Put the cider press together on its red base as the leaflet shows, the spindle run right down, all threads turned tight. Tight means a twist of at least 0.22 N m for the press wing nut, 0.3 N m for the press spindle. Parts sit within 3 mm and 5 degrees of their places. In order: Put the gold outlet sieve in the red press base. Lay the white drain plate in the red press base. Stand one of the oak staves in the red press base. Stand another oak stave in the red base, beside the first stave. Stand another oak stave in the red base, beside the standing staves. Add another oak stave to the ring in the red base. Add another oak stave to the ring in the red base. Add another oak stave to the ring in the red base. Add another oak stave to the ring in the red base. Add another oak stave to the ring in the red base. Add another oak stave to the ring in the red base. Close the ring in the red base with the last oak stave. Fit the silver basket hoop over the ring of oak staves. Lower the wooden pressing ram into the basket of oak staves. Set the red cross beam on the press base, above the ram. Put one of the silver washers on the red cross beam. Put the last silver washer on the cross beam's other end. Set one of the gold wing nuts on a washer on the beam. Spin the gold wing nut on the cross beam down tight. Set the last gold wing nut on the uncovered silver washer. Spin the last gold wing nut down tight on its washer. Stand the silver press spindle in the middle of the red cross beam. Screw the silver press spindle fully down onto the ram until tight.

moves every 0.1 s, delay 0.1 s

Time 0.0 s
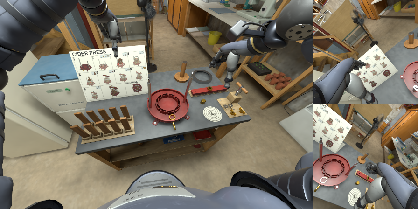C552 R557563333500600500488500599096t515488623i521606624m504606625r487607622l472604602e628551282 L461552361500600500512500401096t515512623i521394624m504394625r487393622l472396602e402537298 E493552

hold
R500498500 L500498500
R500492500e500492500 L500492500e500492500
R500484500e500484500 L500484500e500484500
R500478499e500479501 L500478499e500479500
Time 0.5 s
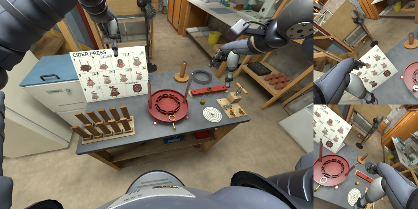C552 R557563333500600500488500599096t515488623i521606624m504606625r487607622l472604602e628552282 L461552361500600500512500401096t515512623i521394624m504394625r487393622l472396602e402538297 E493552

R500474499e499478502 L500474499e501477500
R500476500e499479502 L500476500e501478500
R500481500e500481501 L500481500e500481500
R500481500e500480500 L500481500e500481500
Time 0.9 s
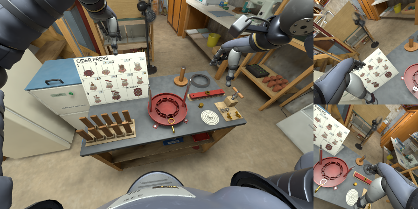C552 R557561333500600500488500599096t515488623i521606624m504606625r487607622l472604602e627551283 L461550362500600500512500401096t515512623i521394624m504394625r487393622l472396602e402537298 E493552

R500480500e500480500 L499480500e500481500
R500481500e500481500 L500481500e500481500
R499481499e500481500 L500481500e500481500
R499482500e500481500 L500482500e499481500
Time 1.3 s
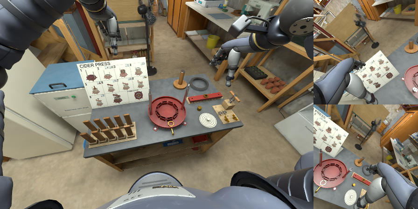C552 R557561333500600500488500599096t515488623i521606624m504606625r487607622l472604602e627551283 L461550362500600500512500401096t515512623i521394624m504394625r487393622l472396602e402537298 E493552

R500484500e501481498 L500483499e499482500
R500488500e502483497 L500488499e498485500
L500495500
R500499500
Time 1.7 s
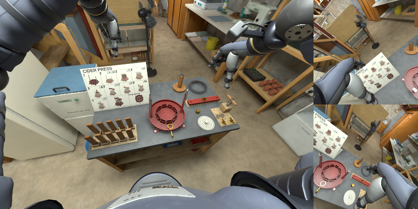C552 R557564333500600500488500599096t515488623i521606624m504606625r487607622l472604602e628552282 L461552361500600500512500401096t515512623i521394624m504394625r487393622l472396602e402538298 E493552

hold
hold
hold
B499500499
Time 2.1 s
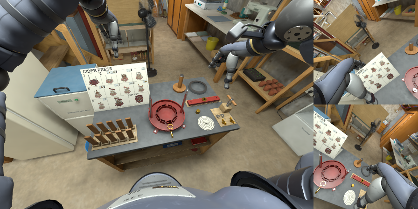C552 R557564333500600500488500599096t515488623i521606624m504606625r487607622l472604602e628551282 L461553362500600500512500401096t515512623i521394624m504394625r487393622l472396602e402538297 E493552

B495500491
B486500477
R502499498 B476501460
L504497495 B468502446
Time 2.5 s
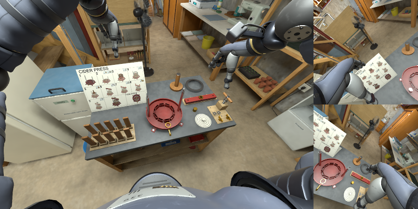C552 R557564333500600499488501599096t515488623i521606624m504606625r487607622l472604602e627551284 L461553361500600499512499401096t515512623i521394624m504394625r487393622l472396602e401538296 E493552

R504498494 B462502438
B459502435
B460502434
B463502438
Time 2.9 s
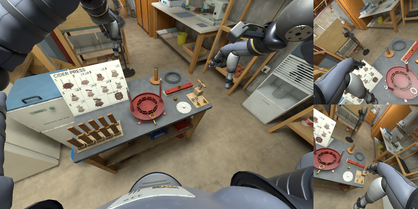C552 R557564333500600500488500599096t515488623i521606624m504606625r487607622l472604602e627551282 L461552362500600500512500401096t515512623i521394624m504394625r487393622l472396602e401538298 E493552

B467502448
B475501460
B485501476
R497500503 L497501503 B495500490
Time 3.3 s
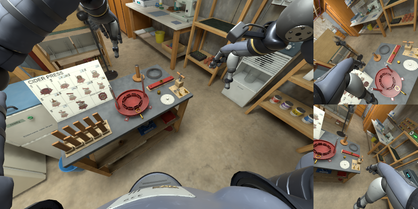C552 R557564333500600500488500599096t515488623i521606624m504606625r487607622l472604602e627551282 L461552362500600500512500401096t515512623i521394624m504394625r487393622l472396602e401538299 E493552

L495503504 B507500490
R497501504 B520500477
L501502504 B532499460
B543498446
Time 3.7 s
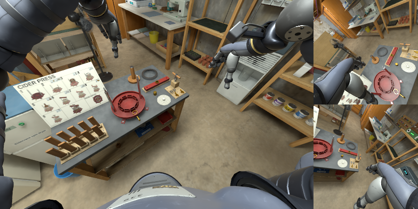C552 R557563333500600500488500599096t515488623i521606624m504606625r487607622l472604602e628551283 L461552362500600500512500401096t515512623i521394624m504394625r487393622l472396602e402538295 E493552

R505502503 L506501504 B550497437
B554497433
B555497433
B552497436
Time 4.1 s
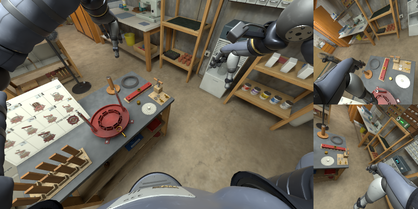C552 R557564333500600500488500599096t515488623i521606624m504606625r487607622l472604602e627551281 L462553362500600500512500401096t515512623i521394624m504394625r487393622l472396602e400538292 E493552

B546498443
B538498454
R500499497 L500498497 B527499467
L498498496 B513499484
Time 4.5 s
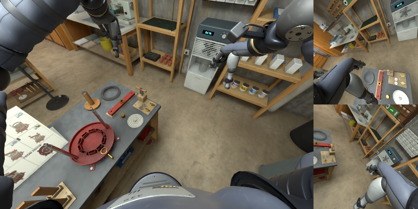C552 R557564333500600499488500599096t515488623i521606624m504606625r487607622l472604602e627551281 L462553361500600500512500401096t515512623i521394624m504394625r487393622l472396602e401538294 E493552

R497498496 B503500500
B499500511
B499500520
B500500529
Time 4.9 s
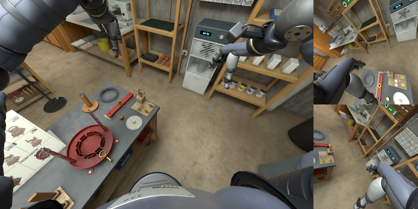C552 R557564333500600500488500599096t515488623i521606624m504606625r487607622l472604602e628551282 L461552362500600500512500401096t515512623i521394624m504394625r487393622l472396602e402538299 E493552

L499502503 B500500538
R499500502 L498501501 B500500547
B500500554
R497498498 B500500560
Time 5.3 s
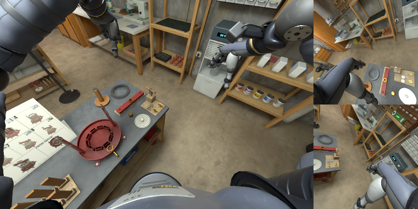C552 R557564333500600500488500599096t515488623i521606624m504606625r487607622l472604602e629551279 L461553361500600500512500401096t515512623i521394624m504394625r487393622l472396602e403538299 E493552

L499499499 B500500566
L499500500 B500500571
B500500574
R499500500 B500500576
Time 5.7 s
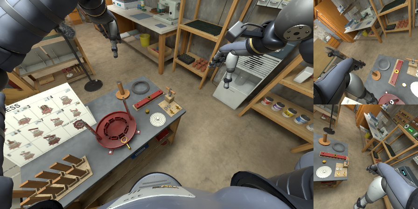C552 R557564333500600500488500599096t515488623i521606624m504606625r487607622l472604602e629551279 L461553361500600500512500401096t515512623i521394624m504394625r487393622l472396602e403538300 E493552

B500500578
B500500579
B500500579
B500500576
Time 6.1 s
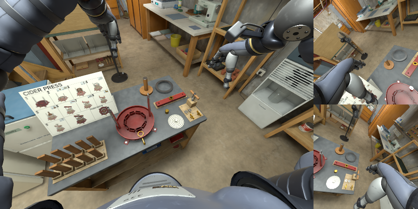C552 R556564333500600500488500599096t515488623i521606624m504606625r487607622l472604602e629551279 L461553361500600500512500401096t515512623i521394624m504394625r487393622l472396602e404538300 E493552

B500500573
B500500569
B500500563
B500500557
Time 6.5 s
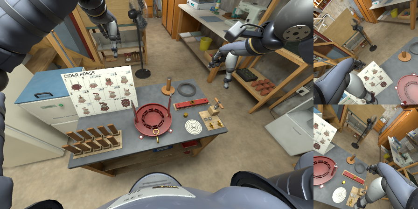C552 R556564333500600500488500599096t515488623i521606624m504606625r487607622l472604602e627551282 L461553361500600500512500401096t515512623i521394624m504394625r487393622l472396602e401538297 E493552

R501500499 B500500550
L502500500 B500500542
B500500533
B500500524
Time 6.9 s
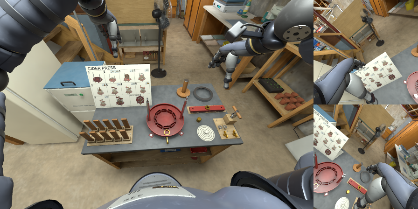C552 R557564333500600500488500599096t515488623i521606624m504606625r487607622l472604602e629551281 L461553361500600500512500401096t515512623i521394624m504394625r487393622l472396602e403538299 E493552

R502500499 B500500515
L502499500
hold
hold
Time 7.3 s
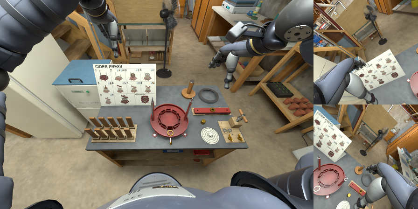C552 R557564333500600500488500599096t515488623i521606624m504606625r487607622l472604602e628551282 L461553361500600500512500401096t515512623i521394624m504394625r487393622l472396602e402538298 E493552

hold
hold
hold
E493502
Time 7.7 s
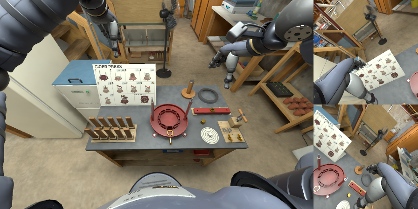C552 R557564333500600500488500599096t515488623i521606624m504606625r487607622l472604602e628551282 L461552361500600500512500401096t515512623i521394624m504394625r487393622l472396602e402538298 E493552

E475506
E457510
E452510
E466507
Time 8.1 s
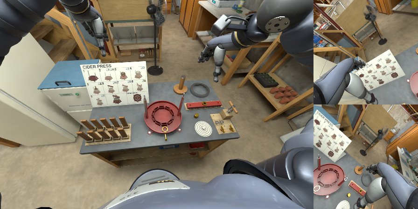C554 R545563339500600500477500597096t515488623i521606624m504606625r487607622l472604602e621551297 L446552356500600500524500403096t515512623i521394624m504394625r487393622l472396602e395537286 E487554

hold
hold
hold
hold
hold
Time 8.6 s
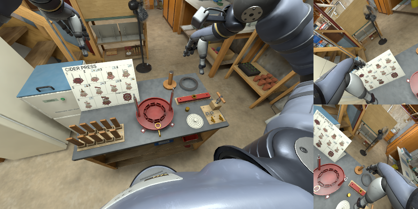C555 R535563343500600500468500595096t515488623i521606624m504606625r487607622l472604602e615550307 L435552351500600500532500405096t515512623i521394624m504394625r487393622l472396602e390537277 E481555

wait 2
R500500500500499500500
R500502501499498500500
R499504502499496500500e500506501 Le500500500
R499506502499493499500e498509501
R500508503498491499500e499512500
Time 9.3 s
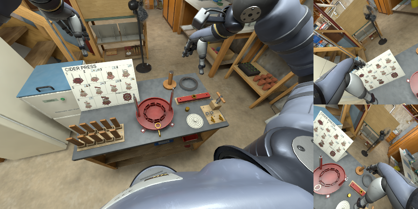C555 R535564343500600499463501593096t515488623i521606624m504606625r487607622l472604602e615551307 L435551351500600500532500405096t515512623i521394624m504394625r487393622l472396602e390537277 E481555

R500509504498490500500e499513499
R500511505498489500500e501516498
R502513506499488500500e501515496
R503514507499488500500e502518495
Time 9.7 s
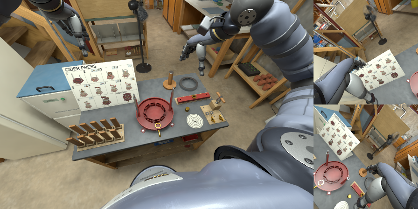C555 R535569345501600496449504586096t515488623i521606624m504606625r487607622l472604602e614557307 L435552351500600500532500405096t515512623i521394624m504394625r487393622l472396602e390537277 E481555

R505515507499488500500e502519494
R506516507500488501500e504519491
R508516508500489501500e505518490
R510515508501490501500e502517491
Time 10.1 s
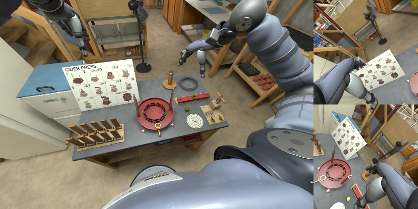C555 R537575348501600495435505576096t515488623i521606624m504606625r487607622l472604602e616566304 L435552351500600500532500405096t515512623i521394624m504394625r487393622l472396602e390537277 E481555

R511515508502490501500e503517489
R511515507502491501500e504512489
R511514506501493501500e503512490
R510512505502495500500e503510491
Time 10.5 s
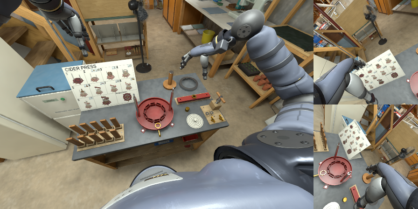C555 R542582352500600498423502564096t515488623i521606624m504606625r487607622l472604602e617572299 L435552351500600500532500405096t515512623i521394624m504394625r487393622l472396602e390537277 E481555

R509510504502496500500e503506492
R507507503501497500500e502505494
R504504502501498500500e501503496
R502502501e501500498
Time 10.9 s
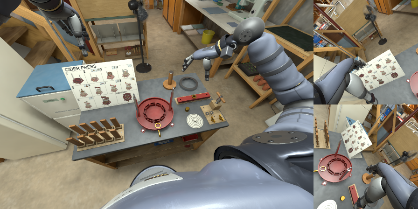C555 R545586354500600500420500560096t515488623i521606624m504606625r487607622l472604602e618576296 L435551351500600500532500405096t515512623i521394624m504394625r487393622l472396602e390537277 E481555

Re500501500
hold
hold
hold
hold
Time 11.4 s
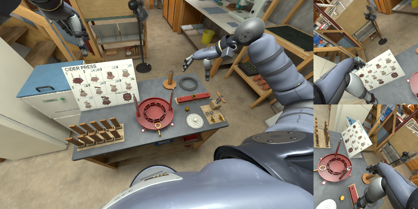C555 R546587354500600500420500559096t515488623i521606624m504606625r487607622l472604602e618576295 L435551351500600500532500405096t515512623i521394624m504394625r487393622l472396602e390537277 E481555

Ri501500500r500494501l500499500
Ri502500500m501500500r500467498l502482507
Rm502500500r502438474l505451500
Ri502500500m502500500r502444453l507437475
Rr503468451l505454452
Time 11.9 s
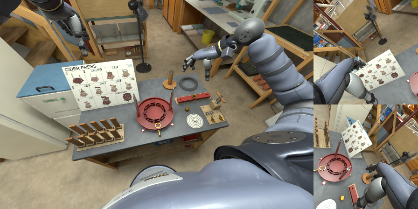C555 R546587354500600500420500559096t515488623i523606624m505606625r487557610l474570608e618576295 L435551351500600500532500405096t515512623i521394624m504394625r487393622l472396602e390537277 E481555

Rr502492471l503482460
Rr500499490l500500480
Rl501500496
R501506500t500507501i500490501m500492500r500501496l501501497
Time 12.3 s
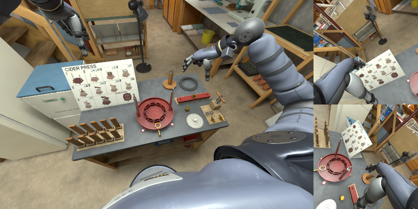C555 R546587354500600500420500559096t515488623i524605624m506606625r490539570l478538563e618576295 L435551351500600500532500405096t515512623i521394624m504394625r487393622l472396602e390537277 E481555

R503519500t500512501i500485501m500488500
R505533501500501500500t500512501i500486500m500488500l500501498
R507547502500502500500t500513500i500489500m500488500
R508556502t500513500i500488500m500488500
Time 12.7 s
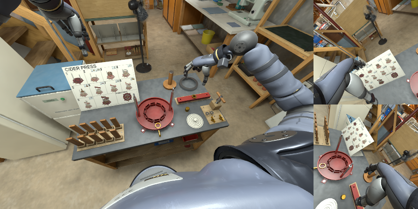C555 R547597355500600500420500560077t515500624i524590625m506594625r490540566l479539560e620578291 L435551351500600500532500405096t515512623i521394624m504394625r487393622l472396602e390537277 E481555

R509560502500501500500t500513500i500487500m500488500
R510562502500502500500t500513500i500490500m500488500
R509563502t500504500m500495500
R509561502501502499500t500503500m500495500
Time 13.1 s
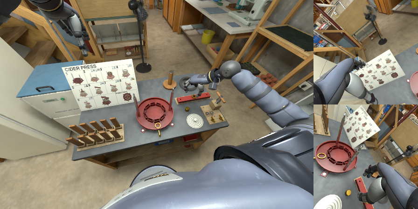C555 R552625355500600499422500562048t515515624i524576625m506579625r490540566l479539560e621587282 L435551351500600500532500405096t515512623i521394624m504394625r487393622l472396602e390537277 E481555

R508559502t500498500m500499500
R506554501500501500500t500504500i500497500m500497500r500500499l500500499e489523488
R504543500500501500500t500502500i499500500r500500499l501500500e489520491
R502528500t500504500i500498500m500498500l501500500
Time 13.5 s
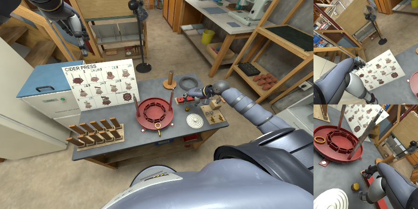C555 R555650356500600499423500564044t515516624i524574625m506577625r490540566l479539559e617597276 L435551351500600500532500405096t515512623i521394624m504394625r487393622l472396602e390537277 E481555

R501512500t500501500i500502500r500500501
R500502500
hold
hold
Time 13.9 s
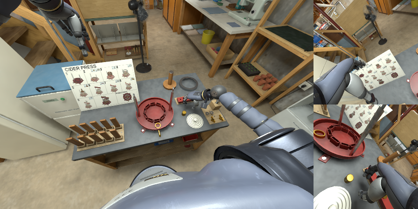C555 R555655356500600500423500564042t515518624i524575625m506575625r490540566l479539559e615600275 L435551351500600500532500405096t515512623i521394624m504394625r487393622l472396602e390537277 E481555

hold
R490502490500497500500
R481504479500493500500
R477506475501492500500
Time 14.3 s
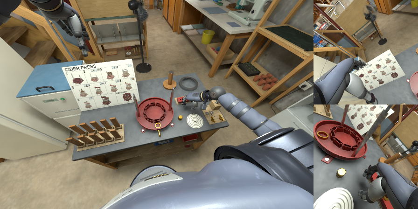C555 R553655355500600500422500563042t515518624i524576625m506575625r490540567l479539559e615600274 L435551351500600500532500405096t515512623i521394624m504394625r487393622l472396602e390537277 E481555

R478506477501492500500
R487504485500495500500
R496501495
hold
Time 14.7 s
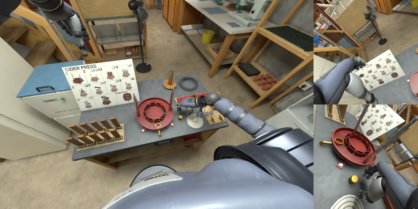C555 R545658345500600500416500554042t515518624i524576625m506575625r490540567l479539559e615602272 L435551351500600500532500405096t515512623i521394624m504394625r487393622l472396602e390537277 E481555

hold
hold
R498499498500504500500
R495498495500508500500
R492498491500511500500
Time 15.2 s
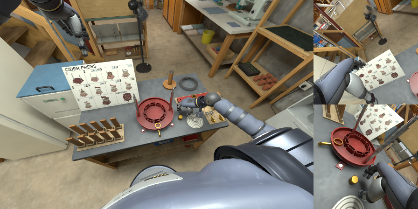C555 R544658345500600500418500557042t515518624i524576625m506575625r490540567l479539559e614602271 L435551351500600500532500405096t515512623i521394624m504394625r487393622l472396602e390537277 E481555

R490499488500513500500
R491501488500513500500
R494501492500510500500
R497501496500506500500
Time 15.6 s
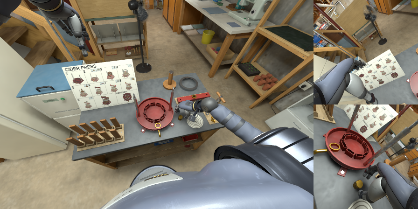C555 R541657340500600500430500572042t515518624i524576625m506575625r490540567l479539559e612607265 L435551351500600500532500405096t515512623i521394624m504394625r487393622l472396602e390537277 E481555

hold
hold
hold
hold
R499505500
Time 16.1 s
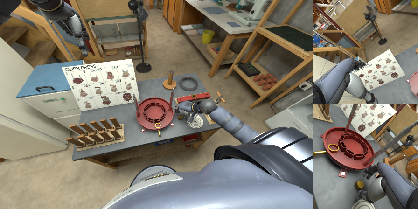C555 R540658339500600500433500574042t515518624i524576625m506575625r490540567l479539559e610609263 L435551351500600500532500405096t515512623i521394624m504394625r487393622l472396602e390537277 E481555

R499510500
R500512500
R500511500t500504500i500496500m500496500
R500509500t500505500i500495500m500495500
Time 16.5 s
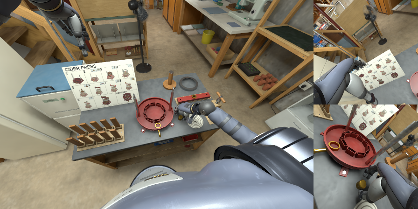C555 R540662339500600500433500574042t515518624i524576625m506575625r490540567l479539559e609610262 L435551351500600500532500405096t515512623i521394624m504394625r487393622l472396602e390537277 E481555

R500505500i500495500m500495500
R500502500t500504500i500495500m500495500
Rt500504500i500495500m500495500
Rt500504500i500495500m500495500
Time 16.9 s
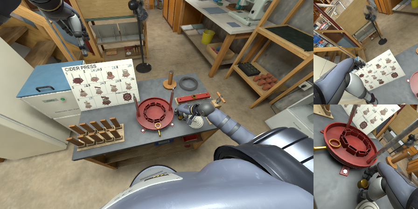C555 R540664340500600500433500574030t515524624i524569625m506569625r490540567l479539559e609610262 L435551351500600500532500405096t515512623i521394624m504394625r487393622l472396602e390537277 E481555

Rt500504500i500495500m500495500
Rt500505500i500495500m500495500
Rt499500500i500494500m500497500
Rt500505499i500498499m500498499r500500499
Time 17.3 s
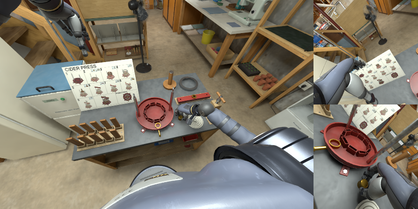C555 R540664340500600500433500574023t515526625i524564626m506564626r490540567l479539559e609610262 L435551351500600500532500405096t515512623i521394624m504394625r487393622l472396602e390537277 E481555

Rt501511497i499496498m500496498r500500497l500500498
R500499500t502518495i499495498m500494497l500500497
R500490500500499500500i499493498r500500497
R499480499500498500500t501517496i499492498m500492497r500500497l501500497
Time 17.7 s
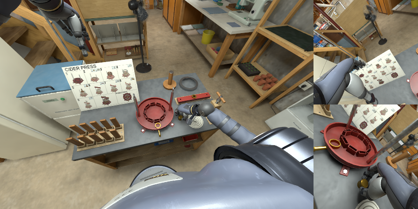C555 R540664339500600500433500574021t515528624i524564625m506563625r490540564l479539558e608610262 L435551351500600500532500405096t515512623i521394624m504394625r487393622l472396602e390537277 E481555

R495477495500492500500t501516496r500500497
R489478491500486500500r500500497l501501498
R479477485500481500500r500500497l500500498
R469477481500477500500
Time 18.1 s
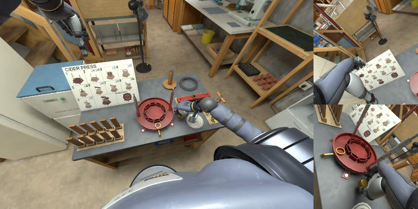C555 R536653337500600500422500562020t515528624i524564625m506564625r490540561l480540555e612606266 L435551351500600500532500405096t515512623i521394624m504394625r487393622l472396602e390537277 E481555

R462481480500475500500r500501497l500500498e490503524
R456487480500474500500e480511526
R453494482499474500500e472515528
R454499485499475500500r499501499l500501499e467516528
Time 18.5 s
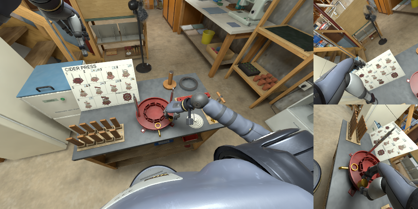C555 R521647329501600501406500533020t515528624i524564625m506564625r491541558l479540553e608606276 L435551351500600500532500405096t515512623i521394624m504394625r487393622l472396602e390537277 E481555

R460503488500477501500e469514524
R470507491500480501500e475510518
R483512494499486500500r500501499l500501499
R492514497499493500500
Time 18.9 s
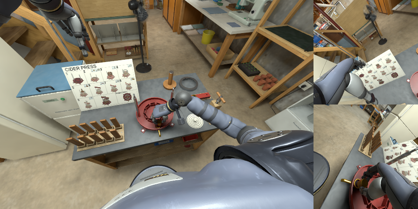C555 R503649323500600500400500495020t515528624i524564625m506564625r490541557l479541552e595613287 L435552351500600500532500405096t515512623i521394624m504394625r487393622l472396602e390537277 E481555

R497509499500497501500
hold
R501500500
hold
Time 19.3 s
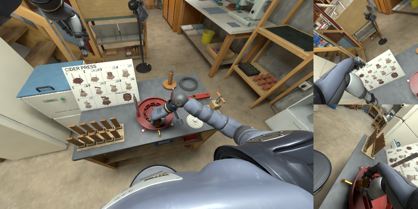C555 R502652322500600500400500491020t515528624i524564625m506564625r490542556l478541551e593614288 L435552351500600500532500405096t515512623i521394624m504394625r487393622l472396602e390537277 E481555

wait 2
R500502500
R501504501501500501500
R501505500
R500506500500500500500
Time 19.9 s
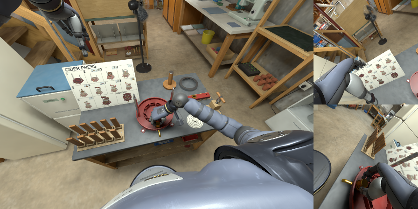C555 R502653322500600500400500491020t515528624i524564625m506564625r490542556l478541551e593614287 L435552351500600500532500405096t515512623i521394624m504394625r487393622l472396602e390537277 E481555

R499507500
R500507500t502516496i498491498r500501499
R500505499
R500504499
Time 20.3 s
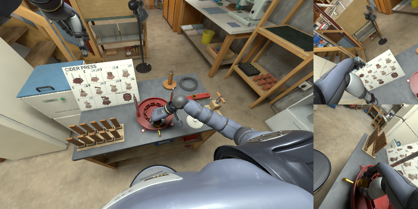C555 R502656323499600501400499491020t515528624i524564626m506564625r490542556l478541551e593614286 L435552351500600500532500405096t515512623i521394624m504394625r487393622l472396602e390537277 E481555

hold
hold
hold
Rt502512497i499493498m500494498
R501500500t500504499i500498499m500498499
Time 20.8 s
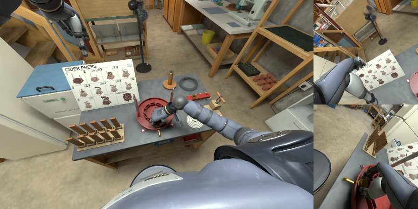C555 R502657323499600501400499491020t516528625i524564626m506563625r490543556l478541551e593614286 L435552351500600500532500405096t515512623i521394624m504394625r487393622l472396602e390537277 E481555

R501499500t500499500i500501500m500501500
R500497500t500498500i500502500m500502500
R500489500t500497500i500503500m500503500
R501481500t500496500i500504500m500504500
R507482501500504500500t500494500i500508500m500507500r500498504l500500503
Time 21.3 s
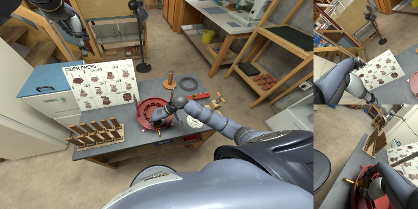C555 R502656322499600501400499491025t516526625i524566626m506565626r490543556l478541551e593614287 L435552351500600500532500405096t515512623i521394624m504394625r487393622l472396602e390537277 E481555

R515486504500510500500t500498500i500503500m500503500r500499503l500499503
R529492506500515500500r500498507l501498506
R542496508500519500500r500499504l500499503
R550501509500520500500t499501500e538478472
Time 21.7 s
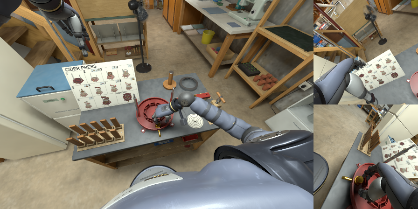C555 R507648324499600501400499501035t516522625i524572626m506571626r490542559l478541553e601610284 L435552351500600500532500405096t515512623i521394624m504394625r487393622l472396602e390537277 E481555

R554504511500520500500r500500502l500500502e536475470
R556507511499520500500e534471471
R555508511499520500500r500500502e529471472
R555510511500520499500r500500502l500500502e522475472
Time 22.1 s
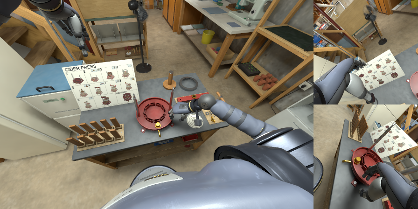C555 R530649328499600501405499532033t515523625i524571626m506570626r490540563l478540557e617598271 L435551351500600500532500405096t515512623i521394624m504394625r487393622l472396602e390537277 E481555

R554512511500520499500
R549513510500520499500r500500502
R542514508500519499500l501499501
R528516505500514499500
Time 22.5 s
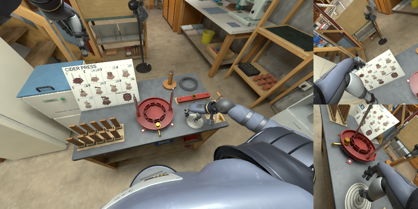C555 R556654334499600500422499562033t515523625i524570626m506570626r490540565l478540559e625590259 L435552351500600500532500405096t515512623i521394624m504394625r487393622l472396602e390537277 E481555

R514515503500509499500
R505509501
hold
R499501500
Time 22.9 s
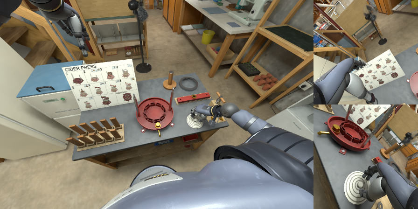C555 R565660335500600500432500574033t515523625i524570626m506570626r490540566l479539560e624592254 L435552351500600500532500405096t515512623i521394624m504394625r487393622l472396602e390537277 E481555

hold
hold
hold
R499504500
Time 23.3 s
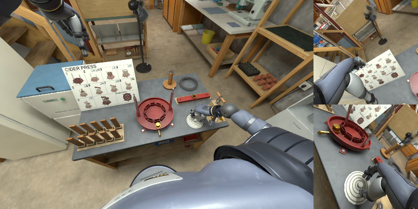C555 R565660335500600500432500573033t515523625i524570626m506570626r490540566l479539560e623592254 L435552351500600500532500405096t515512623i521394624m504394625r487393622l472396602e390537277 E481555

R499508500
R499510500
R500509500
R500507499
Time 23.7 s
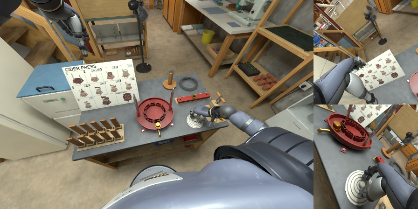C555 R564664335500600500432500573033t515523625i524570626m506570626r490540566l479539560e623594254 L435552351500600500532500405096t515512623i521394624m504394625r487393622l472396602e390537277 E481555

R500505499t500506500i500494500m500495500
R500504500i500493500
Rt500506500i500493500m500494500
R500501500t500506500i500493500m500494500
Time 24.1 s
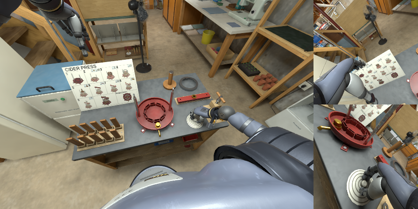C555 R564666335500600500432500573023t515528625i524565626m506566626r490540566l479539560e622595254 L435552351500600500532500405096t515512623i521394624m504394625r487393622l472396602e390537277 E481555

Rt500505500i500493500m500494500
Rt500506500i500493500m500494500
Rt500501499i500494499m500499499
Rt501508497i499496498m500497498r500500499l500500499
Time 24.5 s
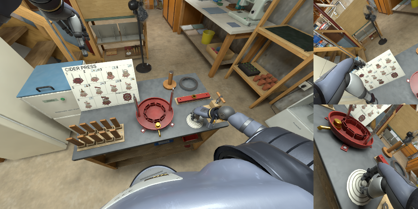C555 R564666335500600500432500573014t515531625i524559626m506561626r490540566l479539560e622595254 L435552351500600500532500405096t515512623i521394624m504394625r487393622l472396602e390537277 E481555

Rt501514495i498494497m500495497r500500497l500500497
Rt502517495m500494497l501500497
Rt501513497m500495498r500500497
Rr500500497l501501497
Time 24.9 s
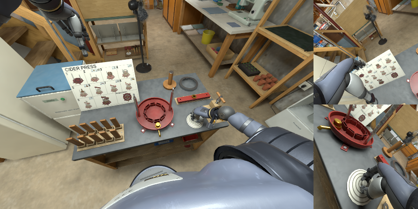C555 R564666335500600500432500573012t515532624i524558626m506560625r490540564l479539557e622595254 L435552351500600500532500405096t515512623i521394624m504394625r487393622l472396602e390537277 E481555

Lr500502500
Rr500500497 Li501500500m501500500r500520501l501508504
Rm499494498r500500497l500500498 Li502500500r501552487l503537506
Lm502500500r502563457l507561486
Rr499501497l500500498 Li502500500r502543447l506555457
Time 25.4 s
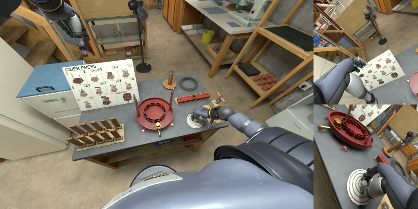C555 R564666335500600500432500573012t515532625i524559626m507561625r491540561l479540555e622595254 L435552351500600500532500405096t515512623i522394624m504394625r488405623l472400605e390537277 E481555

Lr502515460l505528453
Lr501502486l501504471
Rr500501499l500501499 Lr500500498l500499491
R500498500 L500502499t500496501i500507501m500504500r500500497l500500497
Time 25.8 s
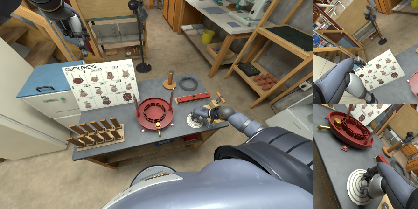C555 R564666335500600500432500573012t515532625i524559626m506560625r490541558l479540552e622595254 L435552351500600500532500405096t515512623i524395624m506394625r490460569l479461563e390537277 E481555

R498491500 L501510493500501500500t500488501i500515501m500512500l500500498
R494483499t502513496i499493498r500501499l500501499 L502521486t500489501i500514501m500512500
R483478497501498500500 L502533478500501500500t500487500i500511500m500512500
R471478494501496499500r500501499 L503543472500502500500t500488500i500511500m500512500
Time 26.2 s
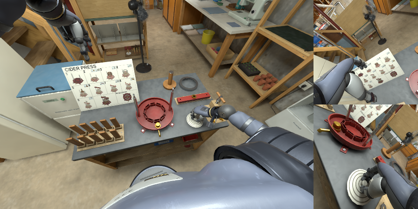C555 R563662335500600500432500573012t515532625i524559626m506560625r490542557l478541552e622594254 L436556348500600500531500405082t515502624i524408626m506404625r490460567l479461560e387540275 E481555

R458478493500495499500t501513496m500493497 L504548469500502500500t500487500i500511500m500512500
R448478493501494499500i498492497e483523516 L505550468499502500500t500487500i500511500m500512500e484525481
R444480493501494499500t501514496e475530519 L505551468499502500500t500488500i500512500m500512500e485524481
R442483494501495499500 L505551468500502500500t500490500i500512500m500512500e488525481
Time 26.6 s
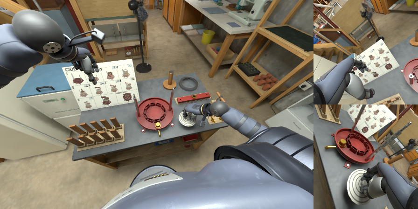C555 R546653332502600502427500568012t515533624i524558626m506560625r490543556l478542551e618600259 L438577335500600500529500404054t515488624i524421626m506418625r490460567l479461559e380551268 E481555

R440487499501495500500t501515495 L505550468500502499500t500491500i500511500m500512500e489524480
R440490505500494500500 L505550468499502499500t500491500i500506500m500505500
R443493516500494500500t502516495i498492497 L505551469499502500500t500495500i500504500m500505500
R447496526499494501500m500492497 L505551469500502500500t500497500m500504500
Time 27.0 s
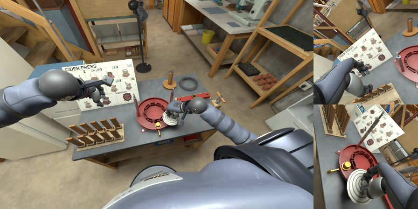C555 R519647332503600503421501562012t515533624i524558626m506560625r490543556l478542551e601615272 L440600321500600500526500403029t515476624i524434626m506431625r490460567l479461559e375562259 E481555

R456500529498494502500 L505550470500502500500m500501500
R465503527498495502500 L505548474t500494499i499503499m500503499r500500498l500500499
R479510518499497502500 L503540481500501500500t500498500i500501500m500501500r500500499l501500500e499517486
R491514509500498502500 L502530489500501500500i500499500
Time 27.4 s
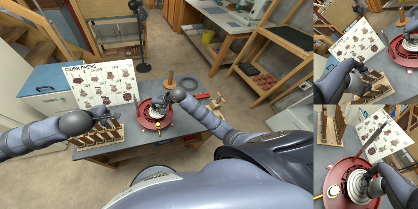C555 R501646342502600501417501555012t515533624i524558626m506560625r490543556l478542551e582620288 L442619309500600500523500403024t515473624i524436626m506434625r490460567l479461559e374575250 E481555

R498510504 L501516495r500500501l500500501
hold
L500500500
hold
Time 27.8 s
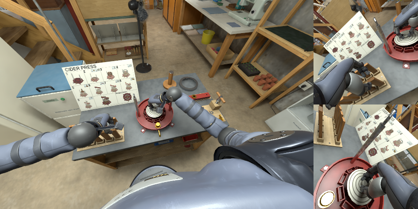C555 R496651346500600500415500553012t515533624i524558626m506560625r490543556l478542551e579620289 L443630305500600500522500403021t515471624i524435626m506435625r490460566l479461560e374578248 E481555

L500500500
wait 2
R501502499t501519493i498490496m500491495 L500506500500503500500
R501505499501500499500 L500512500500505500500
R500509499t501520493 L499514500
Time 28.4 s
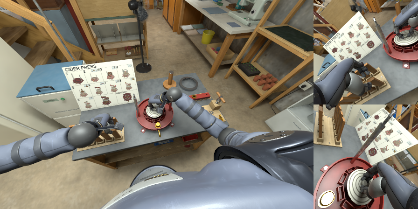C555 R497651346500600500415500553011t515533624i524558626m506560625r490543556l478542551e580620288 L443631305500600500520500402021t515471624i524435626m506435625r490460566l478461560e374578247 E481555

R499511499 L500512500500501500500
R500512500 L500510500
R501513500 L500508500t500495500i500505500m500504500
R500510499 L500506500i500506500m500505500
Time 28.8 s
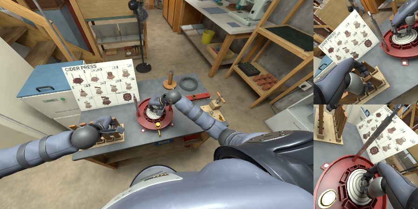C555 R497655346501600501415500553011t514533624i524558625m506560625r490543556l478542551e580621287 L443636305500600500518500402021t515471624i524435626m506435625r490460566l478461560e374580246 E481555

R500507499 L501503500t500495500i500506500m500505500
Lt500495500i500506500m500505500
L500500500t500495500i500506500m500505500
Lt500495500i500506500m500505500
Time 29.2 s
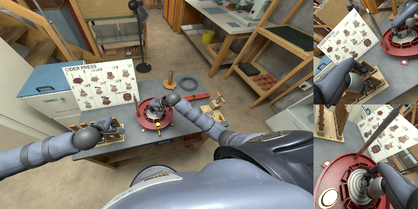C555 R497659346501600501415500553011t514533624i524558625m506560625r490543556l478542551e580622286 L443639305500600500518500402010t515466625i524442626m506441626r490460566l478461560e374581246 E481555

Lt500498499i500503499m500501499
Lt501491497i499505498m500503498r500500499l500500499
Lt501483493i498508496m500506496r500500497l501500497
Lt502478492i497511496m500509496
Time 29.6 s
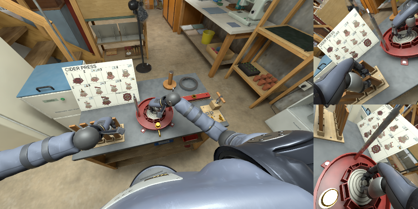C555 R497659346501600501415500553011t514533624i524558625m506560625r490543556l478542551e580622286 L443639305500600500518500402007t515466625i524444626m506443625r490460566l478461560e374581246 E481555

Lr500500497
Rt502515495i498492497m500493497 L500498500i497511496m499509496r500500497l501499497
Rt501505499i499497499m500497499 L500491500r500500497
R500499500t500499500i500501500m500501500 L500484500r500500497
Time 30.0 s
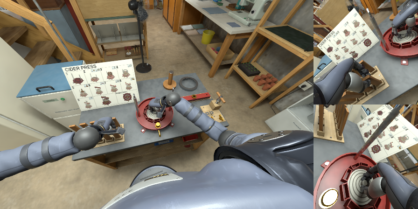C555 R497659346501600501415500553011t514533624i524558625m506560625r490543556l478542551e580622286 L443639305500600500518500402005t515464624i524444626m507443625r490460563l479461557e374581245 E481555

Rt500498500i500502500m500502500 L502481503r500500497l500500498
R500496500t500497500i500503500m500503500 L504481509e502490513
R500487501t500496500i500504500m500504500 L509481520r500499497l500500498
R500477502500501500500t500495500i500507500m500506500r500500503l500499504 L513481531
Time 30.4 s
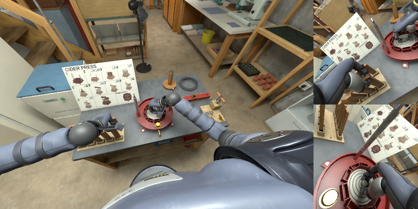C555 R497658346501600501415500553017t514530625i524561625m506563625r490543556l478542551e580621286 L444631307500600500518500402005t515464624i523444626m506444625r490460559l479460553e374578249 E481555

R499465506501503499500m500504500r500499504l500499503e494497511 L517481539500499499500
R499456512503504498500r500498507l501498506e490495518 L518481545r499499499l500499499
R505453521503504498500t501500500r500499504l500500503e493490524 L519481549
R515455529502504498500r499500504l500500503 L520482551501500499500
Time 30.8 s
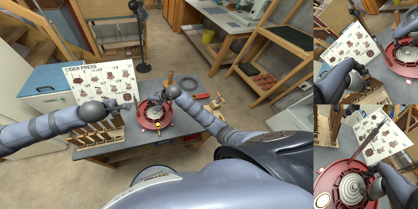C555 R497643349502600504417500556027t514526625i524567625m506568625r490541560l478540555e578620291 L450623324501600500519500402005t515464624i523444626m506444625r490459557l479460552e381576263 E481555

R527463533500504499500r500500502l500500502 L523484551r500499499l500499499
R536472534499503501500r500500502 L526486550501499500500e534490535
R545480531499502501500r500500502 L533491545e540493534
R551485526499502501500r500500502l500500501 L541497538e545498531
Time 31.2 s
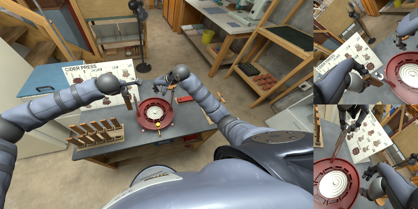C555 R505628361504600505421500561027t515526625i524568625m506568625r490541564l478540558e581612301 L459616343502600500519500402005t515463624i523444626m506444625r490458556l478459551e395572279 E481555

R554488519499502501500r500499501 L548505528501499501500e550501528
R556490513499502501500r500499501 L551511520e551503523
R557491510498503501500l501499501 L548516513502499501500e546506516
R557492509 L540518508
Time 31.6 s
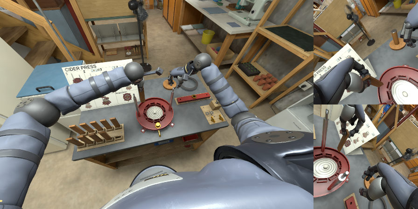C555 R531621372502600503423500563027t515526625i524568625m506568625r490540566l478540559e593605299 L481617360500600500520500402005t515463624i523444626m506444625r490458556l478458551e417572292 E481555

R555492508499502501500 L525520504501499500500
R552493506499502501500 L511519501
R542495505499502500500 L503511500
R530496504499502500500e508495495
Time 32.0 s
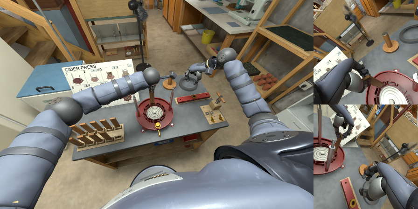C555 R553618375500600501425499566027t515526625i524568625m506568625r490540566l479539560e605599294 L492624362500600501522501402005t515463624i523444626m506444625r490458556l478458551e429575294 E481555

R516498502
R505500500
hold
hold
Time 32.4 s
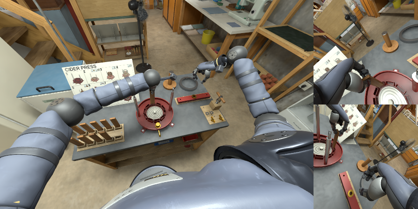C555 R564617377499600500426500567027t515526625i524568625m506568625r490540566l479539560e607597293 L493626362500600501521501402005t515463624i523444626m506444625r490458556l478458551e429576294 E481555

hold
hold
L500500500501498500500
L500501500502496500500
hold
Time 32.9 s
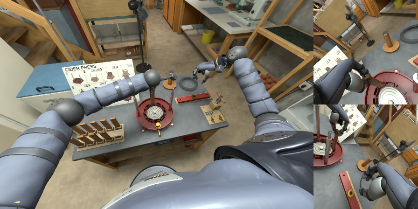C555 R564617377500600500426500567027t515526625i524568625m506568625r490540566l479539560e607597293 L493626363500600502524502403005t515463624i523444626m506444625r490458556l478458551e429576294 E481555

L501501500501499500500
L500505500
L500509499
L500511499
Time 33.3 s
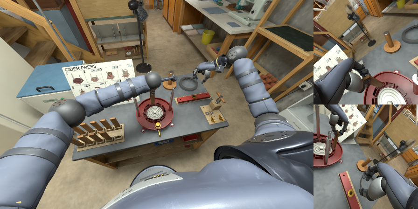C555 R564617377500600500426500567027t515526625i524568625m506568625r490540566l479539560e607597293 L493628363500600504525504403005t515463624i523444626m506444625r490458556l478458551e430577294 E481555

L500512500
L499511500
L500509500
L500506500
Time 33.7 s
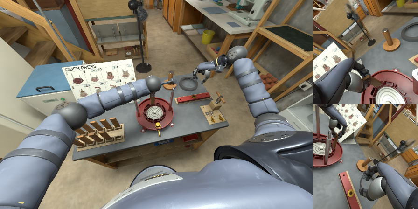C555 R564617377500600500426500567027t515526625i524568625m506568625r490540566l479539560e607597293 L493632363500600504525504403005t515463624i523444626m506444625r490458556l478458551e431580293 E481555

hold
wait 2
L499501499t501490497i499506498m500504498
L499500499t501500500i500501500m500501500
L500499500t500501500i500498500m500498500
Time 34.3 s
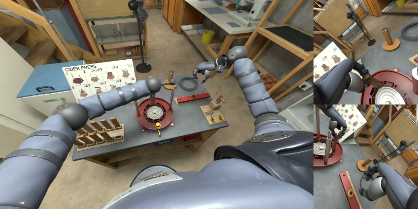C555 R564617377500600500426500567027t515526625i524568625m506568625r490540566l479539560e607597293 L493633363500600504525504403005t515463624i523444626m506444625r490458556l478458551e431580293 E481555

L500498500i500499500m500499500
R500499500 L500489500t500501500i500498500m500498500e498491503
L499480500t500502500i500498500m500498500
L493479499t500507500i500492500m500493500r500500503l500501503
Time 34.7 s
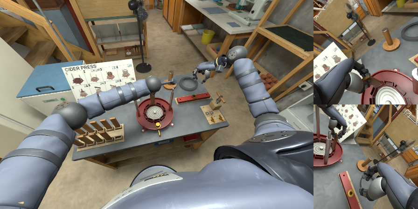C555 R564617377500600500426500567027t515526625i524568625m506568625r490540566l479539560e607597293 L493631362500600504525504403009t515466625i523442626m506441625r490458556l478458551e430579293 E481555

L484482497t500506500i500493499m500494500r500501504
L470485496499501499500t500504500i500495499m500496500r500503505l501502506
L458489494r500501506l500501504
L449492490499501499500l500500503e453495483
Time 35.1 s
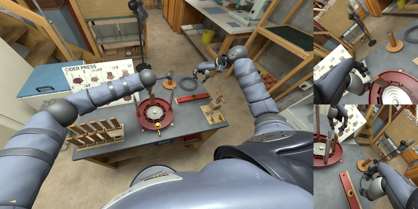C555 R564617377500600500426500567027t515526625i524568625m506568625r490540566l479539560e607597293 L486623361500600503525503403021t515472625i523435625m506435625r490459560l478460554e422575293 E481555

L446494485500501499500r500499503l500500502e449495477
L448497476500501499500t500499500r500500502e449498471
L454501466499501499500e452500467
L461504458r500500501l500500501e457499465
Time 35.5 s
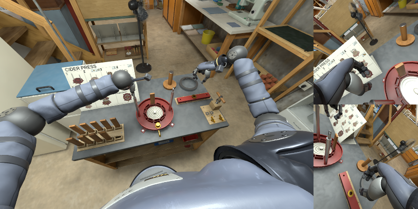C555 R564617377500600500426500567027t515526625i524568625m506568625r490540566l479539560e607597293 L463621354502600503523503403022t515472625i523435625m506435625r490459565l478460558e401574282 E481555

L466506453499500501500r500500501e462501463
L469507451498500501500e466502461
L472508449498501501500e469500459
L473510449l501501501e471498456
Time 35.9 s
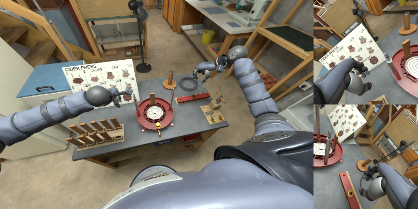C555 R564616377500600500426500567027t515526625i524568625m506568625r490540566l479539560e607597293 L447622334502600502523502403021t515471625i523435625m506435625r490460566l478460559e383574266 E481555

L473510449499500501500
L475512451498500501500
L478513457
L484515469
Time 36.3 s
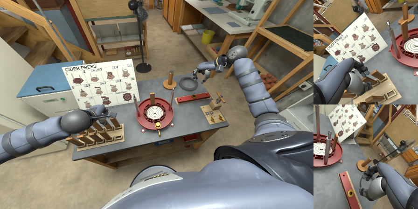C555 R564616377500600500426500567027t515526625i524568625m506568625r490540566l479539560e607597293 L437626314500600502522501403021t515471625i523435625m506435625r490460566l479461560e371573245 E481555

L490518481
L495521491
L499522498t500495500i500504500m500505500
L500516500t500494500
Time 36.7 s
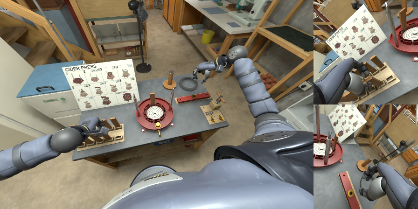C555 R564616377500600500426500567027t515526625i524568625m506568625r490540566l479539560e607597293 L430635302500600501522501402021t515471625i523435625m506435625r490460566l479461560e368574233 E481555

L500506500i500505500m500505500
L500501500t500495500i500505500m500506500
Lt500495500i500505500m500505500
Lt500495500i500505500m500506500
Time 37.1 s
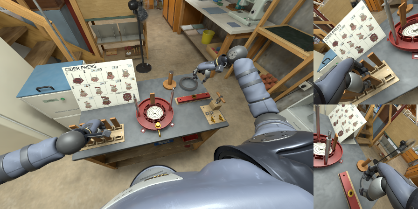C555 R564616377500600500426500567027t515526625i524568625m506568625r490540566l479539560e607597293 L430639302500600500522500402010t515465625i523440625m506441626r490460566l479461560e369576233 E481555

Lt500498499i500502500m500502499
Lt501490496i499503498m500505497r500500499l500500499
Lt502482493i499506497m499508495r500500497l500500497
Lt502477491i498509496m499510495l501500497
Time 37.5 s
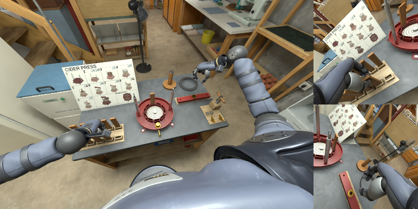C555 R564616377500600500426500567027t515526625i524568625m506568625r490540566l479539560e607597293 L430639302500600500522500402007t515465625i524443626m506443626r490460566l479461560e369576233 E481555

Lt502479492r500500497
L500498500r500500497l501499497
L500490500
L501482500500501500500r500500497e497488503
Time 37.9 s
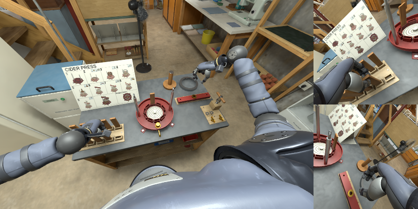C555 R564616377500600500426500567027t515526625i524568625m506568625r490540566l479539560e607597293 L430639302500600500522500402005t515463624i523442625m506444625r490460562l479461556e369576233 E481555

L506480502500503501500r500500497l500500498e499490509
L514481506500504501500
L529484512499507500500r500499497l500500498
L544487517500510500500
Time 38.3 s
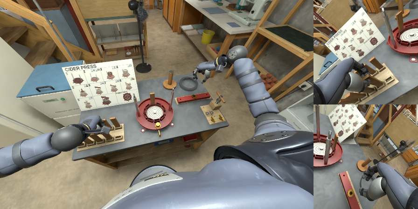C555 R564616377500600500426500567027t515526625i524568625m506568625r490540566l479539560e607597293 L433631303499600501518501402005t515463624i523442625m506444625r490460559l479460553e369573237 E481555

L553490521500510501500e527510555
L558490524500510501500r499499499l500499499e535508559
L559492525500510501500e540507556
L558493526501510501500e543505550
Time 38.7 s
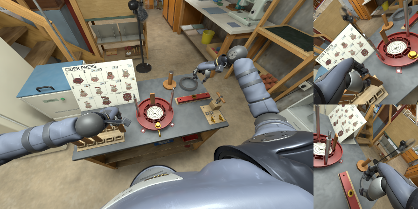C555 R564617377500600500426500567027t515526625i524568625m506568625r490540566l479539560e607597293 L455626312499600500503500400005t515463624i523442625m506444625r490459557l479460552e380577260 E481555

L557493528501510500500t501480492r500499499l500499499e544501544
L555493532501510500500e544499538
L550494539501511499500e541497531
L543494545501511499500e537493526
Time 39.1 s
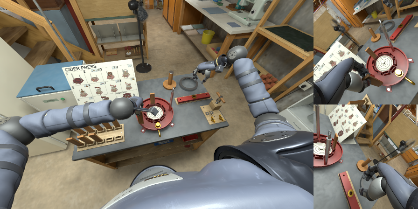C555 R564617377500600500426500567027t515526625i524568625m506568625r490540566l479539560e607597293 L478623323497600501490500401005t515463624i523442625m506444625r490458556l478459551e400578280 E481555

L536496551501511498500e534492521
L531498554501511498500e532492517
L523501552501511498500
L516504545501510498500
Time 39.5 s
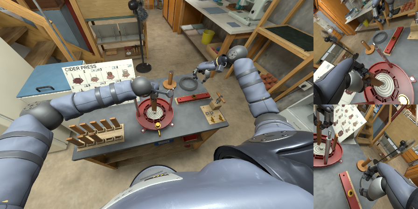C555 R564616377500600500426500567027t515526625i524568625m506568625r490540566l479539560e607597293 L498621347499600501471501404005t515463624i523442625m506443625r490458556l478458551e417574291 E481555

L508510530501507498500
L502514516501503499500
L498511506501501500500
L498504501
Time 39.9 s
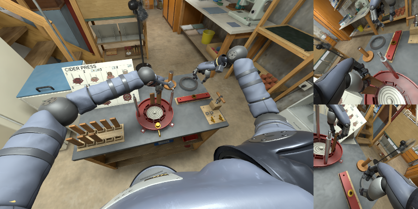C555 R564617377500600500426500567027t515526625i524568625m506568625r490540566l479539560e607597293 L504625361501600501461501408005t515463624i523442625m506443626r490458556l478458551e426575294 E481555

hold
hold
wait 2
L499500500
hold
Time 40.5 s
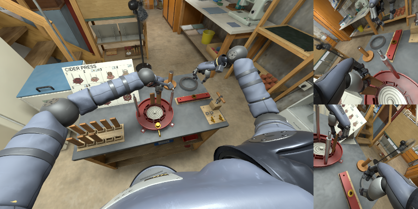C555 R564617377500600500426500567027t515526625i524568625m506568625r490540566l479539560e607597293 L503626361500600502460502408005t515463624i523442625m506443626r490458556l478458551e426575293 E481555

hold
L499501500501502500500
L499502499501504500500
L499505499
L500508500500502499500
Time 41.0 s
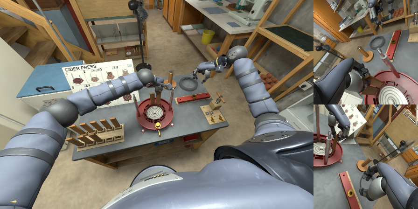C555 R564617377500600500426500567027t515526625i524568625m506568625r490540566l479539560e607597293 L503627361500600502458502409005t515463624i523442625m506443626r490458556l478458551e425576293 E481555

L500511500
L500512500500500500500
L500511500
L500509499
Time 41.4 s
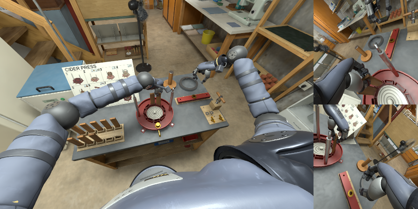C555 R564617377500600500426500567027t515526625i524568625m506568625r490540566l479539560e607597293 L503631361501600502456503410005t515463624i523442625m506443626r490458556l478458551e425578292 E481555

L500505499
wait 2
Lt500490497i499505499m500505498
L500500500t501500500i500501500m500501500
L500499500t500502500i500498500m500499500
L500497500t500499500i500500499
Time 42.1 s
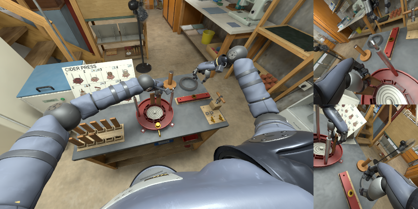C555 R564617377500600500426500567027t515526625i524568625m506568625r490540566l479539560e607597293 L503634361501600503456503410006t515463624i523442626m506443626r490458556l478458551e425580292 E481555

L500488500t500500499i500498500m500499500
L498479500500499500500t500501500i500497500m500498500e496487504
L491477500500497500500t500507499i500492500m500492499r500500503l500501503e490485502
L482480499500495500500t500507500i500494500r500501504
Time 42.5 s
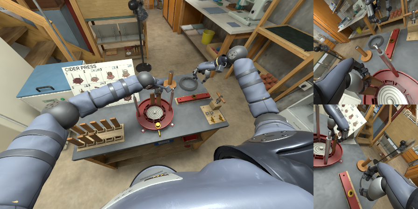C555 R564617377500600500426500567027t515526625i524568625m506568625r490540566l479539560e607597293 L503629361501600502457503410010t515465624i523440625m506441626r490458556l478458551e424577293 E481555

L467484498499493499500t500505500i500497500m500495500r500503504l501502506
L453487497499492499500m500499500r500501505l500501503
L444490495499492499500
L442493490499491499500r500500504l500500502e456495478
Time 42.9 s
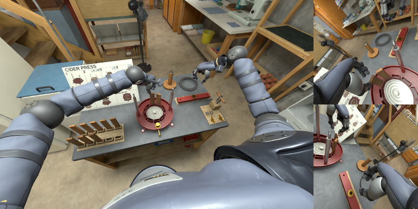C555 R564617377500600500426500567027t515526625i524568625m506568625r490540566l479539560e607597293 L489621360502600502466503406022t515472624i523435625m506434625r490460561l478460556e413574290 E481555

L444496482499491499500r500500502e456495474
L447497474499491499500r500500502
L452501466499491500500r500500502l501500502
L456504460499491501500
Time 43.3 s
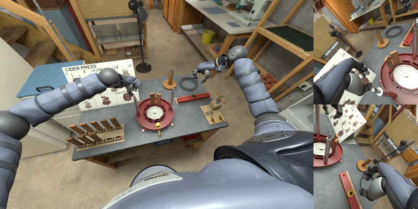C555 R564617377500600500426500567027t515526625i524568625m506568625r490540566l479539560e607597293 L464619353503600502480502402022t515472624i523435625m506435625r490460565l478460558e393572278 E481555

L459506456499491501500
L461507454499490501500e468498457
L462508454499490501500e471496455
L463509454499491501500e475496453
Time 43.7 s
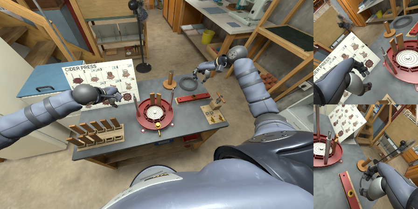C555 R564616377500600500426500567027t515526625i524568625m506568625r490540566l479539560e607597293 L447621337502600502492502400022t515472624i523435625m506435625r490460566l479460559e378573259 E481555

L463510454498491501500
L463511454498491501500
L465513456499491501500
L469514460499491501500
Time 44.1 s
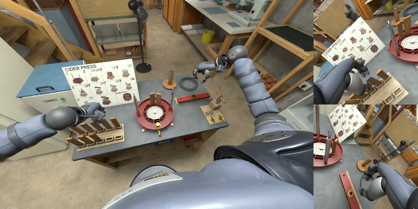C555 R564616377500600500426500567027t515526625i524568625m506568625r490540566l479539560e607597293 L430624316501600501507501400022t515472624i523435625m506435625r490460566l479460559e368571236 E481555

L477516470499492500500
L486518482499494500500
L493522492
L498523498500499500500t500496500i501503500m500504500
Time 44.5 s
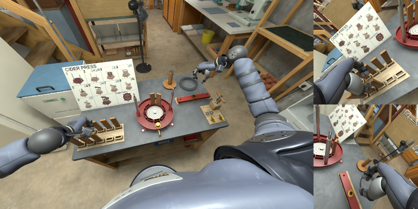C555 R564616377500600500426500567027t515526625i524568625m506568625r490540566l479539560e607597294 L418632300500600500520500402022t515472624i523435625m506435625r490460566l479460559e365569220 E481555

L500516500t500495500i501504500
L500506500i500504500m500505500
L500501500t500496500i500504500m500505500
Lt500496500i500504500m500505500
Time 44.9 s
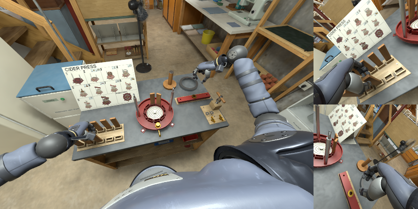C555 R564616377500600500426500567027t515526625i524568625m506568625r490540566l479539560e607597293 L417639299500600500521500402014t515467624i524438625m506439625r490460566l479460559e366571220 E481555

Lt500496500i500504500m500505500
Lt500496500i500505500m500505500
Lt500501500i500505500m500500499
Lt501492497i499502499m500503498r500500499
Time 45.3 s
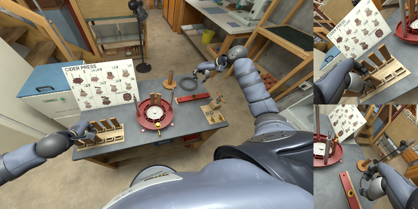C555 R564616377500600500426500567027t515526625i524568625m506568625r490540566l479539560e607597293 L417639299500600500521500402007t515465625i524442626m506443626r490460566l479460559e365571220 E481555

Lt502484494i498505497m500506496r500500497l500500498
Lt502477491i498507496m499509496
L500499500t502480493r500500497l501500497
L500491500m499509496r500500497
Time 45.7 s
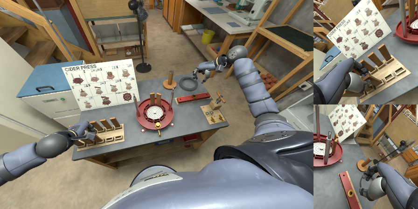C555 R564616377500600500426500567027t515526625i524568625m506568625r490540566l479539560e607597293 L417639299500600500521500402005t515463624i523443625m506444625r490460564l479460558e365571220 E481555

L501481500500499500500i498509497r500500497l501500498e498491501
L506478502500497500500r500500497l500500498e499493508
L513479506500495500500
L527480513500493499500r500500497l500500498
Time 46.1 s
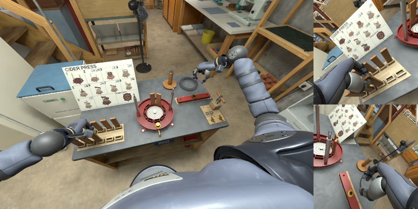C555 R564616377500600500426500567027t515526625i524568625m506568625r490540566l479539560e607597293 L418633300500600500524500403005t515463624i523443625m506443625r490460561l479460555e365569221 E481555

L539480520500491499500
L547480527501490499500r500499497l500499498
L550481532501489499500e534517575
L544482538501489499500e539509570
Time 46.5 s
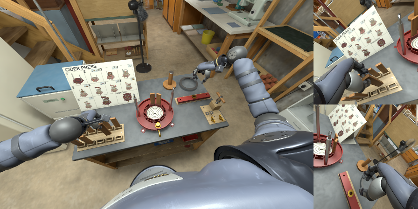C555 R564617377500600500426500567027t515526625i524568625m506568625r490540566l479539560e608597293 L434624308502600502536501407005t515463624i523443625m506443625r490460558l479460553e372577243 E481555

L537484543500490500500t501482493r499499499l500499499e540504560
L529486550500491500500e541500551
L524487556501491500500e542495545
L524490557501490501500r500498499e544493541
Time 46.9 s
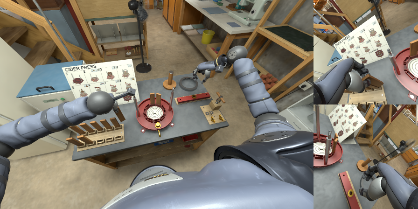C555 R564617377500600500426500567027t515526625i524568625m506568625r490540566l479539560e607597293 L451617328502600502550501414005t515463624i523443625m506443625r490459557l478459552e389579271 E481555

L528494555500490501500e549493538
L538501546500490501500e555496534
L546509534500489502500e562500529
L548517520501490502500e560502521
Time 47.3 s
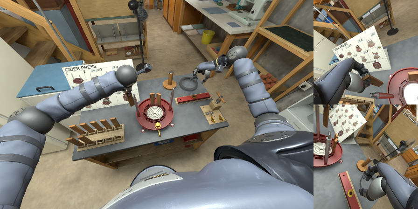C555 R564617377500600500426500567027t515526625i524568625m506568625r490540566l479539560e607597293 L464614351501600501563501422005t515463624i523443625m506443625r490457556l478459551e411576288 E481555

L545521510501491501500e551497515
L530523504501493500500e534494509
L514521501501496500500e517496504
L504513500e506499501
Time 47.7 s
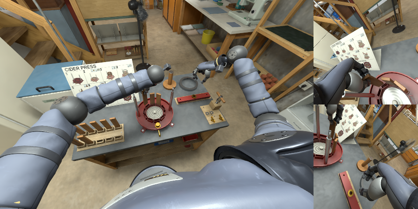C555 R564617377500600500426500567027t515526625i524568625m506568625r490540566l479539560e607597293 L482623357498600501573502432005t515463624i523443625m506443625r490457556l478459551e433575295 E481555

L500504500500499500500e501500500
hold
L500500499
hold
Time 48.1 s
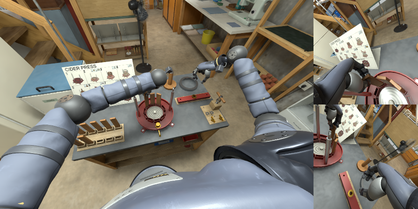C555 R564616377500600500426500567027t515526625i524568625m506568625r490540566l479539560e607597293 L484626357498600501575502434005t515463624i523443625m506443625r490457556l478459551e436574296 E481555

L499500500
L499500500500501500500
L500501500500503500500
L501502500501505500500
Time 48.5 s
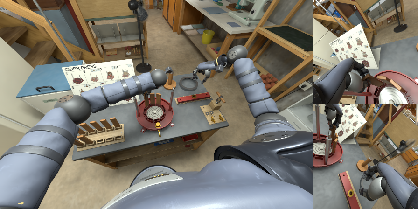C555 R564616377500600500426500567027t515526625i524568625m506568625r490540566l479539560e607597293 L484626357498600501575502434005t515463624i523443625m506443625r490457556l478459551e435574296 E481555

L501505499
L500509499
L500511500
L500512500
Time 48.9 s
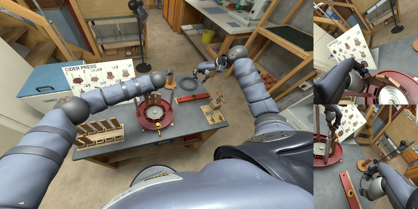C555 R564616377500600500426500567027t515526625i524568625m506568625r490540566l479539560e607597293 L484628357498600502571503430005t515463624i523443625m506443625r490457556l478459551e434576295 E481555

L500511500
L500509500
L500506499
hold
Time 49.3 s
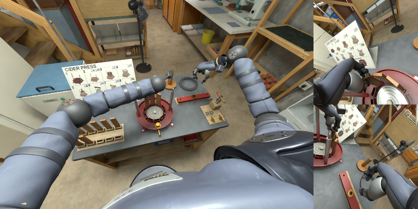C555 R564616377500600500426500567027t515526625i524568625m506568625r490540566l479539560e607597293 L484633357498600502571503430005t515463624i523443625m506443625r490457556l478459551e435578294 E481555

hold
L499501500
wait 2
L500500500t500487495i499507497m500507497
Lt500495499i500502499m500502499
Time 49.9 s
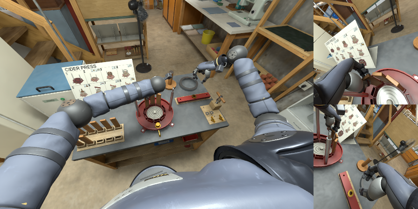C555 R564616377500600500426500567027t515526625i524568625m506568625r490540566l479539560e607597293 L484634357498600502571503430005t515463624i523443625m506443625r490457556l478459551e435578294 E481555

L500499500t500501500i500499500m500499500
L500497500
L500487500t500501500i500498500m500498500
L498478500t500502500i500497500m500497500
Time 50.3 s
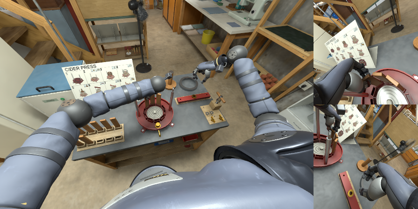C555 R564616377500600500426500567027t515526625i524568625m506568625r490540566l479539560e607597293 L484633357498600502571503430008t515465624i523441625m506442625r490457556l478459551e435578294 E481555

L489478500500502500500t500506500i500494500m500494500r500501502l500501502e485486502
L478482500500505499500r500503503l500501504
L462487498500507498500i500497500r500502506l500501503
L449491494501509497500r500501504l501501505
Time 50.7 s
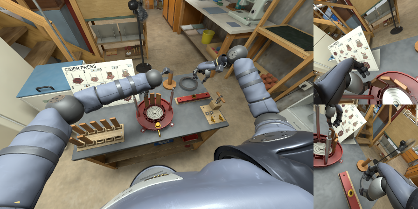C555 R564616377500600500426500567027t515526625i524568625m506568625r490540566l479539560e607597293 L481625357498600503570503428016t515468624i523437625m506438625r490458557l478459552e428573295 E481555

L442495485501509497500l501501504e436496474
L442498474501509497500r500500502l501501504e434495465
L447500465501509497500r500500502l500500502e437497457
L452502458500509497500r500500502e443499451
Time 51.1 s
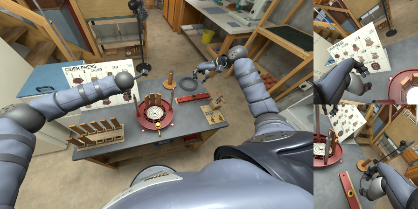C555 R564616377500600500426500567027t515526625i524568625m506568625r490540566l479539560e608597293 L456622351503600504558501419020t515471624i523435625m506436625r490459562l479461558e401572283 E481555

L454503455500509498500r500500502l500500501e447497445
L455504454501509498500r500500502e452493439
L456504453501509497500r500500502
L457505452500509497500
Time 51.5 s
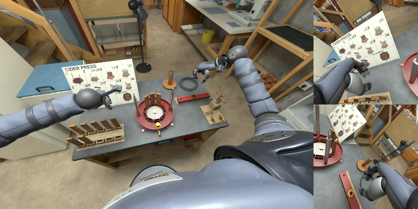C555 R564616377500600500426500567027t515526625i524568625m506568625r490540566l479539560e607597293 L437622334507600505548501412020t515471624i523435625m506436625r490460564l478461559e377570259 E481555

L457505452500509497500
L458506453500509497500
L460508456500509497500
L465510460501509497500
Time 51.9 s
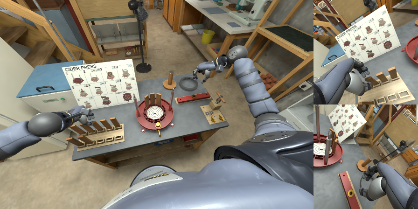C555 R564616377500600500426500567027t515526625i524568625m506568625r490540566l479539560e607597293 L416625310513599505533500406020t515471624i523435625m506436625r490460566l478461560e364564225 E481555

L475514472501507498500
L485515484500505498500
L493510494500503499500
L498504499
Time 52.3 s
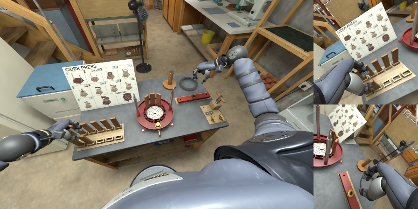C555 R564616377500600500426500567027t515526625i524568625m506568625r490540566l479539560e607597294 L405630298516599504523500403020t515471624i523435625m506436625r490460566l478461560e364558205 E481555

hold
hold
hold
hold
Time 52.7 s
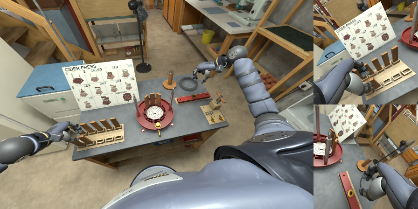C555 R564616377500600500426500567027t515526625i524568625m506568625r490540566l479539560e607597293 L404632296517599504521500402020t515471624i523435625m506436625r490460566l478461560e364558204 E481555

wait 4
L501500500
hold
hold
hold
L500506500500502500500
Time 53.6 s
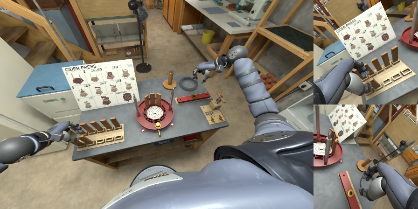C555 R564616377500600500426500567027t515526625i524568625m506568625r490540566l479539560e607597293 L405632297517599504522500402020t515471624i523435625m506436625r490460566l478461560e364558204 E481555

L500512500500503500500
L500514500
L500513500t500496500i500504500m500504500
L500510500t500495500m500505500
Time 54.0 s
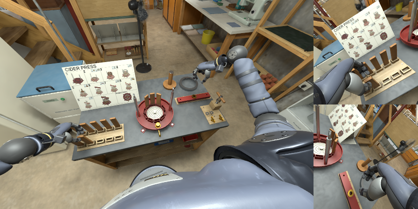C555 R564616377500600500426500567027t515526625i524568625m506568625r490540566l479539560e607597293 L405636297517599504519500402020t515471624i523435625m506436625r490460566l478461560e364559205 E481555

L500506500t500495500i500504500m500505500
Lt500495500i500505500m500505500
Lt500496500m500505500
Lt500496500i500505500m500505500
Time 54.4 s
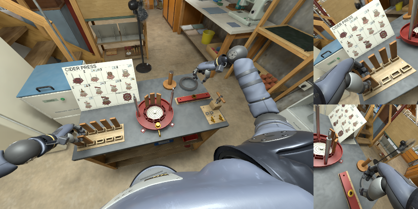C555 R564616377500600500426500567027t515526625i524568625m506568625r490540566l479539560e607597293 L405639297517599504519500402010t515466624i524440625m506441625r490460566l478461560e364560206 E481555

Lt500499500i500502500m500501500
Lt501491497i499503499m500503498r500500499l501500499
Lt502483494i499506497m500506496r500500497l501500497
Lt502479491i498509496m500509495
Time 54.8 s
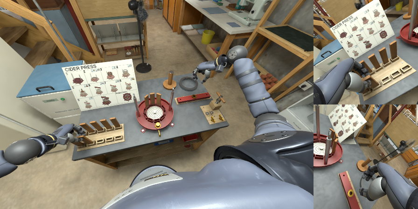C555 R564616377500600500426500567027t515526625i524568625m506568625r490540566l479539560e607597293 L405639297517599504519500402007t515465625i524443626m506443626r490460566l479461560e364560206 E481555

Lt502481492r500500497
L501499500i498510496m499510495r500500497l501500497
L501491500t502481493
L501482500500501500500r500500497
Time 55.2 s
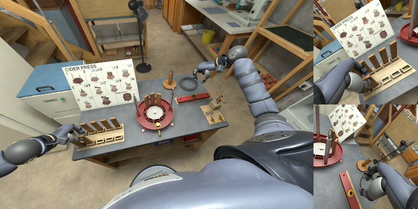C555 R564616377500600500426500567027t515526625i524568625m506568625r490540566l479539560e607597293 L405639297517599504519500402005t515463624i523443625m507443625r490460562l479461556e364560206 E481555

L505479502500504500500r500500497l500500498
L513478505500507500500
L527479511500511500500e498500517
L540480517500515500500r500499498l500499498e498504532
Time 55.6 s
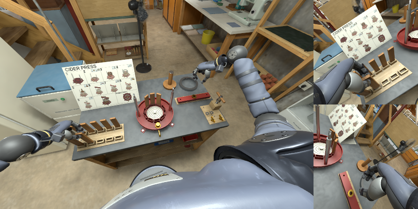C555 R564616377500600500426500567027t515526625i524568625m506568625r490540566l479539560e607597293 L408630298517599503513501401005t515463624i523443625m506444625r491460559l479461553e364558205 E481555

L550481521500517500500e499508543
L555482523500517500500e502509552
L556482524500517500500r499499499l500499499e506508557
L556482524501517501500e511504560
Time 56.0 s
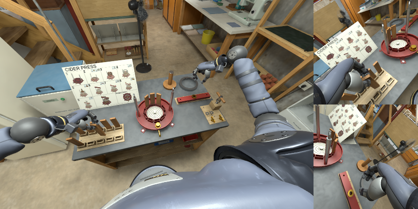C555 R564616377500600500426500567027t515526625i524568625m506568625r490540566l479539560e607597293 L425623305517599499492500400005t515463624i523443625m506444625r491459557l479460552e364561223 E481555

L557483524501516501500e516502561
L557484524501516500500r500498499l500499500e522501560
L556485524501516500500e527499558
L556486525501516500500e532497556
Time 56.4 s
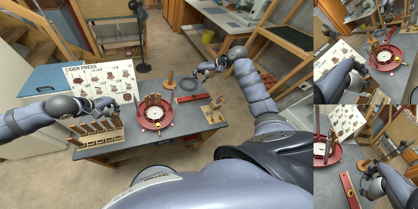C555 R564617377500600500426500567027t515526625i524568625m506568625r490540566l479539560e607597293 L451615316515599496467501406005t515463624i523443625m506444625r490458556l478459551e371563251 E481555

L556490528501516500500e538497554
L555494531501515499500e541498549
L553502533500515499500
L550508535500516499500
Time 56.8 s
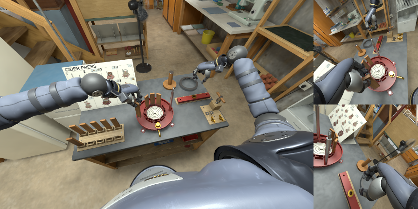C555 R564616377500600500426500567027t515526625i524568625m506568625r490540566l479539560e607597293 L479610329513599492442501419005t515463624i523443625m506444625r490457556l478458551e387561275 E481555

L548514537500516498500
L546518538500516498500
L541521535501515499500
L533523530501514499500
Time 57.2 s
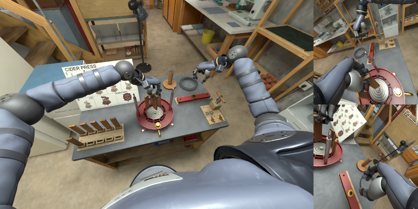C555 R564616377500600500426500567027t515526625i524568625m506568625r490540566l479539560e607597293 L498614343512599488425501433005t515463624i523443625m506444625r490457556l478458551e411566291 E481555

L520523520501510499500
L508521511501505499500
L501513505
L499504501501500500500
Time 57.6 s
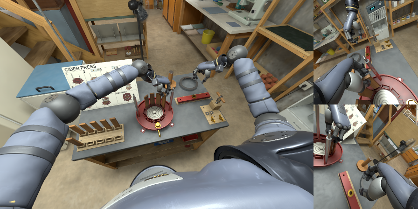C555 R564616377500600500426500567027t515526625i524568625m506568625r490540566l479539560e607597293 L511624354511598486414502448005t515463624i523443625m506444625r490457556l478458551e428573295 E481555

hold
L499500500
hold
hold
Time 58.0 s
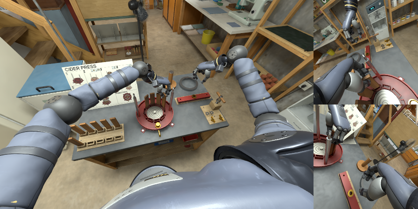C555 R564616377500600500426500567027t515526625i524568625m506568625r490540566l479539560e607597293 L511626355511599487414502449005t515463624i523443625m506444625r490457556l478458551e429574295 E481555

hold
hold
hold
L499500500
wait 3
L499501500500501500500
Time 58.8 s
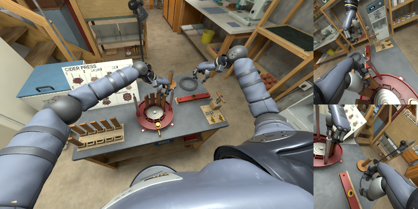C555 R564616377500600500426500567027t515526625i524568625m506568625r490540566l479539560e607597293 L511626355511599487414502449005t515463624i523443625m506444625r490457556l478458551e428574295 E481555

L499503500500502500500
L500506500
L500508500
L500511499
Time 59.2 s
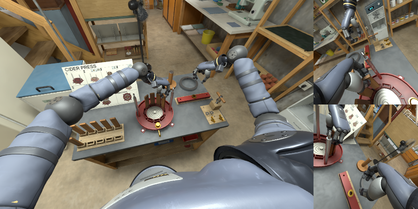C555 R564616377500600500426500567027t515526625i524568625m506568625r490540566l479539560e607597293 L511627355510599486413502450005t515463624i523443625m506444625r490457556l478458551e429575294 E481555

L500513499e502504499
L500511500e502503499
L500508500e502503499
L500505499
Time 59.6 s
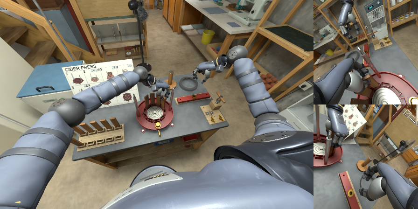C555 R564616377500600500426500567027t515526625i524568625m506568625r490540566l479539560e607597293 L511633355510599486413502450005t515463624i523443625m506444625r490457556l478458551e430577294 E481555

hold
L499501500
hold
L500501500
hold
Lt501486495i499507498m499507497
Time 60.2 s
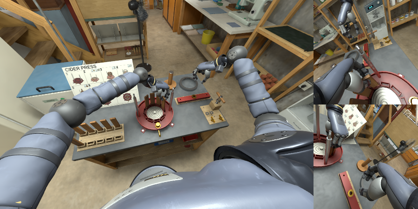C555 R564617377500600500426500567027t515526625i524568625m506568625r490540566l479539560e607597293 L511634355511599486413502450005t515463624i524443625m506443625r490457556l478458551e430578294 E481555

Lt500495498i500502499m500503499
L500500500t500501500i500499500m500499500
L500499500t500502500i500498500m500498500
L500497500t501500500i500499500m500499500
L500488500t500501500i500499500m500499500
L498478500500499500500t500505500i500495500m500494500r500501501l500501501
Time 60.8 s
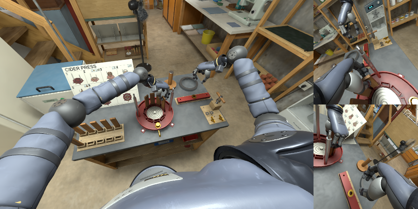C555 R564617377500600500426500567027t515526625i524568625m506568625r490540566l479539560e607597293 L511633355510599486413502450009t515465624i524441625m506441625r490457556l478458551e430577294 E481555

L491476500499496500500t500507500i500494500r500501502l500500503
L480480500499493499500t500505500r500502506l500501504
L464485501499490499500r500501504l501502506e465489493
L450490501499487500500r500503504e457490488
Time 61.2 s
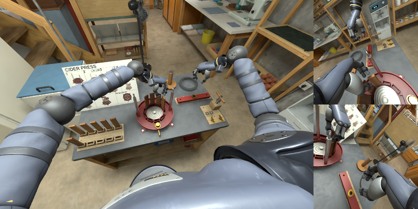C555 R564617377500600500426500567027t515526625i524568625m506568625r490540566l479539560e607597293 L504623355512598487417503444021t515471624i524435625m506436625r490459559l478459554e424573294 E481555

L443494500499486499500r500501505l500501502e454494482
L440497498499487499500l500500502e455496478
L440499492499487500500e455496473
L442501485499486500500r500500502e455495469
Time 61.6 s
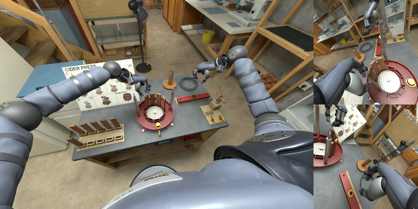C555 R564616377500600500426500567027t515526625i524568625m506568625r490540566l479539560e607597293 L479621355516598488431502428021t515472624i524435625m506436625r490460565l478460558e404569286 E481555

L445502477499486500500r500500501
L447502471499486500500
L449502466499486500500
L451503464499485501500
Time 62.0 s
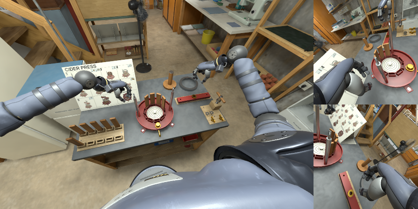C555 R564616377500600500426500567027t515526625i524568625m506568625r490540566l479539560e607597293 L455621344518598491449502414021t515472624i524435625m506436625r490460566l478460559e384567269 E481555

L452503463499485501500
L453503462499486501500e473491447
L453503462500486501500e478489446
L453503462500485501500
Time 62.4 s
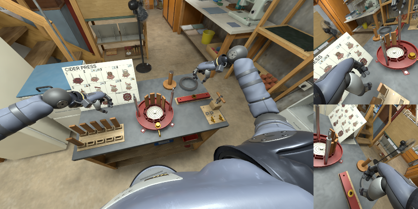C555 R564616377500600500426500567027t515526625i524568625m506568625r490540566l479539560e607597293 L436623329519598495467501406021t515472624i524435625m506436625r490460566l478460559e369565246 E481555

L453504462499485501500
L453504462499485500500
L454504462499485500500
L454505463499485501500
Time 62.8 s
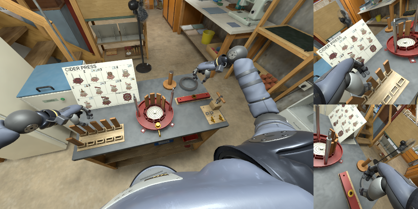C555 R564617377500600500426500567027t515526625i524568625m506568625r490540566l479539560e607597293 L412624310519598500493501400021t515472624i524435625m506436625r490460566l478460559e364561220 E481555

L457507465499484501500
L463509469499485500500
L474513478499488500500
L485515488500492501500
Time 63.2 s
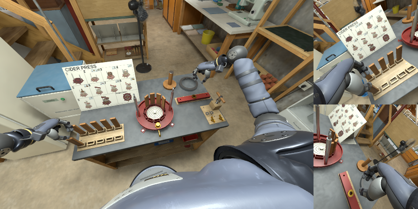C555 R564616377500600500426500567027t515526625i524568625m506568625r490540566l479539560e607597293 L394628296518598503516500401021t515472624i524435625m506436625r490460566l478460559e365555200 E481555

L493510495500496501500
hold
hold
hold
hold
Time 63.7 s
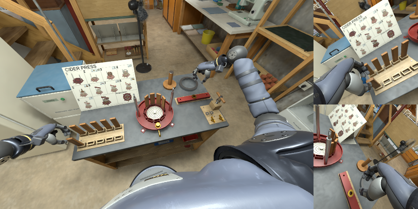C555 R564617377500600500426500567027t515526625i524568625m506568625r490540566l479539560e607597293 L392631294517599504522500402021t515472624i524435625m506436625r490460566l478460559e366554197 E481555

L500507501500501500500
L499513501500502500500
L499515500500502500500
L500514499t500496500i500504500m500504500
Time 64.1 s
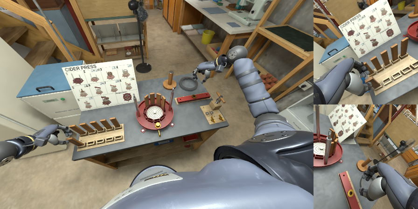C555 R564617377500600500426500567027t515526625i524568625m506568625r490540566l479539560e607597293 L391635294517599504520500402021t515472624i524435625m506436625r490460566l478460559e365555198 E481555

L500511500m500505500
L500507500t500496500i500504500m500505500
Lt500496500i500505500m500505500
Lt500496500m500505500
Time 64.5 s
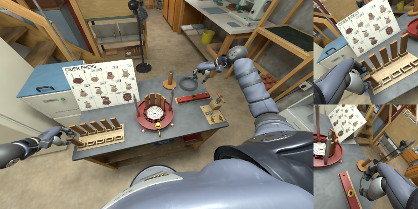C555 R564617377500600500426500567027t515526625i524568625m506568625r490540566l479539560e607597293 L391639294517599503519500402013t515468624i524439625m506440625r490460566l478460559e365556200 E481555

L500500500t500496500i500505500m500505500
Lt499500500i500505500m500503500
Lt500501500i500504500m500500499
Lt500492498i499503499m500504498r500500499
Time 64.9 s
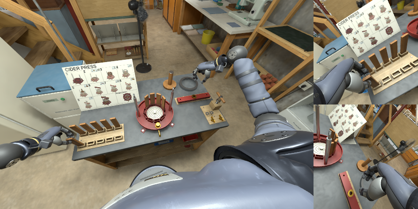C555 R564617377500600500426500567027t515526625i524568625m506568625r490540566l479539560e607597293 L391639294517599504519500402008t515467625i524444626m506444626r490460566l478460559e365556200 E481555

Lt502482494i498504497m499507496r500500497l501500498
Lt502477492i498507497m499510496
L500498500t502479492i498508496r500500497l501499497
L500490500t502481493i498510497r500500497
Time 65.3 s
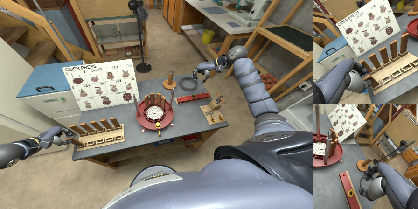C555 R564617377500600500426500567027t515526625i524568625m506568625r490540566l479539560e607597293 L391639294517599503519500402005t515464624i524443625m506445625r490460563l479460557e365556200 E481555

L501482500i498510496m500510495r500500497l500500498
L504479500500504500500r500500497l500500498
L509478502500509500500
L522475507500515500500i498508497r500499497l500499498
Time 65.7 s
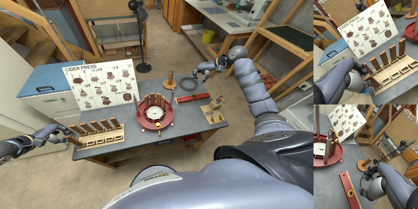C555 R564617377500600500426500567027t515526625i524568625m506568625r490540566l479539560e607597293 L392632294517599503515500401005t515464624i524444625m507445625r490460560l479460555e365554197 E481555

L534471512500521500500
L542467518500524500500
L546465524500525500500r500499498l500499498e494505538
L546465528500524500500e495504547
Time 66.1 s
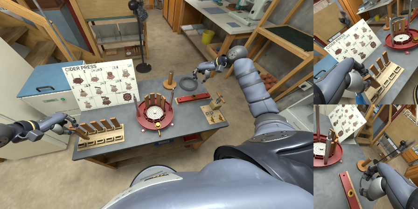C555 R564616377500600500426500567027t515526625i524568625m506568625r490540566l479539560e607597293 L408618300517599498483501401005t516464624i523444625m507445625r490459558l478459553e364556203 E481555

L545466530500523500500e499504555
L546471533500523500500r499499499e503502561
L547477536501524501500
L547487540501524501500
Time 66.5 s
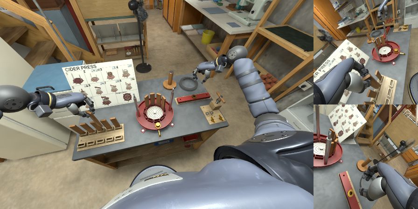C555 R564616377500600500426500567027t515526625i524568625m506568625r490540566l479539560e607597293 L426606312514599493453500412005t516464624i523444625m507445625r490458556l478458551e364557227 E481555

L546497543501525500500
L544506545502526500500
L543513546502526500500e540511564
L542517546501526500500
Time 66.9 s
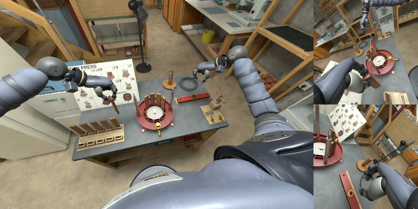C555 R564617377500600500426500567027t515526625i524568625m506568625r490540566l479539560e607597293 L446604331510599489422501437005t516464624i523444625m507445625r490458556l478458551e375561258 E481555

L541520543500526500500
L543524534500527499500
L544525522500527499500
L540525506500525500500
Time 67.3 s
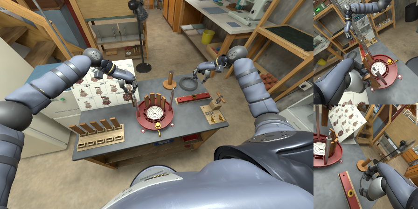C555 R564617377500600500426500567027t515526625i524568625m506568625r490540566l479539560e607597293 L465612349506599485404502473005t516464624i523444625m507445625r490458556l478458551e400567284 E481555

L533524494499522500500
L521523492499516500500e529505510
L510520496500509500500e517505504
L503511499
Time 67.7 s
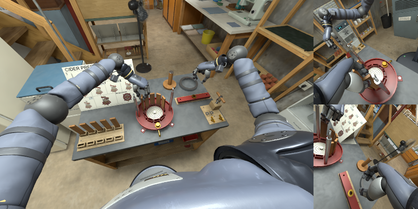C555 R564616377500600500426500567027t515526625i524568625m506568625r490540566l479539560e607597293 L480624349500598482400502508005t516464624i523444625m507445625r490458556l478458551e419571293 E481555

hold
hold
L500501501500505499500
L500504501500509499500
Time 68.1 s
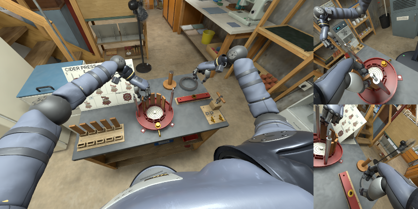C555 R564616377500600500426500567027t515526625i524568625m506568625r490540566l479539560e607597293 L480626348500598483401502510005t516464624i523444625m507445625r490458556l478458551e421572293 E481555

L500507501500506499500t500481493i499508497m498510495r500499500
L500509500
L499511499
L499512500
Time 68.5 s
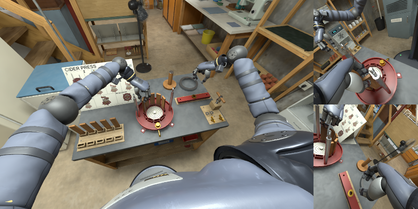C555 R564617377500600500426500567027t515526625i524568625m506568625r490540566l479539560e607597293 L480629349501598482402504518005t515464624i523444625m505445625r490457556l478458551e426573294 E481555

L500511500
L501509500
L500505500
hold
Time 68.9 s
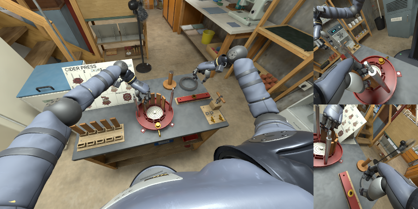C555 R564617377500600500426500567027t515526625i524568625m506568625r490540566l479539560e607597293 L480634349500598482402504518005t515464624i523444625m505445625r490457556l478458551e428576294 E481555

L499502500
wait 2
L500501500t500490497i499504499m500505498
Lt501500500i500501500m500501500
L499500500t500502500i500498500m500499500
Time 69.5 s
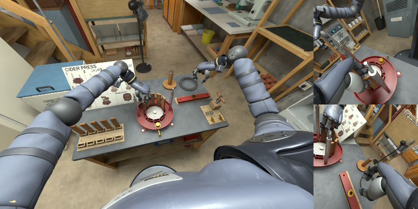C555 R564616377500600500426500567027t515526625i524568625m506568625r490540566l479539560e607597293 L481634349500598482402504518005t515464624i523444625m505445625r490457556l478458551e428576294 E481555

L499498500t500500499i500500499
L499488500t499500500i500498500m500498500
L500478500t500502500i500497500m500497500
L498477501501496502500t500507500i500492500m500491500r500500503l501502502
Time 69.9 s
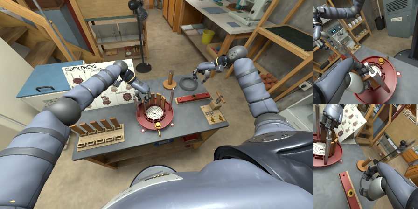C555 R564617377500600500426500567027t515526625i524568625m506568625r490540566l479539560e607597293 L480633349500598482402503518009t515467624i523442625m505444625r490457556l478458551e427575294 E481555

L494480501502490504500t500505500i500494500m501493500r500501504l500501503e477487497
L487484503504484505500t500503500r500502507l501502505
L481488503505479506500l500501504
L478493501506476507500r500500503
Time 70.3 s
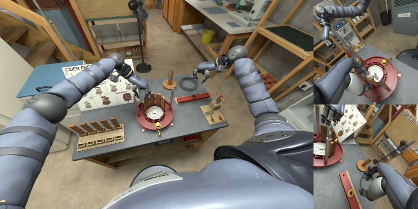C555 R564617377500600500426500567027t515526625i524568625m506568625r490540566l479539560e607597293 L477623350497599486400498503021t515472624i523435625m506436626r490459560l478459554e417570292 E481555

L477497499506475508500r500500502l500500502
L476500496506475508500r500500502
L476502494507475507500l500500502e468485482
L477502491507475507500r500500502
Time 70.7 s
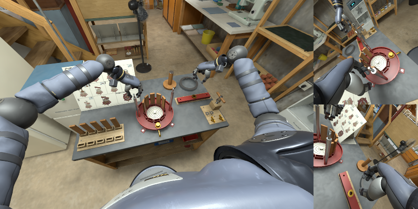C555 R564616377500600500426500567027t515526625i524568625m506568625r490540566l479539560e607597293 L467621350489599493407487466021t515472624i523435625m506436626r490459564l478460558e401565285 E481555

L477502488506475508500r500501501
L478503485506475508500l501500501
L480504483507475508500
L482505481507475509500
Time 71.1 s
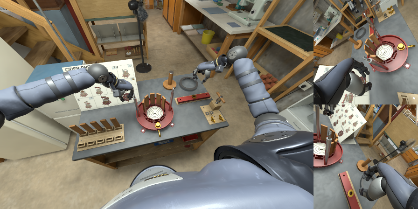C555 R564617377500600500426500567027t515526625i524568625m506568625r490540566l479539560e607597293 L456622345479598497429483432021t515472624i523435625m506436626r490460566l478460559e390559278 E481555

L484505480507475509500
L486506479507475509500
L486507478507475509500l500501500
L486507478507475509500
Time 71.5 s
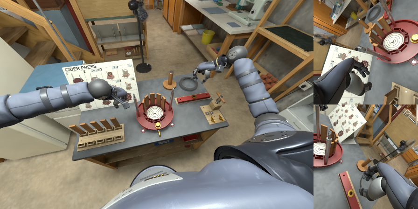C555 R564617377500600500426500567027t515526625i524568625m506568625r490540566l479539560e607597293 L449624337469595498457484411021t515472624i523435625m506436626r490460566l479460560e386559274 E481555

L487507478507475510500
L488509480507476510500e512510510
L489511483506477509500
L493513488505481508500
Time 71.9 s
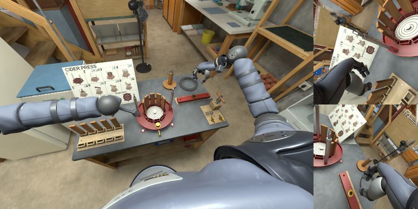C555 R564617377500600500426500567027t515526625i524568625m506568625r490540566l479539560e607597293 L442628326457590495500494400021t515472624i523435625m506436626r490460566l479461560e389564276 E481555

L496516493503486506500
L498522496501492503500
L499524498t500496500i500504500m500505500
L499516500t500495500i500505500m500506500
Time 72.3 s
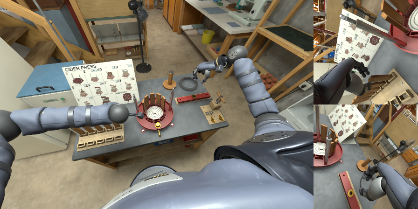C555 R564616377500600500426500567027t515526625i524568625m506568625r490540566l479539560e607597293 L440635322451587490521500402021t515472624i523435625m506436626r490460566l479461560e394571279 E481555

L500507500t500495500i500505500
Lt500495500i500505500m500506500
Lt500496500i500505500m500506500
Lt500496500i500506500m500506500
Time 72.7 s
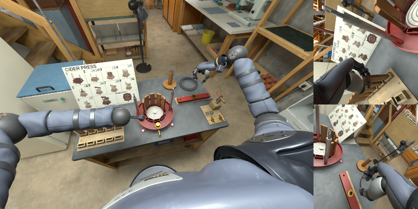C555 R564616377500600500426500567027t515526625i524568625m506568625r490540566l479539560e607597293 L440639322451587489522500402010t515466624i523441626m506442626r490460566l479461560e395573278 E481555

Lt500500499i500506500m500501499
Lt500493498i500502499m500503498
Lt501485495i499504497m500506496r500499498l500499498
Lt502477492i498507496m500509495r500500497l501500497
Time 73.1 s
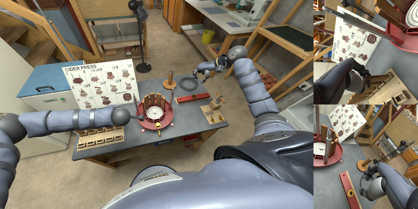C555 R564616377500600500426500567027t515526625i524568625m506568625r490540566l479539560e607597293 L440639322451587489522500402008t515467625i524445626m506445626r490460566l479461560e395573279 E481555

Li498509496m499510495l501499497
L500498500r500500497l501499497
L500490500r500500497e499492502
L500483500l500500498e498489502
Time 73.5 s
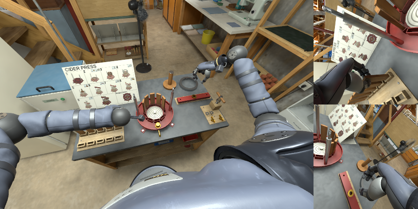C555 R564616377500600500426500567027t515526625i524568625m506568625r490540566l479539560e607597293 L440639322451587489522500402005t515464624i524444625m506445625r490460563l479460556e395573278 E481555

L502481500500503500500r500500497l500500498e497488501
L506483499500507500500
L513485499500514500500r500499497l500499498
L522488500500520500500
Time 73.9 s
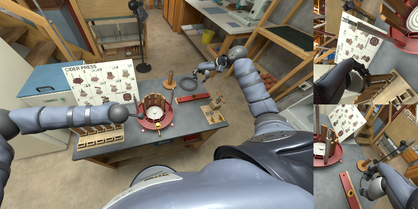C555 R564617377500600500426500567027t515526625i524568625m506568625r490540566l479539560e607597293 L441632322451587492516500401005t515464624i524444625m506445625r490460559l479460554e394568279 E481555

L530490501500523501500
L536491501500526501500i498510496r500499499l500499498e508489509
L539492501500527500500e508488509
L540493502500527499500e509491508
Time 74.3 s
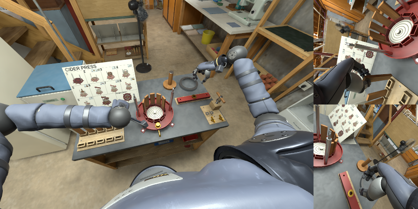C555 R564617377500600500426500567027t515526625i524568625m506568625r490540566l479539560e607597293 L454627323450586510481500402005t515464624i524444625m506445625r490459557l478459552e396564282 E481555

L540494505500527499500r499499499e510491508
L539495507500527499500e511490508
L538495510500527499500e509489507
L538495512500527499500e510489507
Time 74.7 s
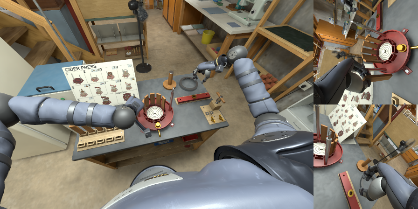C555 R564616377500600500426500567027t515526625i524568625m506568625r490540566l479539560e607597293 L470624326457586527447500415005t515464624i524444625m506445625r490458556l478458551e400559286 E481555

L538494515500527499500
L537495515500527499500
L536495516500527498500
Re500500500 L536497516500527498500e517483509
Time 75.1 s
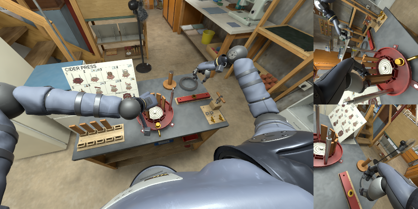C555 R564616377500600500426500567027t515526625i524568625m506568625r490540566l479539560e607597293 L489622333474586543415500448005t515464624i524444625m506445625r490458556l478458551e405554289 E481555

L535498516499527499500
L534499516499526499500
L528502515500524499500
L521505512500521499500e537471508
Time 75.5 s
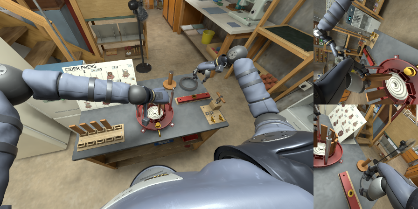C555 R564616377500600500426500567027t515526625i524568625m506568625r490540566l479539560e607597293 L506621340494587549401500487005t515464624i524444625m506445625r490458556l478458551e416544294 E481555

L513508510500514499500e529481505
L506512507501508499500e522493504
L501510503
L500504501
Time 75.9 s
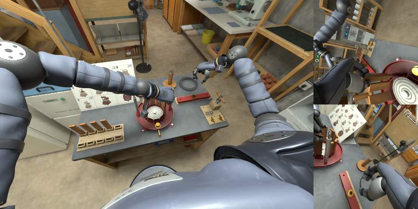C555 R564617377500600500426500567027t515526625i524568625m506568625r490540566l479539560e607597293 L513624344505587549400501509005t515464624i524444625m506445625r490458556l478458551e429535297 E481555

hold
hold
L501503498
L500504499502499501500e481530500
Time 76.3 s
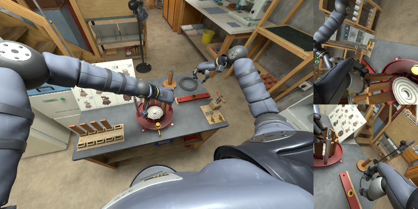C555 R564616377500600500426500567027t515526625i524568625m506568625r490540566l479539560e607597293 L513626344506586550401501511005t515464624i524444625m506445625r490458556l478458551e430536297 E481555

L499505501502498501500
L498508501
L500511500
L501513500
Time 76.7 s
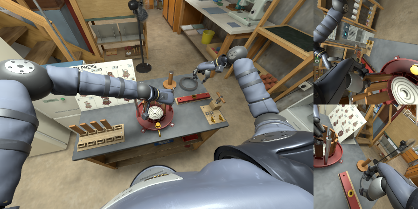C555 R564617377500600500426500567027t515526625i524568625m506568625r490540566l479539560e608597293 L513629344505586551400500509005t515464624i524444625m506445625r490458556l478458551e425546297 E481555

L500511500
L499509500
L499505500
hold
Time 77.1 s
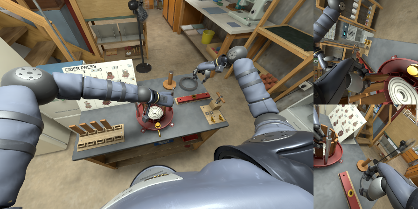C555 R564617377500600500426500567027t515526625i524568625m506568625r490540566l479539560e607597293 L513634344505586551400500509005t515464624i524444625m506445625r490458556l478458551e424551297 E481555

Lt504480492i497510496r500499499
hold
hold
hold
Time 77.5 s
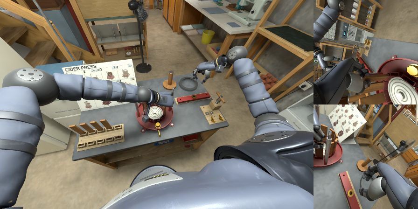C555 R564617377500600500426500567027t515526625i524568625m506568625r490540566l479539560e607597293 L513634344505586551400500509005t515464624i523444625m506445625r490457556l478458551e424551297 E481555

Lt502490497i499505498m500505498
L499500500t500500501i501500500m500501500
Lt500501500i500498500m500498500
L500497500i500499500m500499500
L500488499t500500499i500498500m500498500e497494499
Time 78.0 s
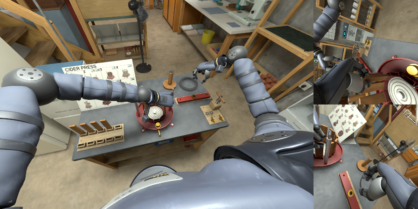C555 R564617377500600500426500567027t515526625i524568625m506568625r490540566l479539560e607597293 L513634344505586551400500509008t514466625i524443625m506444626r490457556l478458551e424551297 E481555

L500478499t500502500i500498500m500498500e493492498
L496477497500495500500t500507500i500494500m500492500r500502504l500501503
L491481494499489499500t500506500i500494500r500501503
L480487490499483498500t500503500r500502507l501502506
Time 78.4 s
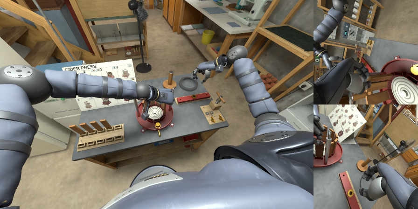C555 R564617377500600500426500567027t515526625i524568625m506568625r490540566l479539560e607597293 L512627344503586551400500506013t514468624i523440625m506440626r490458556l478458551e420549296 E481555

L469490487499477498500r500500504l500501503
L461494484499474498500
L457498481499473498500r500500502l500500502
L454502480498472498500r500500502e469520478
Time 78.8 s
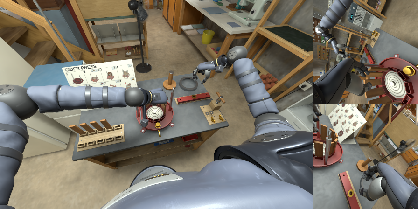C555 R564617377500600500426500567027t515526625i524568625m506568625r490540566l479539560e607597293 L499622338489587548404503473021t515471624i524436625m506435626r490459562l478460556e406560289 E481555

L453504480498472498500r500500502e472515478
L453505481498473498500m501501499r500500502l501500502e476513478
L453505483497473498500e477511478
L452505486497472499500e479510479
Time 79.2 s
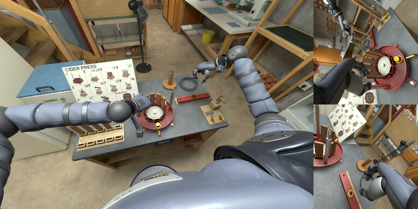C555 R564616377500600500426500567027t515526625i524568625m506568625r490540566l479539560e607597293 L481623330476589540420506440021t515471624i524436625m506435626r490459564l478460558e393568279 E481555

L452506489497472499500r500501501l500501501e481507480
L452506492497473498500e483504480
L452505494497473498500e484503480
L452505494497473498500e486502481
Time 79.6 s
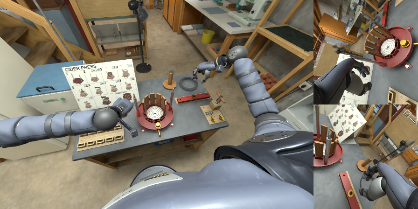C555 R564617377500600500426500567027t515526625i524568625m506568625r490540566l479539560e607597293 L459625324466591524452505412021t515471624i524436625m507436625r490460566l479461559e384571269 E481555

L453506495497473498500e488501483
L456508496497473498500
L462509497497475498500
L473512498498480498500
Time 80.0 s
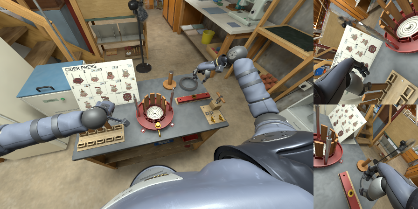C555 R564617377500600500426500567027t515526625i524568625m506568625r490540566l479539560e607597293 L437627321464593505493503400021t515471624i524436625m507436625r490460566l478461560e379572261 E481555

L483515499499485499500
L492520500500492500500
L499523500t500496500i500504500m500504500
L501516500t500495500
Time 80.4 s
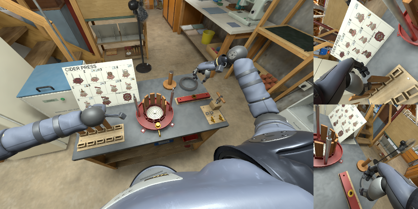C555 R564616377500600500426500567027t515526625i524568625m506568625r490540566l479539560e607597293 L427633320467594493521500402021t515471624i524436625m507436625r490460566l478461560e378576258 E481555

L500506500500500500500t500495500i500504500m500504500
L500501500t500495500i500505500m500504500
Lt500495500m500504500
Lt500495500i500505500m500505500
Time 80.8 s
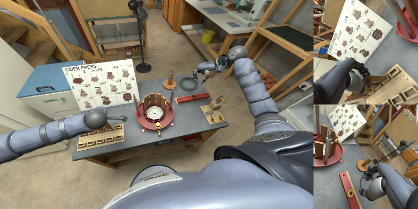C555 R564617377500600500426500567027t515526625i524568625m506568625r490540566l479539560e607597293 L427639320467594493522500402011t515466624i524440625m507440625r490460566l478461560e379578258 E481555

Lt501500500i500501500m500505500
Lt501493498i499503499m499502499r500500499l501500499
Lt502484494i499506497m499505497r500500497l501500497
Lt502477491i498509496m499507495
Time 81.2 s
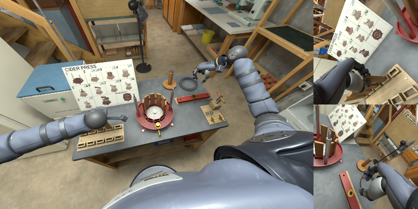C555 R564617377500600500426500567027t515526625i524568625m506568625r490540566l479539560e607597293 L427639320467594493521500402007t515466625i524443626m507444626r490460566l479461560e379578258 E481555

Lt502480492r500500497
L500499500i498510497m499509496r500500497l501499497
L500491499e499492503
L500482500i498511496r500500497
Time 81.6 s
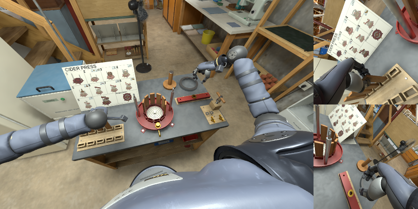C555 R564617377500600500426500567027t515526625i524568625m506568625r490540566l479539560e607597293 L427639319467594493521500402005t515462624i523443625m506443625r490460562l479461556e379578258 E481555

L503481500500503500500r500500497l500500498
L508483500499507500500
L518485500499513501500r500499497l500500498
L530486501500520501500
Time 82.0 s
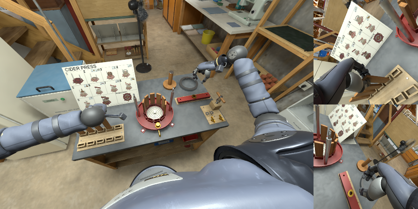C555 R564616377500600500426500567027t515526625i524568625m506568625r490540566l479539560e607597293 L428631319466594494516500401005t514463624i523443625m506443625r490460559l479460553e378574259 E481555

L541488502501524500500
L549490502501526500500r500499499l500499499e513495520
L553491503500527501500e517494525
L554492504500527501500e521495526
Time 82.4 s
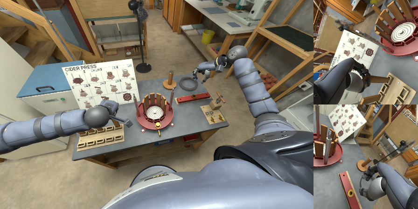C555 R564616377500600500426500567027t515526625i524568625m506568625r490540566l479539560e607597293 L446626321465594507482501402005t514463624i523443625m506443625r490459557l479460552e382572265 E481555

L553492506501527500500t502481493r499499499l500499499e520496523
L552492509501527499500e520494522
L546493516500527499500e519491520
L539496523499526499500e516489517
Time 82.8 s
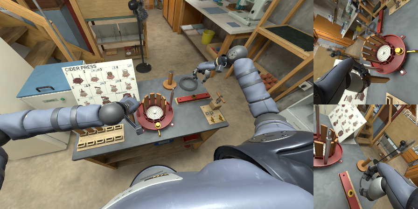C555 R564616377500600500426500567027t515526625i524568625m506568625r490540566l479539560e607597293 L470622324470593522443501418005t514463624i523443625m506443625r490458556l478459551e391569276 E481555

L527500527499524498500e510489511
L514504526499521497500e504491505
L504509518500514498500
L499513509500508498500
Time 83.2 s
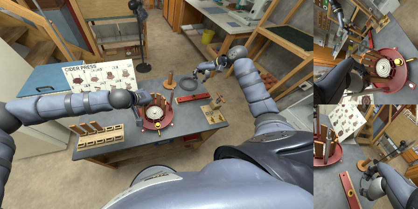C555 R564617377500600500426500567027t515526625i524568625m506568625r490540566l479539560e607597293 L483622335481594529417500444005t514463624i523443625m506443625r490458556l478459551e396564282 E481555

L498510503
hold
hold
hold
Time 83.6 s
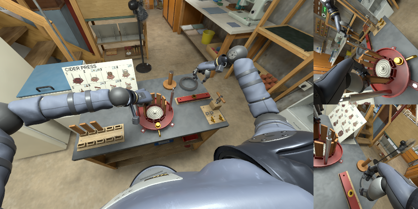C555 R564616377500600500426500567027t515526625i524568625m506568625r490540566l479539560e607597293 L483626338485594530413502450005t514463624i523443625m506443625r490458556l478459551e396566282 E481555

L499503501500499499500
L498506502500497498500
L499508502
L500509501
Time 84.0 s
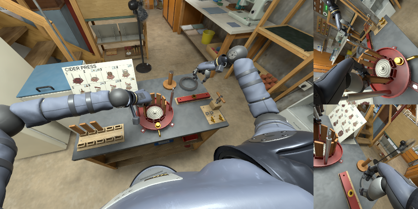C555 R564616377500600500426500567027t515526625i524568625m506568625r490540566l479539560e607597293 L483628338485594530415503448005t514463624i523443625m506443625r490458556l478459551e396567281 E481555

L500511499
L500512499
L500511500
L500509500
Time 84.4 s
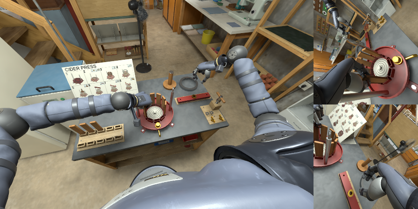C555 R564616377500600500426500567027t515526625i524568625m506568625r490540566l479539560e607597293 L483633338485594530415503448005t514463624i523443625m506443625r490458556l478459551e396571281 E481555

L499505500
hold
hold
hold
Lt501490497i499505498m500505498
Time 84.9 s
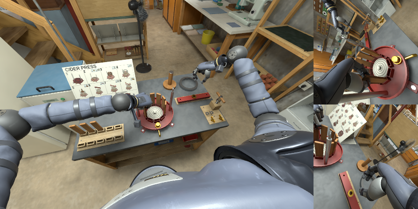C555 R564616377500600500426500567027t515526625i524568625m506568625r490540566l479539560e607597293 L483634338486594530415504448005t514463624i523444625m506443625r490458556l478459551e397572281 E481555

L499503500t501500500i500500501m500501500
L499502500t500502500i500498500m500498500
L499500500499500500500t500500499i500499500m500499500
L500489501t500500499i500499499m500498499
L500479500500499500500t500502500i500498500m500497500
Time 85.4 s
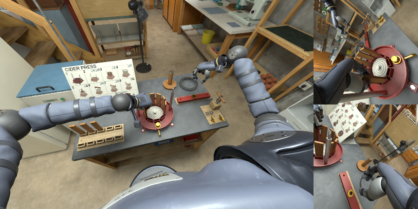C555 R564616377500600500426500567027t515526625i524568625m506568625r490540566l479539560e607597293 L483634338486595529415503448009t514465624i523442625m506441625r490458556l478459551e397572280 E481555

L502477495500497499500t500507500i500494500m500494500r500500503l500500502e498487502
L503481490499494498500t501506500r500501504l500501503
L497487481499488496500t501504500r500502508l501502506
L487491473498482494500
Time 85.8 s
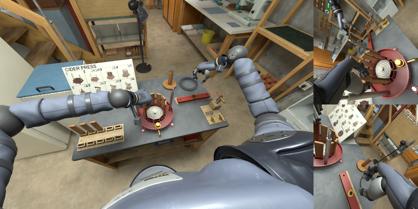C555 R564616377500600500426500567027t515526625i524568625m506568625r490540566l479539560e607597293 L483625336486595528417504444018t514470624i523437625m506436625r490458558l478459552e396567281 E481555

L470495472497478493500l500500503
L454499475496476491500r500500502l500500502
L444502481495476490500r500500502l500500502e463504454
L439504488494476490500l501501502e464498450
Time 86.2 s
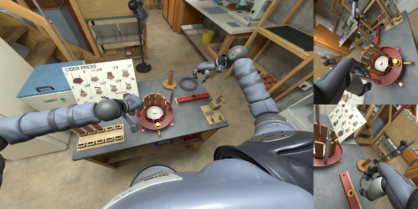C555 R564617377500600500426500567027t515526625i524568625m506568625r490540566l479539560e607597293 L471623324489597520440510420021t515471624i523436625m506435625r490460564l478460557e385573269 E481555

L438505492494477490500e469494449
L438506493495477491500
L437505494495477491500
L438506494495477490500
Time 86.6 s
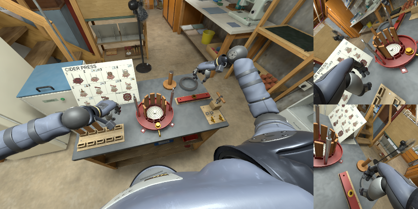C555 R564616377500600500426500567027t515526625i524568625m506568625r490540566l479539560e607597293 L444625319499600510474509404021t515471624i523436625m506435625r490460566l479461559e371571246 E481555

L442509495495477490500
L449511496495478490500
L463513498496482493500e496494482
L479516499498488495500
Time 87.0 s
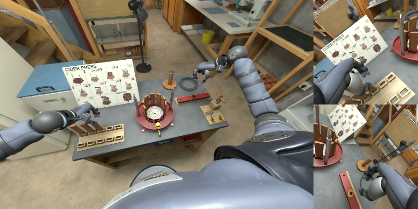C555 R564616377500600500426500567027t515526625i524568625m506568625r490540566l479539560e607597293 L419629317513599504510503401021t515471624i523436625m506435625r490460566l479461559e365568228 E481555

L491520500499494498500
L498523499t500497500i501504500m501504500
L501516500t500496500i501505500
L500506500500500500500i500505500m500505500
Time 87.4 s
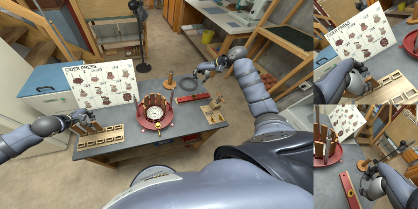C555 R564617377500600500426500567027t515526625i524568625m506568625r490540566l479539560e607597293 L413638316517598504522500402020t515471624i523436625m506436625r490460566l479461559e365570226 E481555

L500501500t500496500i500505500m500505500
Li500505500m500505500
Lt500497500i500505500m500505500
Lt500501500i500506500m500505500
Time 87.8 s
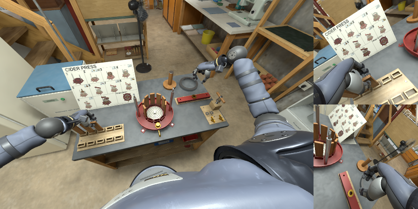C555 R564617377500600500426500567027t515526625i524568625m506568625r490540566l479539560e607597293 L413639317517598504522500402010t515467624i524442626m506442625r490460566l479461559e366570226 E481555

Lt500499500i499502500m500501500
Lt501491497i499504498m500503498r500499499l500500499
Lt502482494i498506497m499505497r500500497l500500498
Lt503478492i498508496m499508496l501500497
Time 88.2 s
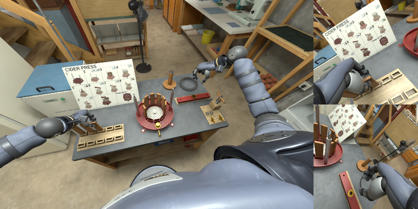C555 R564617377500600500426500567027t515526625i524568625m506568625r490540566l479539560e607597293 L413639317517598504522500402008t515468625i524446626m507445626r490460566l479461559e366570226 E481555

L500499500t502480493i498509496m499508496r500500497
L500491500i498510496m499509496r500500497l501499497
L501482500r500500497
L506479500500498500500r500500497l500500498
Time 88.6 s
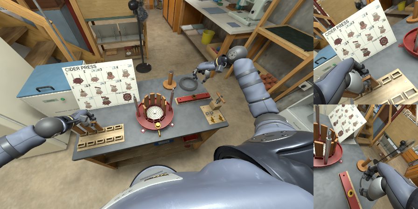C555 R564617377500600500426500567027t515526625i524568625m506568625r490540566l479539560e607597293 L413638317517598504522500402005t515465624i524445625m506445625r490460562l479461556e366570226 E481555

L515480501500495500500r500499497l500500498
L530484503500493500500
L544487506500491500500e511514538
L555490508500490500500m500509495r500499498l500499498e518519551
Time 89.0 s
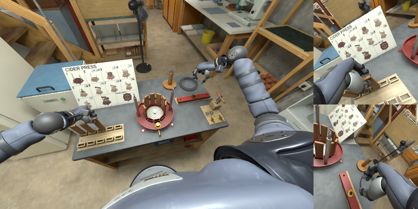C555 R564617377500600500426500567027t515526625i524568625m506568625r490540566l479539560e607597293 L418630317517598505527500404005t514465624i524445625m505445625r490460559l479460553e366570230 E481555

L561492508500489501500e528522561
L563492508500489501500e537523564
L563492508500490500500r500499499l500499499e546522562
L562494509500490500500e554519558
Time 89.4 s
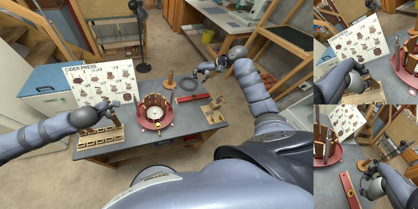C555 R564617377500600500426500567027t515526625i524568625m506568625r490540566l479539560e607597293 L446625321515598508543501410005t514465624i524445625m506445625r490459557l478459551e378579256 E481555

L562494510500490501500e561515554
L562494512500490501500e566512547
L562494513500490500500e568506540
L562495514500490500500e566488539
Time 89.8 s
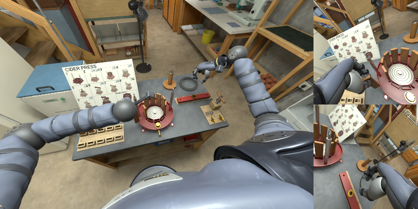C555 R564617377500600500426500567027t515526625i524568625m506568625r490540566l479539560e607597293 L474622326513599511557501418005t514465624i524445625m506445625r490458556l478459551e404586279 E481555

L560497515500490500500e564470537
L554500516501490500500e561473526
L546503514501490500500e555490512
L529510508500493500500e537502503
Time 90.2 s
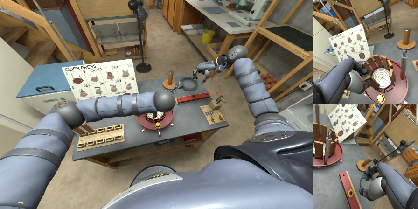C555 R564616377500600500426500567027t515526625i524568625m506568625r490540566l479539560e607597293 L500621333511599513570501428005t514465624i524445625m506445625r490458556l478459551e433578294 E481555

L514514503500496500500
L504510502
hold
hold
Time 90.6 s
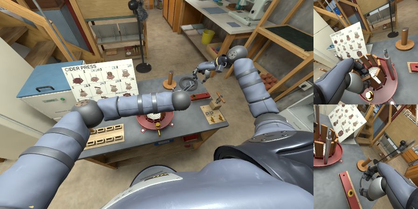C555 R564616377500600500426500567027t515526625i524568625m506568625r490540566l479539560e607597293 L509626335510599514575502434005t514465624i524445625m506445625r490458556l478459551e445579295 E481555

hold
L499502501500497499500
L499504502499495499500
L499506501
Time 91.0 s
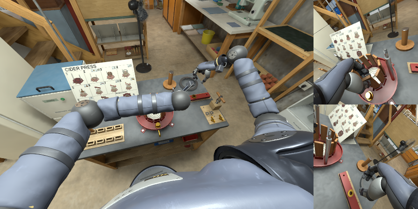C555 R564616377500600500426500567027t515526625i524568625m506568625r490540566l479539560e607597293 L508626335510599514575502434005t514465624i524445625m506445625r490458556l478459551e444580295 E481555

L500508500500499500500
L500511500
L500512500
L499512500
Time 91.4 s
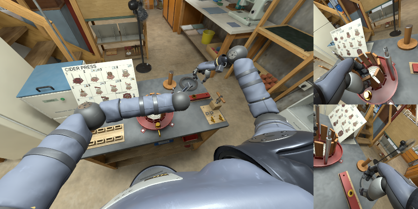C555 R564616377500600500426500567027t515526625i524568625m506568625r490540566l479539560e607597293 L508630336510599514578501437005t514465624i524445625m506445625r490458556l478459551e446582294 E481555

L500510500
L500505500
hold
hold
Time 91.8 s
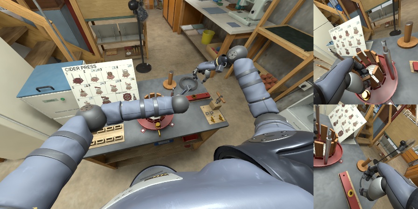C555 R564616377500600500426500567027t515526625i524568625m506568625r490540566l479539560e607597293 L508634336510599514578501437005t514465624i524446625m506445625r490458556l478459551e446584293 E481555

hold
Lt501490497i499505498m500504498
L499501500t501500500i500501500m500501500
L499500500t500502500i500498500m500499500
L500498500t500503500i500497500m500497500
L500490500t500503500i500496500m500496500
L499482499t500499500i499500500m500500499
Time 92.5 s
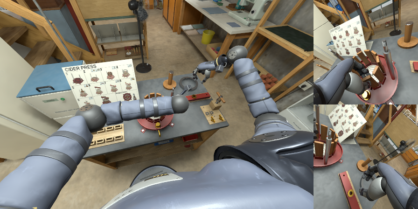C555 R564617377500600500426500567027t515526625i524568625m506568625r490540566l479539560e607597293 L508633336510599514578501437009t514468624i524444625m506443625r490458556l478459551e446584293 E481555

L494480497500502500500t500504500i500493500m500494500r500501502l500501501e492490504
L487482495499504501500t500502500r500501504l501502505e484488504
L473486490499506502500m500494501l500501504e469491501
L460490485499509502500t501501500r500501506l501502504e454491498
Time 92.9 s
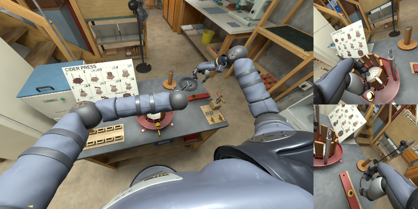C555 R564617377500600500426500567027t515526625i524568625m506568625r490540566l479539560e607597293 L505626335510599513576501435017t514470624i524438625m506438625r490459558l478460552e442580295 E481555

L450494482499510502500l500501504e442482495
L444497481498510502500r500501505l501501504e438479489
L441499483498510502500r500500502l500499503e436484480
L441501485498510502500r500500502l500500501e437488472
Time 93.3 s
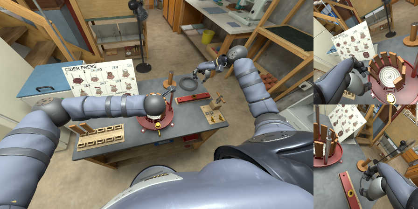C555 R564616377500600500426500567027t515526625i524568625m506568625r490540566l479539560e607597293 L485622327508599510566502425021t515471624i524436625m506435626r490460564l479461558e418573292 E481555

L440501488498510502500l500500501e439487465
L440502490498509502500e442486459
L440503491498509502500e446491451
L440503491498509502500
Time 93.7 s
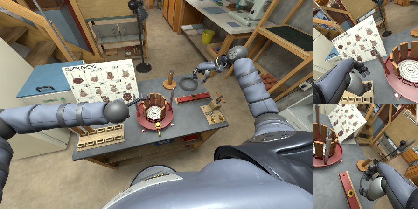C555 R564616377500600500426500567027t515526625i524568625m506568625r490540566l479539560e607597293 L458623321507600507554502416021t515471624i524436625m506435626r490460566l479461559e390567276 E481555

L439503492499509503500
L439503492499510503500
L440504492498510502500e471485440
L441505493498509502500e477483443
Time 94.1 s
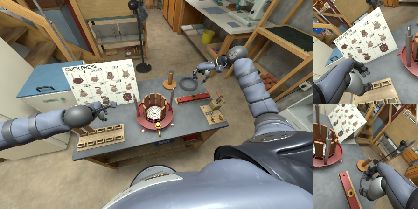C555 R564617377500600500426500567027t515526625i524568625m506568625r490540566l479539560e607597293 L434624318504600504542502409021t515471624i524436625m506435626r490460566l479461560e371563251 E481555

L444506493499509502500
L451509494499509502500
L466513496499508502500
L480515497499506501500
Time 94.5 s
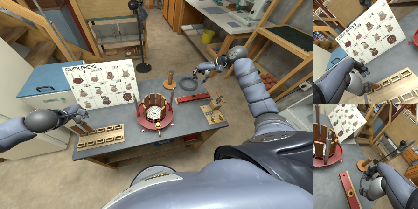C555 R564616377500600500426500567027t515526625i524568625m506568625r490540566l479539560e607597293 L406627315501600501527500404021t515471624i524436625m506435626r490460566l479461560e364557229 E481555

L491510499
hold
hold
hold
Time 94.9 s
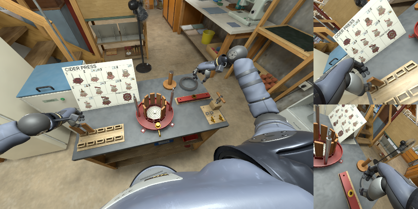C555 R564616377500600500426500567027t515526625i524568625m506568625r490540566l479539560e607597293 L401632314500600500521500402021t515471624i524436625m506435626r490460566l479461560e364558225 E481555

hold
hold
L501506500500501500500
L501511500500503500500
L500514500
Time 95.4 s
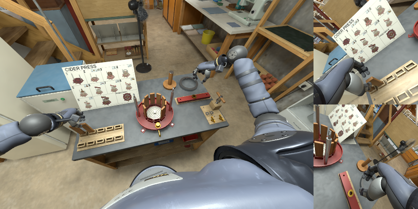C555 R564616377500600500426500567027t515526625i524568625m506568625r490540566l479539560e607597293 L401633314500600500520500402021t515471624i524436625m506435626r490460566l479461560e364558225 E481555

L500513500t500497500i500505500m500505500
L500510499t500496500
L500506500i500506500m500506500
L500503500t500496501i500506500m500506500
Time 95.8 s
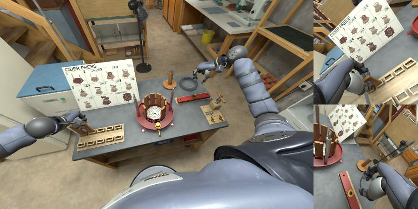C555 R564616377500600500426500567027t515526625i524568625m506568625r490540566l479539560e607597293 L401638314500600500519500402014t515468624i524440626m506440626r490460566l479461560e364560226 E481555

Li500506500m500506500
Lt500496500i500506500m500506500
Lt500499499i499501499
Lt501490497i499504498m500503498r500500499l500500499
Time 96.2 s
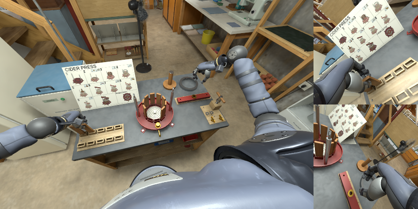C555 R564616377500600500426500567027t515526625i524568625m506568625r490540566l479539560e607597293 L401639314500600500519500402007t515467625i525445626m506445626r490460566l479461560e364561227 E481555

Lt501482494i498507497m500506496r500500497l501500497
Lt502476491i498510496m500508494
Lt502478492r500500497l501499497
L500498500m499510495r500500497l501499497
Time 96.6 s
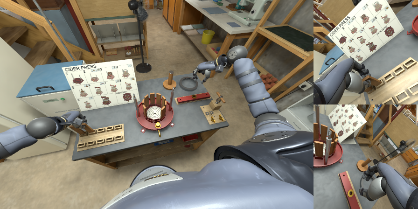C555 R564616377500600500426500567027t515526625i524568625m506568625r490540566l479539560e607597293 L401639314500600500519500402005t515465624i524445625m507445625r490460564l479461557e364561227 E481555

L500491500
L501483500r500500497l500500498
L505480500500502500500r500500497l500500498e499490499
L513481501500504500500
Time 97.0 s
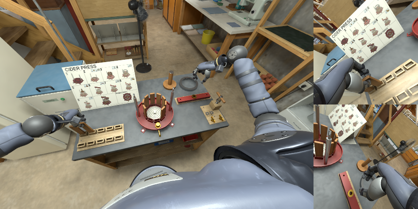C555 R564616377500600500426500567027t515526625i524568625m506568625r490540566l479539560e607597293 L401634314500600500519500402005t515465624i524445625m507445625r491460560l479460554e364559226 E481555

L527484503500506500500r499499497l500499498
L541487504500509500500
L551490505500510501500
L558491506501510500500e510503540
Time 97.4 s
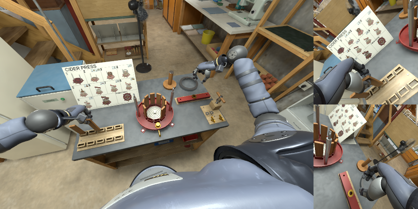C555 R564616377500600500426500567027t515526625i524568625m506568625r490540566l479539560e607597293 L415627315500600500508500400005t515465624i524445625m507445625r490459557l479459552e364557231 E481555

L561493506501510500500r500499499l500499499e514502546
L560493506500510500500
L560493506500510500500
L561494506500510500500e527505549
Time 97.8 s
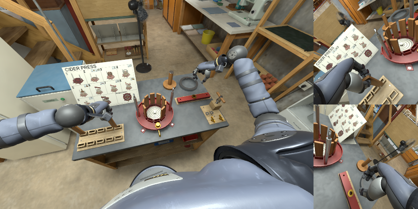C555 R564616377500600500426500567027t515526625i524568625m506568625r490540566l479539560e607597293 L442624318500600501492501400005t515465624i524445625m507445625r490459556l478458551e370559250 E481555

L560495508500510500500r500498499e533504549
L560494509501510500500e536503546
L559495511501510499500e539502542
L557496514500510499500e540500538
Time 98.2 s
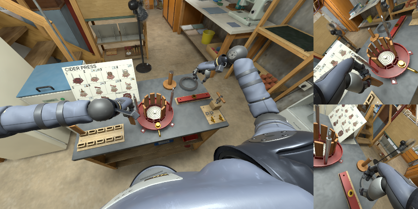C555 R564616377500600500426500567027t515526625i524568625m506568625r490540566l479539560e607597293 L469622322499600502477501403005t515465624i524445625m507445625r490457556l478458551e384561272 E481555

L548499518500510499500
L537503521501510499500
L522510516501508499500
L509514509500504499500
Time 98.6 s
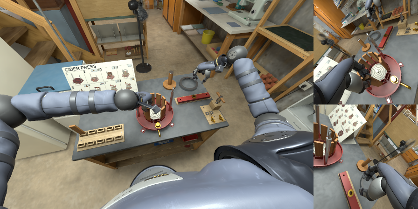C555 R564617377500600500426500567027t515526625i524568625m506568625r490540566l479539560e607597293 L487622329500600501464501407005t515465624i524445625m507445625r490457556l478458551e400562285 E481555

L501510504
hold
L500500499501501500500
L500500499
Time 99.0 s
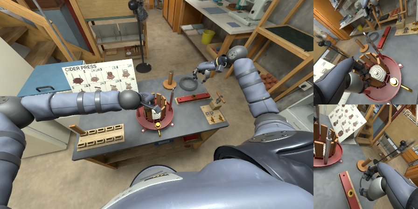C555 R564616377500600500426500567027t515526625i524568625m506568625r490540566l479539560e607597293 L490626331501600501461501408005t515465624i524445625m507445625r490457556l478458551e403565286 E481555

L500500500500500500500
hold
hold
L500501500500499500500
L501503501t503479493
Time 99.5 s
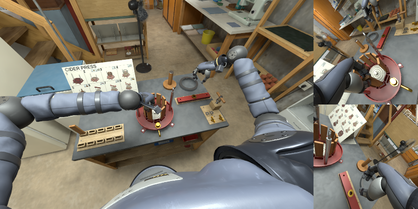C555 R564617377500600500426500567027t515526625i524568625m506568625r490540566l479539560e607597293 L490626331501600502460502408005t515465624i524445625m507445625r490457556l478458551e403565286 E481555

L501506501499499501500
L500509500
L500511499
L500512499
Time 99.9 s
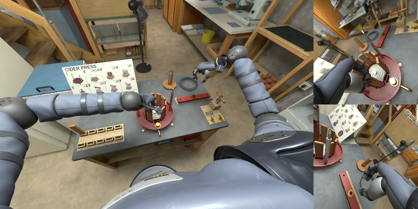C555 R564617377500600500426500567027t515526625i524568625m506568625r490540566l479539560e607597293 L491629332500600501461501408005t515465625i524445625m507445625r490457556l478458551e404566287 E481555

L499511500e502504500
L499509500
L500505500
hold
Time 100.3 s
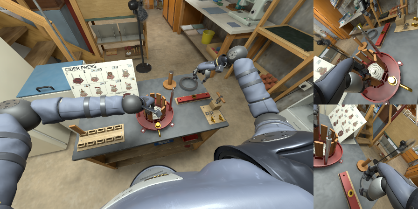C555 R564617377500600500426500567027t515526625i524568625m506568625r490540566l479539560e607597293 L490634332500600501461501408005t515465625i524445625m507445625r490457556l478458551e404569287 E481555

hold
Lt503484495i498507498m499508496
L500500500t501495499i499502500m500503499
Lt500501500i500499500m500499500
L500498500
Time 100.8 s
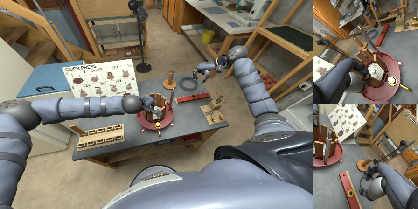C555 R564617377500600500426500567027t515526625i524568625m506568625r490540566l479539560e607597293 L491634332500600501461501408005t516465625i524444626m507445626r490457556l478458551e404569287 E481555

L500489500t500501499i500499499m500498499
L499479499t500502500i500497500m500498500
L493476493501497501500t500507500i501491500m500491500r500501502l500501501
L485479486501494502500i500492500m500492500r500502504l500501504
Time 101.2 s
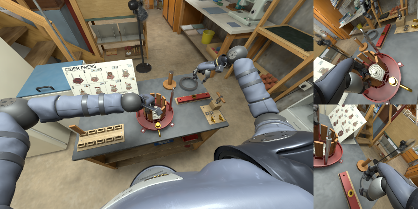C555 R564617377500600500426500567027t515526625i524568625m506568625r490540566l479539560e607597293 L490629331500600501461501408010t515467625i524443625m507442625r490457556l478458551e404566287 E481555

L470486481500492503500t500503500r500503505l500501503e478487488
L455492479500491503500r500502506l501501505e469488479
L445498480500490503500i499500500m499500500r500500504l500500503e463493470
L440501484499490503500r500500504l500500503e460495463
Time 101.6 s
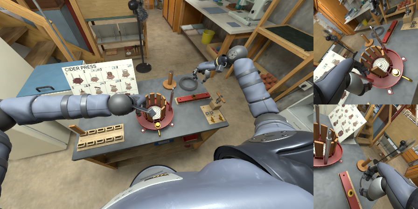C555 R564616377500600500426500567027t515526625i524568625m506568625r490540566l479539560e607597293 L477622324496600502472501404023t515472625i524435625m507435625r490460561l478460555e394561281 E481555

L438503487499491503500l500500502e461494458
L438504489500491503500r500500502e466493456
L439504491500491503500r500500502e469493454
L439505492500491503500l500500501e474496453
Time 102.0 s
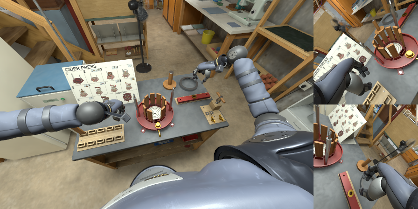C555 R564617377500600500426500567027t515526625i524568625m506568625r490540566l479539560e607597293 L450623318492600501487500401022t515472625i523435625m506435625r490460565l478460558e377559262 E481555

L438505493500491503500e477494452
L438505493500491502500
L438505494500491502500l501501501
L439507493499490503500
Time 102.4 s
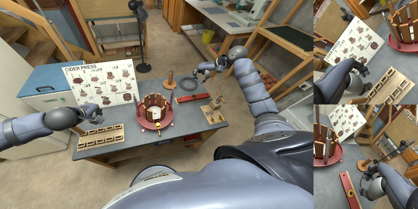C555 R564617377500600500426500567027t515526625i524568625m506568625r490540566l479539560e607597293 L422625314488599500501500400022t515472625i523435625m506435625r490460566l478460559e367556241 E481555

L441508494500490503500
L445509495500491503500e496498472
L458512496500492503500e498498484
L473516498500493502500
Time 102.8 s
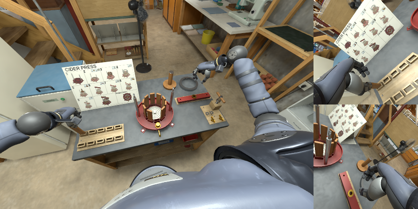C555 R564616377500600500426500567027t515526625i524568625m506568625r490540566l479539560e607597293 L396629312485599497515499401022t515472625i523435625m506435625r490460566l479461560e363556225 E481555

L487521499
L497523500t500494500i500504500m500504500
L500515500i500505500m500505500
L500506500t500494500i500505500m500505500
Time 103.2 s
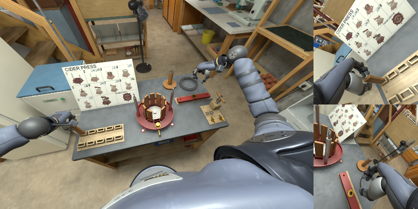C555 R564616377500600500426500567027t515526625i524568625m506568625r490540566l479539560e607597293 L389637311483599496521500402020t515471625i523436625m506436625r490460566l479461560e363558224 E481555

Lt500494500i500505500m500505500
Lt500494500i500505500m500505500
Lt500494500i500505500m500505500
Lt500495498i500502499m500502499
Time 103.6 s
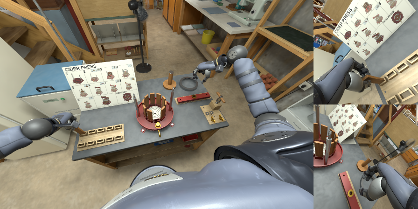C555 R564616377500600500426500567027t515526625i524568625m506568625r490540566l479539560e607597293 L388639311483599496521500402008t515465625i524441626m506441626r490460566l479461560e364558225 E481555

Lt501487495i499505498m500505497r500500498l500500498
Lt502480491i498508496m500508495r500500497
Lt502479491i498510496m500509495l501500497
Li498511496m499510495r500500497
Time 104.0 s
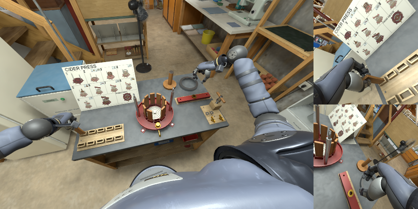C555 R564616377500600500426500567027t515526625i524568625m506568625r490540566l479539560e607597293 L389639311483599496521500402005t516463624i524442626m506442625r490460565l479461558e364558225 E481555

R500502501500501500500t500497500i500503500m500502500 L500499500t502480492r500500497l501499497
R502510507501505500500 L500491500r500500497
R505519515503509501500m500502500 L501483500r500500497l500500498
R509531523503512502500 L506480500r500500497l500500498
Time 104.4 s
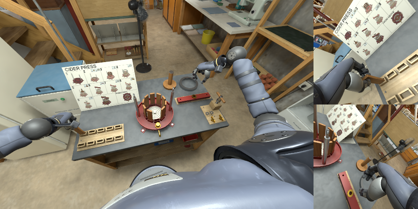C555 R565618378500600500428500570030t515524625i524570625m506569625r490540566l479539560e607598293 L389637311483599496521500402005t516462624i524443625m506443625r490460561l479460555e364558224 E481555

R511541531504514503500 L512482500
R512547535504515502500 L525485502m500509496r500499497l500499498
R512550536504515502500 L539488504e503499525
R512550536504515502500 L551491504500500500500e506502536
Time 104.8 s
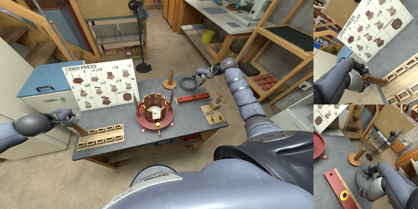C555 R569635391497600505444494583032t515523625i524570625m506570625r490540566l479539560e600604294 L395629311483599496521500402005t516462624i524443625m506443625r491460558l479460553e364556226 E481555

R511548532504514502500 L558493505r499499499l500499499e511504547
R508542523504512501500 L560494505e515505552
R505533513503509500500 L560495504e521509554
R502517505 L560495504r500498499e526508555
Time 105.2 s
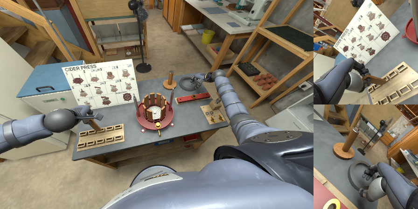C555 R573656404495599511462488592032t515523625i524570625m506570625r490540566l479539560e589609299 L419626313483599497521500402005t516462624i524443625m506443625r490459557l478459551e368558245 E481555

R501504502502501500500 L560495504e533510555
L560495505e538510553
L560495506501500499500e543509549
R500500500 L560496506e547508545
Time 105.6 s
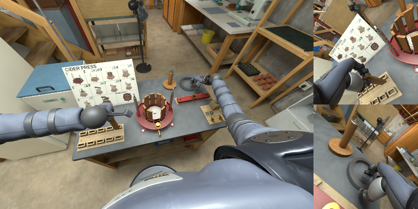C555 R574660406495599513466486593032t515523625i524570625m506570625r490540566l479539560e587610299 L446624315483599497521500402005t516462624i524443625m506443625r490457556l478459551e383562269 E481555

L560496506e552508541
L560495506e555507536
L559495507e556506530
L559497510e557506524
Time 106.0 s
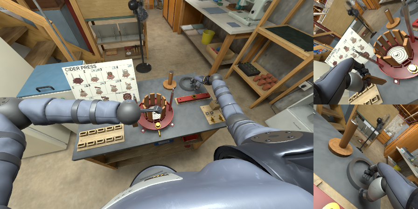C555 R574661406495599513466486593032t515523625i524570625m506570625r490540566l479539560e587610299 L473622318484599497522501402005t516462624i524443625m506443625r490457556l478459551e406566288 E481555

L556498513
L545501519501501500500e545514509
L530505524e531515503
L514511519e517511500
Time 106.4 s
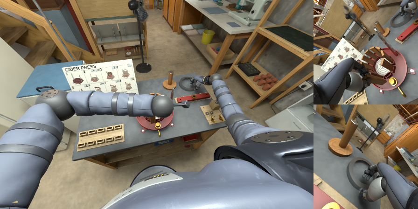C555 R574661406495599513466486593032t515523625i524570625m506570625r490540566l479539560e587610299 L497621325483599497521501402005t516462624i524443625m506443625r490457556l478459551e429570296 E481555

L502514511500500500500e506511498
L498510505e500510497
Le498506498
L499500500501500500500
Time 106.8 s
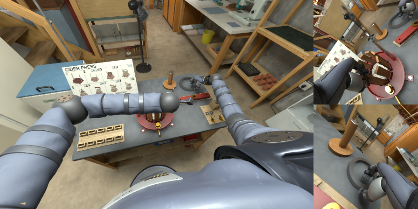C555 R574661406495599513466486593032t515523625i524570625m506570625r490540566l479539560e587610299 L501626330483599497521501402005t516462624i524443625m506443625r490457556l478459551e434575295 E481555

L499500500
hold
hold
L499501499502499500500
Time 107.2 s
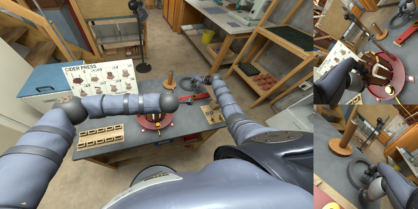C555 R574661406495599513466486593032t515523625i524570625m506570625r490540566l479539560e587610299 L500626330483599498521501402005t516462624i524443625m506443625r490457556l478459551e433575295 E481555

L500503499
L500506500501499500500
L500509500e501512496
L500511500e500515495
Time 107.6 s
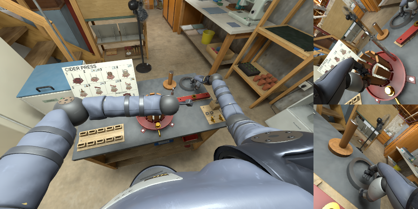C555 R574661406495599513466486593032t515523625i524570625m506570625r490540566l479539560e587610299 L500628331483599500523503403005t516462624i524443625m506443625r490457556l478459551e434576295 E481555

L499512500e500514495
L499512500e500513495
L500510500e501512495
L500505500501500500500
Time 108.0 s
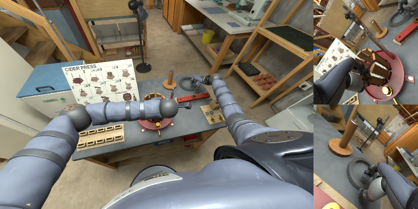C555 R574660406495599513466486593032t515523625i524570625m506570625r490540566l479539560e587610299 L500633330483599499523503403005t515462624i524443625m506443625r490457556l478459551e434582293 E481555

hold
hold
Lt502485495i498508497m499507497
L500500499t501495499i499503499m500503499
Lt500501500i500499500m500499500
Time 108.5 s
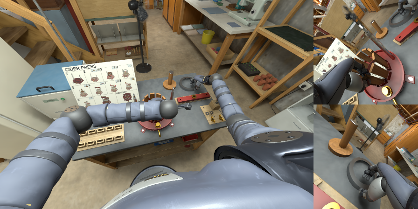C555 R574660406495599513466486593032t515523625i524570625m506570625r490540566l479539560e587610299 L500634331483599500523504403005t515462624i524443625m506443625r490457556l478459551e434584292 E481555

L500498500t500502500i500498500m500498500
L500488500t500503500i500496500m500496500
L499478500500501500500t500504500i500496500m500496500
L492475498499503499500t500505500i500495500m500495500r500502503l500500503
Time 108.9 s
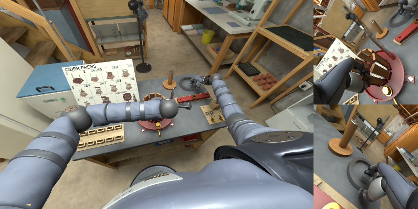C555 R574660406495599513466486593032t515523625i524570625m506570625r490540566l479539560e587610299 L500632330483599500523504403010t515465625i524441625m506440625r490457556l478459551e434583292 E481555

L482476495499506498500m500497500r500503504l500501503
L467476492499510498500r500501505l501502506
L454476489499512497500r500501503e441484486
L445476488499512497500t500501500l500500503e432481477
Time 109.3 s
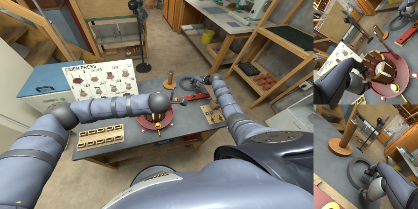C555 R574661406495599513466486593032t515523625i524570625m506570625r490540566l479539560e587610299 L492621328485599501513503401019t515470625i524436625m506436625r490459560l478460555e422578291 E481555

L441476489499512497500r500500502l500500502e430483466
L440478492498512497500r500500502l500500502e433483457
L440480495498512497500e438481450
L439482497499512496500r500500502e445481443
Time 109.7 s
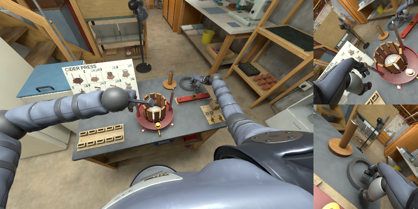C555 R574660406495599513466486593032t515523625i524570625m506570625r490540566l479539560e587610299 L471612324490599502497501400020t515471625i524436625m506436625r490459562l478460558e392570277 E481555

L439482498499512496500r500500502
L440482499498513497500r500500502
L443483500499513497500
L454486500499511497500
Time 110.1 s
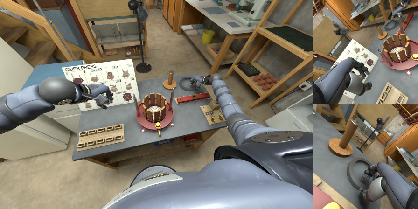C555 R574660406495599513466486593032t515523625i524570625m506570625r490540566l479539560e587610299 L441602323496600501475500403020t515471625i524436625m506436625r490460565l479460559e371563252 E481555

L466490500499510497500
L482495501
L494499500500502500500
L500500500
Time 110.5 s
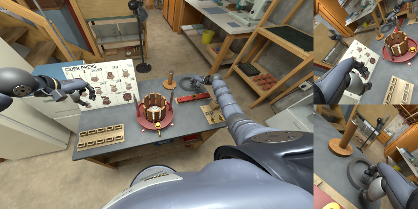C555 R574660406495599513466486593032t515523625i524570625m506570625r490540566l479539560e587610299 L426598323500600501463501407020t515471625i524436625m506436625r490460566l479460559e366559238 E481555

hold
hold
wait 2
L501501499
hold
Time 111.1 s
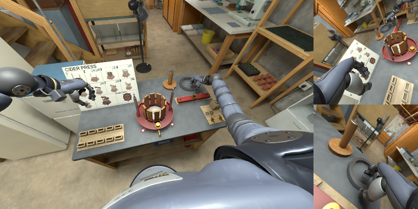C555 R574661406495599513466486593032t515523625i524570625m506570625r490540566l479539560e587610299 L425598323500600500462500408020t515471625i524436625m506436625r490460566l479460559e366559238 E481555

hold
hold
Lt504498500i501496501m500499500
Lt528486497i502474501m500488503r500501507l500500501
Lt546468485i503445491m500455503r498493532l500500517
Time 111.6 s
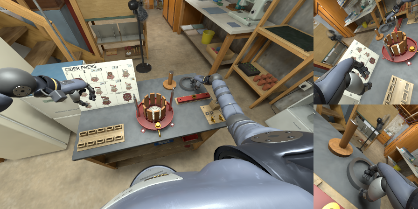C555 R574661406495599513466486593032t515523625i524570625m506570625r490540566l479539560e587610299 L425598323500600500462500408021t517470625i524433626m506435625r490460566l479460559e366560238 E481555

Lt546451468i502438480m499427488r494453553l492479540
Lt522444457i500453476m498431478r491408534l481436537
Lt497453462i500475482r491409505l480420510
Lt488472477i500489491m499485489r499439479l488441490
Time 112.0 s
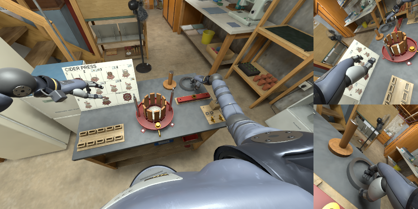C555 R574661406495599513466486593032t515523625i524570625m506570625r490540566l479539560e587610299 L425598323500600500462500408037t569416589i526367607m505360614r482396621l466423605e366560238 E481555

Lt492490492i499500501m500498498l497478488
Lt497506506i493522517m499523514r502501501l501498498
Lt495521513i490555526m499570515r503543519l502518510
Lt484535513i493577520m501597481r506588503l511559507
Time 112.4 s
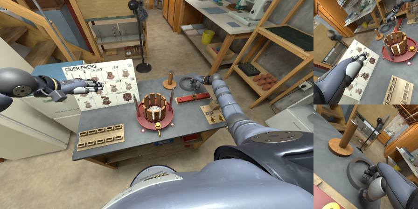C555 R574661406495599513466486593032t515523625i524570625m506570625r490540566l479539560e587610299 L425598323500600500462500408017t558401579i522373613m504365617r483362604l460384592e366560238 E481555

Lt472544503i498570506m502577454r507589465l517574479
Lt471537495i500541497m503536453r505556447l514557462
Lt479526493m501507477r502517460l509521465
Lt490512496i500503499m500501493l504503485
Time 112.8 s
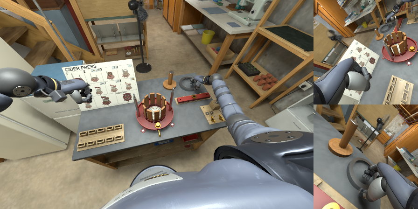C555 R574661406495599513466486593032t515523625i524570625m506570625r490540566l479539560e587610299 L425598323500600500462500408000t531447585i517453624m506456578r490459574l476461571e366560238 E481555

Lt492507497i500498501l501500494
R500502499 Lt494502497i500499500m500500499l500500496
R500507499
R499511499 Lt499500498
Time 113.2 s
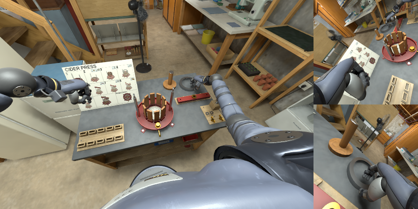C555 R574661406495599513466486593032t515523625i524570625m506570625r490540566l479539560e587610299 L425598323500600500462500408000t523456583i518453624m506456575r490460566l478462561e366560238 E481555

R499511500 Lt499500498i500501500
R500509500t500506500i500494500m500495500 Li500500501
R500506500
R500504500t500506500i500494500m500495500
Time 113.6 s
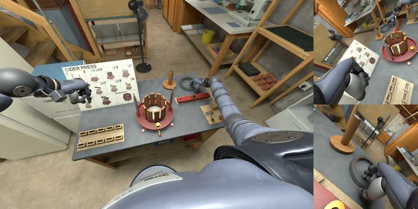C555 R574665406495599513466486593031t515524625i524570626m506569625r490540566l479539560e586610299 L425598323500600500462500408000t521456581i517452625m506456575r490460566l477461560e366560238 E481555

Rt500505500i500494500m500495500
Rt500504500i500494500m500495500
Rt500504500i500494500m500495500
Rt500505500i499494500m500495500
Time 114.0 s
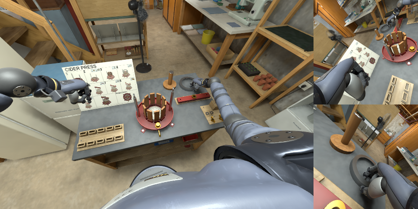C555 R574667406495599513466486593015t515531625i524561626m506562625r490540566l479539560e585610300 L425598323500600500462500408000t521456580i518453624m506456575r490460566l478461560e366560238 E481555

Rt500501500i499498500m500499500
Rt500505498i499497498m500498498r500500499l500500499
Rt501510497i499495498m500497498r500500497l500500498
Rt501513496i499494498m499495498l501500497
Ri499494498r500500497
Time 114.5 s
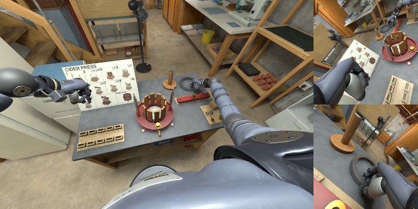C555 R574667406495599513466486593013t515532625i524559626m507560625r490540566l479539559e585610300 L425598323500600500462500408000t521456580i518453624m506456575r490460566l478461560e366560238 E481555

Ri499493498m499494498r500500497l501501497
Rr500500497
Ri499493498r500500497l500500498
R500498500r500500497l500500498
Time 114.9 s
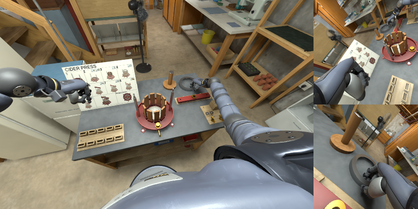C555 R574667406495599513466486593010t515534624i524559626m506560625r490540562l479539556e585610300 L425598323500600500462500408000t521456580i518453624m506456575r490460566l478461560e366560238 E481555

hold
Rr500501497l500501498
hold
hold
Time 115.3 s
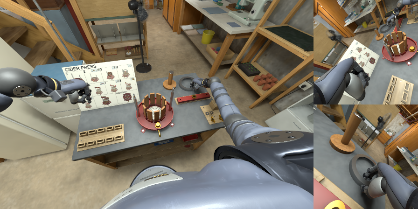C555 R574666406495599513466486593010t515534624i524559626m506559625r490540558l479540553e585610300 L425598323500600500462500408000t521456580i518453624m506456575r490460566l478461560e366560238 E481555

R498489498r500501499l500501499
R496478495500499500500
R491472486500496500500
R485469477500493500500r499501499l500501499
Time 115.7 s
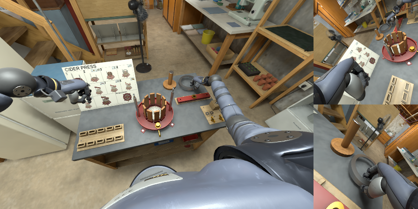C555 R572660404495599513464486592010t515534624i524559626m506559625r490541557l478541552e587610298 L425598323500600500462500408000t521456580i518453624m506456575r490460566l478461560e366560238 E481555

R477466469500492500500
R471463463500492500500
R466463461500491501500
R463463464500491501500
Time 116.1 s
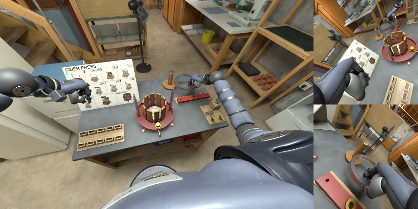C555 R561645390495599513454486588010t514534624i524559626m506559625r490542556l478542551e595612289 L425598323500600500462500408000t521456580i518453624m506456575r490460566l478461560e366560238 E481555

R458464470500492501500
R454465476499492500500e493502506
R452465480499491500500
R450465482500491501500
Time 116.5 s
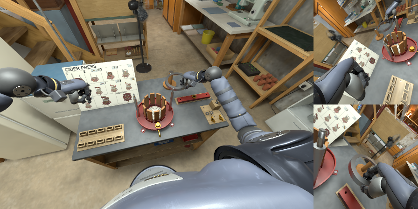C555 R542630377493599512443487581010t514534624i524559626m506559625r490542556l478542551e596612286 L425598323500600500462500408000t521456580i518453624m506456575r490460566l478461560e366560238 E481555

R449466482500492501500
R449468480500492500500
R452471475500491500500
R458477468500491501500
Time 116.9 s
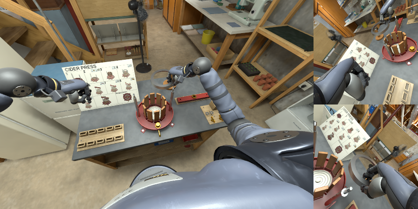C555 R520615368492599511433487573010t514534624i524559626m506559625r490542556l478542551e589611296 L425598323500600500462500408000t521456580i518453624m506456575r490460566l478461560e366560238 E481555

R471488458500491501500
R485499449500491500500e503510484
R497510447500490501500e512512471
R504518453499491501500
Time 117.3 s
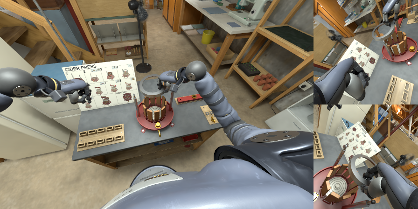C555 R509612349491599510423487563010t514534624i524559626m506559625r490542556l478542551e585613296 L425598323500600500462500408000t521456580i518453624m506456575r490460566l478461560e366560238 E481555

R506523469499493501500
R505523485499495501500
R503515495
hold
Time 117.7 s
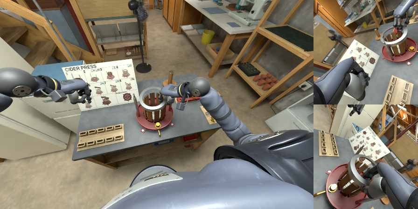C555 R511620337489599508418486556010t514534624i524559626m506559625r490542556l478542551e593616282 L425598323500600500462500408000t521456580i518453624m506456575r490460566l478461560e366560238 E481555

hold
hold
hold
hold
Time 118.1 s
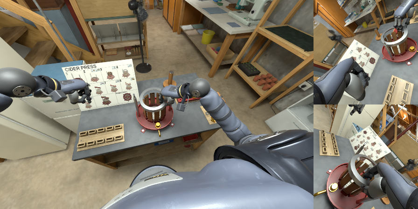C555 R511622337489599508418487555010t514534624i524559626m506559625r490542556l478542551e593617281 L425598323500600500462500408000t521456580i518453624m506456575r490460566l478461560e366560238 E481555

Rt503510497i498492497r500501500
R500500500
hold
hold
R500500500
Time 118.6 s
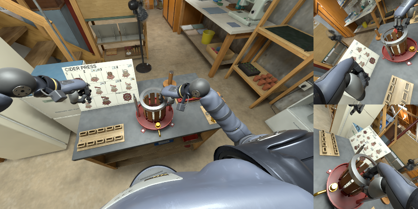C555 R511622337489599508418487556009t515534624i523558625m506559625r490543556l478542551e593617281 L425598323500600500462500408000t521456580i518453624m506456575r490460566l478461560e366560238 E481555

hold
R500500500
R501502501498500501500
R503505503496500502500
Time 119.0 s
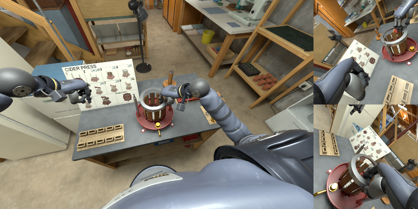C555 R511622337489599507418487556009t515534624i523558625m506559625r490543556l478542551e593617281 L425598323500600500462500408000t521456580i518453624m506456575r490460566l478461560e366560238 E481555

R502505503
R501505501
R500505499500500500500
R500506499
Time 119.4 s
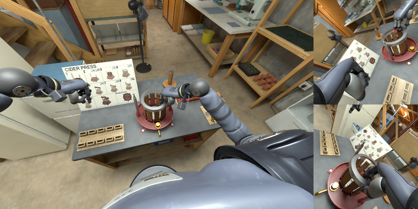C555 R512625338488599504418488556009t515534624i523558625m506559625r490543556l478542551e594617280 L425598323500600500462500408000t521456580i518453624m506456575r490460566l478461560e366560238 E481555

R500507500
R500506500
R500504500
R500503500
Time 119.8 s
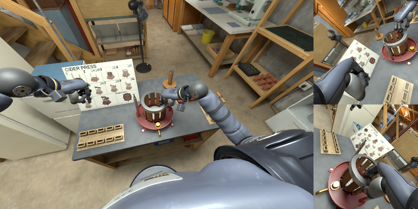C555 R512628338488599504418488556009t515534624i523558625m506559625r490543556l478542551e594617279 L425598323500600500462500408000t521456580i518453624m506456575r490460566l478461560e366560238 E481555

hold
hold
hold
Rt501505499i500497499m500498499
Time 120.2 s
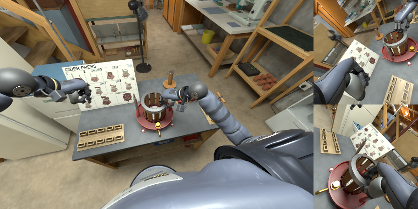C555 R512628338488599504418488556009t515534624i523558625m506559625r490543556l478542551e594617278 L425598323500600500462500408000t521456580i518453624m506456575r490460566l478461560e366560238 E481555

R500498500t500499500i500499500m500499500
R499498500t500498500i500501500m500502500
Rt500498500i499502500m500503500
R499499501t500497500i499504500m500504500
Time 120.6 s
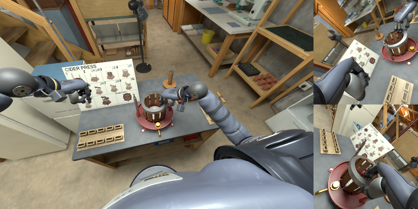C555 R512628338488599504418488556014t515532624i524560626m506560626r490543556l478542551e594617279 L425598323500600500462500408000t521456580i518453624m506456575r490460566l478461560e366560238 E481555

R499499501t500493500i500509500m500508500r500499502l500499501
R498498501t501492500m500509499r500499504l501498505
R498497500t501495500m500506499l500499503
R499494500m500502500r500499506l501498505
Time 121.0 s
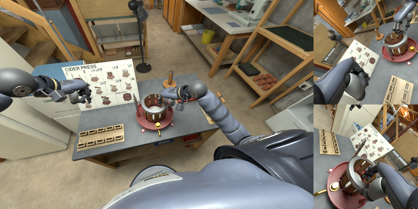C555 R511627338488599504418488556027t515526624i523567626m506568625r490542558l478541552e593617280 L425598323500600500462500408000t521456580i518453624m506456575r490460566l478461560e366560238 E481555

R500492500r500499505l500499504
R501490500r500499505
R501489500r500500502
R500490500r500500502l501500502
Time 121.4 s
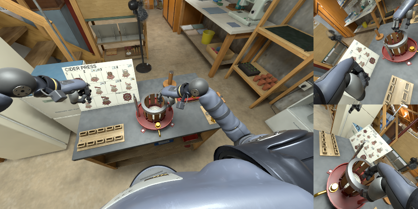C555 R511623338488599504418488556031t515524624i523569626m506570625r490540565l478539558e593617282 L425598323500600500462500408000t521456580i518453624m506456575r490460566l478461560e366560238 E481555

R500493500
R500497500
hold
hold
R491499508500503499500t500492500i500508500m500508500
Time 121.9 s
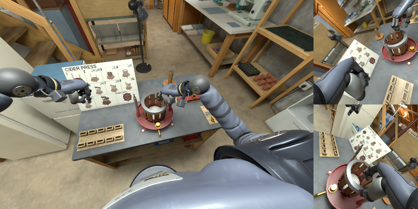C555 R511621338488599504418488556031t515524624i523569626m506570625r490541566l479539560e593616283 L425598323500600500462500408000t521456580i518453624m506456575r490460566l478461560e366560238 E481555

R483499519500506497500t500490500i500510500m500510500
R484500535500508497500
R490501549500509498500e473498527
R501502556499509498500e477494526
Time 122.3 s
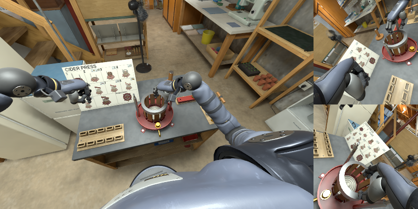C555 R506621347491599504422490562048t515516624i523578626m506579625r490541566l479539560e585616291 L425598323500600501462500408000t521456580i518453624m506456575r490460566l478461560e366560238 E481555

R510503559499509498500
R516503559500509498500
R520503559500509498500
R522503559499509499500
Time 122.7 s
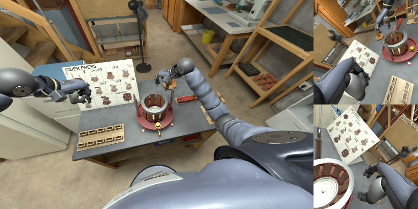C555 R509622373495600503431494573050t515514624i523579626m506580625r490541566l479539560e577612303 L425598323500600501462500408000t521456580i518453624m506456575r490460566l478461560e366560238 E481555

R522504558499509499500
R523505558500509498500
R523505557500509498500
R522507553500509499500
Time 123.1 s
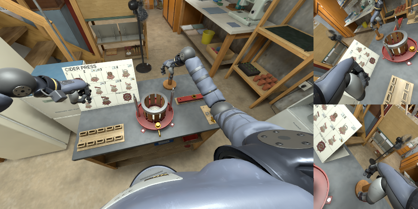C555 R518624398498600501442498581050t515514624i523579626m506580625r490541566l479539560e571603314 L425598323500600501462500408000t521456580i518453624m506456575r490460566l478461560e366560238 E481555

R519509546500508499500
R513513532500507498500
R508514519500505499500
R504510508501503499500
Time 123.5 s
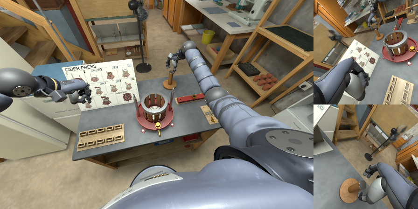C555 R526627417499600500451500587050t515514624i523579626m506580625r490541566l479539560e563593323 L425598323500600500462500408000t521456580i518453624m506456575r490460566l478461560e366560238 E481555

hold
R501501500
hold
hold
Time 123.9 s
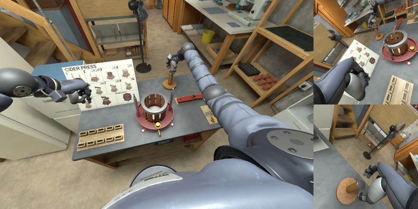C555 R527631420500600500454500589050t515514624i523579626m506580625r490541566l479539560e562592324 L425598323500600500462500408000t521456580i518453624m506456575r490460566l478461560e366560238 E481555

hold
R500506500
R500513499
R500516499
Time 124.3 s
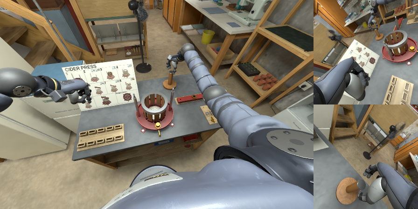C555 R527633420501600500454500589050t515514624i523579626m506580625r490541566l479539560e562592324 L425598323500600500462500408000t521456580i518453624m506456575r490460566l478461560e366560238 E481555

R500514500500500501500
R500512500
R500509500t500505500i500495500m500496500
R500506500t500506500m500495500
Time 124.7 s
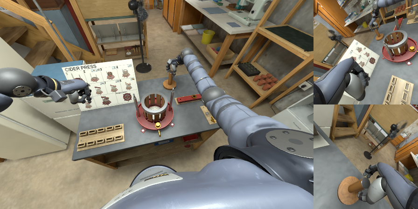C555 R527639420500600500454500589050t515514624i523579626m506580625r490541566l479539560e561594323 L425598323500600500462500408000t521456580i518453624m506456575r490460566l478461560e366560238 E481555

R500504500t500506500i500494500m500495500
Rt500504500i500493500m500495500
Rt500504500i500493500m500495500
Rt500504500i500493500m500495500
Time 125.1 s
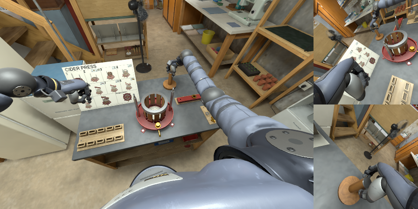C555 R527640420500600500454500589038t515520624i523572626m506574625r490541566l479539560e560594323 L425598323500600500462500408000t521456580i518453624m506456575r490460566l478461560e366560238 E481555

Rt500504500i500493500m500495500
Rt500499500i500493500m500495500
Ri500498499m500495500
Rm500495500
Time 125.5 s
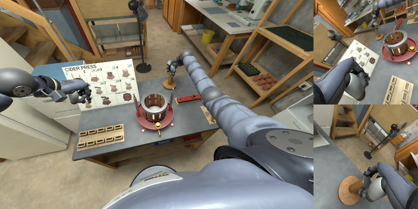C555 R527640420500600500454500589030t515521625i524565627m506567625r490541566l479539560e560594323 L425598323500600500462500408000t521456580i518453624m506456575r490460566l478461560e366560238 E481555

Rm500495500
R500498499t500503500i500497500m500499500
R500489498500499500500t500511498i499494499m500497498r500500498l500500499
R499479495500497500500t501519496i499491498m500494497r500500497l500500497
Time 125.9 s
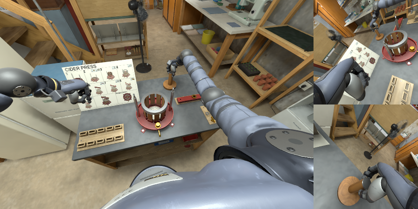C555 R527639420500600500454500589030t515520625i524565626m506564626r490541566l479539560e560594323 L425598323500600500462500408000t521456580i518453624m506456575r490460566l478461560e366560238 E481555

R494470486500494500500t501520495i499490497m500492496
R490464477500491499500t501516496i499491497m500493497r500500497l501500497
R488462470500490499500t502517496i498490497m500492497r500500497l501501497
R485462465500490500500t502519495m500491496
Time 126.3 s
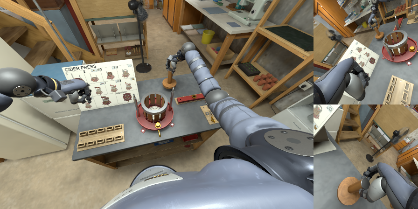C555 R524626413501600501445500583027t515522624i524564626m506564625r490540563l479539556e565595321 L425598323500600500462500408000t521456580i518453624m506456575r490460566l478461560e366560238 E481555

R484462463500489500500t502520495i498489497r500500497l500500498
R484462462500489500500l500500498
R484464462499490500500r500501497l500500498
R484465461499490500500
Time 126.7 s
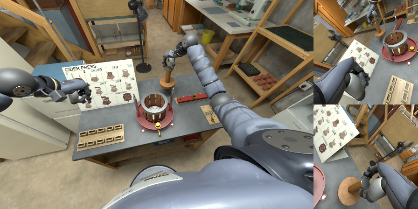C555 R518610396501600502432499574026t515523624i524564626m506564625r490540560l479540553e570598319 L425598323500600500462500408000t521456580i518453624m506456575r490460566l478461560e366560238 E481555

R482467459499490500500i498489496r500501498l500501498
R481471457499490500500
R480477455499490500500r500501498
R479483453499490501500
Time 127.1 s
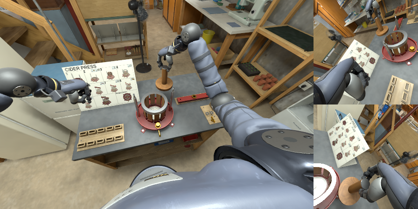C555 R510597378501600502422500563026t515522624i524563625m506564625r490541557l478541551e571598318 L425598323500600500462500408000t521456580i518453624m506456575r490460566l478461560e366560238 E481555

R479488451499490501500
R479493450498490501500e504501498
R480499454498490500500e505501498
R483504460498491500500e505501498
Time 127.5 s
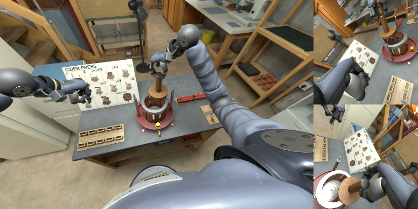C555 R502593359500600501415499552026t515522624i524563625m506564625r490542556l478541551e571599317 L425598323500600500462500408000t521456580i518453624m506456575r490460566l478461560e366560238 E481555

R488510473498493501500e510500497
R494513487499496501500e510502495
R497509495
R499503499500499500500
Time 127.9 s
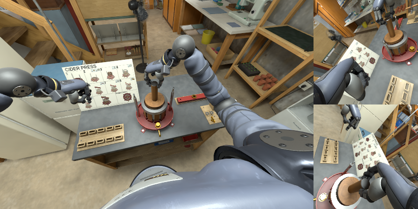C555 R496597347500600500410500543026t515522624i524563625m506564625r490542556l478541551e575600316 L425598323500600500462500408000t521456580i518453624m506456575r490460566l478461560e366560238 E481555

Rt503520495r499501499l500501500
hold
hold
hold
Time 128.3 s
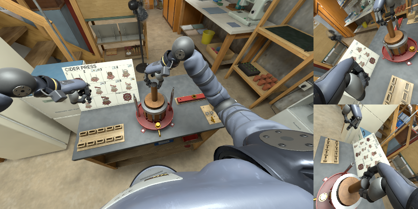C555 R496598347500600500409500542026t515522624i524563625m506564625r490543556l478542551e575601315 L425598323500600500462500408000t521456580i518453624m506456575r490460566l478461560e366560238 E481555

R500504500499500500500
R499509500
R499518500
R499526500
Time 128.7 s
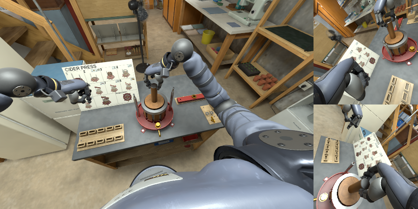C555 R496601347500600499409500542026t516522624i524563625m506564625r490543556l478542551e575601314 L425598323500600500462500408000t521456580i518453624m506456575r490460566l478461560e366560238 E481555

R500532500
R500535500
R500534499
R500531499
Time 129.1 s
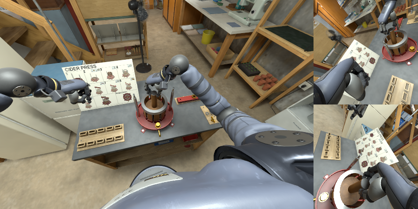C555 R496614347500600499409500542026t516522624i524563625m506564625r490543556l478542551e578607308 L425598323500600500462500408000t521456580i518453624m506456575r490460566l478461560e366560238 E481555

R500524500
R500518500
R500514500
R500512499
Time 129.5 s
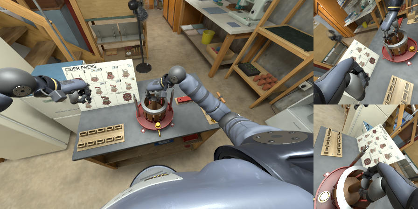C555 R496626347500600499409500542026t516522624i524563625m506564625r490543556l478542551e580610303 L425598323500600500462500408000t521456580i518453624m506456575r490460566l478461560e366560238 E481555

R500508499
R500504500
R500502500
hold
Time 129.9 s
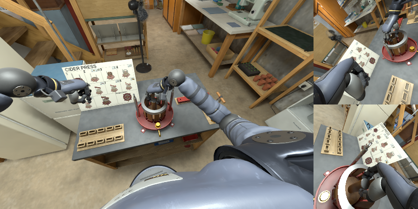C555 R496629347500600499409500542026t516522624i524563625m506564625r490543556l478542551e581612301 L425598323500600500462500408000t521456580i518453624m506456575r490460566l478461560e366560238 E481555

hold
R501501499
R502500499
hold
R501501499t502515496i499492497m500494498
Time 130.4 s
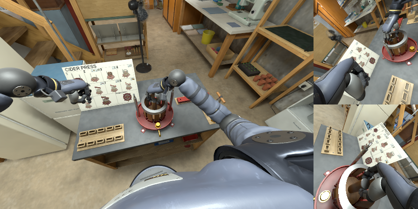C555 R496629346500600499409500542026t516522624i524563625m506564625r490543556l478542551e581612301 L425598323500600500462500408000t521456580i518453624m506456575r490460566l478461560e366560238 E481555

Rt501505499i500497499m500498499
R500500500t500499500i500501500m500501500
Rt500498500i500502500m500502500
Rt500497500i499503500m500503500
Rt500496500i500504500m500504500
Rt500492500i500512500m500511500r500498504l501498503
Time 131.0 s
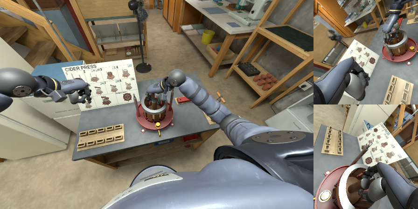C555 R496629346500600499409500542031t515520624i524566625m506566625r490543556l478542551e581612301 L425598323500600500462500408000t521456580i518453624m506456575r490460566l478461560e366560238 E481555

Rt500496500i500510500r500499504l500499503
Rt500499500r500498507l501498506
Rl500499503
Rt500502500r500500504l500500502
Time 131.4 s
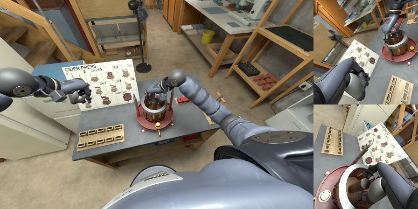C555 R496629346500600499409500542047t515514624i524577625m506577625r490541560l478540554e581612301 L425598323500600500462500408000t521456580i518453624m506456575r490460566l478461560e366560238 E481555

Rr500500502l500500502
R500497500r500500502
R500487500r500500502
R501477500t499496500i500504500m500504500r500500502l501500501
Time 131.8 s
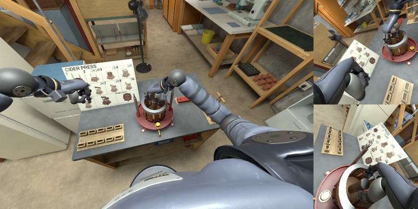C555 R496629346500600499409500542046t516516624i524577625m506577625r490541564l478540558e581611301 L425598323500600500462500408000t521456580i518453624m506456575r490460566l478461560e366560238 E481555

R505475500500503500500l501500501
R512476501500506500500
R525476504500510500500
R538478507500513500500t500499500e521492495
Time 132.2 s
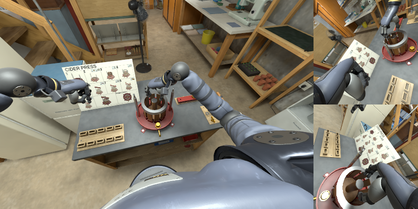C555 R498620346500600499411500545052t515513624i524580625m506581625r490541566l479540559e582608304 L425598323500600500462500408000t521456580i518453624m506456575r490460566l478461560e366560238 E481555

R548486511499514500500
R552495515499514500500
R552506520500515499500
R550518524500515499500
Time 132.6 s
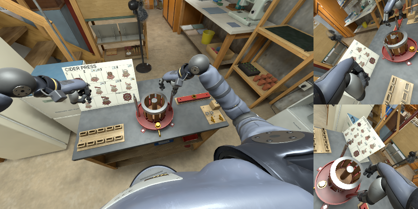C555 R518612352499600499423500564054t515512624i524581625m506581625r490541566l479539559e595604300 L425598323500600500462500408000t521456580i518453624m506456575r490460566l478461560e366560238 E481555

R548526526500515500500
R545531526500515500500
R543534526501514499500e508505480
R542536525501514499500
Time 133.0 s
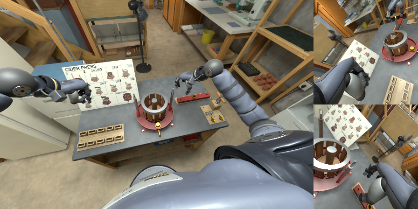C555 R538620361499600499438500578054t515512624i524581625m506581625r490541566l479539559e605603289 L425598323500600500462500408000t521456580i518453624m506456575r490460566l478461560e366560238 E481555

R541538525500515499500
R539538525500516499500
R536538523501516499500
R533538520501515499500
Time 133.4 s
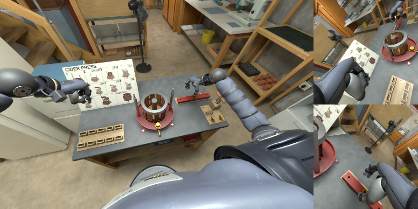C555 R556637373499600499457501590054t515512624i524581625m506581625r490541566l479539559e606606284 L425598323500600501462500408000t521456580i518453624m506456575r490460566l478461560e366560238 E481555

R523534514501512500500
R512527509501508500500
R504515504501504499500
R500504501
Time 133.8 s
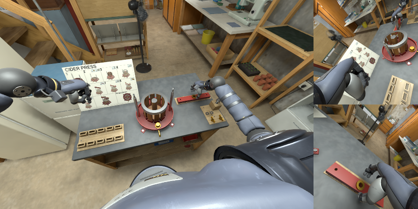C555 R569654381499600499477500597054t515512624i524581625m506581625r490541566l479539559e602610282 L425598323500600500462500408000t521456580i518453624m506456575r490460566l478461560e366560238 E481555

hold
R499500500500500500500
hold
hold
R499506499
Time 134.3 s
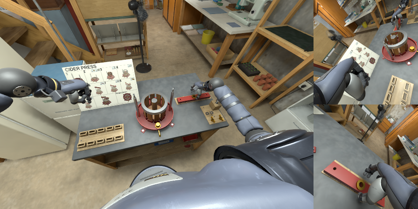C555 R570655381500600500478500598054t515512624i524581625m506581625r490541566l479539559e601610282 L425598323500600500462500408000t521456580i518453624m506456575r490460566l478461560e366560238 E481555

R499512499
R500514499
R500512500
R500510500
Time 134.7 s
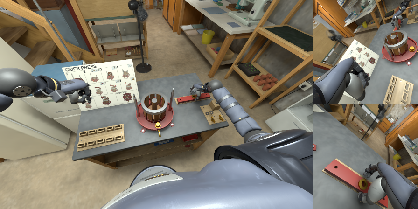C555 R569658381500600500478500598054t515512624i524581625m506581625r490541566l479539559e600611282 L425598323500600500462500408000t521456580i518453624m506456575r490460566l478461560e366560238 E481555

R500508500t500505500i500496500m500496500
R500506500i500495500m500495500
R500504500t500505500i500495500
Rt500504500i500495500m500495500
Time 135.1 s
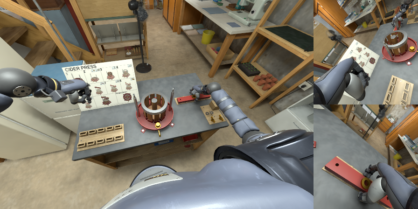C555 R569663381500600500478500598050t515514624i524579625m506579625r490541566l479539559e599612281 L425598323500600500462500408000t521456580i518453624m506456575r490460566l478461560e366560238 E481555

Rt500504500i500495500m500496500
Rt500504500i500495500m500496500
Rt500504500i500495500m500496500
Rt500499500i500499500m500496500
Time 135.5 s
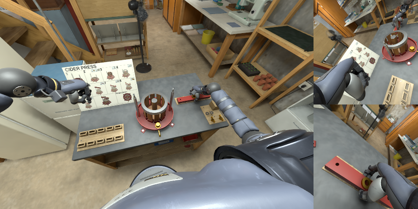C555 R569663381500600500478500598038t515519624i524572625m506573625r490541566l479539559e599613281 L425598323500600500462500408000t521456580i518453624m506456575r490460566l478461560e366560238 E481555

Rt500501500i500499500m499500500
R500500499t501509499i499496499m500497499r500500499
Rt501517497i499492498m500494498r500500497l500500497
Rt502521495i499489497m500491497
Rr500500497
R500494499t501520495i499488498m500490497r500500497l501501498
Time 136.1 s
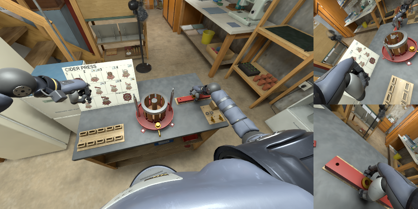C555 R569663381500600500478500598035t515521624i524571625m506572625r490541564l479540556e599613281 L425598323500600500462500408000t521456580i518453624m506456575r490460566l478461560e366560238 E481555

R499484498l501501498
R497472492r500500497l501501498
R493463481500498500500t502520495m499490497r500500497l500500498
R490460472500497500500
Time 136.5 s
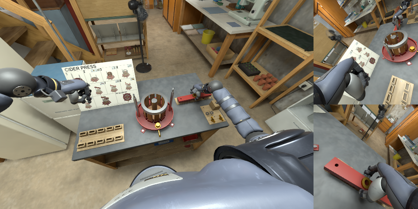C555 R568656377500600500478500598035t514521624i524571626m507571625r490541560l479541554e601611280 L425598323500600500462500408000t521456580i518453624m506456575r490460566l478461560e366560237 E481555

R488460467500497501500r500501497l500500498
R486461464500497501500
R486462463500497500500
R484461465499497500500r500501498l500501499
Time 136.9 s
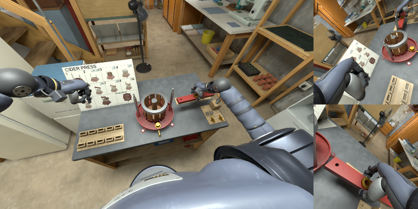C555 R563639363500600501474499596035t515521624i524571626m506571625r490541557l479541552e609607273 L425598323500600500462500408000t521456580i518453624m506456575r490460566l478461560e366560238 E481555

R480461468499497501500
R475461472
R470461478
R466461484e489500533
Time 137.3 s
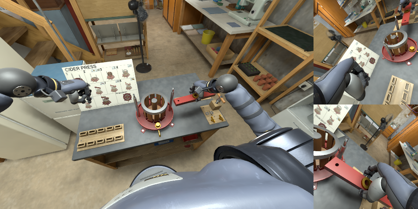C555 R553623350499600500471499596035t515521624i524571626m506571625r490542556l478542551e613604271 L425598323500600500462500408000t521456580i518453624m506456575r490460566l478461560e366560238 E481555

R463461489499501500500e481501543
R461462491499502500500
R459463493500502500500e472492553
R456468495500502500500e473482556
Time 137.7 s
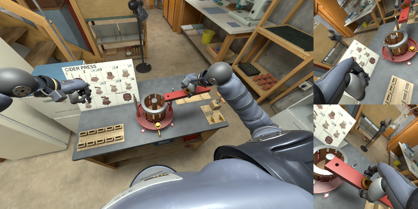C555 R537607345499600500473500596035t515521624i524571626m506571625r490542556l478542551e605604288 L425598323500600500462500408000t521456580i518453624m506456575r490460566l478461560e366559238 E481555

R453474497500502500500e470476555
R451481501500502500500e465477549
R449487504500502500500e462477543
R449492505500502501500e463475537
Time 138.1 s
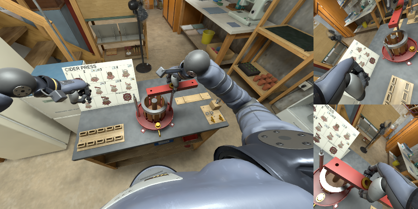C555 R516598344500600500476500597035t515521624i524571626m506571625r490542556l478542551e591595311 L425598323500600500462500408000t521456580i518453624m506456575r490460566l478461560e366560238 E481555

R452497505500502501500e467476530
R464504504e477480520
R479512503e492488509
R492512501e501494502
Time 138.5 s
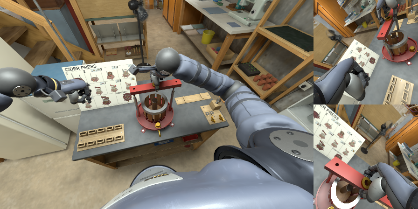C555 R498599346501600500478501598035t515521624i524571626m506571625r490542556l478542551e577585324 L425598323500600500462500408000t521456580i518453624m506456575r490460566l478461560e366559238 E481555

Re502497500
hold
R500498499500500500500
hold
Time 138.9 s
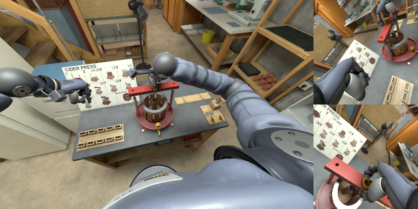C555 R497601346500600500478500598035t515521624i524571626m506571625r490542556l478542551e577583325 L425598323500600500462500408000t521456580i518453624m506456575r490460566l478461560e366559238 E481555

hold
hold
hold
hold
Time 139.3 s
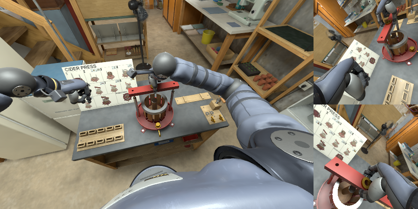C555 R497602346500600500478500598035t515521624i524571626m506571625r490542556l478542551e577583325 L425598323500600500462500408000t521456580i518453624m506456575r490460566l478461560e366559238 E481555

hold
R500497499
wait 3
R500499500
R500501500500501500500
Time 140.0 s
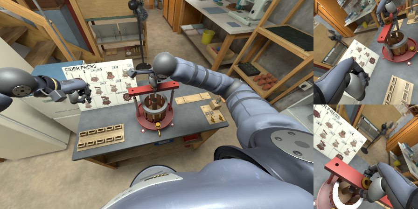C555 R497601346500600500478500598035t515521624i524571626m506571625r490542556l478542551e577583325 L425598323500600500462500408000t521456580i518453624m506456575r490460566l478461560e366559238 E481555

R500503499
R500503499
R500502499
R501502500
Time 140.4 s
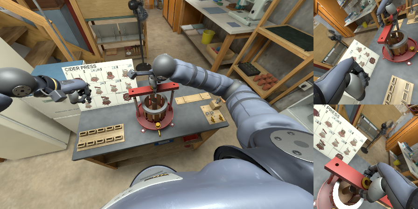C555 R497603346500600499479501598035t515521624i524571626m506571625r490542556l478542551e577584324 L425598323500600500462500408000t521456580i518453624m506456575r490460566l478461560e366559238 E481555

R501503500
R500503499
R500503499
R500503499
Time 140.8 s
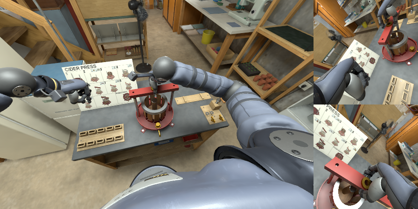C555 R497605346500600499479501598035t515521624i524571626m506571625r490542556l478542551e578585324 L425598323500600500462500408000t521456580i518453624m506456575r490460566l478461560e366559238 E481555

R500504499
R500504499
R500504500
R500503500
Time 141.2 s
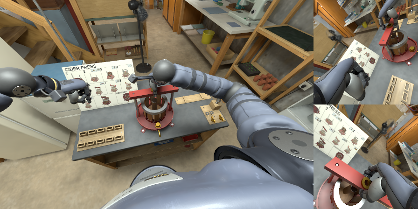C555 R497608346500600499479501598035t515521624i524571626m506571625r490542556l478542551e578586323 L425598323500600500462500408000t521456580i518453624m506456575r490460566l478461560e366559238 E481555

R500503499
R500504499
R500503499
hold
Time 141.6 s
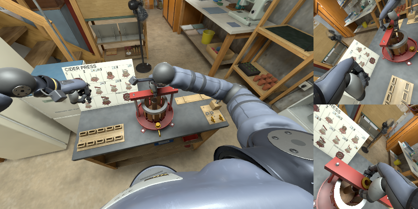C555 R497610346500600499479501598035t515521624i524571626m506571625r490542556l478542551e579587322 L425598323500600500462500408000t521456580i518453624m506456575r490460566l478461560e366559238 E481555

R500498500
Rt503520495i498488497r500501500
hold
hold
R500499499t501512497i499493498m500494498
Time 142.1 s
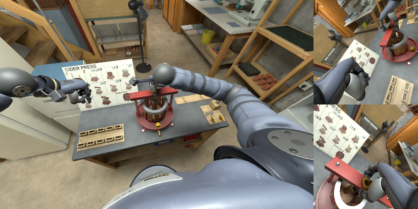C555 R497611346500600499479501598035t515521624i524571626m506571625r490543556l478542551e579588322 L425598323500600500462500408000t521456580i518453624m506456575r490460566l478461560e366559238 E481555

Rt500502500i500499500m500499500
R500498499t500499500i500501500m500501500
R500496500t500498500i500503500m500503500
R500491500t500497500i500504500m500504500
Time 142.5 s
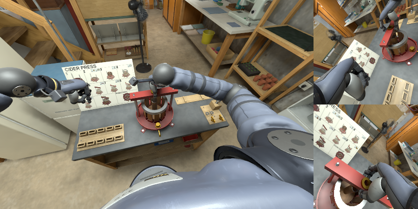C555 R497610346500600500479500598038t515519625i524572626m506572626r490543556l478542551e579588322 L425598323500600500462500408000t521456580i518453624m506456575r490460566l478461560e366559238 E481555

R501486499t500495500i500507500m500506500r500499501l500499501
R500482499t500493500i500507500m500506500r500500503l500499504
R500481500t500496500r500499504l500499503
R500484500r500499503l501499506
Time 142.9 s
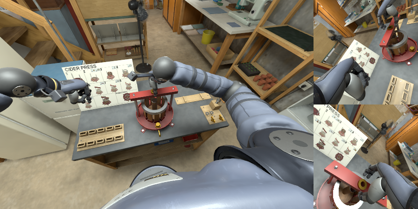C555 R497605346500600500479500598049t515515625i524578626m506578625r490542557l478541552e578585324 L425598323500600500462500408000t521456580i518453624m506456575r490460566l478461560e366559238 E481555

R500490500m500501500r500497504
R500495500r500498504
Rl500500502
Rr500500502
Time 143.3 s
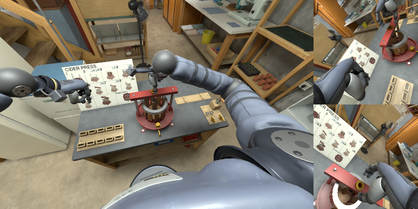C555 R497600346500600500479500598053t515513625i524581626m506580625r490540563l479540558e576583325 L425598323500600500462500408000t521456580i518453624m506456575r490460566l478461560e366559238 E481555

Rr500500502
Rl500499501
hold
Rr500501501
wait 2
Ri500501500m500499500
Rt500495501i498507501m499489495
Rt500486501i495516501m498474481
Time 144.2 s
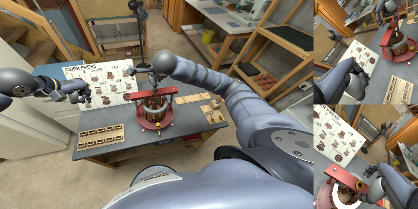C555 R497600346500600500479500598053t515513625i524581626m506580625r490540566l478539560e576583325 L425598323500600500462500408000t521456580i518453624m506456575r490460566l478461560e366559238 E481555

Rt500480499i494518499m499467462
Rt500480497i494516497m501476457
Ri495510497
Ri497506498m501497486
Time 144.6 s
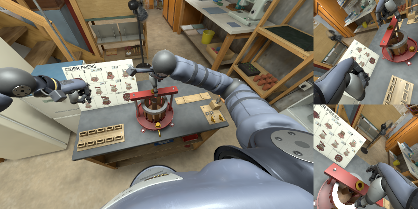C555 R497600346500600500479500598067t515492624i517602625m506545583r490540566l478539560e576583325 L425598323500600500462500408000t521456580i518453624m506456575r490460566l478461560e366559238 E481555

Rt500498500m500499495
hold
hold
hold
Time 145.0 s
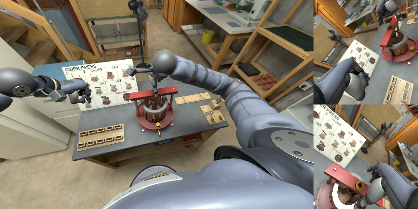C555 R497600346500600500479500598071t515488623i515603624m506543574r490540566l478539560e576583325 L425598323500600500462500408000t521456580i518453624m506456575r490460566l478461560e366559238 E481555

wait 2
R511504502500504500500t500508502i500492501e511498497
R524507503500508500500t500511501i500488501
R537511504500510501500t500514501i500489500
R546515506501510501500t500511500
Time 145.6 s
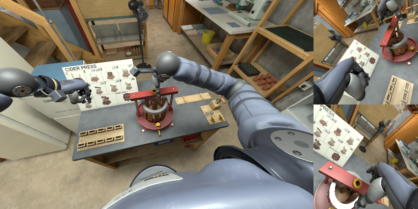C555 R502601347500600500485500599060t515494625i515595627m506543574r490540566l478539560e581583324 L425598323500600500462500408000t521456580i518453624m506456575r490460566l478461560e366560238 E481555

R551518506501511500500t500511500i500493499
R553520505500511500500t500512500i500489500
R552524503500511500500t500511500i500488500e547487467
R551529501500511499500t500510500i500488500e543483467
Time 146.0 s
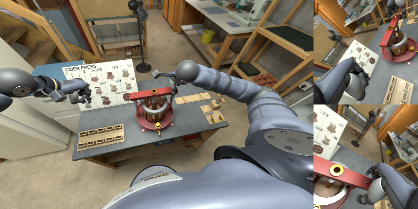C555 R523609350499600500502500600041t515508625i515585625m506543574r490540566l478539560e601582312 L425598323500600500462500408000t521456580i518453624m506456575r490460566l478461560e366560238 E481555

R549532499500511499500t500509500i500503500
R548533498500511500500t500502500i500496500l501500499
R547533498500511500500i500496500l501500500
R547534498501510499500t500503500i500495500
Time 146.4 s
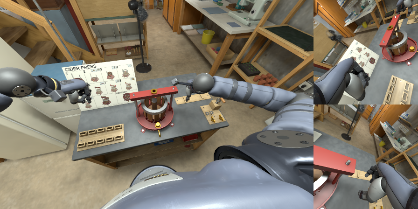C555 R546623350499600501519500598027t515519625i515579626m506543574r490540566l478539560e618574297 L425598323500600500462500408000t521456580i518453624m506456575r490460566l478461560e366560238 E481555

R546535498501510499500t500502500i500498500
R546535498500511500500t501511498i501491498m500500498r500500498l500501499
R546536498500512500500t500502500i500498500m500501500r499500500l500501500
R545536498500511500500t500505499i500494499l500500499
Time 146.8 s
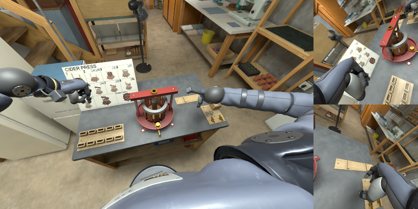C555 R566639349500600501534499594021t515521624i515573625m506543574r490541566l479539560e626565288 L425598323500600500462500408000t521456580i518453624m506456575r490460566l478461560e366559238 E481555

R540535498501511500500t499497501i499503501r500500501l500500501
R534533498501511499500t500498500m500500501
R523528498500508499500
R513522499500505500500
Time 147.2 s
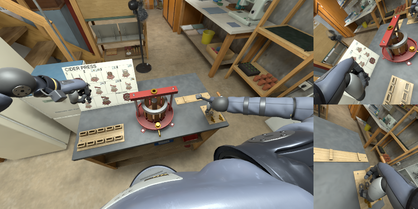C555 R584654348500600502550498587019t515523624i515571625m506544574r490540566l479539560e627563285 L425598323500600500462500408000t521456580i518453624m506456575r490460566l478461560e366559238 E481555

R505513500
R501504500
hold
hold
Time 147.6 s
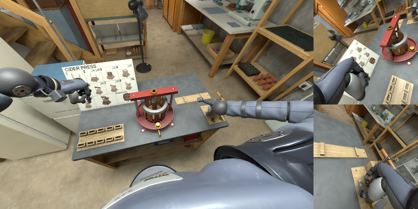C555 R588661348500600502554498584021t515522624i515572626m506544574r490541566l479539560e627566285 L425598323500600500462500408000t521456580i518453624m506456575r490460566l478461560e366559238 E481555

hold
R500504500
R499507500
R500508499
R500508499
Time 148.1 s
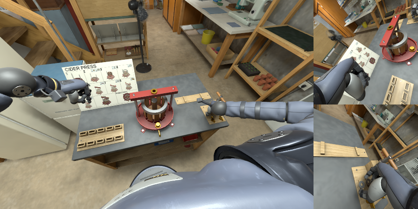C555 R588662348500600502553498584021t515522624i515572626m506544574r490541566l479539560e626568286 L425598323500600500462500408000t521456580i518453624m506456575r490460566l478461560e366559238 E481555

R500507500
R500505500
R500503500
R500502500
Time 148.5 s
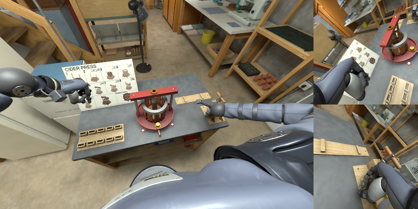C555 R588665348501600502554498584021t515522624i515572626m506544574r490541566l479539560e626570286 L425598323500600500462500408000t521456580i518453624m506456575r490460566l478461560e366559238 E481555

hold
hold
Rt500504501i500495500
Ri500494500
Rt500505500i500494500
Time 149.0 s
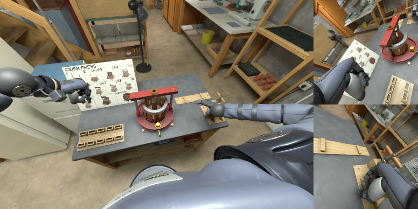C555 R588666348500600502554498584021t515522624i515572626m506544574r490541566l479539560e626570286 L425598323500600500462500408000t521456580i518453624m506456575r490460566l478461560e366559238 E481555

Rt500506500i500494500
Rt500506500i500494500
Rt500505500i501493500
Rt500503499i500496499l500500499
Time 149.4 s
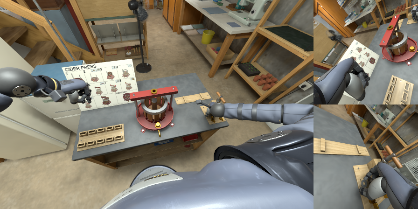C555 R588666348501600502554498584012t515528625i515565626m506544574r490541566l479539560e626570286 L425598323500600500462500408000t521456580i518453624m506456575r490460566l478461560e366559238 E481555

Rt500505498i500495498m500500497r500500498l500500498
Ri500495498r500500497l500500497
Rm500500497
Rm500500497r500500497l501500498
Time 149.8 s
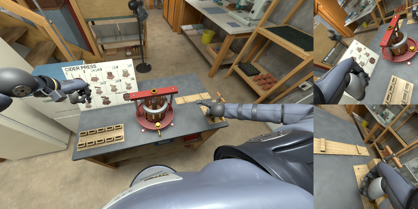C555 R588666348500600502554498584010t515528625i515563626m506544572r490541564l478539558e626570286 L425598323500600500462500408000t521456580i518453624m506456575r490460566l478461560e366559238 E481555

hold
Rm500500497r500501498l500501498
hold
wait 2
R498490500
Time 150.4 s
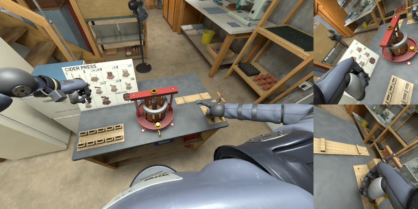C555 R588666348500600502554498584010t515528624i515563626m506544568r490541561l478540555e626570286 L425598323500600500462500408000t521456580i518453624m506456575r490460566l478461560e366559238 E481555

R495478500500499500500
R487469500500496499500
R477463500500493499500
R468459500500491500500
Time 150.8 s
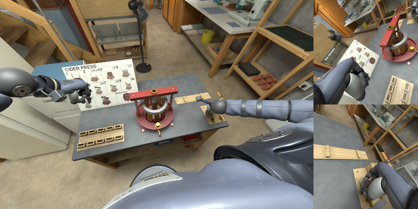C555 R583655348501600502550498587010t515528624i515563626m506544568r490541561l478540555e627566286 L425598323500600500462500408000t521456580i518453624m506456575r490460566l478461560e366559238 E481555

R462458499500491500500
R459458498499491500500
R458458498499490500500
R459457498500490500500e492509513
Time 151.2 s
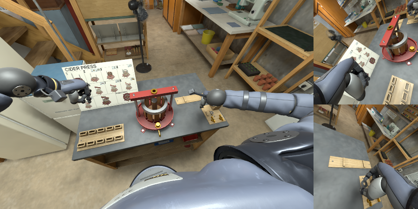C555 R566636347501600501537498593010t515528624i515563626m506544568r490541561l478540555e626564287 L425598323500600500462500408000t521456580i518453624m506456575r490460566l478461560e366559238 E481555

R459457497500491500500e489511518
R459458497500491500500
R458459497499491500500
R457460497499491500500
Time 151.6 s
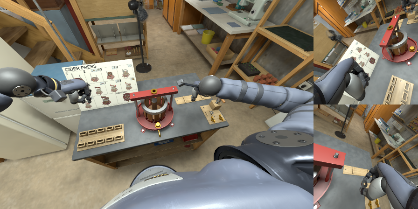C555 R548617346501600502523498597010t515528624i515563626m506544568r490541561l478540555e621570295 L425598323500600500462500408000t521456580i518453624m506456575r490460566l478461560e366559238 E481555

R455462496500491500500
R451469495500491501500
R446478495500491501500e452503541
R443487495500491500500e453486541
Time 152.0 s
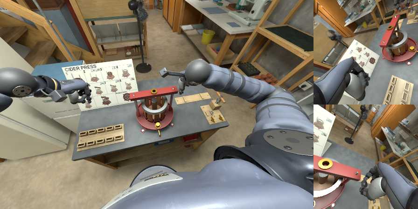C555 R530603344500600502511498599010t515528624i515563626m506544568r490541561l478540555e604579311 L425598323500600500462500408000t521456580i518453624m506456575r490460566l478461560e366559238 E481555

R442492496500491500500e453476537
R441495497500491500500e453470533
R441497497500491501500e453469527
R442498497500492501500e451481520
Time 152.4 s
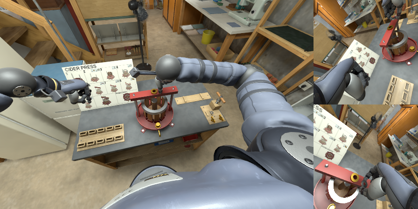C555 R501599342501600502496498600010t515528624i515563626m506544568r490541561l478540555e583570328 L425598323500600500462500408000t521456580i518453624m506456575r490460566l478461560e366559238 E481555

R443499498500492501500e450494513
R448503498500491501500e455501507
R456507498500492501500e464505503
R472513498500494501500e478508500
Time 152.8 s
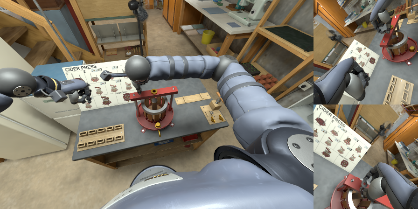C555 R477600341500600502483498598010t515528624i515563626m506544568r490541561l478540555e561565334 L425598323500600500462500408000t521456580i518453624m506456575r490460566l478461560e366559238 E481555

R488516499500497501500e493508499
R497511500
hold
hold
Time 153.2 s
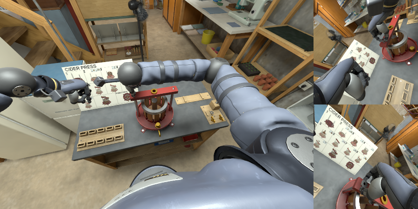C555 R471604341500600502479498598010t515528624i515563626m506544568r490541561l478540555e555567334 L425598323500600500462500408000t521456580i518453624m506456575r490460566l478461560e366559238 E481555

hold
hold
hold
R500501500
R499503500501500500500
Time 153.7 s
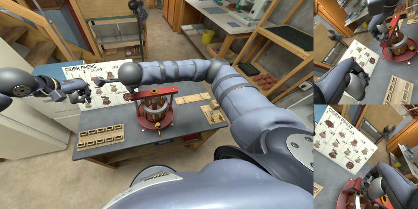C555 R471604341499600502479498598010t515528624i515563626m506544568r490541561l478540555e555568334 L425598323500600500462500408000t521456580i518453624m506456575r490460566l478461560e366559238 E481555

R499503500
R500502499
R501502500
R501502500
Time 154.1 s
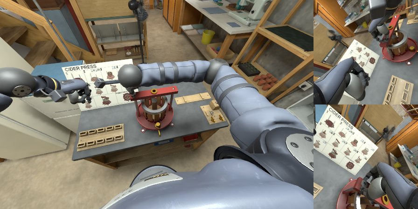C555 R471606341499600503479497598010t515528624i515563626m506544568r490541561l478540555e555568334 L425598323500600500462500408000t521456580i518453624m506456575r490460566l478461560e366559238 E481555

hold
R500501500
hold
R500501500
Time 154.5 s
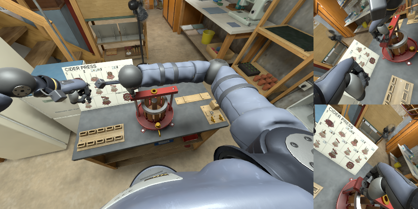C555 R471606341499600503479497598010t515528624i515563626m506544568r490541561l478540555e555568334 L425598323500600500462500408000t521456580i518453624m506456575r490460566l478461560e366559238 E481555

hold
hold
Re499508498
Re497525493
Re495536489
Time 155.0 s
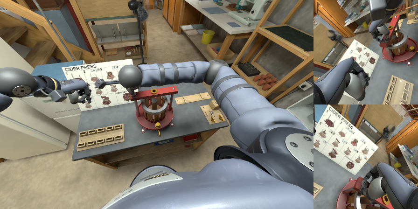C555 R471606341499600502479498598010t515528624i515563626m506544568r490541561l478540555e555570334 L425598323500600500462500408000t521456580i518453624m506456575r490460566l478461560e366559238 E481555

Re493537487
Re491537485
R500501500501500500500e489536483
Re488534481
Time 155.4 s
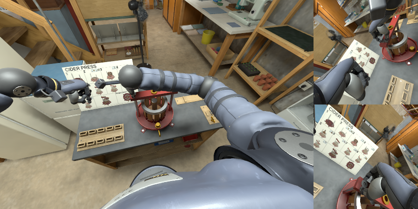C555 R471606341499600502479498598010t515528624i515563626m506544568r490541561l478540555e552586328 L425598323500600500462500408000t521456580i518453624m506456575r490460566l478461560e366560238 E481555

Re487532480
Re485530479
Rt501503499i500497499e486526480
Rt500501500i500499500
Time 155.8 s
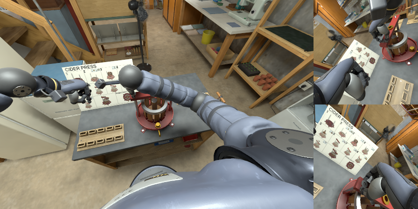C555 R471606341499600502479497598010t515529624i515563626m506544568r490541561l478540555e546600320 L425598323500600500462500408000t521456580i518453624m506456575r490460566l478461560e366560238 E481555

R500502500t500499500i500501500
Rt500497500i500502500
Rt500497500i500504500e503497502
R500500501t500496500i500506500
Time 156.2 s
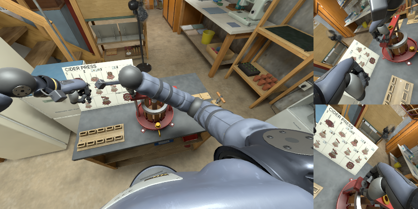C555 R471606341499600503479497598012t515527624i515564626m506544568r490541561l478540555e544603317 L425598323500600501462500408000t521456580i518453624m506456575r490460566l478461560e366560238 E481555

R500497501t500496500i499507500m500500502r500500502l500500502e502494505
R501488500t500499500l501499503e501487510
R504481500500499500500i500501500m500500502l501498503e507475518
R516482500501495499500m500500502r500500502l500499503e524471521
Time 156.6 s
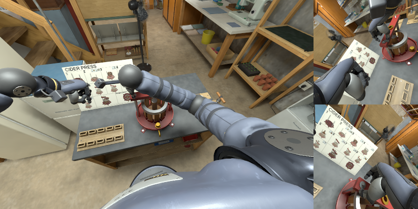C555 R471604341499600503479497598019t514523624i515570625m506544570r490541562l478540557e545600319 L425598323500600500462500408000t521456580i518453624m506456575r490460566l478461560e366560238 E481555

R531488502502492498500m500500502l500500502e538480513
R545493503501491498500m500500502r500500502e550492502
R555496503502489498500m500500502e561496493
R559500503502488497500m500500502r500499501e570495486
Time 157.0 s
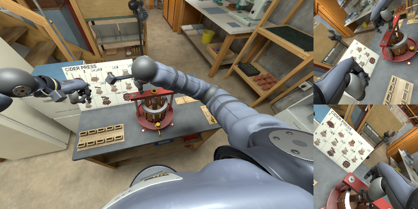C555 R484599342501600505469495595018t515524624i515570626m506544572r490541564l479539559e561591325 L425598323500600500462500408000t521456580i518453624m506456575r490460566l478461560e366560238 E481555

R561501504502489497500m500500502
R561501504502489497500r500499501
R561503504502489497500
R561507504502489497500
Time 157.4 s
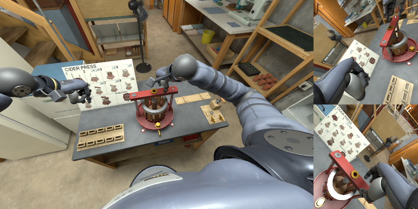C555 R510599344504599510452494588018t515524624i515570626m506543574r490540566l479539560e593587315 L425598323500600500462500408000t521456580i518453624m506456575r490460566l478461560e366559238 E481555

R559512504502489497500
R556521503503489497500
R552529503503488497500
R549534503503487497500
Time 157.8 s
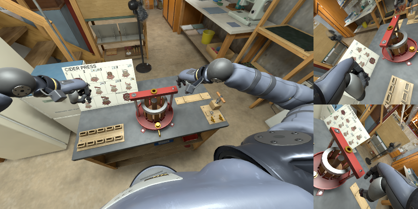C555 R536605346507599514438493578018t515524624i515570626m506543574r491540566l479539560e624566291 L425598323500600500462500408000t521456580i518453624m506456575r490460566l478461560e366559238 E481555

R547538504503488497500e508439476
R547541504503488497500
R547541503503488497500
R546540502503488497500
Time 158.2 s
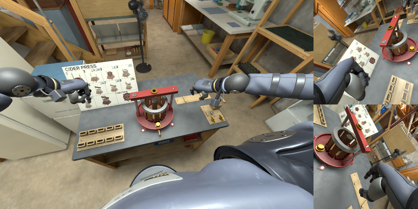C555 R558621347509597521423494564018t515524624i515570626m506543574r491540566l479539560e630539280 L425598323500600500462500408000t521456580i518453624m506456575r490460566l478461560e366559238 E481555

R544539502503488497500
R540537502503489497500
R537535502503489497500
R537537502503489497500e496512516
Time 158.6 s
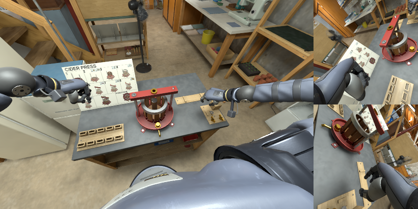C555 R578638348509596527413495549018t515524624i515570626m506543574r491540566l479539560e627533284 L425597323500600501462500408000t521456580i518453624m506456575r490460566l478461560e366559238 E481555

R538540502503489497500
R531538500502490497500
R519533499501492498500
R510521499
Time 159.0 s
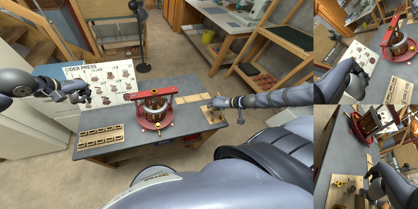C555 R593655349509594532406497533018t515524624i515570626m506543574r491540566l479539560e626543289 L425598323500600501462500408000t521456580i518453624m506456575r490460566l478461560e366560238 E481555

R505509499500499499500
hold
hold
hold
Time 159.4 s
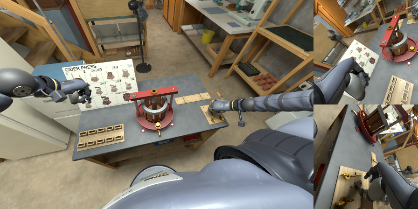C555 R596661349508594533404498529018t515524624i515570626m506543574r491540566l479539560e627549288 L425598323500600500462500408000t521456580i518453624m506456575r490460566l478461560e366560238 E481555

hold
Re501502496
hold
Re503504495
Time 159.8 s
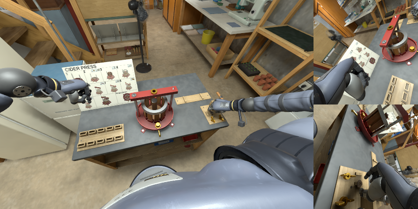C555 R596661349508594533404498529018t515524624i515570626m506543574r491540566l479539560e627549287 L425598323500600500462500408000t521456580i518453624m506456575r490460566l478461560e366560238 E481555

R499501499
R498505499e504513489
R499508499e506521483
R500508500e505523481
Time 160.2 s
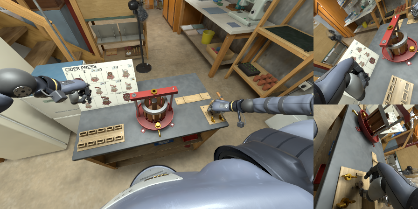C555 R595662349508594533404498529018t515524624i515570626m506543574r491540566l479539560e629553284 L425598323500600500462500408000t521456580i518453624m506456575r490460566l478461560e366559238 E481555

R501507500e504521483
R500506500
R500505500
R499503501
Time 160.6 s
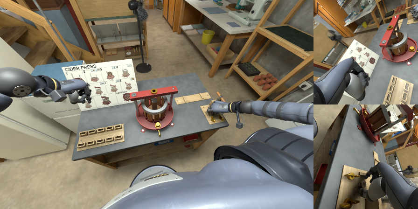C555 R595665349508594533404498529018t515524624i515570625m506543574r491540566l479539560e630561278 L425598323500600500462500408000t521456580i518453624m506456575r490460566l478461560e366559238 E481555

R500503499
hold
Rt501500500
Rt501504500i500495500
hold
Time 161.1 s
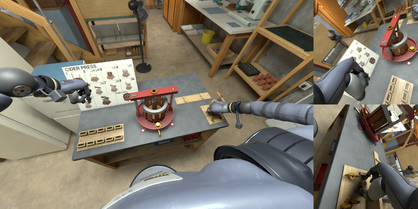C555 R596666349509594533404498529017t514524624i515569625m506543574r491540566l479539560e630562278 L425598323500600501462500408000t521456580i518453624m506456575r490460566l478461560e366559238 E481555

Ri500495500
Rt501505500i500495500
Rt501505500i500495500
Rt501505500i500494500
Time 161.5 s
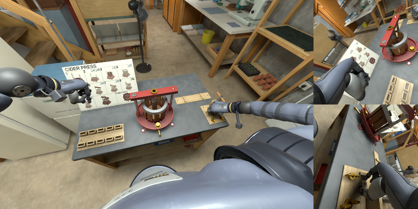C555 R595666349509594533404498529011t514527624i515564626m506543574r491540566l479539560e630562278 L425598323500600500462500408000t521456580i518453624m506456575r490460566l478461560e366559238 E481555

Rt501501500i500497500
Rt501505499i501494498m500500499r500500499l500500499
Ri501495498m500500497r500500497l500500497
Rt501507498i501493498
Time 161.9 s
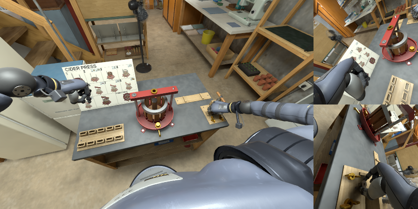C555 R595666349508594533404498529010t514528625i515562626m506544574r491540566l479539559e630562278 L425598323500600500462500408000t521456580i518453624m506456575r490460566l478461560e366559238 E481555

Rm500500497r500500497
Rt502507499m500500497l500501498
hold
Rm500500498r499501498
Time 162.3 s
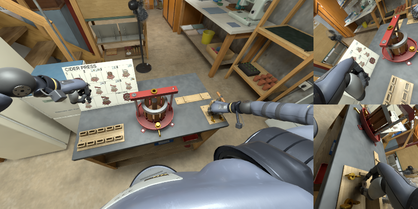C555 R595666349508594533404498529009t514528624i515561626m506544570r491540562l478540556e630562278 L425598323500600500462500408000t521456580i518453624m506456575r490460566l478461560e366559238 E481555

hold
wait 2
Re499497504
hold
Re498495507
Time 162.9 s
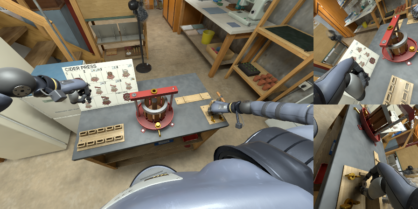C555 R595666349509594533404498529009t514529625i515562626m506544569r490541561l478540555e630562279 L425598323500600501462500408000t521456580i518453624m506456575r490460566l478461560e366559238 E481555

R500501500
Re499497503
hold
Re499498503
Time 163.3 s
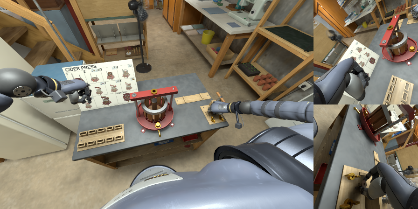C555 R595666349509594533404499529009t514529625i515562626m506544569r490541561l478540555e630560281 L425598323500600501462500408000t521456580i518453624m506456575r490460566l478461560e366560238 E481555

hold
hold
Re499497503 Le500499500
hold
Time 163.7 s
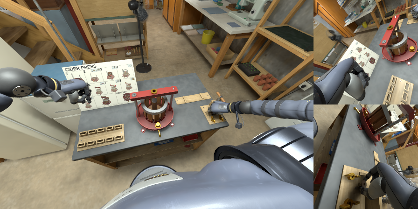C555 R595666349509594533404498529009t514528625i515562626m506544569r490541561l478540555e629559281 L425598323500600500462500408000t521456580i518453624m506456575r490460566l478461560e366559238 E481555

R499493500500501500500
R497482499500503500500
R487471501501508500500
R474465501501513500500
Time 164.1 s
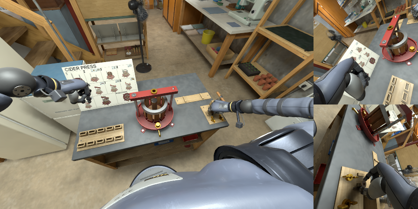C555 R595662349509594533405498531009t515528625i515562626m506544569r490541561l478540555e629554282 L425598323500600500462500408000t521456580i518453624m506456575r490460566l478461560e366559238 E481555

R462461501500517500500
R455458501499519500500
R450456502500521500500
R451457504500521500500
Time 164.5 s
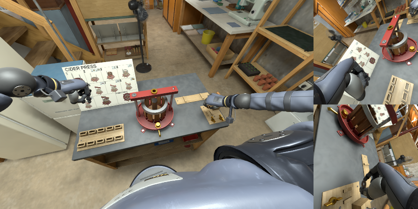C555 R580645349517594530415498553009t515528625i515562626m506544569r490541561l478540555e630545280 L425598323500600500462500408000t521456580i518453624m506456575r490460566l478461560e366559238 E481555

R451458504500521500500
R452458504500521500500t499507498
R453458505500521500500
R453458504500521500500
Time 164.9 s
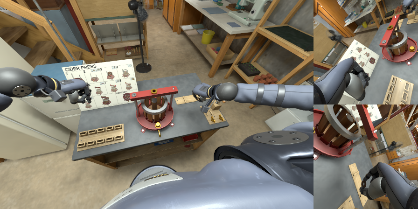C555 R558626351525594523437498578009t515529625i515562626m506544569r490541561l478540555e628554285 L425598323500600500462500408000t521456580i518453624m506456575r490460566l478461560e366559238 E481555

R453458504500521499500
R452458505500521499500
R458468504500518499500
R469481503500514499500
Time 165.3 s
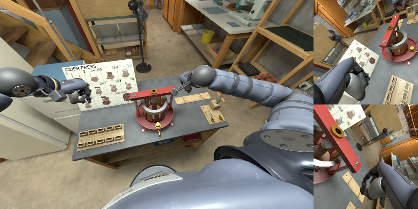C555 R540610352530594515461498592009t514529624i515562626m506544569r490541561l478540555e609577307 L425598323499600500462500408000t521456580i518453624m506456575r490460566l478461560e366559238 E481555

R476488502500512499500
R477490501499511500500e468485527
R482500501500509500500e481473522
R489511501500507499500e488485512
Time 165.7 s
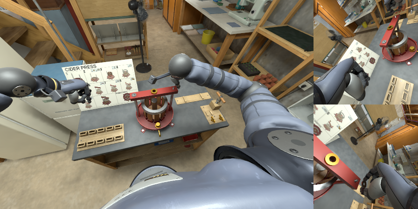C555 R526601352532594508481499598009t514529624i515562626m506544569r490541561l478540555e590579321 L425598323500600500462500408000t521456580i518453624m506456575r490460566l478461560e366559238 E481555

R494512500500504500500e492498504
R498505500500502500500e497500501
hold
hold
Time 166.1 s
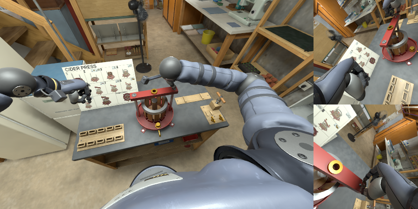C555 R522604352534594505490498600009t514529624i515562626m506544569r490541561l478540555e587576324 L425598323500600500462500408000t521456580i518453624m506456575r490460566l478461560e366559238 E481555

Rt502507499
hold
hold
hold
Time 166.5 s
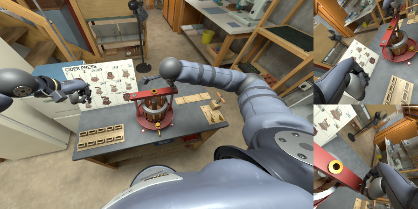C555 R521605352534594505491499600009t514529625i515562626m506544569r490541561l478540555e587576324 L425598323500600500462500408000t521456580i518453624m506456575r490460566l478461560e366559238 E481555

R500501499502500500500
R500503499503500500500
R500503499
R500503500e501496501
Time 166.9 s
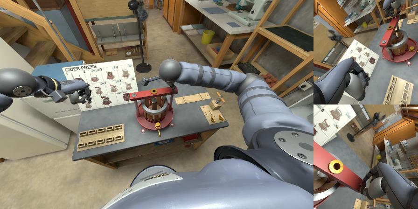C555 R521605352534594507491496599009t515529625i515562626m506544569r490541561l478540555e587577324 L425598323500600500462500408000t521456580i518453624m506456575r490460566l478461560e366559238 E481555

R500502500e502492502
R501501500e502491502
R500502500
Rt500507498
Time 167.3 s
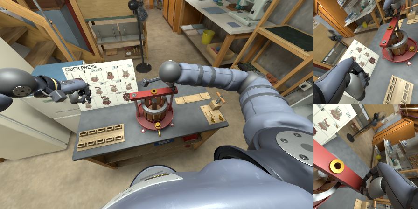C555 R521606352534594507491496599009t515529625i515562626m506544569r490541561l478540555e587574324 L425598323500600500462500408000t521456580i518453624m506456575r490460566l478461560e366559238 E481555

hold
hold
hold
R501502500t501505499i501495499
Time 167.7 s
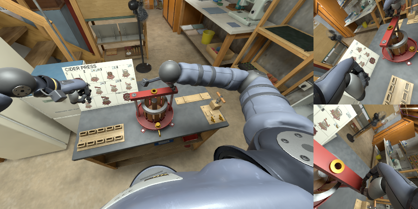C555 R521606352534594507491496599009t514529625i515562626m506544569r490541561l478540555e587573325 L425598323500600501462500408000t521456580i518453624m506456575r490460566l478461560e366559238 E481555

Rt500502500i500498500
Rt500499500i500501500
Rt500497500i500502499
R501501500t501496500i500503499
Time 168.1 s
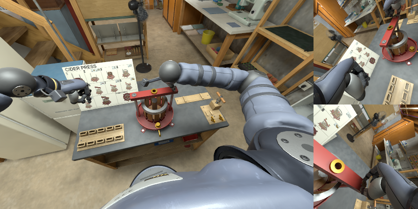C555 R521606352534594507491496599010t514529625i515563626m506544569r490541561l478540555e588573325 L425598323500600501462500408000t521456580i518453624m506456575r490460566l478461560e366559238 E481555

R501499500t501495500i500504500
R501490500t501492500i499507500m500500502r500500502l500500502e500489503
R501483500500499500500t501497500i500504500r500499503l501499503e502482504
R504486499500495500500t501501500m500500502e510485499
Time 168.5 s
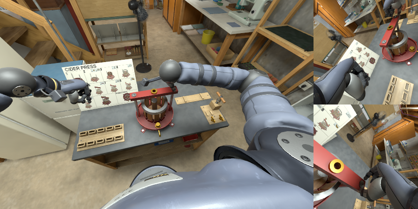C555 R522605352534594507491496599015t514525624i515566626m506544568r490541561l478540555e588571325 L425598323500600500462500408000t521456580i518453624m506456575r490460566l478461560e366559238 E481555

R510493498499491501500m500500502r500500502l501499502
R519500497497487502500i500499500m500500502r500500502
R526506496496483502500m500500502r500500502l500500501
R530511495496482503500m500500502l500500501
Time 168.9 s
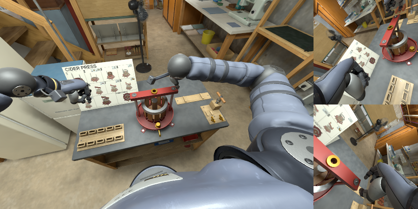C555 R526601352532594509478498597017t515524624i515569626m507544571r490540564l479539559e597566321 L425598323500600500462500408000t521456580i518453624m506456575r490460566l478461560e366559238 E481555

R531516493496482503500
R531519493497482503500m500500502
R531521493497482503500
R531522493496482502500
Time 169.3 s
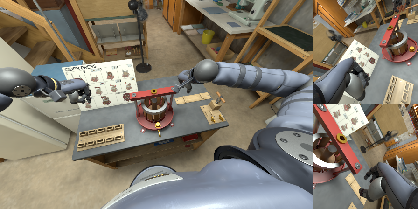C555 R539608349525596512452502588017t515524624i515569626m507544573r490540566l479539559e617561303 L425598323500600500462500408000t521456580i518453624m506456575r490460566l478461560e366559238 E481555

R531523493496482502500
R531524493496482503500
R531524493496482503500
R530524493496482503500
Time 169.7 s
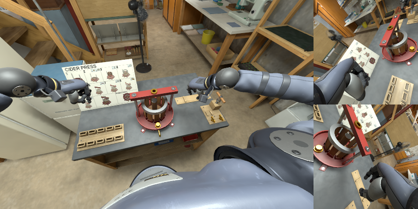C555 R553618346519597512429505570017t515524624i515569626m507544574r490540566l479539559e629552284 L425598323500600500462500408000t521456580i518453624m506456575r490460566l478461560e366559238 E481555

R530524493496482503500
R529524494496482503500
R529523494497482502500
R528524493497482502500
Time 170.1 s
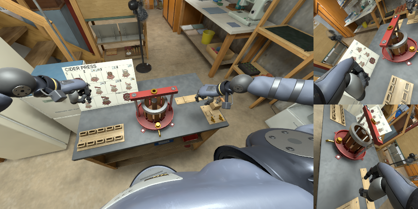C555 R566629343512599510413505548017t515524624i515569626m507544574r490540566l479539559e631546276 L425598323500600500462500408000t521456580i518453624m506456575r490460566l478461560e366559238 E481555

R528524493496482503500
R528524494496481503500
R527524494497481502500
R526524493497481502500
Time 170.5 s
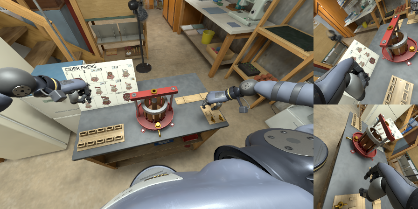C555 R579640340506600507403504522017t515524624i515569626m507544574r490540566l479539559e631547276 L425598323500600501462500408000t521456580i518453624m506456575r490460566l478461560e366559238 E481555

R525524493496481503500
R523524495496482503500
R520524496497483502500
R514522497498486501500
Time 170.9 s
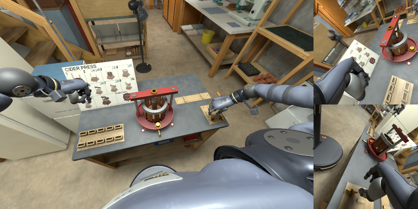C555 R588649337500600503400500498017t515524624i515569626m507544574r490540566l479539559e629553282 L425598323500600501462500408000t521456580i518453624m506456575r490460566l478461560e366559238 E481555

R508520498498490500500
R503512499499495500500
hold
hold
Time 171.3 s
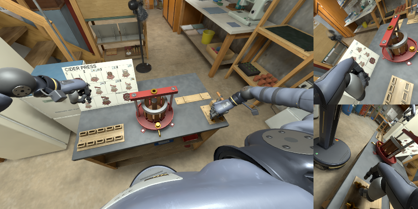C555 R594659336498600500402498479017t515524624i515569626m507544574r490540566l479539559e627559288 L425598323500600500462500408000t521456580i518453624m506456575r490460566l478461560e366559238 E481555

hold
hold
R500505500
R500511500
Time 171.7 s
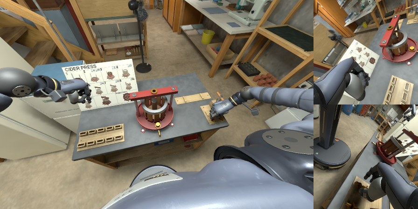C555 R594659336498600500402498479017t515524624i515569626m507544574r490540566l479539559e627559288 L425598323500600500462500408000t521456580i518453624m506456575r490460566l478461560e366559238 E481555

R500513499
R500511500500499500500
R500509500
R499507500t500504500i500495500
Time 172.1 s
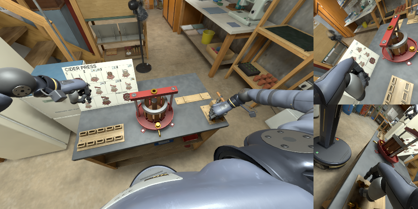C555 R594664336498600500402498478017t515524624i515569626m507544574r490540566l479539559e625562290 L425598323500600500462500408000t521456580i518453624m506456575r490460566l478461560e366559238 E481555

R500504500t500505500
R500502500t500505500i500494500
Rt500504500i500494500
Rt500504500i500494500
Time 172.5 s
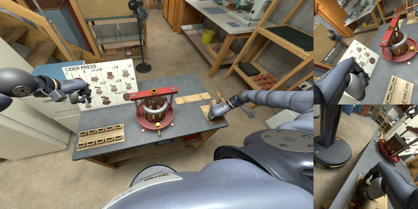C555 R594666336498600500402498478010t515529624i515564626m507544574r490540566l479539559e625563290 L425598323500600500462500408000t521456580i518453624m506456575r490460566l478461560e366559238 E481555

R500501500t500504500i501494500
Rt500503499i501496499
Rt500508498i501491497m500500498r500500498l500500499
Rt501513496i502486495m500500497r500500497l501500497
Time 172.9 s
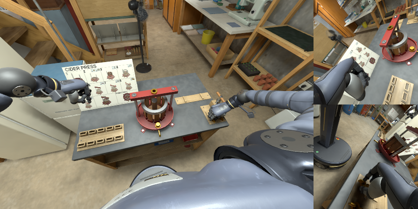C555 R594666336498600500402498478007t515530625i516561626m507544574r490540566l479539559e625563291 L425598323500600501462500408000t521456580i518453624m506456575r490460566l478461560e366559238 E481555

Rt501515495i502486494
Rt501516495i502485495m500500497r500500497
R499499500m500500497r500500497l501500498
R498490499500501500500t501515496m500500497l500500498
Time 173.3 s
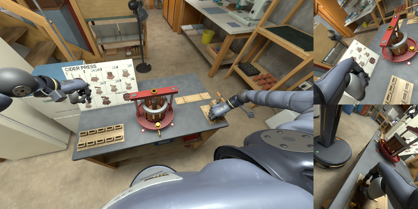C555 R594666336498600500402498478006t515531624i516559625m507544572r490540563l479539557e625563291 L425598323500600500462500408000t521456580i518453624m506456575r490460566l478461560e366559238 E481555

R495480499500503500500m500500497r500500497l500500498
R485474498500505500500i503485495m500500497l500500498
R473472496500508500500m500500497r500501497l500501498
R463471495500509500500
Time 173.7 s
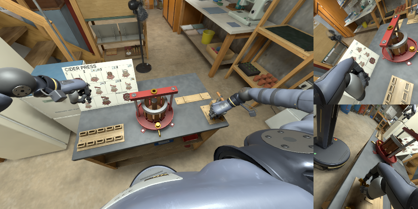C555 R590659335498600500402498482005t515531624i516559626m507544568r490540560l479539554e627558287 L425598323500600500462500408000t521456580i518453624m506456575r490460566l478461560e366559238 E481555

R458470495501510501500m500500497r500501498l500501498
R456471495501510501500
R455471495500509500500
R455472495500509500500m500501498r500501499l500501499
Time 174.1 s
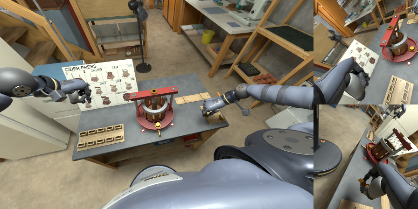C555 R573646333498600501400498497005t515531624i517559626m507544564r490541557l478540552e630552282 L425598323500600500462500408000t521456580i518453624m506456575r490460566l478461560e366559238 E481555

R455473495500510501500
R454472495500510501500
R454472495500509500500t502514495r499502499
R455472496500509500500
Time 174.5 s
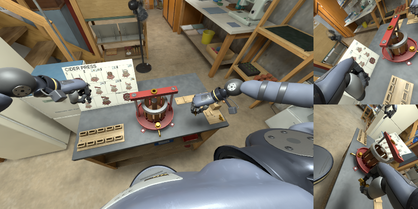C555 R552633331499600502401498511006t515531624i517559626m507545563r490542556l478541551e630551282 L425598323500600500462500408000t521456580i518453624m506456575r490460566l478461560e366559238 E481555

R455472497500509501500
R454473499500510501500e488512525
R454474500500510500500e483510532
R453474503500509500500e478512537
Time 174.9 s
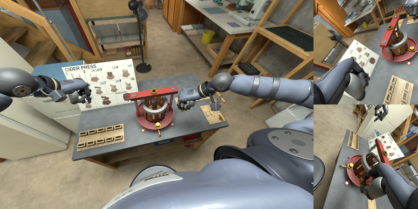C555 R535622330499600502403498523006t517532624i517560626m507545562r490543556l478542551e626556290 L425598323500600500462500408000t521456580i518453624m506456575r490460566l478461560e366559238 E481555

R453476505500509500500
R453477506499510501500
R452477507499510501500
R452479508500509500500
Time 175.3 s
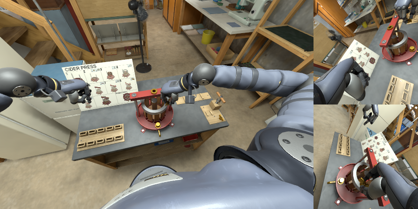C555 R511610332499600502408498538006t517532624i517560626m507545562r490543556l478542551e613562308 L425598323500600500462500408000t521456580i518453624m506456575r490460566l478461560e366559238 E481555

R451480510500509500500
R451482511500510501500
R451486512500510501500e445497529
R454490512500510500500
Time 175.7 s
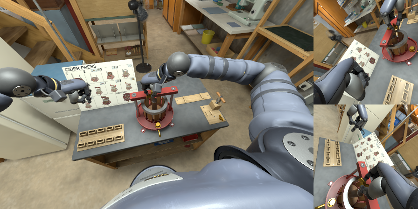C555 R489601336499600502414498551006t517532624i517560626m507545562r490543556l478542551e591565325 L425598323500600500462500408000t521456580i518453624m506456575r490460566l478461560e366559238 E481555

R460495511500510500500
R474505507500507501500
R488512503500504501500
R497509501
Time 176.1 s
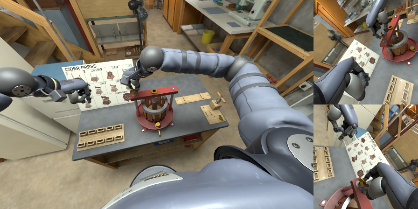C555 R472599341499600501422498562006t517532624i517560626m507545562r490543556l478542551e572565332 L425598323500600500462500408000t521456580i518453624m506456575r490460566l478461560e366559238 E481555

R500503500
R500500500501500500500
hold
hold
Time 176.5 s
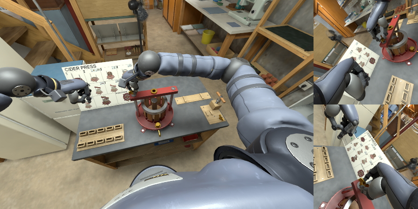C555 R471602341498600501423498564006t517532624i517560626m507545562r490543556l478542551e571566332 L425598323500600500462500408000t521456580i518453624m506456575r490460566l478461560e366559238 E481555

hold
Rt500513497i502484494
hold
hold
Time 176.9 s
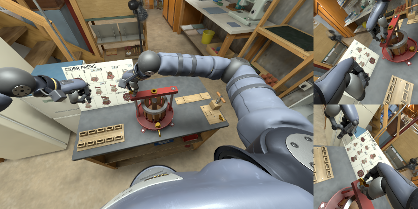C555 R471602341498600502423498564006t517532624i517560626m507545562r490543556l478542551e571566332 L425598323500600500462500408000t521456580i518453624m506456575r490460566l478461560e366559238 E481555

R501501499501500501500
R501503499502500502500
R501503500502500502500
R501503500t500515495
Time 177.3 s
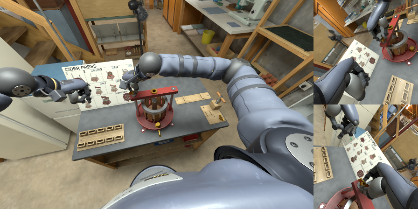C555 R471602341497600503423496564006t516531625i517559626m507545562r490543556l478542551e572567332 L425598323500600500462500408000t521456580i518453624m506456575r490460566l478461560e366559238 E481555

hold
R500502500
R500502500
R500502500
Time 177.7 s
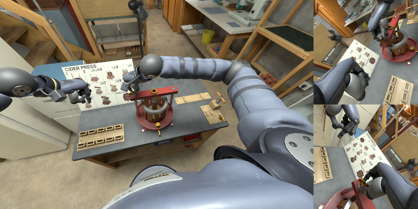C555 R471603341496600504423494564006t516531624i517559626m507545562r490543556l478542551e572568331 L425598323500600500462500408000t521456580i518453624m506456575r490460566l478461560e366559238 E481555

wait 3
Rt500507498i500492497
R500499500t500501500i500501500
Rt500499500i500501500
R500499500t500497500i501502500
Rt500496500i500503500
R500496500t500493500i500509500m500500502r500499502l500499501
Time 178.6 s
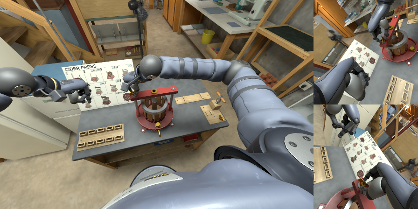C555 R471604341496600504423495564009t516529624i517561626m507545562r490543556l478542551e572568332 L425598323500600500462500408000t521456580i518453624m506456575r490460566l478461560e366559238 E481555

R500487499t499496500i499507500m500499506r501497503l501497503 L503499501500497500500
R502479499t499498500r500499505l501498505 L507498504500493500500
R510479498501497500500t499501500m499500506r500499504l501499503 L515498507500489500500
R521484498501493499500i499500500m499500506r500501505l500500502 L521497510500486500500
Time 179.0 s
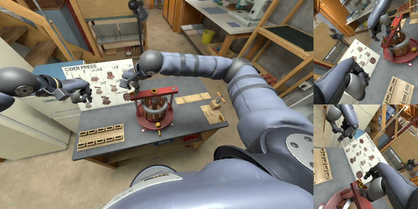C555 R471600341496600504423494563018t516524624i516569626m507544566r490541558l478539553e572565332 L426597323500600500465500406000t521456580i518453624m506456575r490460566l478461560e367559240 E481555

R535494496501489499500m500500502r500499505l500500502 L528495514500484500500
R547503494501488499500m500500502 L532494516500483500500
R552509493502488500500m500500502r500499503e558496471 L535495517500483500500e523496544
R552514493502488500500l501500502 L535495517500483500500
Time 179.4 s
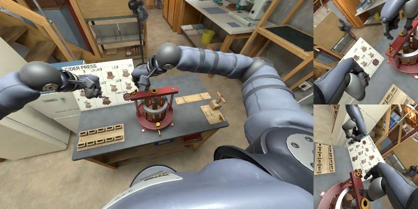C555 R486595339497600506415494552017t515525624i515569626m506544571r490540565l478539557e588563327 L438596329500600500490500401000t521456580i518453624m506456575r490460566l478461560e373560255 E481555

R551517494501488499500 L534495516500482501500
R550518495501489499500m500500501 L534496516500483500500
R550520496501489499500l500500501 L533497517500483500500
R550522498501489499500l500500501 L532498516500483500500
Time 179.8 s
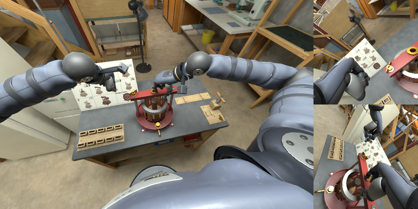C555 R509602337496600508407493535017t515525624i515569626m506544574r490540566l479539559e612561309 L453594337500600500516500401000t521456580i518453624m506456575r490460566l478461560e386559274 E481555

R549523499501489499500 L528501513500484500500
R548523499502489499500 L522504510500485501500
R548523499502489499500 L514508507501489501500
R548523499501489499500 L507510504501493500500e510501506
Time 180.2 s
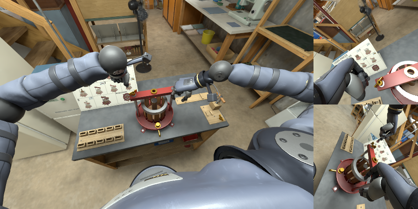C555 R528611336496599509402494521017t515525624i515569626m506544574r490540566l479539559e625555291 L465594342500600500538499407000t521456580i518453624m506456575r490460566l478461560e402559287 E481555

R548523500502489499500 L502507501e504501502
R548524500502489499500
R548525500502489499500
R548525500502488500500
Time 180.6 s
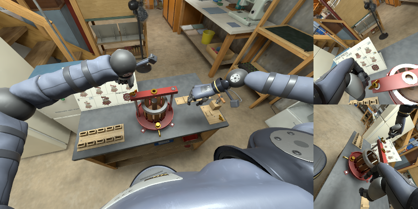C555 R552623336495599512400494503017t515525624i515569626m506544574r490540566l479539559e630549279 L468597344500600500546500411000t521456580i518453624m506456575r490460566l478461560e406560289 E481555

R548524501502488499500
R547525500501489499500
R547525500501489499500
R547525501502488499500
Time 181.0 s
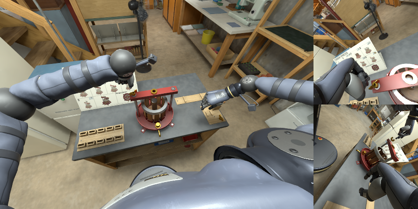C555 R574634336493599513401495486017t515525624i515569626m506544574r490540566l479539559e631548277 L468597344500600500546500411000t521456580i518453624m506456575r490460566l478461560e405560289 E481555

R547526501502488499500
R546527502502488499500
R544528503501488499500
R540528504501489498500
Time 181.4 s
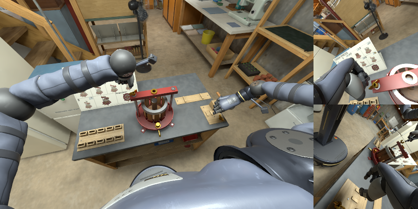C555 R595646337491599514405496468017t515525624i515569626m506544574r490540566l479539559e630551280 L468597344500600500546500411000t521456580i518453624m506456575r490460566l478461560e405560289 E481555

R529527504501491498500
R516523504501494499500
R507513503501497499500
hold
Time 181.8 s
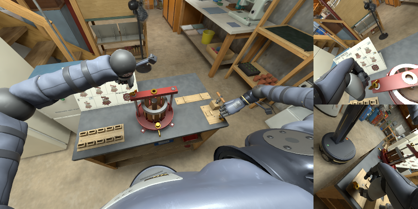C555 R607657338490598514410497456017t515525624i515569626m506544574r490540566l479539559e626559288 L468597344500600500546500411000t521456580i518453624m506456575r490460566l478461560e405560289 E481555

hold
hold
hold
hold
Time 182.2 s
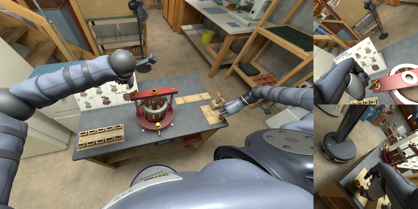C555 R609659339491598515411498455017t515525624i515569626m506544574r490540566l479539559e626560289 L468597344500600500546500411000t521456580i518453624m506456575r490460566l478461560e406560289 E481555

R499505500 L500506500
R499511499500501500500 L500512500
R500513499 L499513500
R500511500 L500511501
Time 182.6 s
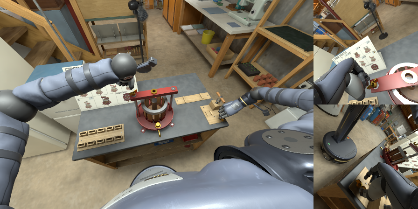C555 R608662339491598515410498456017t515525624i515569626m506544574r490540566l479539559e626561289 L468601344500600500546500411000t521456580i518453624m506456575r490460566l478461560e406561289 E481555

R500509501 L503509502
R500507500t500504500i500494500 L507505503
R500505499t500505500i500493500e498500504 L513502502
R500503499t500505500i501493500 L518500498
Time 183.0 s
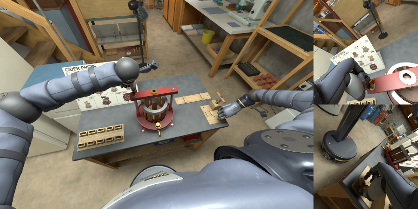C555 R609666339491599515410498456014t515527624i515567626m506544574r490540566l479539559e624564291 L470604345500600500546500411000t521456580i518453624m506456575r490460566l478461560e407563289 E481555

Rt500505500i501492500 L515500490e509496505
Rt500504500i501493500 L510500483e501490502
Rt500505500i501492499 L501500480e495489499
R500501500t500504499i501494498 L492500481e489495495
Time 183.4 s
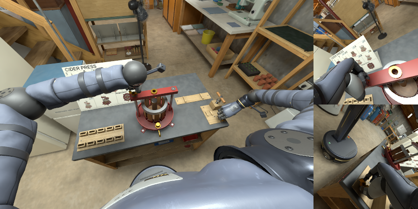C555 R608666339491598515410498456007t515530625i516560627m506544574r490540566l479539559e624563292 L475604340500600501546501411000t521456580i517451625m506456575r490460566l478461560e411561291 E481555

Rt501510497i502489496m500500498r500500497l500500498 L485500487i500502499e484498492
Rt501515495i502484494m500500497l501500497 L480500495
Rr500500497 L479500506499499500500
Rt501516495i502484494m500500497r500500497l501501497 L483501514i499499500
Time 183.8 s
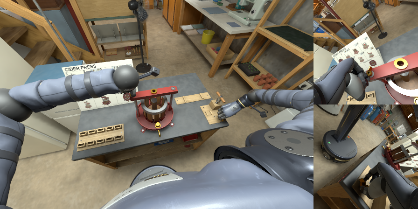C555 R608666339491598515410498456005t515531624i516559626m506544572r490540564l479539557e624563292 L469604336500600501546500411000t521456580i518456623m506456575r490460566l478461560e404560288 E481555

Rm500500497r500500497 L492501520
Rm500500497r500500497l500500498 L501501522i499497501
Rm500500497r500500497l500500498 L511501518
L518500511i499496501
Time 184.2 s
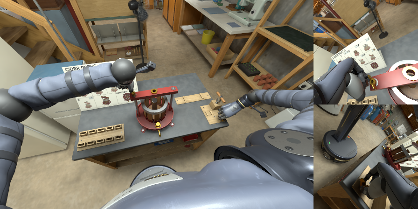C555 R609666339491598515410499456005t515532624i516559626m506544569r490540561l479540554e624563292 L467604344500600500547500412000t521457580i518456623m506456575r490460566l478461560e404559288 E481555

Rm500500497r500501497l500501498 L520500501i499496501
L519500491i499495501e512498506
L512500484i499496501
Rm500500497r500501499l500501499 L504500481i499496501
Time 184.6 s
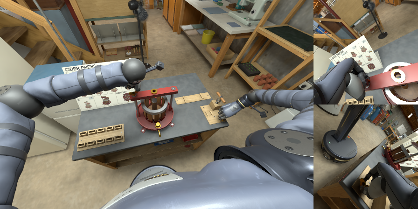C555 R608666339491598515410498456005t515532624i516559626m506544566r490541558l479540552e624563292 L474604344500600500547500412000t521456580i517452624m506456575r490460566l478461560e410559291 E481555

L497500484
L494500490
Rm500501499r499501499l500501499 L495500495i499498500
hold
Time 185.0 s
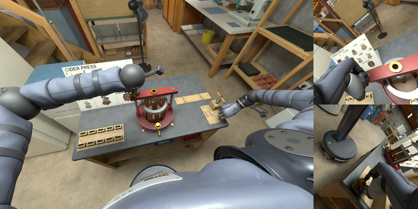C555 R608666339491598515410498456005t515532624i516559626m507544563r490541557l478541551e624563292 L474604338500600500546500411000t521456580i517451625m506456575r490460566l478461560e408560290 E481555

hold
R499491499500501500500 L496500497
R497482498500502500500 L492500495
R488475497501506500500 L485500497
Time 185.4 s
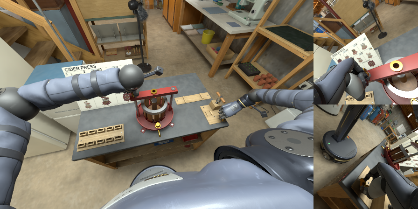C555 R608665338491599515410498456005t515532624i516559626m507545563r490542556l478542551e624562291 L473604337500600500546500411000t521456580i517452624m506456575r490460566l478461560e407560290 E481555

R478471496501511500500t501511497i502488496r500501499 L479500501
R469468499500513500500t501507498i501492498r500501500 L480500510
R462467504500513501500m500499501l501499501 L487501519
R460468507500513501500t501508498m500499502r500500501 L499501523
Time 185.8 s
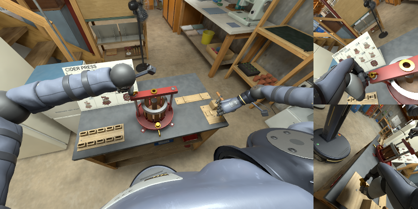C555 R598651339494598517404499472006t515531624i516559626m507545563r490543556l478542551e629554283 L466604339500600500546500411000t521456580i518455624m506456575r490460566l478461560e403560288 E481555

R461469508500513500500r500500501 L511501521i499495501e515497509
R461469509500513500500 L519501511i499495501e517495510
R460469508500513501500 L522500500i499494501e517499509
R460469507500512501500 L518500490i498493501e513502506
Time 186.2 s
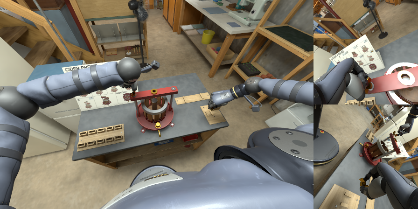C555 R580637341498598518400499491006t515531624i515559626m507544564r490543557l478541552e631549277 L471605345500600500547500411000t521456580i517452624m506456575r490460566l478461560e408559290 E481555

R460469507499512501500 L512500483
R459469507499513501500 L502500479
R459470507500513500500 L492500479i499498500
R459469506500513500500 L482501486
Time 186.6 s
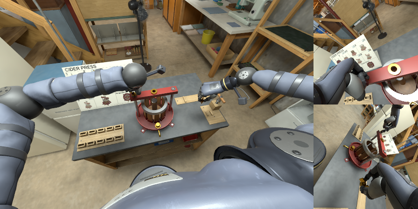C555 R562623345500598518401499510006t515531624i515559626m507544564r490543557l479541552e631548277 L475604338501600501546500411000t521456580i516448626m506456575r490460566l478461560e410560291 E481555

R457468506500513501500 L476500495i500499500
R456469507500512501500 L476500507
R457471508500512500500 L482501517
R458472509500514500500 L493501522i499495501
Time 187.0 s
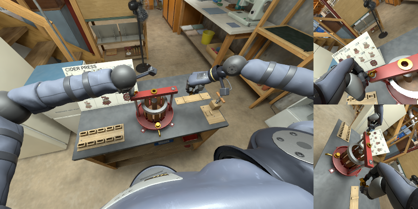C555 R546611348503598518404498526006t515531624i515559626m507544565r490543557l479541552e628552286 L468604337500600500546500411000t521456580i518454624m506456575r490460566l478461560e403561288 E481555

R459474509500515500500 L505501523e511497507
R462481508500514501500e476510537 L516501516i499494502e518497510
R467489506500513501500e476507533 L521501506i499494502e519497510
R479501503500510500500 L520500495i499494501e514501507
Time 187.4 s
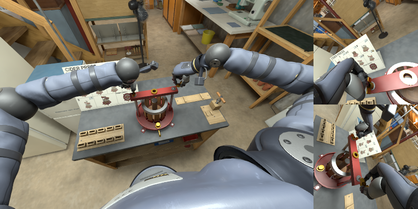C555 R526600351507598516412498548006t515531624i515559626m507544565r490543557l479541552e620558300 L470605345500600500547500411000t521456580i517451625m506456575r490460566l478461560e407560289 E481555

R491510500500505500500 L516499486i500499500e509502504
R498508499 L508500480i500500499
L498500478i500502499
R500500499 L487500482i500502499
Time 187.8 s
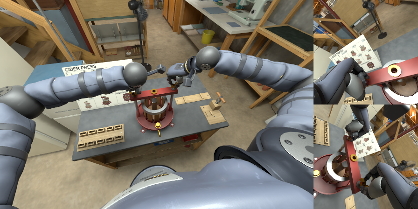C555 R522602352508598516416498554006t515531624i515559626m507544565r490543557l479541552e614560306 L475605339500600500546500411000t521456580i517448626m506456575r490460566l478461560e410560291 E481555

R499500499500501500500 L478500490i500502499
L476500501
L479500511
R499500501 L489501519i499494501
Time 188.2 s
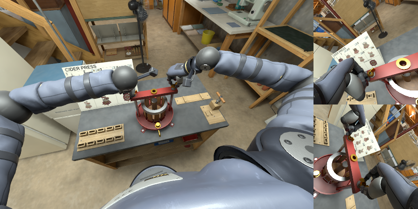C555 R522602352508598516416498555006t515531624i515559626m507544565r490543557l479541552e615560307 L468605337500600500546500411000t521456580i518455623m506456575r490460566l478461560e403561288 E481555

L499501523
R501500501 L510500520i498492502e514494509
L518499513i499495501e519495511
L521497502i499494501
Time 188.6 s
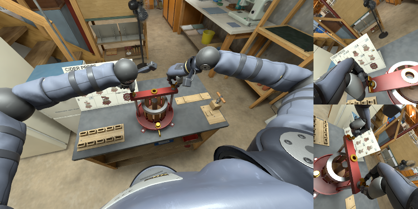C555 R522602352508598516416498555006t515531624i515559626m507544565r490543557l479541552e615560306 L469605345500600500547500411000t521456580i517452624m506456575r490460566l478461560e406559289 E481555

L519496494i499494501
L513496488
L507497485
L501499484
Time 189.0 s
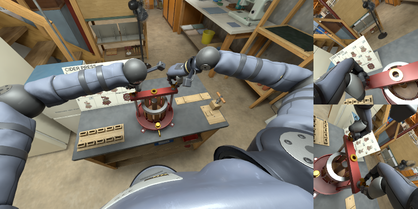C555 R522602352508598516416498555006t515531624i515559626m507544565r490543557l479541552e615560306 L476604342500600500547500412000t521456580i516447626m506456575r490460566l478461560e411559292 E481555

L497500485
L493500486
L491500487
R498498498 L491500490i499502499
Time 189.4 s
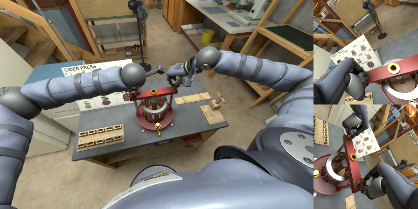C555 R522602352508598515416498555006t515531624i515559626m507544565r490543557l479541552e614560305 L475603337501600501546500411000t521456580i517444627m506456575r490460566l478461560e408560290 E481555

L491500492
R496498497t500508498i502490497m500500501r500500501l500500501
R496498497500499499500 Li499504498
Li499505498
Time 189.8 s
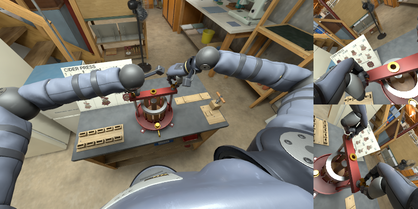C555 R521602352508599515416498555006t515531624i516559626m507544565r490543558l478541552e614560305 L474603336501600501546500411000t521456580i517443627m506456575r490460566l478461560e407560289 E481555

R498498496500500500500 Li499506498
R498498496 Li499507497
Li499508497
Li500509497
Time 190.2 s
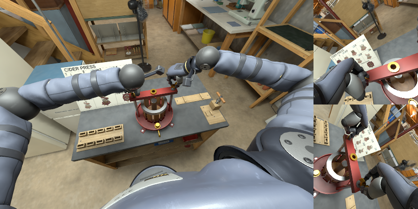C555 R522603352508599515416498554006t515531624i516559626m507544565r490543558l478541553e614560305 L474603336501600501545500411000t521456580i517444627m506456575r490460566l478461560e407560289 E481555

Li500509497
R497497496 Li500510496
R497496494 L492500492i501510496
R496495493 Li501511496
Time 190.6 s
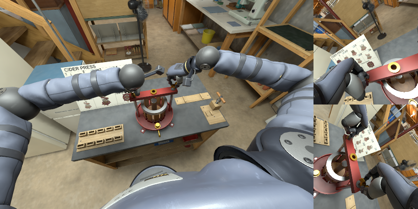C555 R521602351508599515416498554006t515531624i516559626m507544565r490543558l478541553e614560305 L474603336501600501546500411000t521456580i516446626m506456575r490460566l478461560e407560289 E481555

Li501511496
Li501512496
Li502512495
hold
L495500493
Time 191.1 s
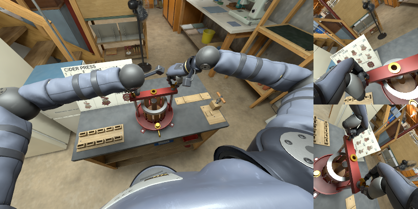C555 R521602351508599515416498554006t515531624i516559626m507544565r490543558l478541553e614560305 L474603337501600501546500411000t521456580i516447626m506456575r490460566l478461560e407560289 E481555

L499501500i503517493
L502498504i502515495
L503490503i501511496
L499485500e499486501
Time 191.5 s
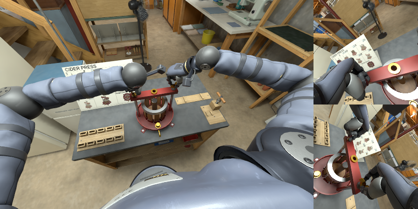C555 R521602351508599515416498554006t515531624i516559626m507544565r490543558l478541553e614560306 L475604338500600500546500411000t521456580i518454623m506456575r490460566l478461560e410560291 E481555

R501502500500500501500 L494483497i499498501e492479498
R499503500500500502500 L488484493i499493503e487478495
R499502500 L484488489i499493503e483485492
R500502500 L485492490i499495502
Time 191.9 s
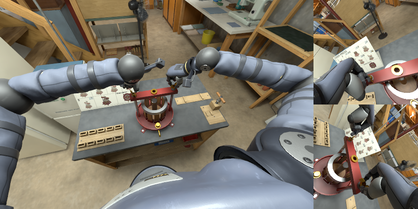C555 R521602351506599515416497554006t515531624i516559626m507544565r490543558l478541553e615560306 L473597337500600500546500411000t521456580i518457623m506456575r490460566l478461560e407553290 E481555

R500502500 L493495495
R500502500 L499499499
R501502500
R500502500
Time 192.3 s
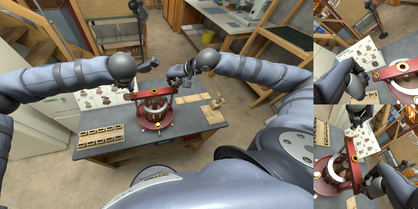C555 R521603351506599515416497554006t515531624i516559626m507544565r490543558l478541553e615560306 L470594335500600500547500411000t521456580i517452625m506456575r490460566l478461560e404551289 E481555

hold
hold
hold
hold
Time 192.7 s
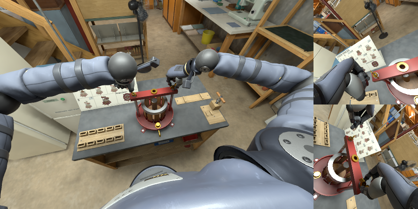C555 R521604351506599515416497554006t515531624i516559626m507544565r490543558l478541553e615561306 L470594335500600500547500411000t521456580i517452625m506456575r490460566l478461560e404551289 E481555

hold
Rt502508498i501491497
R501501501
R502502502
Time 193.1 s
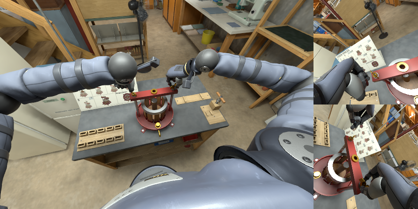C555 R521604351506599515416497554006t515531624i516559626m507544565r490543558l478541553e615561306 L470594335500600500547500411000t521456580i517452625m506456575r490460566l478461560e404551289 E481555

R502502502
hold
Rt499510497i501491497m500500499
Rt499512497i501489497r500500499l500500499
Ri502488496m500500498r500500498
Rt500506499i501494499m500500499r500500499
R501499501t500499500i501500500m500500501r500500501l500500501
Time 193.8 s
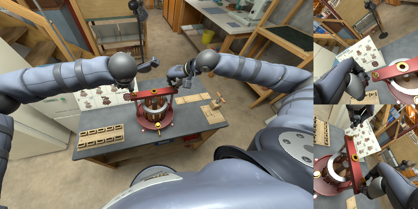C555 R522604352506599515416497554006t517531625i516559626m507544564r490542557l478541552e615561306 L470594335500600500547500411000t521456580i517452625m506456575r490460566l478461560e404551289 E481555

Rt500498500i500502500
Rt500497500i500503500
R500499500t500496499i499504499
R500498500t499493500i499509499m500500502r500500502l500500501
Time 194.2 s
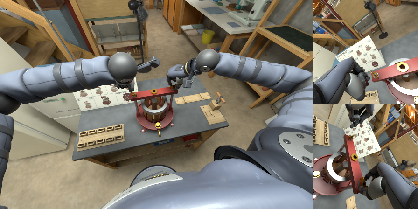C555 R522604352506599515416497554009t517529625i516561626m507544565r490542558l478541553e615561306 L470594335500600500547500411000t521456580i517452625m506456575r490460566l478461560e404551289 E481555

R499494499t499496500m500499505r500500503
R500489499t498499500i499505500m500500504r500498506l501498503
R500485500m499501504l501499503
R500483500m500500502l501500503
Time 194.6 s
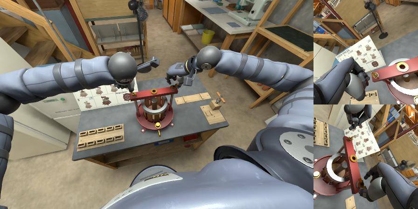C555 R522601352506599515416497554018t516524625i515569626m507544569r490541563l478540555e615560306 L470594335500600500547500411000t521456580i517452625m506456575r490460566l478461560e404551289 E481555

R499485500m500500502r500500502l500500503
R499488500m500500502l500500502
R500493500m500500502r500500501
Rl500499501
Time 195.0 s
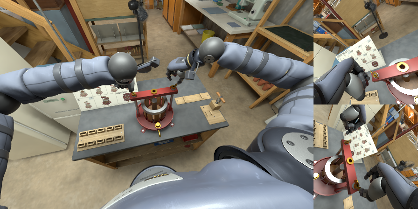C555 R522595352506599515416497554017t515525624i515569626m506544572r490541565l478540558e615558307 L470594335500600500547500411000t521456580i517452625m506456575r490460566l478461560e404551289 E481555

Rm500500502
hold
Rl501500501
Rt500499500i500502500m500500501
Rt500490502i500512502m499501514
Rt500477501i503521501m498511534
Rt500472500i506530499m498544547
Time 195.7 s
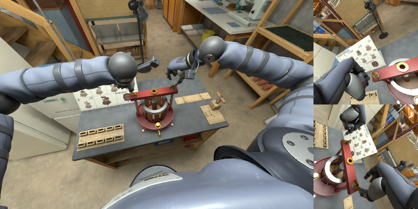C555 R522594352506599515416497554020t515523625i515573626m506543577r490540566l479539560e615558307 L470594335500600500547500411000t521456580i517452625m506456575r490460566l478461560e404551289 E481555

Rt500472497i508525497m499554537
Rm502545517
Rm502527502
hold
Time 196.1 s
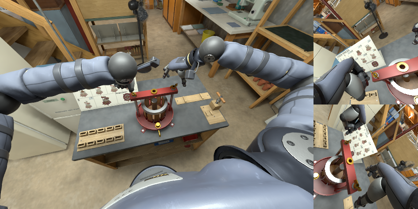C555 R522594352506599515416497554094t515490624i522604625m505594626r490540566l479539560e615558307 L470594335500600500547500411000t521456580i517452625m506456575r490460566l478461560e404551289 E481555

Rt501500500i501499500m500502500
R506501501499498500500t500509501i501491501m500488500 L507499503500502500500
R515504504499494500500t500513501i500488501 L517499507500505500500
R528509509498491500500t500515501i500487500m500488500 L530498513500508500500
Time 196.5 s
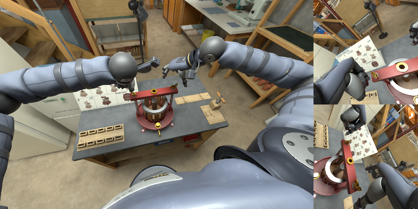C555 R522595352506599515416497554096t515488623i524604625m506603625r490540566l479539560e615558306 L470594335500600500546500411000t521456580i517452625m506456575r490460566l478461560e405551289 E481555

R540513512497489500500t500513500i500489500m500488500 L541497517500508500500
R547515513497488501500t500513500i500489500m500488500 L547497519500508500500
R550517512497488501500t500513500i500488500m500488500 L549498520500509500500
R549519509498488500500t500512500i500488500m500488500 L548498520501508500500e543481511
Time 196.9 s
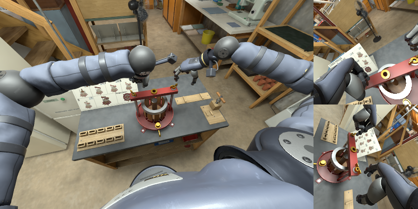C555 R539600357504599512408499539063t515508624i524586625m506584625r490540566l479539560e623556296 L487593342500600499534499406000t521456580i517452625m506456575r490460566l478461560e418551295 E481555

R548520507498488499500t500510500i500488500m500490500 L548499520501508499500e542479508
R549520505497488499500t500508500i500495500m500495500 L546500520501509499500
R549521505497488500500t500502500i500495500m500497500 L544503519501509500500
R548522504498487500500t500503500 L535508515501507500500
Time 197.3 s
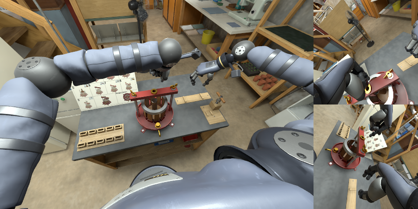C555 R561609360502600508402500522037t515521624i524573626m506572625r490540566l479539560e627553288 L509593352500600499522499402000t521456580i517452625m506456575r490460566l478461560e438546299 E481555

R549522504498487500500t500502499i500496499m500497499l500500499 L522512510501505499500
R548522504498487499500t500502500i500499500m500499500l500499500 L509510505500503499500
R546522503498487499500 L502505501
R545524503497487499500
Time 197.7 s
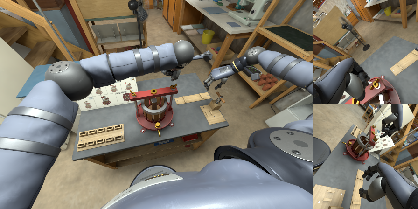C555 R582619362500600505400500503031t515524624i524569625m506569625r490540566l479539559e626555288 L520597356500600499513499401000t521456580i517452625m506456575r490460566l478461560e448549300 E481555

R545525503497486499500
R536526502498488500500l500501500
R522524501498491499500e488511518
R510517500499494499500
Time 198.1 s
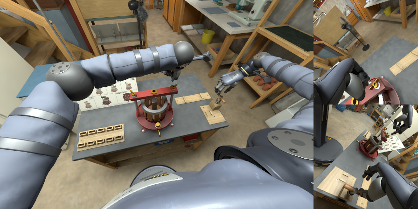C555 R600628363499600501401500485032t515524624i524570625m506570625r490540566l479538560e622561295 L520597356500600499513500401000t521456580i517452625m506456575r490460566l478461560e448549300 E481555

R502506501500498499500
hold
R500499500
hold
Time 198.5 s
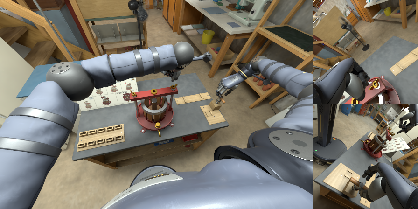C555 R604634363500600500402500479032t515523624i524570625m506570625r490540566l478539560e620563299 L520598356500600500513500401000t521456580i517452625m506456575r490460566l478461560e448549300 E481555

hold
hold
hold
hold
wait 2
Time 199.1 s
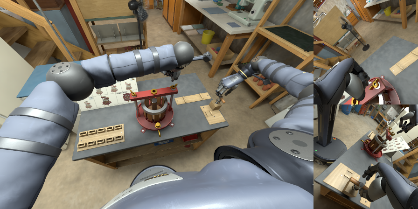C555 R604634363500600500402500479032t515523624i524570625m506570625r490540566l478539560e620563299 L520598356500600500513500401000t521456580i517452625m506456575r490460566l478461560e448549300 E481555

L499499500
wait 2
R500501500 L500501500
R500507500 L500506500
R500513500 L500511500501501500500
R500515500 L500513500
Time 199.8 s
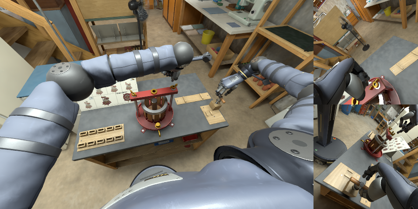C555 R604636363500600500402500479032t515523624i524570625m506570625r490540566l478539560e620564299 L520599356500600500513500401000t521456580i517452625m506456575r490460566l478461560e448550300 E481555

R500514500 L500512500
R500512500 L503508501
R500509499t500504500i500495500m500496500 L508504502
R500506499t500505500m500495500 L515502498
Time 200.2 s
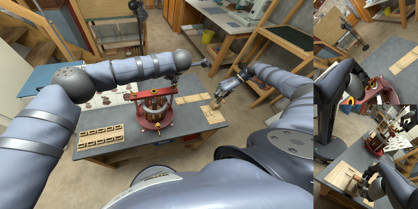C555 R604642363500600500402500479032t515523624i524570625m506570625r490540566l478539560e618566300 L520603357500600500513500401000t521456580i517452625m506456575r490460566l478461560e448552300 E481555

R500504500t500505500i500494500m500495500 L518501491
Rt500505500i500494500m500495500 L512500483e507497500
Rt500504500i500494500m500495500 L503500478e497495501
Rt500504500i500494500m500495500 L491500480
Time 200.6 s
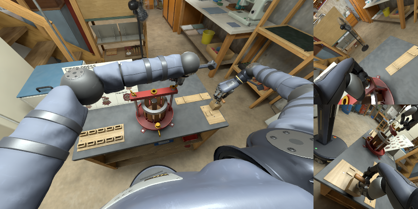C555 R604644363500600500402500479020t515529624i524563626m506564625r490540566l478539560e617567301 L526604353500600500513501401000t521456580i517450625m506456575r490460566l478461560e453552299 E481555

Rt499505500i500494500m500495500 L482499486i501504499
Ri500494500m500495500 L476499497
Rt500501499i500498499m500499499 L477500509i500503499
Rt501508497i499496498m500497498l500500499 L484501519499499500500
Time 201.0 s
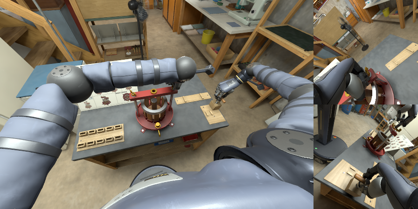C555 R604643363500600500402500479012t515532625i524558626m506559626r490540566l478539560e617567301 L521603348500600501512501401000t521456580i518454624m506456575r490460566l478461560e445551300 E481555

R499500501t502515495i498494497m500495497r500500497l500500497 L494501524
Rt502519494i498492497m500492497l501500497 L507501522
R501500500m500492496r500500497 L519501514i499497501
Ri498491497r500500497l501501498 L523500501i499496501
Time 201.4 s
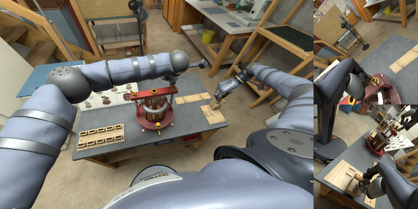C555 R604643363500600500402500479010t515533624i524557625m506559625r490540564l478539557e618567301 L519604356500600500513500401000t521456580i518456623m506456575r490460566l478461560e447552300 E481555

Rl501501498 L521500490i499496501e517496499
Rr500500497l500500498 L512500481
Rr500500497l500500498 L502500477i499496501
R499499500 L489500481
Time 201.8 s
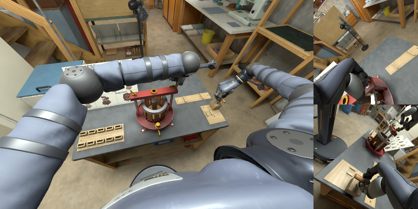C555 R604643363500600500402500479009t515534624i524557625m506559625r490540561l479540555e618567301 L526604354500600500513500401000t521456580i517452624m506456575r490460566l478461560e453551299 E481555

Rr500501497l500501498 L480500488
L477500499
L478500511i499498501
Rr499501499l500501498 L487500519
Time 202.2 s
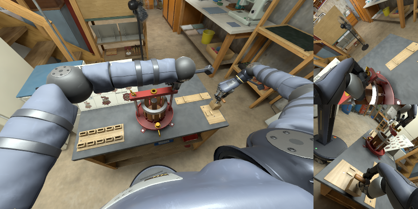C555 R604643363500600500402500479009t515534624i524557626m506559625r490541557l479541553e617567301 L520604348500600500513500401000t521456580i517453624m506456575r490460566l478461560e445552300 E481555

R499500501 L497501523i499496501
L504501518i499494502
Rr500501499 L507501510i499496501
R501499499 L506501504
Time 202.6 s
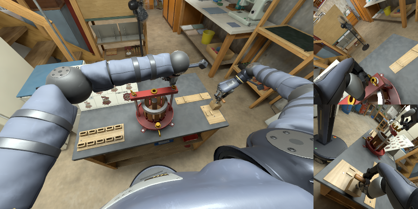C555 R604643363500600500402500479009t515534624i524557626m506559625r490542557l478542551e618567301 L518604355500600500513500401000t521456580i517453624m506456575r490460566l478461560e446552300 E481555

Li500498501
Li500499501
hold
Li499499500
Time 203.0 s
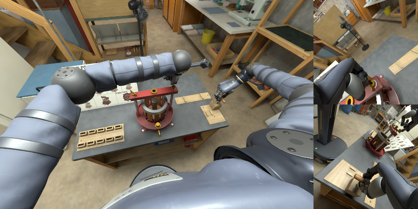C555 R604643363500600500402500479009t515534624i524557626m506559625r490542556l478542551e618567301 L520604356500600500513500401000t521456580i517449625m506456575r490460566l478461560e448552300 E481555

Li500501500
R500499500
Li500502500
hold
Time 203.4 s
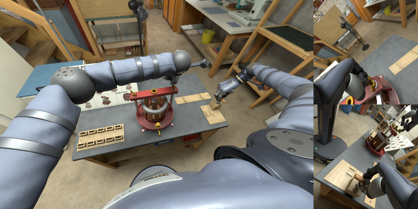C555 R604643363500600500402500479009t515534624i524557626m506559625r490542556l478542551e618567301 L520604356500600500513500401000t521456580i517449625m506456575r490460566l478461560e448552300 E481555

Li500503499
hold
Li500503499
R500495499 L503499499
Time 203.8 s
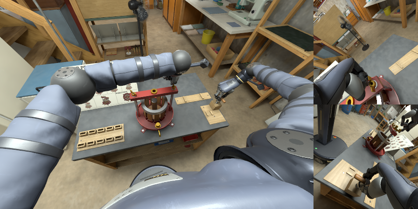C555 R604643363500600500402500479009t515534624i524557626m506559625r490542556l478542551e618567301 L520604356500600500513500401000t521456580i517451625m506456575r490460566l478461560e448552300 E481555

R500489499 L506499501
R500483500 L511500500i500503499
R500479500 L517500495e515496499
R500478499 L516499488e511496499
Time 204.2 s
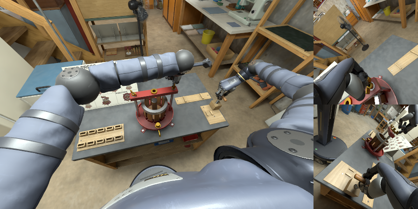C555 R604638363500600500402500479009t515534624i524557626m506559625r490542556l478542551e619565300 L523604357500600500513500401000t521456580i517453624m506456575r490460566l478461560e451553299 E481555

R500478499 L510499482
R500478499 L500500479
R500478499 L489500481
R499483499 L481500488
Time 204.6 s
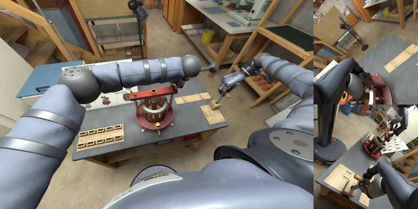C555 R604629363500600500402500479009t515534624i524557626m506559625r490542556l478542551e620562297 L525604349500600500513500401000t521456580i517451625m506456575r490460566l478461560e452552299 E481555

R498492499 L477500498
L479500509
R499499501 L485500518
L494501522
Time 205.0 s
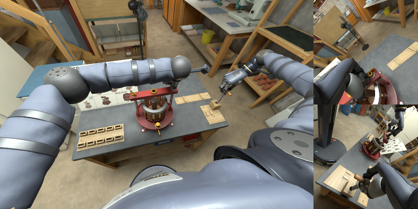C555 R604626363500600500402500479009t515534624i524557626m506559625r490542556l478542551e621561297 L518604350500600500513500401000t521456580i518457623m506456575r490460566l478461560e444552300 E481555

L505501522
L515501515i499497501e522498500
L521501504i499496501
R501499499 L521500494i499496501
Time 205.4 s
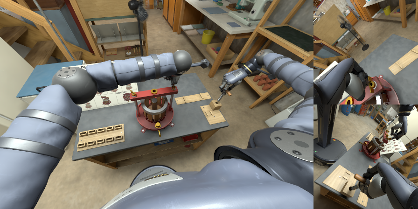C555 R604626363500600500402500479009t515534624i524557626m506559625r490542556l478542551e621561297 L521605357500600499513499401000t521456580i518454624m506456575r490460566l478461560e449552300 E481555

L516499485
L506499479i499496501
L495500478i499498501
Rt503517495r500501500 L486500483
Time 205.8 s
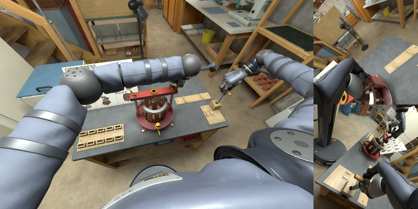C555 R604627363500600500402500479009t515534624i524557626m506559625r490542556l478542551e621561297 L526605352500600500513500401000t521456580i517451625m506456575r490460566l478461560e453552299 E481555

L480500491
L477500502e482497501
Re500498501 L479501513i500501500e486497500
R498498501 L486501520
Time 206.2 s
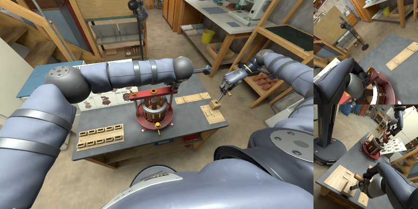C555 R604626363500600500402500479009t516534624i524557626m506559625r490543556l478542551e621561297 L520604348500600500513500401000t521456580i517453624m506456575r490460566l478461560e444552300 E481555

R498499501 L496501524
L508501520i499495502
L519500512
R502499499 L522498502i499495501
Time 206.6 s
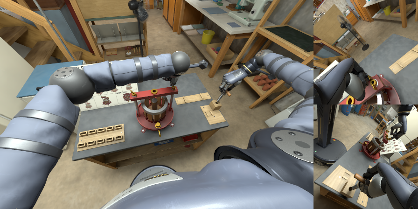C555 R604627363500600500402500479009t516534625i524557626m506559625r490543556l478542551e622560297 L520605357500600499513499401000t521456580i517453624m506456575r490460566l478461560e447552300 E481555

L519496492
L512496486
L505497484i500501500
L499498484e495495501
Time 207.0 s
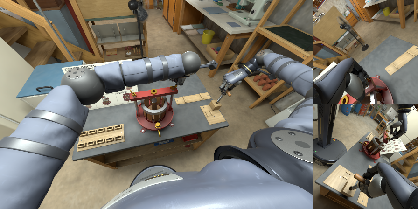C555 R604627363500600500402500479009t516534625i524557626m506559625r490543556l478542551e621560297 L527604353500600500513500401000t521456580i516445626m506456575r490460566l478461560e454553299 E481555

L495498485i501505499
L491499487
R499498499 L488499490i501508498
L488500492i500509497
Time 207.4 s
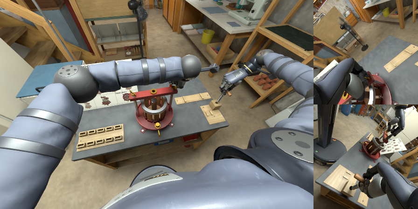C555 R604627363500600500402500479009t516534625i524557626m506559625r490543556l478542551e621560296 L525603348501600500513500401000t521456580i517442627m506457575r490460566l478461560e450551299 E481555

R497497499 L489500495i500511497
Li501513496
R496496498 Li501515496
Li501516495
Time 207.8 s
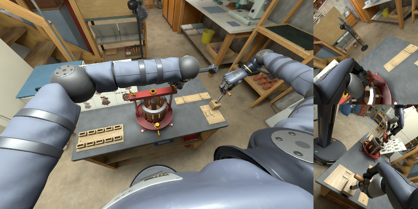C555 R604627363500600500402500479009t516534625i524557626m506559625r490543556l478542551e620560296 L524603347501600500512500401000t521456580i517441627m506457575r490460566l478461560e447551299 E481555

Li501516495
Rt501516494i498492497m499492497 Li501517495
Li502517494
Li502518494
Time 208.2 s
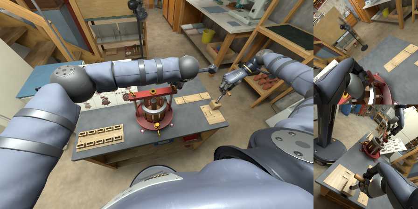C555 R603627363500600500402500479009t516534624i524557626m506559625r490543556l478542551e620560296 L524603347501600500512500401000t521456580i516444627m506457575r490460566l478461560e447551299 E481555

Li503518494
R497495495 L491499493i503518493
R496494494 Li504519492
R494493493 Li502520492
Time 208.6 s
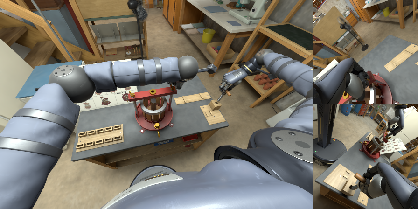C555 R603627362500600500402500479009t516534624i524557626m506559625r490543556l478542551e619560295 L523603347500600500513500401000t521456580i519448626m506457575r490460566l478461560e446551298 E481555

R494494494
R496495496
Li503521491
Li503521491
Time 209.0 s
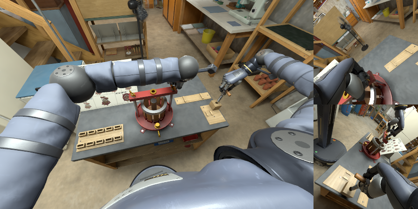C555 R603626362500600500402500479009t516534624i524557626m506559625r490543556l478542551e621559294 L524603347501600500513500401000t521456580i518449625m506457575r490460566l478461560e447551298 E481555

Li503521491
R495494495 L494498493i505521490
R487490493500504499500 L498498498i505521491
R478485490500509499500 L503497501i505521490
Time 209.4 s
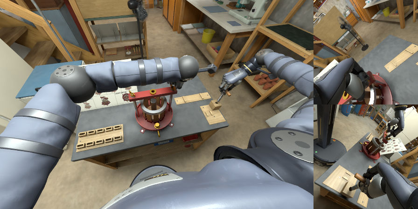C555 R602626361500600499402500479009t516534624i524557626m506559625r490543556l478542551e621559294 L524604347500600500513500401000t521456580i517453624m506457575r490460566l478461560e447551298 E481555

R468478487500512500500 L502489500
R461474486500513501500 L498481499i503509495
R459474487500513501500 L492481498500503500500i499497501
R457474487499513500500 L482483496500506500500i499493503
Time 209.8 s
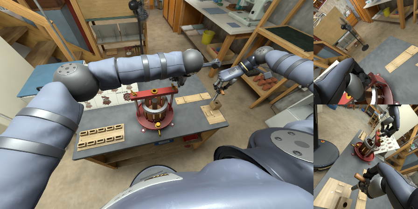C555 R589617358500600499400500497009t516534624i524557626m506559625r490543556l478542551e627554289 L526598349500600500512500401000t521457581i519465619m506457575r490460566l478461560e452550300 E481555

R454473486499512500500 L468483493500508500500i499493503e460489499
R452472484500512501500 L457482489500509500500i499495503e450490496
R453472484500512501500t500516495 L454482486500509500500i499497502e446492492
R455473485499512501500 L454484486500509500500i499497501e447492488
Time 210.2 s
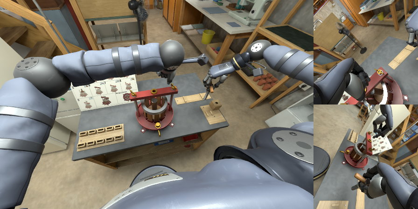C555 R569605351500600498401500516009t516534624i524557626m506559625r490543556l478542551e629550282 L511591345500600500500500400000t521456580i518456623m506457575r490460566l478461560e435545299 E481555

R456474486499512501500 L455486487499509500500i499496501
R455475487500512500500 L455486488499508500500i500498501
R453475487499512500500 L453486488499508500500
R453474487499512501500 L452486487500509500500
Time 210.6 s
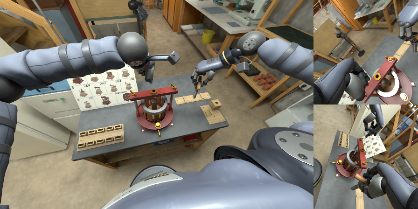C555 R548594345500600498406501534009t515534624i524557626m506559626r490543556l478542551e628550284 L490584339500600500487501401000t521456580i518454624m506457575r490460566l478461560e411543292 E481555

R453475488500512501500e486506529 L453487487500509500500i500499500e456498471
R453476491500512501500e479505537 L454487487499508501500e459496469
R452477496500512501500e471506544 L455486487499509500500e461500466
R450480501500512500500e462505549 L458488488499509500500i499500500e467502467
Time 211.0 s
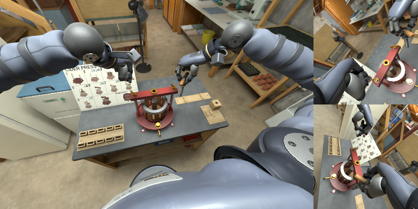C555 R530585341499600498412500548009t515534624i524557626m506559626r490543556l478542551e622554297 L472579334500600501475501403000t521456580i518453624m506457575r490460566l478461560e392542279 E481555

R449482505500513499500 L465490490500508500500i500499500e474502471
R450485508501513499500 L474492493500507500500e482501478
R454489510501513500500 L487496496500505500500
R461495509501512500500 L497499499
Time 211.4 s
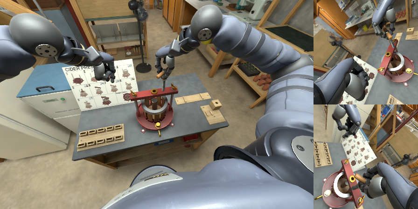C555 R505577343499600499425500566009t515534624i524557626m506559626r490543556l478542551e603555318 L456574330500600501462501407000t521456580i518452624m506457575r490460566l478461560e380543266 E481555

R476505506501508500500
R490511502501504500500
R498508500 Li499500501
hold
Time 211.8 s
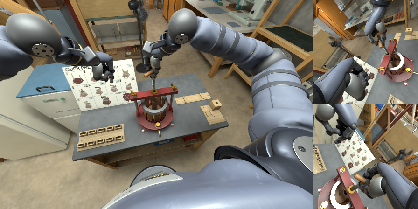C555 R496579345500600500432500574009t515534624i524557626m506559626r490543556l478542551e590555326 L456574330500600501461501408000t521456580i518452624m506457575r490460566l478461560e379544265 E481555

hold
Li500501500
hold
hold
R501499499500501500500
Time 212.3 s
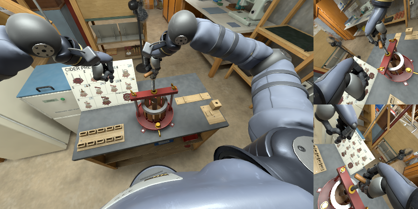C555 R496579346500600500432500573009t515534624i524557626m506559626r490543556l478542551e590555326 L456574330500600501461501408000t521456580i517452625m506457575r490460566l478461560e379544265 E481555

hold
R500500500
R502502500501500500500
R504504500502500501500
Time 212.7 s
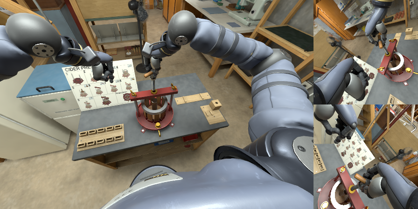C555 R496579346499600500433500574009t515534624i524557626m506559626r490543556l478542551e590555326 L456574330500600501461501408000t521456580i517452625m506457575r490460566l478461560e379544265 E481555

R503503500
R501501500
R499501500
R499502500
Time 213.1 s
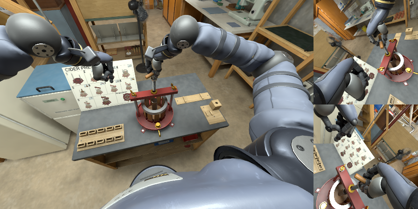C555 R497581346499600502433498574009t515534624i524557626m506559626r490543556l478542551e592556325 L456574330500600501461501408000t521456580i517452625m506457575r490460566l478461560e379544265 E481555

R500502500
R501502499
R501502500
R501503500
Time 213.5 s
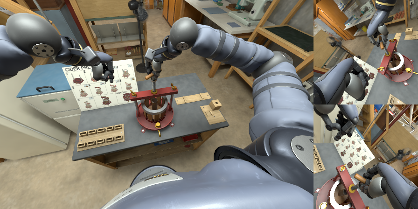C555 R497582346498600502433498574009t515534624i524557626m506559626r490543556l478542551e592557325 L456574330500600501461501408000t521456580i517452625m506457575r490460566l478461560e379544265 E481555

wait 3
R500502500t501511497i499494498m500494497
R500500500t500503499i500498499m500498499
Rt500499500i500501500m500501500
R501499500t500498500i500502500m500502500
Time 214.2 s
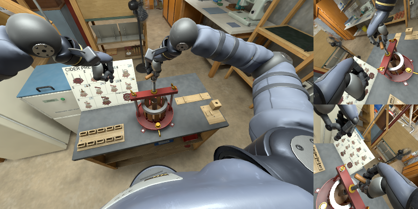C555 R497582346499600502433498574010t515534624i524557626m506559625r490543556l478542551e592557326 L456574330500600501461501408000t521456580i517452625m506457575r490460566l478461560e379544266 E481555

Rt500497500i500504500m500504500
R500497500t500496500i500505500m500504500
R500487500t500492500i500511500m500508500r500500503l500499501
R501476500t500494500i499508500r500498506l501498505 L501499501
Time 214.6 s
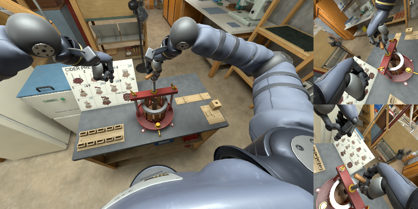C555 R497581346499600502433498574017t515530625i524562626m506563626r490543556l478542551e592557326 L456574330500600501461501408000t521456580i517452625m506457575r490460566l478461560e379544265 E481555

R506474499500499500500r500496505l500498504 L508498505499504500500
R515479499i500501500r500498505l501499506 L517497511499508500500
R533487499500499499500m501500500r500501503 L530495519500511500500
R549495499499498499500r500501503l501500504 L540493526500513500500
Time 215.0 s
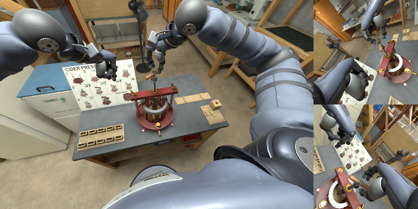C555 R500571346499600502432498573030t515524624i523569626m506569626r490540562l478540555e594553325 L460573332500600500456500410000t521456580i517452625m506457575r490460566l478461560e382544269 E481555

R560502498499498500500r500500502l500500502 L546492528501513500500
R564507496499498500500 L546492528501513500500e540493532
R564509495500498500500r500499501 L543495527501513500500
R562509495500498499500 L539499525501513500500
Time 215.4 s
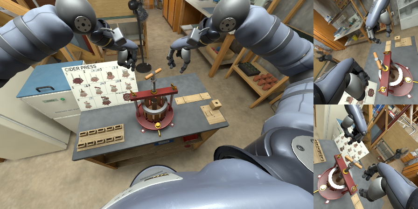C555 R524572345499600501430499572030t515524625i524569626m507569626r490541565l479539559e614553307 L478570344500600499439499421000t521456580i517452625m506457575r490460566l478461560e397542283 E481555

R560510496499498499500 L527505518500511500500
R558510497499498500500 L514510510500507499500
R548508497499498499500e517489452 L505508504501503499500
R535505498500498499500e508495469
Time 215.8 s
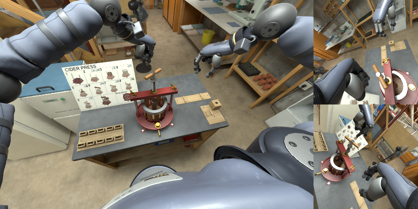C555 R552576343499600500428499569030t515524625i524569626m507569626r490540566l479539559e630547279 L491572352500600499427499432000t521456580i517452625m506457575r490460566l478461560e410544291 E481555

R519503499 L498500500
hold
hold
hold
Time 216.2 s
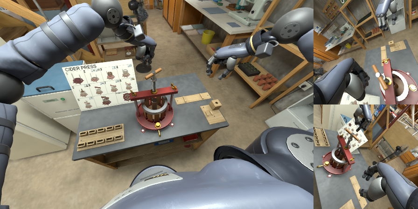C555 R562578342500600501427500568030t515524625i524569626m507569626r490540566l479539559e633546270 L491572353500600500426500432000t521456580i517452625m506457575r490460566l478461560e410544292 E481555

hold
hold
R500500500
R501502502
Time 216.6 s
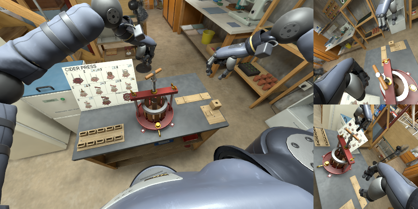C555 R562578342500600500427500568030t515524625i524569626m507569626r490540566l479539559e633546270 L491573353500600500426500432000t521456580i517452625m506457575r490460566l478461560e410544292 E481555

R502503502
R502502501
hold
R500500500
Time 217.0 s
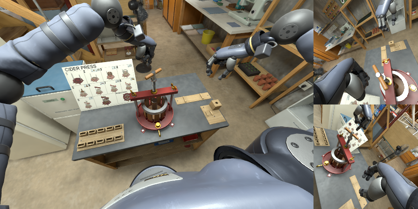C555 R562579343500600500427500568030t515524625i524569626m507569626r490540566l479539559e633546270 L491573353500600500426500432000t521456580i517452625m506457575r490460566l478461560e410544291 E481555

hold
hold
L500504500
L500509499
L500511499
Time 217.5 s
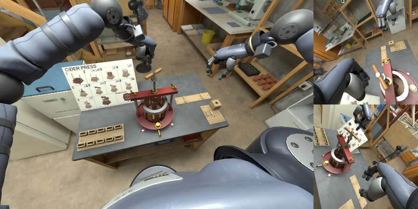C555 R562579343500600500427500568030t515524625i524569626m507569626r490540566l479539559e633546270 L491573353500600500426500432000t521456580i517452625m506457575r490460566l478461560e410544292 E481555

L500511500
L504509504
L509505508
L521503506
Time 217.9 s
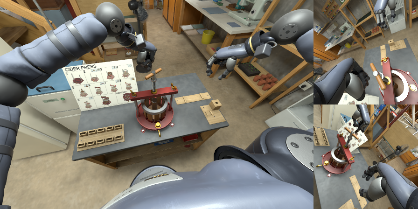C555 R562579343500600500427500568030t515524625i524569626m507569626r490540566l479539559e633546270 L491578353500600500426500432000t521456580i517452625m506457575r490460566l478461560e410547292 E481555

L534502499e525493510
L533501484
L522501468
L503502461
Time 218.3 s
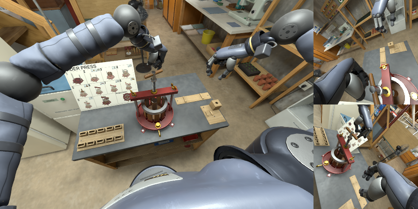C555 R562579343500600500427500568030t515524625i524569626m507569626r490540566l479539559e633546270 L503579352500600500426500432000t521456580i517452625m506457575r490460566l478461560e418545295 E481555

L482502463
L467502477
L459502495i501504499
L464503516
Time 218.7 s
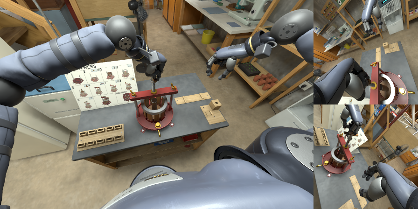C555 R562579343500600500427500568030t515524625i524569626m507569626r490540566l479539559e633546270 L498580338500600501426501432000t521456580i517449625m506457575r490460566l478461560e407547291 E481555

L475503533i501505498e498503499
L494503540i500503499e514499508
L515503539
L532503525i499499501
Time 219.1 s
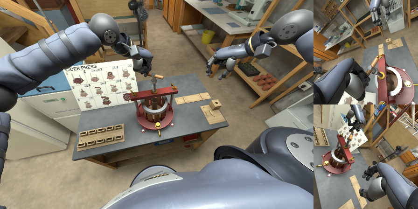C555 R563579343500600500427500568030t515524625i524569626m507569626r490540566l479539559e633546270 L488582349500600500426500432000t521456580i518457623m506457575r490460566l478461560e406549290 E481555

L541503506i499496501
L536503485i499496502
L526502467i499493503
L506502460i499494502e487496495
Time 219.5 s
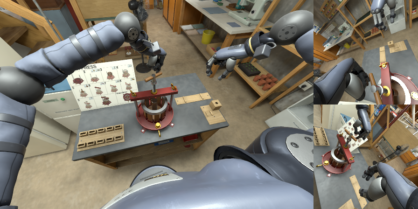C555 R562579343500600500427500568030t515524625i524569626m507569626r490540566l479539559e633546269 L502583353500600500426500432000t521456580i518456623m506457575r490460566l478461560e418548295 E481555

L485502462
L469502475
L459503492
L463503513
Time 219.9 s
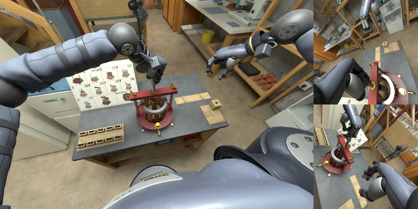C555 R562579343500600500427500568030t515524625i524569626m507569626r490540566l479539559e633546270 L499584339500600501426501432000t521456580i517450625m506457575r490460566l478461560e407548291 E481555

L473502531
L492502539
L513503539i499498501
L530504526e533496516
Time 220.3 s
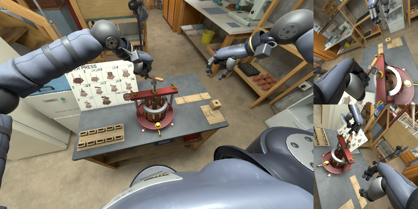C555 R563578343500600501427500568030t515524625i524569626m507569626r490540566l479539559e633546270 L488585349500600500426500432000t521456580i518455624m506457575r490460566l478461560e405551289 E481555

L540503509i499497501
L537502488i499495502
L528503469
L509503461i499496501
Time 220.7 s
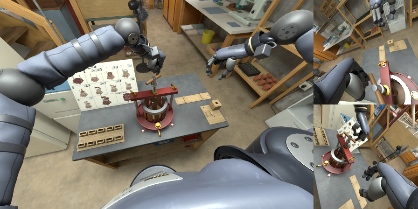C555 R562579343500600500427500568030t515524625i524569626m507569626r490540566l479539559e633546269 L502586353500600500426500432000t521456580i517453624m506457575r490460566l478461560e417549295 E481555

L489502461
L472502473e467500485
L461502489e465502482
L462502510e476504488
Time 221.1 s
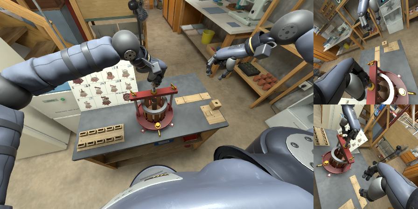C555 R562579343500600500427500568030t515524625i524569626m507569626r490540566l479539559e633546270 L499588339500600501426501432000t521456580i517450625m506457575r490460566l478461560e408550291 E481555

L470503529e491504495
L488503539
L508503541
L527503529i499496501
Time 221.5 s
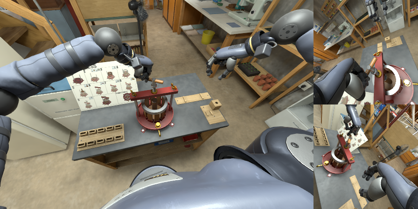C555 R563578343500600500427500568030t515524625i524569626m507569626r490540566l479539559e633546270 L488589348500600500426500432000t521456580i517454624m506457575r490460566l478461560e404551289 E481555

L540503512i499496501
L539503490
L530502472i499495501e508495503
L512502462
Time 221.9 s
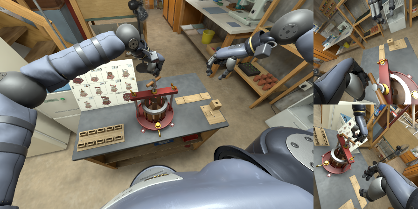C555 R562579343500600500427500568030t515524625i524569626m507569626r490540566l479539559e633546270 L501590354500600500426500432000t521456580i518454624m506457575r490460566l478461560e417552294 E481555

L492502459i499495502
L474502470
L461503486
L461503508
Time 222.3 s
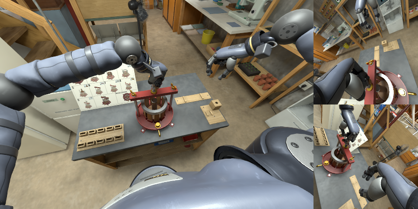C555 R562579343500600500427500568030t515524625i524569626m507569626r490540566l479539559e633546270 L502591340500600501426500432000t521456580i517450625m506457575r490460566l478461560e408551291 E481555

L468503527i500501500
L485503538i500501499e508500505
L505503542i499500500
L525503531i500499500
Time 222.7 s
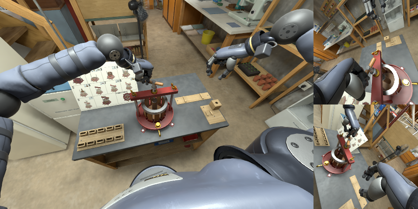C555 R563578343500600500427500568030t515524625i524569626m507569626r490540566l479539559e633546270 L488592348500600500426500432000t521456580i517453624m506457575r490460566l478461560e403553288 E481555

L538503515
L539502494i499499500
L532502475i499497501
L515502463i499496501e494494498
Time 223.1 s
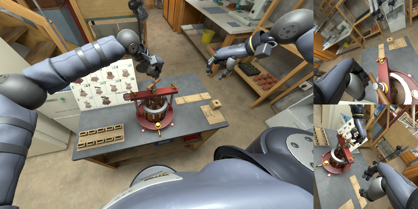C555 R562579343500600500427500568030t515524625i524569626m507569626r490540566l479539559e633546270 L501594354500600499426500432000t521456580i518454623m506457575r490460566l478461560e416553294 E481555

L495502459i499498501e478496491
L476503468i499500500e469502486
L462503483i500501500e465505482
L460503505e473503485
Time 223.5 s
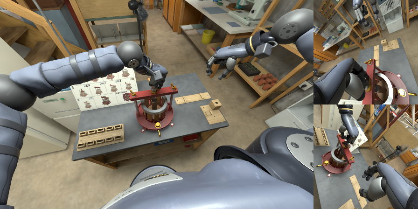C555 R562579343500600500427500568030t515524625i524569626m507569626r490540566l479539559e633546270 L501595339500600501426501432000t521456580i516447626m506457575r490460566l478461560e408552291 E481555

L466503525
L483503537i500502499
R500500502 L502502541i500503499
R501501501 L518502531i500501500
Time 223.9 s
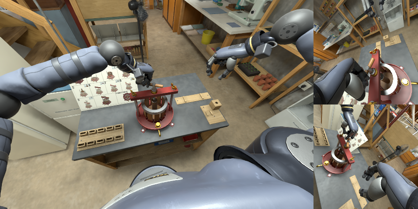C555 R563578343500600500427500568030t515524625i524569626m507569626r490540566l479539559e633546270 L488596347500600500426500432000t521456580i517452625m506457575r490460566l478461560e403554288 E481555

L524502516
R501500499 L522501505
L518501499
L515500496
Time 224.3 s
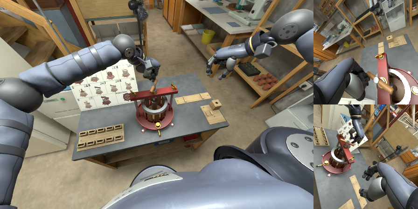C555 R562579343500600500427500568030t515524625i524569626m507569626r490540566l479539559e633546270 L496597355500600500426500432000t521456580i518455623m506457575r490460566l478461560e413555293 E481555

L515500494
L513500494
Li499495502
hold
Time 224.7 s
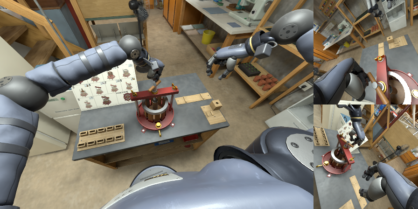C555 R563578343501600500427500568030t515524625i524569626m507569626r490540566l479539559e634546269 L500597355500600500427500432000t521456580i518457623m506457575r490460566l478461560e417554294 E481555

Li499493502
Li498492503
Li498490503
Li498489504
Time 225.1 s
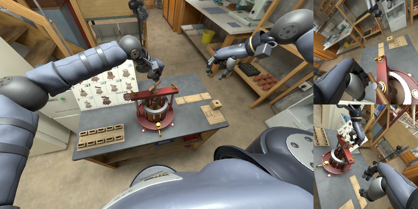C555 R563578343501600500427500568030t515524625i524569626m507569626r490540566l479539559e634546269 L500597355500600501427500432000t521456580i518457622m506457575r490460566l478461560e417554294 E481555

hold
Li498489503
L505500499i498489503
L498499502i498489503e497497499
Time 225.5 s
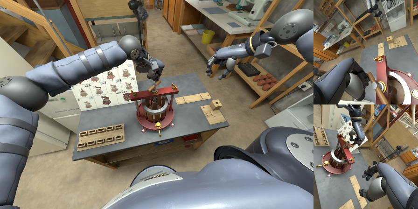C555 R563578343501600500427500568030t515524625i524569626m507569626r490540566l479539559e634546270 L500597355500600500427500432000t521456580i518456623m506457575r490460566l478461560e417554294 E481555

L496493503
L496485501i498491502
R498500500 L488481495500497500500i500499500
L477482487500494500500i500502499
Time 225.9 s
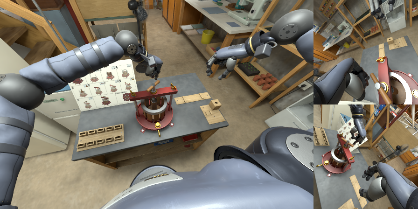C555 R562579343500600500427500568030t515524625i524569626m507569626r490540566l479539559e633546270 L497593355500600500427500432000t521456580i517449626m506457575r490460566l478461560e414552294 E481555

R498499500 L468484480500492500500i500503499
L462487475500491500500i500499500
L459489472499492500500i500498501e460491474
L458490471499493500500i500498501e461492471
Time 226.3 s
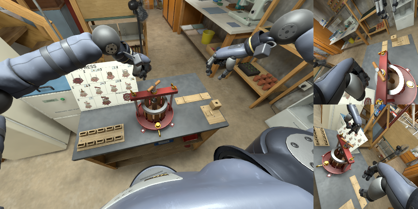C555 R562579343500600500427500568030t515524625i524569626m507569626r490540566l479539559e633546270 L483586346500600501436501423000t521456580i517454624m506457575r490460566l478461560e401549287 E481555

L458491470499492500500e464494469
R501500499 L458492470499492501500e465495466
L457492471499493501500e468496464
L457492471500493500500e469498460
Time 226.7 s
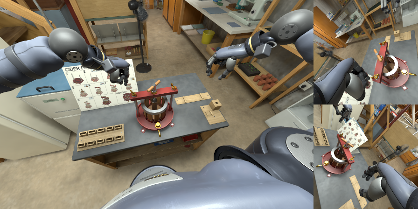C555 R562579343500600500427500568030t515524625i524569626m507569626r490540566l479539559e633546270 L464582333500600500445500416000t521456580i517452625m506457575r490460566l478461560e385546273 E481555

L457492471499492500500e471497457
L458492471499492500500
L464493474499492500500
L472495480499492500500
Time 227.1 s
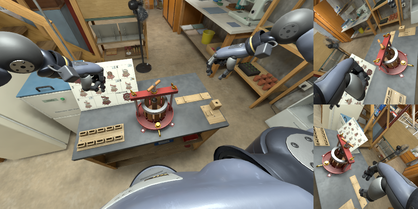C555 R562578343500600500427500568030t515524625i524569626m507569626r490540566l479539559e633546270 L446578320500600501456501410000t521456580i517452625m506457575r490460566l478461560e372545254 E481555

L483497488499495501500
hold
L499500500
L500501501500500500500
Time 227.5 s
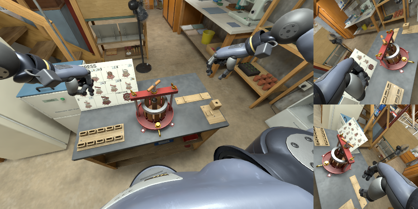C555 R562578343500600500427500568030t515524625i524569626m507569626r490540566l479539559e633546270 L440577316500600500461500408000t521456580i517452625m506457575r490460566l478461560e368545245 E481555

hold
hold
Lt500500504i499496501m500500501
Lt499503520i499479504m500499514r500501508l501501502
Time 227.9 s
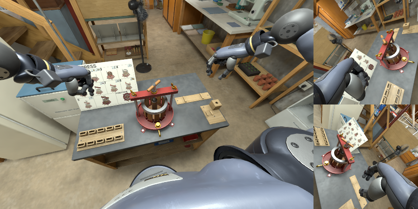C555 R562578343500600500427500568030t515524625i524569626m507569626r490540566l479539559e633546270 L440577316500600500462500408000t521456580i517452625m506457575r490460566l478461560e368545245 E481555

Lt496522539i500461503m498481538r499498529l501501519
Lt495546539i502453499m498451547r498469552l498484542
Lt496550524i504467498m498442535r498442547l494449544
Lt498536506i504478496m500462515r499441526l494438524
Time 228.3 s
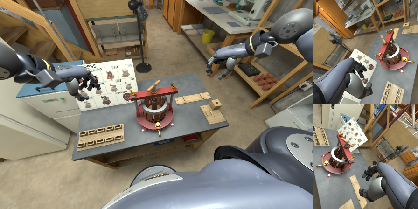C555 R562578343500600500427500568030t515524625i524569626m507569626r490540566l479539559e633546270 L440577316500600500462500408051t517485623i518409628m504428620r489448609l477458592e368545244 E481555

Lt499517498m500481500l496452502
Lt499507498m500491499r500482498l500480495
Ll500493497
Ll500495497
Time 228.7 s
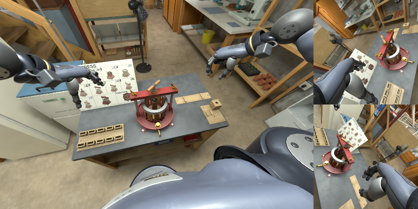C555 R562578343500600500427500568030t515524625i524569626m507569626r490540566l479539559e633546270 L440577316500600500462500408096t515511623i521396625m504396625r488396622l472400605e368545245 E481555

hold
hold
Ll500498499
hold
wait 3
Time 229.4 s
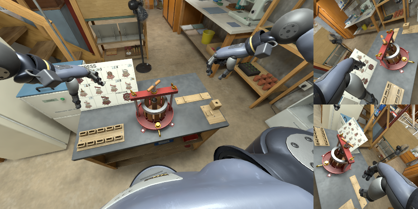C555 R562578343500600500427500568030t515524625i524569626m507569626r490540566l479539559e633546270 L440577316500600500462500408096t515512623i521395625m504394625r488394622l472396602e368545245 E481555

hold
hold
hold
hold
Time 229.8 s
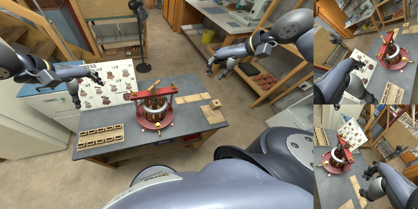C555 R562578343500600500427500568030t515524625i524569626m507569626r490540566l479539559e633546270 L440577316500600500462500408096t515512623i521395625m504394625r488394622l472396602e368545244 E481555

hold
hold
hold
hold
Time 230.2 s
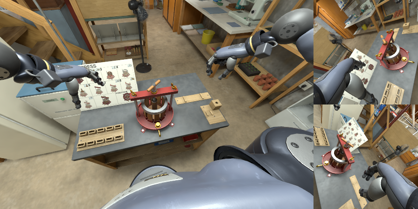C555 R562578343500600500427500568030t515524625i524569626m507569626r490540566l479539559e633546270 L440577316500600500462500408096t515512623i521395625m504394625r488394622l472396602e368545245 E481555

done
